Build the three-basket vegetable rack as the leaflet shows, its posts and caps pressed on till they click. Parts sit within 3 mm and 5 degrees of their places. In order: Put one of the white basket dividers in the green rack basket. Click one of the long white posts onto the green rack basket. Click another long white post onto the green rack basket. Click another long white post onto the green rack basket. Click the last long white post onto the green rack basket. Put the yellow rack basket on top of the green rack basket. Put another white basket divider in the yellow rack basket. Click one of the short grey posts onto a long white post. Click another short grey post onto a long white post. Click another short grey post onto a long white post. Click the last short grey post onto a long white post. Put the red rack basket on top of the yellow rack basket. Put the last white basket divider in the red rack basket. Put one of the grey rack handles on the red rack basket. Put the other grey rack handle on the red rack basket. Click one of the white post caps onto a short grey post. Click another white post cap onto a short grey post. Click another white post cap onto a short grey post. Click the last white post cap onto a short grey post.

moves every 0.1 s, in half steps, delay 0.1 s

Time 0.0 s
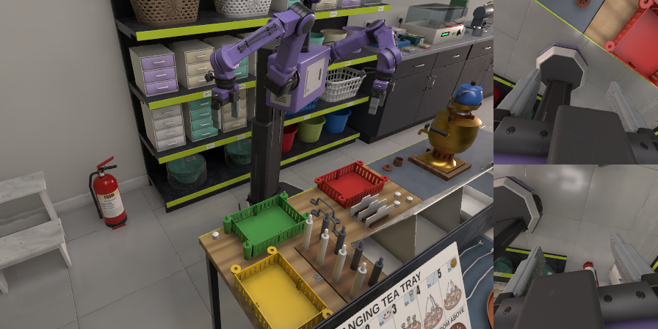C534 R483629504500600500442500418094e546552554 L639642562500600500442500418094e654580644

hold
B500500497
B500500491
B500500481
B500500470
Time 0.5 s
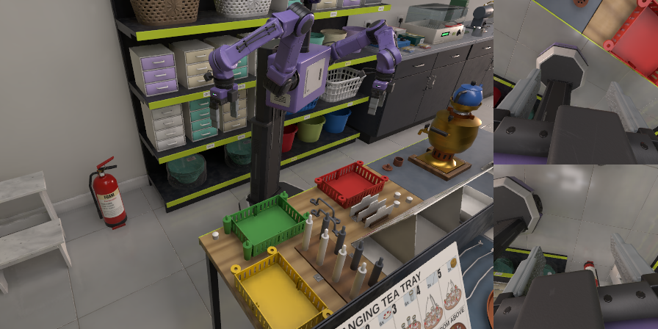C534 R481629505500600500441500419094e545552554 L638642561500600500441500419094e655580643

R496500500 B500500461
L496500498 B500500453
R496500502 B500500445
B500500438
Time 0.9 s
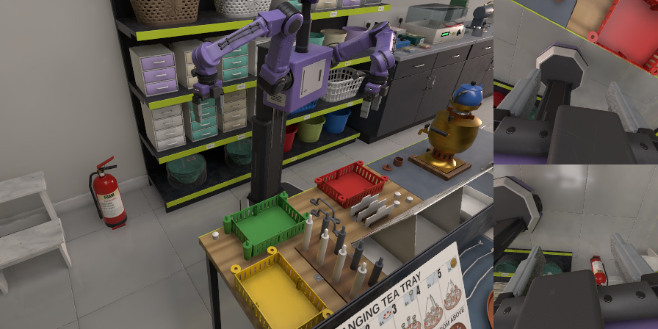C534 R464629515500600500431500427094e536552556 L627642551500600500431500427094e654580632

B500500433
B500500428
B500500424
B500500420
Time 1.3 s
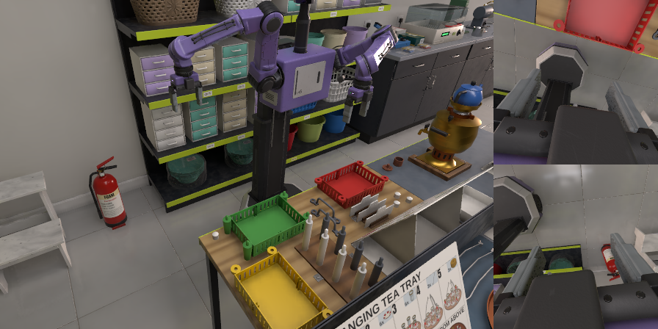C534 R440629537500600500418500443094e519552561 L607642538500600500418500443094e651580612

R499500503 B500500419
B500500419
B500500420
B500500421
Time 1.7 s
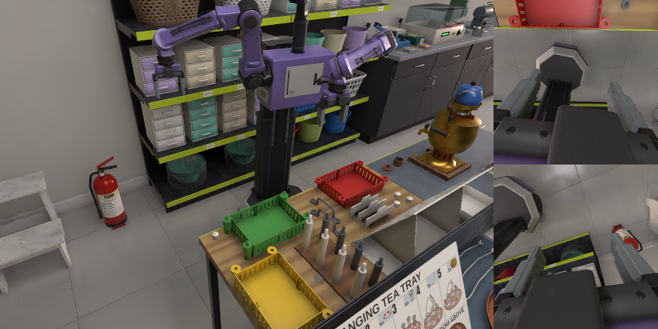C534 R418629568500600500407500465094e501552572 L580642528500600500407500464094e641580590

B500500424
B500500429
B500500434
R501498499 B500500440
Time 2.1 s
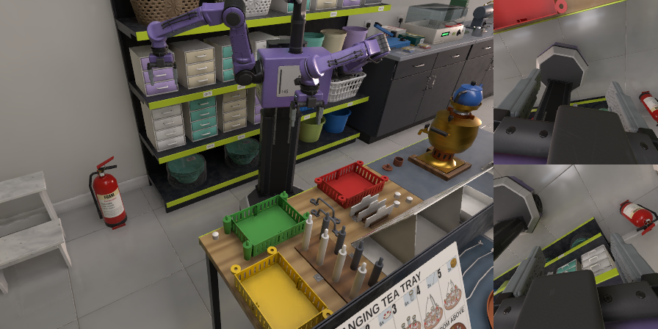C534 R406629600500600500401500486094e487552586 L555642526500600500401500486094e627580572

B500500448
B500500456
R503500497 B500500465
B500500474
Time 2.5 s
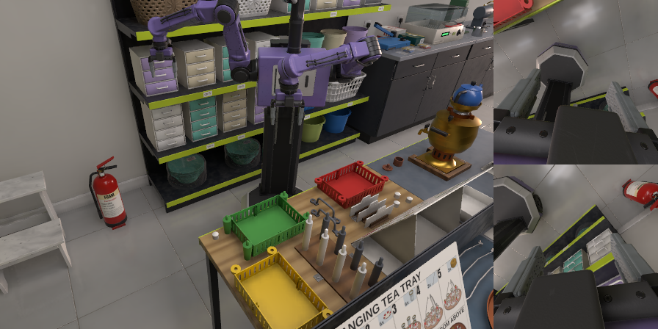C534 R401629623500600500400500501094e480552598 L538642527500600500400500501094e616580561

L503500500 B500500483
R502498497 L504500498
B500500498
B500500499
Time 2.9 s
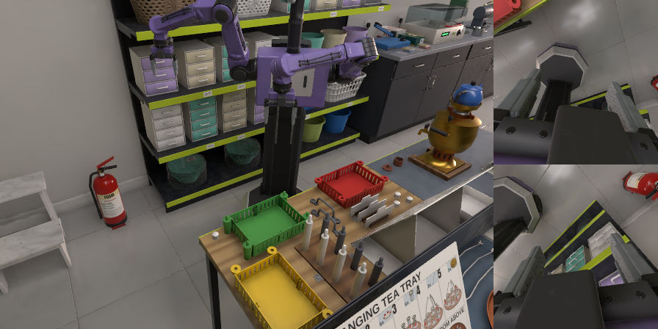C534 R401629629500600500400500506094e477552602 L533642528500600500400500506094e611580558

B500500496
B500500494
B500500492
B500500491
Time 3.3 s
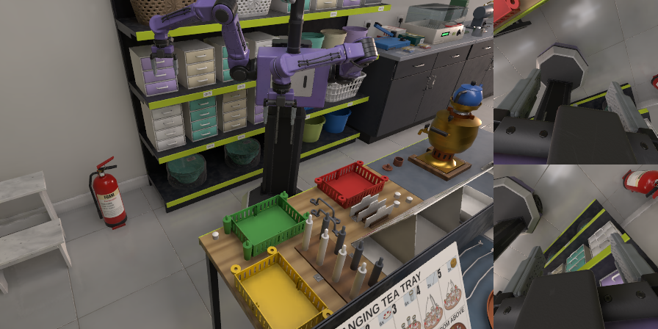C534 R401629631500600500400500507094e477552603 L532642528500600500400500507094e610580557

R500500500 B500500490
B500500489
B500500487
B500500486
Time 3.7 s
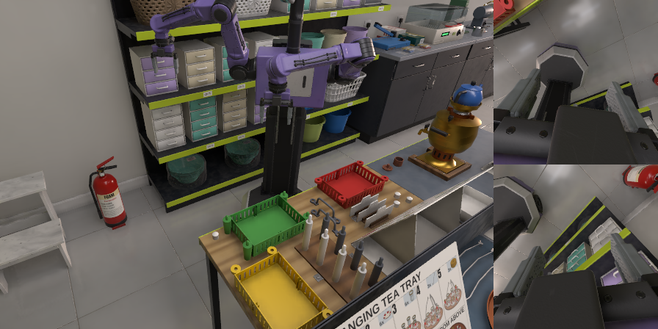C534 R401629636500600500401500510094e476552605 L528642529500600500400500510094e608580556

B500500485
B500500484
B500500483
B500500483
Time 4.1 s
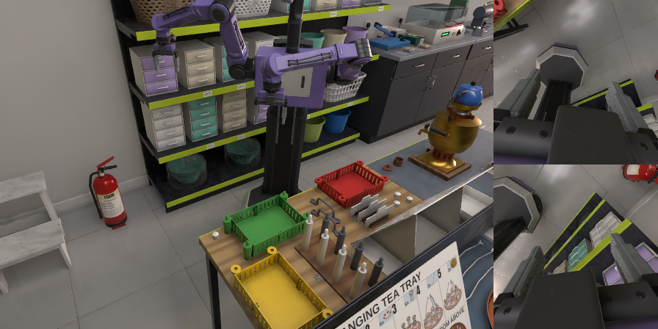C534 R401629643500600500401500515094e475552609 L523642530500600500401500515094e604580553

B500500483
B500500482
B500500482
B500500482
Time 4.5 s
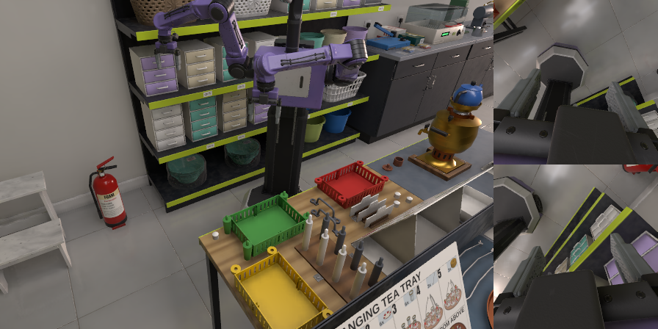C534 R401629651500600500402500520094e473552613 L517642532500600500402500520094e600580551

B500500483
B500500484
B500500484
B500500485
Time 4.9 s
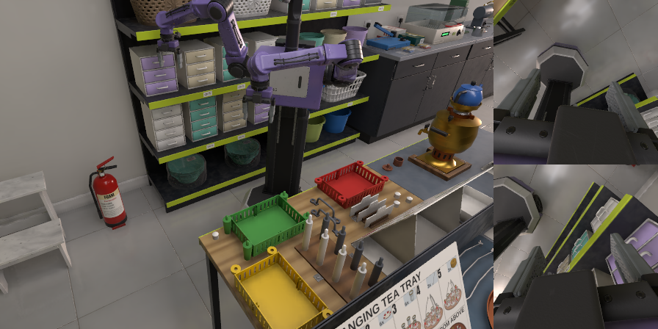C534 R402629659500600500403500525094e472552617 L512642534500600500403500525094e595580549

B500500486
B500500487
B500500488
B500500489
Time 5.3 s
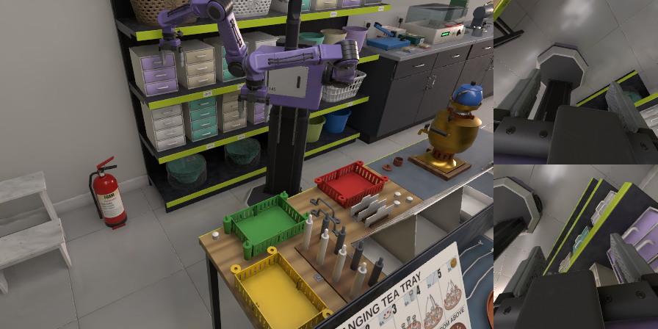C534 R403629666500600500404500529094e471552621 L507642536500600500404500529094e591580547

B500500491
B500500492
B500500494
B500500496
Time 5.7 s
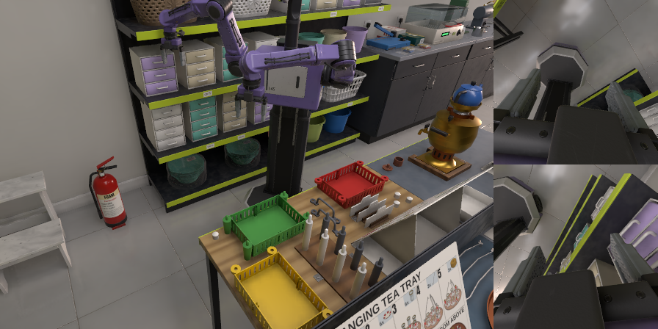C534 R404629670500600500405500531094e470552623 L505642537500600500405500531094e588580546

B500500498
hold
B500500498
B500500497
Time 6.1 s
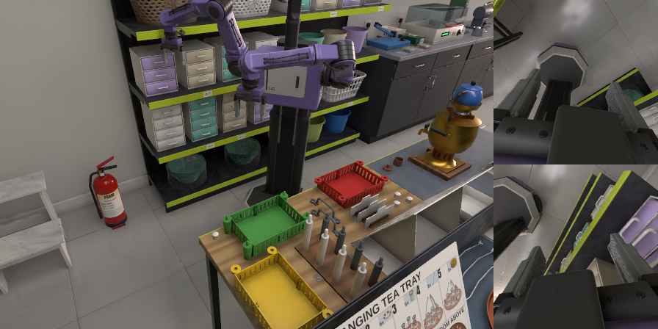C534 R404629671500600500405500532094e470552624 L504642537500600500405500532094e587580546

B500500496
B500500495
B500500493
B500500492
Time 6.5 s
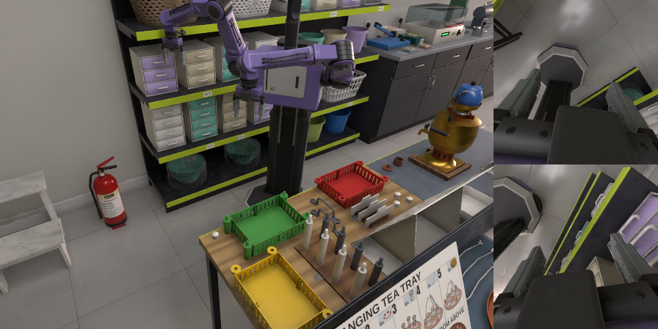C534 R404629673500600500406500533094e470552625 L503642538500600500406500533094e586580546

B500500492
B500500492
B500500492
B500500493
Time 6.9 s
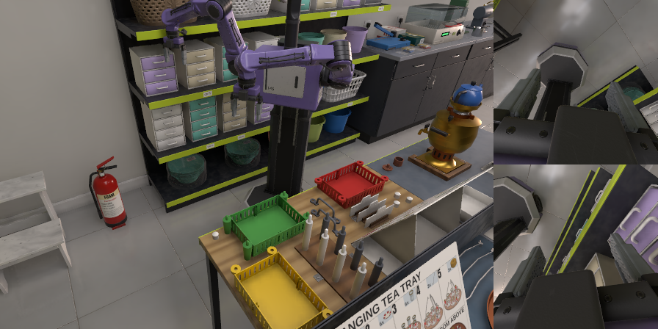C534 R405629676500600500407500536094e470552627 L500642540500600500407500536094e584580545

B500500494
B500500495
B500500496
hold
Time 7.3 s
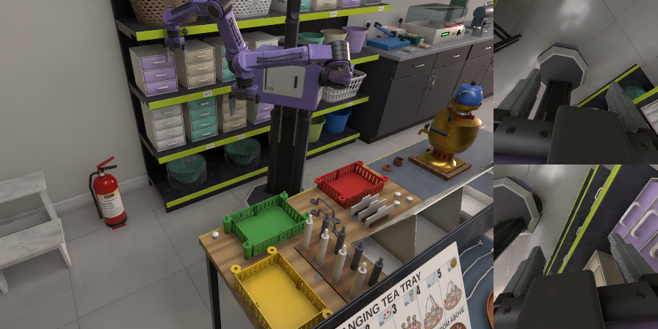C534 R406629679500600500407500537094e470552629 L498642540500600500407500537094e582580544

hold
hold
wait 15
E509500
E532501
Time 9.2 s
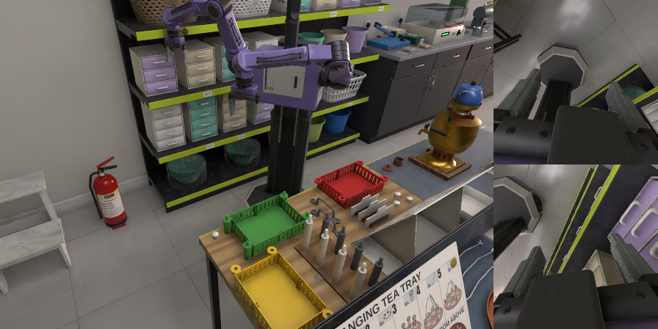C534 R406629679500600500407500537094e470552629 L498642541500600500407500537094e582580544

E564502
E591503
E602503
E592503
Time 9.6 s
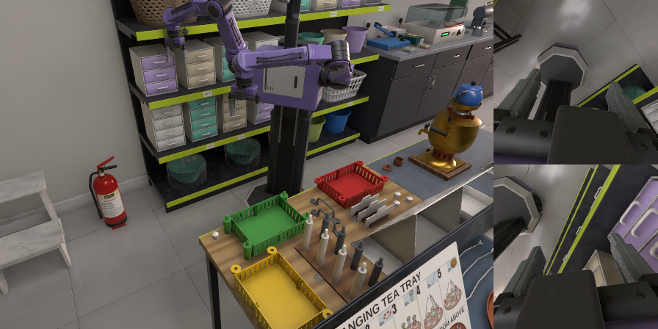C534 R406629679500600500407500537094e469552629 L498642541500600500407500537094e582580544

E563502
hold
hold
hold
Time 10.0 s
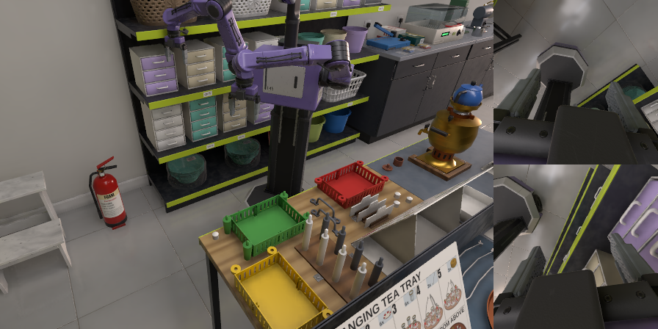C534 R406629679500600500407500537094e469552629 L498642541500600500407500537094e582580544

hold
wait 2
R504506472e499510466
R507514439e509516441
R511524404e525520426
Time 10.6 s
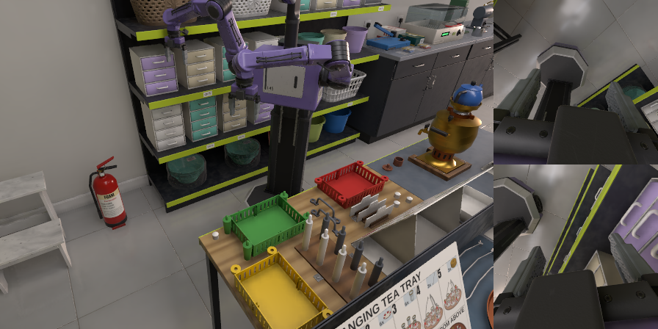C534 R406630677500600500407500537094e469553628 L498642541500600500407500537094e582580544

R512530382e541518428
R514532372e549518432
R517534369e553520436
R517534369e553522442
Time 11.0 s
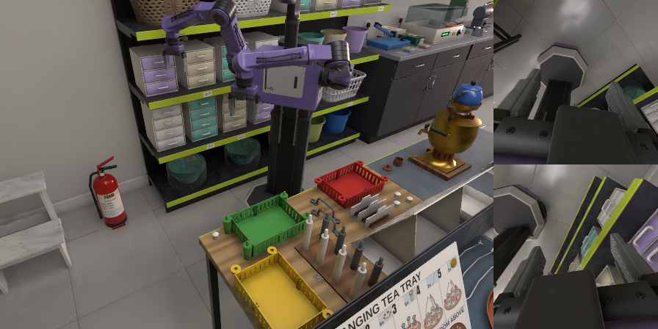C534 R408635657500600501407499537094e475556615 L498642540500600500407500537094e582580544

R515534371e553516457
R515530382
R512524400
R509514435
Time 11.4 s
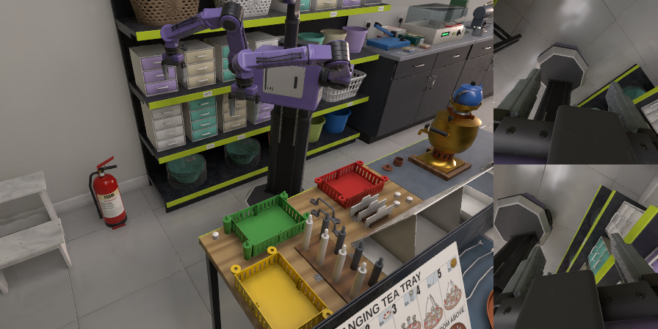C534 R410641636500600501407500537094e484560606 L498642540500600500407500537094e582580544

hold
hold
hold
R500500500
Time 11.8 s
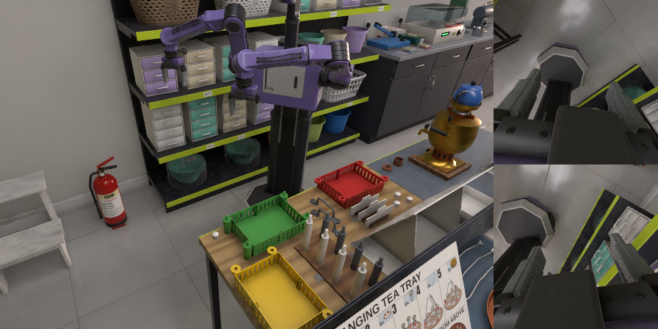C534 R411642630500600500407500537094e487561604 L498642541500600500407500537094e582580544

hold
B502500499
B507500495
B515500490
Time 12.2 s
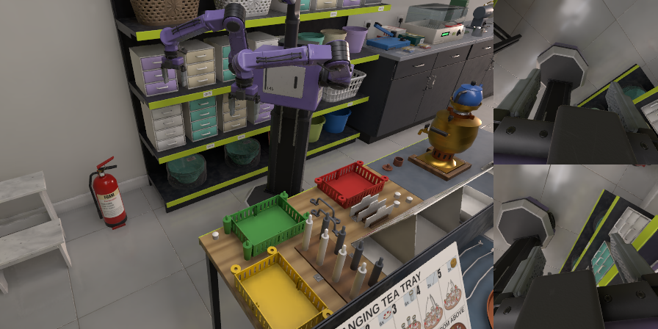C534 R411642630500600500407500538094e487560604 L498642540500600500407500538094e582580544

B523500485
B531499480
R497502497 B538499474
B545499471
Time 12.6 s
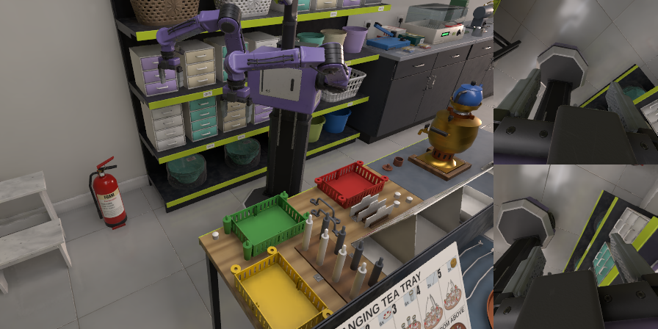C534 R407642628500600500409500542094e482560599 L489642533500600500409500542094e574580534

L497500500 B551499468
B557498463
B561498459
B565497458
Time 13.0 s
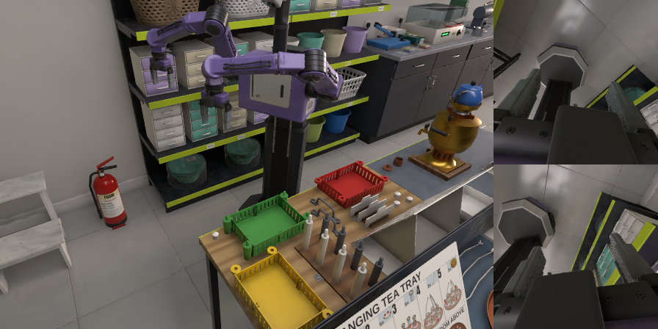C534 R397642622500600500414500552094e469560587 L468641520500600500414500551094e554580513

B568497456
R499500502 B570497456
B571497455
B572497454
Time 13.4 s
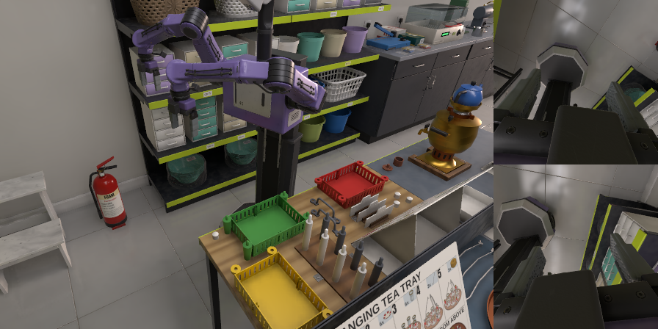C534 R382642617500600500422500562094e450560572 L440642506500600500422500562094e525580488

B571497455
B569497456
B566497457
B563497460
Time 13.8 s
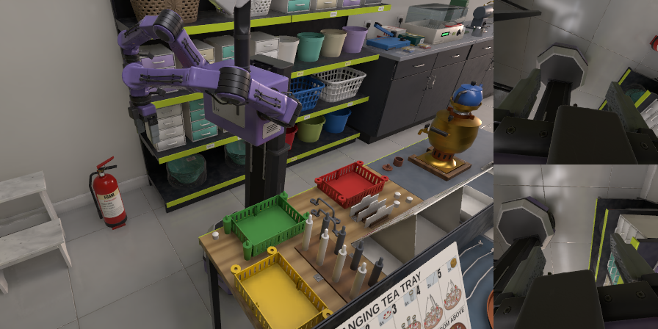C534 R367642614500600500431500573094e428560560 L409642496500600500431500573094e491580466

B559498463
B554498466
L502500501 B548498469
B542499473
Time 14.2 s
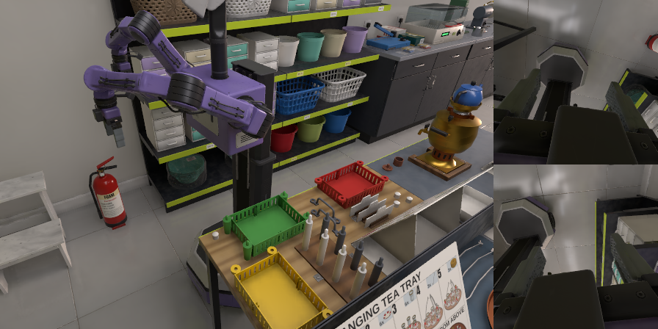C534 R355642612500600500440500580094e408560552 L383642490500600500440500580094e460580452

B535499479
B527499483
R502498499 L504498499 B519499488
B511499493
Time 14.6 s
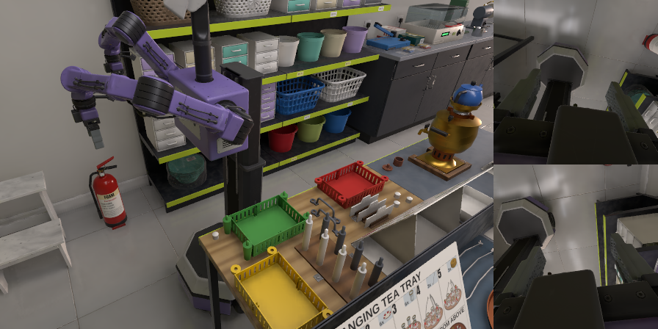C534 R348642612500600500445500584094e396560548 L368642489500600500445500584094e440580445

B504499498
B501499504
B500499511
B500500518
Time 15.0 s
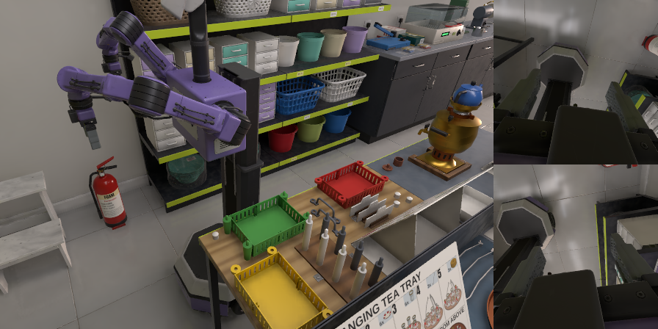C534 R346642611500600500445500583094e394560547 L367642487500600500445500583094e438580443

B499500526
R499500498 B500500534
B500500541
B500500547
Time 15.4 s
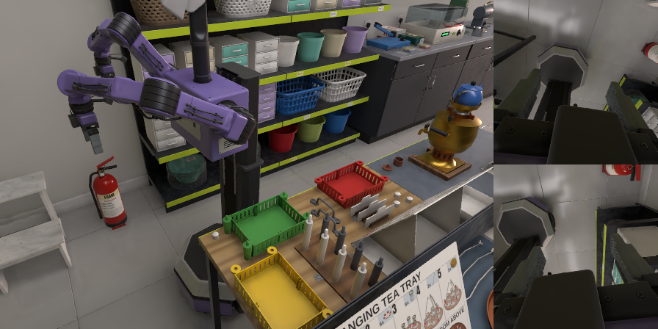C534 R340642600500600500438500578094e393560541 L372642479500600500438500578094e445580441

R501500498 L501500498 B500500553
R501500498 B500500559
L503500499 B500500565
R501498498 B500500570
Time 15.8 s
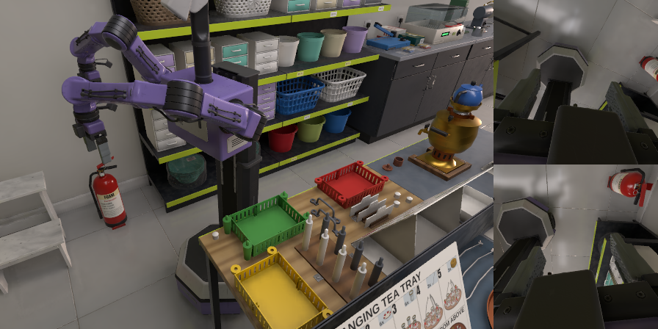C534 R331642577500600500426500567094e394560529 L383642463500600500426500567094e460580438

R501498498500498500500 B500499573
B500499576
B501499579
L501500498 B501499582
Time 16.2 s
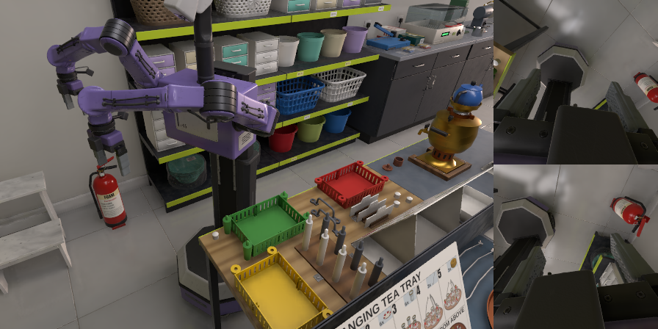C534 R326642545500600500412500548094e397560513 L402642445500600500413500549094e482580438

R501500499 L501500499 B500499584
B500499584
B501499584
B501499584
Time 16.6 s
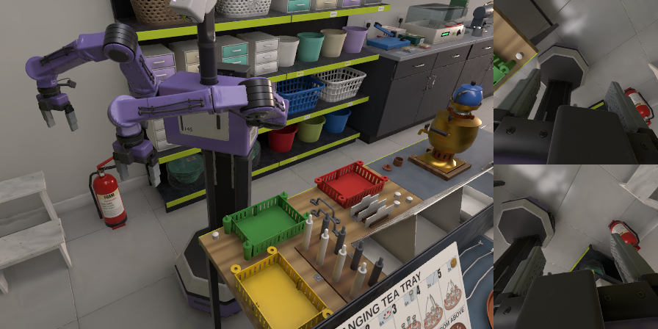C534 R329642508500600500403500524094e406560496 L427642431500600500403500525094e507580444

B500499583
B500499580
B501499577
B501499574
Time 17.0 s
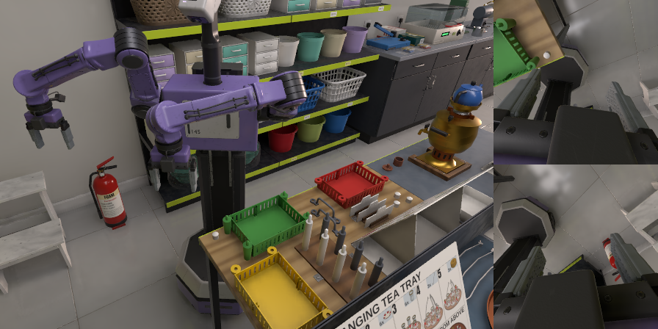C534 R340642475500600500400500500094e418560481 L454642424500600500400500501094e529580456

B501499571
B501499566
B501499561
R498500502 B500499556
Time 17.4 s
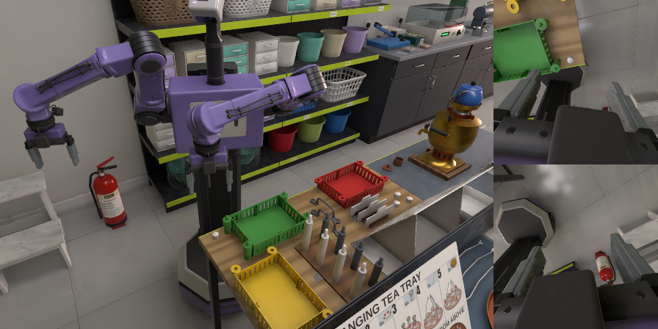C534 R356642449500600500402500479094e431560471 L478642423500600500402500480094e545580471

B500499550
B501499542
L498500500 B501499535
R498500500 B501499530
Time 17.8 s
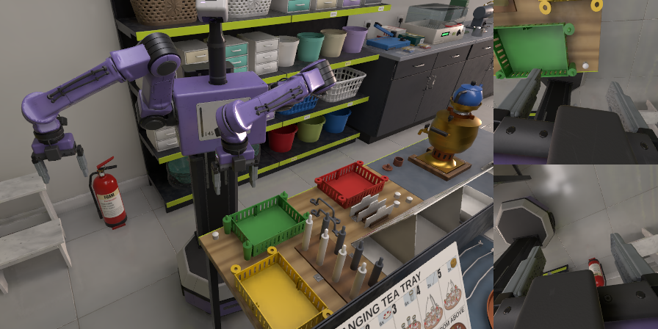C534 R370642434500600500406500465094e442560466 L495642426500600500406500466094e554580483

B501499523
L498498500 B501499515
R498500502500502500500 B500499507
hold
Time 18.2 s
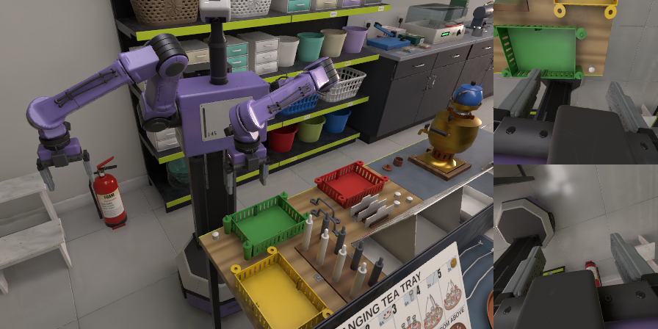C534 R376642428500600500408500460094e447560464 L501642427500600500408500460094e557580489

hold
L498500500
hold
hold
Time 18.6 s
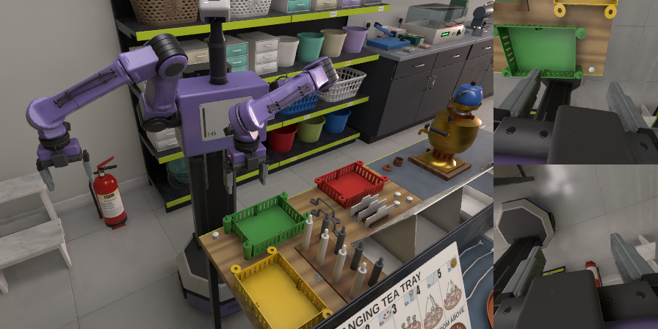C534 R376642428500600500408500460094e447560464 L501642427500600500408500460094e557580489

hold
B500500500
E511500
E537500
E571500
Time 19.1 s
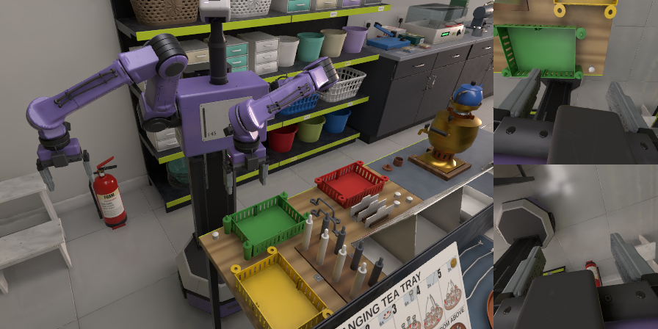C534 R376642428500600500408500461094e447560464 L501642427500600500408500460094e557580489

E602500
E619500
E619500
E600500
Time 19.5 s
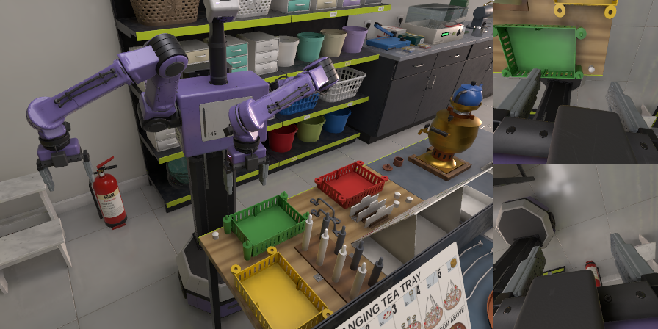C534 R376642428500600500408500461094e447560464 L501642427500600500408500460094e557580489

E567500
hold
hold
hold
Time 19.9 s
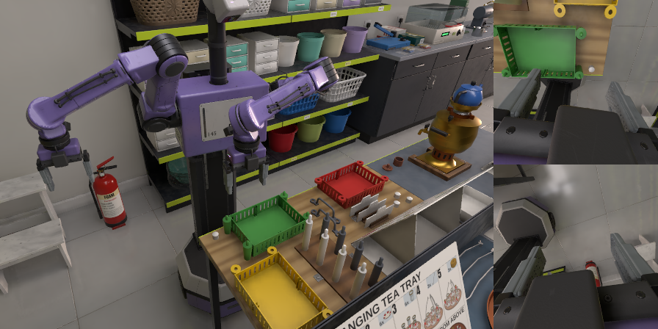C534 R376642428500600500408500461094e447560464 L501642427500600500408500460094e557580489

hold
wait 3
L501500499
L504500493497502500500
L509500483492504500500
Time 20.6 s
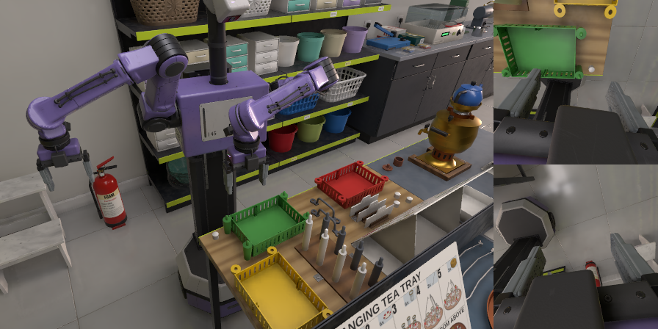C534 R376642428500600500408500460094e447560464 L501642427500600500408500460094e557580489

L515500472484508498500
L522498459477512497500
L528496445469516497500
L532492435463520497500
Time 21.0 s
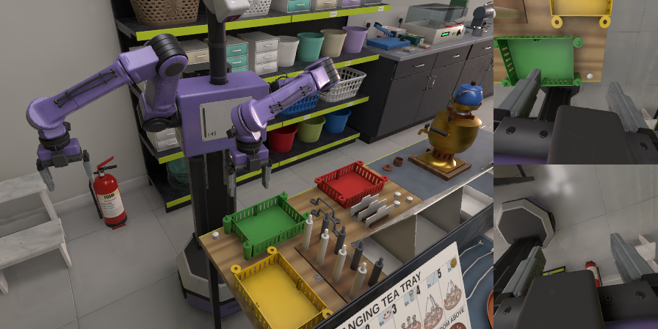C534 R376642428500600500408500460094e447560464 L503642423501600492407498464094e558581489

L536486426458524494500
L539478417452530491500e527496516
L541470410445534489500e529496519
L540460409441540488500e535498522
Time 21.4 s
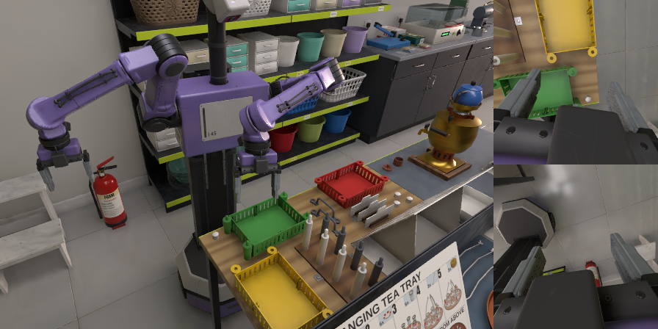C534 R376642428500600500408500460094e447560464 L509640410501595469403494478094e563581491

L538448410438544485500e539502523
L534438414434548481500e542502526
L527428421431554478500e543504528
L515420435428560475500e546506530
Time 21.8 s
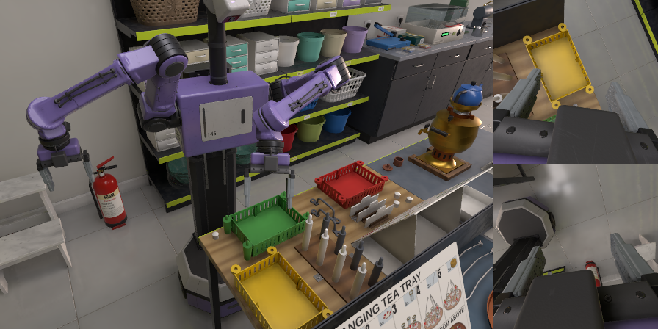C534 R376642428500600500408500461094e447560464 L516632395497579438400500504094e569581495

L505412451427564471500e548508535
L495410472425566469500e549508536
L485410493425568469500e549510539
L479408512428568475500e546510539
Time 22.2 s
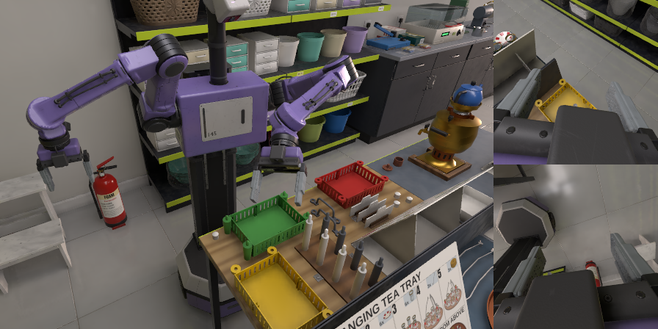C534 R376642428500600500408500461094e447560464 L517618385480549415410524535094e576582500

L476408529437564486500e542510540
L477408545449562502500e538510539
L482416559466560514500e536510537
L492430575483562517500e536512540
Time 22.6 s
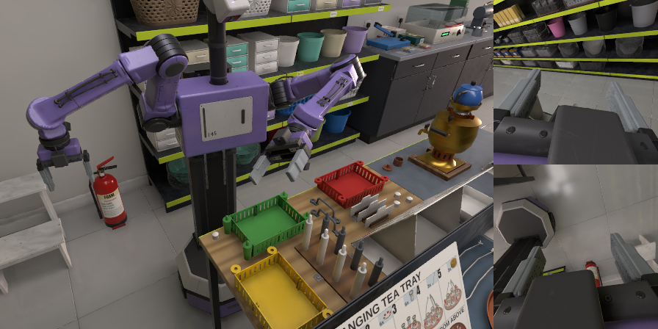C534 R376642428500600500408500461094e447560464 L514602388451519415430550551094e583583507

L504448593496562513500e539514543
L518470611507562504500e542520549
L535492622514560495500e543526553
L553516627523554483500e542530554
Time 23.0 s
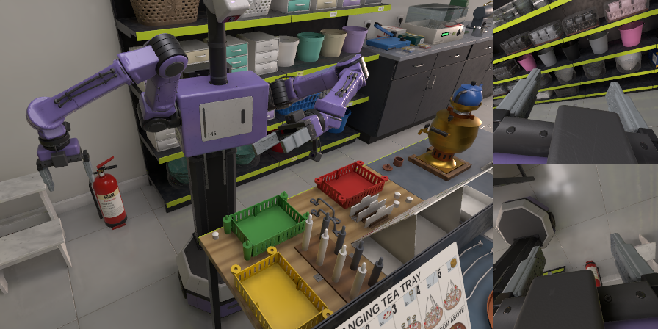C534 R376642428500600500408500460094e447560464 L513592403423508436448549570094e590585514

L573540624530546474500e540532556
L592560620537536464500e537532556
L609578612540526455500e533532557
L626588607545516448500e527530554
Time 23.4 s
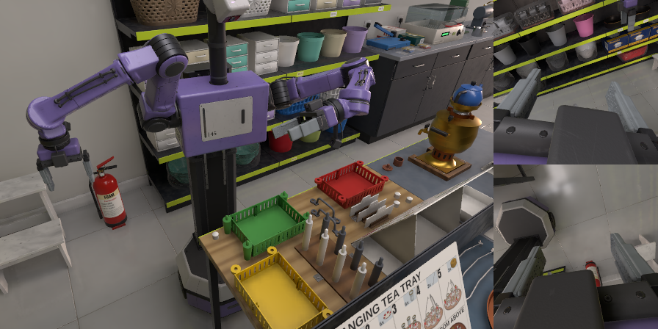C534 R376642428500600500408500460094e447560464 L524597424411526462475541588094e597590525

L640594598546506444500e525534551
L653594591546494441500e520530553
L663590584546486438500e518530550
L669582582543478438500e513524548
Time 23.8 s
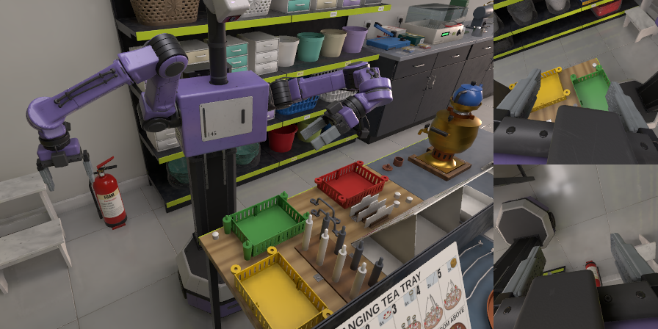C534 R376642428500600500408500461094e447560464 L547612441423559478490522597094e602596535

L670572577541472438500e512526544
L666562576536468440500e509524544
L660550573532466444500e508524540
L652540570529464447500e505522537
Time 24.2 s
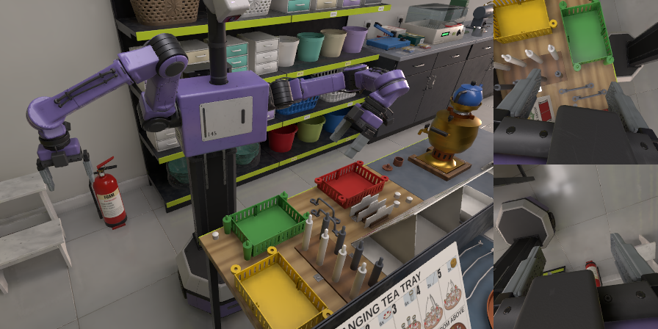C534 R376642428500600500408500460094e447560464 L575625455451586486480504598094e604601543

L638530567525466451500e504520533
L624522561522468456500e502516528
L607514555519470462500e501512527
L590508549515474466500e501512521
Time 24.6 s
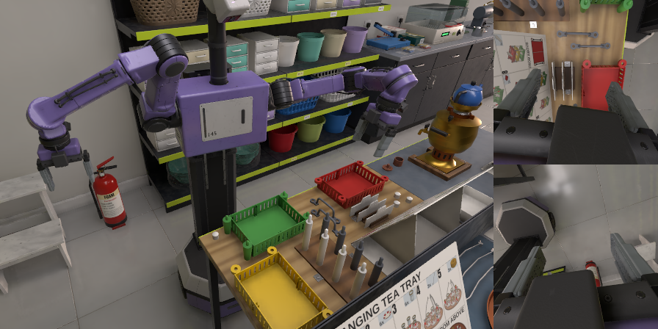C534 R376642428500600500408500461094e447560464 L599631466479598493461498592094e605605549

L573504541510478473500e501512518
L553502532507484479500
L538500522506488486500
L520500512
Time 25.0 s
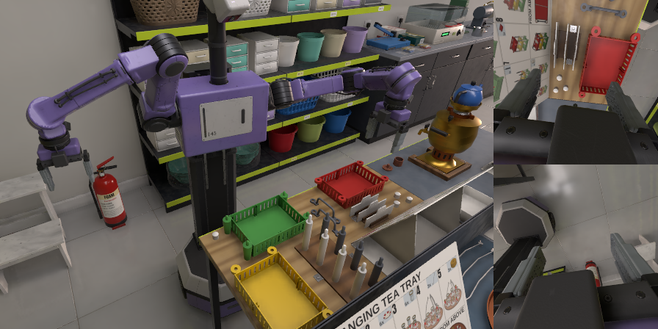C534 R376642428500600500408500460094e447560464 L613633474496600498449500586094e605607553

hold
hold
hold
R474500519 L499526501500500500460
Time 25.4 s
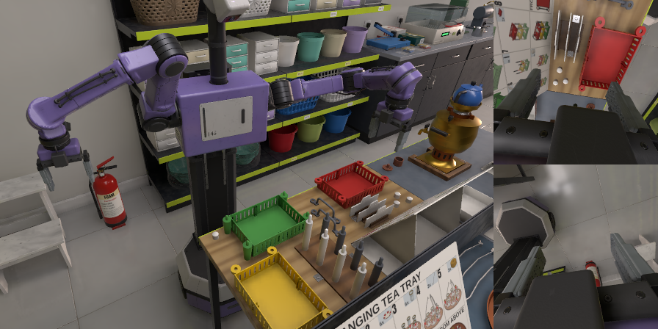C534 R376642428500600500408500461094e447560464 L615633475500600500446500584094e605607553

R447500540 L497554503500500500460
R418500562e444486491 L496586504500500500460
R401500574e429486488 L493604504500500500464
R393500582e418486487 L494616503
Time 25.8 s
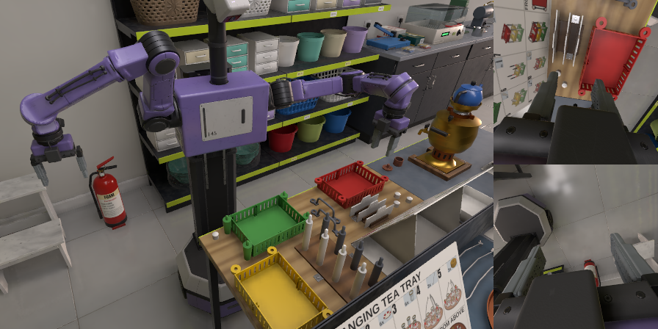C534 R367642435500600500408500461094e442558463 L615642476500600500446500584035e605610555

R390500582e411488492 L497620500
R398500576e415490496 L500620500
R416500565e428494500 L500620503
R444500543e453498501 L501620501499500499500
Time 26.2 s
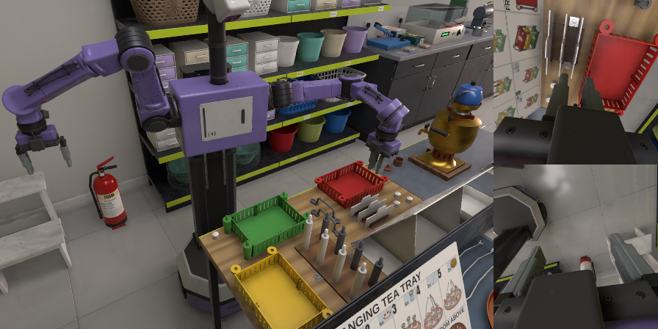C534 R349642448501600500408501460094e427556462 L614663476500600501446499584022e605615558

L501620501
L501608499
L500590500
L500556500
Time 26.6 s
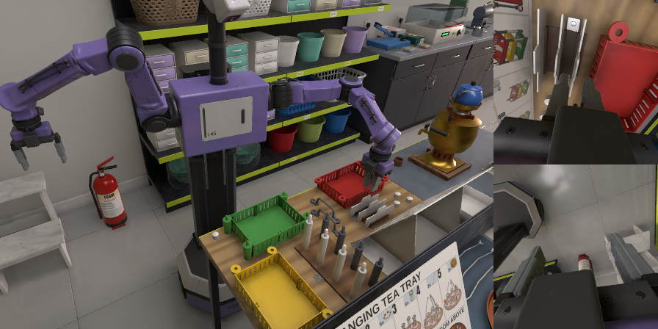C534 R344642452500600500408500460094e421556462 L615683476500600501446500584022e605618559

hold
hold
L500502500
R500500500
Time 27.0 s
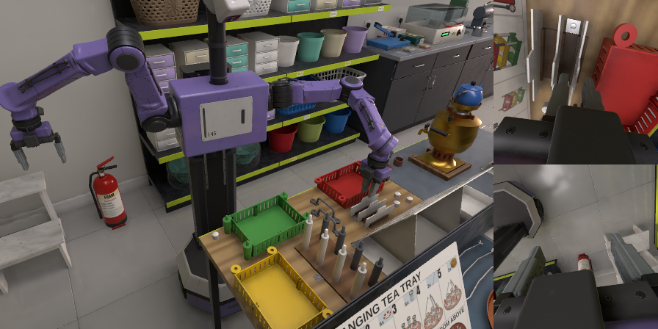C534 R344642452500600500408500461094e421556462 L614688476500600500446500584022e606619558

hold
L500512500
L499536501
L499560501
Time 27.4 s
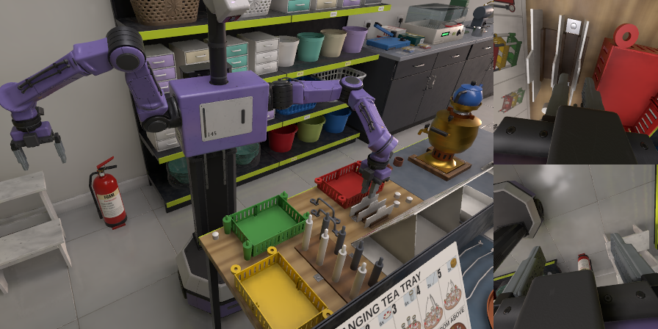C534 R344642452500600500408500460094e421556462 L615689476500600500446500584022e606619558

L499572501
L501562501
L500538500
hold
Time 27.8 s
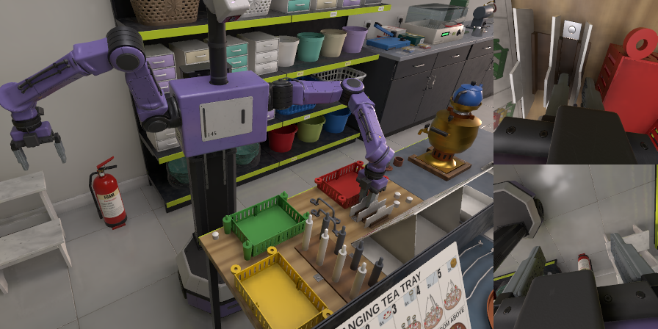C534 R344642452500600500408500461094e421556462 L614700476500600500446500584022e606620556

hold
L500498500500500500478
hold
hold
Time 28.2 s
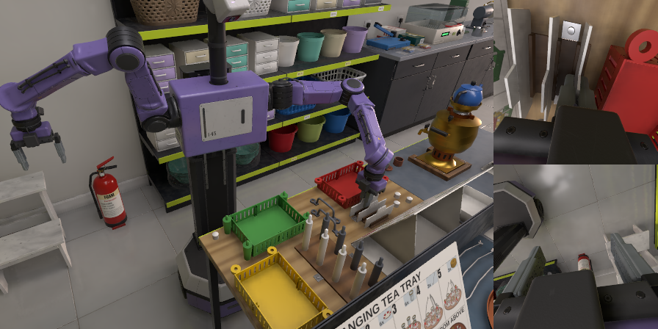C534 R344642452500600500408500461094e421556462 L614701476500600500446500584007e606620556

L500500500
L500484500
L500458500500498500500
L499424499500488500500
L497398500500472500500
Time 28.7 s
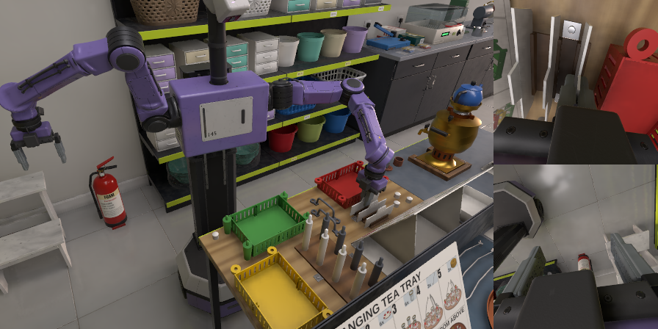C534 R344642452500600500408500461094e421556462 L614699476500600500446500584007e606620556

L489382497500460500500
L473380493500454500500
L446394485501452501500
L418418476501450501500
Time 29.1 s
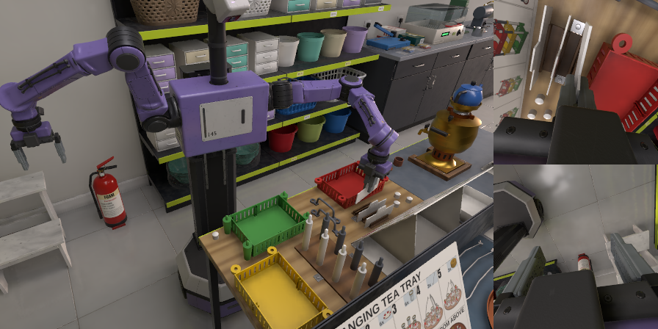C534 R344642452500600500408500461094e421556462 L613680476500600499431501572007e605618559

L397448469501450501500e505482465
L383476466503450500500e506486455
L377498466501452501500e504482443
L376514464500452500500e502480436
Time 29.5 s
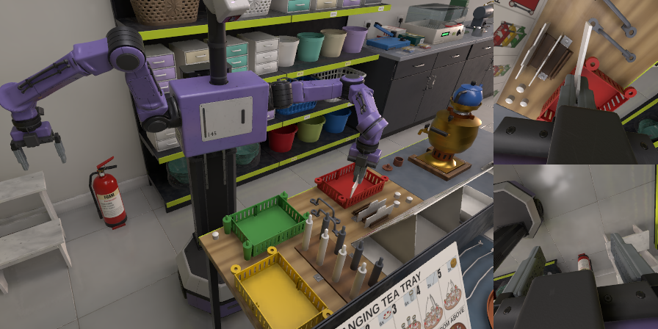C534 R344642452500600500408500461094e421556462 L597669471501600500413501549007e606614554

L377522466499452501500e498478429
L376524464499450501500e496480421
L376526464499450501500e491478414
L376526464499450501500e486478408
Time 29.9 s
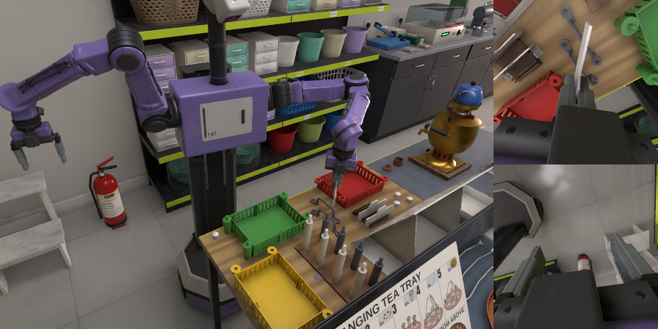C534 R344642452500600500408500460094e421556462 L576672465501600500402501522007e606611543

L377528466499452501500e479478404
L377528466499452501500e469478396
L377528466499452501500e461478393
L376526464499450501500e452482390
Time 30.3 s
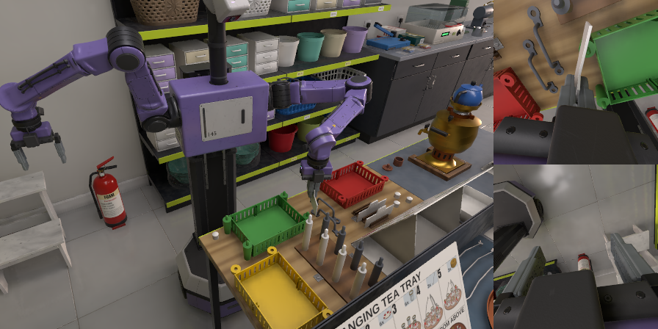C534 R344642452500600500408500460094e421556462 L556677459501600500400501493007e603607526

L376526464499450501500
L376526464499452501500
L386526466499456501500e431488406
L399522470499460501500e433492420
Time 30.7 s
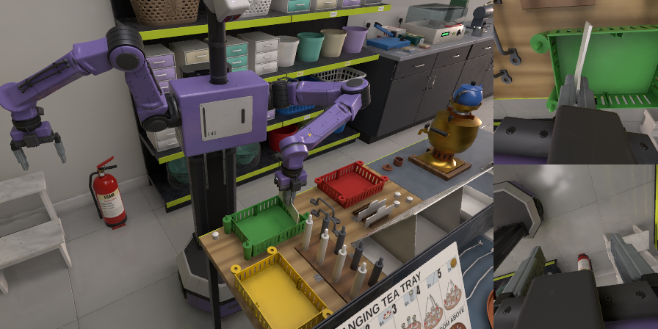C534 R344642452500600500408500461094e421556462 L535681453501600501407501464007e593603507

L425516478499470501500e453500446
L458508488499482501500e469498468
hold
hold
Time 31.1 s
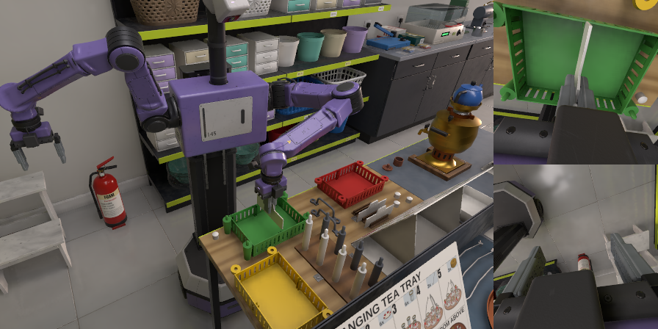C534 R344642452500600500408500460094e421556462 L520684448501600501415501447007e584602496

hold
hold
L499506501
L500512503
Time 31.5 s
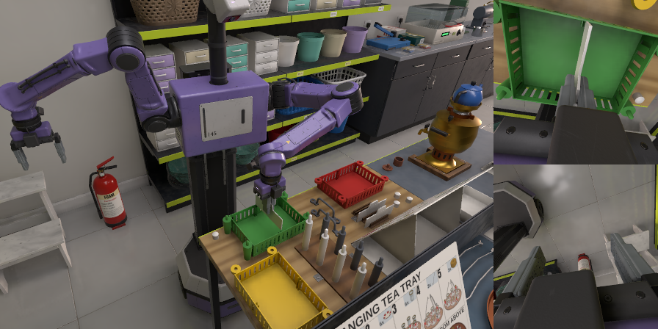C534 R344642452500600500408500460094e421556462 L520684448500600500416500446007e584602495

L500522503
L500530503499500501500
L501546501
L500560500e497534489
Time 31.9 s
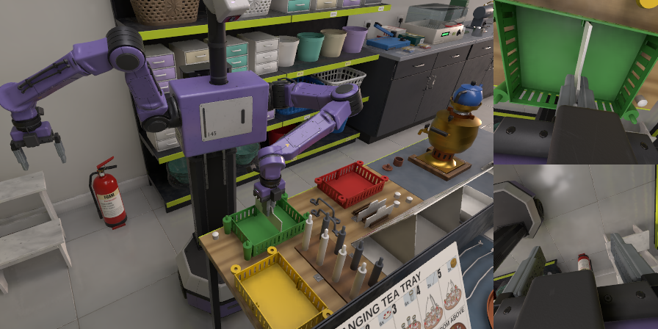C534 R344642452500600500408500461094e421556462 L520688449500600500416500446007e584603495

L500562500e496538487
L500554500e500536492
L499532501
hold
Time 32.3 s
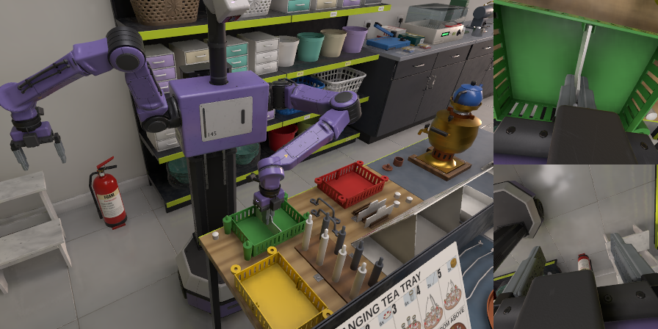C534 R344642452500600500408500461094e421556462 L520698449500600500416500446007e583609493

hold
L500502500
hold
hold
L501502499500500500516
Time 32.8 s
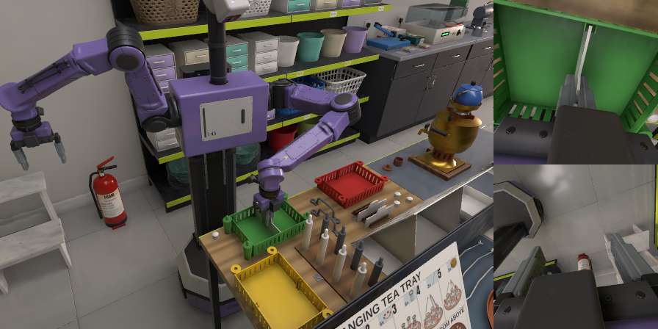C534 R344642452500600500408500460094e421556462 L520699449500600500416500446007e583610493

hold
hold
hold
L501486501
L500464503
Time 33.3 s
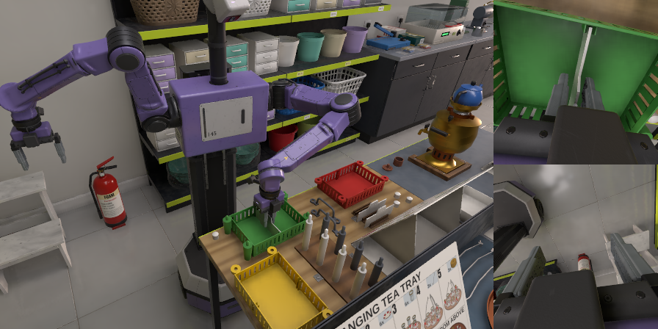C534 R344642452500600500408500461094e421556462 L520699449500600500416500446023e583611493

L501436499
L504414496504500501500e505456517
L521404485507500504523e512462524
L546406470511500506500e518472527
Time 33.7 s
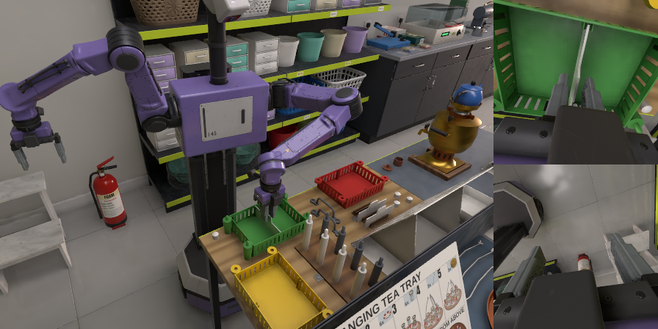C534 R344642452500600500408500461094e421556462 L520690448499600500416500446023e584605495

L569418453513500507500e518484524
L587434440514500509500e514494517
L596448435515500510500e507502507
L599452432515500510500e499506496
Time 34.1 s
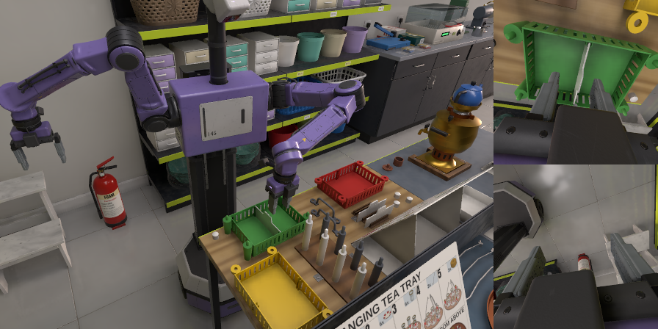C534 R344642452500600500408500461094e421556462 L530676442495600507416500446046e587602499

L591456436514500509500e492506489
L580462445511500506500
L559472460508500503500
L533484476504500501500
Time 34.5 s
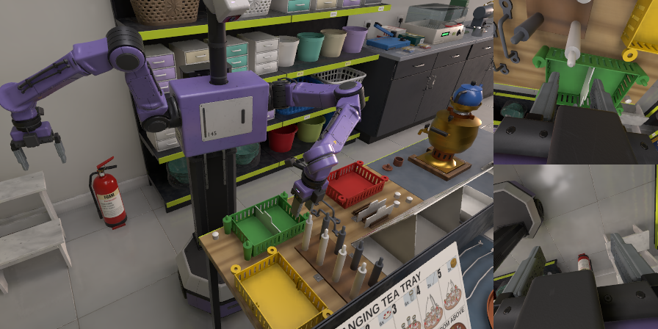C534 R344642452500600500408500460094e421556462 L546668431490598516416500446046e586602498

hold
hold
hold
L501522501
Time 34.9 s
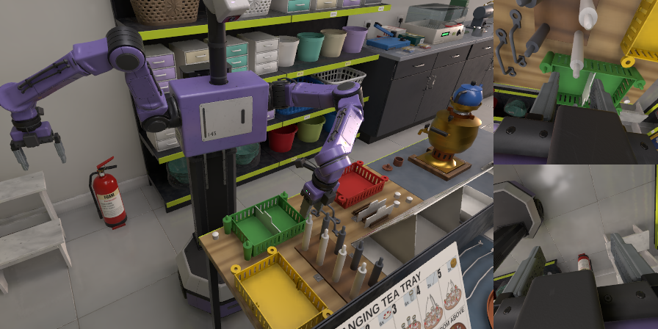C534 R344642452500600500408500460094e421556462 L550666428489598517416500446046e585602497

L501546501
L500570503e504536493
L500580503e504540493
L499578501e503544492
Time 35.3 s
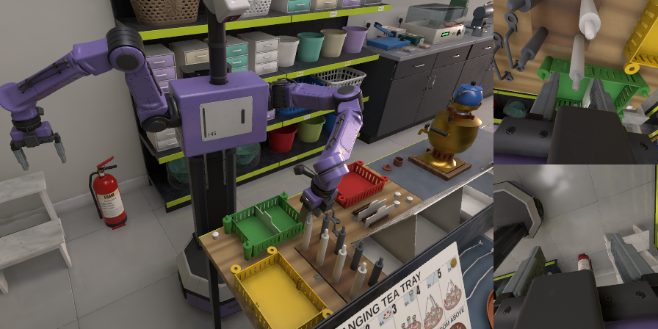C534 R344642452500600500408500461094e421556462 L550674428489598518416500446046e585605496

L499568501
L499544501
L501522501
hold
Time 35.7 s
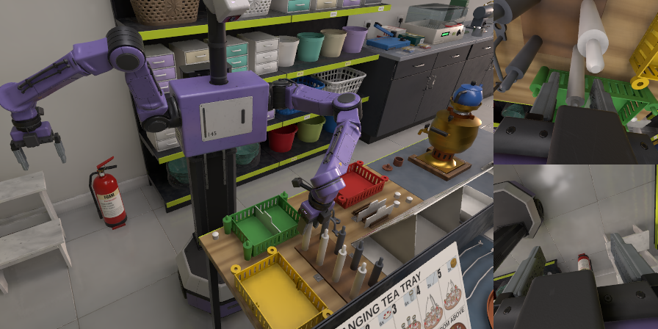C534 R344642452500600500408500460094e421556462 L550685428489598518416500446046e585611495

L500502500500500500460
L500500500500500500460
L500500500500500500460
L500500500500500500479
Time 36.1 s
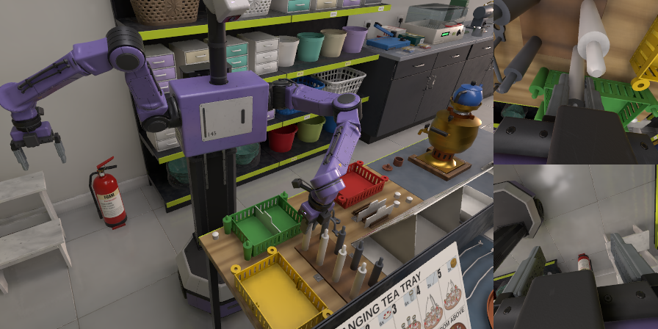C534 R344642452500600500408500461094e421556462 L550685428489598518416500446021e585612495

L500496500
L500474500
L499448501
L497416508
L494398523e510448524
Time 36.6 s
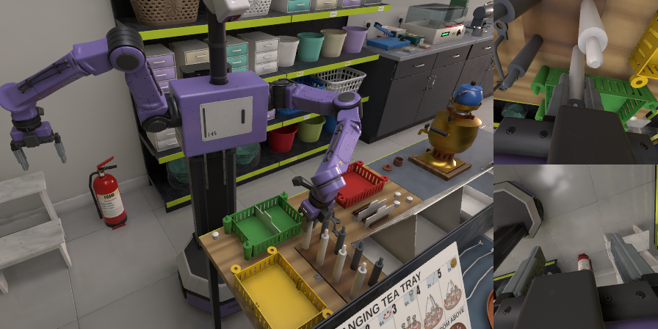C534 R344642452500600500408500461094e421556462 L550682428489598517416500446021e586609495

L488404554e525452543
L480424583e536458560
L474454609e543466573
L468478623e544478577
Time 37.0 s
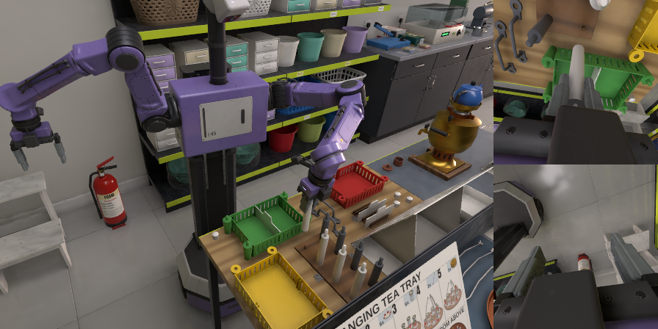C534 R344642452500600500408500461094e421556462 L548666435489598517416500446021e589601502

L467496630e543488578
L467502632e538494577
L467504632e534496578
L467504630e530502574
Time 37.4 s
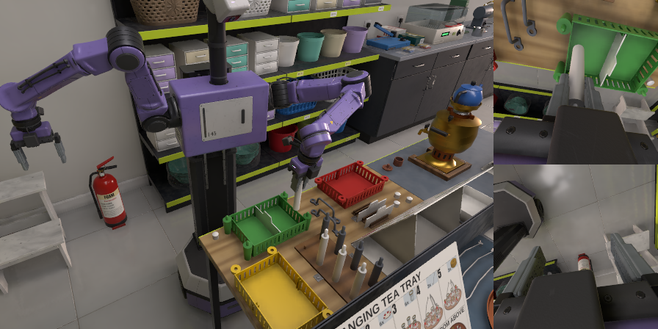C534 R344642452500600500408500461094e421556462 L543664456489598516416500446021e597598515

L470504618e523508564
L475504597
L484502563
hold
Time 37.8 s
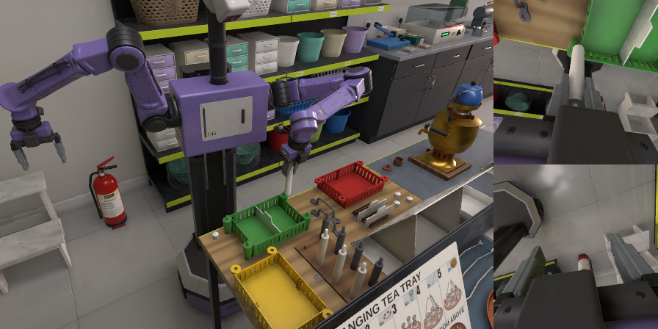C534 R344642452500600500408500461094e421556462 L538664477489598517416500446021e601599527

L497502511
hold
hold
hold
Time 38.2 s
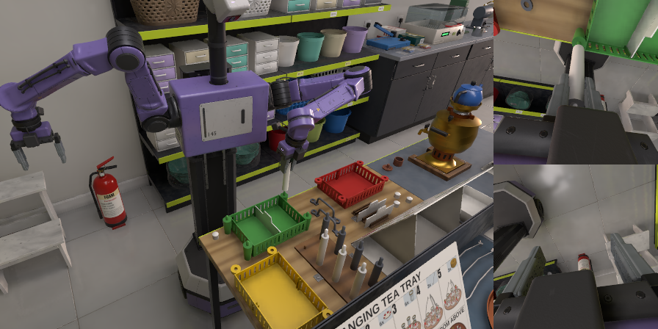C534 R344642452500600500408500461094e421556462 L537664480489598518416500446021e602599530

L500508500
L500518500
L500528500
L500534500
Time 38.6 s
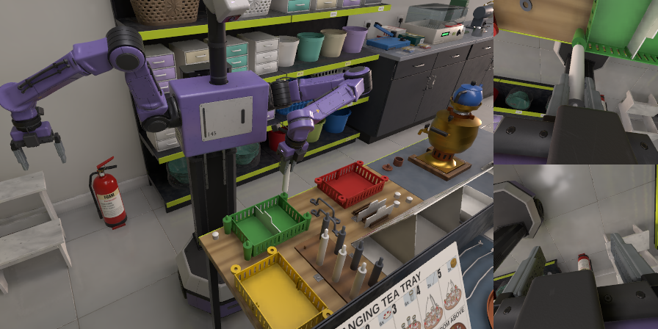C534 R344642452500600500408500461094e421556462 L537666480489598518416500446021e602599529

L500534500
L500532500
L500528500
L500522500
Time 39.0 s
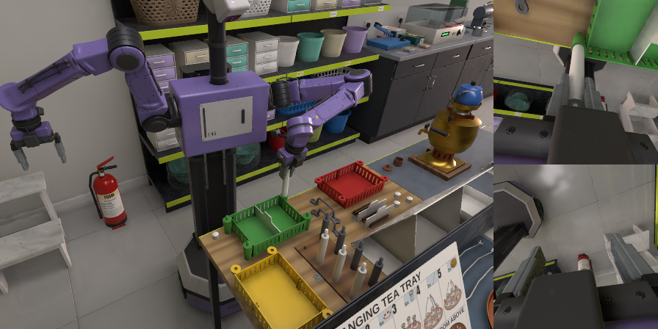C534 R344642452500600500408500460094e421556462 L537671480489598518416500446021e602601528

hold
L501518501
L501506501
L501494501
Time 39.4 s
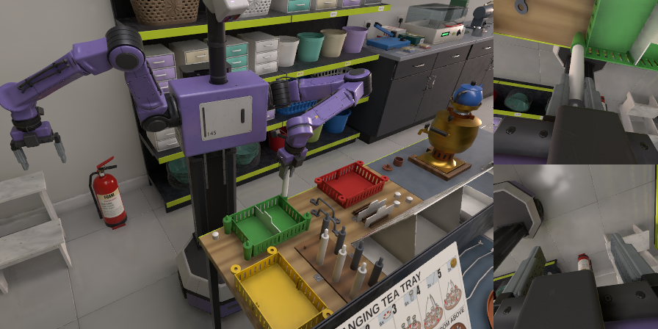C534 R344642453500600500408500460094e421556462 L537671480489598517416500446021e602601528

L501492501
hold
hold
hold
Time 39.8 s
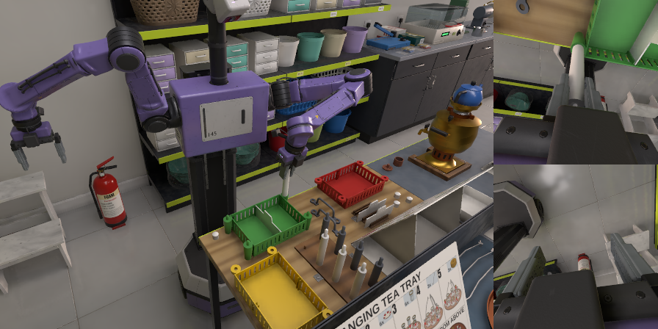C534 R344642452500600500408500460094e421556462 L537671481489598518416501446021e602601528

L499496499
hold
L500500500
L500504500e503508503
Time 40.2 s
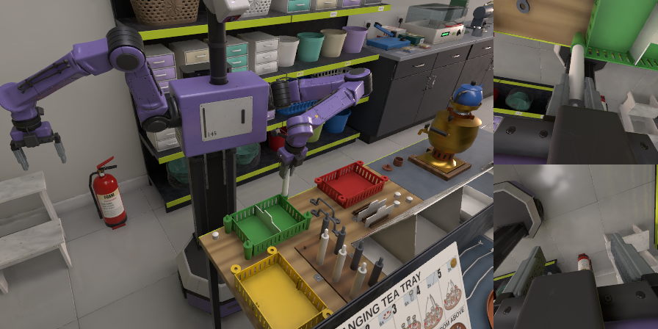C534 R344642452500600500408500461094e421556462 L537671481489598518416501446021e602600528

L500506500497500500524e503514500
Le501512499
hold
hold
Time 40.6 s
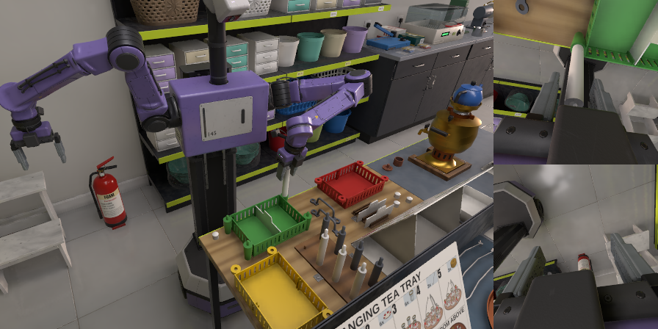C534 R344642452500600500408500461094e421556462 L537671481489598517416500446045e602602528

L500488500
L500466500
L500442500
L500424500
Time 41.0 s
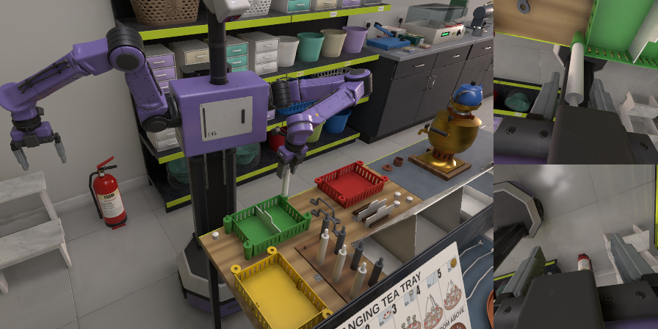C534 R344642452500600500408500461094e421556462 L537668480489598517416500446045e602601529

L501420496
L506426486499504499500
L515448461497506497500e489480486
L528478428493510496500e491492470
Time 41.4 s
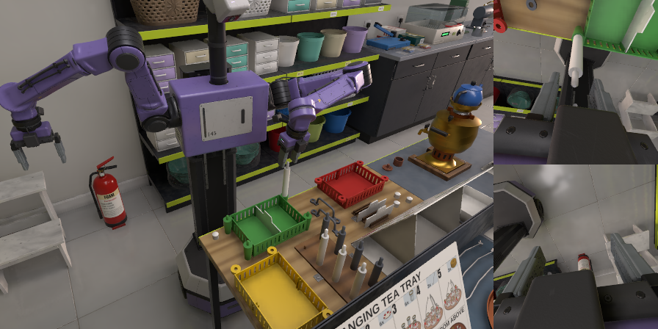C534 R344642452500600500408500461094e421556462 L537655479490598516415500447045e601595531

L540502400490512493500e488504450
L548516383487514493500e487510443
L550520376487514493500e485518439
L551522375485514493500
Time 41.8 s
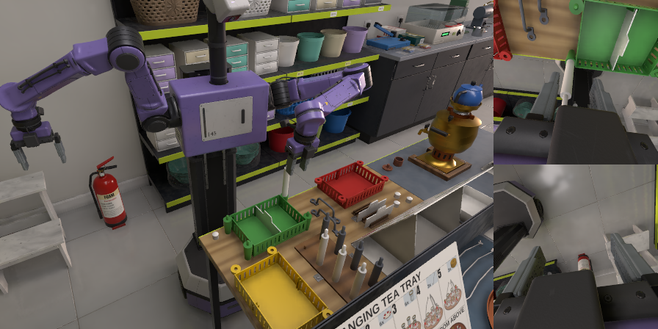C534 R344642452500600500408500460094e421556462 L544655463494599512412500453045e599594524

L550524373485514493500
L550524373485514493500e478522440
L550524373485514493500e477530439
L550524373483514494500
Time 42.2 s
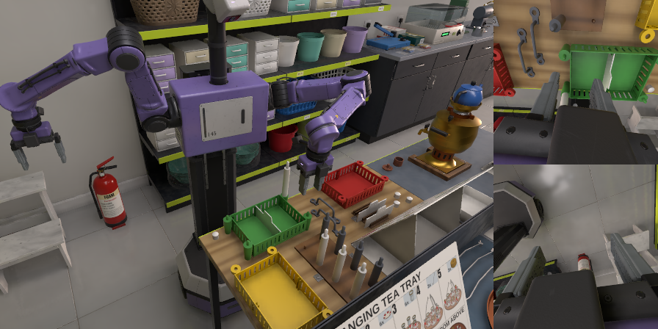C534 R344642452500600500408500460094e421556462 L552658441498600504408500460045e595597513

L551522372483514494500
L551522372482514493500e464536437
L550522373482514493500
L550522373482514495500
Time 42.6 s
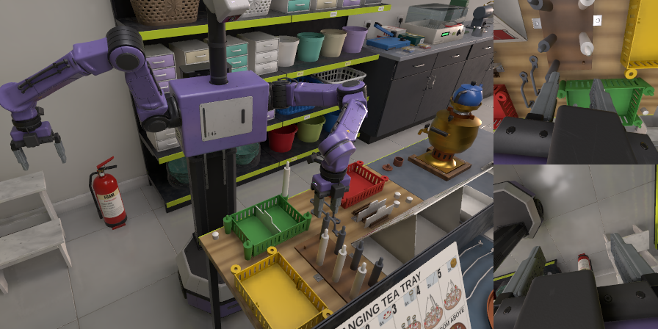C534 R344642452500600500408500461094e421556462 L561662419502600496405500468045e590602502

L546522380482514495500
L541518393485512496500
L531514423487508496500e458528460
L519508456
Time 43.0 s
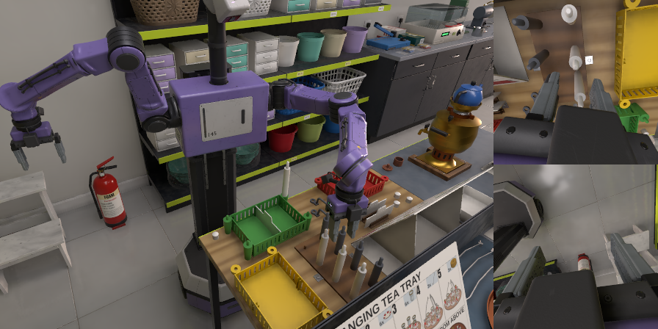C534 R344642452500600500408500460094e421556462 L568665400503599488403500475045e581608491

L507504482
hold
hold
hold
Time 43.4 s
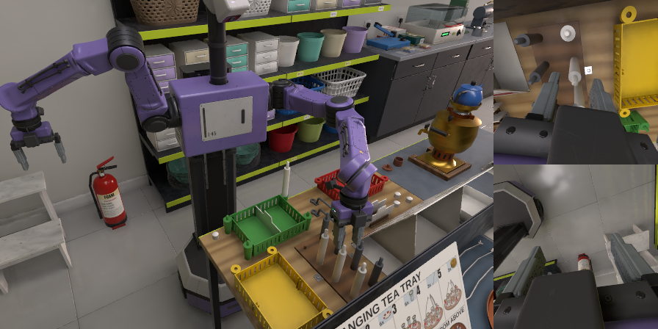C534 R344642452500600500408500460094e421556462 L570666396504599485403500476045e577611488

L500522500
L500544500
L500568500
L501580501
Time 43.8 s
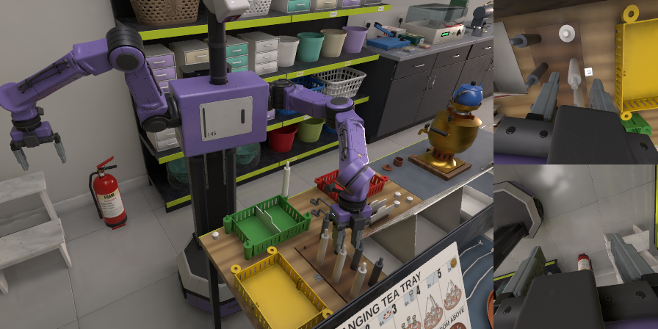C534 R344642452500600500408500461094e421556462 L570670396504599485403500476045e577612488

L500578500e501542499
L500570500e499540496
L500546500e499526499
hold
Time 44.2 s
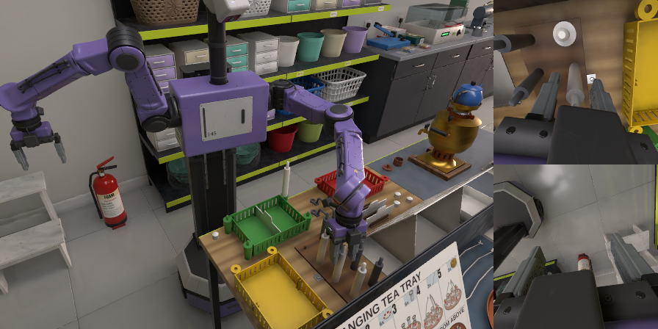C534 R344642452500600500408500461094e421556462 L570683396504599485403500476045e577618487

hold
L499500501500502500460
L500500500500500500460
L500500500500500500470
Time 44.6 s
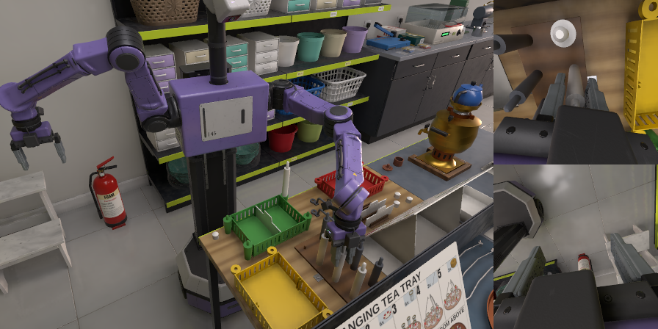C534 R344642452500600500408500461094e421556462 L570685396504599485403500477021e577619487

hold
L500496500
L500474500
L499450501
L483436505
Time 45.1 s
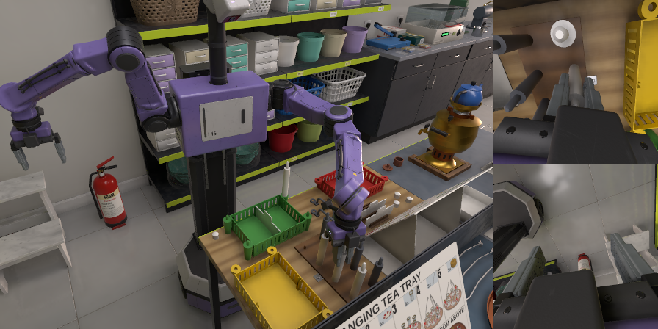C534 R344642452500600500408500461094e421556462 L570684396504599485403500477021e577619487

L462436512
L428450523e506472506
L401466532
L381478538
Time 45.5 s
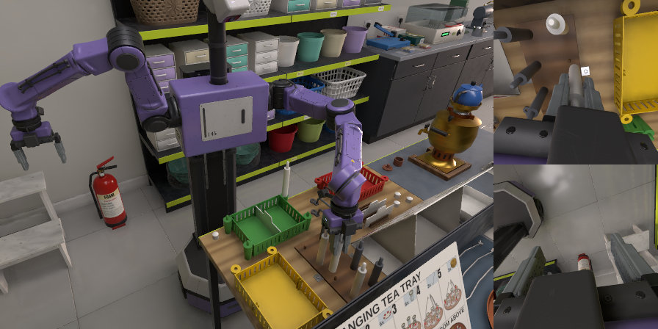C534 R344642452500600500408500461094e421556462 L564674398504599484403500476021e578613488

L375480541
L371482542e482470493
L371482542e475472488
L371482542e469474485
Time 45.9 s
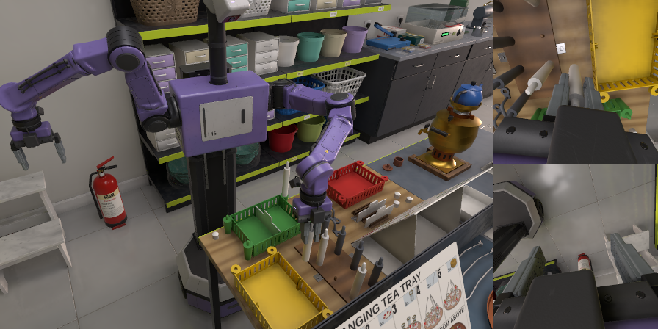C534 R344642452500600500408500461094e421556462 L544670404504599484403500476021e577607488

L372482541e461474480
L371482542e454474478
L372482541e448472478
L385484536e449476479
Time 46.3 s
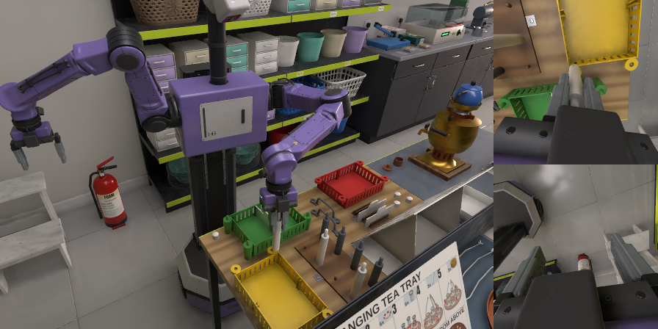C534 R344642452500600500408500461094e421556462 L521667411504599485403500476021e571603485

L405486531e455482482
L439492520e470488490
hold
hold
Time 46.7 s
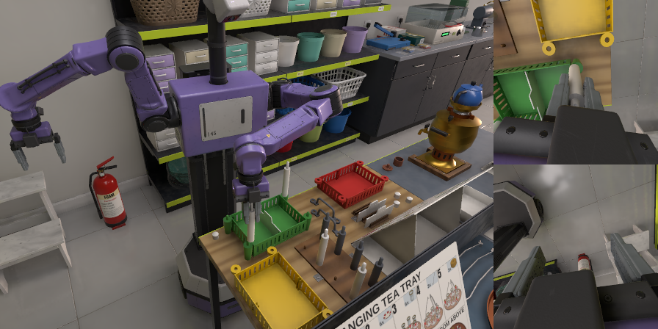C534 R344642452500600500408500461094e421556462 L504665417504599485403500476021e563599482

hold
L501506501
L501514501
L501524501
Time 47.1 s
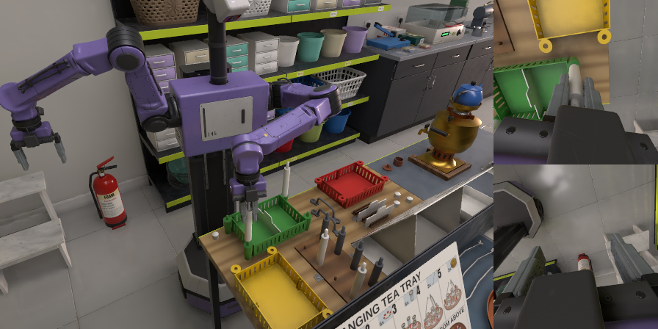C534 R344642452500600500408500460094e421556462 L503665417504599485403500477021e562599482

L501530501499500501500
L501534501
L501534501
L500528500e501520496
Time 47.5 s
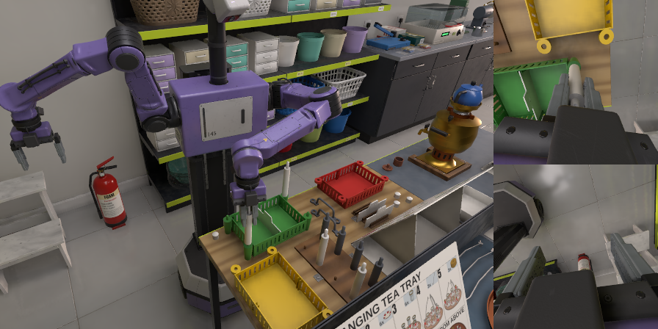C534 R344642452500600500408500461094e421556462 L503669417503599484403500476021e563601481

L500520500
L500518500
L500516500
L500504500
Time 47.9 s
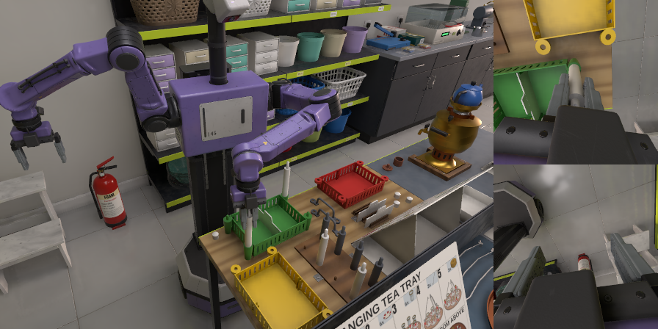C534 R344642453500600500408500460094e421556462 L503671417504599484403500476021e563603481

L500492500
L500488500
hold
hold
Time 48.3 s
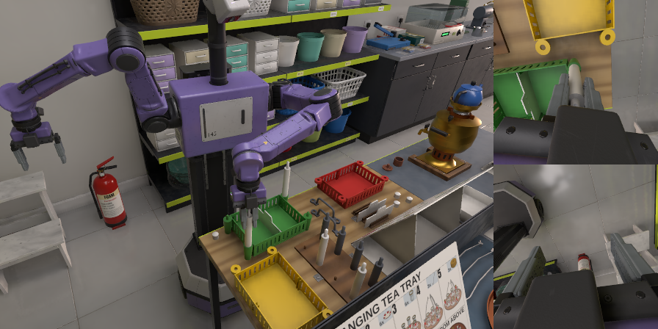C534 R344642452500600500408500460094e421556462 L503671417503599484403499476021e563602481

hold
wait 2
L500502500
L499506501501500499524
L500506503
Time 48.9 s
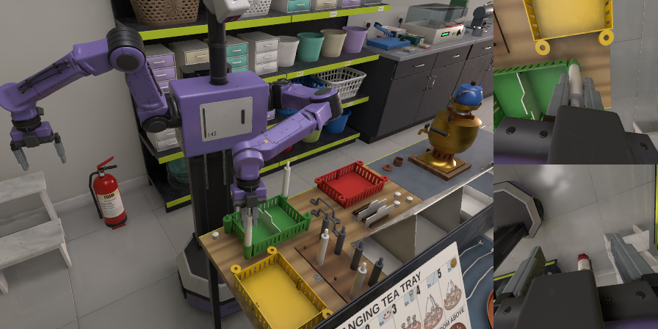C534 R344642452500600500408500460094e421556462 L503670417503599484403499476021e563602482

hold
hold
L500496500
L500474500
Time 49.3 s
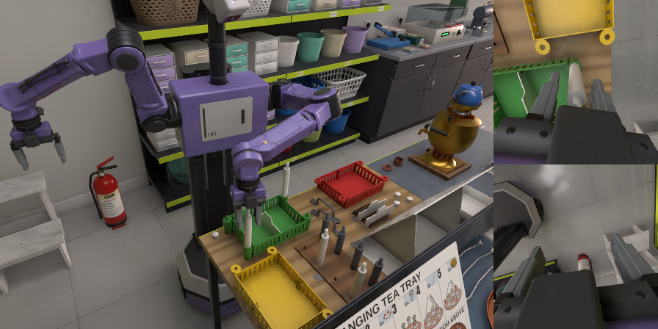C534 R344642452500600500408500461094e421556462 L503671417503599484403499477045e563602481

L500448500e500480506
L500424500e501470510
L504414499e500466511
L516422488499502499500
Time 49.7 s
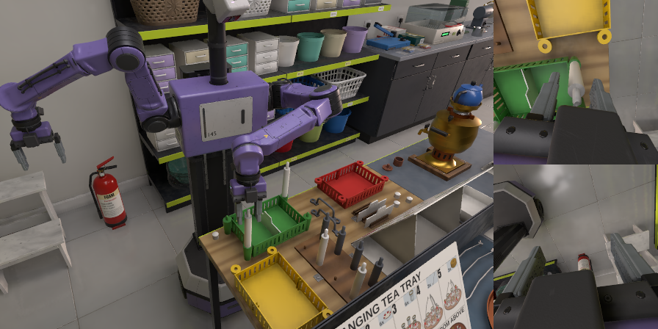C534 R344642452500600500408500461094e421556462 L503664417503599484403499477045e563599482

L530442474496506499500
L557472447493510498500
L583498428490512498500e523528500
L604516415489514497500e531546500
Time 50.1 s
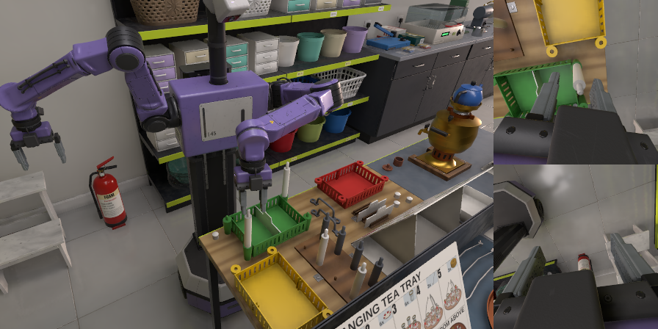C534 R344642452500600500408500461094e421556462 L508653413503598482402499479045e564595484

L614524417487514498500
L620524420487514498500
L624524427486514497500
L627524433486514497500e531544509
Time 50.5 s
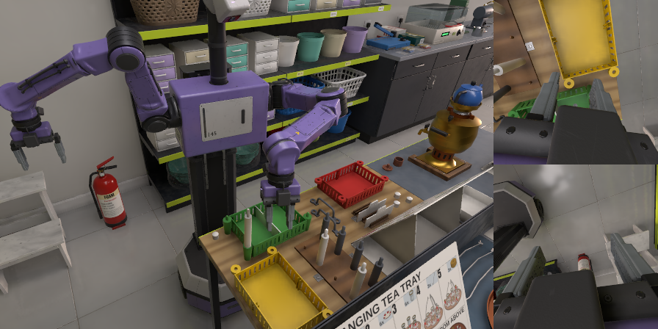C534 R344642452500600500408500460094e421556462 L526656399502597476401499488045e569602484

L630524438484514498500e532544510
L632526444486514500500e530546510
L634526448484516498500e525542509
L635526455484516498500
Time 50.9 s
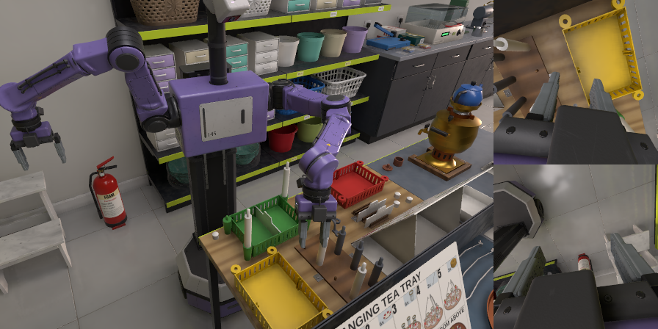C534 R344642452500600500408500461094e421556462 L548660388500595468400499496045e574609485

L634524462484514498500
L624520469487512498500
L605518476489510500500
L570512485
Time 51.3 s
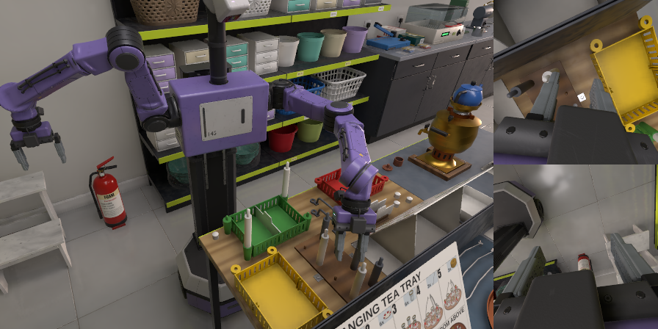C534 R344642452500600500408500461094e421556462 L570664381498592461400500505045e576615487

hold
hold
hold
hold
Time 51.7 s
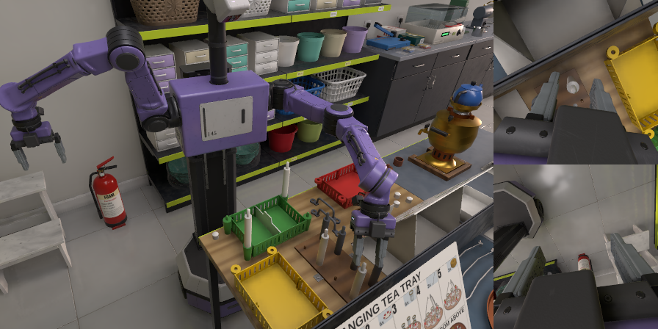C534 R344642452500600500408500461094e421556462 L579665379496591458400499508045e576617486

hold
L500522500
L500544500
Re500502500 L499568499500502500500e500536500
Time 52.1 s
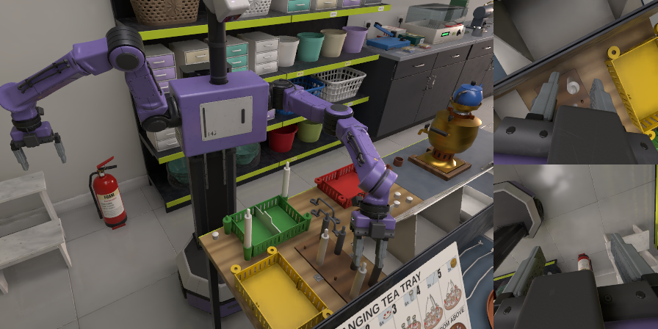C534 R344642452500600500408500461094e421556462 L579667379497591458400500508045e576617486

L499578499e496540499
L500580500e494540497
L500570500e493534498
L499544501
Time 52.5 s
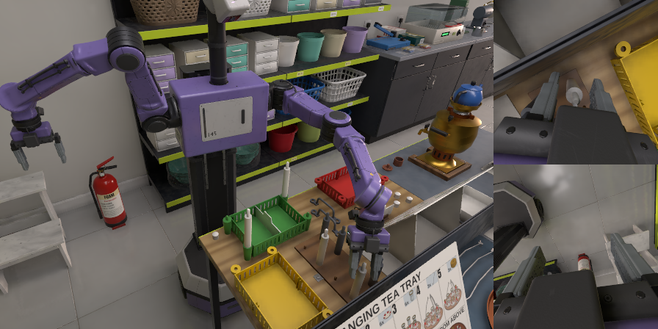C534 R344642452500600500408500460094e421556462 L579680379496591458400500509045e575623486

L499522501
hold
L500502500500500500460
L500500500500500500460
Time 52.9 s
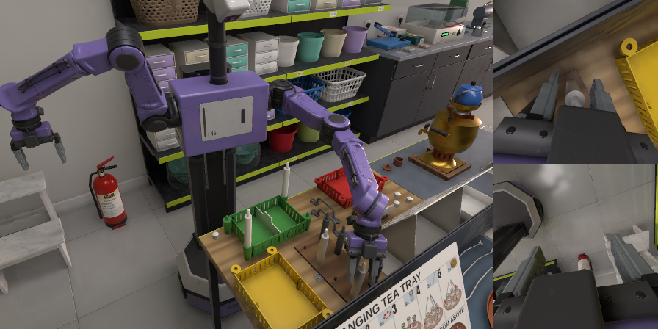C534 R344642452500600500408500461094e421556462 L579684379496591458400500508045e575626486

L500500500500500500467
hold
L500496500
L500474500
L499446501
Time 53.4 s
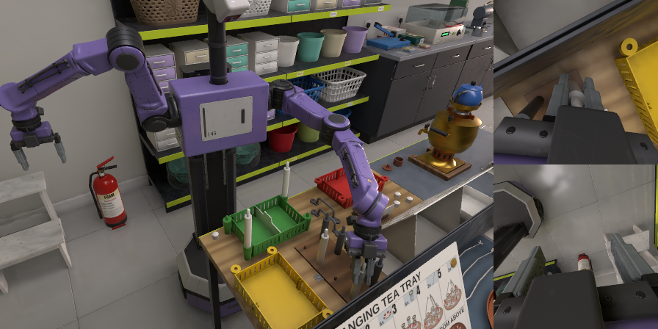C534 R344642452500600500408500461094e421556462 L579684379496591458400500508021e575626486

L493412507
L483392514
L459390529e535448530
L437402544e540450536
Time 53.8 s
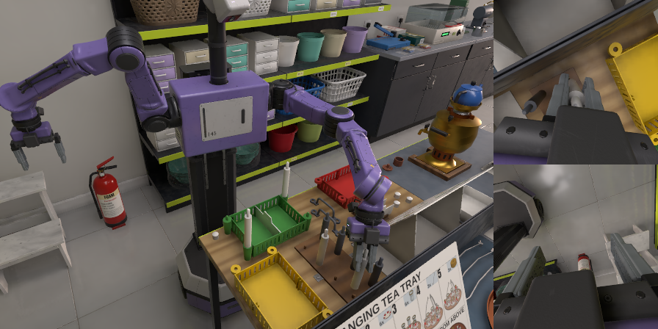C534 R344642452500600500408500461094e421556462 L577670380497590458400500508021e578620487

L413426560e543458542
L399452571e539464540
L389476578e532470536
L386492580e525474531
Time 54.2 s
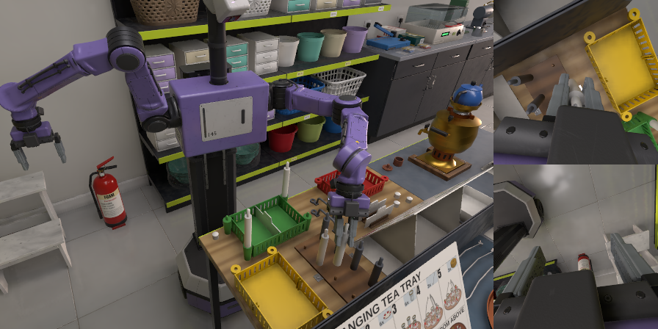C534 R344642452500600500408500461094e421556462 L562657390497590457400500508021e585612494

L386504580e517480523
L386510580e510480516
L383514580e503480509
L383512580e494484497
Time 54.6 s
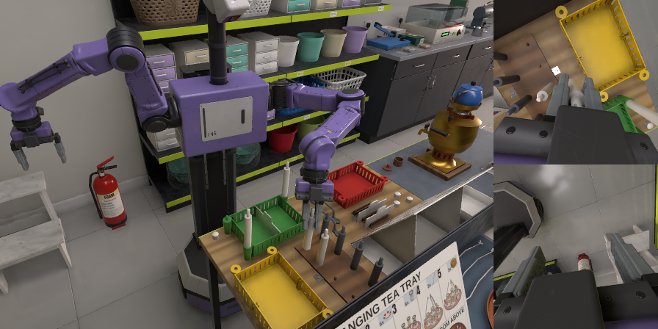C534 R344642452500600500408500461094e421556462 L543658404497590457400500508021e588608499

L383514580
L384512579
L384512579e475478480
L384512579e466476474
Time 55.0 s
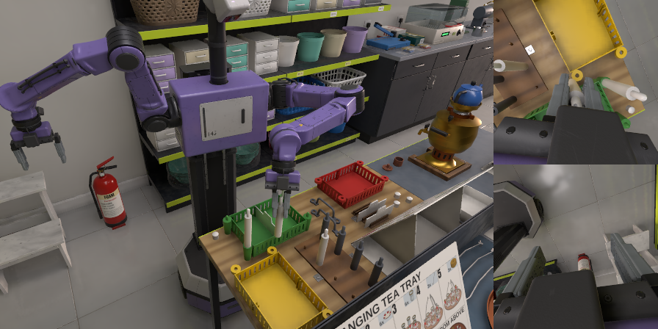C534 R344642452500600500408500461094e421556462 L523660417497590457400500508021e587604498

L386512580e459476470
L387512579e450470465
L387512579e441470462
L390512576e434470461
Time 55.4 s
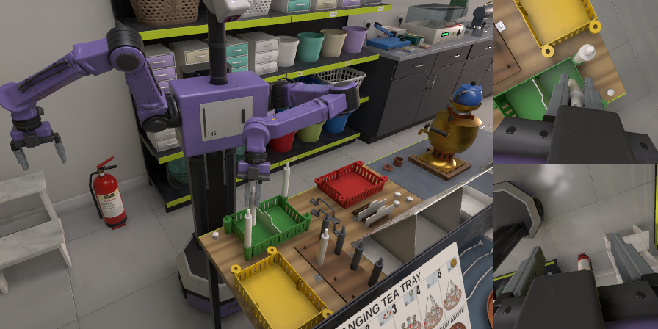C534 R344642452500600500408500461094e421556462 L503662431497591458400500508021e580600493

L401510568e435474465
L419508557e441478471
L447504537e459488481
L474502519
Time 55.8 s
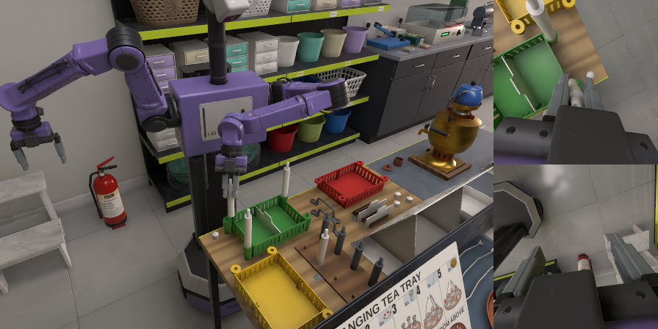C534 R344642452500600500408500461094e421556462 L487664442497591458400500508021e569595487

hold
hold
hold
hold
L499508499
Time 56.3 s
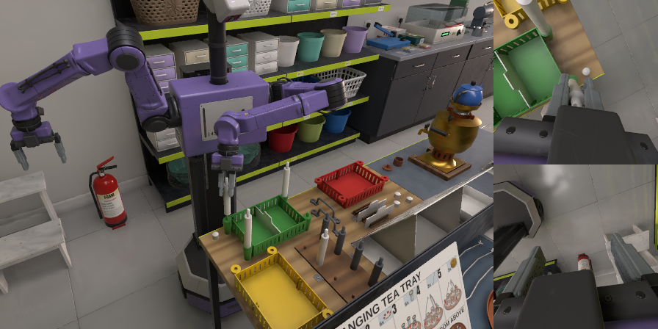C534 R344642452500600500408500460094e421556462 L485664443496591458400500508021e567594486

L499516496
L499526496
L499530496
L500534500
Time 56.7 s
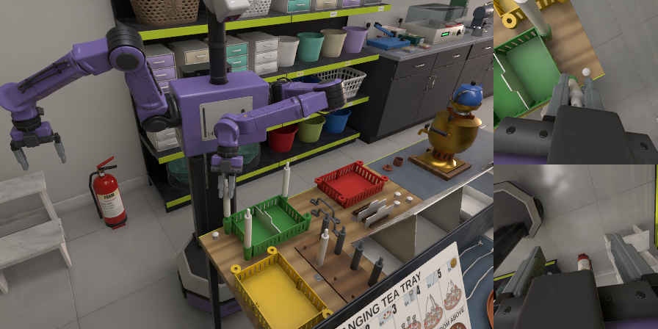C534 R344642452500600500408500461094e421556462 L485666443496591458400500508021e566595485

L500534500
L501528501e500516494
L500520500e500516494
hold
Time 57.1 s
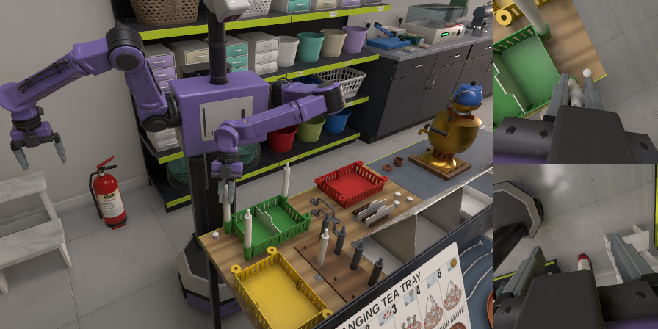C534 R344642452500600500408500461094e421556462 L485671442496591458400500508021e565597484

L500516500
L501504499
L500492500
L500490500
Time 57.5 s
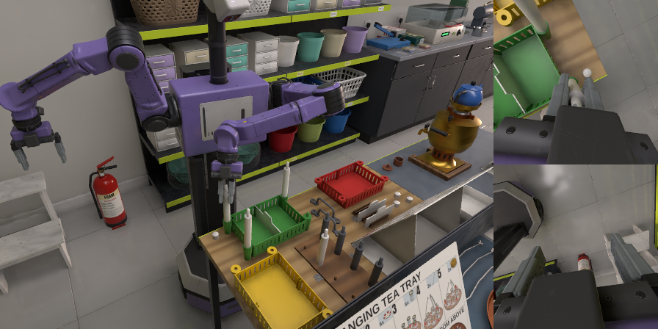C534 R344642453500600500408500461094e421556462 L485671442496591458400500508021e565598484

hold
hold
L501494501499500499500
hold
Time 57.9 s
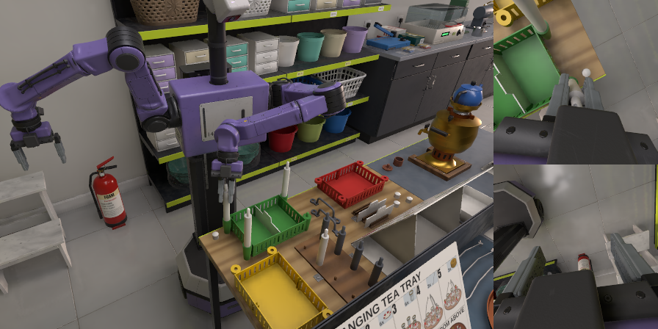C534 R344642452500600500408500461094e421556462 L485670442495591458400499508021e566597484

hold
hold
L501502501
L501506501500500497524
hold
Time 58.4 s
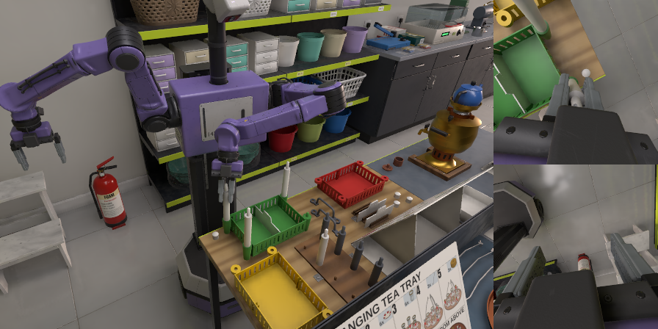C534 R344642452500600500408500461094e421556462 L485669442495590458400499508021e566597484

L500504500
hold
L500498500
L501476501e503492506
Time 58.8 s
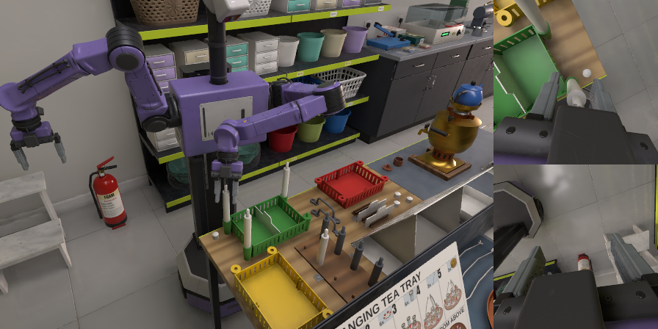C534 R344642452500600500408500461094e421556462 L485670442496590458400500508045e565597484

L500450500e505480511
L500424500e507466518
L503412500e507460521
L516410496504500499500e514462526
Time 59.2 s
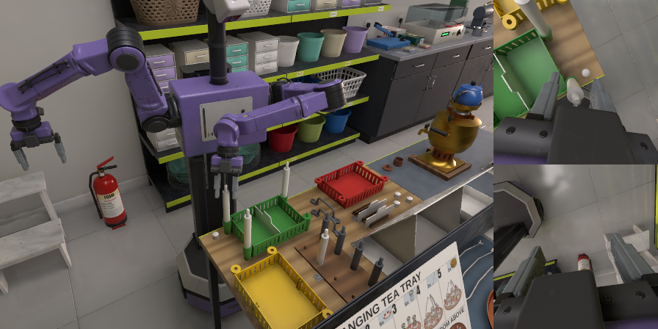C534 R344642452500600500408500460094e421556462 L485664442496590458400500508045e566594485

L533418488510500499500e524474527
L567448474516500499500e545498529
L595482460518500499500e559522529
L617512454518500499500e565538529
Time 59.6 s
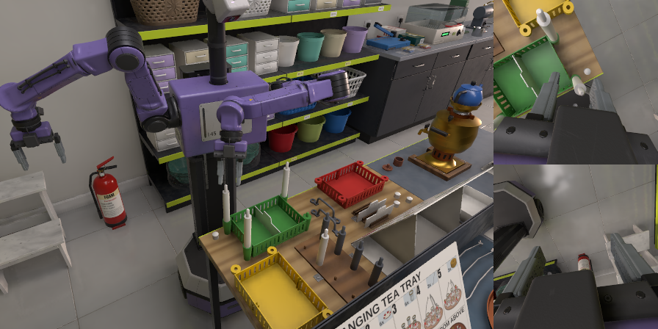C534 R344642452500600500408500460094e421556462 L490650441497592461400500508045e570590490

L624526449518500499500e560544528
L627532450520500497500e552544525
L627534450520500497500e542542520
L625536451520498497500e532538516
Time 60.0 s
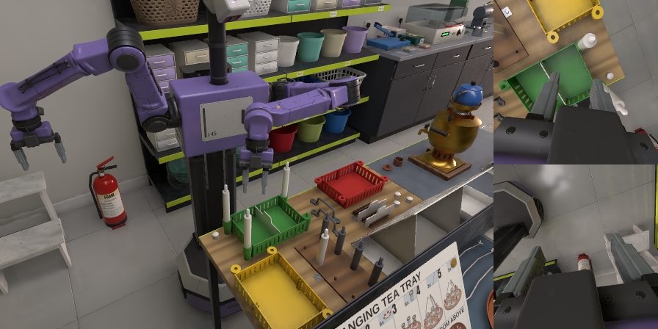C534 R344642452500600500408500460094e421556462 L510652432497596472400499509045e581597495

L625534451520498497500e524536510
L625534451520500497500e515532504
L627534450520500497500e509534497
L627534450520500497500e500530492
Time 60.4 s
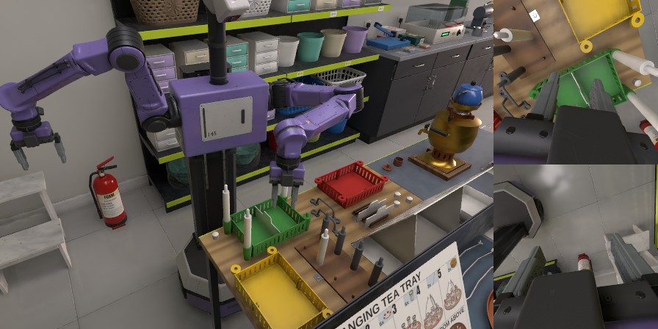C534 R344642452500600500408500461094e421556462 L532658424498599484400499508045e586603497

L622532451518500496500e492530483
L611530456517500497500
L592524463514500497500
L560516475
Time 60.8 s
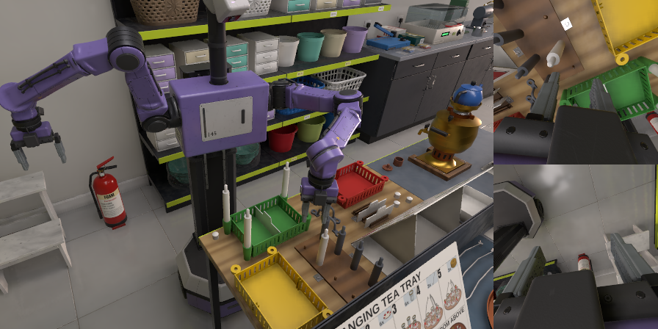C534 R344642452500600500408500461094e421556462 L553664415499600496400499509045e585608495

hold
L507500496
hold
hold
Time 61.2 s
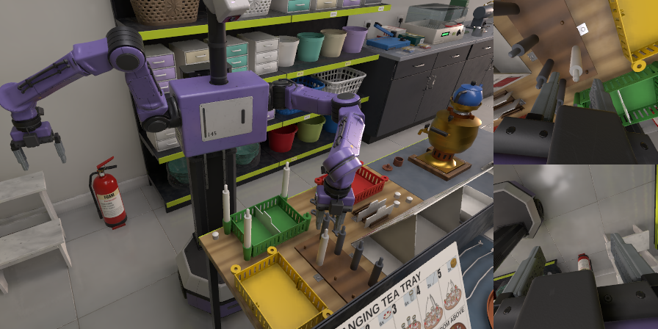C534 R344642452500600500408500460094e421556462 L560666412499600500400499509045e583610493

L500500500
L500512500
L500532500
L500556500
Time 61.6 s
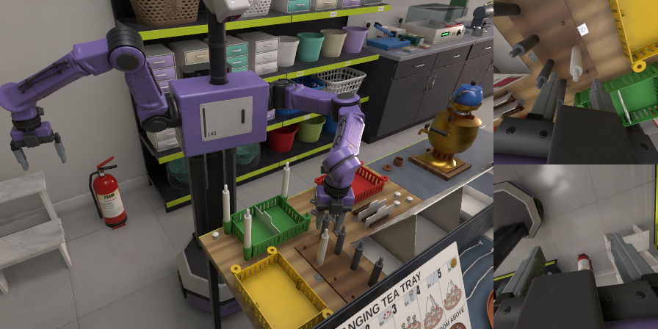C534 R344642452500600500408500460094e421556462 L560666412500600500400500508045e583610493

L500574500e501536496
L499580499e499540493
L500578500e499542493
L500558500e499530496
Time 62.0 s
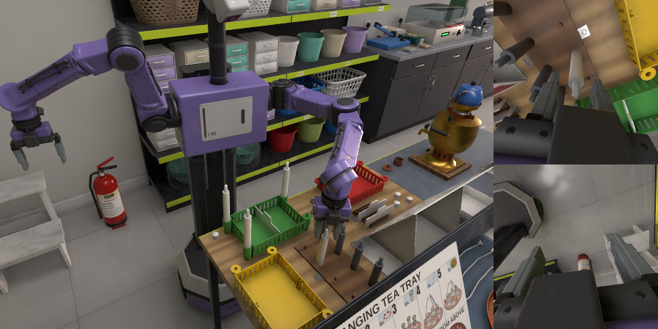C534 R344642452500600500408500461094e421556462 L560677412500600500400500508045e583615493

L500534500e499518496
Le500506500
hold
L499500501500500500460
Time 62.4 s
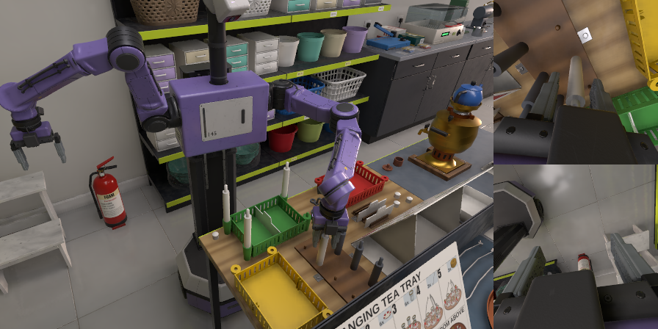C534 R344642452500600500408500461094e421556462 L560685412500600500400500508045e583619492

L500500500500500500460
L500500500500500500460
L500498500500500500490
L500488500500500500490
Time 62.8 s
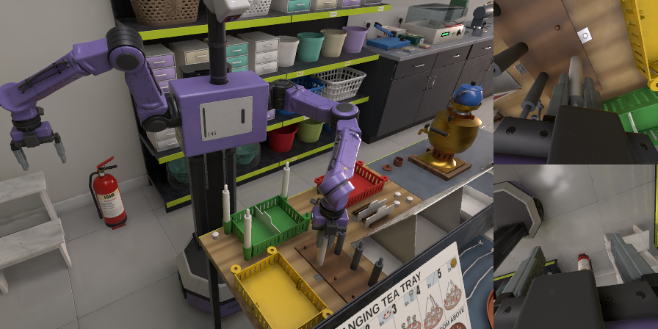C534 R344642452500600500408500461094e421556462 L560685412500600500400500508021e583619492

L500466500500500500490
L500446506
L498436518e514472514
L495438541
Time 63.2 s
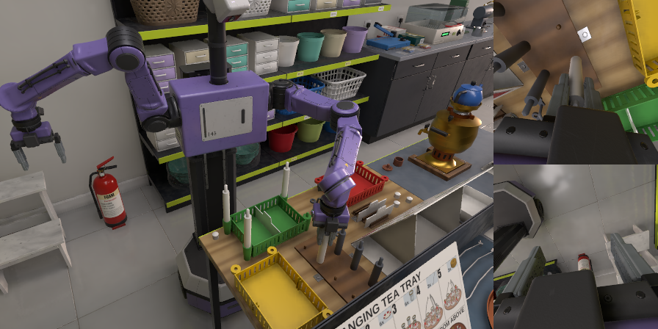C534 R344642452500600500408500461094e421556462 L560681412500600500400500508021e584616493

L492450572
L489460597
L486468614e555476577
L486470620e553480583
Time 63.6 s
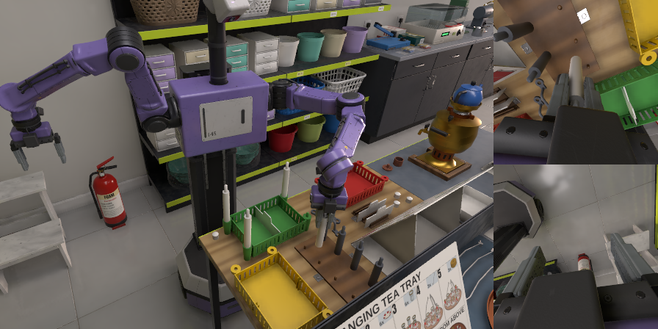C534 R344642452500600500408500460094e421556462 L559671422500600499400500509021e590611500

L484472621e545486581
L486474612
L487478599
L490484573
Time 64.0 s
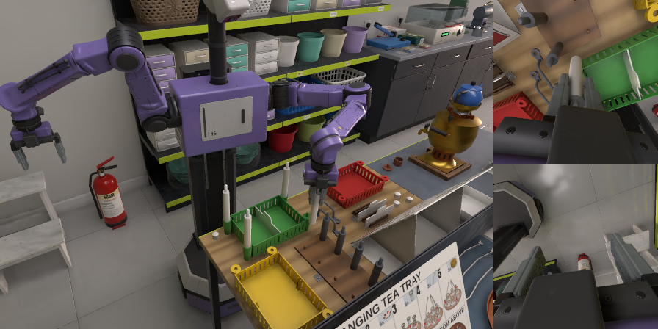C534 R344642452500600500408500460094e421556462 L556666442500600499400500508021e599608515

L494492542
hold
hold
hold
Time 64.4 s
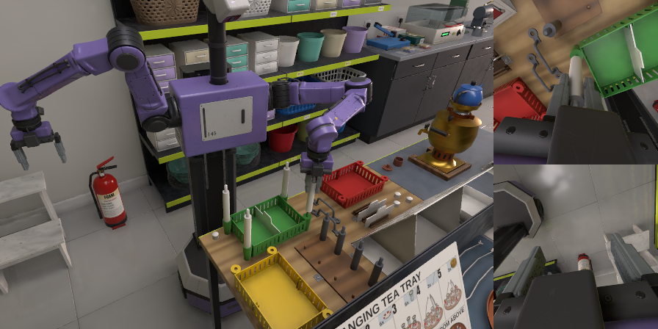C534 R344642452500600500408500461094e421556462 L555664451500600500400500508021e601606521

hold
L500508500
L500518497
L500528497
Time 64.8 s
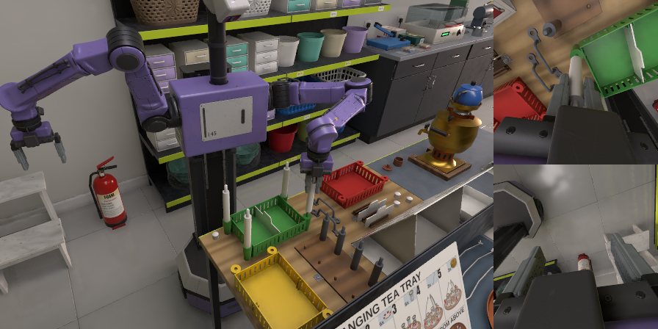C534 R344642452500600500408500461094e421556462 L555665451500600500400500508021e601606521

L500534497
L500536500e503520497
L500534500e503522497
L499528501
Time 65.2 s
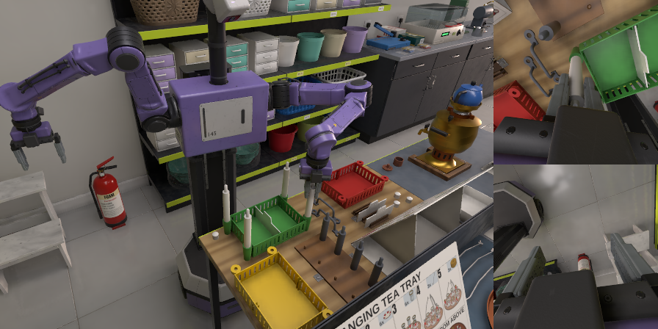C534 R344642452500600500408500461094e421556462 L555671451500600500400500508021e601608521

L500522500
hold
L500518500
L500506500
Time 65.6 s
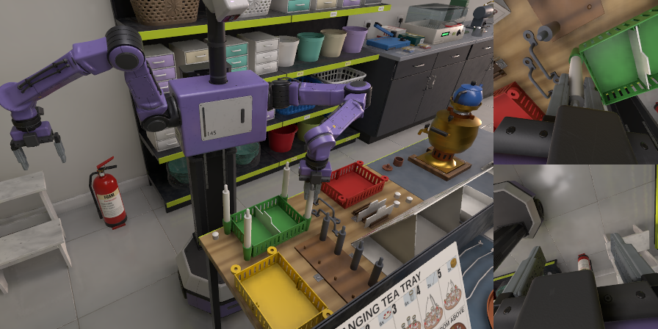C534 R343642453500600500408500460094e421556462 L555671451500600500400500508021e601610520

L500494500
L500492500
hold
hold
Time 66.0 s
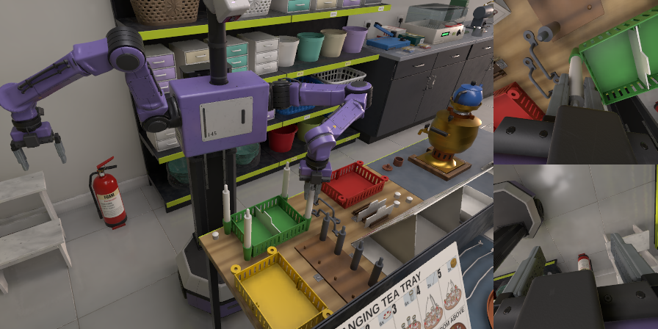C534 R344642452500600500408500460094e421556462 L555671451500600500400500509021e601609520

hold
L500496500
hold
L500498500
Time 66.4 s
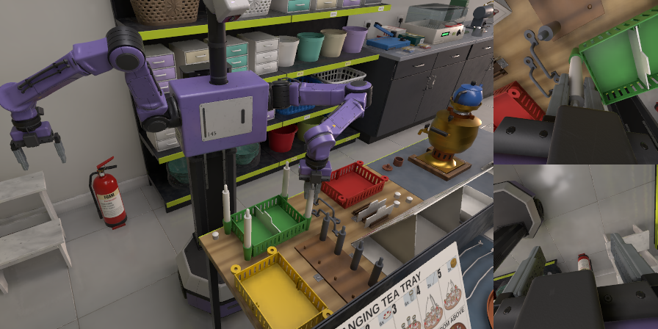C534 R344642452500600500408500461094e421556462 L555671451501600500400501508021e601609520

L500504500
L499506501499500501524
hold
hold
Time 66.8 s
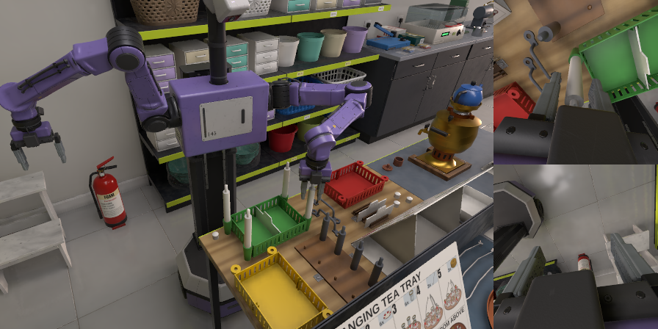C534 R344642452500600500408500461094e421556462 L555671451500600499400500508045e601609520

hold
L500488500
L500464500
L500438500
L500420500e496470504
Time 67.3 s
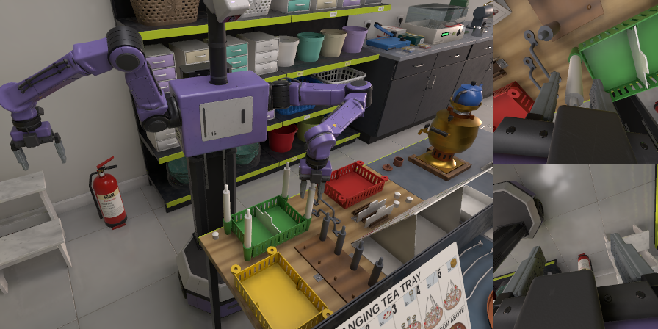C534 R344642452500600500408500461094e421556462 L555669451500600499400500509045e601608521

L499416496500496500500
L495420489500490500500
L485448470501484499487
L472490449503478500500
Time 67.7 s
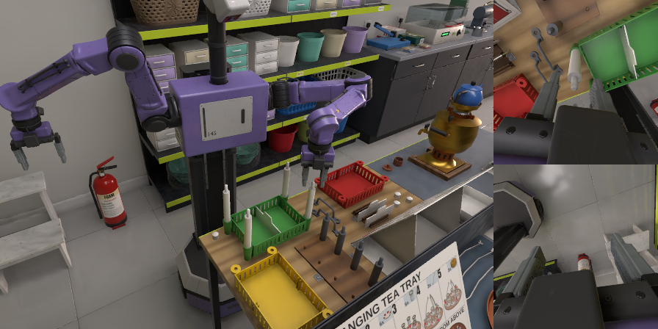C534 R344642452500600500408500461094e421556462 L555656450500600499400500506045e600602521

L461536429501472501500e464502426
L457566416500468500500e460522416
L455584410500466500500
L455590410497464500500
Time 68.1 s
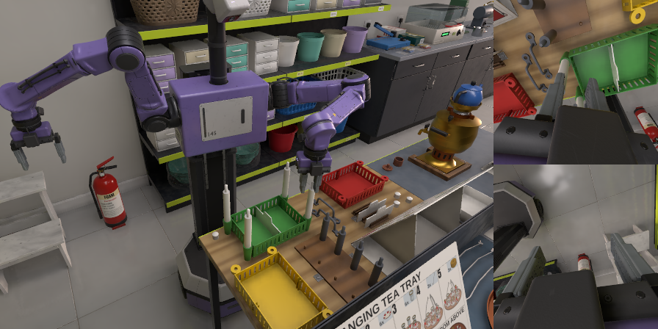C534 R344642452500600500408500461094e421556462 L549658440500600500400500491032e595601510

L452592410497464500500
L452592410497462500500e435544418
L453592409497462500500e429554421
L453594409497464500500
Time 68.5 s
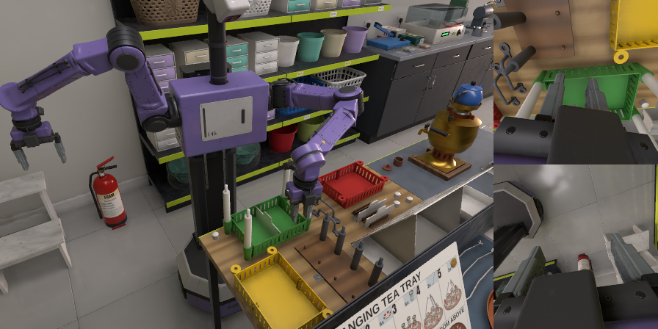C534 R344642452500600500408500460094e421556462 L541673424500600501405501470032e584606495

L456588414497466500500
L460578424497470500500
L471558444497476500500
L483534469
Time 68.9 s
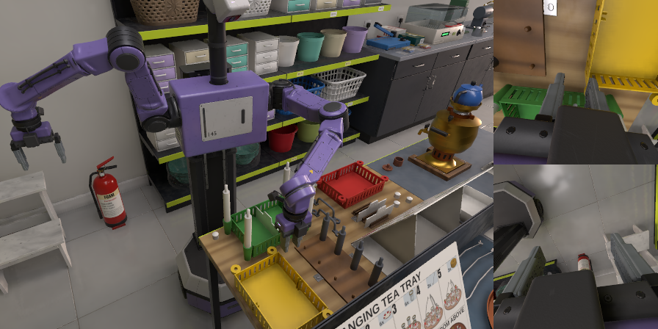C534 R344642452500600500408500460094e421556462 L534688409500600501413501451032e570615483

hold
hold
hold
L500500500
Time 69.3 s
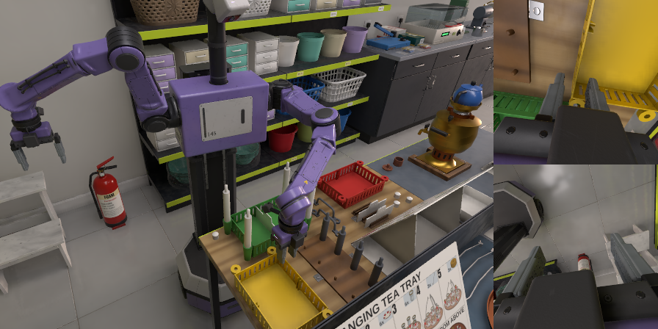C534 R344642452500600500408500460094e421556462 L532692406500600500416500446032e565618480

L500504500
L500528500
L500556500e494534500
L500578500e489546497
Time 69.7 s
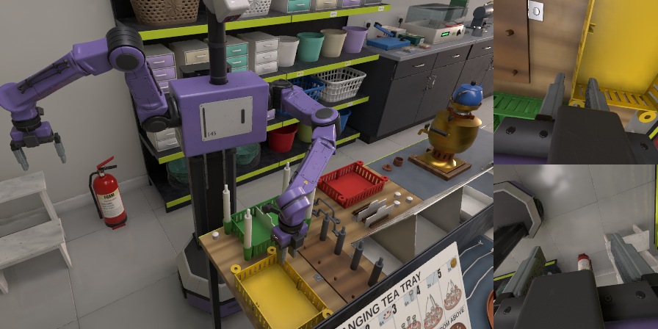C534 R344642452500600500408500460094e421556462 L532693405500600500416500446032e565619480

L499580501e487550496
L499558501e492532500
hold
L500508500
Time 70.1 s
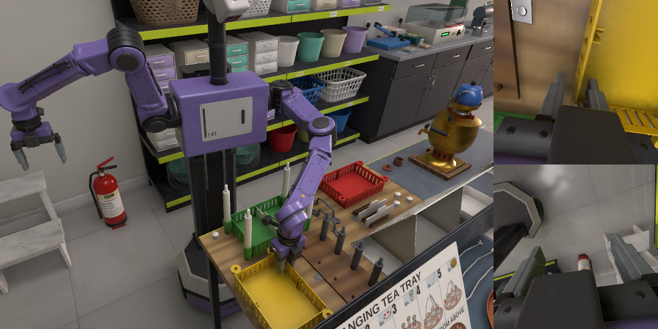C534 R344642452500600500408500460094e421556462 L532706406500600501416500446032e563626479

L500502500500500500468
hold
L500500500
hold
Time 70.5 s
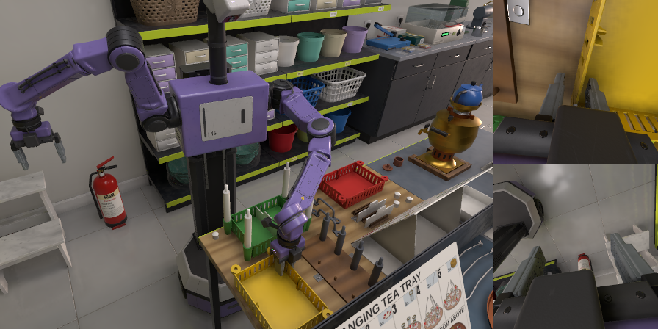C534 R344642452500600500408500461094e421556462 L532707406500600500416500446032e563627479

hold
hold
L500494500
L500466500
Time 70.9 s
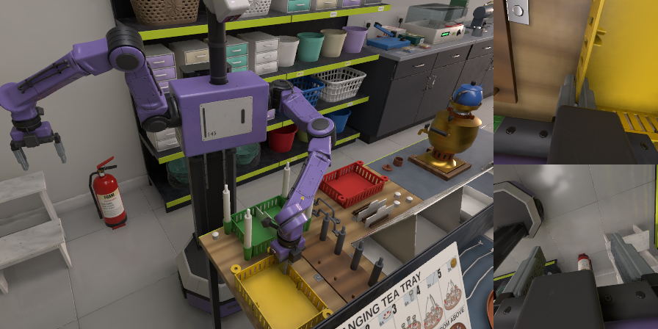C534 R344642452500600500408500461094e421556462 L532707406500600500416500446007e563627479

L500432500
L500396500e523446506
L503374500497502500500e523438509
L510362502497506500500e524434513
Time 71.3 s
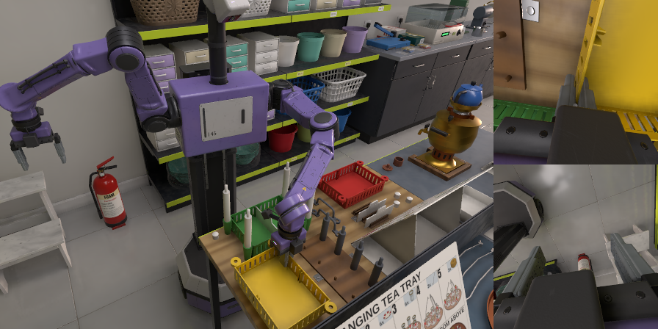C534 R344642452500600500408500461094e421556462 L532695406500600501416501446007e565621480

L521360505499514501500e527434519
L544368511500526500500
L568380515500536500500
L592398520500544500500
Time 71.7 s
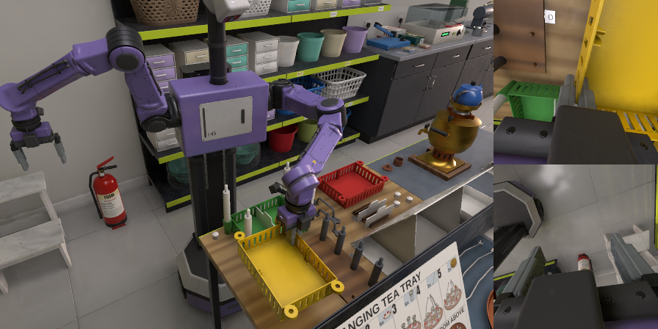C534 R344642452500600500408500460094e421556462 L536673407501600500411500455007e569611483

L609414523499546501500e560476548
L623430526500548500500e560492548
L628442529500548500500e559498549
L631450532500548500500e554498550
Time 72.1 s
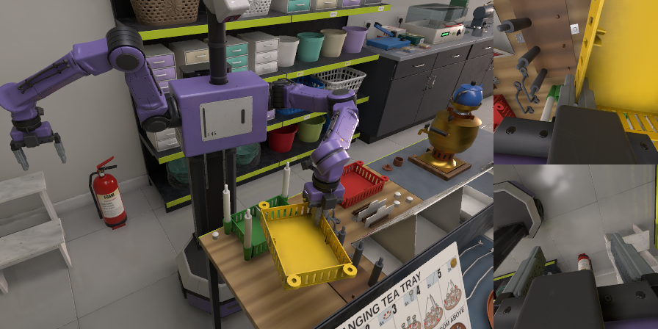C534 R344642452500600500408500460094e421556462 L555658411500600500402500481007e578605490

L628452537500546500500e552500550
L618448550500546500500
L598442564500546500500
L551434579499546501500
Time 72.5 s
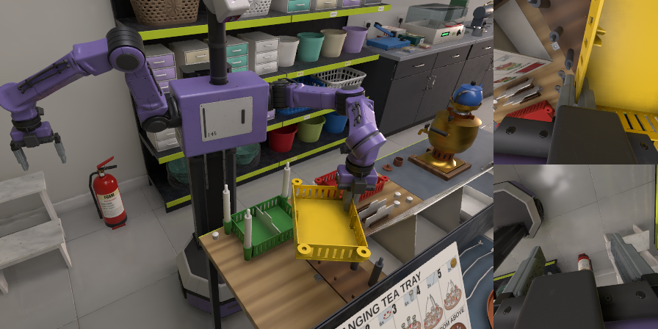C534 R344642452500600500408500461094e421556462 L575650417500600500400500509007e587605498

L502432588499546501500e544480571
L449436588500546500500e533480563
L414444584500546500500e521478547
L393456576501548501500e509476533
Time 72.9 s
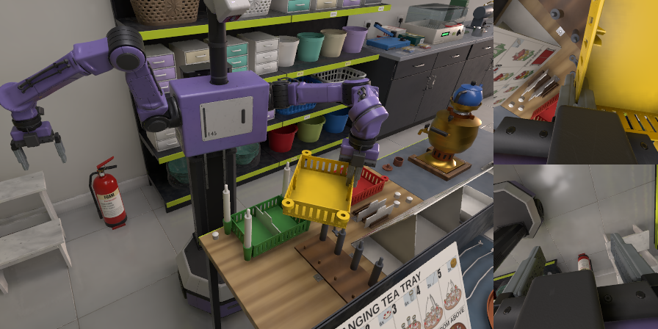C534 R344642452500600500408500461094e421556462 L575639432501600499407501536007e595602511

L383466572501548501500e503478520
L377480569503548503500e498484507
L377496569501548501500e496490499
L386528563503548503500e500510492
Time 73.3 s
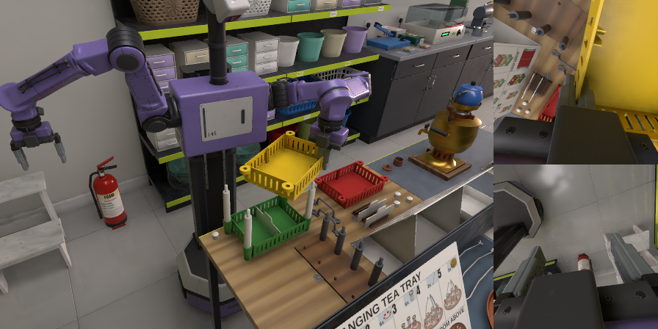C534 R344642452500600500408500461094e421556462 L556634444501600499421501561007e596598515

L400558555503548503500e502528484
L429580539503544503500e506548483
L456584523500536503500
L480562511500524503500
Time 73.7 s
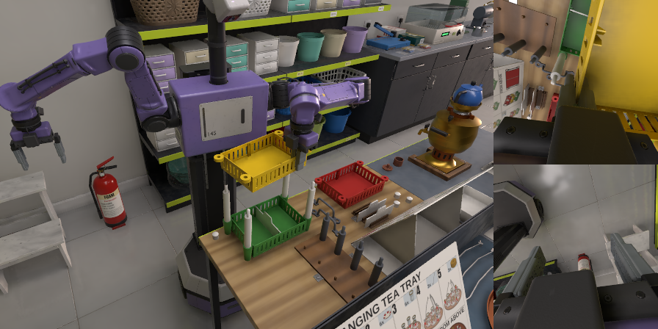C534 R344642452500600500408500461094e421556462 L540644452502600500440501580007e596601513

hold
L497508503
hold
hold
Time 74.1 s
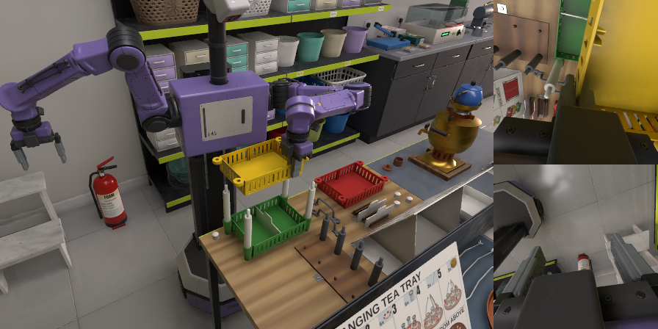C534 R344642452500600500408500460094e421556462 L538650453501600500446501584007e597606512

hold
L514500478503500503500
L529502455
L539504437
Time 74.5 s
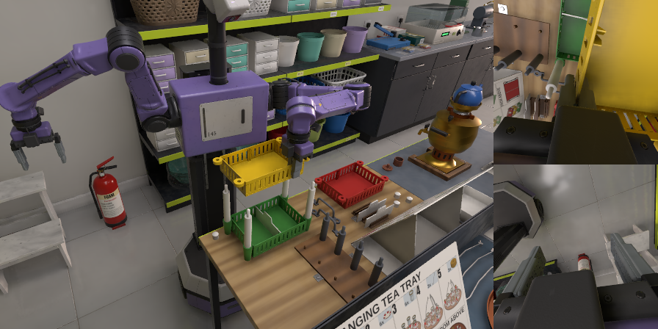C534 R344642452500600500408500460094e421556462 L540650451500600500446500584007e597606512

L539506434e490516479
L529514452
L516526476
L506540494
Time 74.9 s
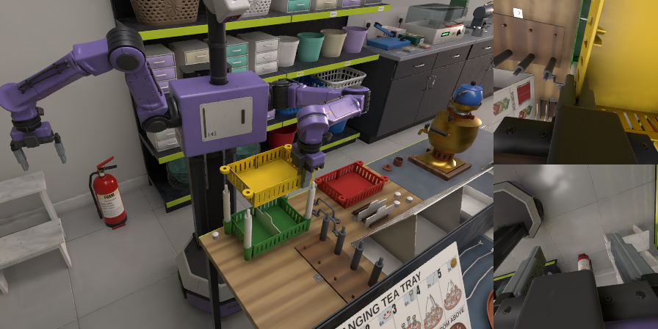C534 R344642452500600500408500460094e421556462 L546652441500600501446499584007e595608508

L500550500
L499550501
L499542501e504530501
L500534500
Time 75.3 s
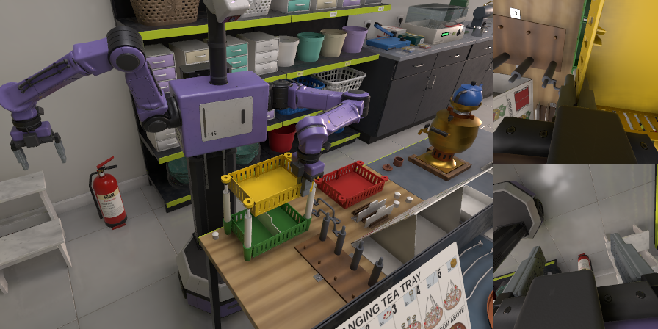C534 R344642452500600500408500460094e421556462 L546660441500600501446500584007e596612508

L499530501
L499530501
L499534501
L500536500
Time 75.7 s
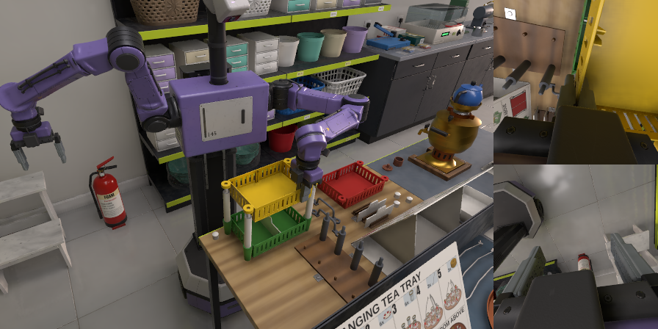C534 R344642452500600500408500461094e421556462 L546666441500600501446500584007e596616508

L500536500
L500526500500500503500
hold
hold
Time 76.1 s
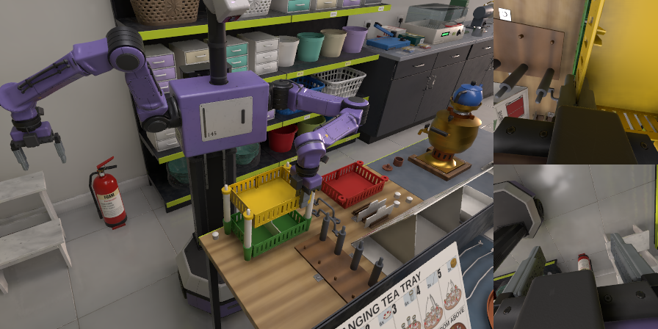C534 R344642452500600500408500461094e421556462 L546671441500600500446499584007e596619508

hold
hold
L499504501500500500525
hold
hold
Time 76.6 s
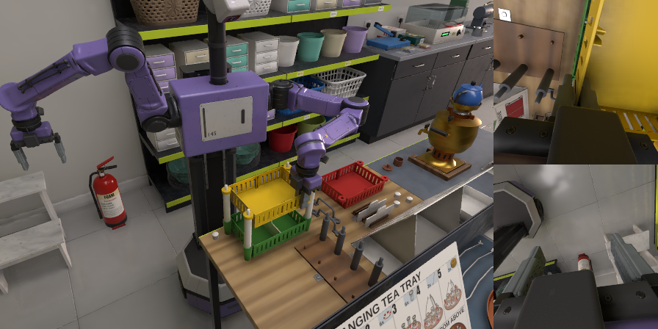C534 R344642452500600500408500461094e421556462 L546671441500600500446500584028e596619508

L500500500
L500484500
L500460500e499482499
L503430500e497470497
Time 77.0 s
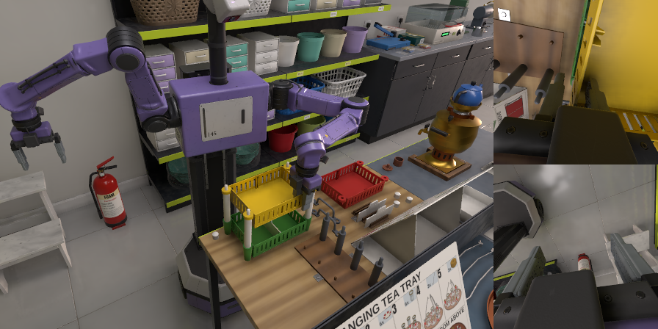C534 R344642452500600500408500461094e421556462 L546670441500600500446499584032e596619508

L506408503e496456499
L523404509500500500490e503454511
L551420521
L582452529
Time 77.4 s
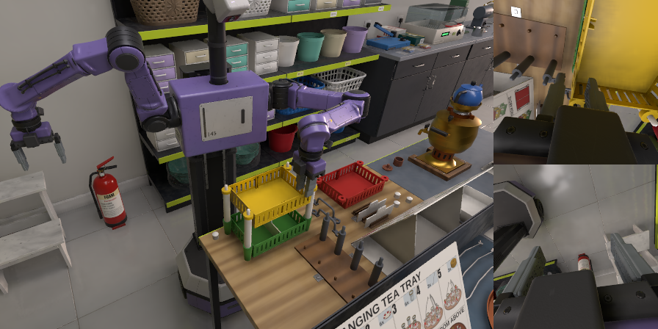C534 R344642452500600500408500461094e421556462 L548656442500600500446500584022e596613509

L607492538
L620524546e538526588
L624544547e534536590
L622552546e528540590
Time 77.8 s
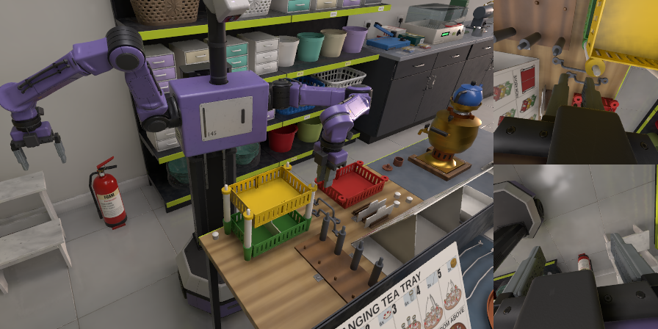C534 R344642452500600500408500460094e421556462 L565654448499600500446500584022e602612521

L621556547e521536585
L621556547
L621558547
L622558546
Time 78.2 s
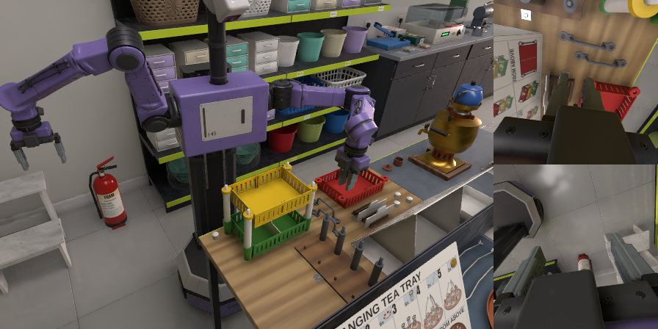C534 R344642452500600500408500461094e421556462 L586664456499600500446499584022e606619536

L622556546
L620560546
L615566544
L598574538
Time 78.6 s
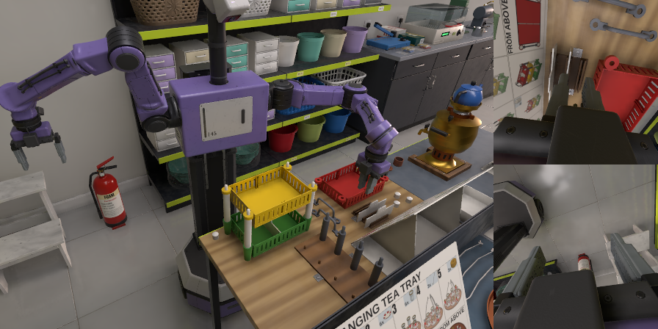C534 R344642452500600500408500461094e421556462 L607674464499600501446499584022e607621547

L572582528
L541572516499500499500e497522511
L518544507e498516507
hold
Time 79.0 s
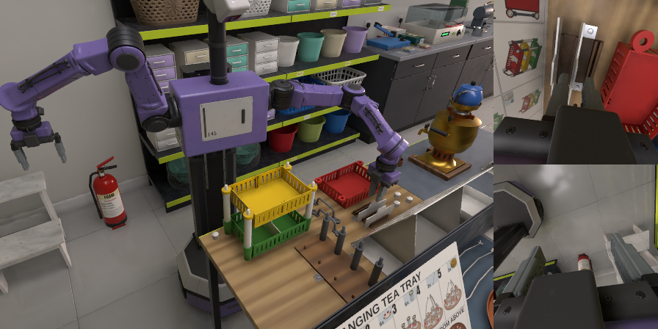C534 R344642452500600500408500461094e421556462 L619687469499600501446499584022e606623551

hold
hold
hold
L500526497
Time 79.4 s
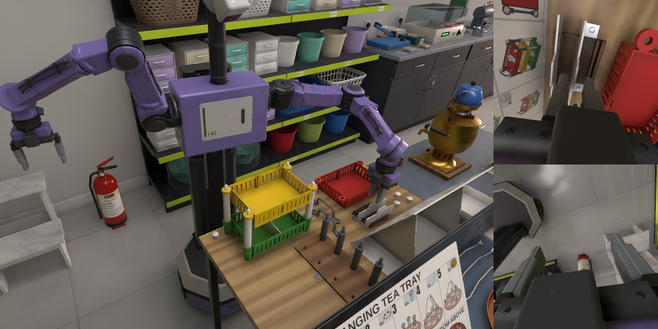C534 R344642452500600500408500461094e421556462 L619688469500600500446500584022e606624551

L500550497
L499570499
L499570499500500497500
L499550499
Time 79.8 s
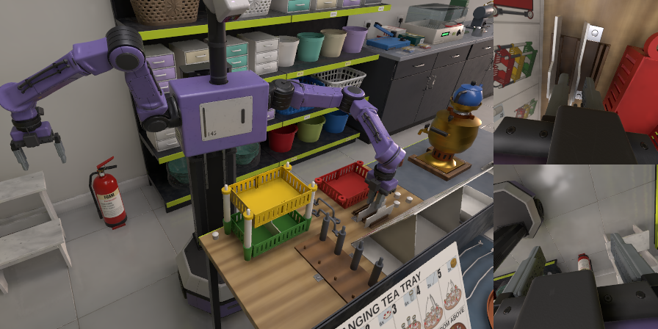C534 R344642452500600500408500461094e421556462 L619696469499600500446499584022e606626550

hold
hold
L500500500500500500478
L500500500
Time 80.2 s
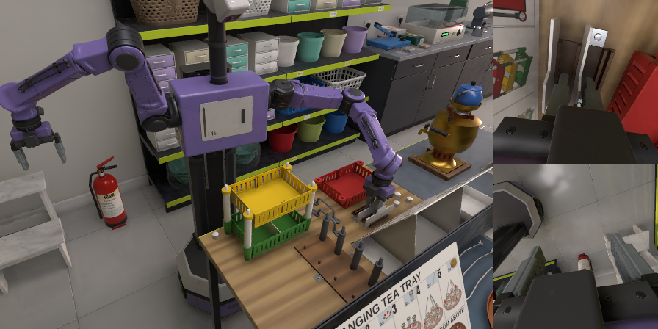C534 R344642452500600500408500461094e421556462 L619701468501600500446500584022e606627549

hold
hold
L500496500
L500474500500498500500
L499446499500496500500
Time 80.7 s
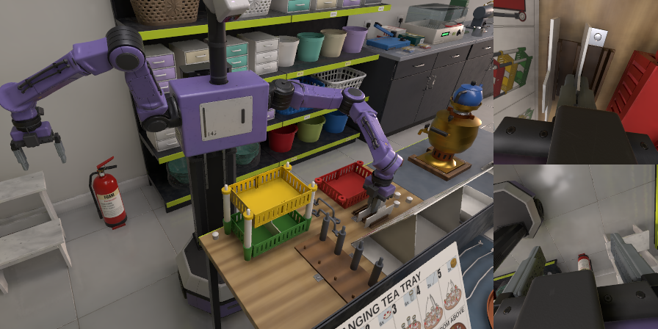C534 R344642452500600500408500461094e421556462 L619701468500600500446500584007e606627549

L489414494499484501500
L475394488500470500500
L451390478500460500500
L433396468500456500500
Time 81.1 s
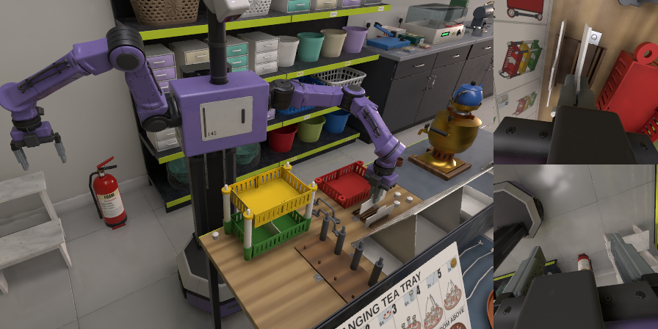C534 R344642452500600500408500461094e421556462 L616686467500600500437500578007e606624551

L416410459500454500500e501490463
L403422455501454501500e502488451
L395432452501454501500e499488439
L392436452500456500500
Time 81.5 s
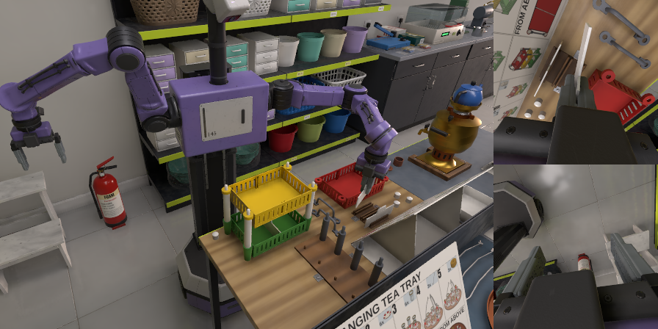C534 R344642452500600500408500461094e421556462 L602671460501600500419501558007e607621546

L389438455500456500500
L389438457500454500500
L387438462500454500500
L386440466499454501500e481458432
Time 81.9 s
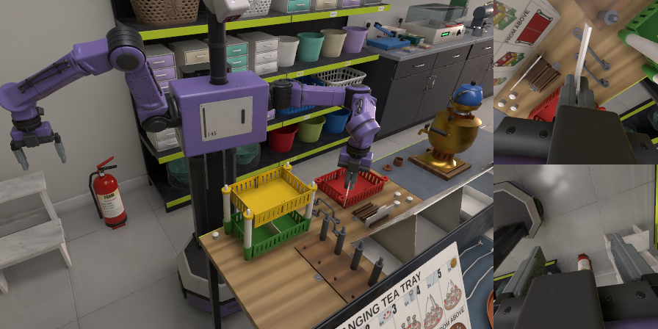C534 R344642452500600500408500461094e421556462 L583660453501600500406501535007e606617534

L383440471499456501500e477456433
L383440477500456503500e473452435
L381440484501454501500e468444439
L381440490500454500500e464438443
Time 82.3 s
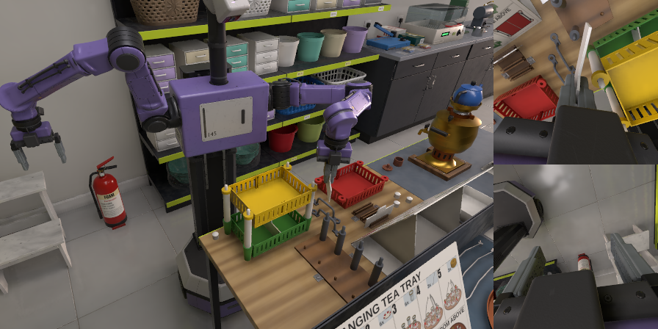C534 R344642452500600500408500461094e421556462 L563650447501600500400501509007e602609523

L380442497500454500500e460438447
L378446501499454501500
L375458504499454501500
L374472505499456501500e444442451
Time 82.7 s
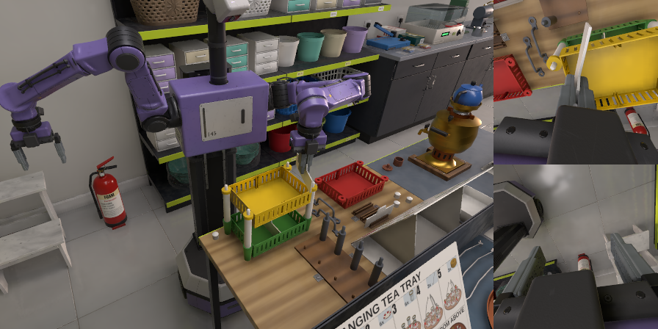C534 R344642452500600500408500461094e421556462 L543640447501600500402501481007e595598513

L384506504499456501500e447462451
L399538506500458503500e457486453
L431566503500462503500e472506463
L460574502500468503500e488518473
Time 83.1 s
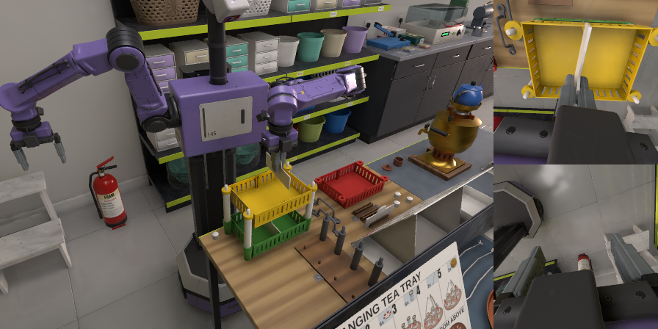C534 R344642452500600500408500461094e421556462 L523642448501600500410501457007e586590504

L484558501499480501500
L496530501499490501500
hold
L500502500
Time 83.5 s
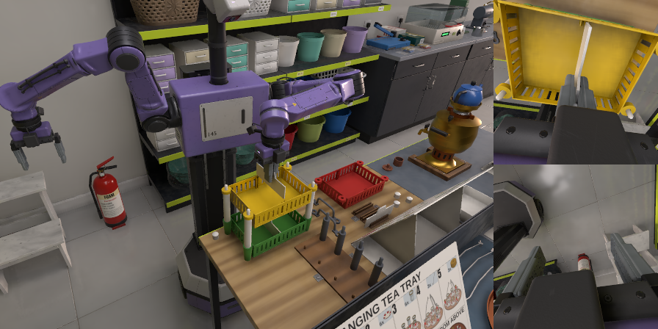C534 R344642452500600500408500460094e421556462 L520651448500600500415500447007e584592501

hold
hold
hold
L501504501
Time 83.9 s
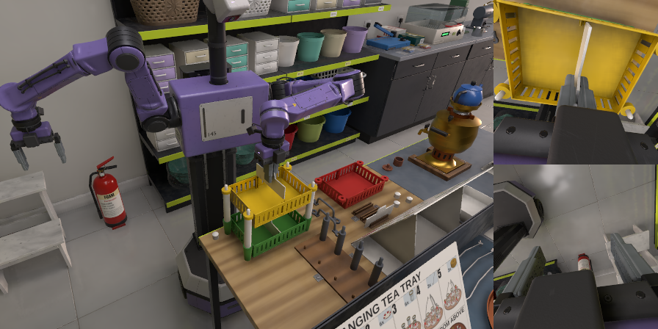C534 R344642452500600500408500461094e421556462 L520651448500600500416500446007e585593501

L503510503
L503518503
L504528501
L503546500e506528492
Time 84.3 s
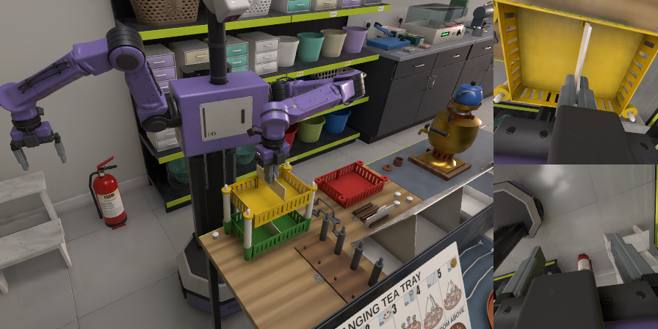C534 R344642452500600500408500461094e421556462 L520653448500600500415500447007e585593501

L500560500
L500562500
L500552500
L500534500
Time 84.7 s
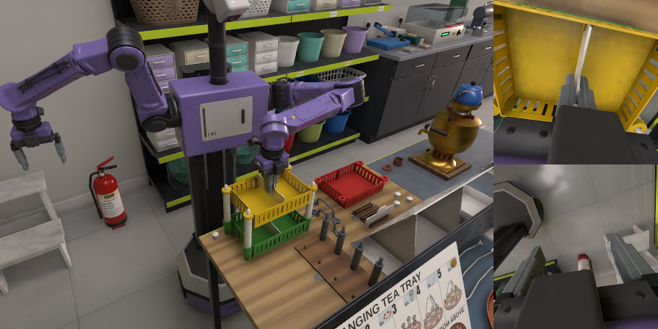C534 R344642452500600500408500461094e421556462 L520662448500600500416500446007e586598500

hold
hold
L501502501500500500500
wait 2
L500502500500500500516
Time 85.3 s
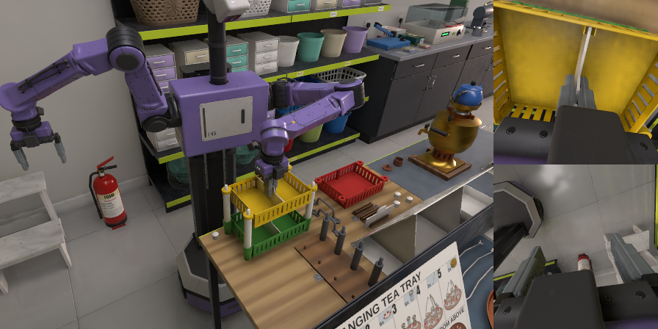C534 R344642452500600500408500461094e421556462 L520665448500600500416500446007e586600499

hold
hold
hold
L500486500
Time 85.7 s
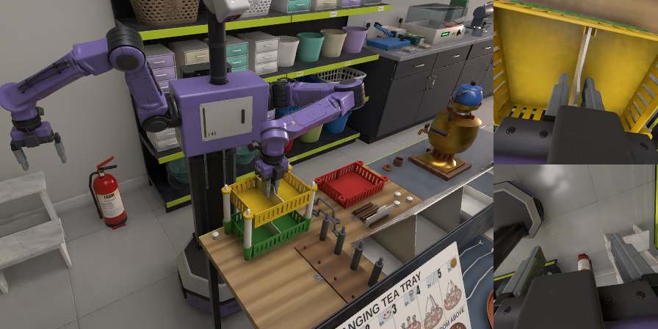C534 R344642452500600500408500461094e421556462 L520666448500600501416500446023e586600499

L500464500e500486506
L501438499499500499500e498474510
L507420496499502499500e497464514
L524424485497502497523e500468517
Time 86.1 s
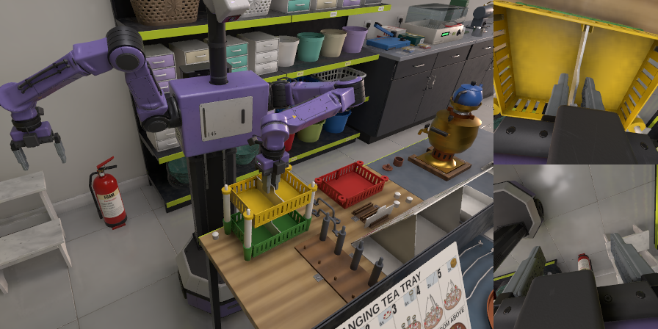C534 R344642452500600500408500460094e421556462 L521659448500600500416500446023e586598500

L547444465494504497500e507482518
L573476446493506496500e514506514
L591506433492506494500e518528507
L601526427492506494500e523542506
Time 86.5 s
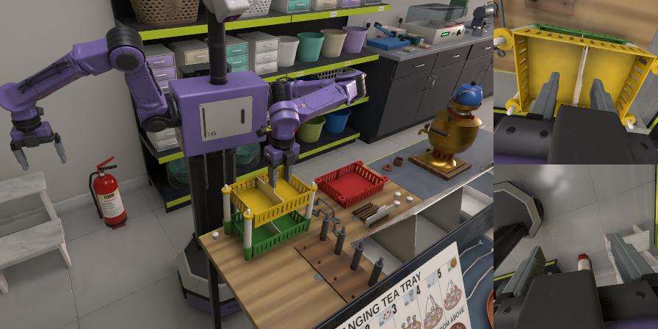C534 R344642452500600500408500461094e421556462 L529650441502600497414500449046e587594503

L604534424490506493500e520544503
L606538422489506494500e516542502
L606538422489506494500e511542497
L604538424489506494500e510542499
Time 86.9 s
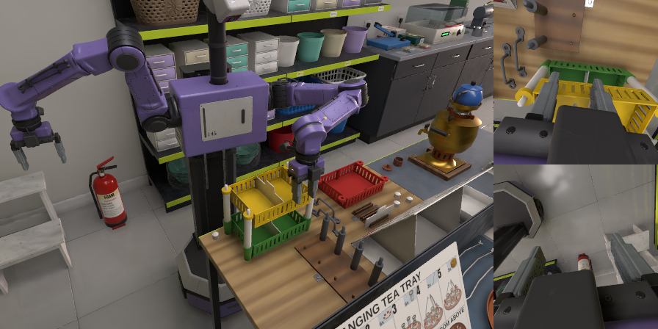C534 R344642452500600500408500460094e421556462 L547656428505600491412500452046e590601503

L604538424487508493500e506540494
L606538422487508493500e500540489
L606536422487508493500e496540484
L604536424489506494500e489536477
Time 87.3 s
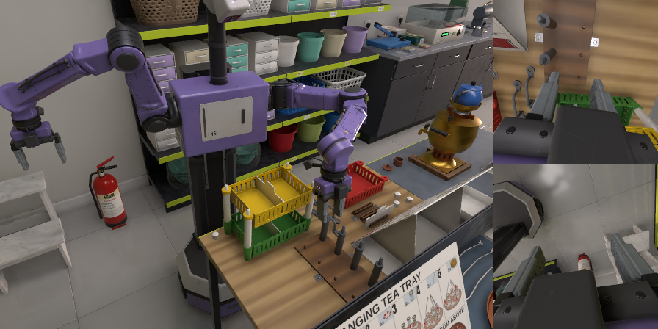C534 R344642452500600500408500460094e421556462 L565662415507599485410500456046e591608502

L603536422489506494500e483536474
L603536422489506494500e476534470
L603536422487506493500e469536463
L597534428487506493500
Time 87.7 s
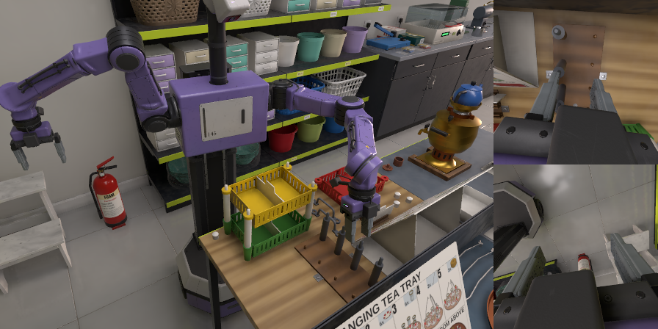C534 R344642452500600500408500460094e421556462 L582668402509597480409500459046e588614498

L586530436489506494500
L563522453490504496500
L534512472
hold
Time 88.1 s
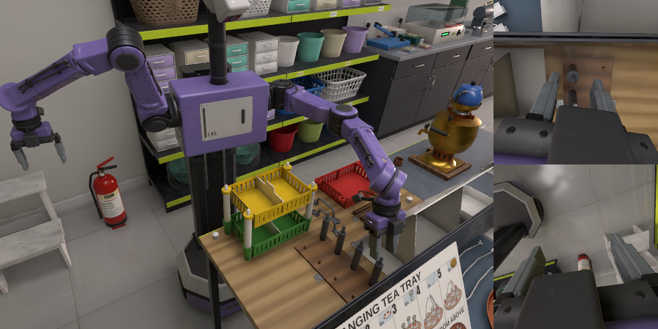C534 R344642452500600500408500461094e421556462 L596673392511596474408500462046e581619490

hold
hold
hold
L500522500
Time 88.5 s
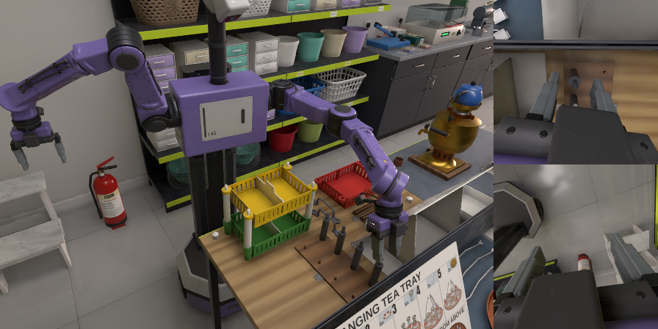C534 R344642452500600500408500460094e421556462 L597673391511596473408500462046e580619490

L500544500
L500570500
L499578499500502500500
L499580499
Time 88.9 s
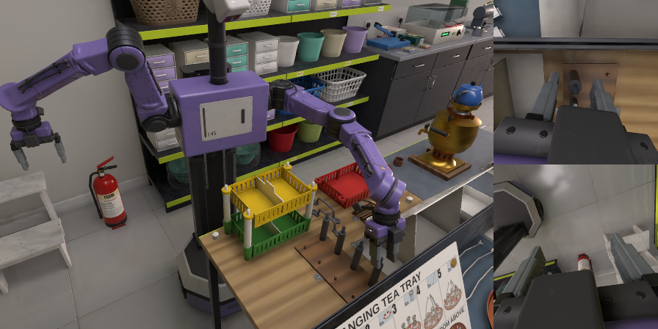C534 R344642452500600500408500461094e421556462 L597681391511596473408500462046e580622489

L499568499e487540493
L500546500e493528501
L500522500499500501500
hold
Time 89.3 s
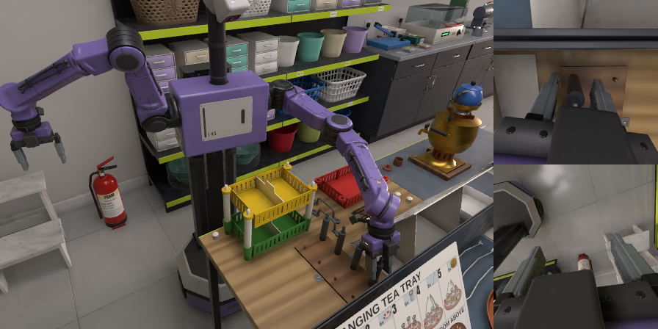C534 R344642452500600500408500460094e421556462 L597692391511596473407500463046e578628488

L500502500500500500460
L500500500500500500460
L500500500500500500460
L500500500500500500479
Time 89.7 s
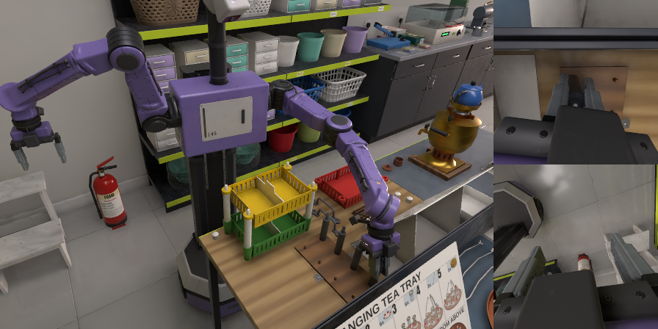C534 R344642452500600500408500461094e421556462 L597692391511596473407500463021e578628488

L500496500
L500474500
L497448500
L482424501
L462410504
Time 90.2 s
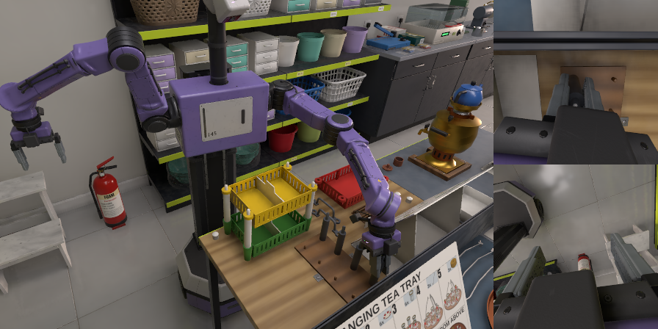C534 R344642452500600500408500460094e421556462 L597689391511596473407500463021e579627489

L435412510e522458517
L411420520e524460522
L392432527e520464517
L384440532e514464514
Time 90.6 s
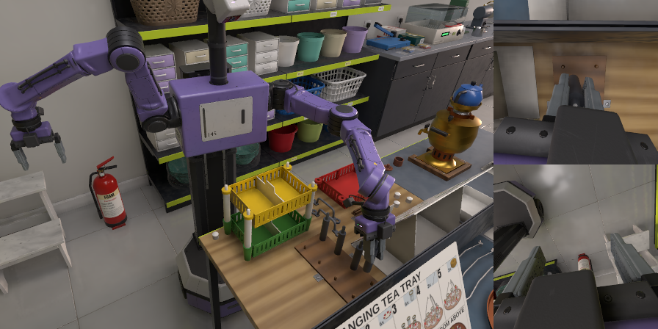C534 R344642452500600500408500461094e421556462 L587674392511595472407500463021e583619491

L379446534e506464509
L378448535e500464506
L378450535e492464497
L378450535e485462493
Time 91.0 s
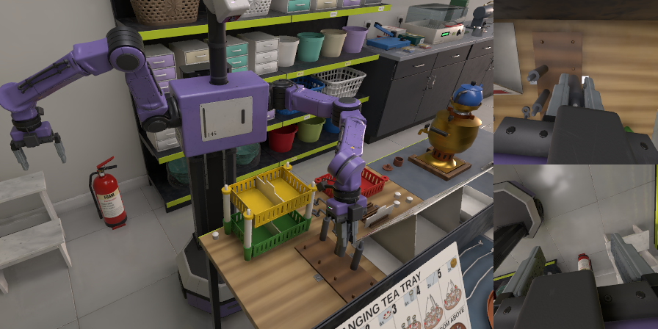C534 R344642452500600500408500461094e421556462 L567664398511595472407500463021e584613494

L378450535e479460490
L378450535e472458485
L378448535e466456483
L378448535e459458478
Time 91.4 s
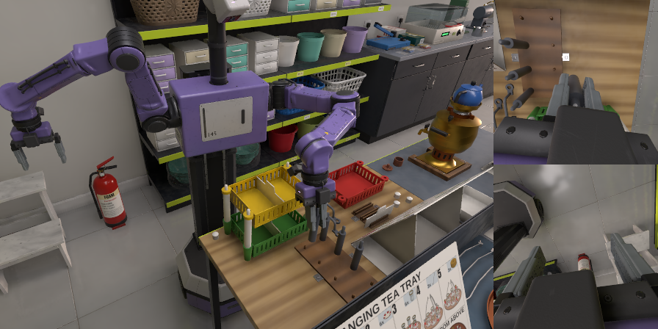C534 R344642452500600500408500461094e421556462 L547656403511595472407500463021e581606492

L378450535
L378450535
L379450536e442452481
L384450535e439456481
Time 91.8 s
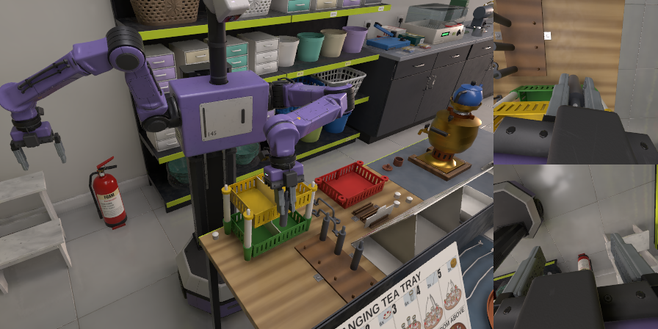C534 R344642452500600500408500461094e421556462 L526647409511596473407500463021e574598488

L396456531e442462484
L413462526e448468487
L443476516
L472488508
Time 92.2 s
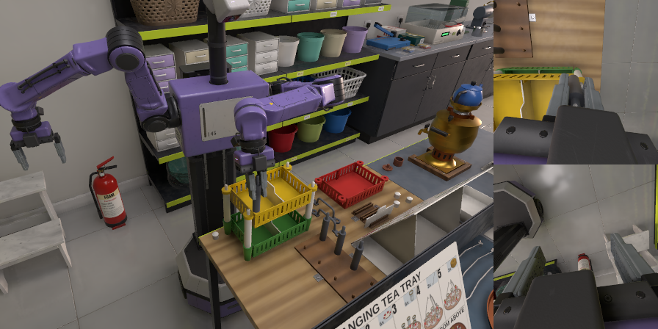C534 R344642452500600500408500461094e421556462 L507639415511596473407500463021e564591486

hold
hold
hold
hold
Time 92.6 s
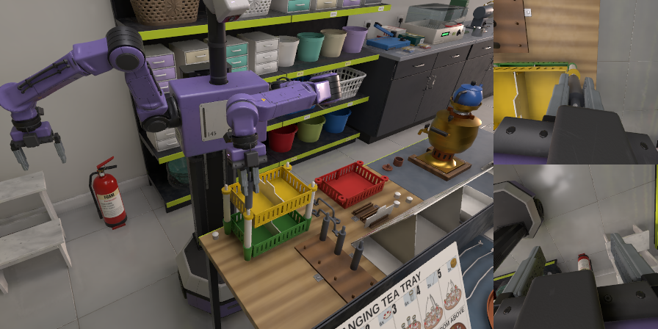C534 R344642452500600500408500460094e421556462 L504638416511596473407500463021e562590485

L500508500
L500516500
L500526500
L500530500
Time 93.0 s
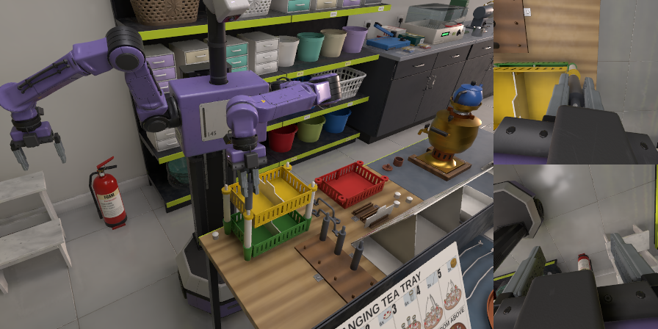C534 R344642452500600500408500461094e421556462 L504639416511596473407500463021e562590485

L500534500
L500534500
L500528500e507520496
L500520500e504516496
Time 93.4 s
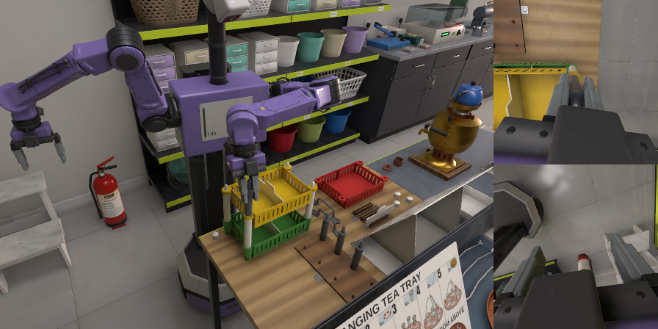C534 R344642452500600500408500461094e421556462 L504644415511596473407500463021e562592484

L500520500500500500500
L501518499
L501504499
L501492499
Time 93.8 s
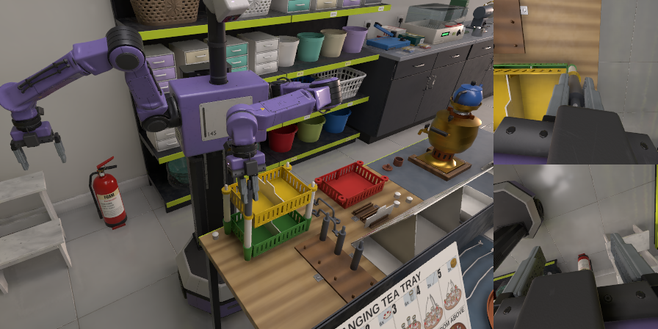C534 R344642453500600500408500461094e421556462 L504645416511595472407500462021e563593484

L501488499
hold
hold
hold
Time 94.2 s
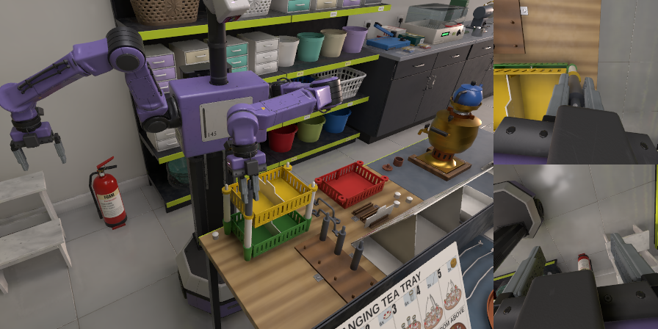C534 R344642452500600500408500460094e421556462 L504644415511596472407499462021e562593484

hold
hold
L501502501
L500506503501500499524
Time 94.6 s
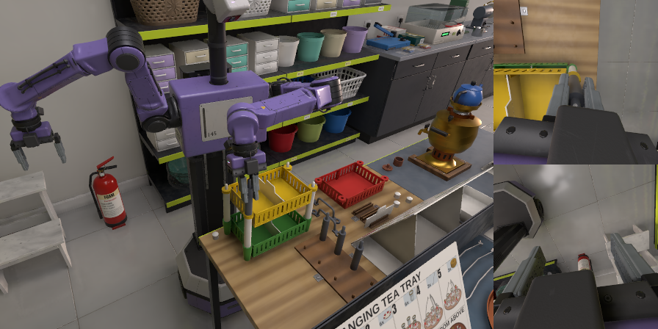C534 R344642452500600500408500460094e421556462 L504644415510595472407499463021e563592484

hold
hold
hold
hold
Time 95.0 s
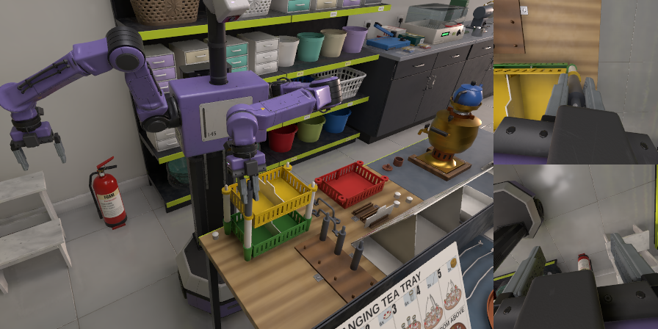C534 R344642452500600500408500461094e421556462 L504644415511595472407500463039e562593484

hold
L500496500
L500476500
L500452500e494482506
L500428500e491474508
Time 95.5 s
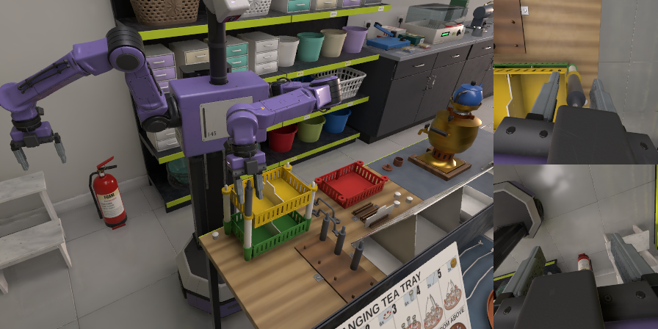C534 R344642452500600500408500461094e421556462 L504643415511596473407500463045e562592485

L501416501e489470511
L508406503503504500500e490464515
L521408507504508501500e500466520
L548436518508512503500e529482524
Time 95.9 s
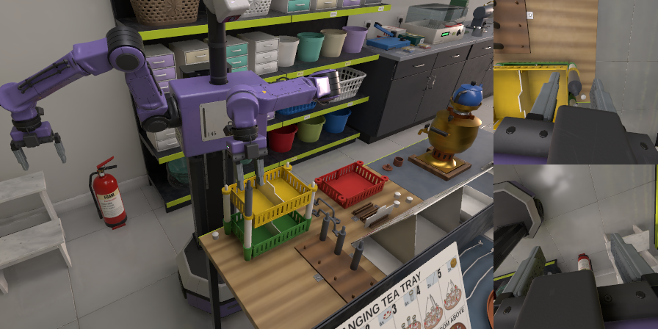C534 R344642452500600500408500461094e421556462 L504630416511596473407500463045e560587486

L575478525508514503500e560504531
L594524531511516503500e583526534
L603556534511516503500e593546535
L604574535514516503500e593558538
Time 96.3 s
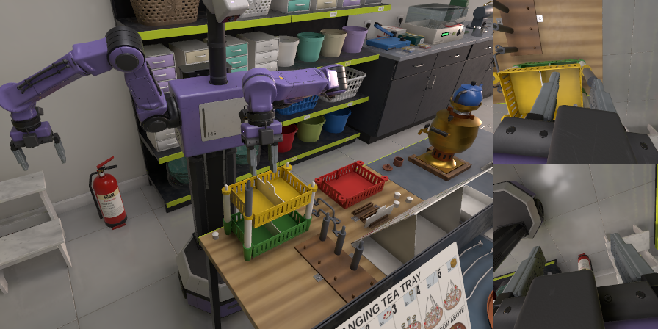C534 R344642452500600500408500460094e421556462 L514623419507597476404500471045e569586491

L604582535514516503500e586560542
L604584535513518502500e580562548
L603584537513518502500e571564548
L603582537513518502500e563564548
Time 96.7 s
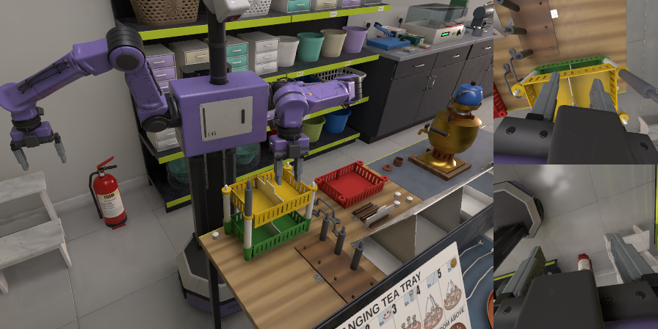C534 R344642452500600500408500460094e421556462 L532636425503598483402500480045e584596498

L603582537514516500500e557558553
L604582535514518500500e550554554
L601584535514518500500e543554553
L597588534514518500500e536554549
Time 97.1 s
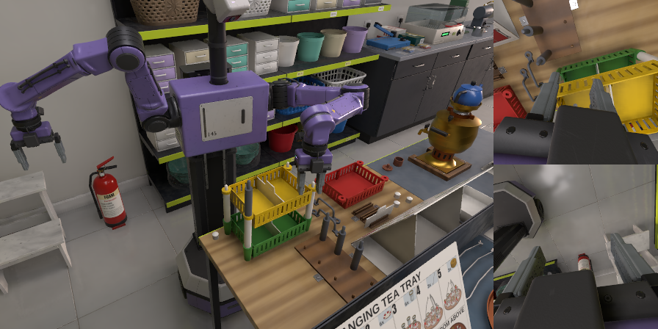C534 R344642452500600500408500461094e421556462 L550651431501599490400500491045e594607507

L587594530513516499500e529552544
L568594524510514499500e518548527
L544586516510512499500
L520558509
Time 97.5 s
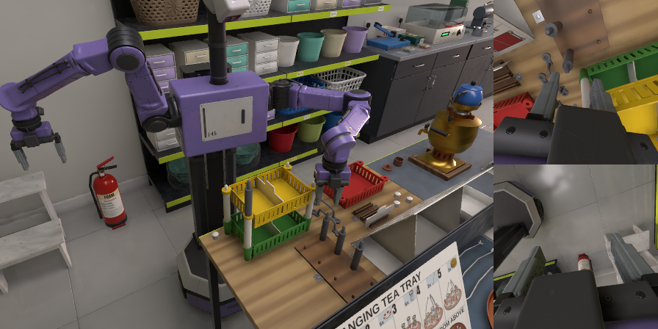C534 R344642452500600500408500461094e421556462 L565666436500600497400500501045e600616514

L507530504503504500500
hold
hold
hold
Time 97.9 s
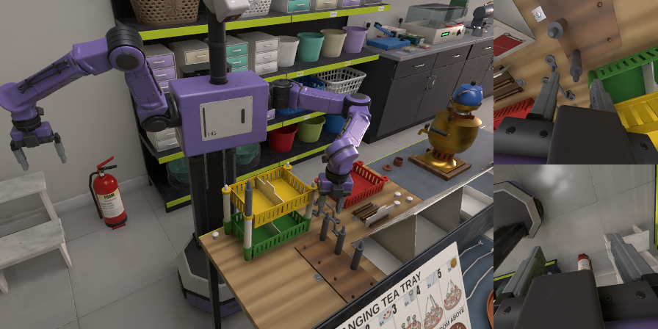C534 R344642452500600500408500461094e421556462 L568674438500600500400500505045e600619515

hold
L500522500
L500544500
L500568500
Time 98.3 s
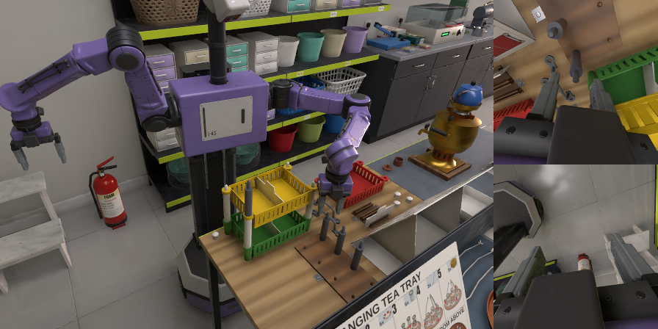C534 R344642452500600500408500461094e421556462 L568675438500600500400500505045e600619515

L500578500e497538497
L500578500e496540496
L500570500e497536500
L500544500
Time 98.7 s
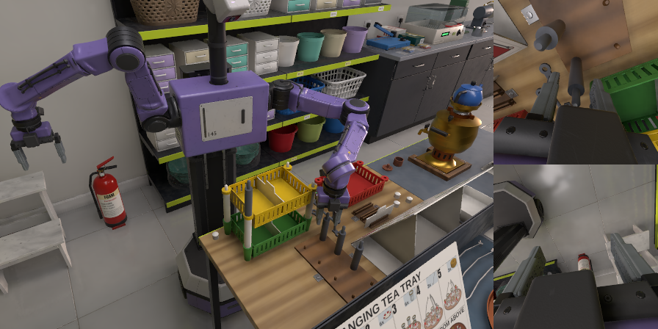C534 R344642452500600500408500460094e421556462 L568688438500600500400500504045e600625515

L499522501
hold
L500502500499500499460
L500500500499500499460
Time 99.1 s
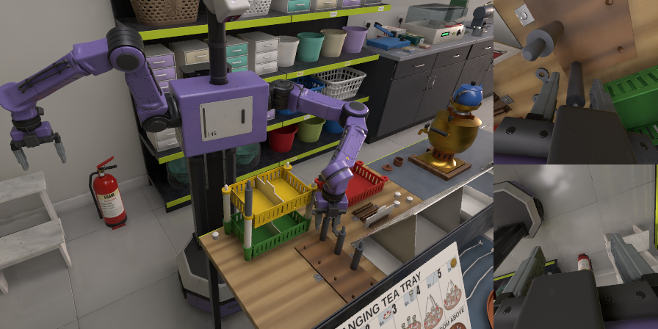C534 R344642452500600500408500460094e421556462 L568693438500600500400500505045e599627515

L500500500500500500460
L500500500500500500490
L500496500500500500490
L500476500500500500490
L501450501
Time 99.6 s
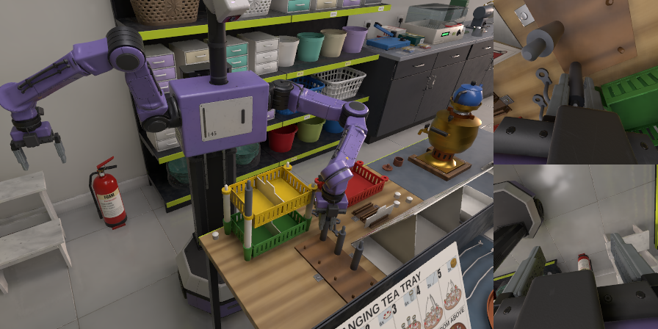C534 R344642452500600500408500460094e421556462 L568693438500600500400500505021e599627515

L501420507
L503400520500498500500e511460520
Re500500500 L508392543501496499500e516458537
L512396564503496500500
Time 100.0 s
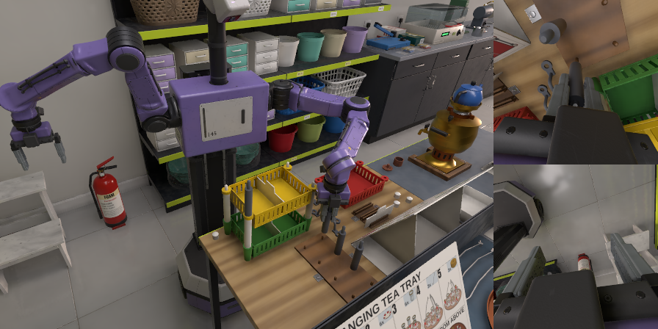C534 R344642452500600500408500461094e421556462 L568681439500600499400500504021e601622516

L519410585503496500500
L520422601501496501500
L511432609501496501500
L498436610503496500500
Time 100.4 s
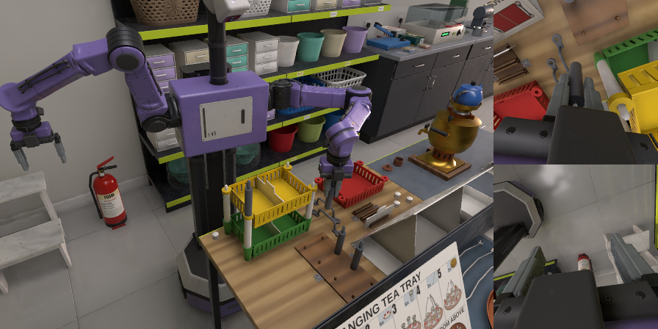C534 R344642452500600500408500461094e421556462 L571665451500600499400500502021e604615528

L470436601503494500500e506484569
L442436587
L417436569503496500500
L402438554503496500500
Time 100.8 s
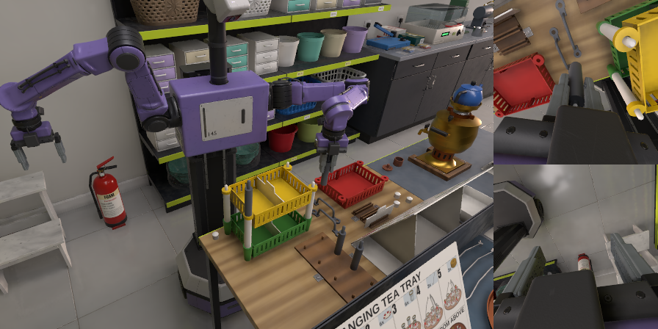C534 R344642452500600500408500461094e421556462 L567654469500600499400500499021e606612542

L392440541503496500500
L389444532501494501500
L398452524e481450446
L412460516501496501500e481456449
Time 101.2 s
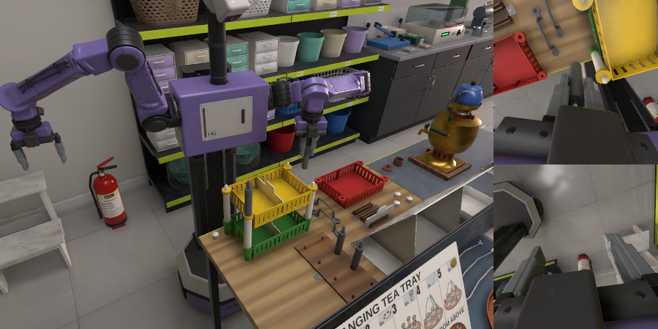C534 R344642452500600500408500461094e421556462 L550643476501600499400501496021e605604538

L442474509e485472462
hold
hold
L499500501
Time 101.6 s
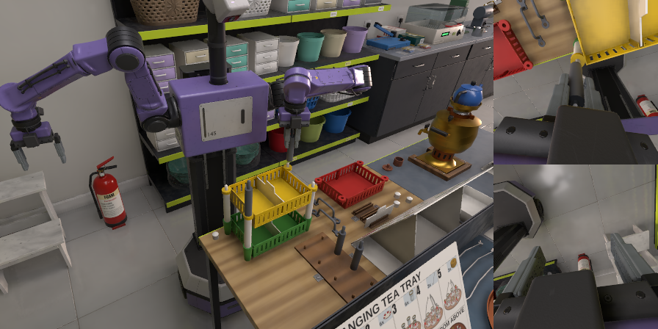C534 R344642452500600500408500460094e421556462 L538638478501600500400501495021e602598531

hold
hold
L499508499
L499518499499500501500
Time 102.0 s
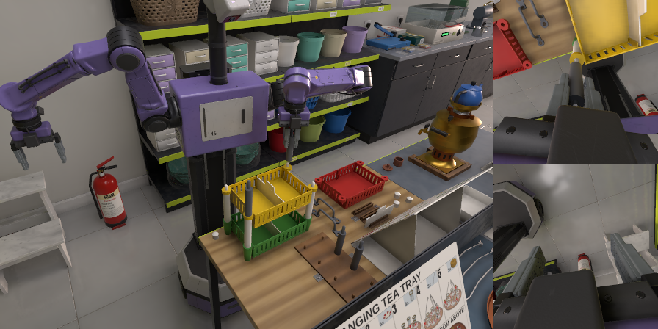C534 R344642452500600500408500460094e421556462 L538638479500600500400500495021e602598531

L499528499
L500532500
L500534500
L500534500
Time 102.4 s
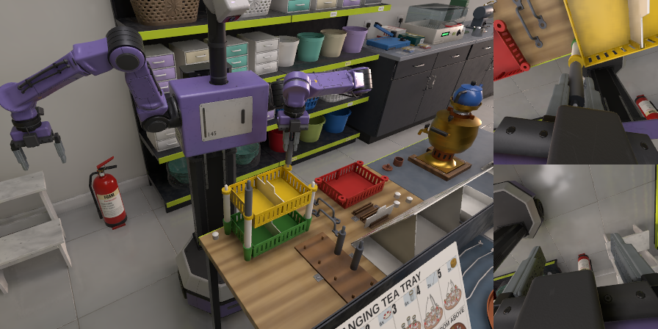C534 R344642452500600500408500461094e421556462 L538642478500600500400500495021e602600531

L500528500
L500522500
hold
L501518499
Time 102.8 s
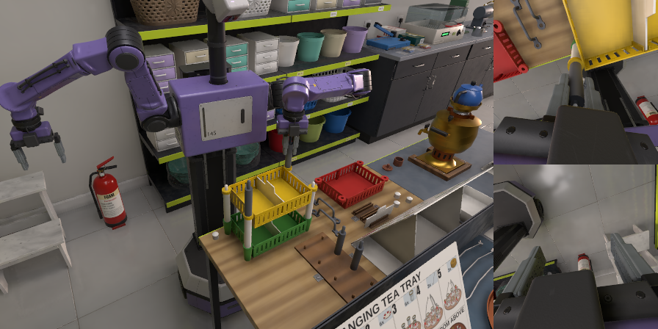C534 R343642453500600500408500461094e421556462 L538645478500600499400500495021e603601531

L501506499
L501494499
L501492499
hold
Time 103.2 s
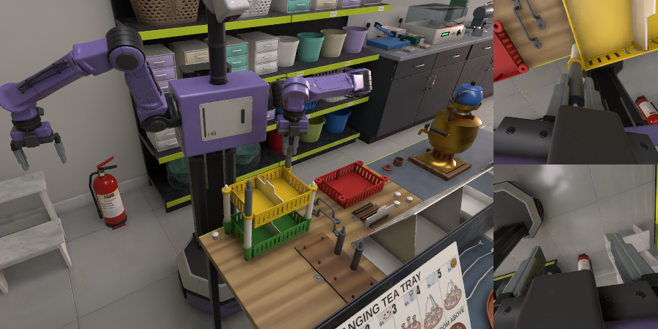C534 R344642452500600500408500461094e421556462 L538645478500600500400500495021e603601531

L499492501
hold
hold
L500496500
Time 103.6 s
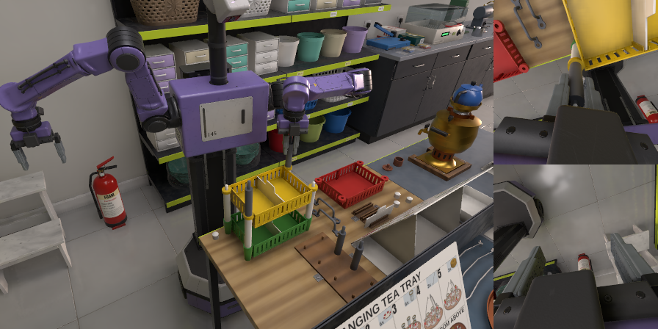C534 R344642452500600500408500460094e421556462 L538644478500600500400500495021e602600531

hold
L500498500
L500504500
L500506500499500501524e503512500
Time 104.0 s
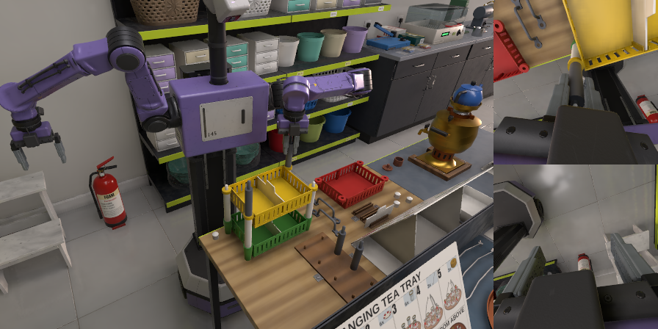C534 R344642452500600500408500461094e421556462 L538644478500600500400500495021e602600531

hold
hold
hold
L499486501
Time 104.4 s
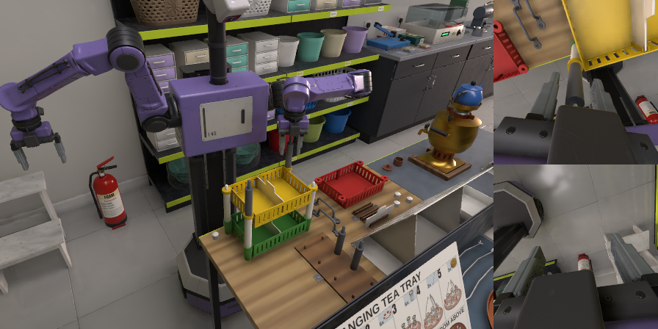C534 R344642452500600500408500461094e421556462 L538645478499600500400499495045e603602531

L499462501
L500434500
L500416500
L504412493e486460500
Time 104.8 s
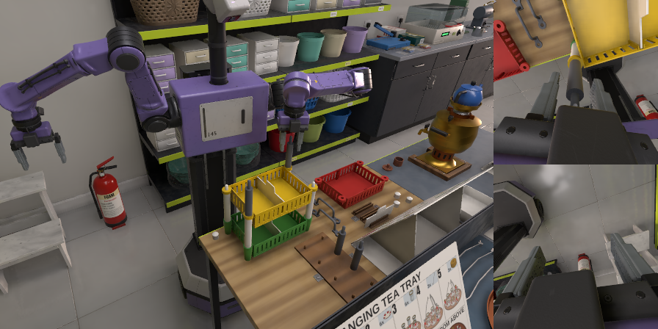C534 R344642452500600500408500461094e421556462 L538640478499600499400499495045e602599531

L512422483e487468496
L526456464e493488487
L543502441e499512479
L558546422e506536472
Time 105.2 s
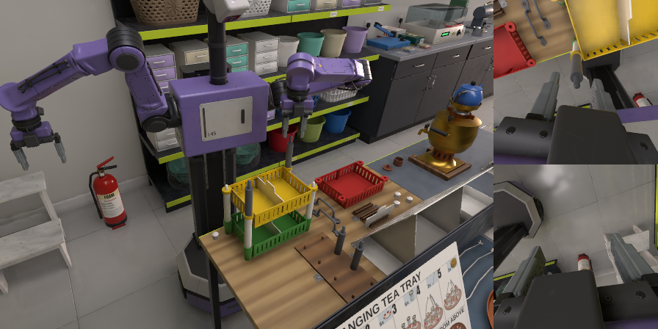C534 R344642452500600500408500460094e421556462 L540627476499600499400499495045e600593531

L564572410e508548468
L566586408e508558465
L566590408e503556463
L565590409e502558465
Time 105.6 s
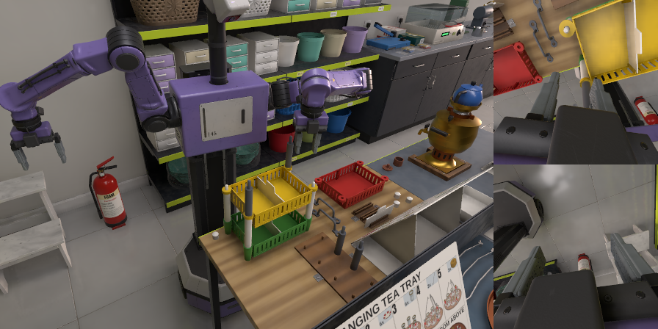C534 R344642452500600500408500460094e421556462 L550636461499600500400499495045e601600525

L565590409e496558459
L566592408
L566592408
L566592408497500497500
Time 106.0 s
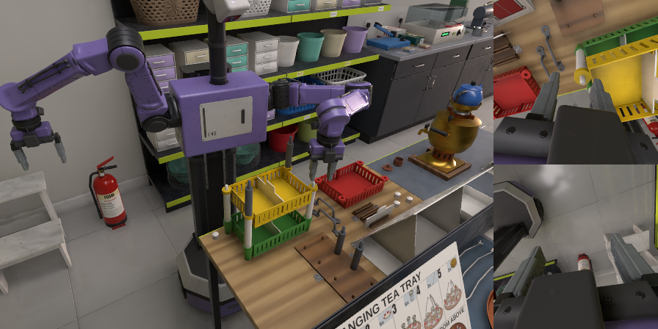C534 R344642452500600500408500461094e421556462 L561651446499600501400499495045e601609518

L566590408e478554446
L562586412
L555576422499500499500
L542558443
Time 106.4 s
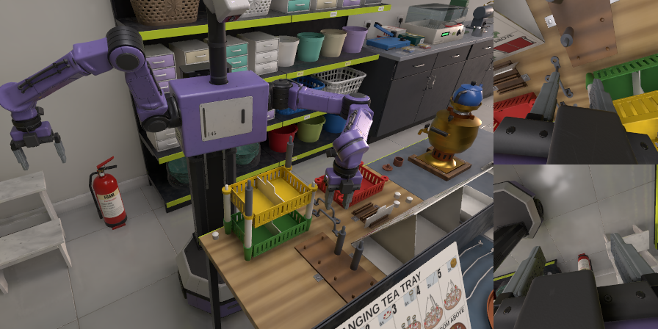C534 R344642452500600500408500461094e421556462 L572666430499600501400499495045e597618510

L523534466
hold
hold
hold
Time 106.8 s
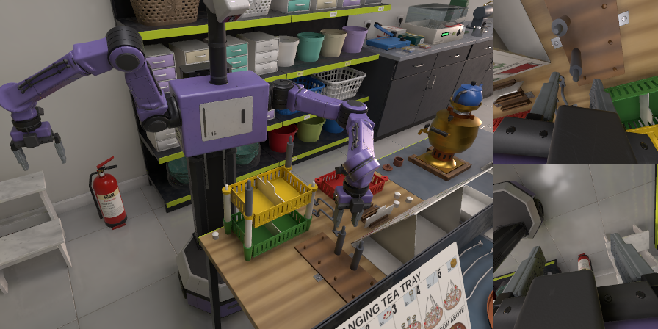C534 R344642452500600500408500461094e421556462 L577674423500600501400500495045e594621505

hold
L500522500
L500544500e500526503
L500568500e497538500
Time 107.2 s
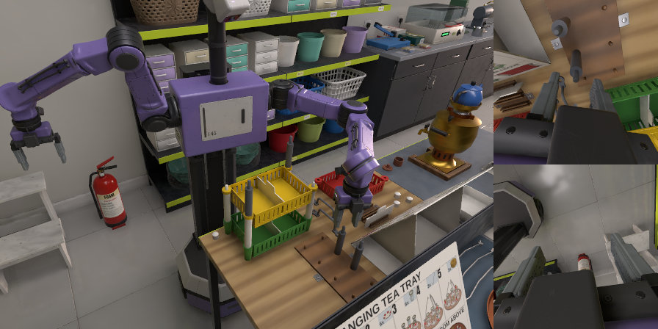C534 R344642452500600500408500460094e421556462 L577674423500600500400500495045e594622505

L500580500
L500578500
L499570501
L499544501
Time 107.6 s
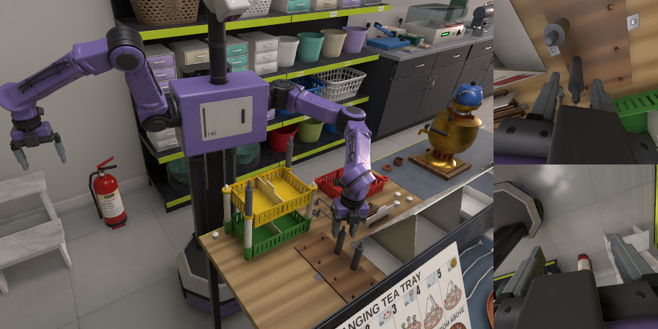C534 R344642452500600500408500461094e421556462 L577687423500600500400500495045e594628505

L499522501
L500506500
L500502500500500500460
L500500500500500500460
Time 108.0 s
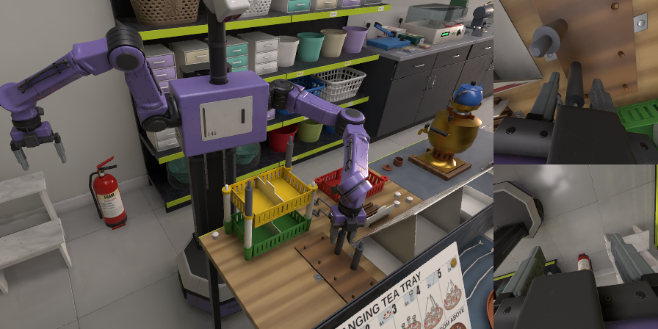C534 R344642452500600500408500461094e421556462 L577692423500600500400500495045e593630505

L500500500500500500473
hold
L500496500
L500472500
L500442500e506480506
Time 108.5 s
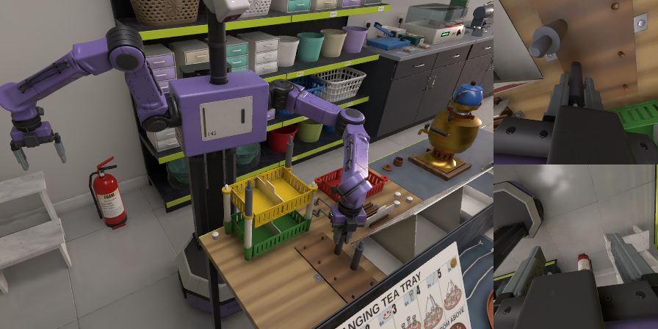C534 R344642452500600500408500461094e421556462 L577692423500600500400500495021e593630505

L500406500e506466503
L496382501e504450499
L484368501500500500500e502442493
L467366501e494438491
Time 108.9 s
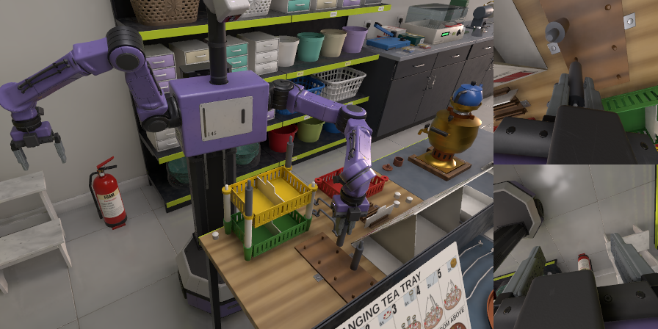C534 R344642452500600500408500460094e421556462 L577679423500600500400500495021e594625505

L443376499
L418390499
L397410500
L383424500e464450466
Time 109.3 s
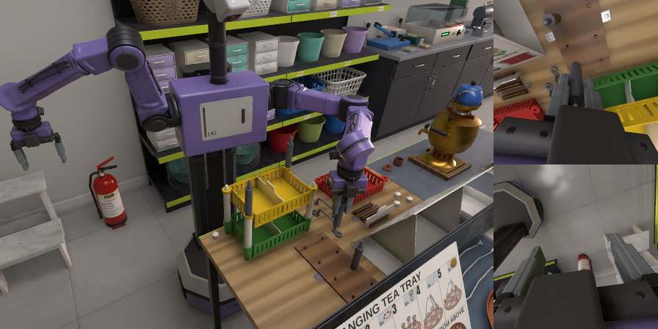C534 R344642452500600500408500461094e421556462 L569658423500600499400500495021e592614503

L373442501e458458463
L368452502e454464461
L367460509e451462461
L365464519e452460468
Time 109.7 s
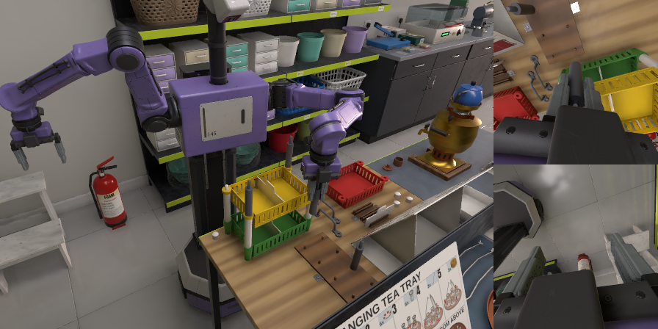C534 R344642452500600500408500460094e421556462 L548647423500600500400500495021e586606496

L367464529e452462471
L369464538e452460477
L372464546e452460479
L375466552e449456482
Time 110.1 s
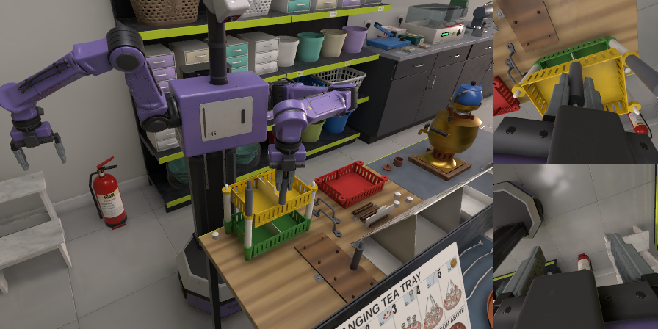C534 R344642452500600500408500461094e421556462 L525640427500600500400500495021e577599491

L375466558e448458484
L377466560e444456485
L380474563e442460486
L387488562e442468486
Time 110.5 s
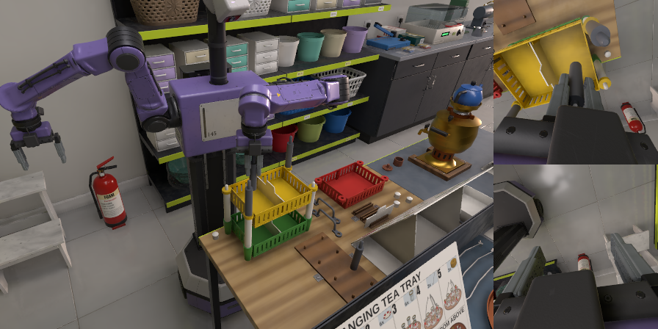C534 R344642452500600500408500461094e421556462 L503634436500600500400500495021e568591488

L412514550e455488485
L440536533e473508484
L469536517
hold
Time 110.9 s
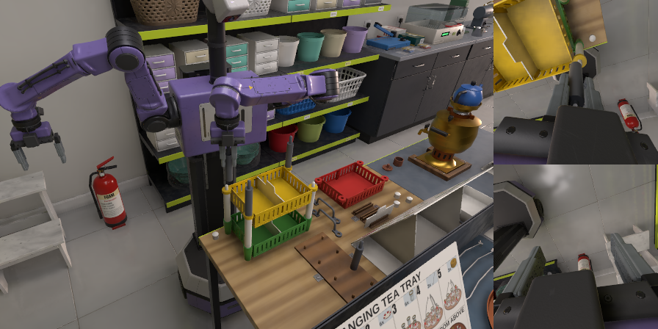C534 R344642452500600500408500461094e421556462 L487635445501600500400501495021e560588485

hold
hold
hold
hold
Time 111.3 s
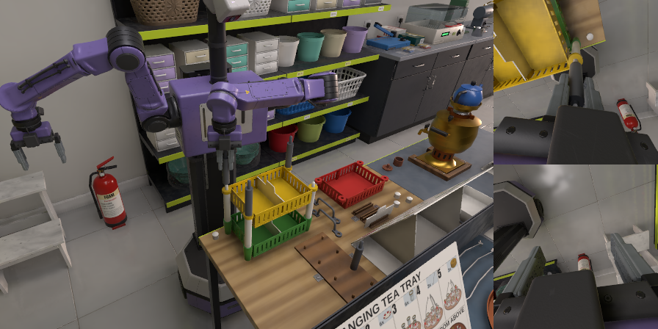C534 R344642452500600500408500460094e421556462 L485638445500600500400500495021e559589485

L503508500
L503518500
L501526501
L500530500
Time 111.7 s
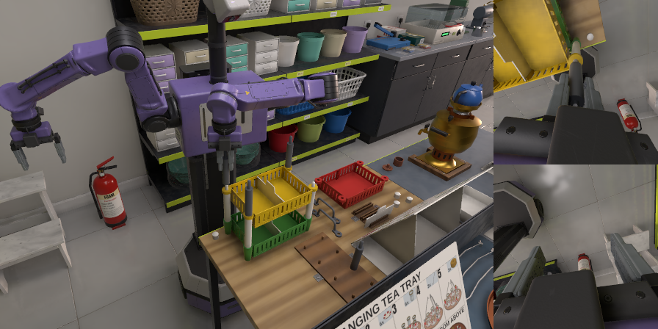C534 R344642452500600500408500461094e421556462 L485639445500600500400500495021e560589484

L500534500
L500534500e507524493
L500528500
L501520501
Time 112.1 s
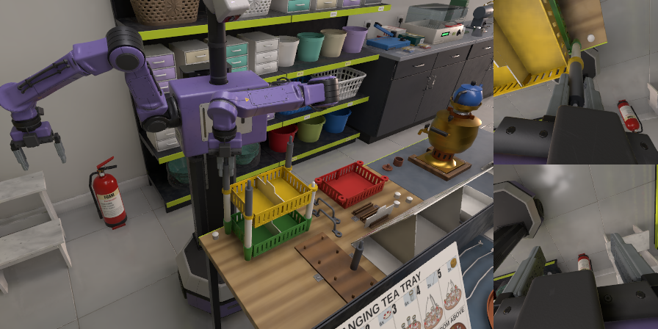C534 R344642452500600500408500461094e421556462 L485645445500600500400500495021e560592484

hold
L501516499
L501504499
L501492499
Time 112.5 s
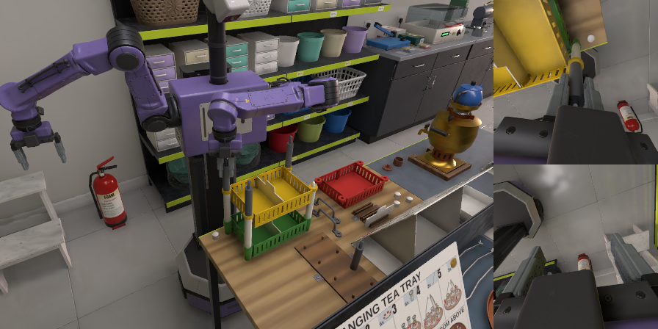C534 R344642453500600500408500461094e421556462 L485645446500600500400500495021e560593483

L500490500
hold
hold
hold
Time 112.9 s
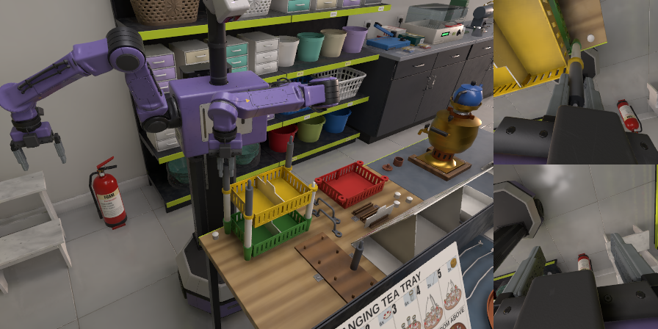C534 R344642452500600500408500460094e421556462 L485644445500600500400500495021e560592484

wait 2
L500500500
L501504501500500500524
L501504501
hold
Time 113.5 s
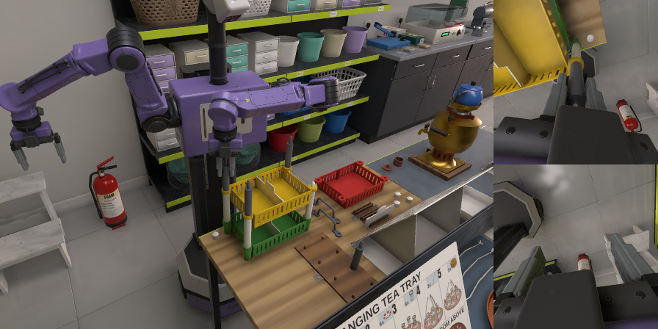C534 R344642452500600500408500460094e421556462 L485644445499600500400499495042e561592484

hold
L501498499
L500476500e494488503
L500448500e491474508
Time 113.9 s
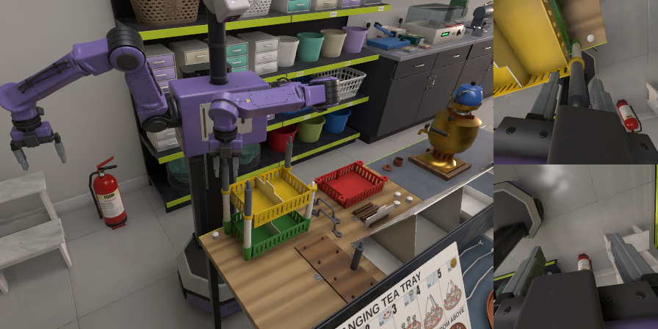C534 R344642452500600500408500461094e421556462 L486645445499600500400499495045e561592484

L499422501e488462514
L503410500e486454517
L514412492e491458520
L533424479e500470517
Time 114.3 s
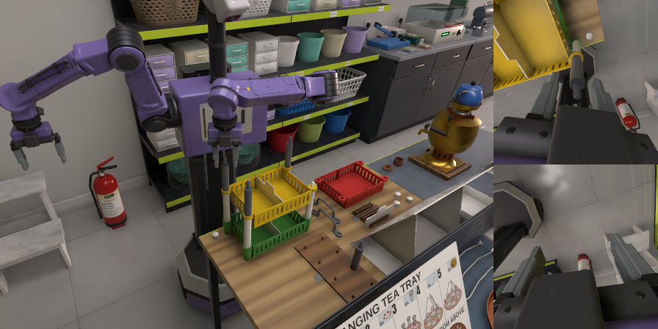C534 R344642452500600500408500461094e421556462 L486634445499600500400499495045e559587486

L561462460e520496512
L587500443e538522505
L607532432e551542501
L616546430e552550499
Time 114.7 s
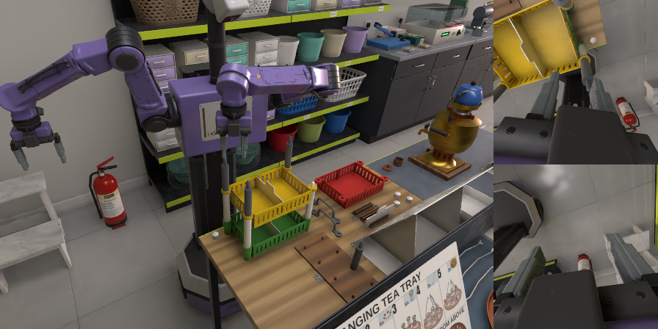C534 R344642452500600500408500461094e421556462 L494625440499600500400499495045e562585488

L617554434e552554502
L618556438e548554504
L618556444e545554506
L621554447e541552508
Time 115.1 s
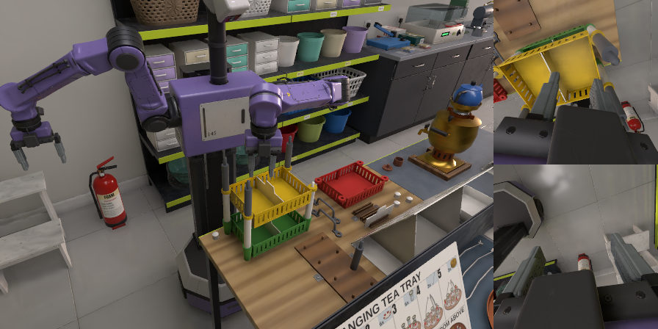C534 R344642452500600500408500461094e421556462 L514633428499600500400499495045e571594488

L624554449e539550512
L627556452e535550510
L625556457e531550509
L626556461e527548507
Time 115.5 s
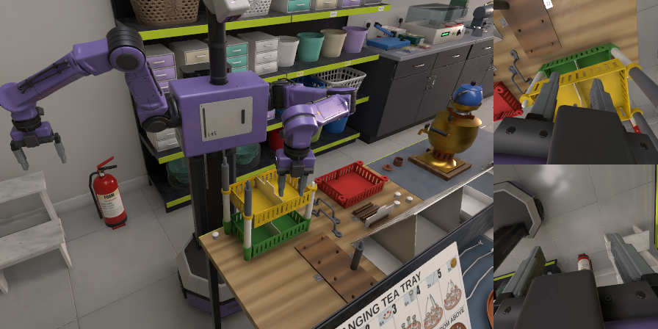C534 R344642452500600500408500460094e421556462 L535643419499600500400499495045e578603490

L628554465e525546512
L631554468e520542509
L629554472e515538507
L629554475499500499500e511534506
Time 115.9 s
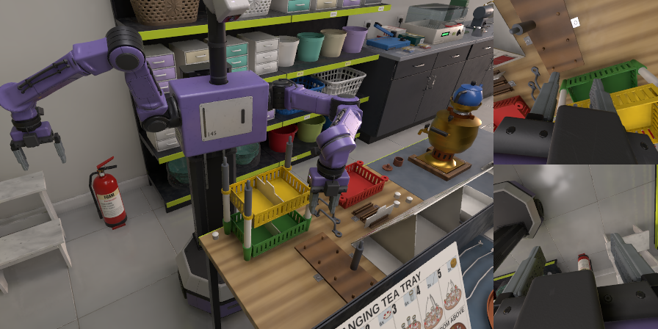C534 R344642452500600500408500461094e421556462 L557652413499600500400499495045e582611492

L626560481e508538506
L619568482
L594578487
L564578491
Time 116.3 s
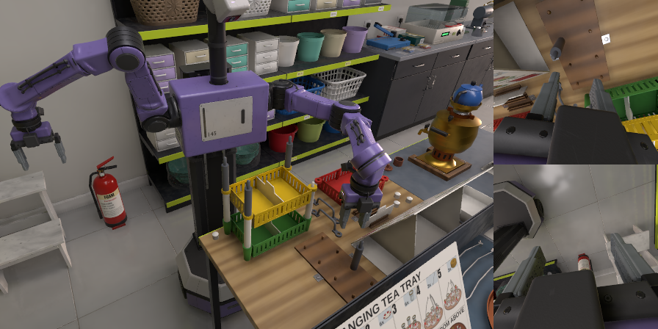C534 R344642452500600500408500460094e421556462 L578663409499600501400499495045e583617492

L531558495
hold
hold
L500500500499500499500
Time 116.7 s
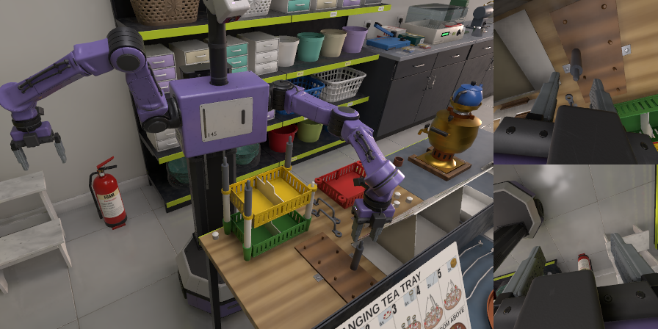C534 R344642452500600500408500460094e421556462 L587673408499600500400499495045e583622492

L500500500
hold
L500512500
L499532499
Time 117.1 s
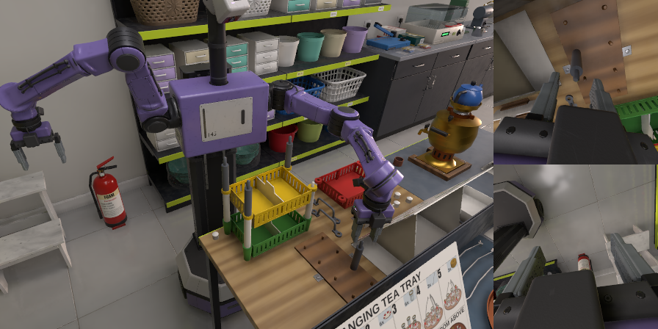C534 R344642452500600500408500460094e421556462 L587674408500600500400500495045e583622492

L500556500e497530500
L499574499e494538500
L500580500e493540498
L500576500
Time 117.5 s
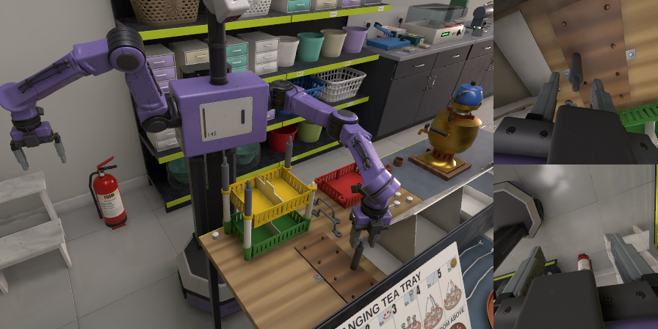C534 R344642452500600500408500461094e421556462 L587681408500600500400500495045e583626492

L500558500
L499534501
hold
hold
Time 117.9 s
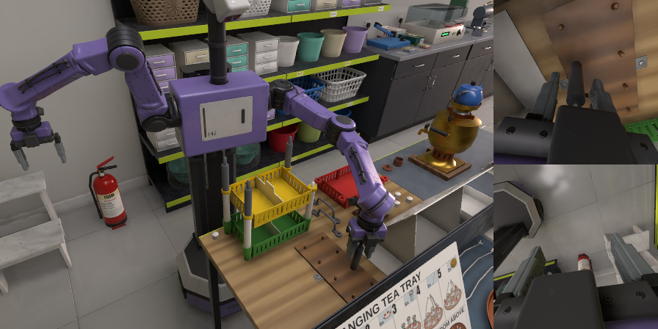C534 R344642452500600500408500461094e421556462 L587692408500600500400500495045e581630491

L500500500500500500460
L500500500500500500460
L500500500500500500460
L500500500500500500490
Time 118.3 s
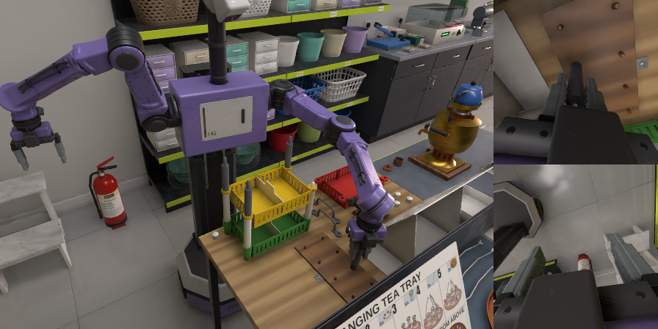C534 R344642452500600500408500461094e421556462 L586693408500600500400500495021e581630492

L500486500500500500490
L500462500500500500490
L499432501500498500500
L494404508500496500500e517462509
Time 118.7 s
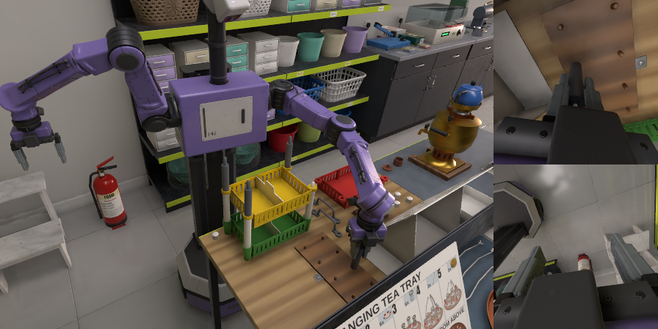C534 R344642452500600500408500461094e421556462 L586691408500600500400500495021e582629492

L486390522500494500500e528458520
L474386539500492500500e539454535
L461394557501492499500e543454544
L449404574503492500500
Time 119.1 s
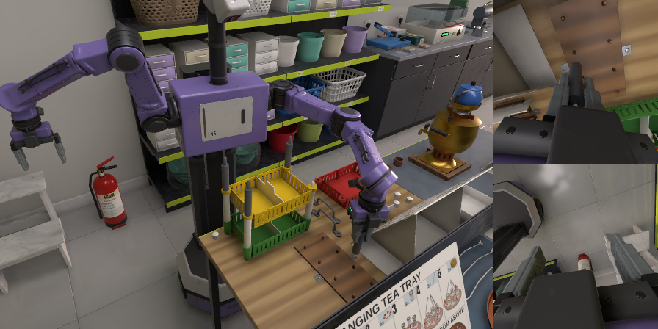C534 R344642452500600500408500460094e421556462 L584673411500600499400500492021e586622495

L439416584501492501500
L436424590503490503500
L434430592503490503500e533458557
L432432594504490501500e526460553
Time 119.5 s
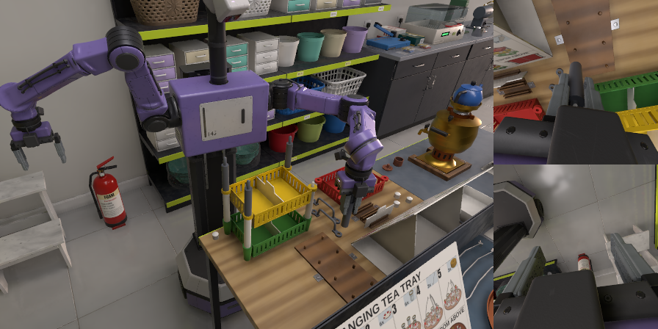C534 R344642452500600500408500461094e421556462 L575658424501600498401501487021e594614505

L432432594503492500500e520458550
L434432595503492500500e516454548
L438436588501492501500e512458544
L444444580503492503500
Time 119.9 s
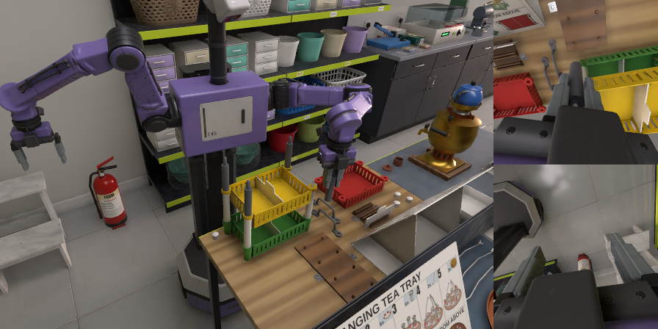C534 R344642452500600500408500461094e421556462 L564646439501600499402501482021e599607515

L458458557
L477476534
hold
L497498503
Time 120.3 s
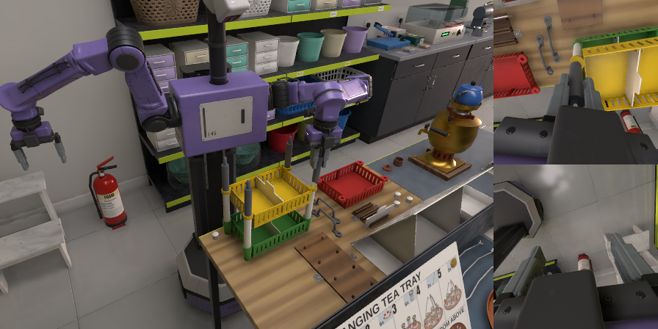C534 R344642452500600500408500461094e421556462 L556638450500600499402500478021e600601520

hold
hold
L497508500
L497518500
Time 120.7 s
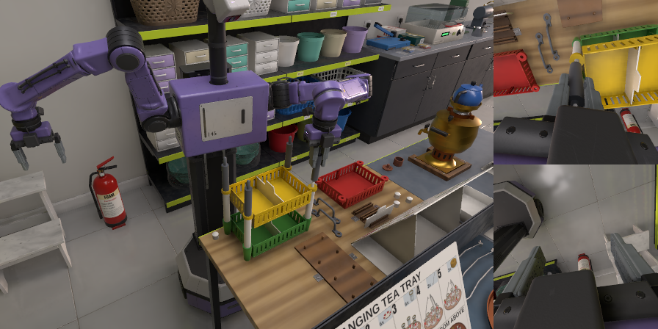C534 R344642452500600500408500460094e421556462 L556638451500600500402500478021e599601520

L497528500
L499532499
L500534500
L500532500
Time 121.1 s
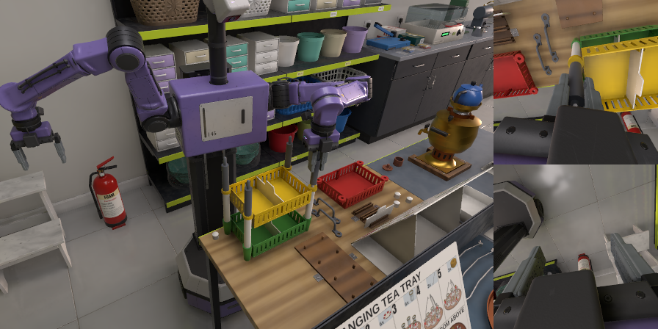C534 R344642452500600500408500460094e421556462 L555643450500600500402500478021e600603520

L500528500
L500520500499500499500
L500522500e504516501
L501518499e504516501
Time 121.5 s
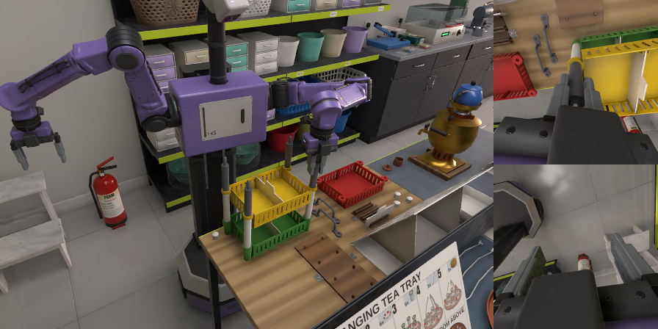C534 R343642453500600500408500461094e421556462 L555645451500600499402500478021e600604520

L501506499
L501492499
L501490499
hold
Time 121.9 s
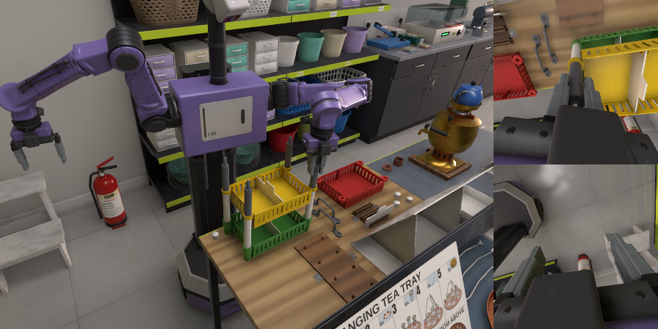C534 R344642452500600500408500461094e421556462 L555645450500600500402500478021e600605520

hold
hold
hold
hold
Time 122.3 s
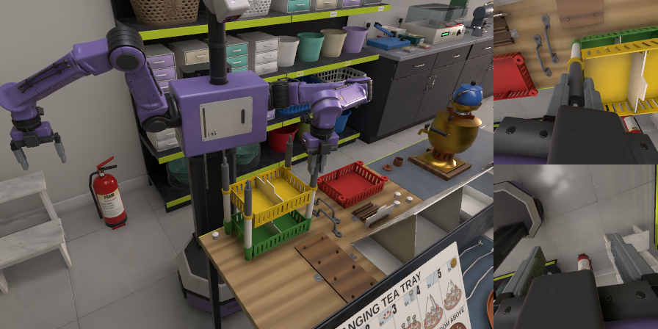C534 R344642452500600500408500461094e421556462 L555644450501600500402501478021e600604520

hold
L499500501
L499504501499500501524
hold
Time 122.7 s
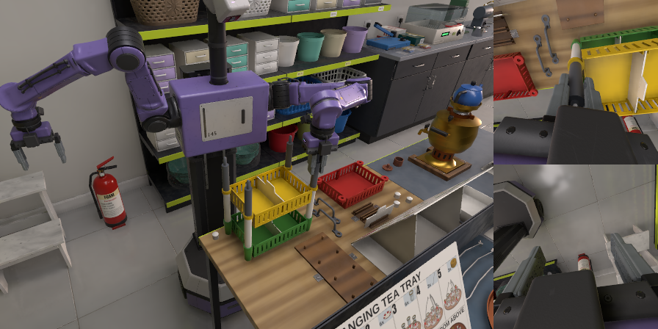C534 R344642452500600500408500461094e421556462 L555644450501600500402501478022e600604520

hold
L500502500501500501500
L500498500
L501476501
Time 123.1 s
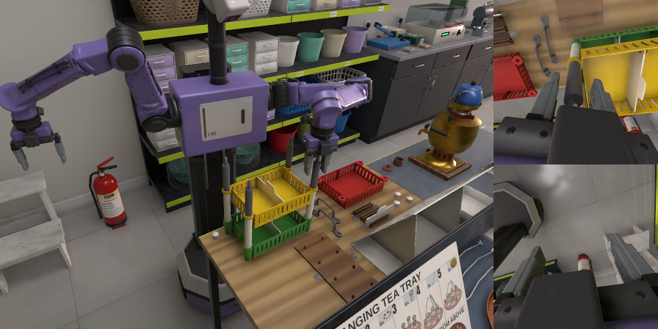C534 R344642452500600500408500461094e421556462 L555645450500600499402500478045e600604520

L500448500
L500422500e489462497
L500408503e486458497
L505406511500496500500
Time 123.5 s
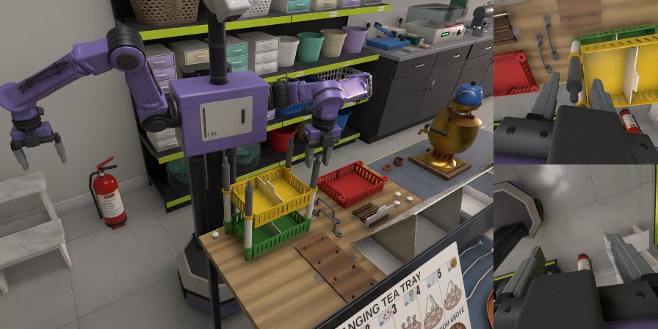C534 R344642452500600500408500461094e421556462 L555636450500600500402500478045e599600520

L514414526500494500487
L529456550500490500500
L541504574500490500500
L551552587501488499500
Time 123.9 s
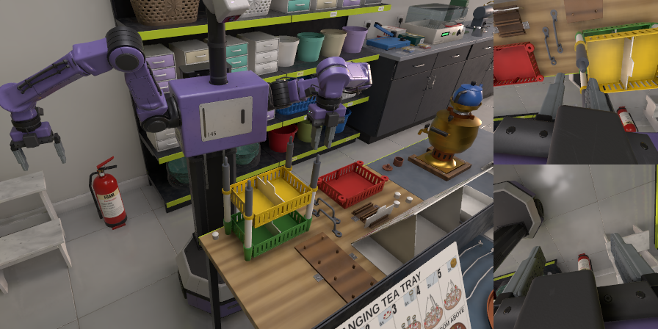C534 R344642452500600500408500461094e421556462 L558624456500600499403500474032e598594524

L554580590501486499500e538564600
L552596591503486500500
L551600590501486501500
L551602590501486499500
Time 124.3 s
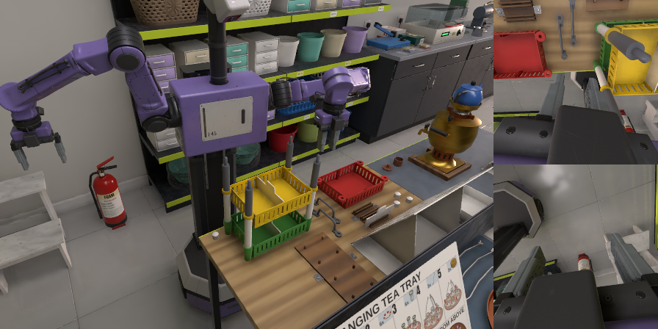C534 R344642452500600500408500460094e421556462 L567637471500600499406500467032e604603540

L550602591501486499500
L548604590501486499500
L547606586501486501500
L544612577501486501500
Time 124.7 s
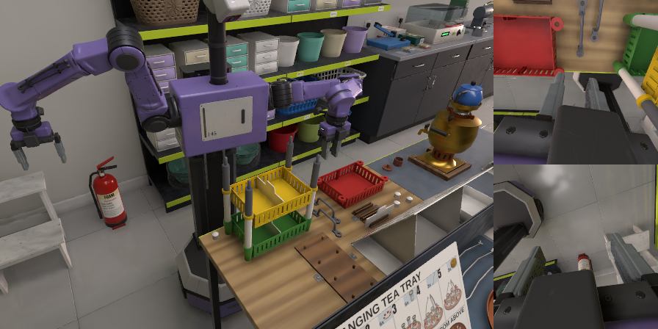C534 R344642452500600500408500461094e421556462 L576655486500600499409500459032e605615561

L539618568501486499500
L532624556501486499500
L522628543501488499500
L515620527500488500500
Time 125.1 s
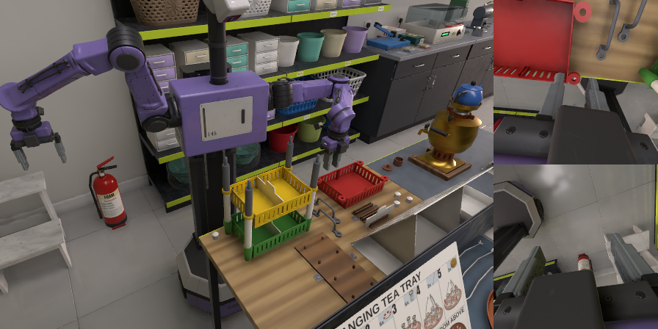C534 R344642452500600500408500461094e421556462 L582675497500600500413500451032e599623578

L510604516499490499500
L504568507
hold
L500510500
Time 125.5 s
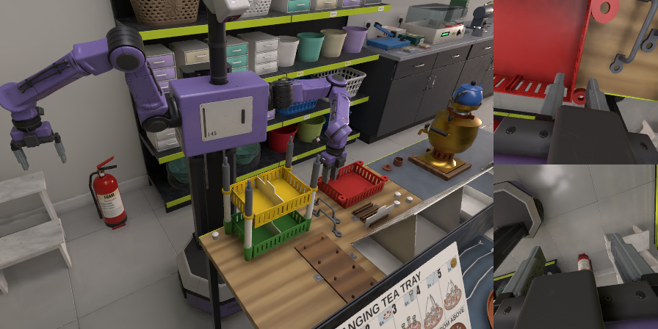C534 R344642452500600500408500461094e421556462 L584691500500600500415500447032e596625583

hold
hold
hold
L500528500
L500556500
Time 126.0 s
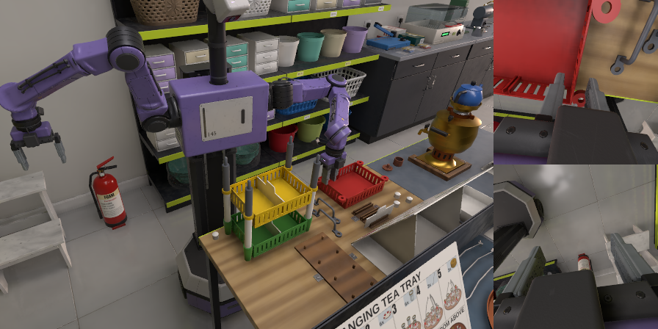C534 R344642452500600500408500460094e421556462 L584692500500600500415500447032e596625583

L500580500501500501500
L500580500
L500556500
L500528500
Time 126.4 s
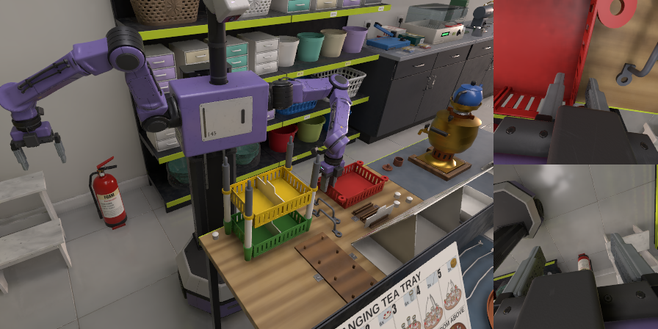C534 R344642452500600500408500460094e421556462 L584703500500600500415500447032e598625579

L500508500
L499502501499498499468
hold
L500500500500500500500
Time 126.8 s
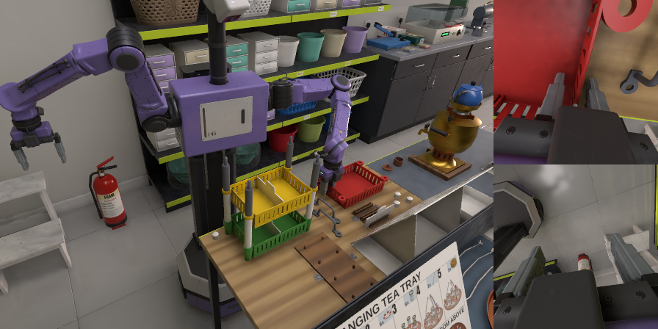C534 R344642452500600500408500460094e421556462 L584707500500600500415500447027e599624578

hold
L501494499
L500468500
L500434500
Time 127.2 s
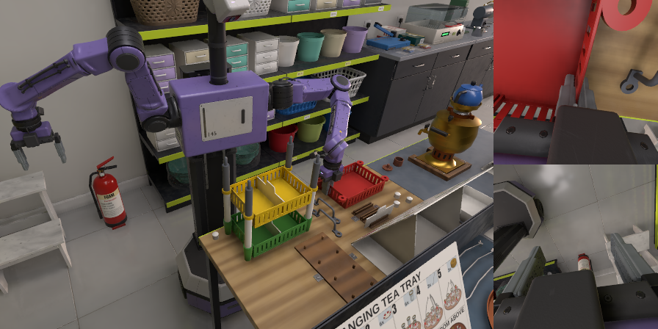C534 R344642452500600500408500461094e421556462 L584707500500600500415500447007e599625578

L500398500
L499376499
L496364493
L492362486
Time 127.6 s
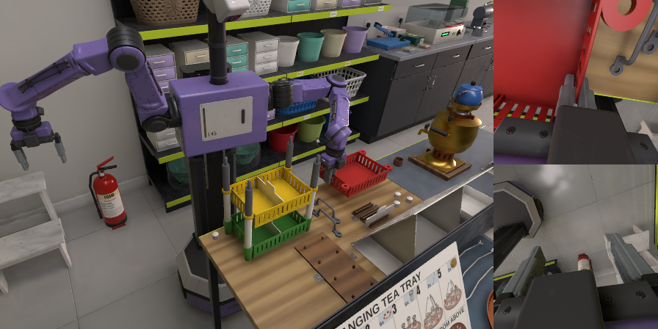C534 R344642452500600500408500461094e421556462 L583690500500600499416499446007e596625583

L485364473
L478368460
L470374446
L463380433
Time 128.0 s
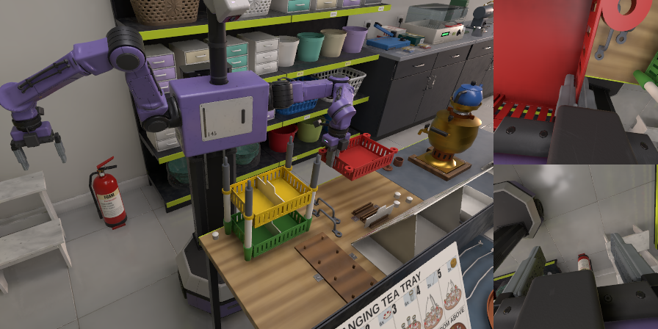C534 R344642452500600500408500461094e421556462 L581667495500600500416500446007e599623578

L456388423
L452396416
L448402412e516442376
L446406410e503438377
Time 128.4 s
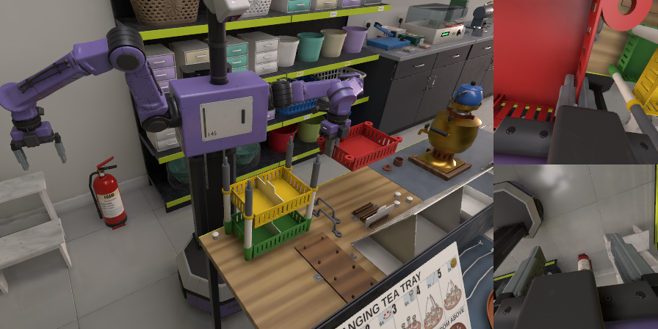C534 R344642452500600500408500460094e421556462 L574648482500600501416500446007e605614560

L441408410
L438408413
L432408418
L428406423e458426402
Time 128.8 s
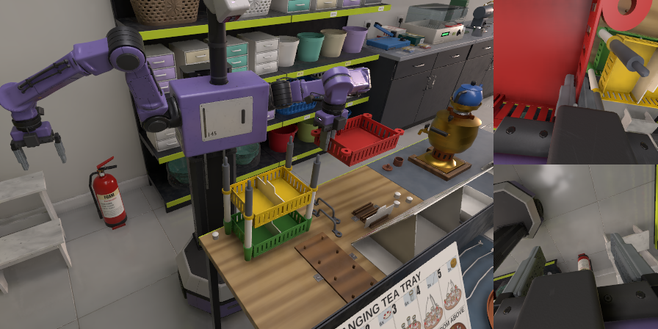C534 R344642452500600500408500460094e421556462 L564632467500600501415500447007e604602539

L423406430e448426409
L419406434e440428416
L416406439e430426425
L412406446e423426432
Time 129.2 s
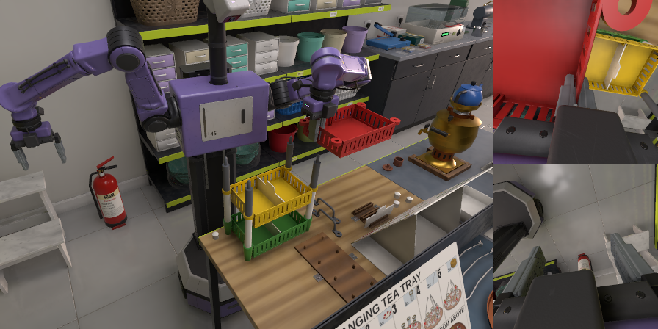C534 R344642452500600500408500461094e421556462 L550616455500600501415500447007e596589522

L407406453e415428441
L404406459e409430449
L402408465e400432458
L399408470e393434464
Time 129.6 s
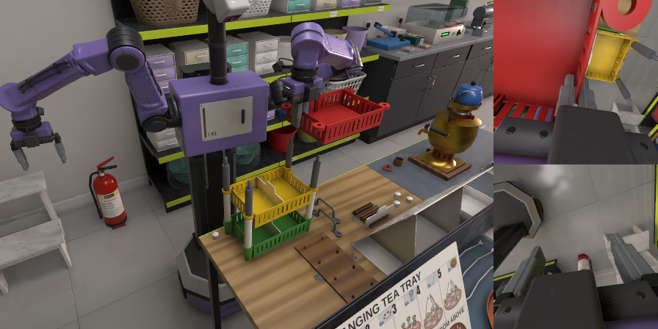C534 R344642452500600500408500461094e421556462 L534600446500600501415500447007e582577511

L397410477e386440471
L393412481e379446476
L388420486e369454483
L384432487e359460489
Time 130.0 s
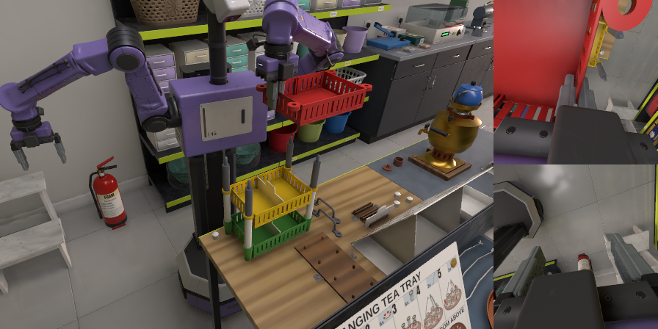C534 R344642452500600500408500461094e421556462 L516585442500600501415500447007e562566505

L386462488
L397498489
L425552492
L455596494e527520479
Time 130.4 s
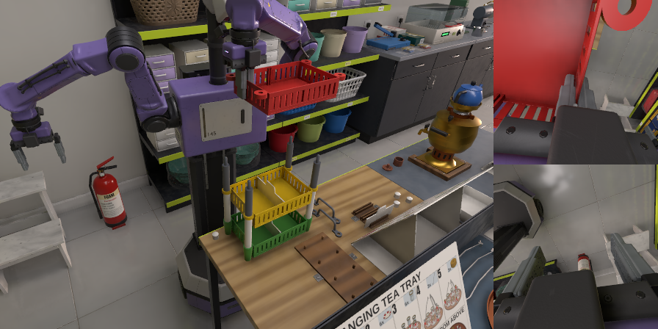C534 R343642452500600500408500461094e421556462 L497580440500600500415500447007e541561503

L483626497e563528478
L499636499e571534476
L503640500e565538475
L501636501e554540475
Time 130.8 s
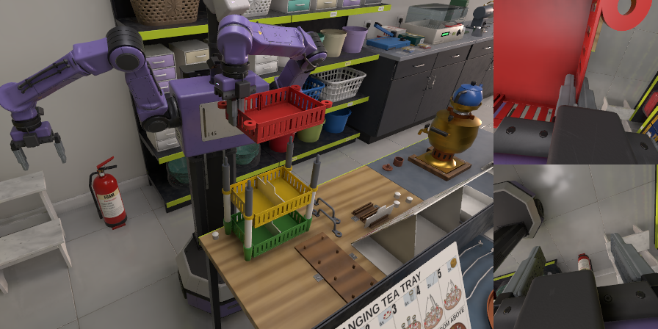C534 R344642452500600500408500461094e421556462 L493600439499600500416500447007e548565499

L500624503e541540477
L500604503e530534482
L501566501
L503532503
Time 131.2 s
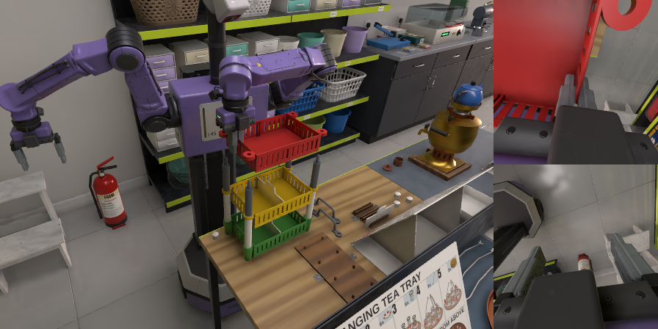C534 R344642452500600500408500460094e421556462 L493621439500600500415500447007e556572495

hold
hold
hold
hold
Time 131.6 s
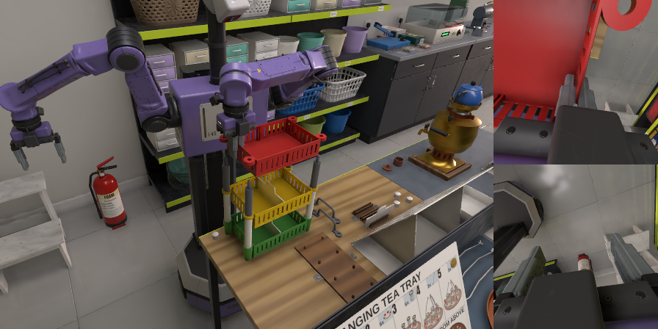C534 R344642452500600500408500460094e421556462 L493623440500600500415500447007e557573494

L503514500500500497500
L503530500501502496500
L503546500
L503552500e509522486
L501550499
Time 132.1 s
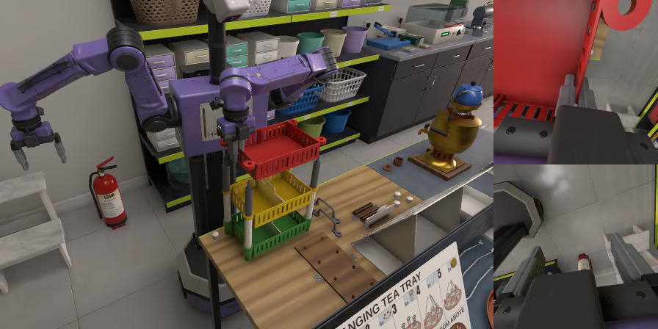C534 R344642452500600500408500461094e421556462 L494628439501600500415501447007e557575493

L501544501
L501534501
L500530503
L500530503
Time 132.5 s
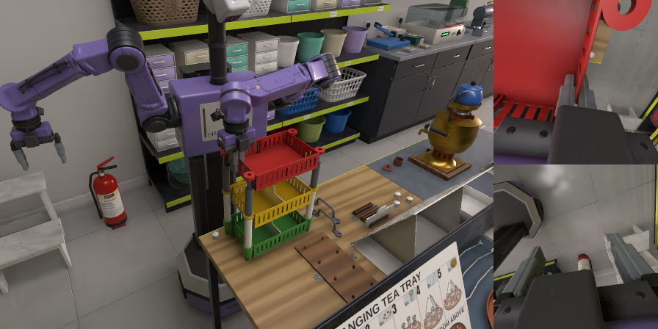C534 R344642452500600500408500460094e421556462 L494636439501600501415501447007e559578492

L500534500
L500538500e506518489
L500538500
L501526501
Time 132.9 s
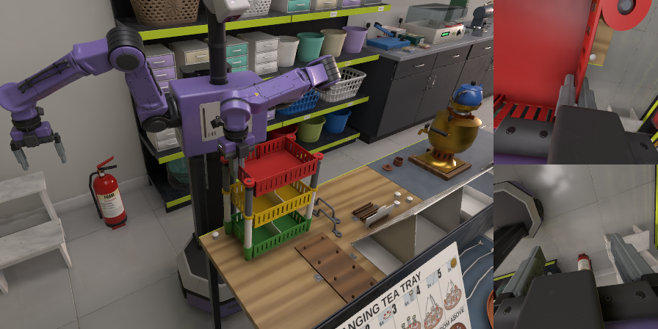C534 R344642452500600500408500460094e421556462 L494642439501600501415501447007e559580490

hold
hold
hold
hold
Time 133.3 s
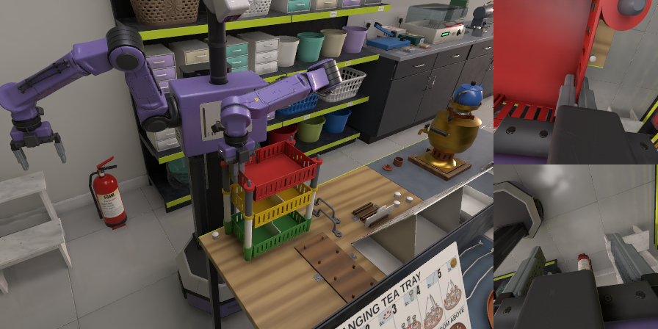C534 R344642452500600500408500461094e421556462 L494645439501600500415501447007e560582489

L500502500500500500525
hold
hold
hold
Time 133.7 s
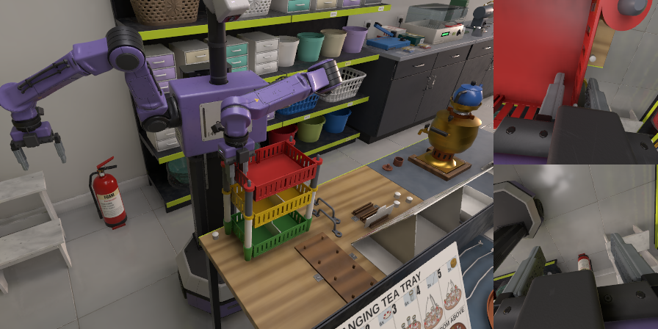C534 R344642452500600500408500461094e421556462 L494645439501600500415501447032e560582489

L500496500
L500476500
L500450500
L503420500500496500500e488468520
L506402497500490500490e487462524
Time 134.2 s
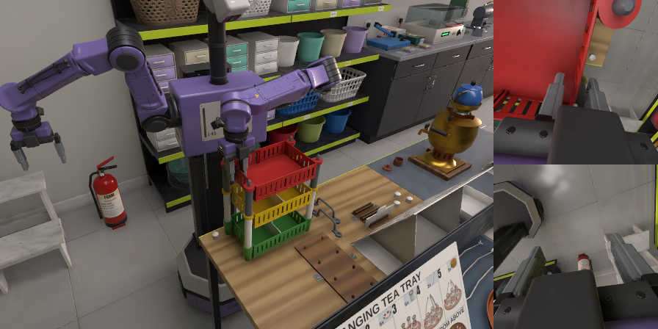C534 R344642452500600500408500461094e421556462 L494640439501600500415501447032e560580490

L524396490500482500500e490462527
L547400479500474500500e497464528
L577430464500468500500e512480524
L601464455500466500500e525496517
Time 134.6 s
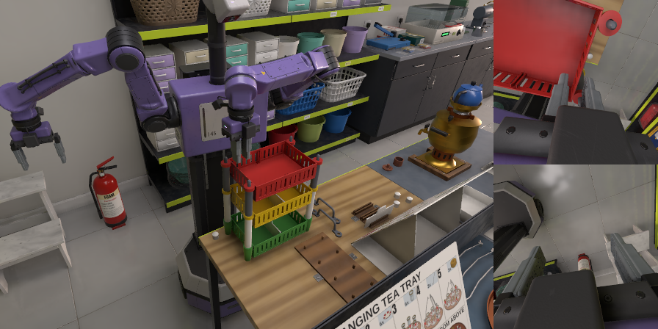C534 R344642452500600500408500460094e421556462 L499623437501600500422501438022e558574495

L615500447500464500500e537512509
L620524445500464500500e540522503
L618540449501464499500e542528501
L618550455499464499500e542530501
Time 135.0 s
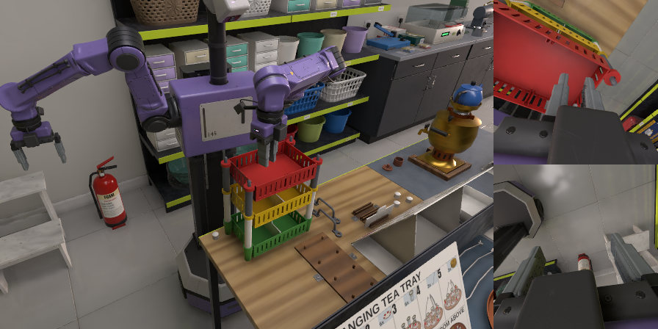C534 R344642452500600500408500460094e421556462 L518623428500600500436500423022e564574497

L617554462499466499500e545532503
L619558468499466499500e545532506
L621558478500464500500e548532512
L622560488500464500500e549532516
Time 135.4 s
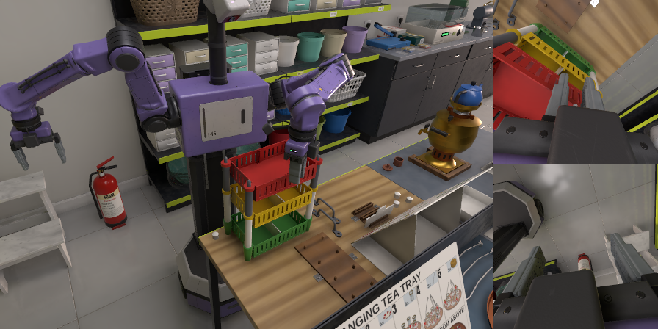C534 R344642452500600500408500461094e421556462 L538632422501600500454501411022e571580498

L622560499500464500500e552530525
L622562507499466499500e553530529
L620560517499466499500e553528535
L617562526499464499500e553528540
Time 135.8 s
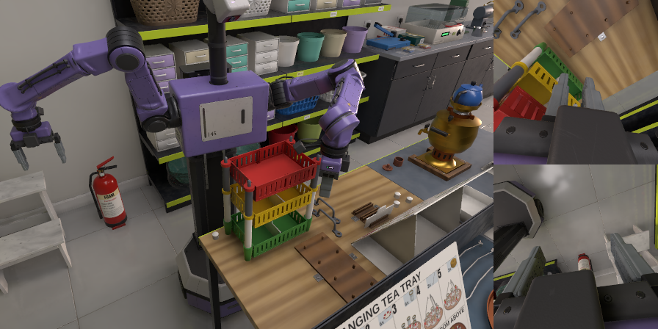C534 R344642452500600500408500461094e421556462 L559642421500600501473501404022e580585501

L615562536500464500500e553528546
L613560541500464500500e552528550
L611558548500466500500e549528556
L610560555500466500500e546528559
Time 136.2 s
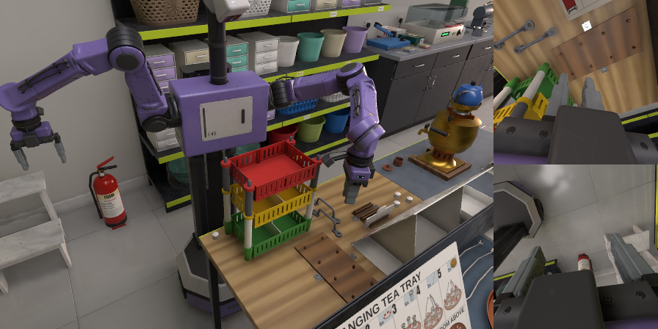C534 R344642452500600500408500461094e421556462 L579653427500600500495500400022e589590509

L607558561500464500500e544530563
L604558567500464500500
L599556571500464500500
L598556575500466500500
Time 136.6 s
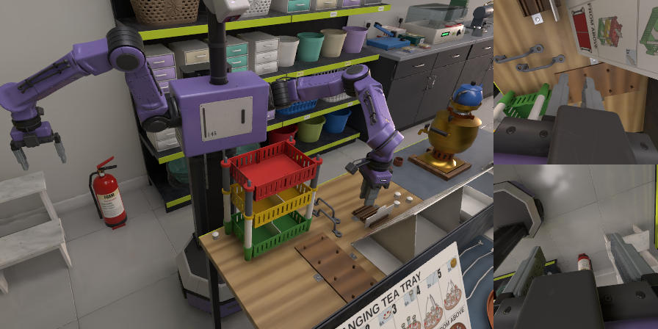C534 R344642452500600500408500461094e421556462 L597663438500600500516500401022e597595519

L595554578500466500500e530532571
L594556582501464499500e527536571
L588562582501464499500e523538570
L581570578501466499500e517536561
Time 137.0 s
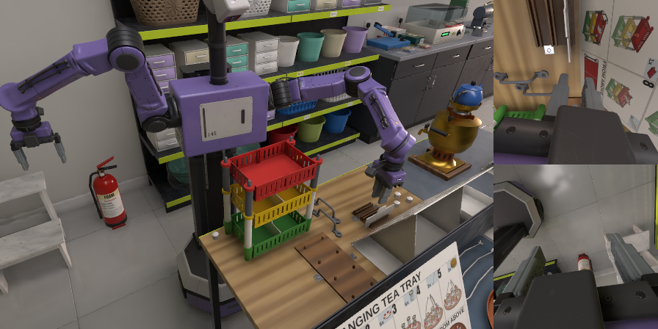C534 R344642452500600500408500461094e421556462 L613673451500600500536500407022e603600531

L561576557499468499500e512532541
L542576540499474499500e508528520
L520554520500484500500e504518507
L508528509501492499500
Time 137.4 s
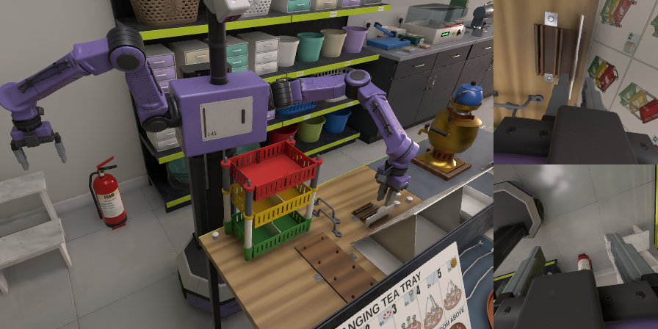C534 R344642452500600500408500460094e421556462 L623685461500600500552500415022e605606539

hold
hold
hold
L500524500
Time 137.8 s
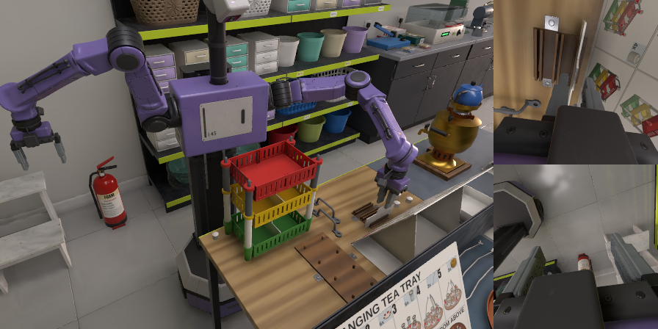C534 R344642452500600500408500461094e421556462 L624688461500600500554500416022e605607539

L500550500
L499572501
L499572501
L499552501
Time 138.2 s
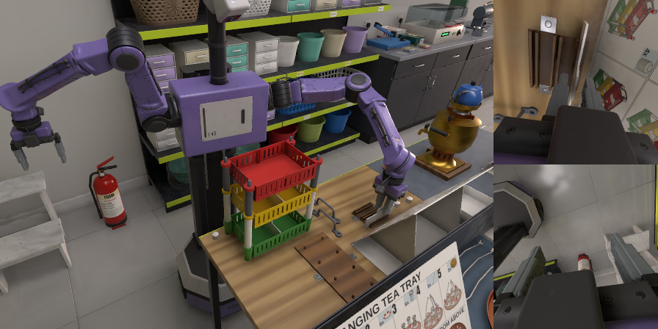C534 R344642452500600500408500461094e421556462 L624696461500600501554500416022e605609537

hold
hold
L500500500499500501478
hold
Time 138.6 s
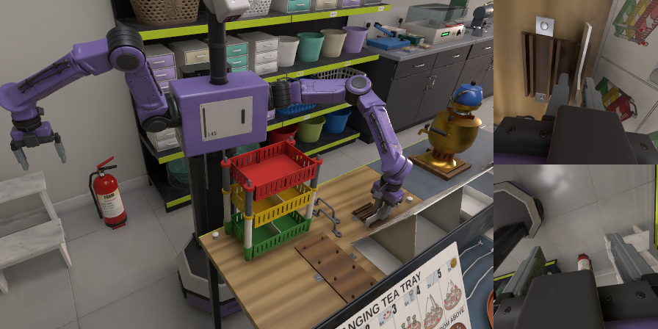C534 R344642452500600500408500460094e421556462 L624701462500600500554500416022e605610535

hold
hold
L500496500
L500474500
L500444500499504499500e501488521
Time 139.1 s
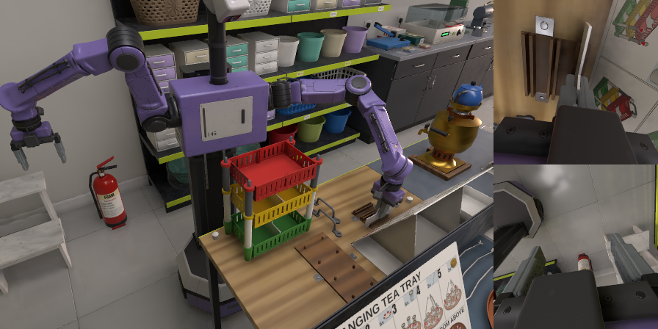C534 R344642452500600500408500461094e421556462 L624701461500600500554500416007e605610535

L499408499500514500500e500480531
L497384500500526500500e500478531
L496370501501534501500e498476527
L492366500501538499500
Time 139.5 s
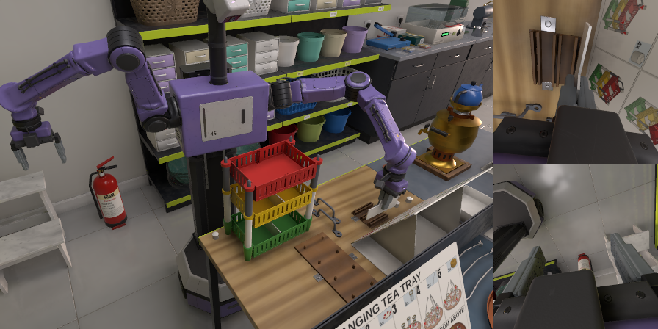C534 R344642452500600500408500461094e421556462 L624688461500600499548499412007e605608540

L479368504503540500500
L462372504503540500500
L440380508503540500500
L422388509501540501500
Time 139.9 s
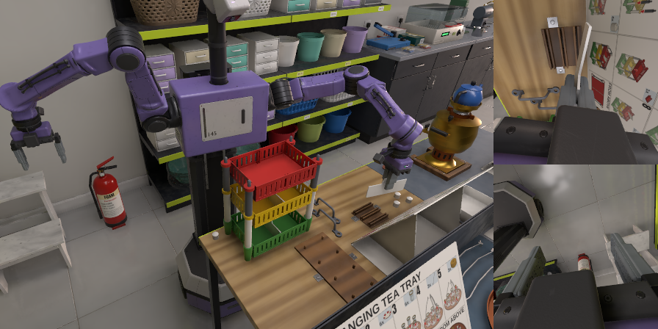C534 R344642452500600500408500461094e421556462 L621665462500600499527499404007e605603544

L407400510501540501500e493476515
L397410511501540501500
L389422513503538500500
L384428512501538501500
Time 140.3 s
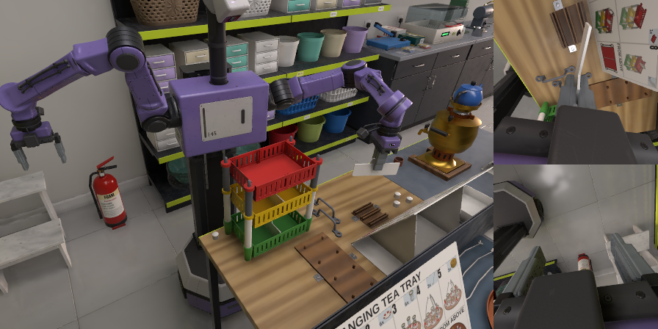C534 R344642452500600500408500461094e421556462 L606648463500600499504499400007e603598547

L377434511501540501500
L375436507501540501500e485460484
L376438501500540500500e481454474
L376438495501540501500e475448466
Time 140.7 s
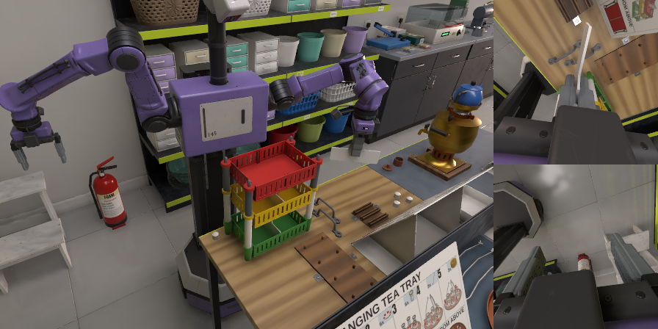C534 R344642452500600500408500461094e421556462 L586636465501600499481500402007e601592547

L377438488501540501500e470442457
L377438483501540501500e463440450
L379438476501538501500e457440441
L379440470500538500500e449442436
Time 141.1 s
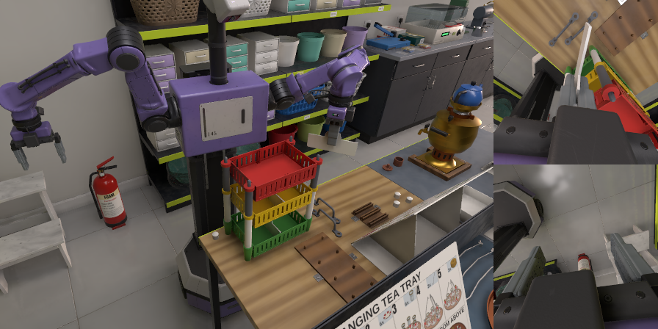C534 R344642452500600500408500461094e421556462 L566625463501600500459500409007e596582540

L379442464500540500500e443446430
L379446459500540503500e437450427
L376454456500540503500e433458423
L378470454500540503500e433468420
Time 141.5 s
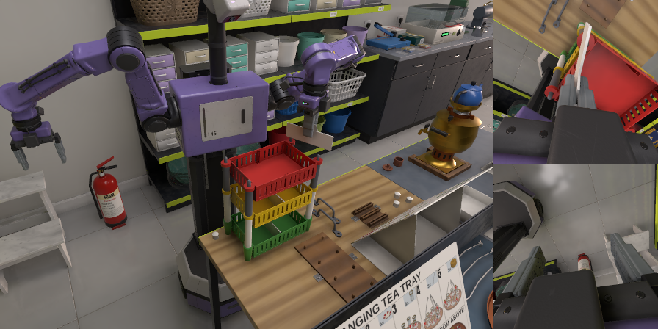C534 R344642452500600500408500460094e421556462 L545615457501600500439501420007e587573529

L383504457500538500500e443486421
L399538462499536501500e457504424
L428566472499534501500e483522439
L458576485500530503500e502532456
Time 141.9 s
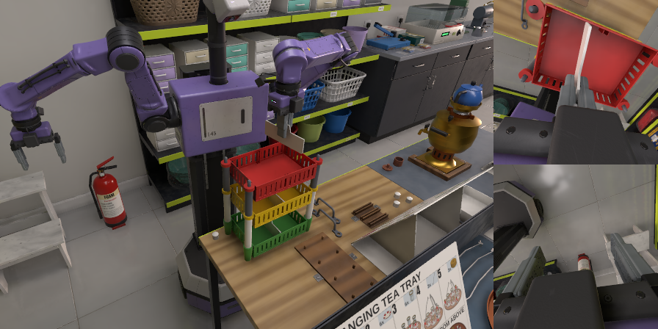C534 R344642452500600500408500461094e421556462 L526614450501600500423501436007e577569516

L480558494e510528473
L493532498499510501500
hold
hold
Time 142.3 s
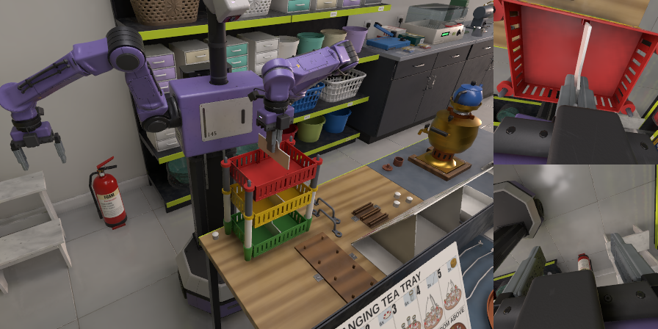C534 R344642452500600500408500460094e421556462 L521624448500600500416500446007e577573510

hold
hold
L503506500
L501512499
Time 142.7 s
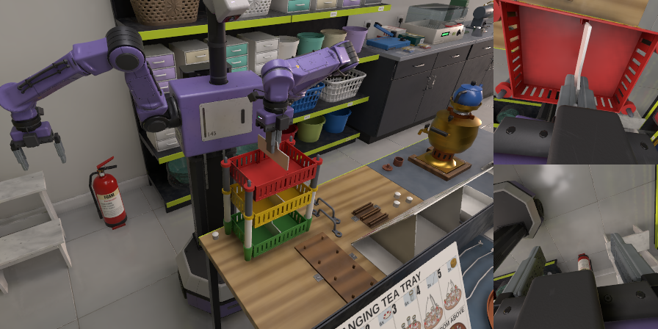C534 R344642452500600500408500461094e421556462 L520624448500600499415500447007e577573510

L501522499
L500530500
L500546500
L500560500e513524487
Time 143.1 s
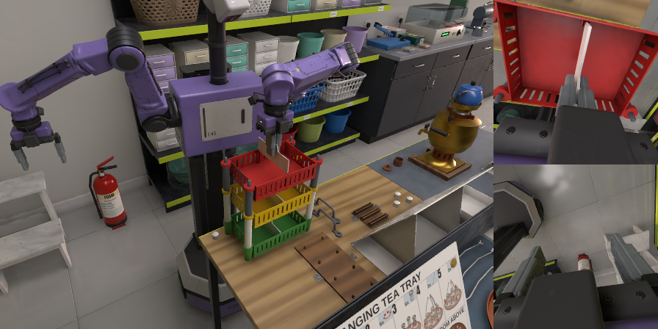C534 R344642452500600500408500461094e421556462 L521627448500600500415500447007e578574509

L500562500e514528486
L500552500
L500532500
hold
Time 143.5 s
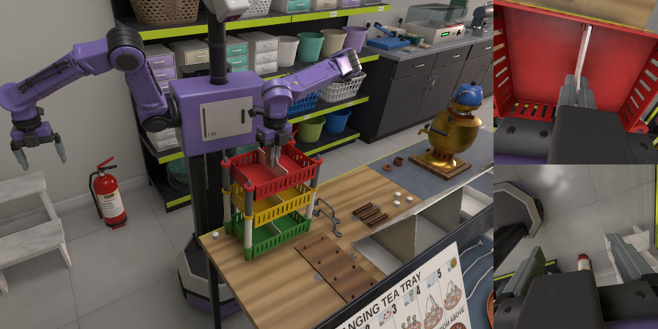C534 R344642452500600500408500461094e421556462 L521637448500600500415500447007e580578507

hold
L501502501
hold
hold
L500502500500500500516
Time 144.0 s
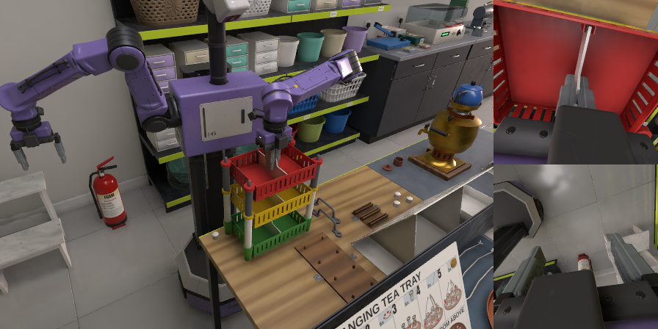C534 R344642452500600500408500460094e421556462 L521639448500600500415500447007e580579507

hold
hold
hold
L500486500
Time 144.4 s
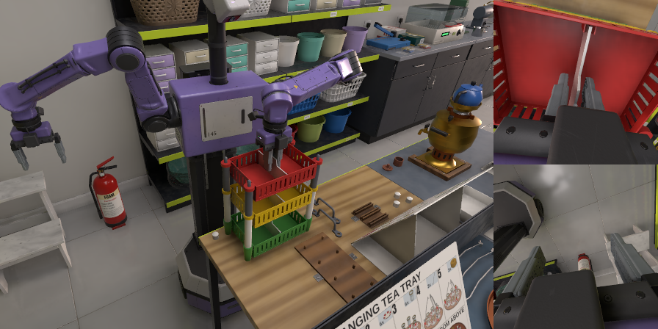C534 R344642452500600500408500461094e421556462 L521639448500600500415500447023e580579507

L500462500
L504436501
L511418506e491472523
L531422517500500500508e508480534
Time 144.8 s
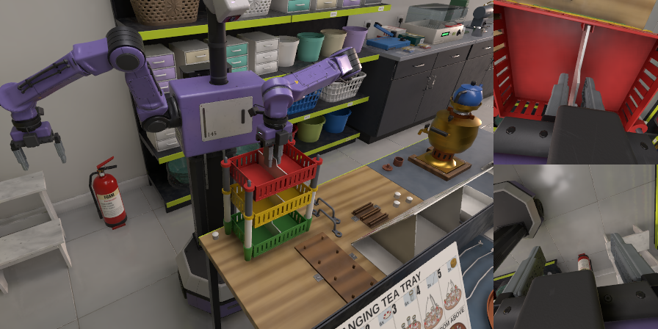C534 R344642452500600500408500461094e421556462 L521634448500600500415500447023e579577508

L560446533e533496551
L591480548e557514570
L609508558e569532583
L619526563e572546589
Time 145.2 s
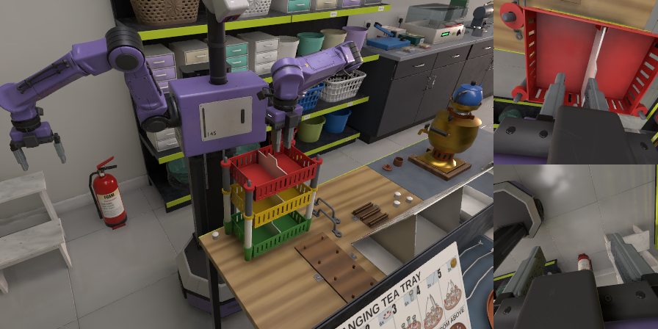C534 R343642452500600500408500461094e421556462 L529624452500600499415499447031e584575516

L619532565503498500500e569556592
L619536565e564562594
L618536564e554566596
L616546563e545572595
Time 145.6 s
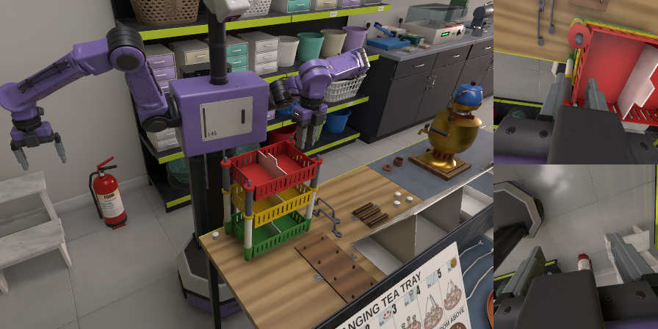C534 R344642452500600500408500461094e421556462 L549628463499600499416499446031e596584532

L611560560e537580590
L595580552e530584580
L577602542e522584565
L553618529
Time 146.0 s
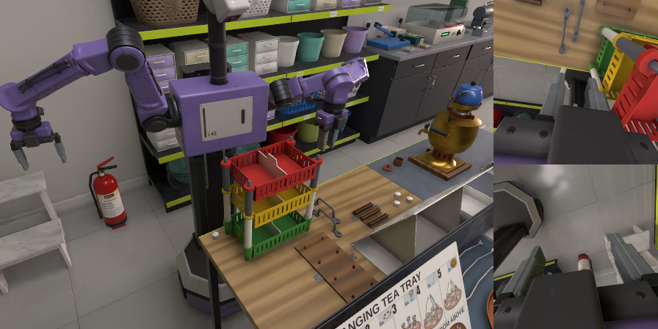C534 R344642452500600500408500460094e421556462 L568637473499600500416499446031e603598548

L532632519
L515636510
L507638504
L503638503499500499500
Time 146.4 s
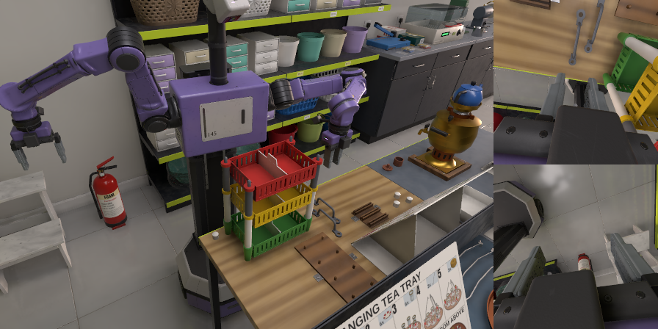C534 R344642452500600500408500461094e421556462 L575658477499600500416500446031e605609555

L501640501
L499632501
L499618501
L499586501
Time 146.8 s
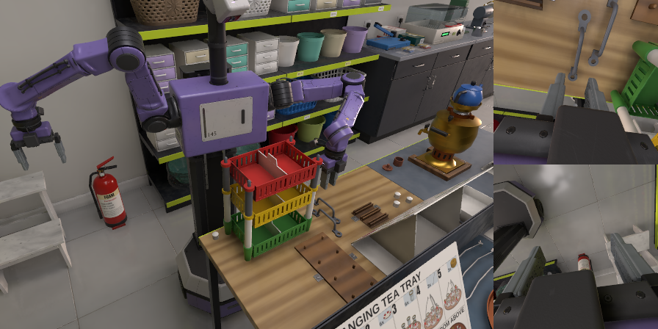C534 R344642452500600500408500461094e421556462 L576682477500600501416500446031e606613554

L500550500
hold
hold
hold
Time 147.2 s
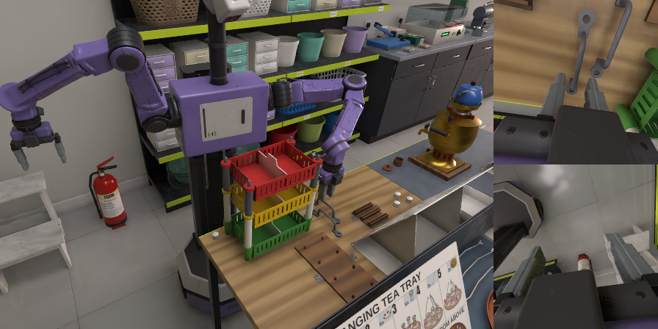C534 R344642452500600500408500460094e421556462 L576693477500600500416500446031e606615552

hold
L500520500
L500540500e502512487
L499556501e502514484
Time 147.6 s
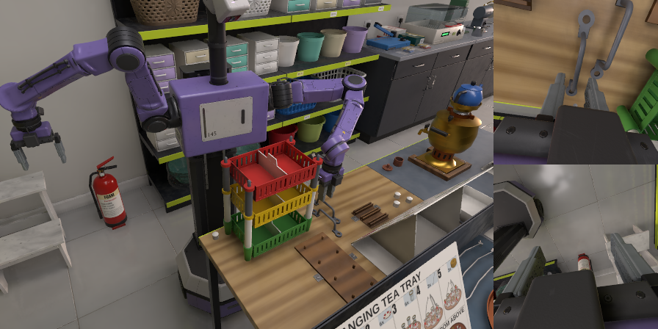C534 R344642452500600500408500460094e421556462 L576695477500600500416500446031e606615552

L499556501e500514480
L500540500e502510490
L500520500
hold
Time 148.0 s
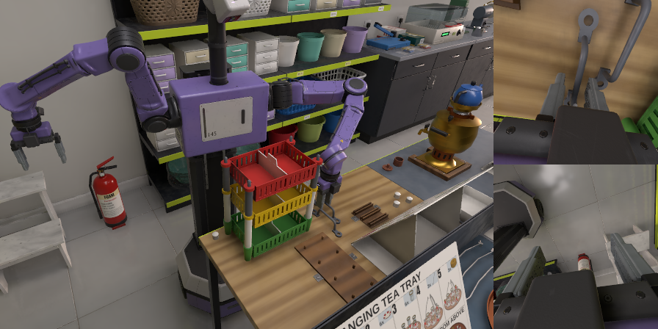C534 R344642452500600500408500460094e421556462 L576703477500600500416500446031e607617549

L500500500500500500470
hold
L500500500
hold
hold
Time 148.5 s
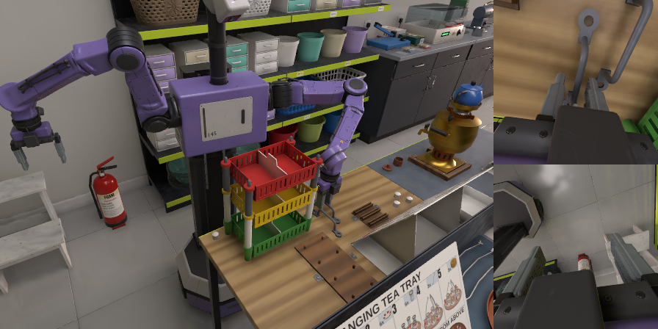C534 R344642452500600500408500460094e421556462 L576704477500600500416500446019e607618549

hold
L500496500
L500470500
L500436500
L499402499
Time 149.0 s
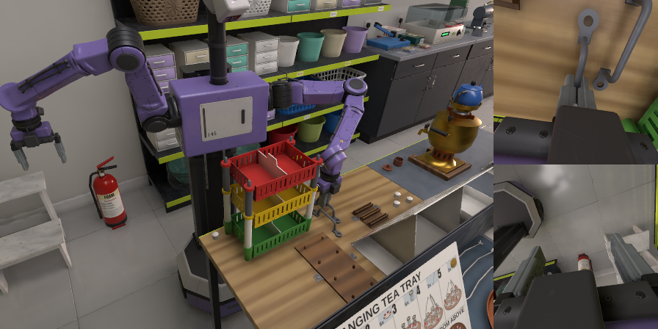C534 R344642452500600500408500461094e421556462 L576703477500600500416500446007e607617549

L499380501
L499368501
L500362500
L500362500
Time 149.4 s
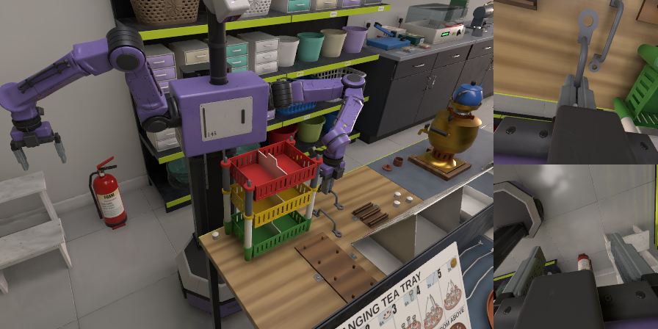C534 R344642452500600500408500461094e421556462 L575684477500600499416500446007e606614554

L500362500
L499362501
L500360500e496464490
L499360499
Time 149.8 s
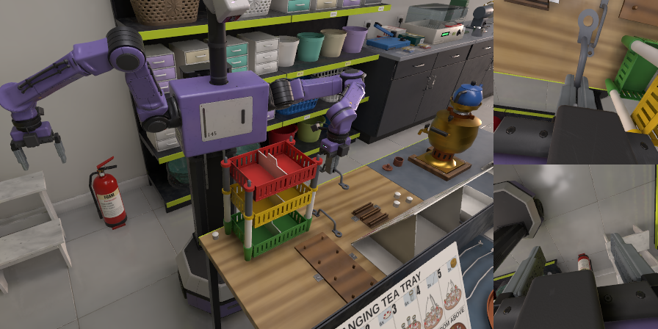C534 R344642452500600500408500461094e421556462 L575660477500600499416500446007e605609556

L494360497
L483364491
L468370484
L441388471
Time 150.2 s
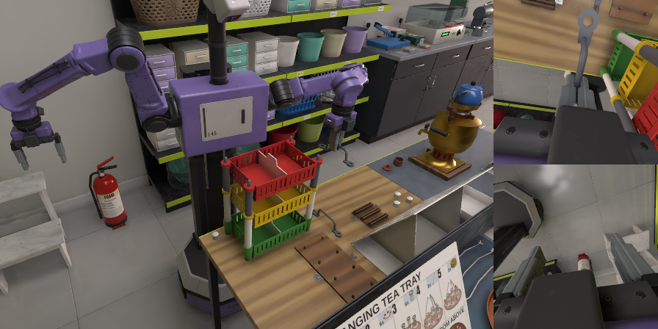C534 R344642452500600500408500461094e421556462 L575637477500600500416500446007e604601553

L416410456e467416432
L395440446e463424419
L383466440e457434413
L378486437e453442409
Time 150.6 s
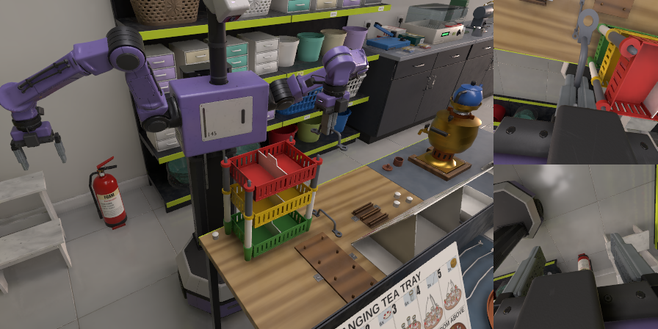C534 R344642452500600500408500461094e421556462 L563620470501600500416501446007e599587542

L376498436499502501500e446450407
L376504436e442456406
L376508436e433464406
L375506435e428470406
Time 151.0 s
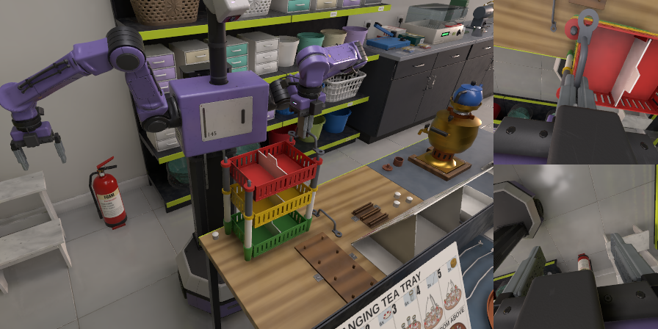C534 R344642452500600500408500461094e421556462 L542618460501600501416501446007e590577527

L375508435e419476408
L374506436e414480411
L375508437e406486415
L376508436e402494419
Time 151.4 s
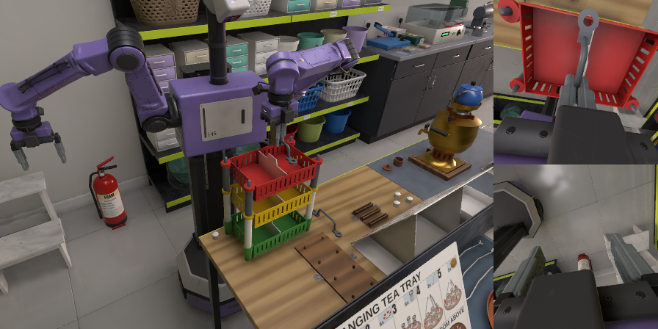C534 R344642452500600500408500460094e421556462 L521619448501600501415501447007e576572511

L378508437e396500425
L389506443e402506436
L406506452e414508449
L440504469
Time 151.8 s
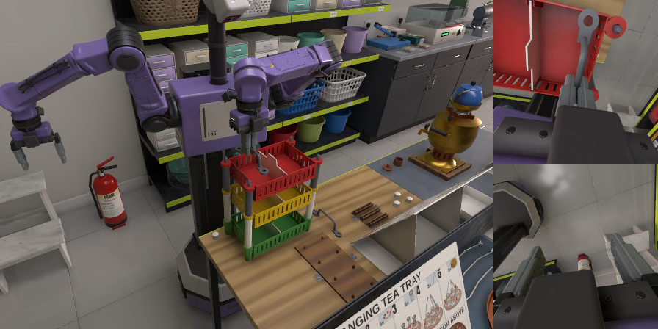C534 R344642452500600500408500460094e421556462 L500620438501600501415501447007e559571497

L471502484
hold
hold
hold
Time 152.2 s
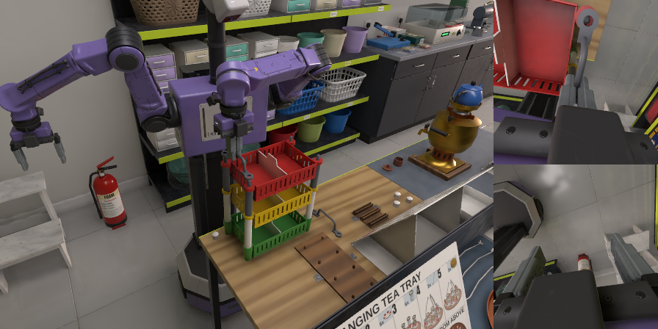C534 R344642452500600500408500461094e421556462 L492621434500600500415500447007e551572494

hold
L500508500
L501516499501500499500
L503522500
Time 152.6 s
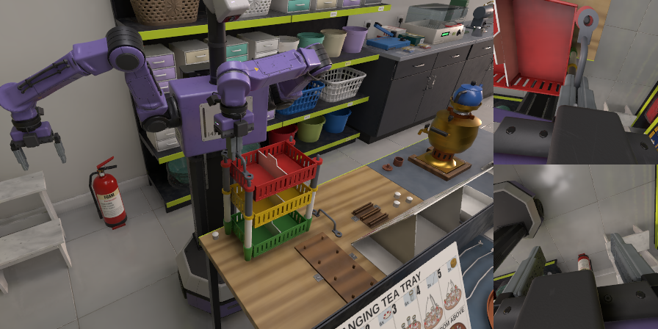C534 R344642452500600500408500460094e421556462 L492621434500600500415500447007e552572493

L503524500
L500524500
L500524500
L500520500
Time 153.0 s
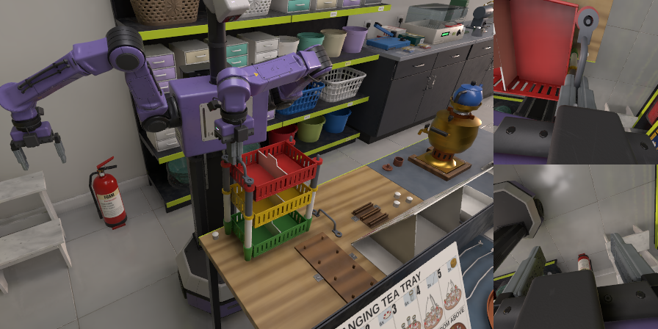C534 R344642452500600500408500461094e421556462 L493625434501600501415501447007e552573493

L500514500
L500508500
hold
hold
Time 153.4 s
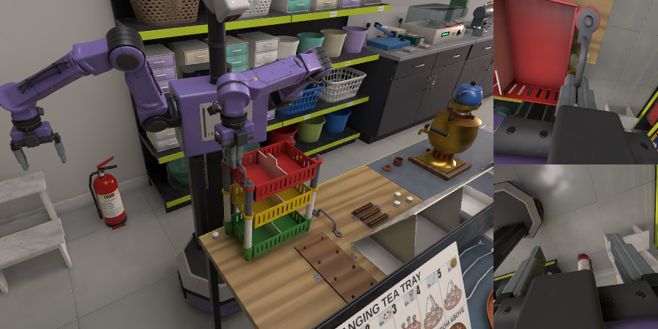C534 R344642452500600500408500461094e421556462 L493628434501600501415501447007e552573492

hold
L500502500500500500523
hold
hold
hold
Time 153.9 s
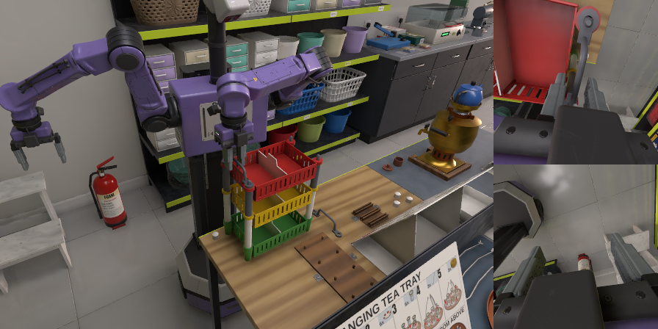C534 R344642452500600500408500461094e421556462 L493628434501600501415501447030e552573492

L501484501e500500500
L501458501e494492506
L514436509e501482518
L534428523e519474531
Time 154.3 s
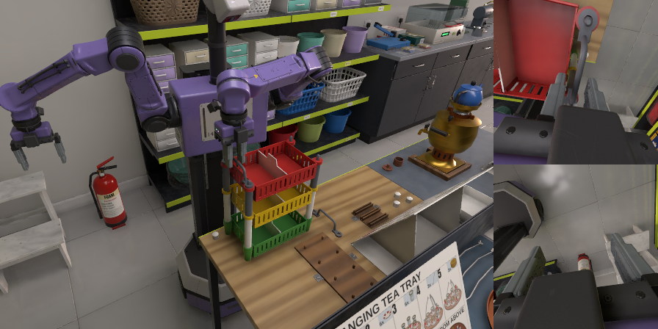C534 R344642452500600500408500460094e421556462 L493624434501600501415501447030e552573492

L562444543e552476547
L590470561e584484561
L608496571e604496569
L618512575e611508577
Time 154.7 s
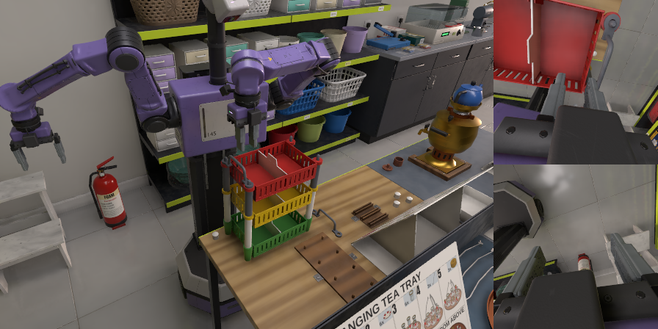C534 R344642452500600500408500460094e421556462 L504616441501600500415500447030e559569500

L622520574e609518581
L625522568501502499500e602528585
L626524561e594536585
L632524553e585544585
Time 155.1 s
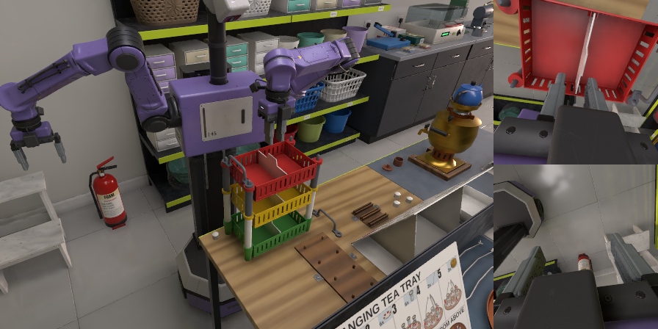C534 R344642452500600500408500460094e421556462 L524619453500600500415500447030e578572513

L635524542e577550579
L638524530e567554575
L638530519e557558564
L636540513
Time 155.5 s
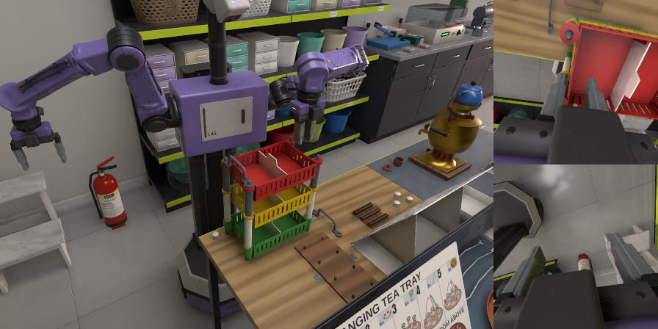C534 R344642452500600500408500461094e421556462 L547622460500600499415500448030e592580527

L629556509
L619576507
L598600506
L571620504500502500500e529572527
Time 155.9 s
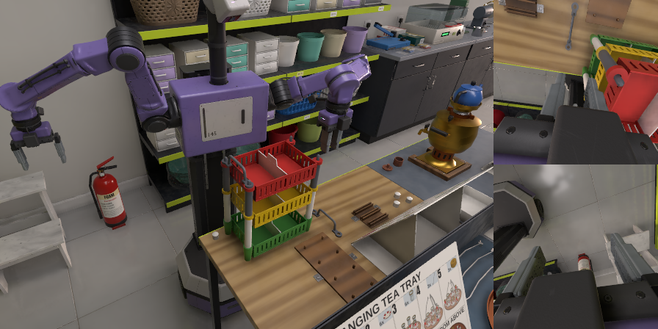C534 R344642452500600500408500461094e421556462 L568632461500600500415500448030e600590537

L542632503e524570516
L521640502e518564507
L507642502e513554502
L501642501e510550499
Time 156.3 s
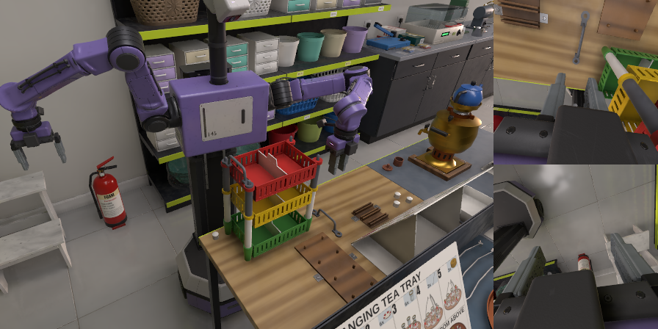C534 R344642452500600500408500461094e421556462 L576655462500600501414500448030e604602540

L499642501e507546493
L496644499e506546486
L492636497
L486620494
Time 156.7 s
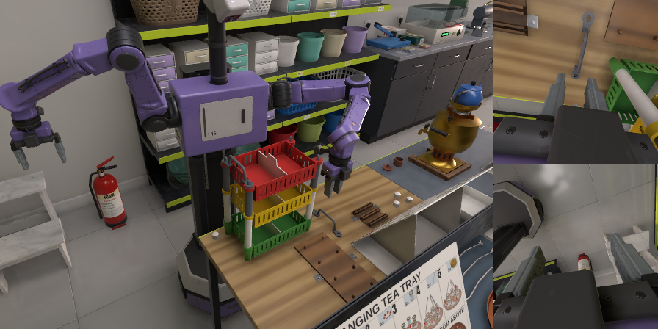C534 R344642452500600500408500461094e421556462 L576679462500600501414500448030e606610539

L485588496
L489550497
L496522499
hold
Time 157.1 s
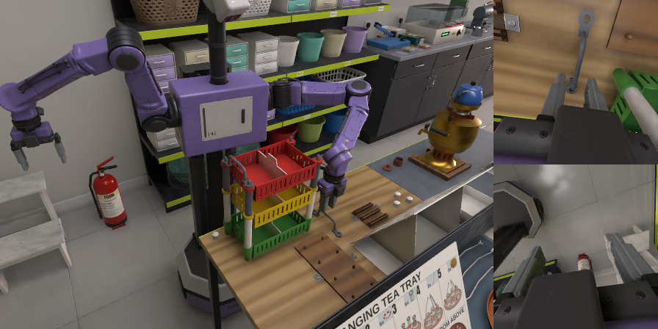C534 R344642452500600500408500461094e421556462 L574693461500600501414500448030e606614535

hold
hold
L500520500
L500540500
L499556501
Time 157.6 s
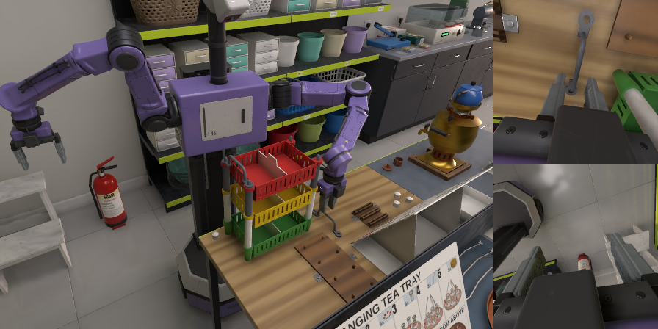C534 R344642452500600500408500461094e421556462 L574694461500600500414500448030e606615535

L499558501500502500500
L500540500
L500520500
hold
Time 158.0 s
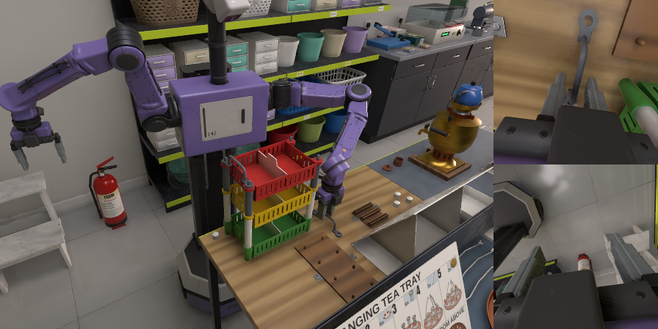C534 R344642452500600500408500461094e421556462 L574703461500600500414500449030e605617532

L499502501500500500470
hold
L500500500
hold
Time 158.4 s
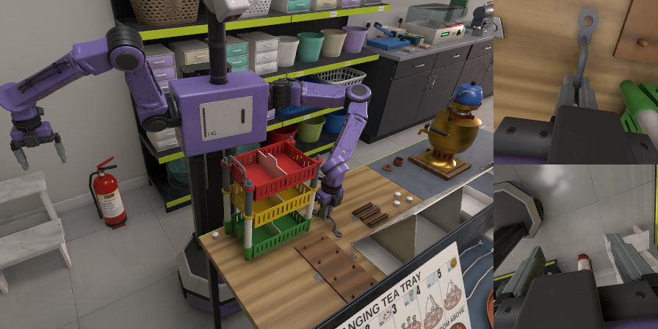C534 R344642452500600500408500461094e421556462 L573704461500600500414500449007e605617532

L500494500
L504470501e503498514
L507440504
L511408506
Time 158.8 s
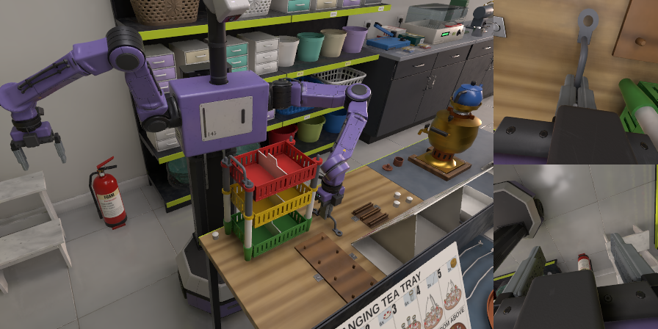C534 R344642452500600500408500461094e421556462 L574701461500600500414500449007e605617532

L514388506500498500500
L510374504
L504368501e498464521
L500366500e497466514
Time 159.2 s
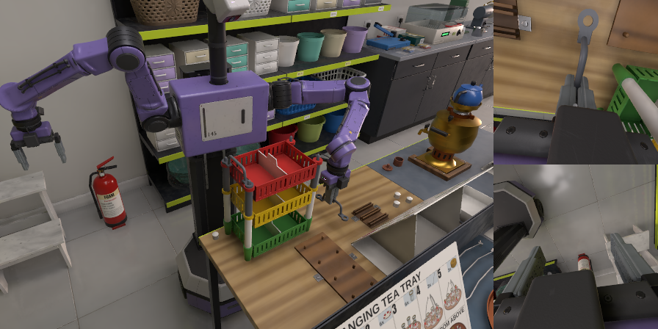C534 R344642452500600500408500460094e421556462 L576682462500600499414500448007e606612538

L500368500
L500366500
L500366500
L497366500
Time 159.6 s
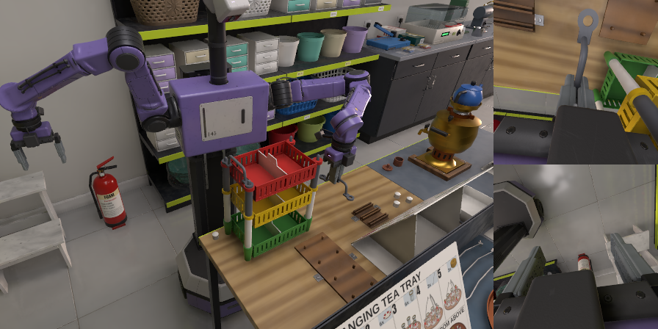C534 R344642452500600500408500461094e421556462 L576660462500600499414500448007e605606541

L496366501e486450494
L486368503501498499500e483448491
L473372504e479444487
L446394508
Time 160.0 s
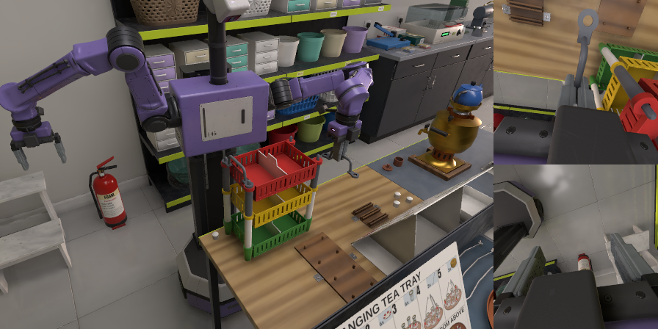C534 R344642452500600500408500460094e421556462 L574637462500600500415500448007e603597540

L421420513
L397448517
L385466520
L388478520500498503500e473460476
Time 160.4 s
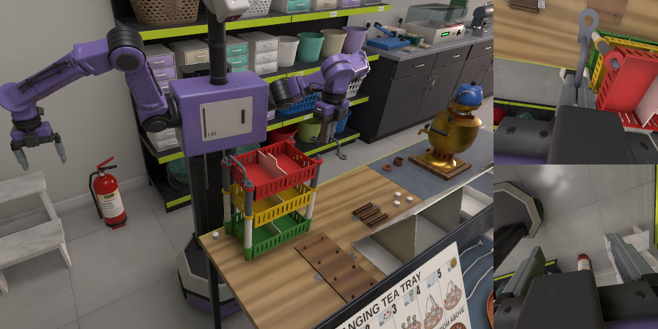C534 R344642452500600500408500460094e421556462 L561624464501600500415501448007e599587538

L405484517e478468477
L438490510
L470496507
hold
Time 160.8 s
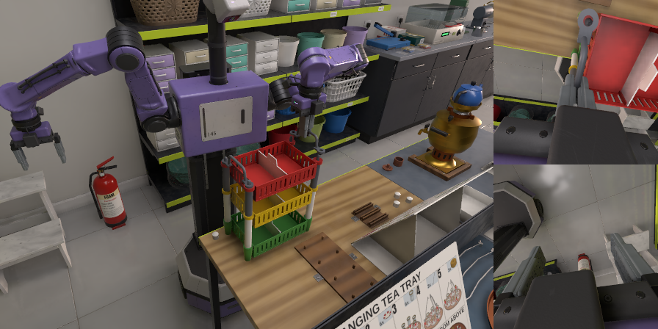C534 R344642452500600500408500461094e421556462 L546621467500600500415500447007e594581534

L499500501
hold
hold
L499508499
L501516499
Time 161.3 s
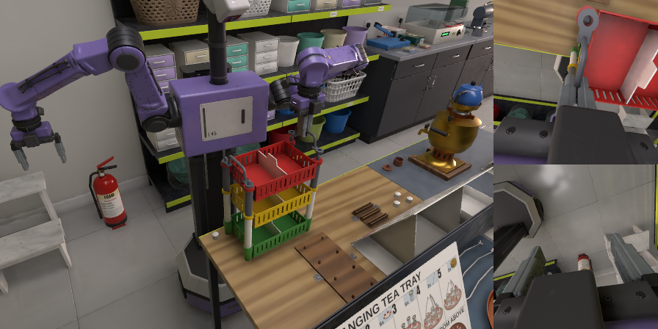C534 R344642452500600500408500460094e421556462 L545621467500600500415500447007e594581534

L501522499
L501522499
L500524500
L500524500
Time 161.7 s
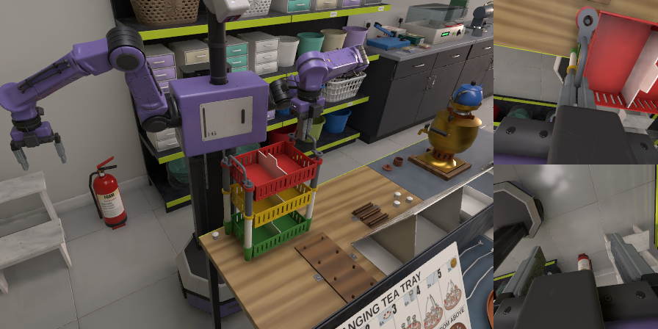C534 R344642452500600500408500461094e421556462 L545624467500600500415500447007e595582533

L500522500
L500516500
hold
hold
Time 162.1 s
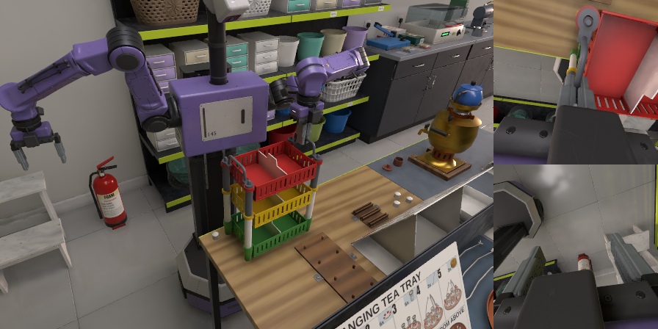C534 R344642452500600500408500461094e421556462 L545628467500600500415500447007e596583533

hold
L500502500500502500523
hold
hold
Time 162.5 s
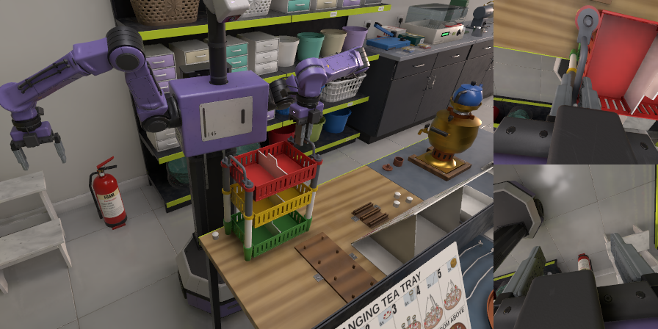C534 R344642452500600500408500461094e421556462 L545628467500600500415500447029e596583533

hold
L500484500
L501458501e492486500
L508434503500500500513e489480508
L524424507e491480517
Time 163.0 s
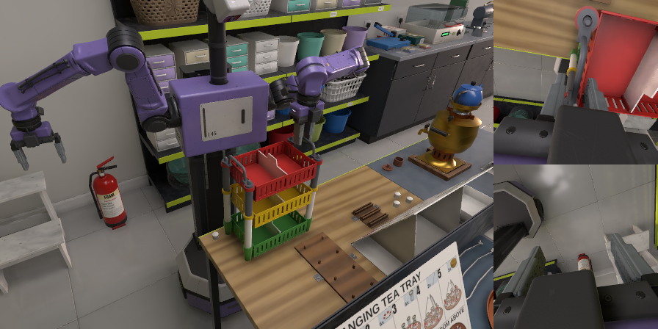C534 R344642452500600500408500461094e421556462 L545626467500600500415500447030e595582533

L549444513e502498531
L579486521e522526546
L601532527e536556554
L610564530501502499500e543574559
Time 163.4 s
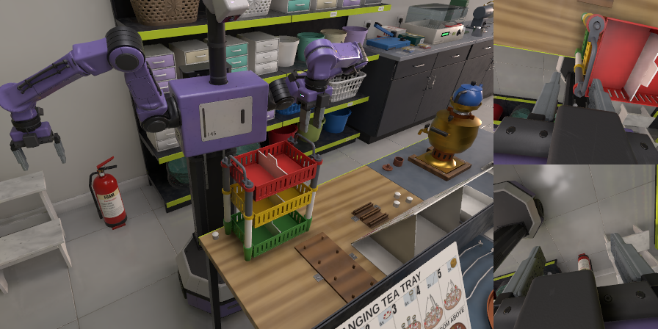C534 R343642452500600500408500460094e421556462 L552616469500600500415500448043e596582538

L610580530e540584561
L607586530501502499500e533586560
L606588531
L607588530501502499500
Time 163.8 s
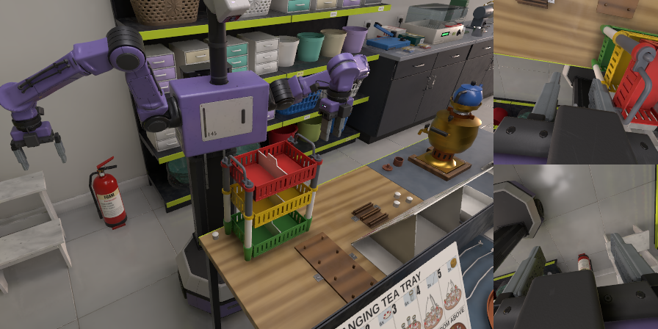C534 R344642452500600500408500460094e421556462 L571628474499600500414499448043e602595548

L607590530
L607590530500502497500
L607590530499502499500
L607588530
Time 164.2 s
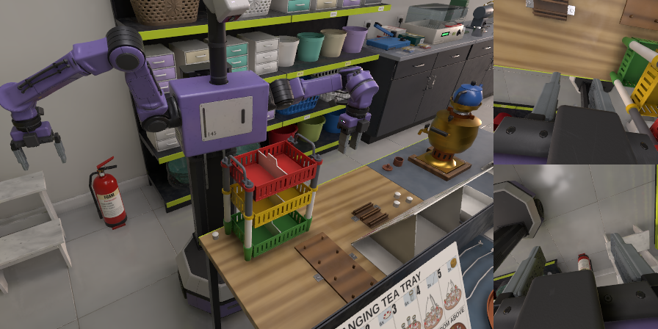C534 R344642452500600500408500461094e421556462 L589643479499600500414500449043e605608558

L607588530
L607588530501502499500
L607590530
L607588530500502497500
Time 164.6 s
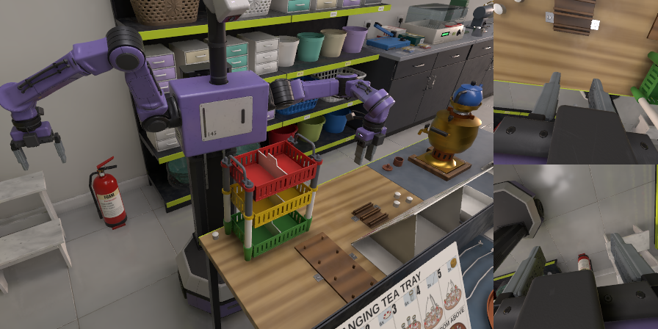C534 R344642452500600500408500461094e421556462 L607658484499600500413499450043e604617566

L607588530500502497500
L607588530
L610588530500502497500
L610590530
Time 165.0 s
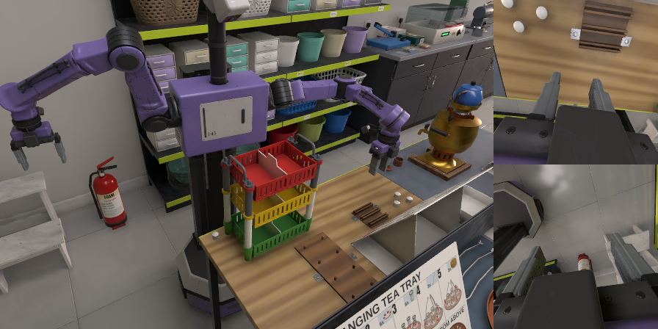C534 R344642452500600500408500461094e421556462 L625673489499600500413499451043e603621569

L607586530499502499500
L603584528499502499500
L597576525
L586568522499502496500
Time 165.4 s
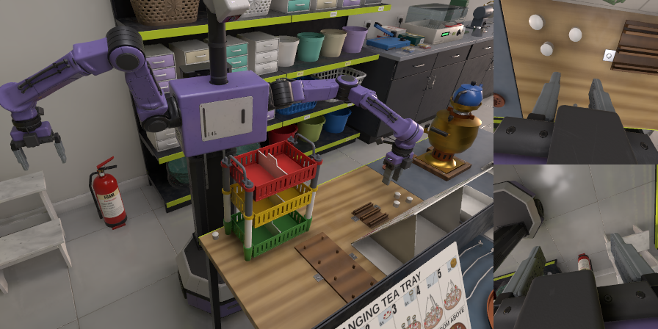C534 R344642452500600500408500460094e421556462 L643688494498600500412499452043e604620566

L566550517
L539530509
hold
hold
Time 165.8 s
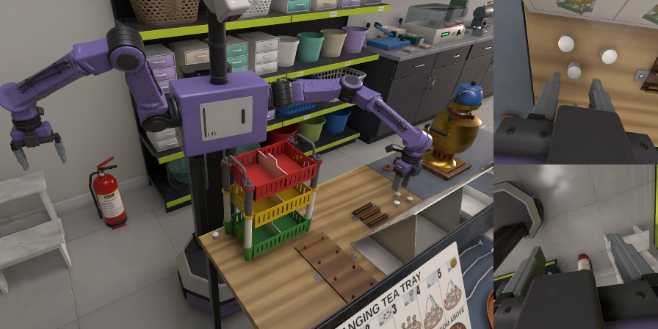C534 R344642452500600500408500460094e421556462 L655697497499600500412500452043e605618560

hold
hold
L499520499
L499538499
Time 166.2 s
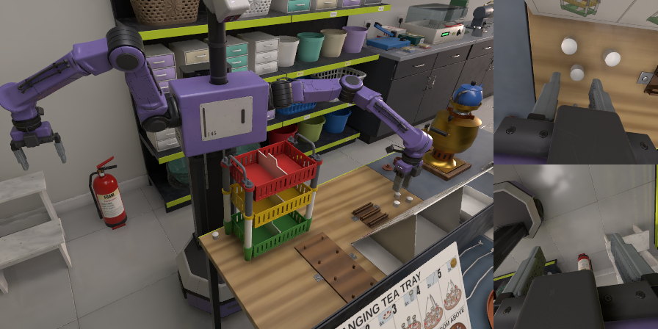C534 R344642452500600500408500461094e421556462 L656698497500600500412500453043e605618560

L497554500
L499554499
L499538499
hold
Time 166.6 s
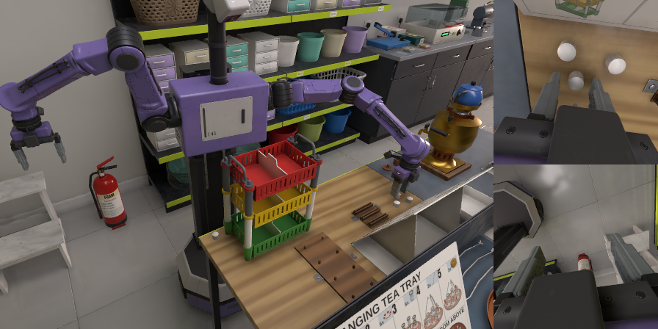C534 R344642452500600500408500461094e421556462 L655705497500600500412500453043e606618557

L499504499
L500500500500500500460
L500500500500500500460
L500500500500500500460
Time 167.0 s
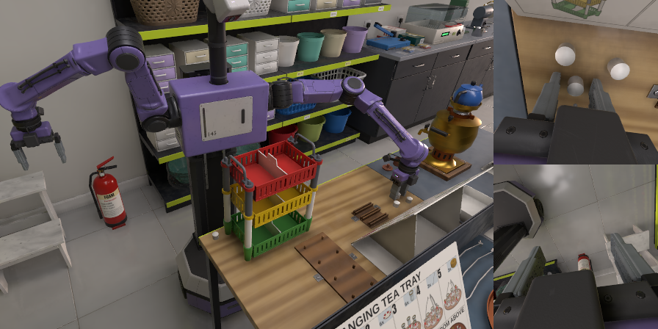C534 R344642452500600500408500461094e421556462 L655708497500600500412500453043e606619556

hold
L500500500500500500460
hold
L500494500
L500468500
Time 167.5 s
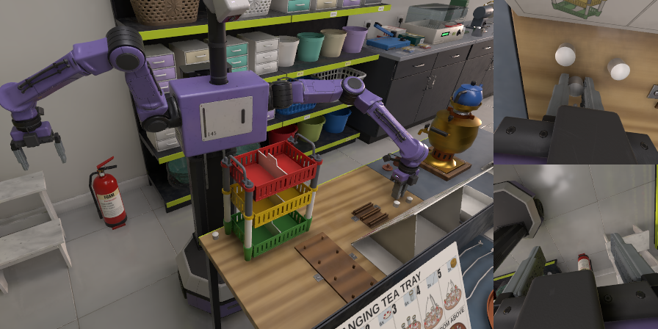C534 R344642452500600500408500461094e421556462 L655708497500600500412500453021e606619555

L499434499
L496398496
L489376491
L473370478
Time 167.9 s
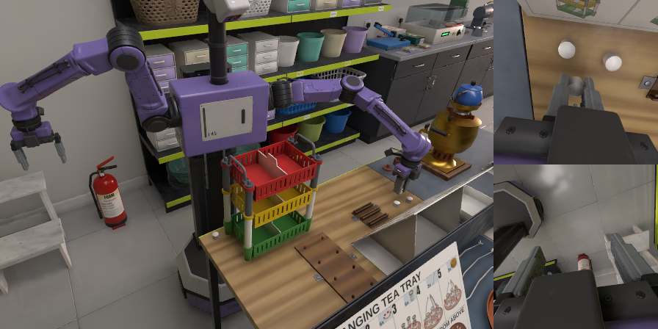C534 R344642452500600500408500461094e421556462 L655699496501600500412500453021e605618559

L458374463
L441388445
L429400432e506478475
L418416421e506474463
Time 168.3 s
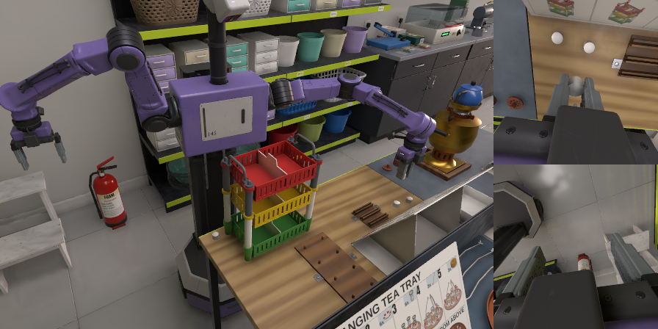C534 R344642452500600500408500461094e421556462 L649677491501600499412500452021e605616562

L409428415
L404438409
L401444409
L398448412
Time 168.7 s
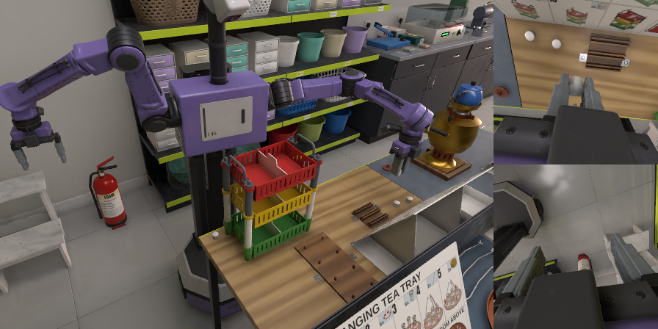C534 R344642452500600500408500461094e421556462 L635664477501600500412501452021e605611556

L394450416
L392450421
L389450423e487454435
L386448429e484458438
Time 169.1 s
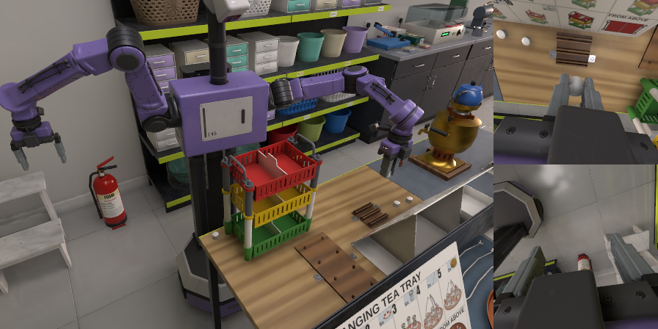C534 R344642452500600500408500460094e421556462 L617655462501600500412501452021e605603545

L384448435e480456436
L382446439e474452439
L379446444e468450439
L376448450e464450440
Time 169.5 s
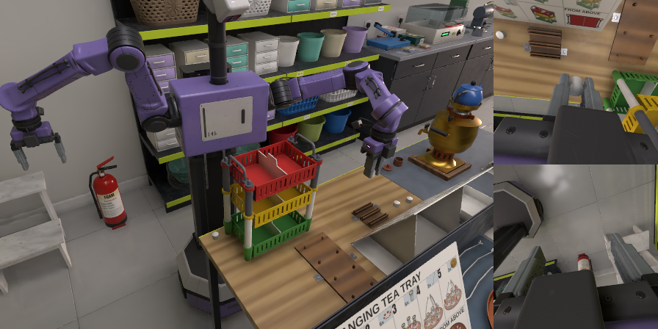C534 R344642452500600500408500461094e421556462 L598646450501600500412501453021e601595534

L375446457e460450441
L375446463e457450447
L372446468e453450448
L369446474e448452453
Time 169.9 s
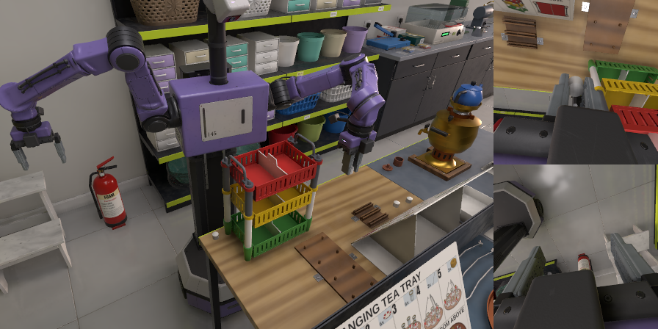C534 R344642452500600500408500461094e421556462 L576637442501600500412501452021e595586524

L369448480e444452454
L369448485e441452460
L369448491e437452464
L367450498e434454467
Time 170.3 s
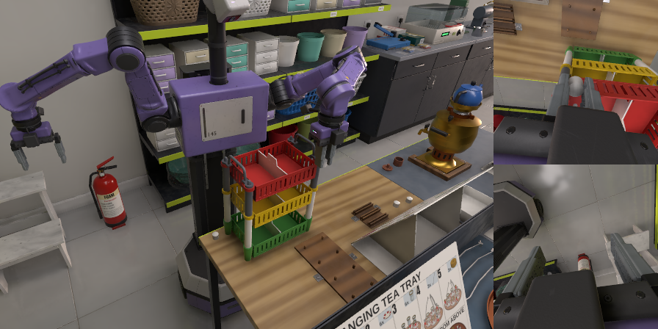C534 R344642452500600500408500461094e421556462 L554628438501600500412501453021e585577516

L366450505e430456471
L367450509e428458475
L365450514e425460478
L367452518e422462480
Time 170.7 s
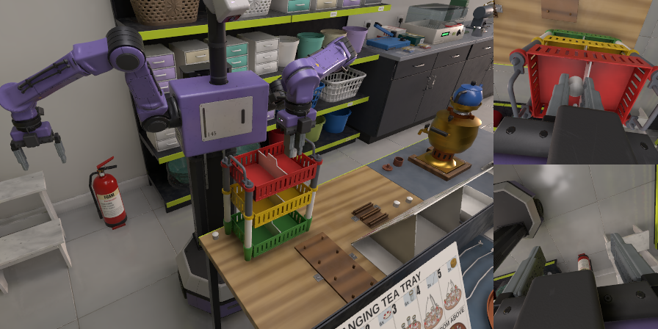C534 R344642452500600500408500460094e421556462 L531619438501600500412501452021e573570510

L367456521e420466483
L365466525e418472485
L365482525e420478483
L372514524e427488479
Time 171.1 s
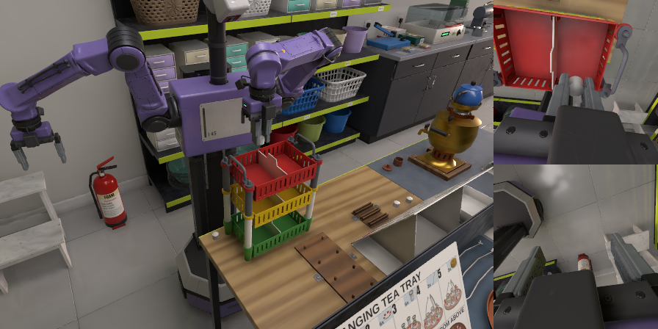C534 R344642452500600500408500460094e421556462 L508612441501600500412501453021e559563507

L387548521e441498477
L421574516e466508474
L453584509
L482562504
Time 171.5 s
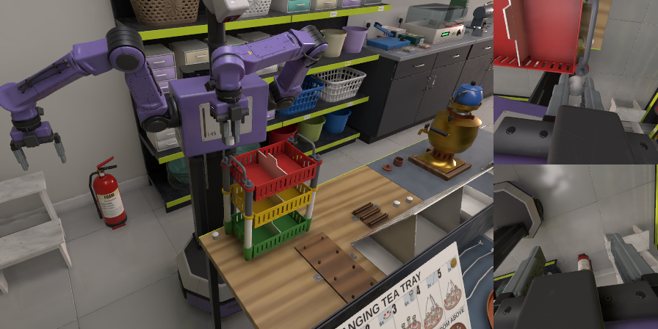C534 R344642452500600500408500461094e421556462 L488617445501600500412501452021e548562503

L496534501
hold
hold
hold
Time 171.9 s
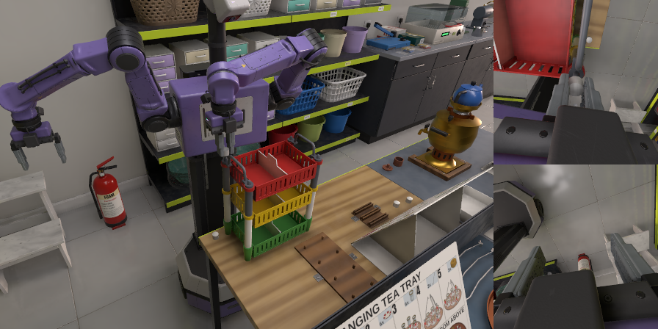C534 R344642452500600500408500460094e421556462 L485625446500600500412500453021e548563501

hold
L501506499
L503514497
L501524499
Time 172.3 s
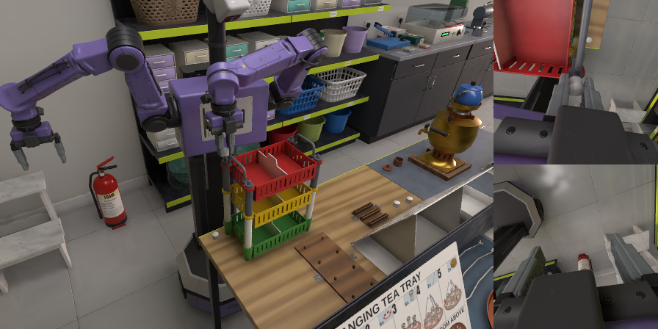C534 R344642452500600500408500461094e421556462 L486626445500600500412500453021e548564501

L501528499
L500530500
L500528500
L500524500
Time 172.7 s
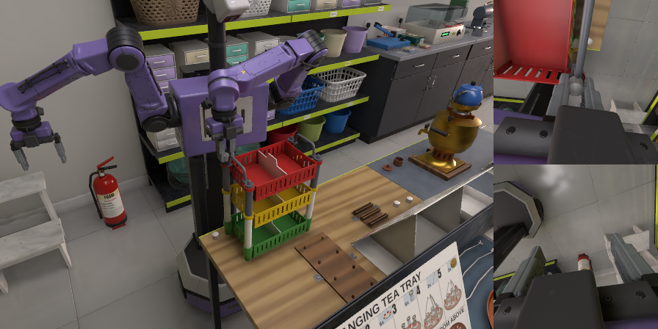C534 R344642452500600500408500461094e421556462 L486630445500600500412500452021e548564500

L500524500
hold
L501520499
L501506499e504506496
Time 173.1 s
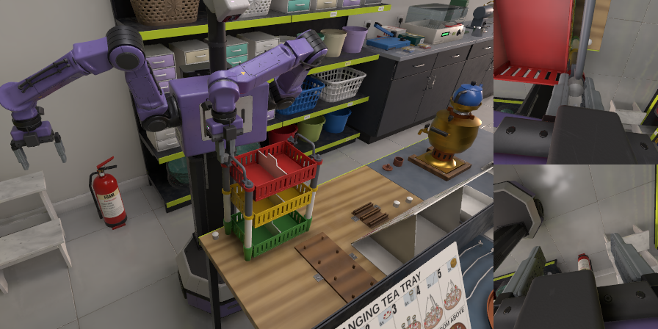C534 R344642453500600500408500460094e421556462 L485631445500600499412500452021e548564500

L501492499e504504499
L501490499
hold
L500490503
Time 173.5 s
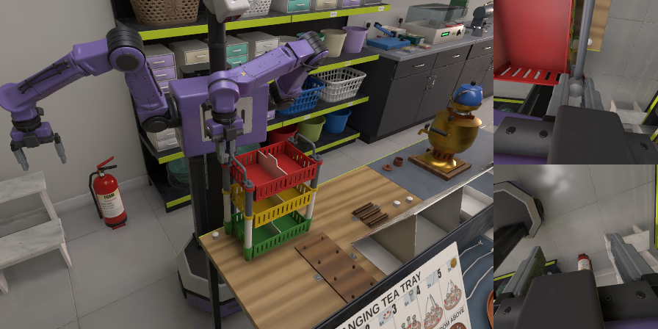C534 R344642452500600500408500460094e421556462 L486631445500600500412500453021e549565500

hold
hold
hold
hold
L500498500
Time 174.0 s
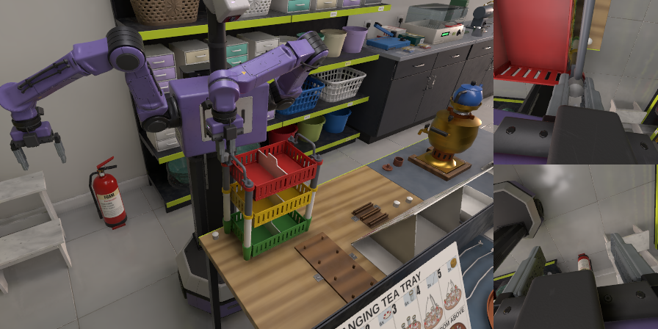C534 R344642452500600500408500460094e421556462 L486630445500600500412500453021e549565500

L500502500500500500521
hold
hold
hold
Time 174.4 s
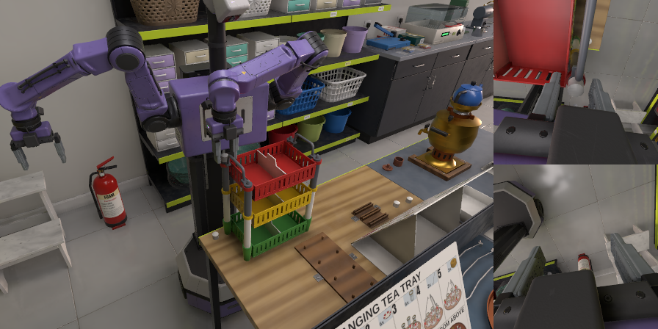C534 R344642452500600500408500461094e421556462 L485630445500600500412500453042e549565500

L501496501
L501472501
L506440500
L523412495e501484521
L544402488e511486523
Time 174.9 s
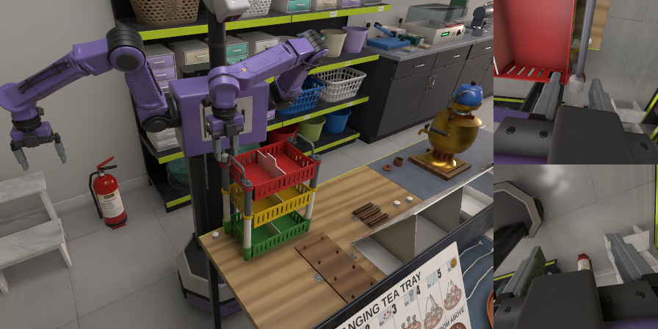C534 R344642452500600500408500461094e421556462 L486626445500600500412500453042e548564501

L578424480e534494520
L606456472e552504516
L624496466e566516511
L631522465e573526507
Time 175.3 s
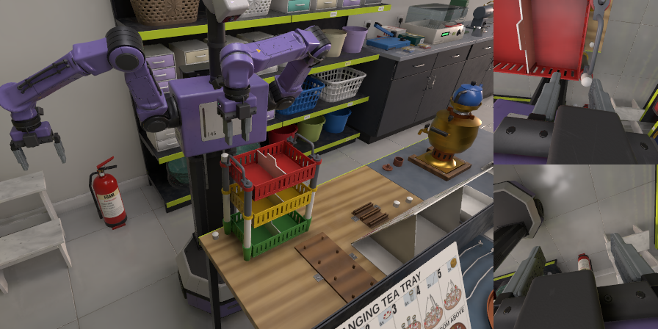C534 R344642452500600500408500461094e421556462 L497613442500600500412500453042e553562505

L629540467e575532505
L628550471e573536507
L626554475e571540510
L628556479e569542514
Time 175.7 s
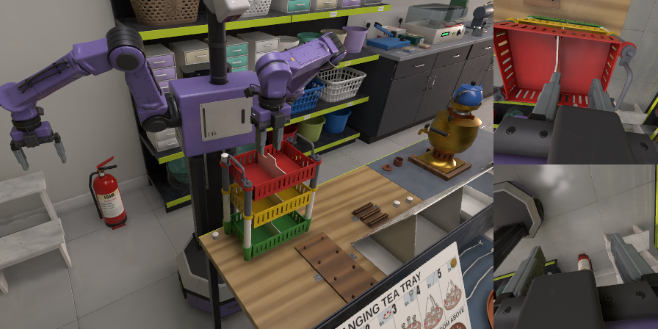C534 R344642452500600500408500461094e421556462 L519618436499600500412499453042e566567506

L628556485e568542518
L627558491e565542521
L627558496e563544525
L627558502e562546529
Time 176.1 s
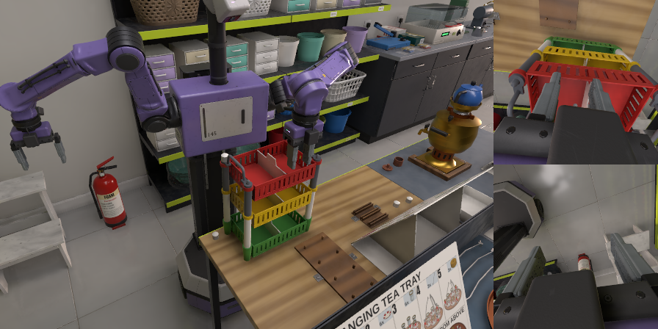C534 R344642452500600500408500460094e421556462 L541627433499600500412499453042e578575509

L626558509e560546533
L626560515e556546538
L624560522e553546543
L624560527e550548546
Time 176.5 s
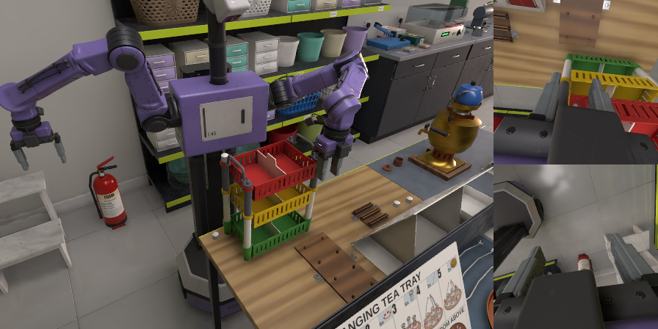C534 R344642452500600500408500461094e421556462 L562637434499600500412500453042e588583514

L621560533e547548549
L621560539e543548550
L618558544e539546554
L617558548e535546556
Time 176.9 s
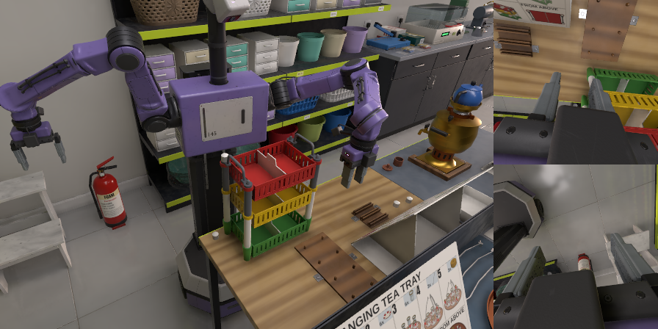C534 R344642452500600500408500461094e421556462 L583648439499600500412499453042e597591522

L615558553e532548556
L612558558
L611558562
L609558567
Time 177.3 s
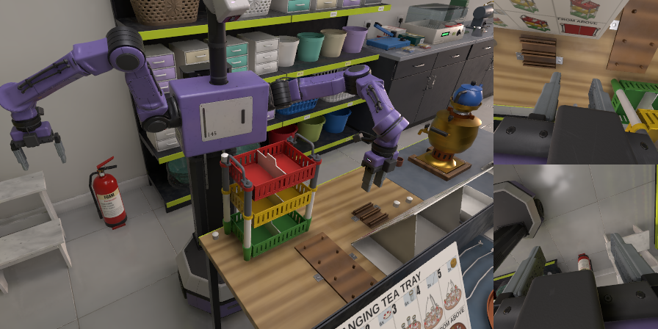C534 R344642452500600500408500461094e421556462 L603658448499600500412499453042e602599532

L608556571
L605556574
L602556579
L599556582
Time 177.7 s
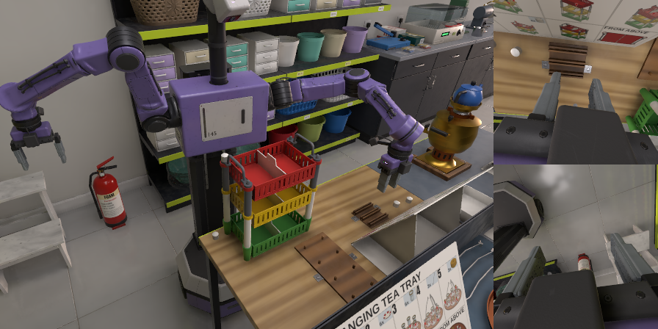C534 R344642452500600500408500461094e421556462 L622668460499600500412499453042e605606542

L596560582
L592566581e504538538
L584580572
L573592563
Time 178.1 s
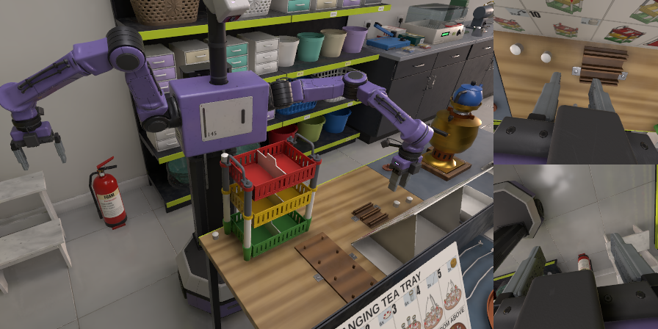C534 R344642452500600500408500461094e421556462 L639678474499600500412499453042e606612550

L552596545
L531590529
L515562513
L504532504
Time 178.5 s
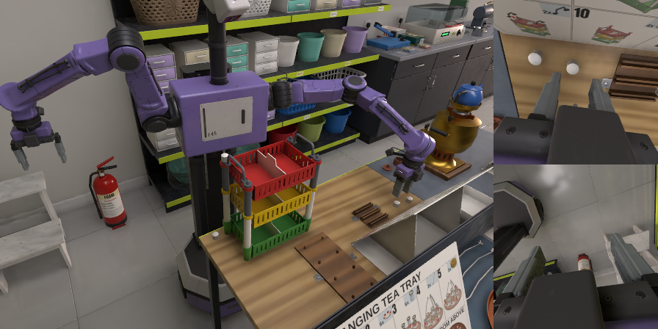C534 R344642452500600500408500460094e421556462 L649694483499600500412499453042e606616551

hold
hold
hold
hold
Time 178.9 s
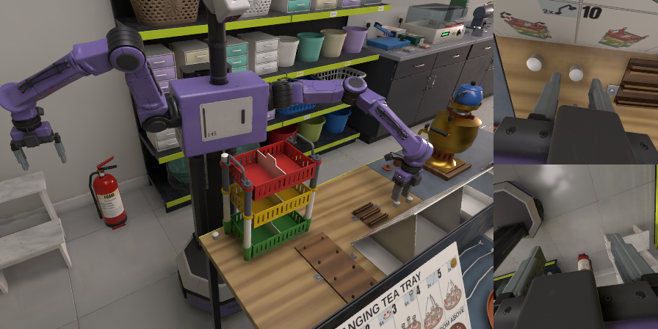C534 R344642452500600500408500460094e421556462 L649698483500600500412500453042e606617550

L500518500
L499538499
L499554499
L499554499
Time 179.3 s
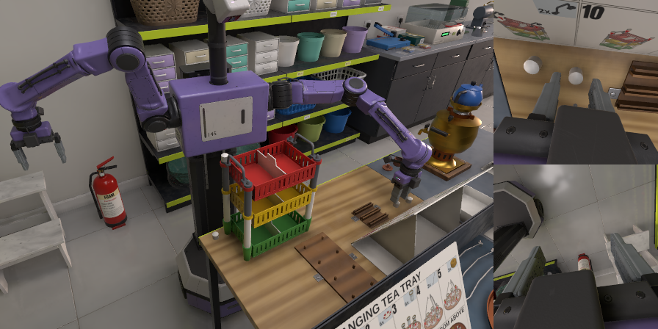C534 R344642452500600500408500460094e421556462 L649702483500600500412500453042e606617550

L500538500
hold
hold
L500500500500500500460
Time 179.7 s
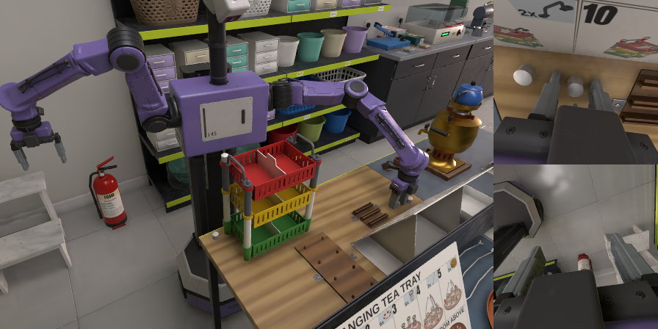C534 R344642452500600500408500460094e421556462 L649708483500600500412500453042e607618547

L500500500500500500460
L500500500500500500470
hold
L500496500
L497470500
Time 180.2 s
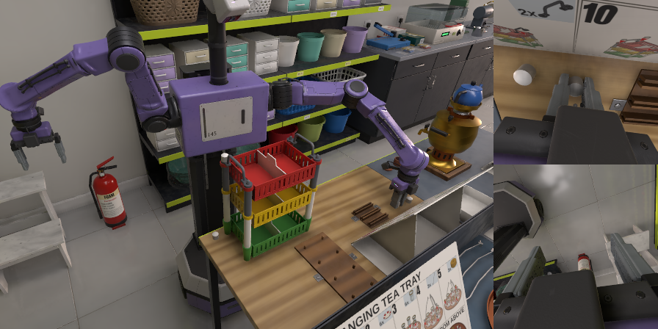C534 R344642452500600500408500461094e421556462 L649708483500600500412500453021e607618547

L493440498
L479408493
L462390487
L441386479
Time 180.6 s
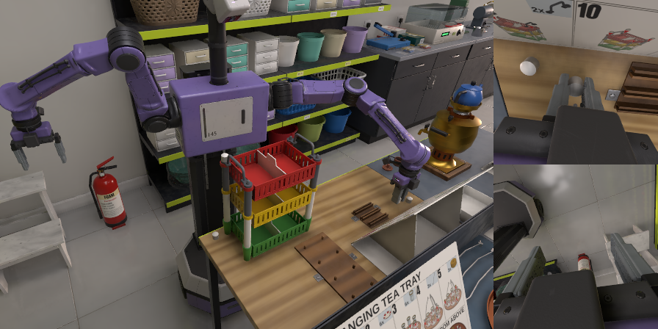C534 R344642452500600500408500460094e421556462 L648700483500600500412500453021e606617550

L424392473e497494531
L411402469
L404410467
L399414465
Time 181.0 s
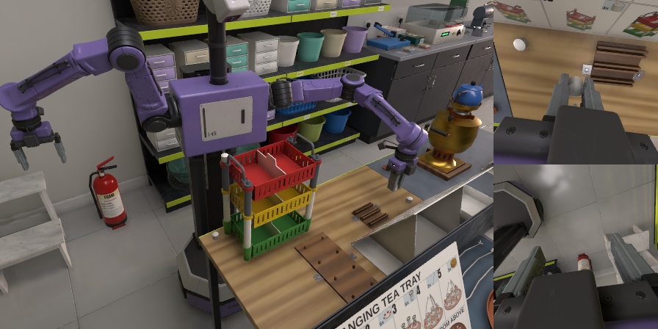C534 R344642452500600500408500461094e421556462 L637681479500600500412500453021e606615556

L396416465
L396418465
L394418463
L394418463
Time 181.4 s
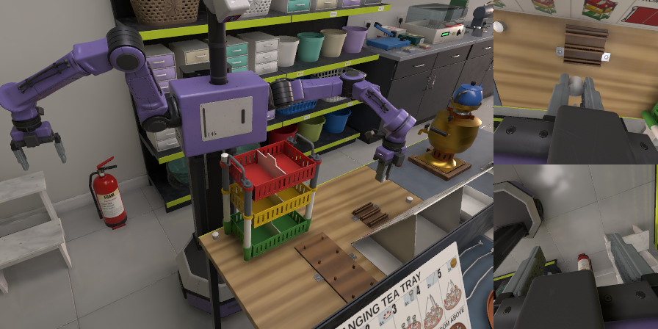C534 R344642452500600500408500461094e421556462 L620667473500600500412500452021e605612556

L393418464
L393418464
L393418464
L396418465e485444450
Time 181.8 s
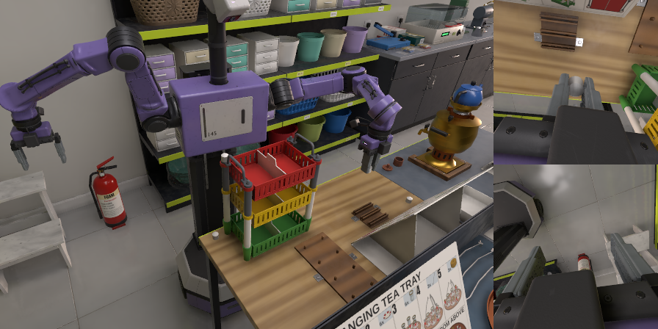C534 R344642452500600500408500460094e421556462 L602653466500600500412500453021e605604550

L396418465e481442446
L396420465e475438446
L394418463e468432444
L393418464e463432444
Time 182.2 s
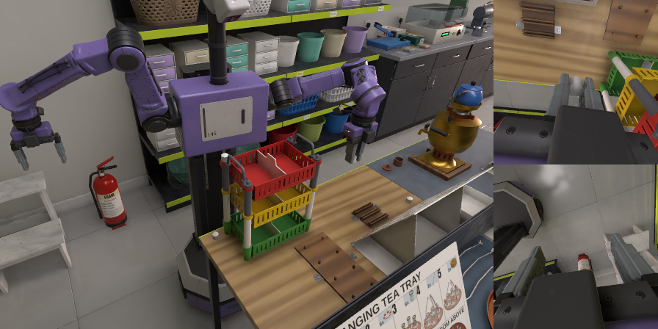C534 R344642452500600500408500460094e421556462 L584639460500600500412500453021e602594542

L393420464e457432444
L397430466e453438446
L404446467e454446450
L425482475e469470460
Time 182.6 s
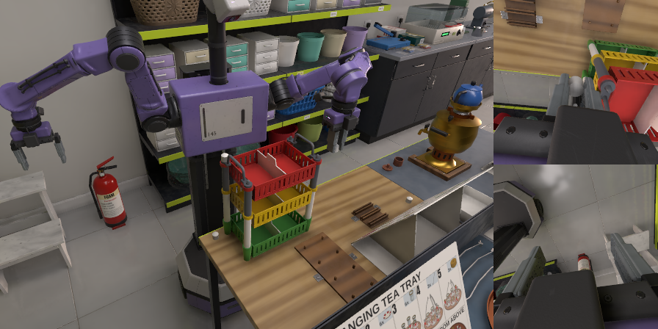C534 R344642452500600500408500461094e421556462 L566625454500600500412500452021e595582532

L449514482
L475524491
L492518497
hold
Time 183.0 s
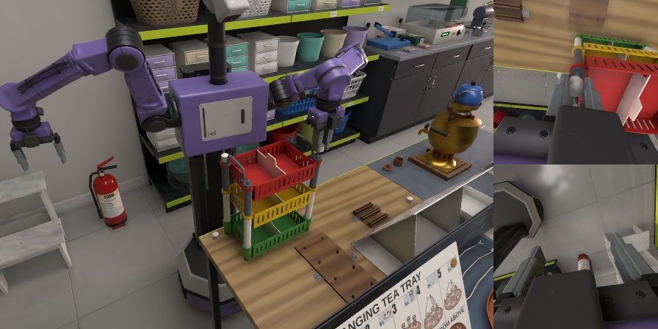C534 R344642452500600500408500461094e421556462 L556624450500600500412500453021e591579526

hold
hold
L497506500
L496514499
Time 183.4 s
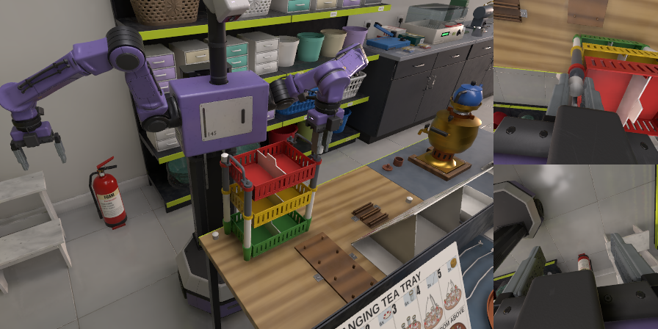C534 R344642452500600500408500460094e421556462 L556625450500600500412500453021e591579526

L496524499
L497528500
L500530500
L500528500
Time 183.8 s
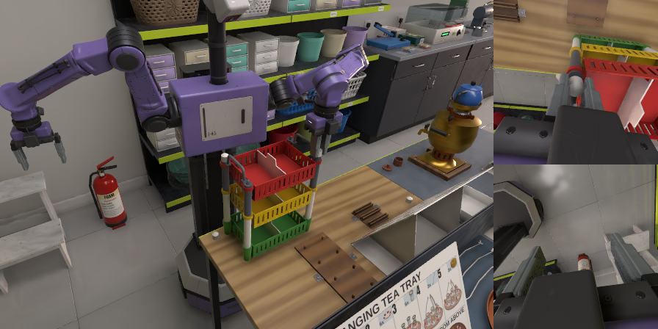C534 R344642452500600500408500461094e421556462 L555628450500600500412500453021e591580525

L500524500
L501522501
L500522500
L500520500
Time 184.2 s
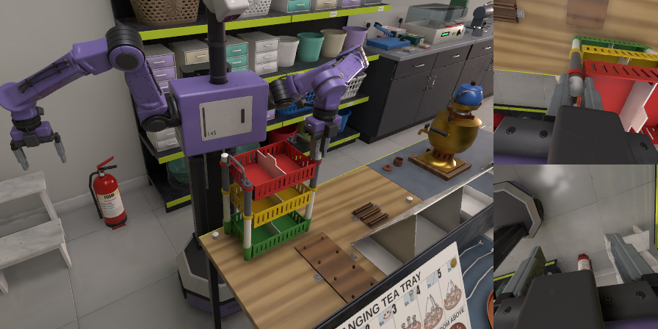C534 R343642453500600500408500461094e421556462 L555630450500600499412500452021e592580525

L500506500
L500492500e500502497
L500490500
hold
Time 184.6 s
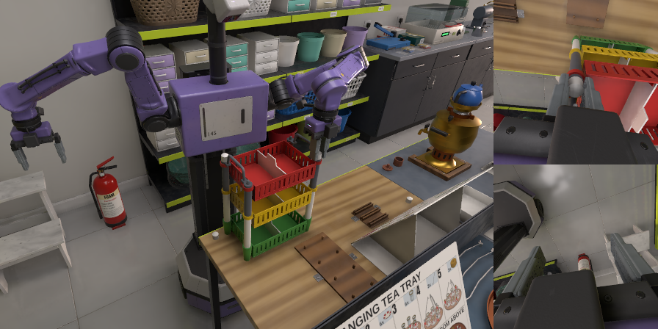C534 R344642452500600500408500461094e421556462 L555631450500600500412500452021e592581525

hold
hold
hold
hold
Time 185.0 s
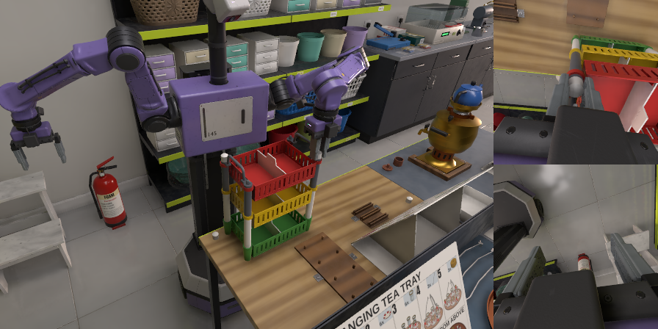C534 R344642452500600500408500461094e421556462 L555630450500600500412500453021e592581525

hold
L500498500
L499500501500500500521
hold
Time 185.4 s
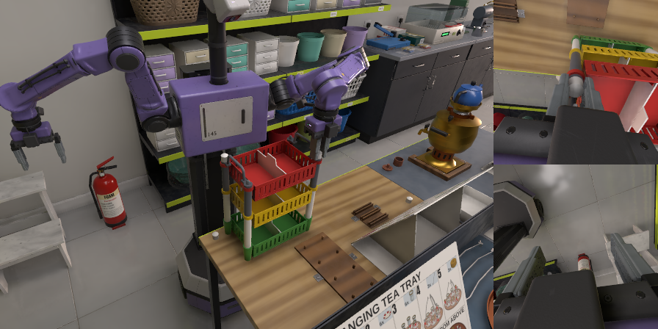C534 R344642452500600500408500461094e421556462 L555630450500600500412500453021e592581525

L499500501
hold
L501498501
L501472501
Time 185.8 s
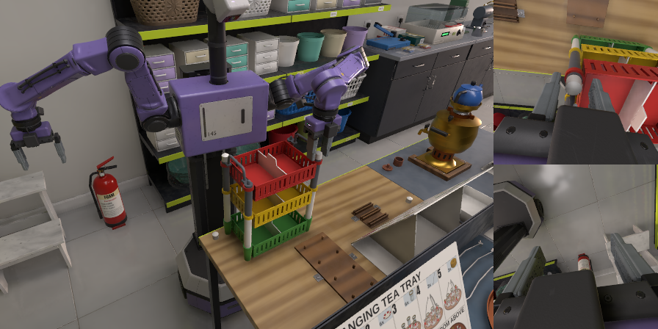C534 R344642452500600500408500461094e421556462 L555630450500600500412500453042e592581525

L506444503
L521432507
L544442516
L573480527e523518539
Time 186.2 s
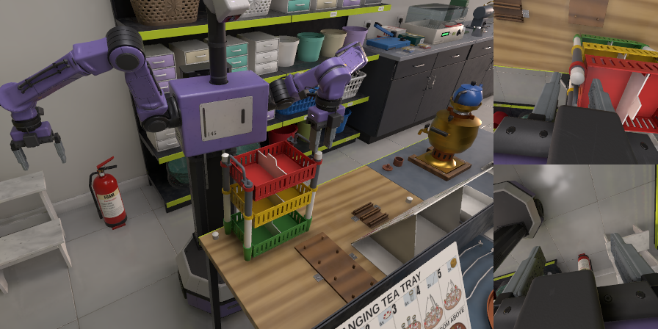C534 R344642452500600500408500461094e421556462 L557622451500600500412500453042e590578527

L594520534e540544547
L607554538e549562553
L610572538e546566556
L606580537e542570554
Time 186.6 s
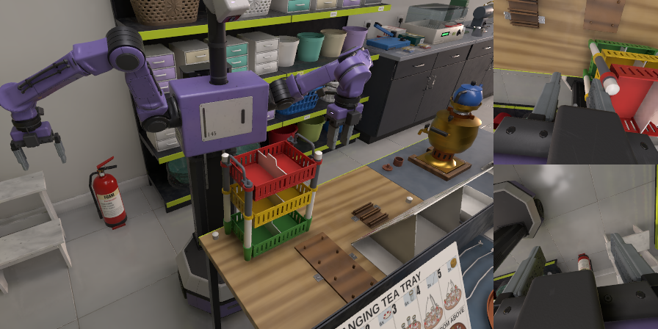C534 R344642452500600500408500460094e421556462 L573625456500600500412500453042e596583534

L603582537
L601582538
L604582538
L604582538
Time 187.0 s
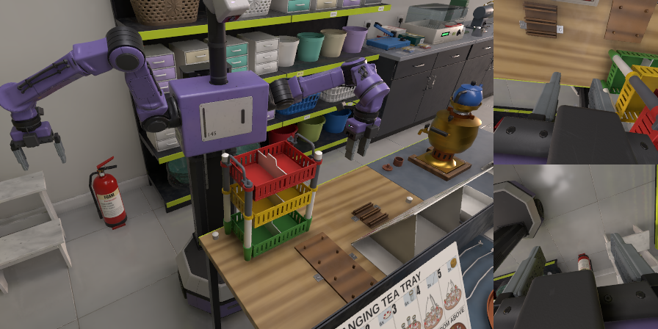C534 R344642452500600500408500461094e421556462 L590639463500600500412500453042e602595544

L604584538
L604582538
L604582538
L606582537
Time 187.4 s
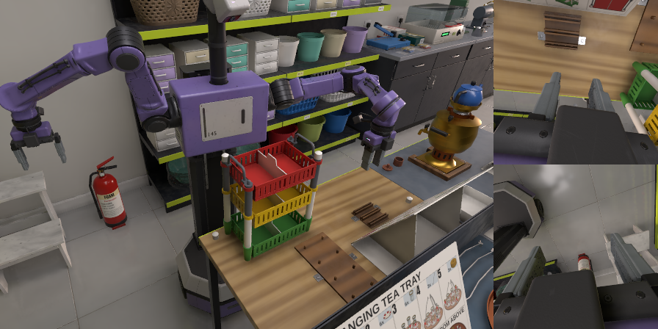C534 R344642452500600500408500461094e421556462 L608653469500600500412500453042e605605552

L606582537
L604582538
L604582538
L604582538
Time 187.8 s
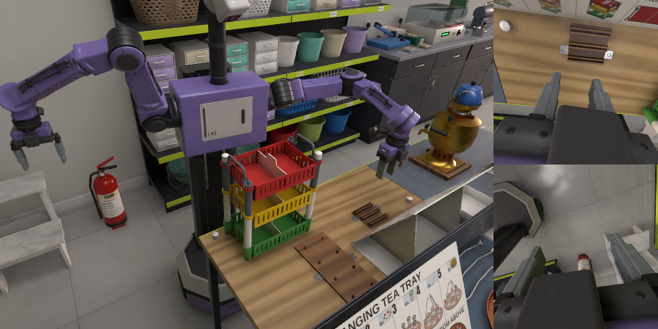C534 R344642452500600500408500461094e421556462 L626667476499600500412500453042e605611557

L606582537
L606582537e504518487
L604582535
L601578535
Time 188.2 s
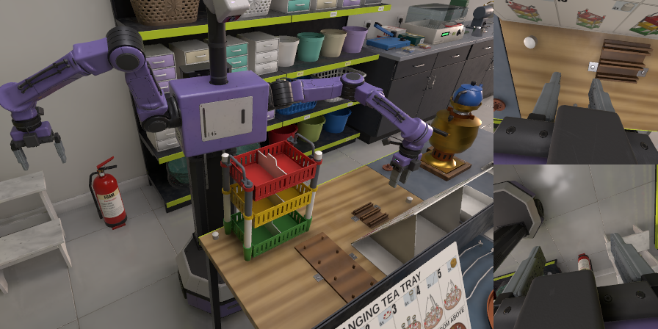C534 R344642452500600500408500460094e421556462 L644682483499600501412500453042e606614556

L597574531
L587566530
L576556524
L549536513
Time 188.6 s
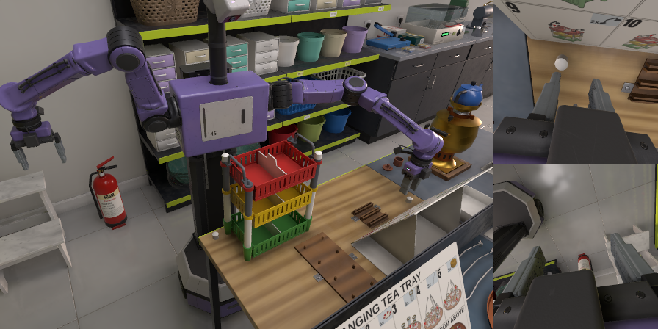C534 R344642452500600500408500460094e421556462 L660694489499600501412500453042e606616549

hold
L507502499
L501498499
hold
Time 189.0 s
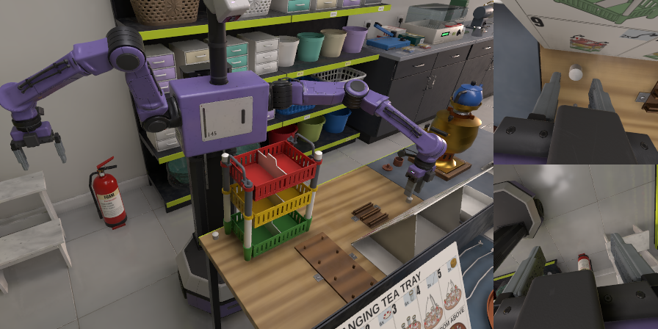C534 R344642452500600500408500460094e421556462 L665698490500600500412500453042e607618545

hold
L501520499
L501540499
L500554500
L499554499
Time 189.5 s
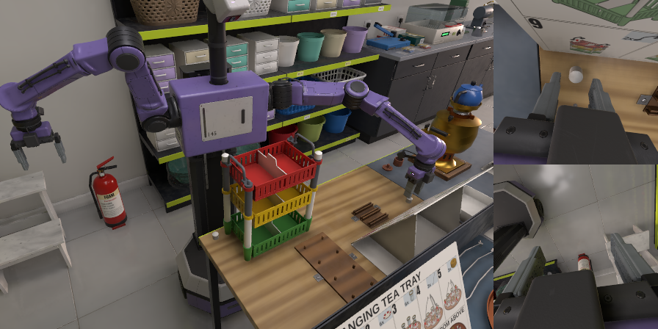C534 R344642452500600500408500461094e421556462 L665700490500600500412500453042e607618544

L499538499
hold
hold
L500500500499500499460
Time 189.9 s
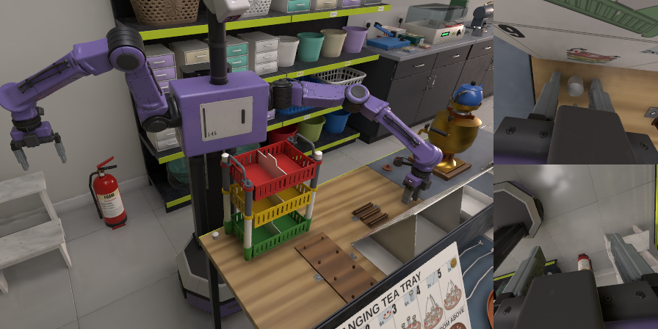C534 R344642452500600500408500460094e421556462 L665708490500600500412500453042e606621541

L500500500500500500460
L501500501500500500470
hold
L500494500
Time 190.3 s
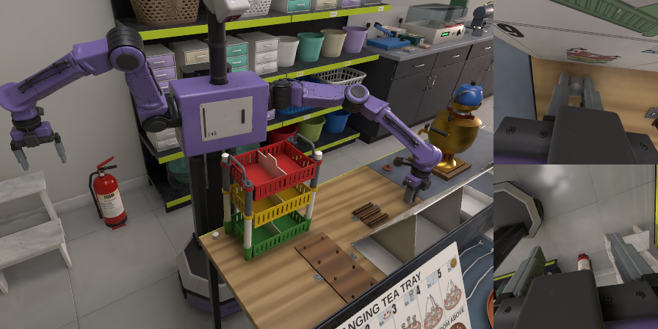C534 R344642452500600500408500461094e421556462 L665708490500600500412500453021e607621541

L496470499
L487440498
L463414497
L438402496
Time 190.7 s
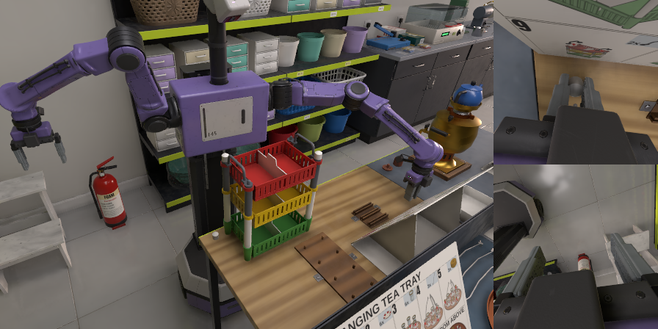C534 R344642452500600500408500461094e421556462 L664702489500600500412500453021e607619543

L412404493
L397412491
L388418491
L386422491
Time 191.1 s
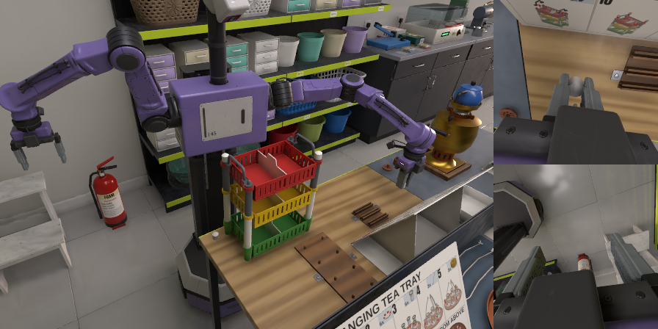C534 R344642452500600500408500461094e421556462 L649686488501600500412501453021e606616557

L386422491
L384422490
L384422490
L384422490
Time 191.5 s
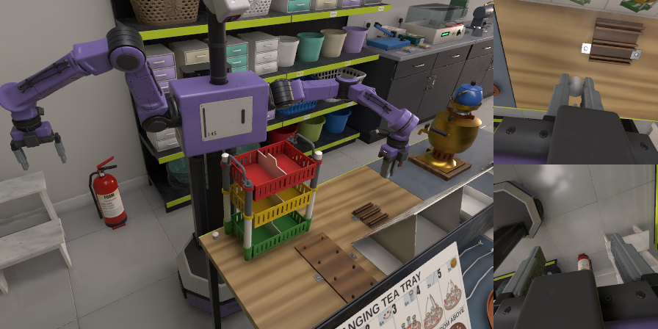C534 R344642452500600500408500461094e421556462 L630672486501600499412501453021e604619566

L386424491
L386424491
L386424491
L383422491
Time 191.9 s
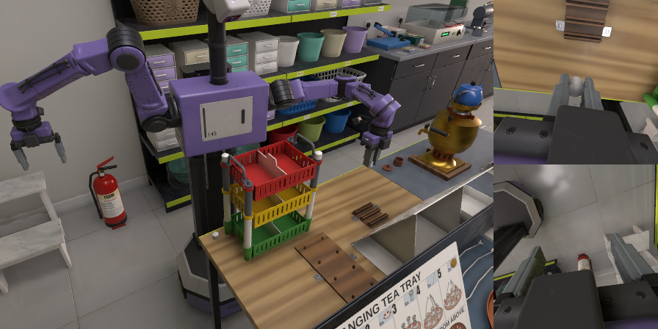C534 R344642452500600500408500461094e421556462 L610659485501600499412501453021e603619568

L383422491
L383422491e508462468
L384422490
L384424490
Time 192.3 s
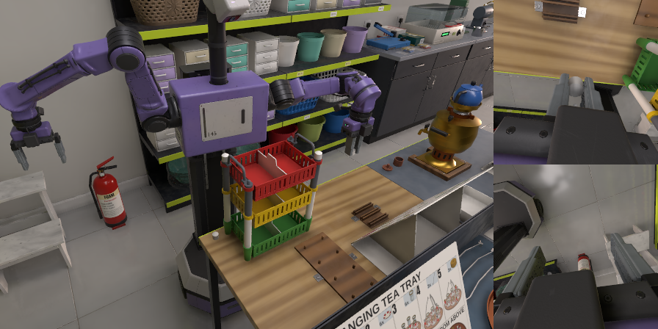C534 R344642452500600500408500461094e421556462 L591646483501600500412501452021e604613564

L384424490
L383424491
L383422491
L383422491
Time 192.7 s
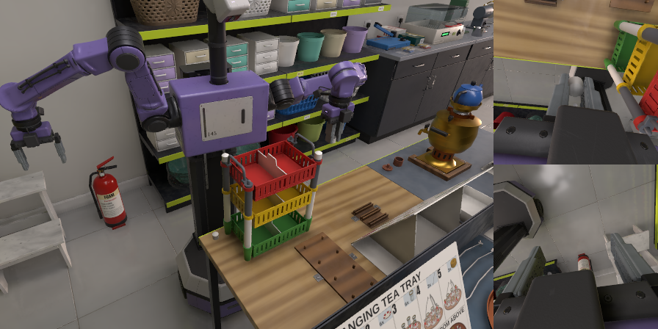C534 R344642452500600500408500461094e421556462 L571633481501600500412501453021e604603556

L383424491
L383430491e465416444
L386452491e463428444
L391480491e467446446
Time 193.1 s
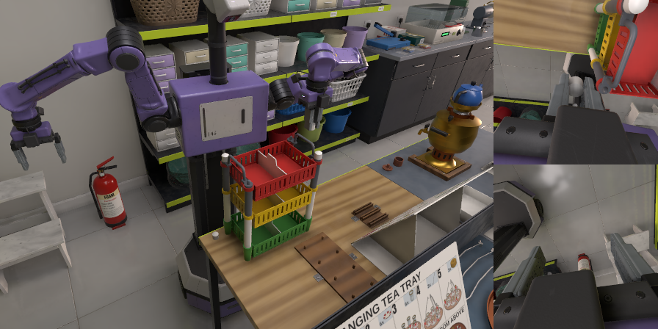C534 R344642452500600500408500461094e421556462 L552620480501600500412501453021e599588547

L418518493
L448546495
L475544500
L490528501
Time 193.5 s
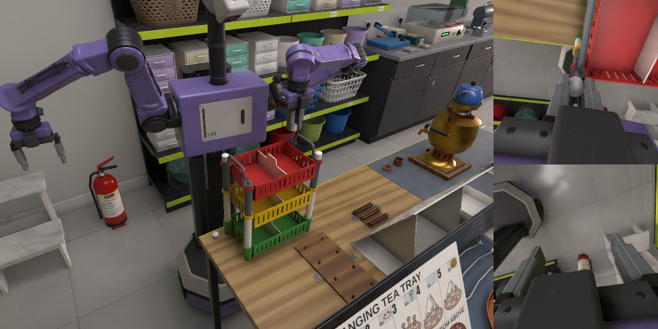C534 R344642452500600500408500460094e421556462 L539623478501600500412501453021e595581539

hold
hold
hold
hold
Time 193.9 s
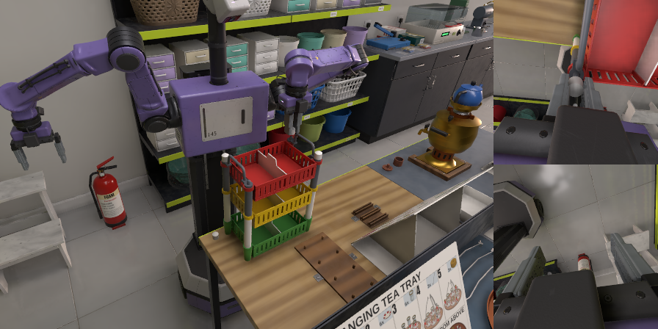C534 R344642452500600500408500460094e421556462 L538625479500600500412500453021e596582538

L500506497
L500514497
L500522497
L500528500
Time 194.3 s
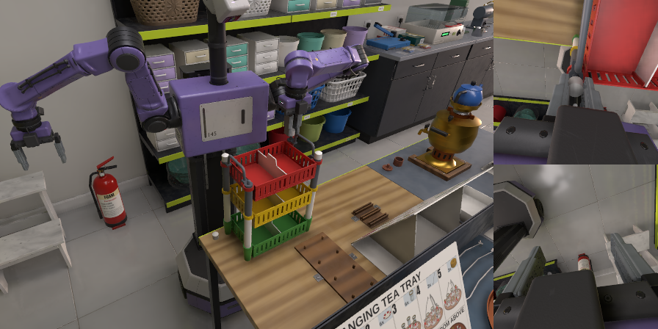C534 R344642452500600500408500461094e421556462 L538627478500600500412500453021e596583538

L500530500
L500528500
L500522500
L500522500
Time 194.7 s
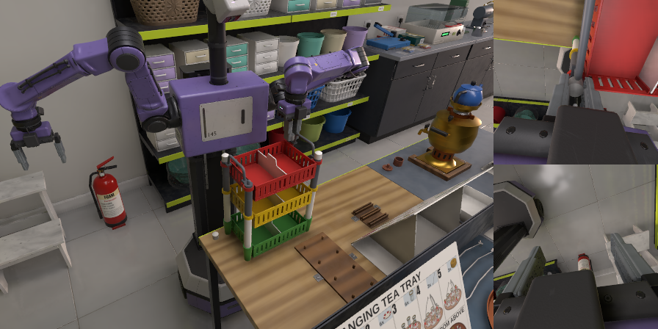C534 R344642452500600500408500460094e421556462 L538630478500600500412500453021e597584537

hold
L500518500
L500506500e504506496
L500494500
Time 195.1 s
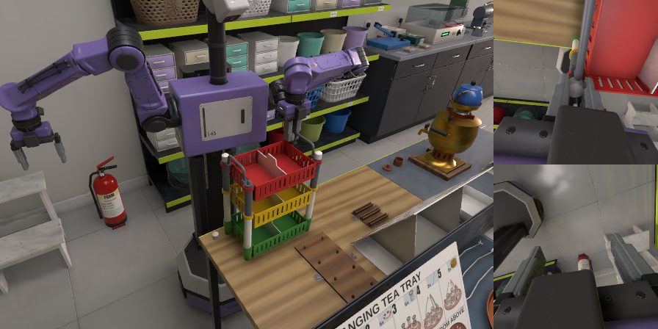C534 R344642453500600500408500460094e421556462 L538631478500600500412500453021e597584537

L500490500
L500490500500500500500
hold
hold
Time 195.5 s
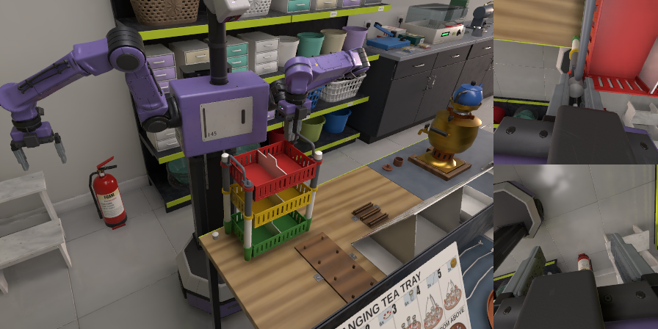C534 R344642452500600500408500461094e421556462 L538630478500600500412500453021e597585537

hold
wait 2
R501502499500496500500
R507504493501492499500
R514508486503486497500
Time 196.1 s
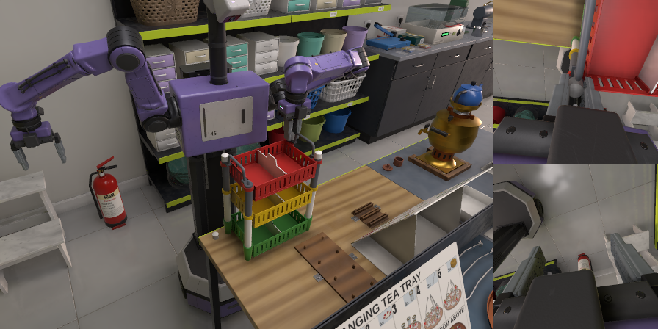C534 R344642452500600500408500460094e421556462 L538630478500600500412500453021e597584537

R522512479507478496500e504498504
R529514472509470494500e504498507
R534516467509462494500e506496509
R543518461511454495500e510496507
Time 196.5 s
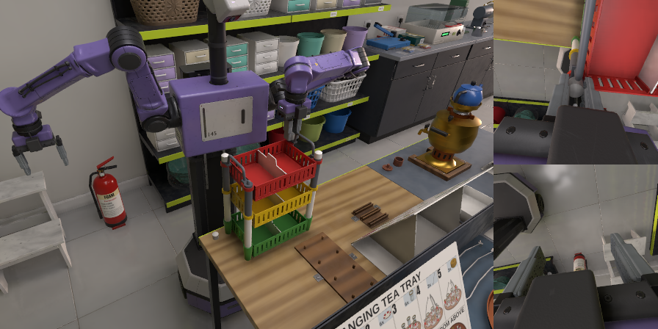C534 R347644449502600504414503450094e422556462 L538630478500600500412500453021e597584537

R552518455511448495500e511496509
R560518450513440493500e513496510
R566518447514434495500e511494511
R572516442516426496500e513494513
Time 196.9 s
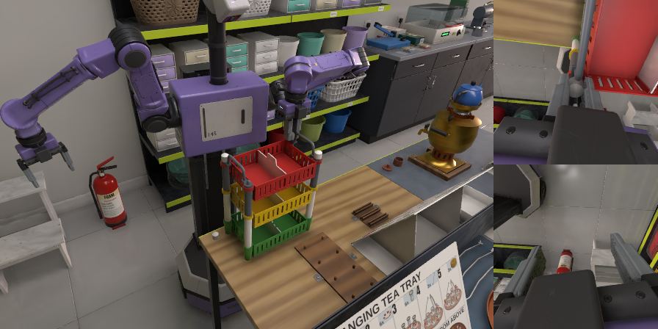C534 R355647441503599512432510427094e424555463 L538630478500600500412500453021e597584537

R579514438516420496500e514494514
R586510436516412496500e518494516
R594508436516406499500e520494517
R601504435516400502500e521492522
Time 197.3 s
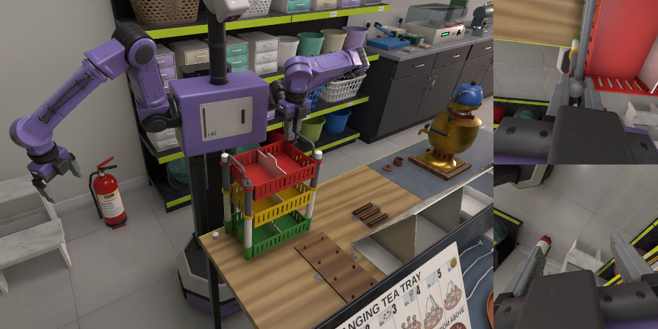C534 R369650431497598522472520406094e426554466 L538630478500600500412500453021e597584537

R610498432515396504500e524492524
R617494431514390506500e524492527
R625488431513386510500e525492529
R637486434511384511500e524492530
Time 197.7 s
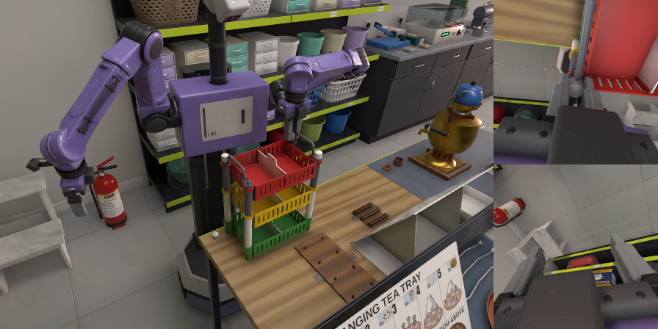C534 R387650419480595524531530410094e431553469 L538630478500600500412500453021e597584537

R651490443511388509500e517494523
R669508459516406499500e487498498
R676530483520440480500e445508461
R668540501525476465500e406520429
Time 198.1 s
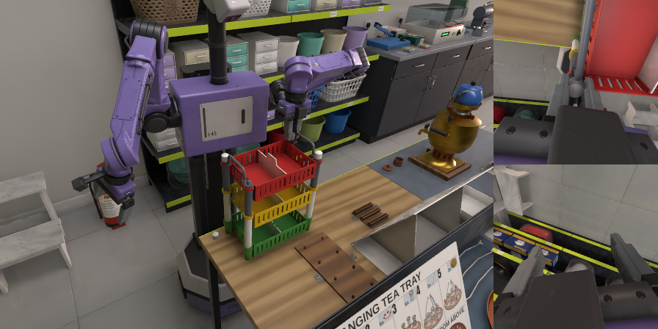C534 R412648409462592512577539450094e434552473 L538630478500600500412500453021e597584537

R650534514529502455500e381536415
R631516517530518454500e371552413
R609496514530528454500e368566419
R580482508530536457500e370578426
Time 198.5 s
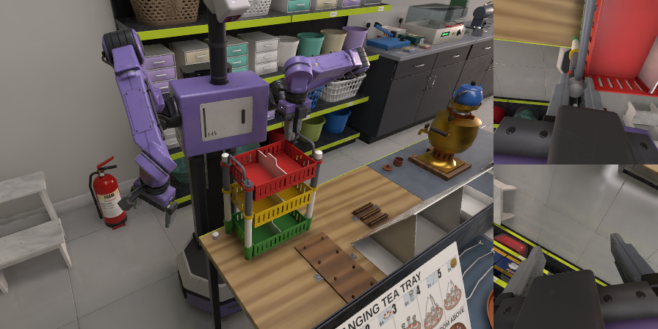C534 R440654410481595524588528462094e417557460 L538630478500600500412500453021e597584537

R554474504530544465500e372590434
R534476506530548482500e388596445
R521480513523548503500e414590458
R514486520514546520500e441574468
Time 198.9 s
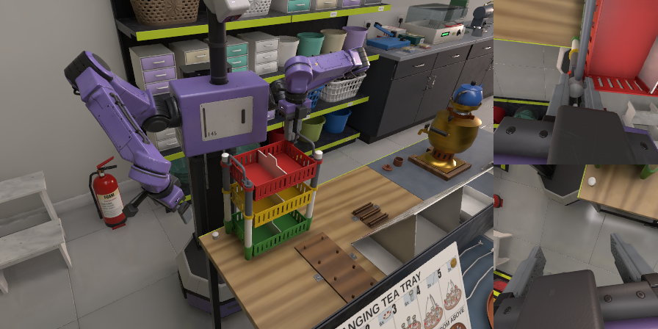C534 R452650411507591541583518447094e397570449 L538630478500600500412500453021e597584537

R512488521504544530500e458560477
R510486516497544534500e468550481
R506484509490544532500e473546484
R500480500485546531500e475542488
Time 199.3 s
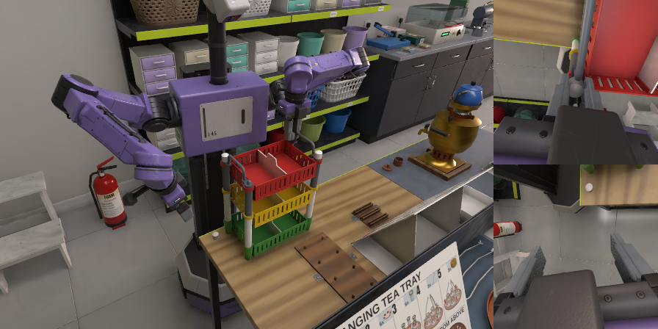C534 R454648415505590543562531428094e388582444 L538630478500600500412500453021e597584537

R497478494481548527500e476540493
R493476490478550524500e477538494
R492476486478550521500e477534497
R488474481477550517500e479532498
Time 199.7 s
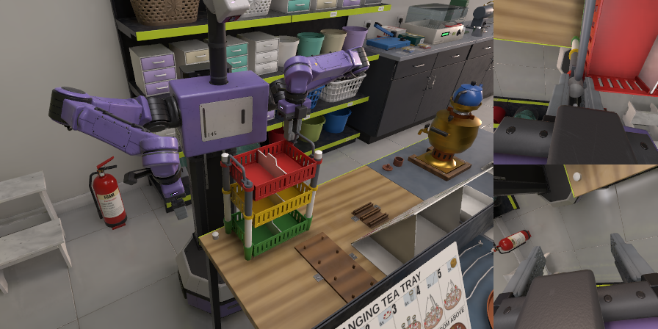C534 R454644414500594533534531411094e384589442 L538630478500600500412500453021e597584537

R485474479477550514500e480528500
R483474477477548511500e479528501
R483474477477546508500e482526501
R482474479479544507500e483524503
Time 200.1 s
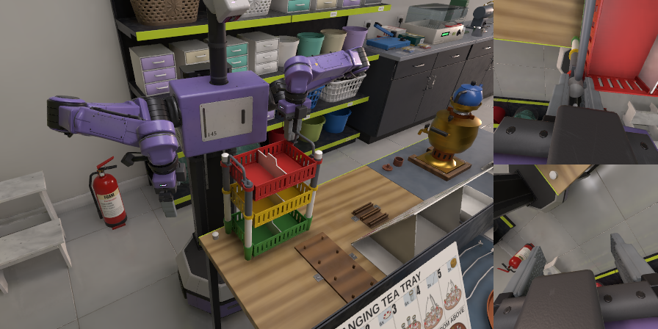C534 R452640410499598520504520402094e380594442 L538630478500600500412500453021e597584537

R483476480480542505500e484520504
R485478481483538503500e487516504
R485480484484532501500e489516503
R486484486487526501500e490510504
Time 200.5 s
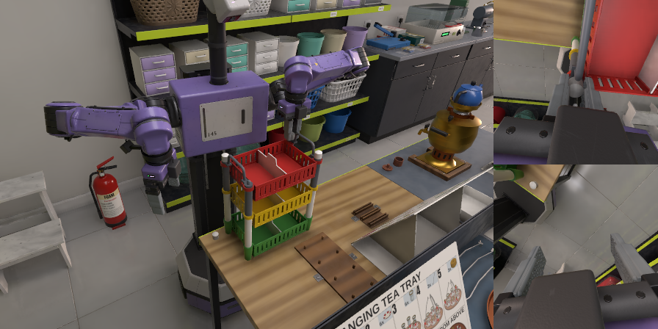C534 R449635407500600508479507403094e377598443 L538630478500600500412500453021e597584537

R489486489490520501500e491508503
R492490491493516501500e494506503
R494494494
R496496499497506500500
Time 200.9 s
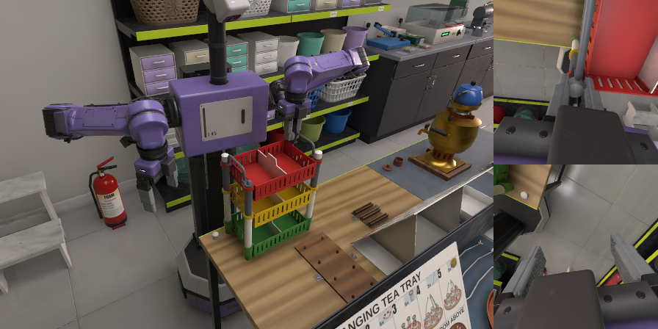C534 R447633404500600501465501406094e376599443 L538630478500600500412500453021e597584537

hold
hold
R500500500
hold
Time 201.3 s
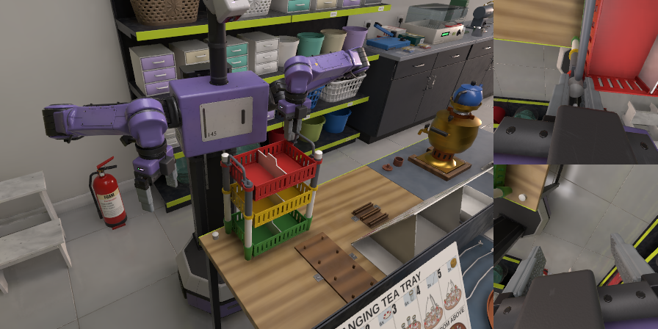C534 R446632404500600500463500407094e376599444 L538630478500600500412500453021e597584537

hold
R499500501500500500460 L499500501
R499500501500500500460 L499502501500500500521
R499500501500500500463
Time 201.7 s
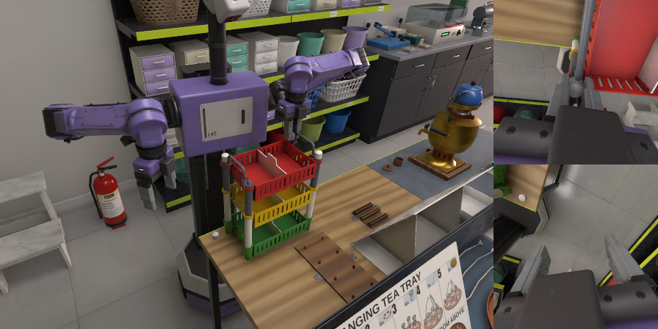C534 R446633404500600500463500407064e376599443 L538630478500600500412500453022e597584537

hold
hold
R503504503500498500500 L500498500
R503522517500492497500 L500476500
R505546534499486496500 L504450501
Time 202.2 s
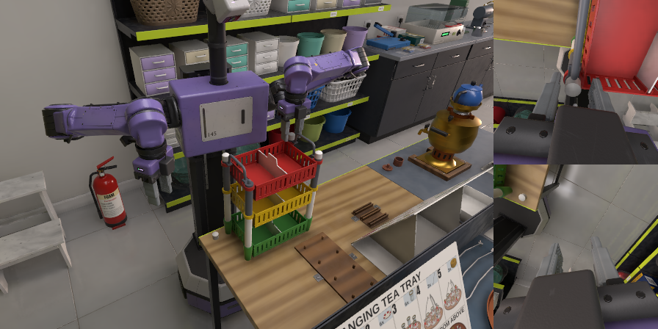C534 R446633404500600500463500407042e376599444 L538630478500600500412500453042e597584537

R509572552499478493500 L524428510
R515590564499472493500 L545424520e504498541
R522600568499468493500 L574440534
R529606570499468493500 L600460542
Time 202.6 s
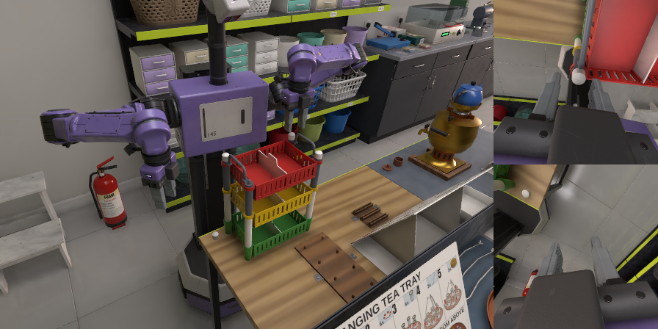C534 R448643411503600499474500404042e371605446 L541620479500600500412500453042e596582541

R534608567500468492500 L614476548
R537608564500468492500 L615482550
R542606560500468492500e506536489 L603486545
R546606556500468492500e513530482 L586490537
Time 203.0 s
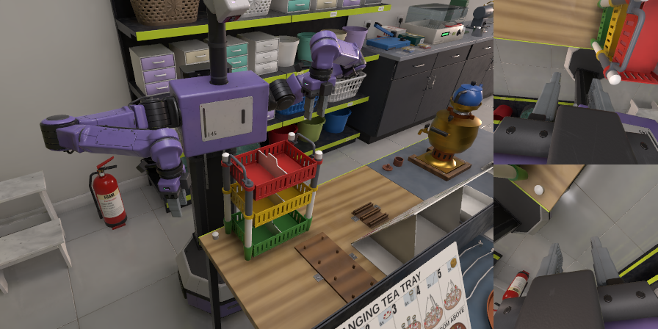C534 R453662423507600500493500400042e369611447 L559614487500600499412499453042e600590554

R552606550502468490500e524530473 L555494522
R557606548502468490500e536530465
R564602546502468490500 L508500503
R570594543502468490500
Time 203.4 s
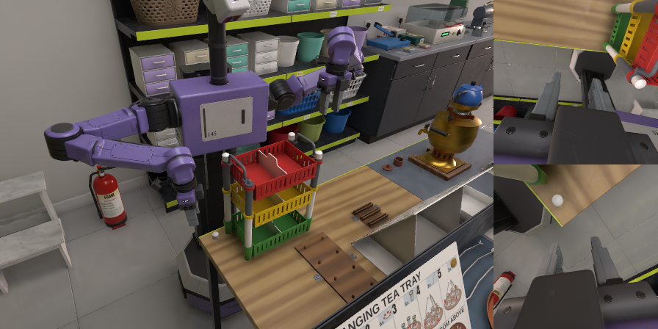C534 R462680432512599502512501401042e373616442 L570613492500600500412499453042e601595560

R570580538500472492500
R562564532502476493500
R542540520
hold
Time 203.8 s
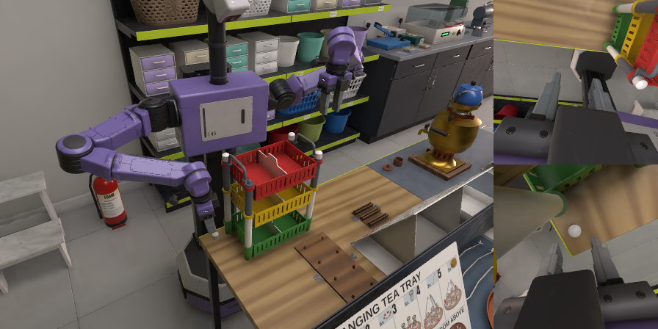C534 R473695439515599505529501404042e383621435 L570613492500600500412500453042e601595560

R507506502499498499500
hold
hold
hold
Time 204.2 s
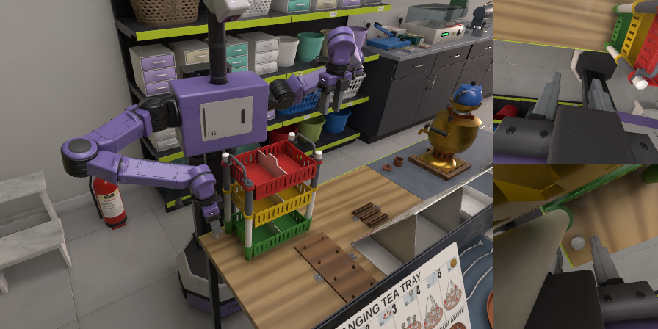C534 R476697440516598506532500405042e386622433 L570613492500600500412500453042e601595560

R500518497
R500538497
R499552499
R499552499e507528499
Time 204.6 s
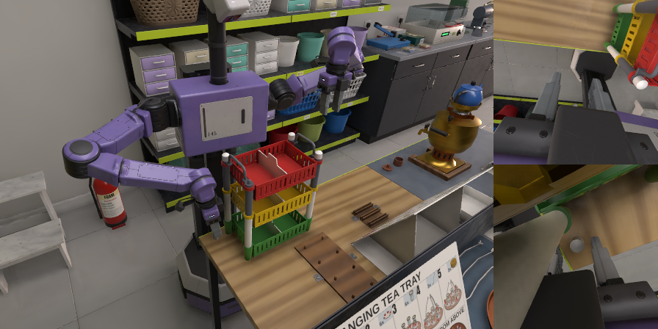C534 R476701440516598506532500405042e386623433 L570613492500600500412500453042e601595560

R499538499
hold
hold
R500502500499502499460
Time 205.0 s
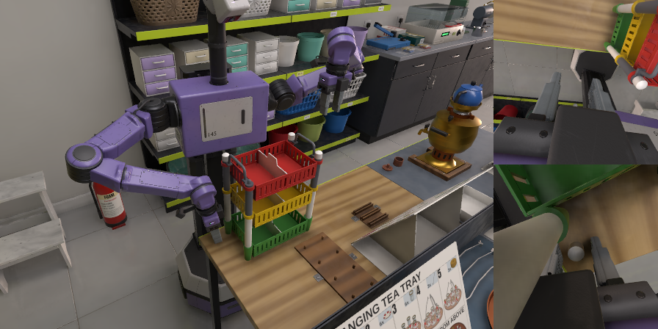C534 R476707440516598506532500405042e387626433 L570613492500600500412500453042e601595560

R500500500500502500460
R500500500500500500460
hold
R499496499500500500500
R496472496500506500500
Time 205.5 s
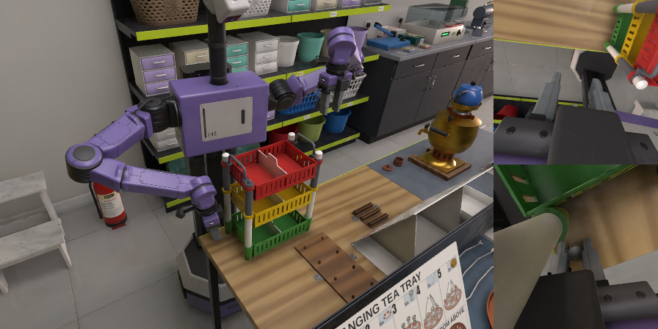C534 R476707440517598506532500405021e387626433 L570613492500600500412500453042e601595560

R489440489500512500500
R482410470500520500500
R481390452500526500500
R487382435500530500500e477456517
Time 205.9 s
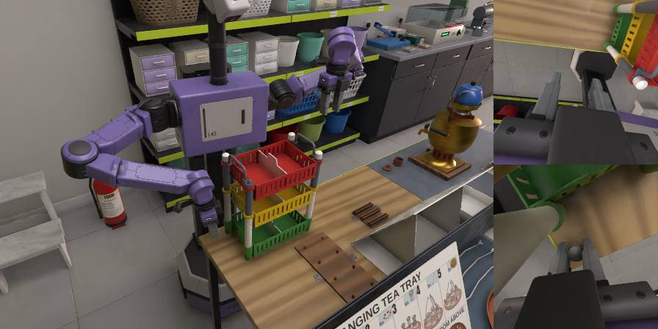C534 R474699438517598504526500403021e384622434 L570613492500600500412500453042e601595560

R497378425501532501500e489460508
R505378422501534501500
R511376422500534500500
R515376427500534500500
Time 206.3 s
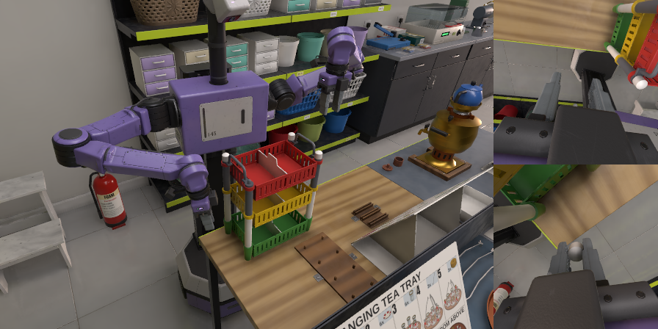C534 R473679426517598502508500400021e381615436 L570613492500600500412500453042e601595560

R518372432500534500500
R525370442500534500500e535444491
R530368451500534500500e544440491
R540368464500534500500e552436491
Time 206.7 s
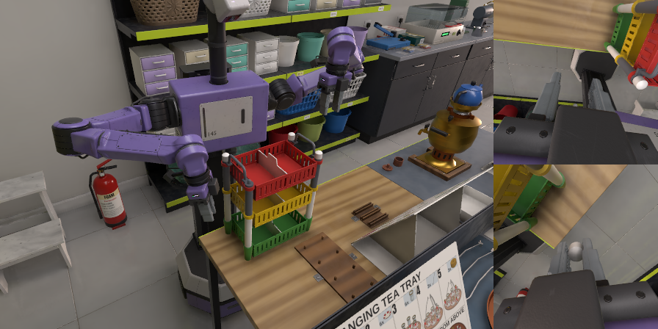C534 R476657414518598498487500401021e385605435 L570613492500600500412500453042e601595560

R548368478499534501500e561430494
R559372498499534501500
R566378514500534500500
R576384527500534500500
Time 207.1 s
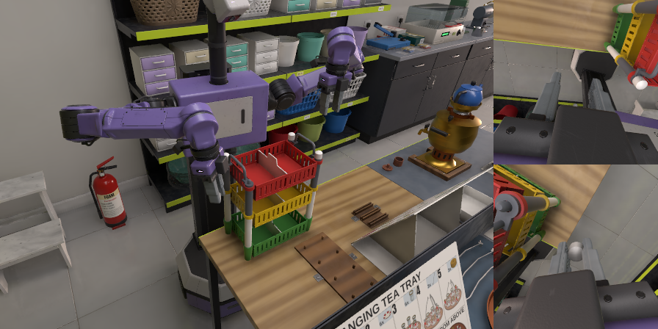C534 R484635409516599495467500405021e395594434 L570613492500600500412500453042e601595560

R582398532499532499500e583426517
R579434535499530499500e578444514
R570478532499526499500e565466509
R551526523500524500500e541492499
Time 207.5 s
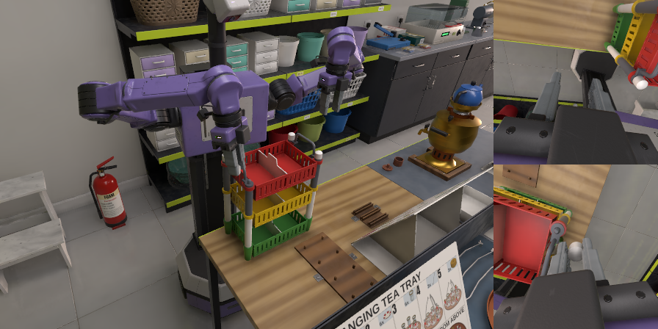C534 R497617414515599491450500414021e409581437 L570613492500600500412500453042e601595560

R530556513500520500500e520508492
R513552504501514499500e506512492
hold
hold
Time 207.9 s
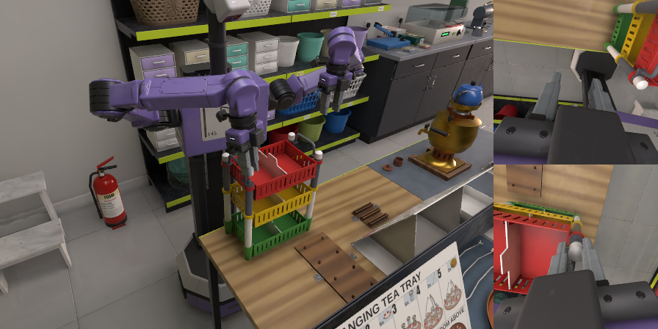C534 R504623417513599489439500421021e414580436 L570613492500600500412500453042e601595560

hold
hold
hold
R499508501
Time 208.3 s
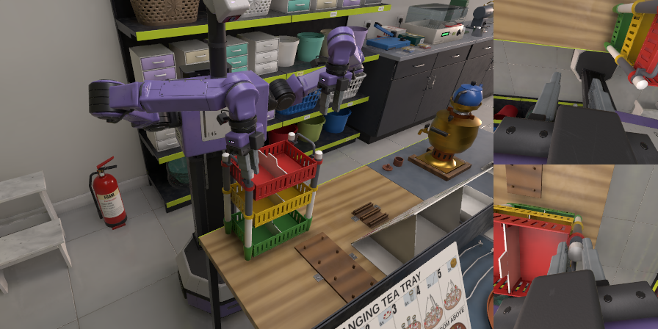C534 R504624417514599490438500421021e414580436 L570613492500600500412500453042e601595560

R499518501
R499526501
R499528501
R500528500
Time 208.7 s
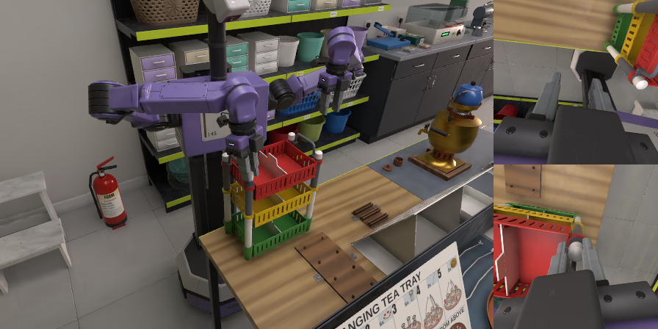C534 R504627418514599490438500421021e414581436 L570613492500600500412500453042e601595560

R500528500
R500524500
R499522499
R499524499
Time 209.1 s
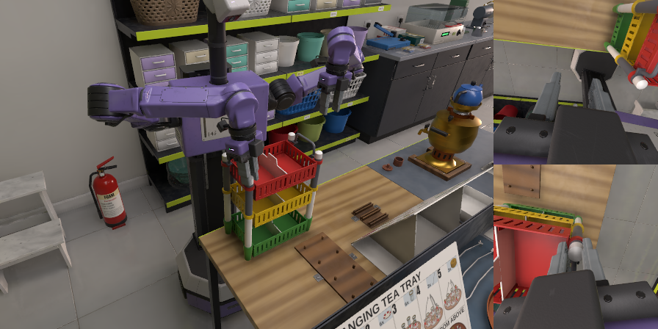C534 R504630418514598489438500421021e413582435 L570613492500600500412500453042e601595560

R500520497501500501500
R500508497
R499496499e504502499
R499492499
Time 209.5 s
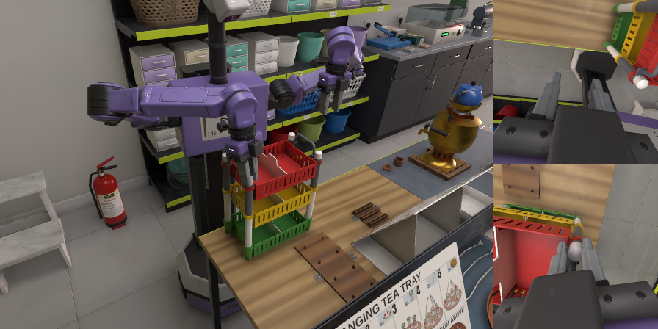C534 R504630418514598489438500421021e413582435 L570613492500600500412500453042e601595560

hold
R500492500
hold
hold
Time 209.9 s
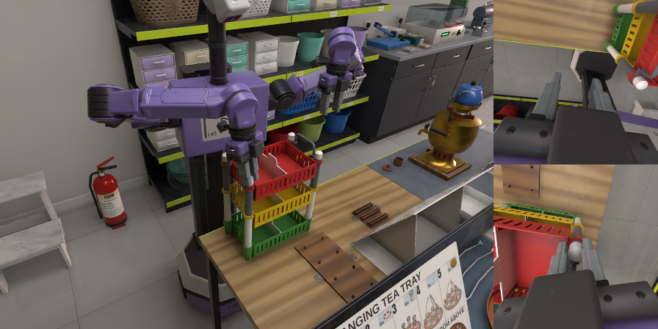C534 R504630417514598489438500421021e413582435 L570613492500600500412500453042e601595560

hold
hold
R499498501
R499502501500500500521
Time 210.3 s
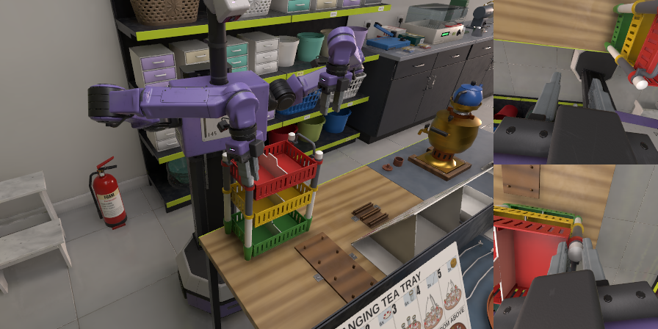C534 R504630417514598489438500421021e413582435 L570613492500600500412500453042e601595560

hold
R499502501
hold
R500496500
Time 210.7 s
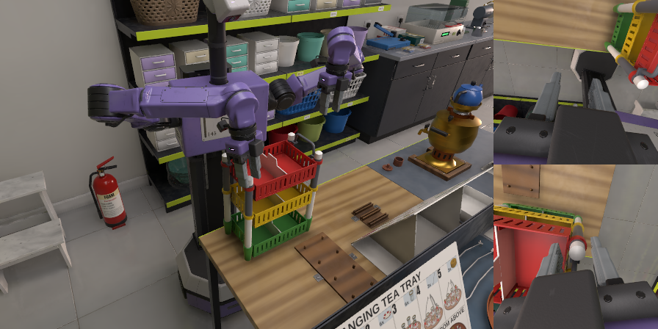C534 R504630417514598489438500421042e413582435 L570613492500600500412500453042e601595560

R497470500
R492440500
R465418495e477476519
R435414491500500500540e452482522
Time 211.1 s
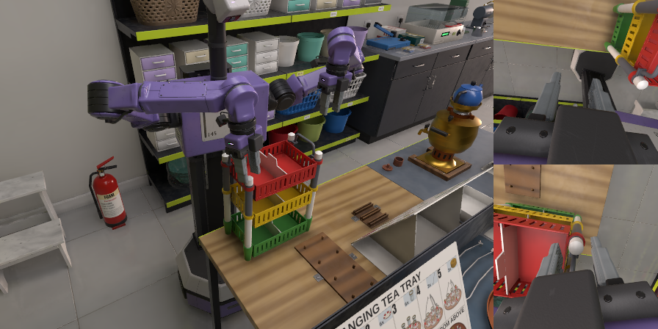C534 R503624417514598489438500421042e413580436 L570613492500600500412500453042e601595560

R401426484500500500540e422494523
R380444480500500500540e406504524
R377460480500500500519e408512523
R394472483e422514523
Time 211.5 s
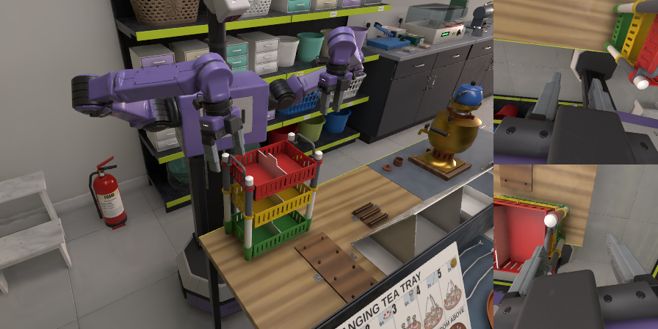C534 R487612415515598489438500421094e402579440 L570613492500600500412500453042e601595560

R431482489e452510516
hold
L503500500
hold
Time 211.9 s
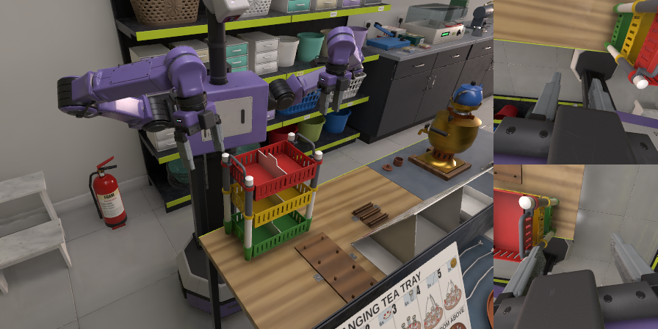C534 R475608413515598489438500421094e392581443 L570613492500600500412500453042e601595560

hold
hold
hold
hold
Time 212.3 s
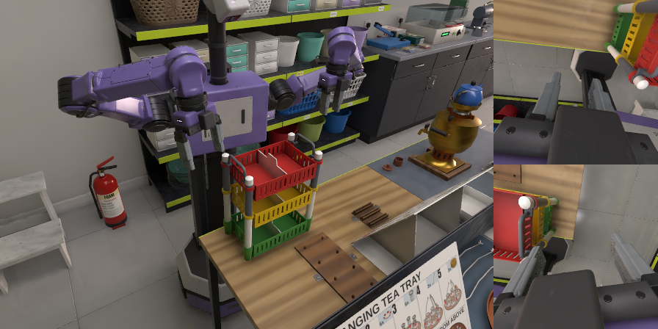C534 R475609413514598489438500421094e392581443 L570613492500600500412500453042e601595560

hold
hold
hold
hold
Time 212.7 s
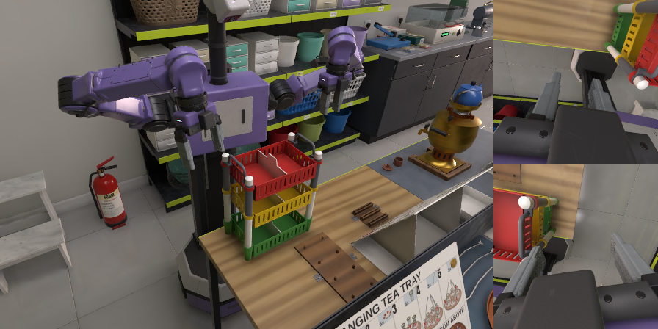C534 R475609413514598489438500421094e392581443 L570613492500600500412500453042e601595560

hold
hold
hold
hold
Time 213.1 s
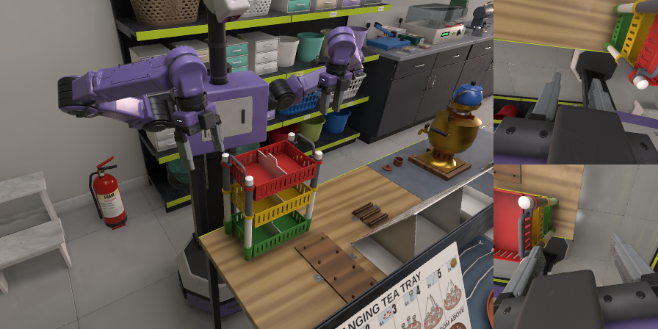C534 R475609413514598489438500421094e392581443 L570613492500600500412500453042e601595560

done
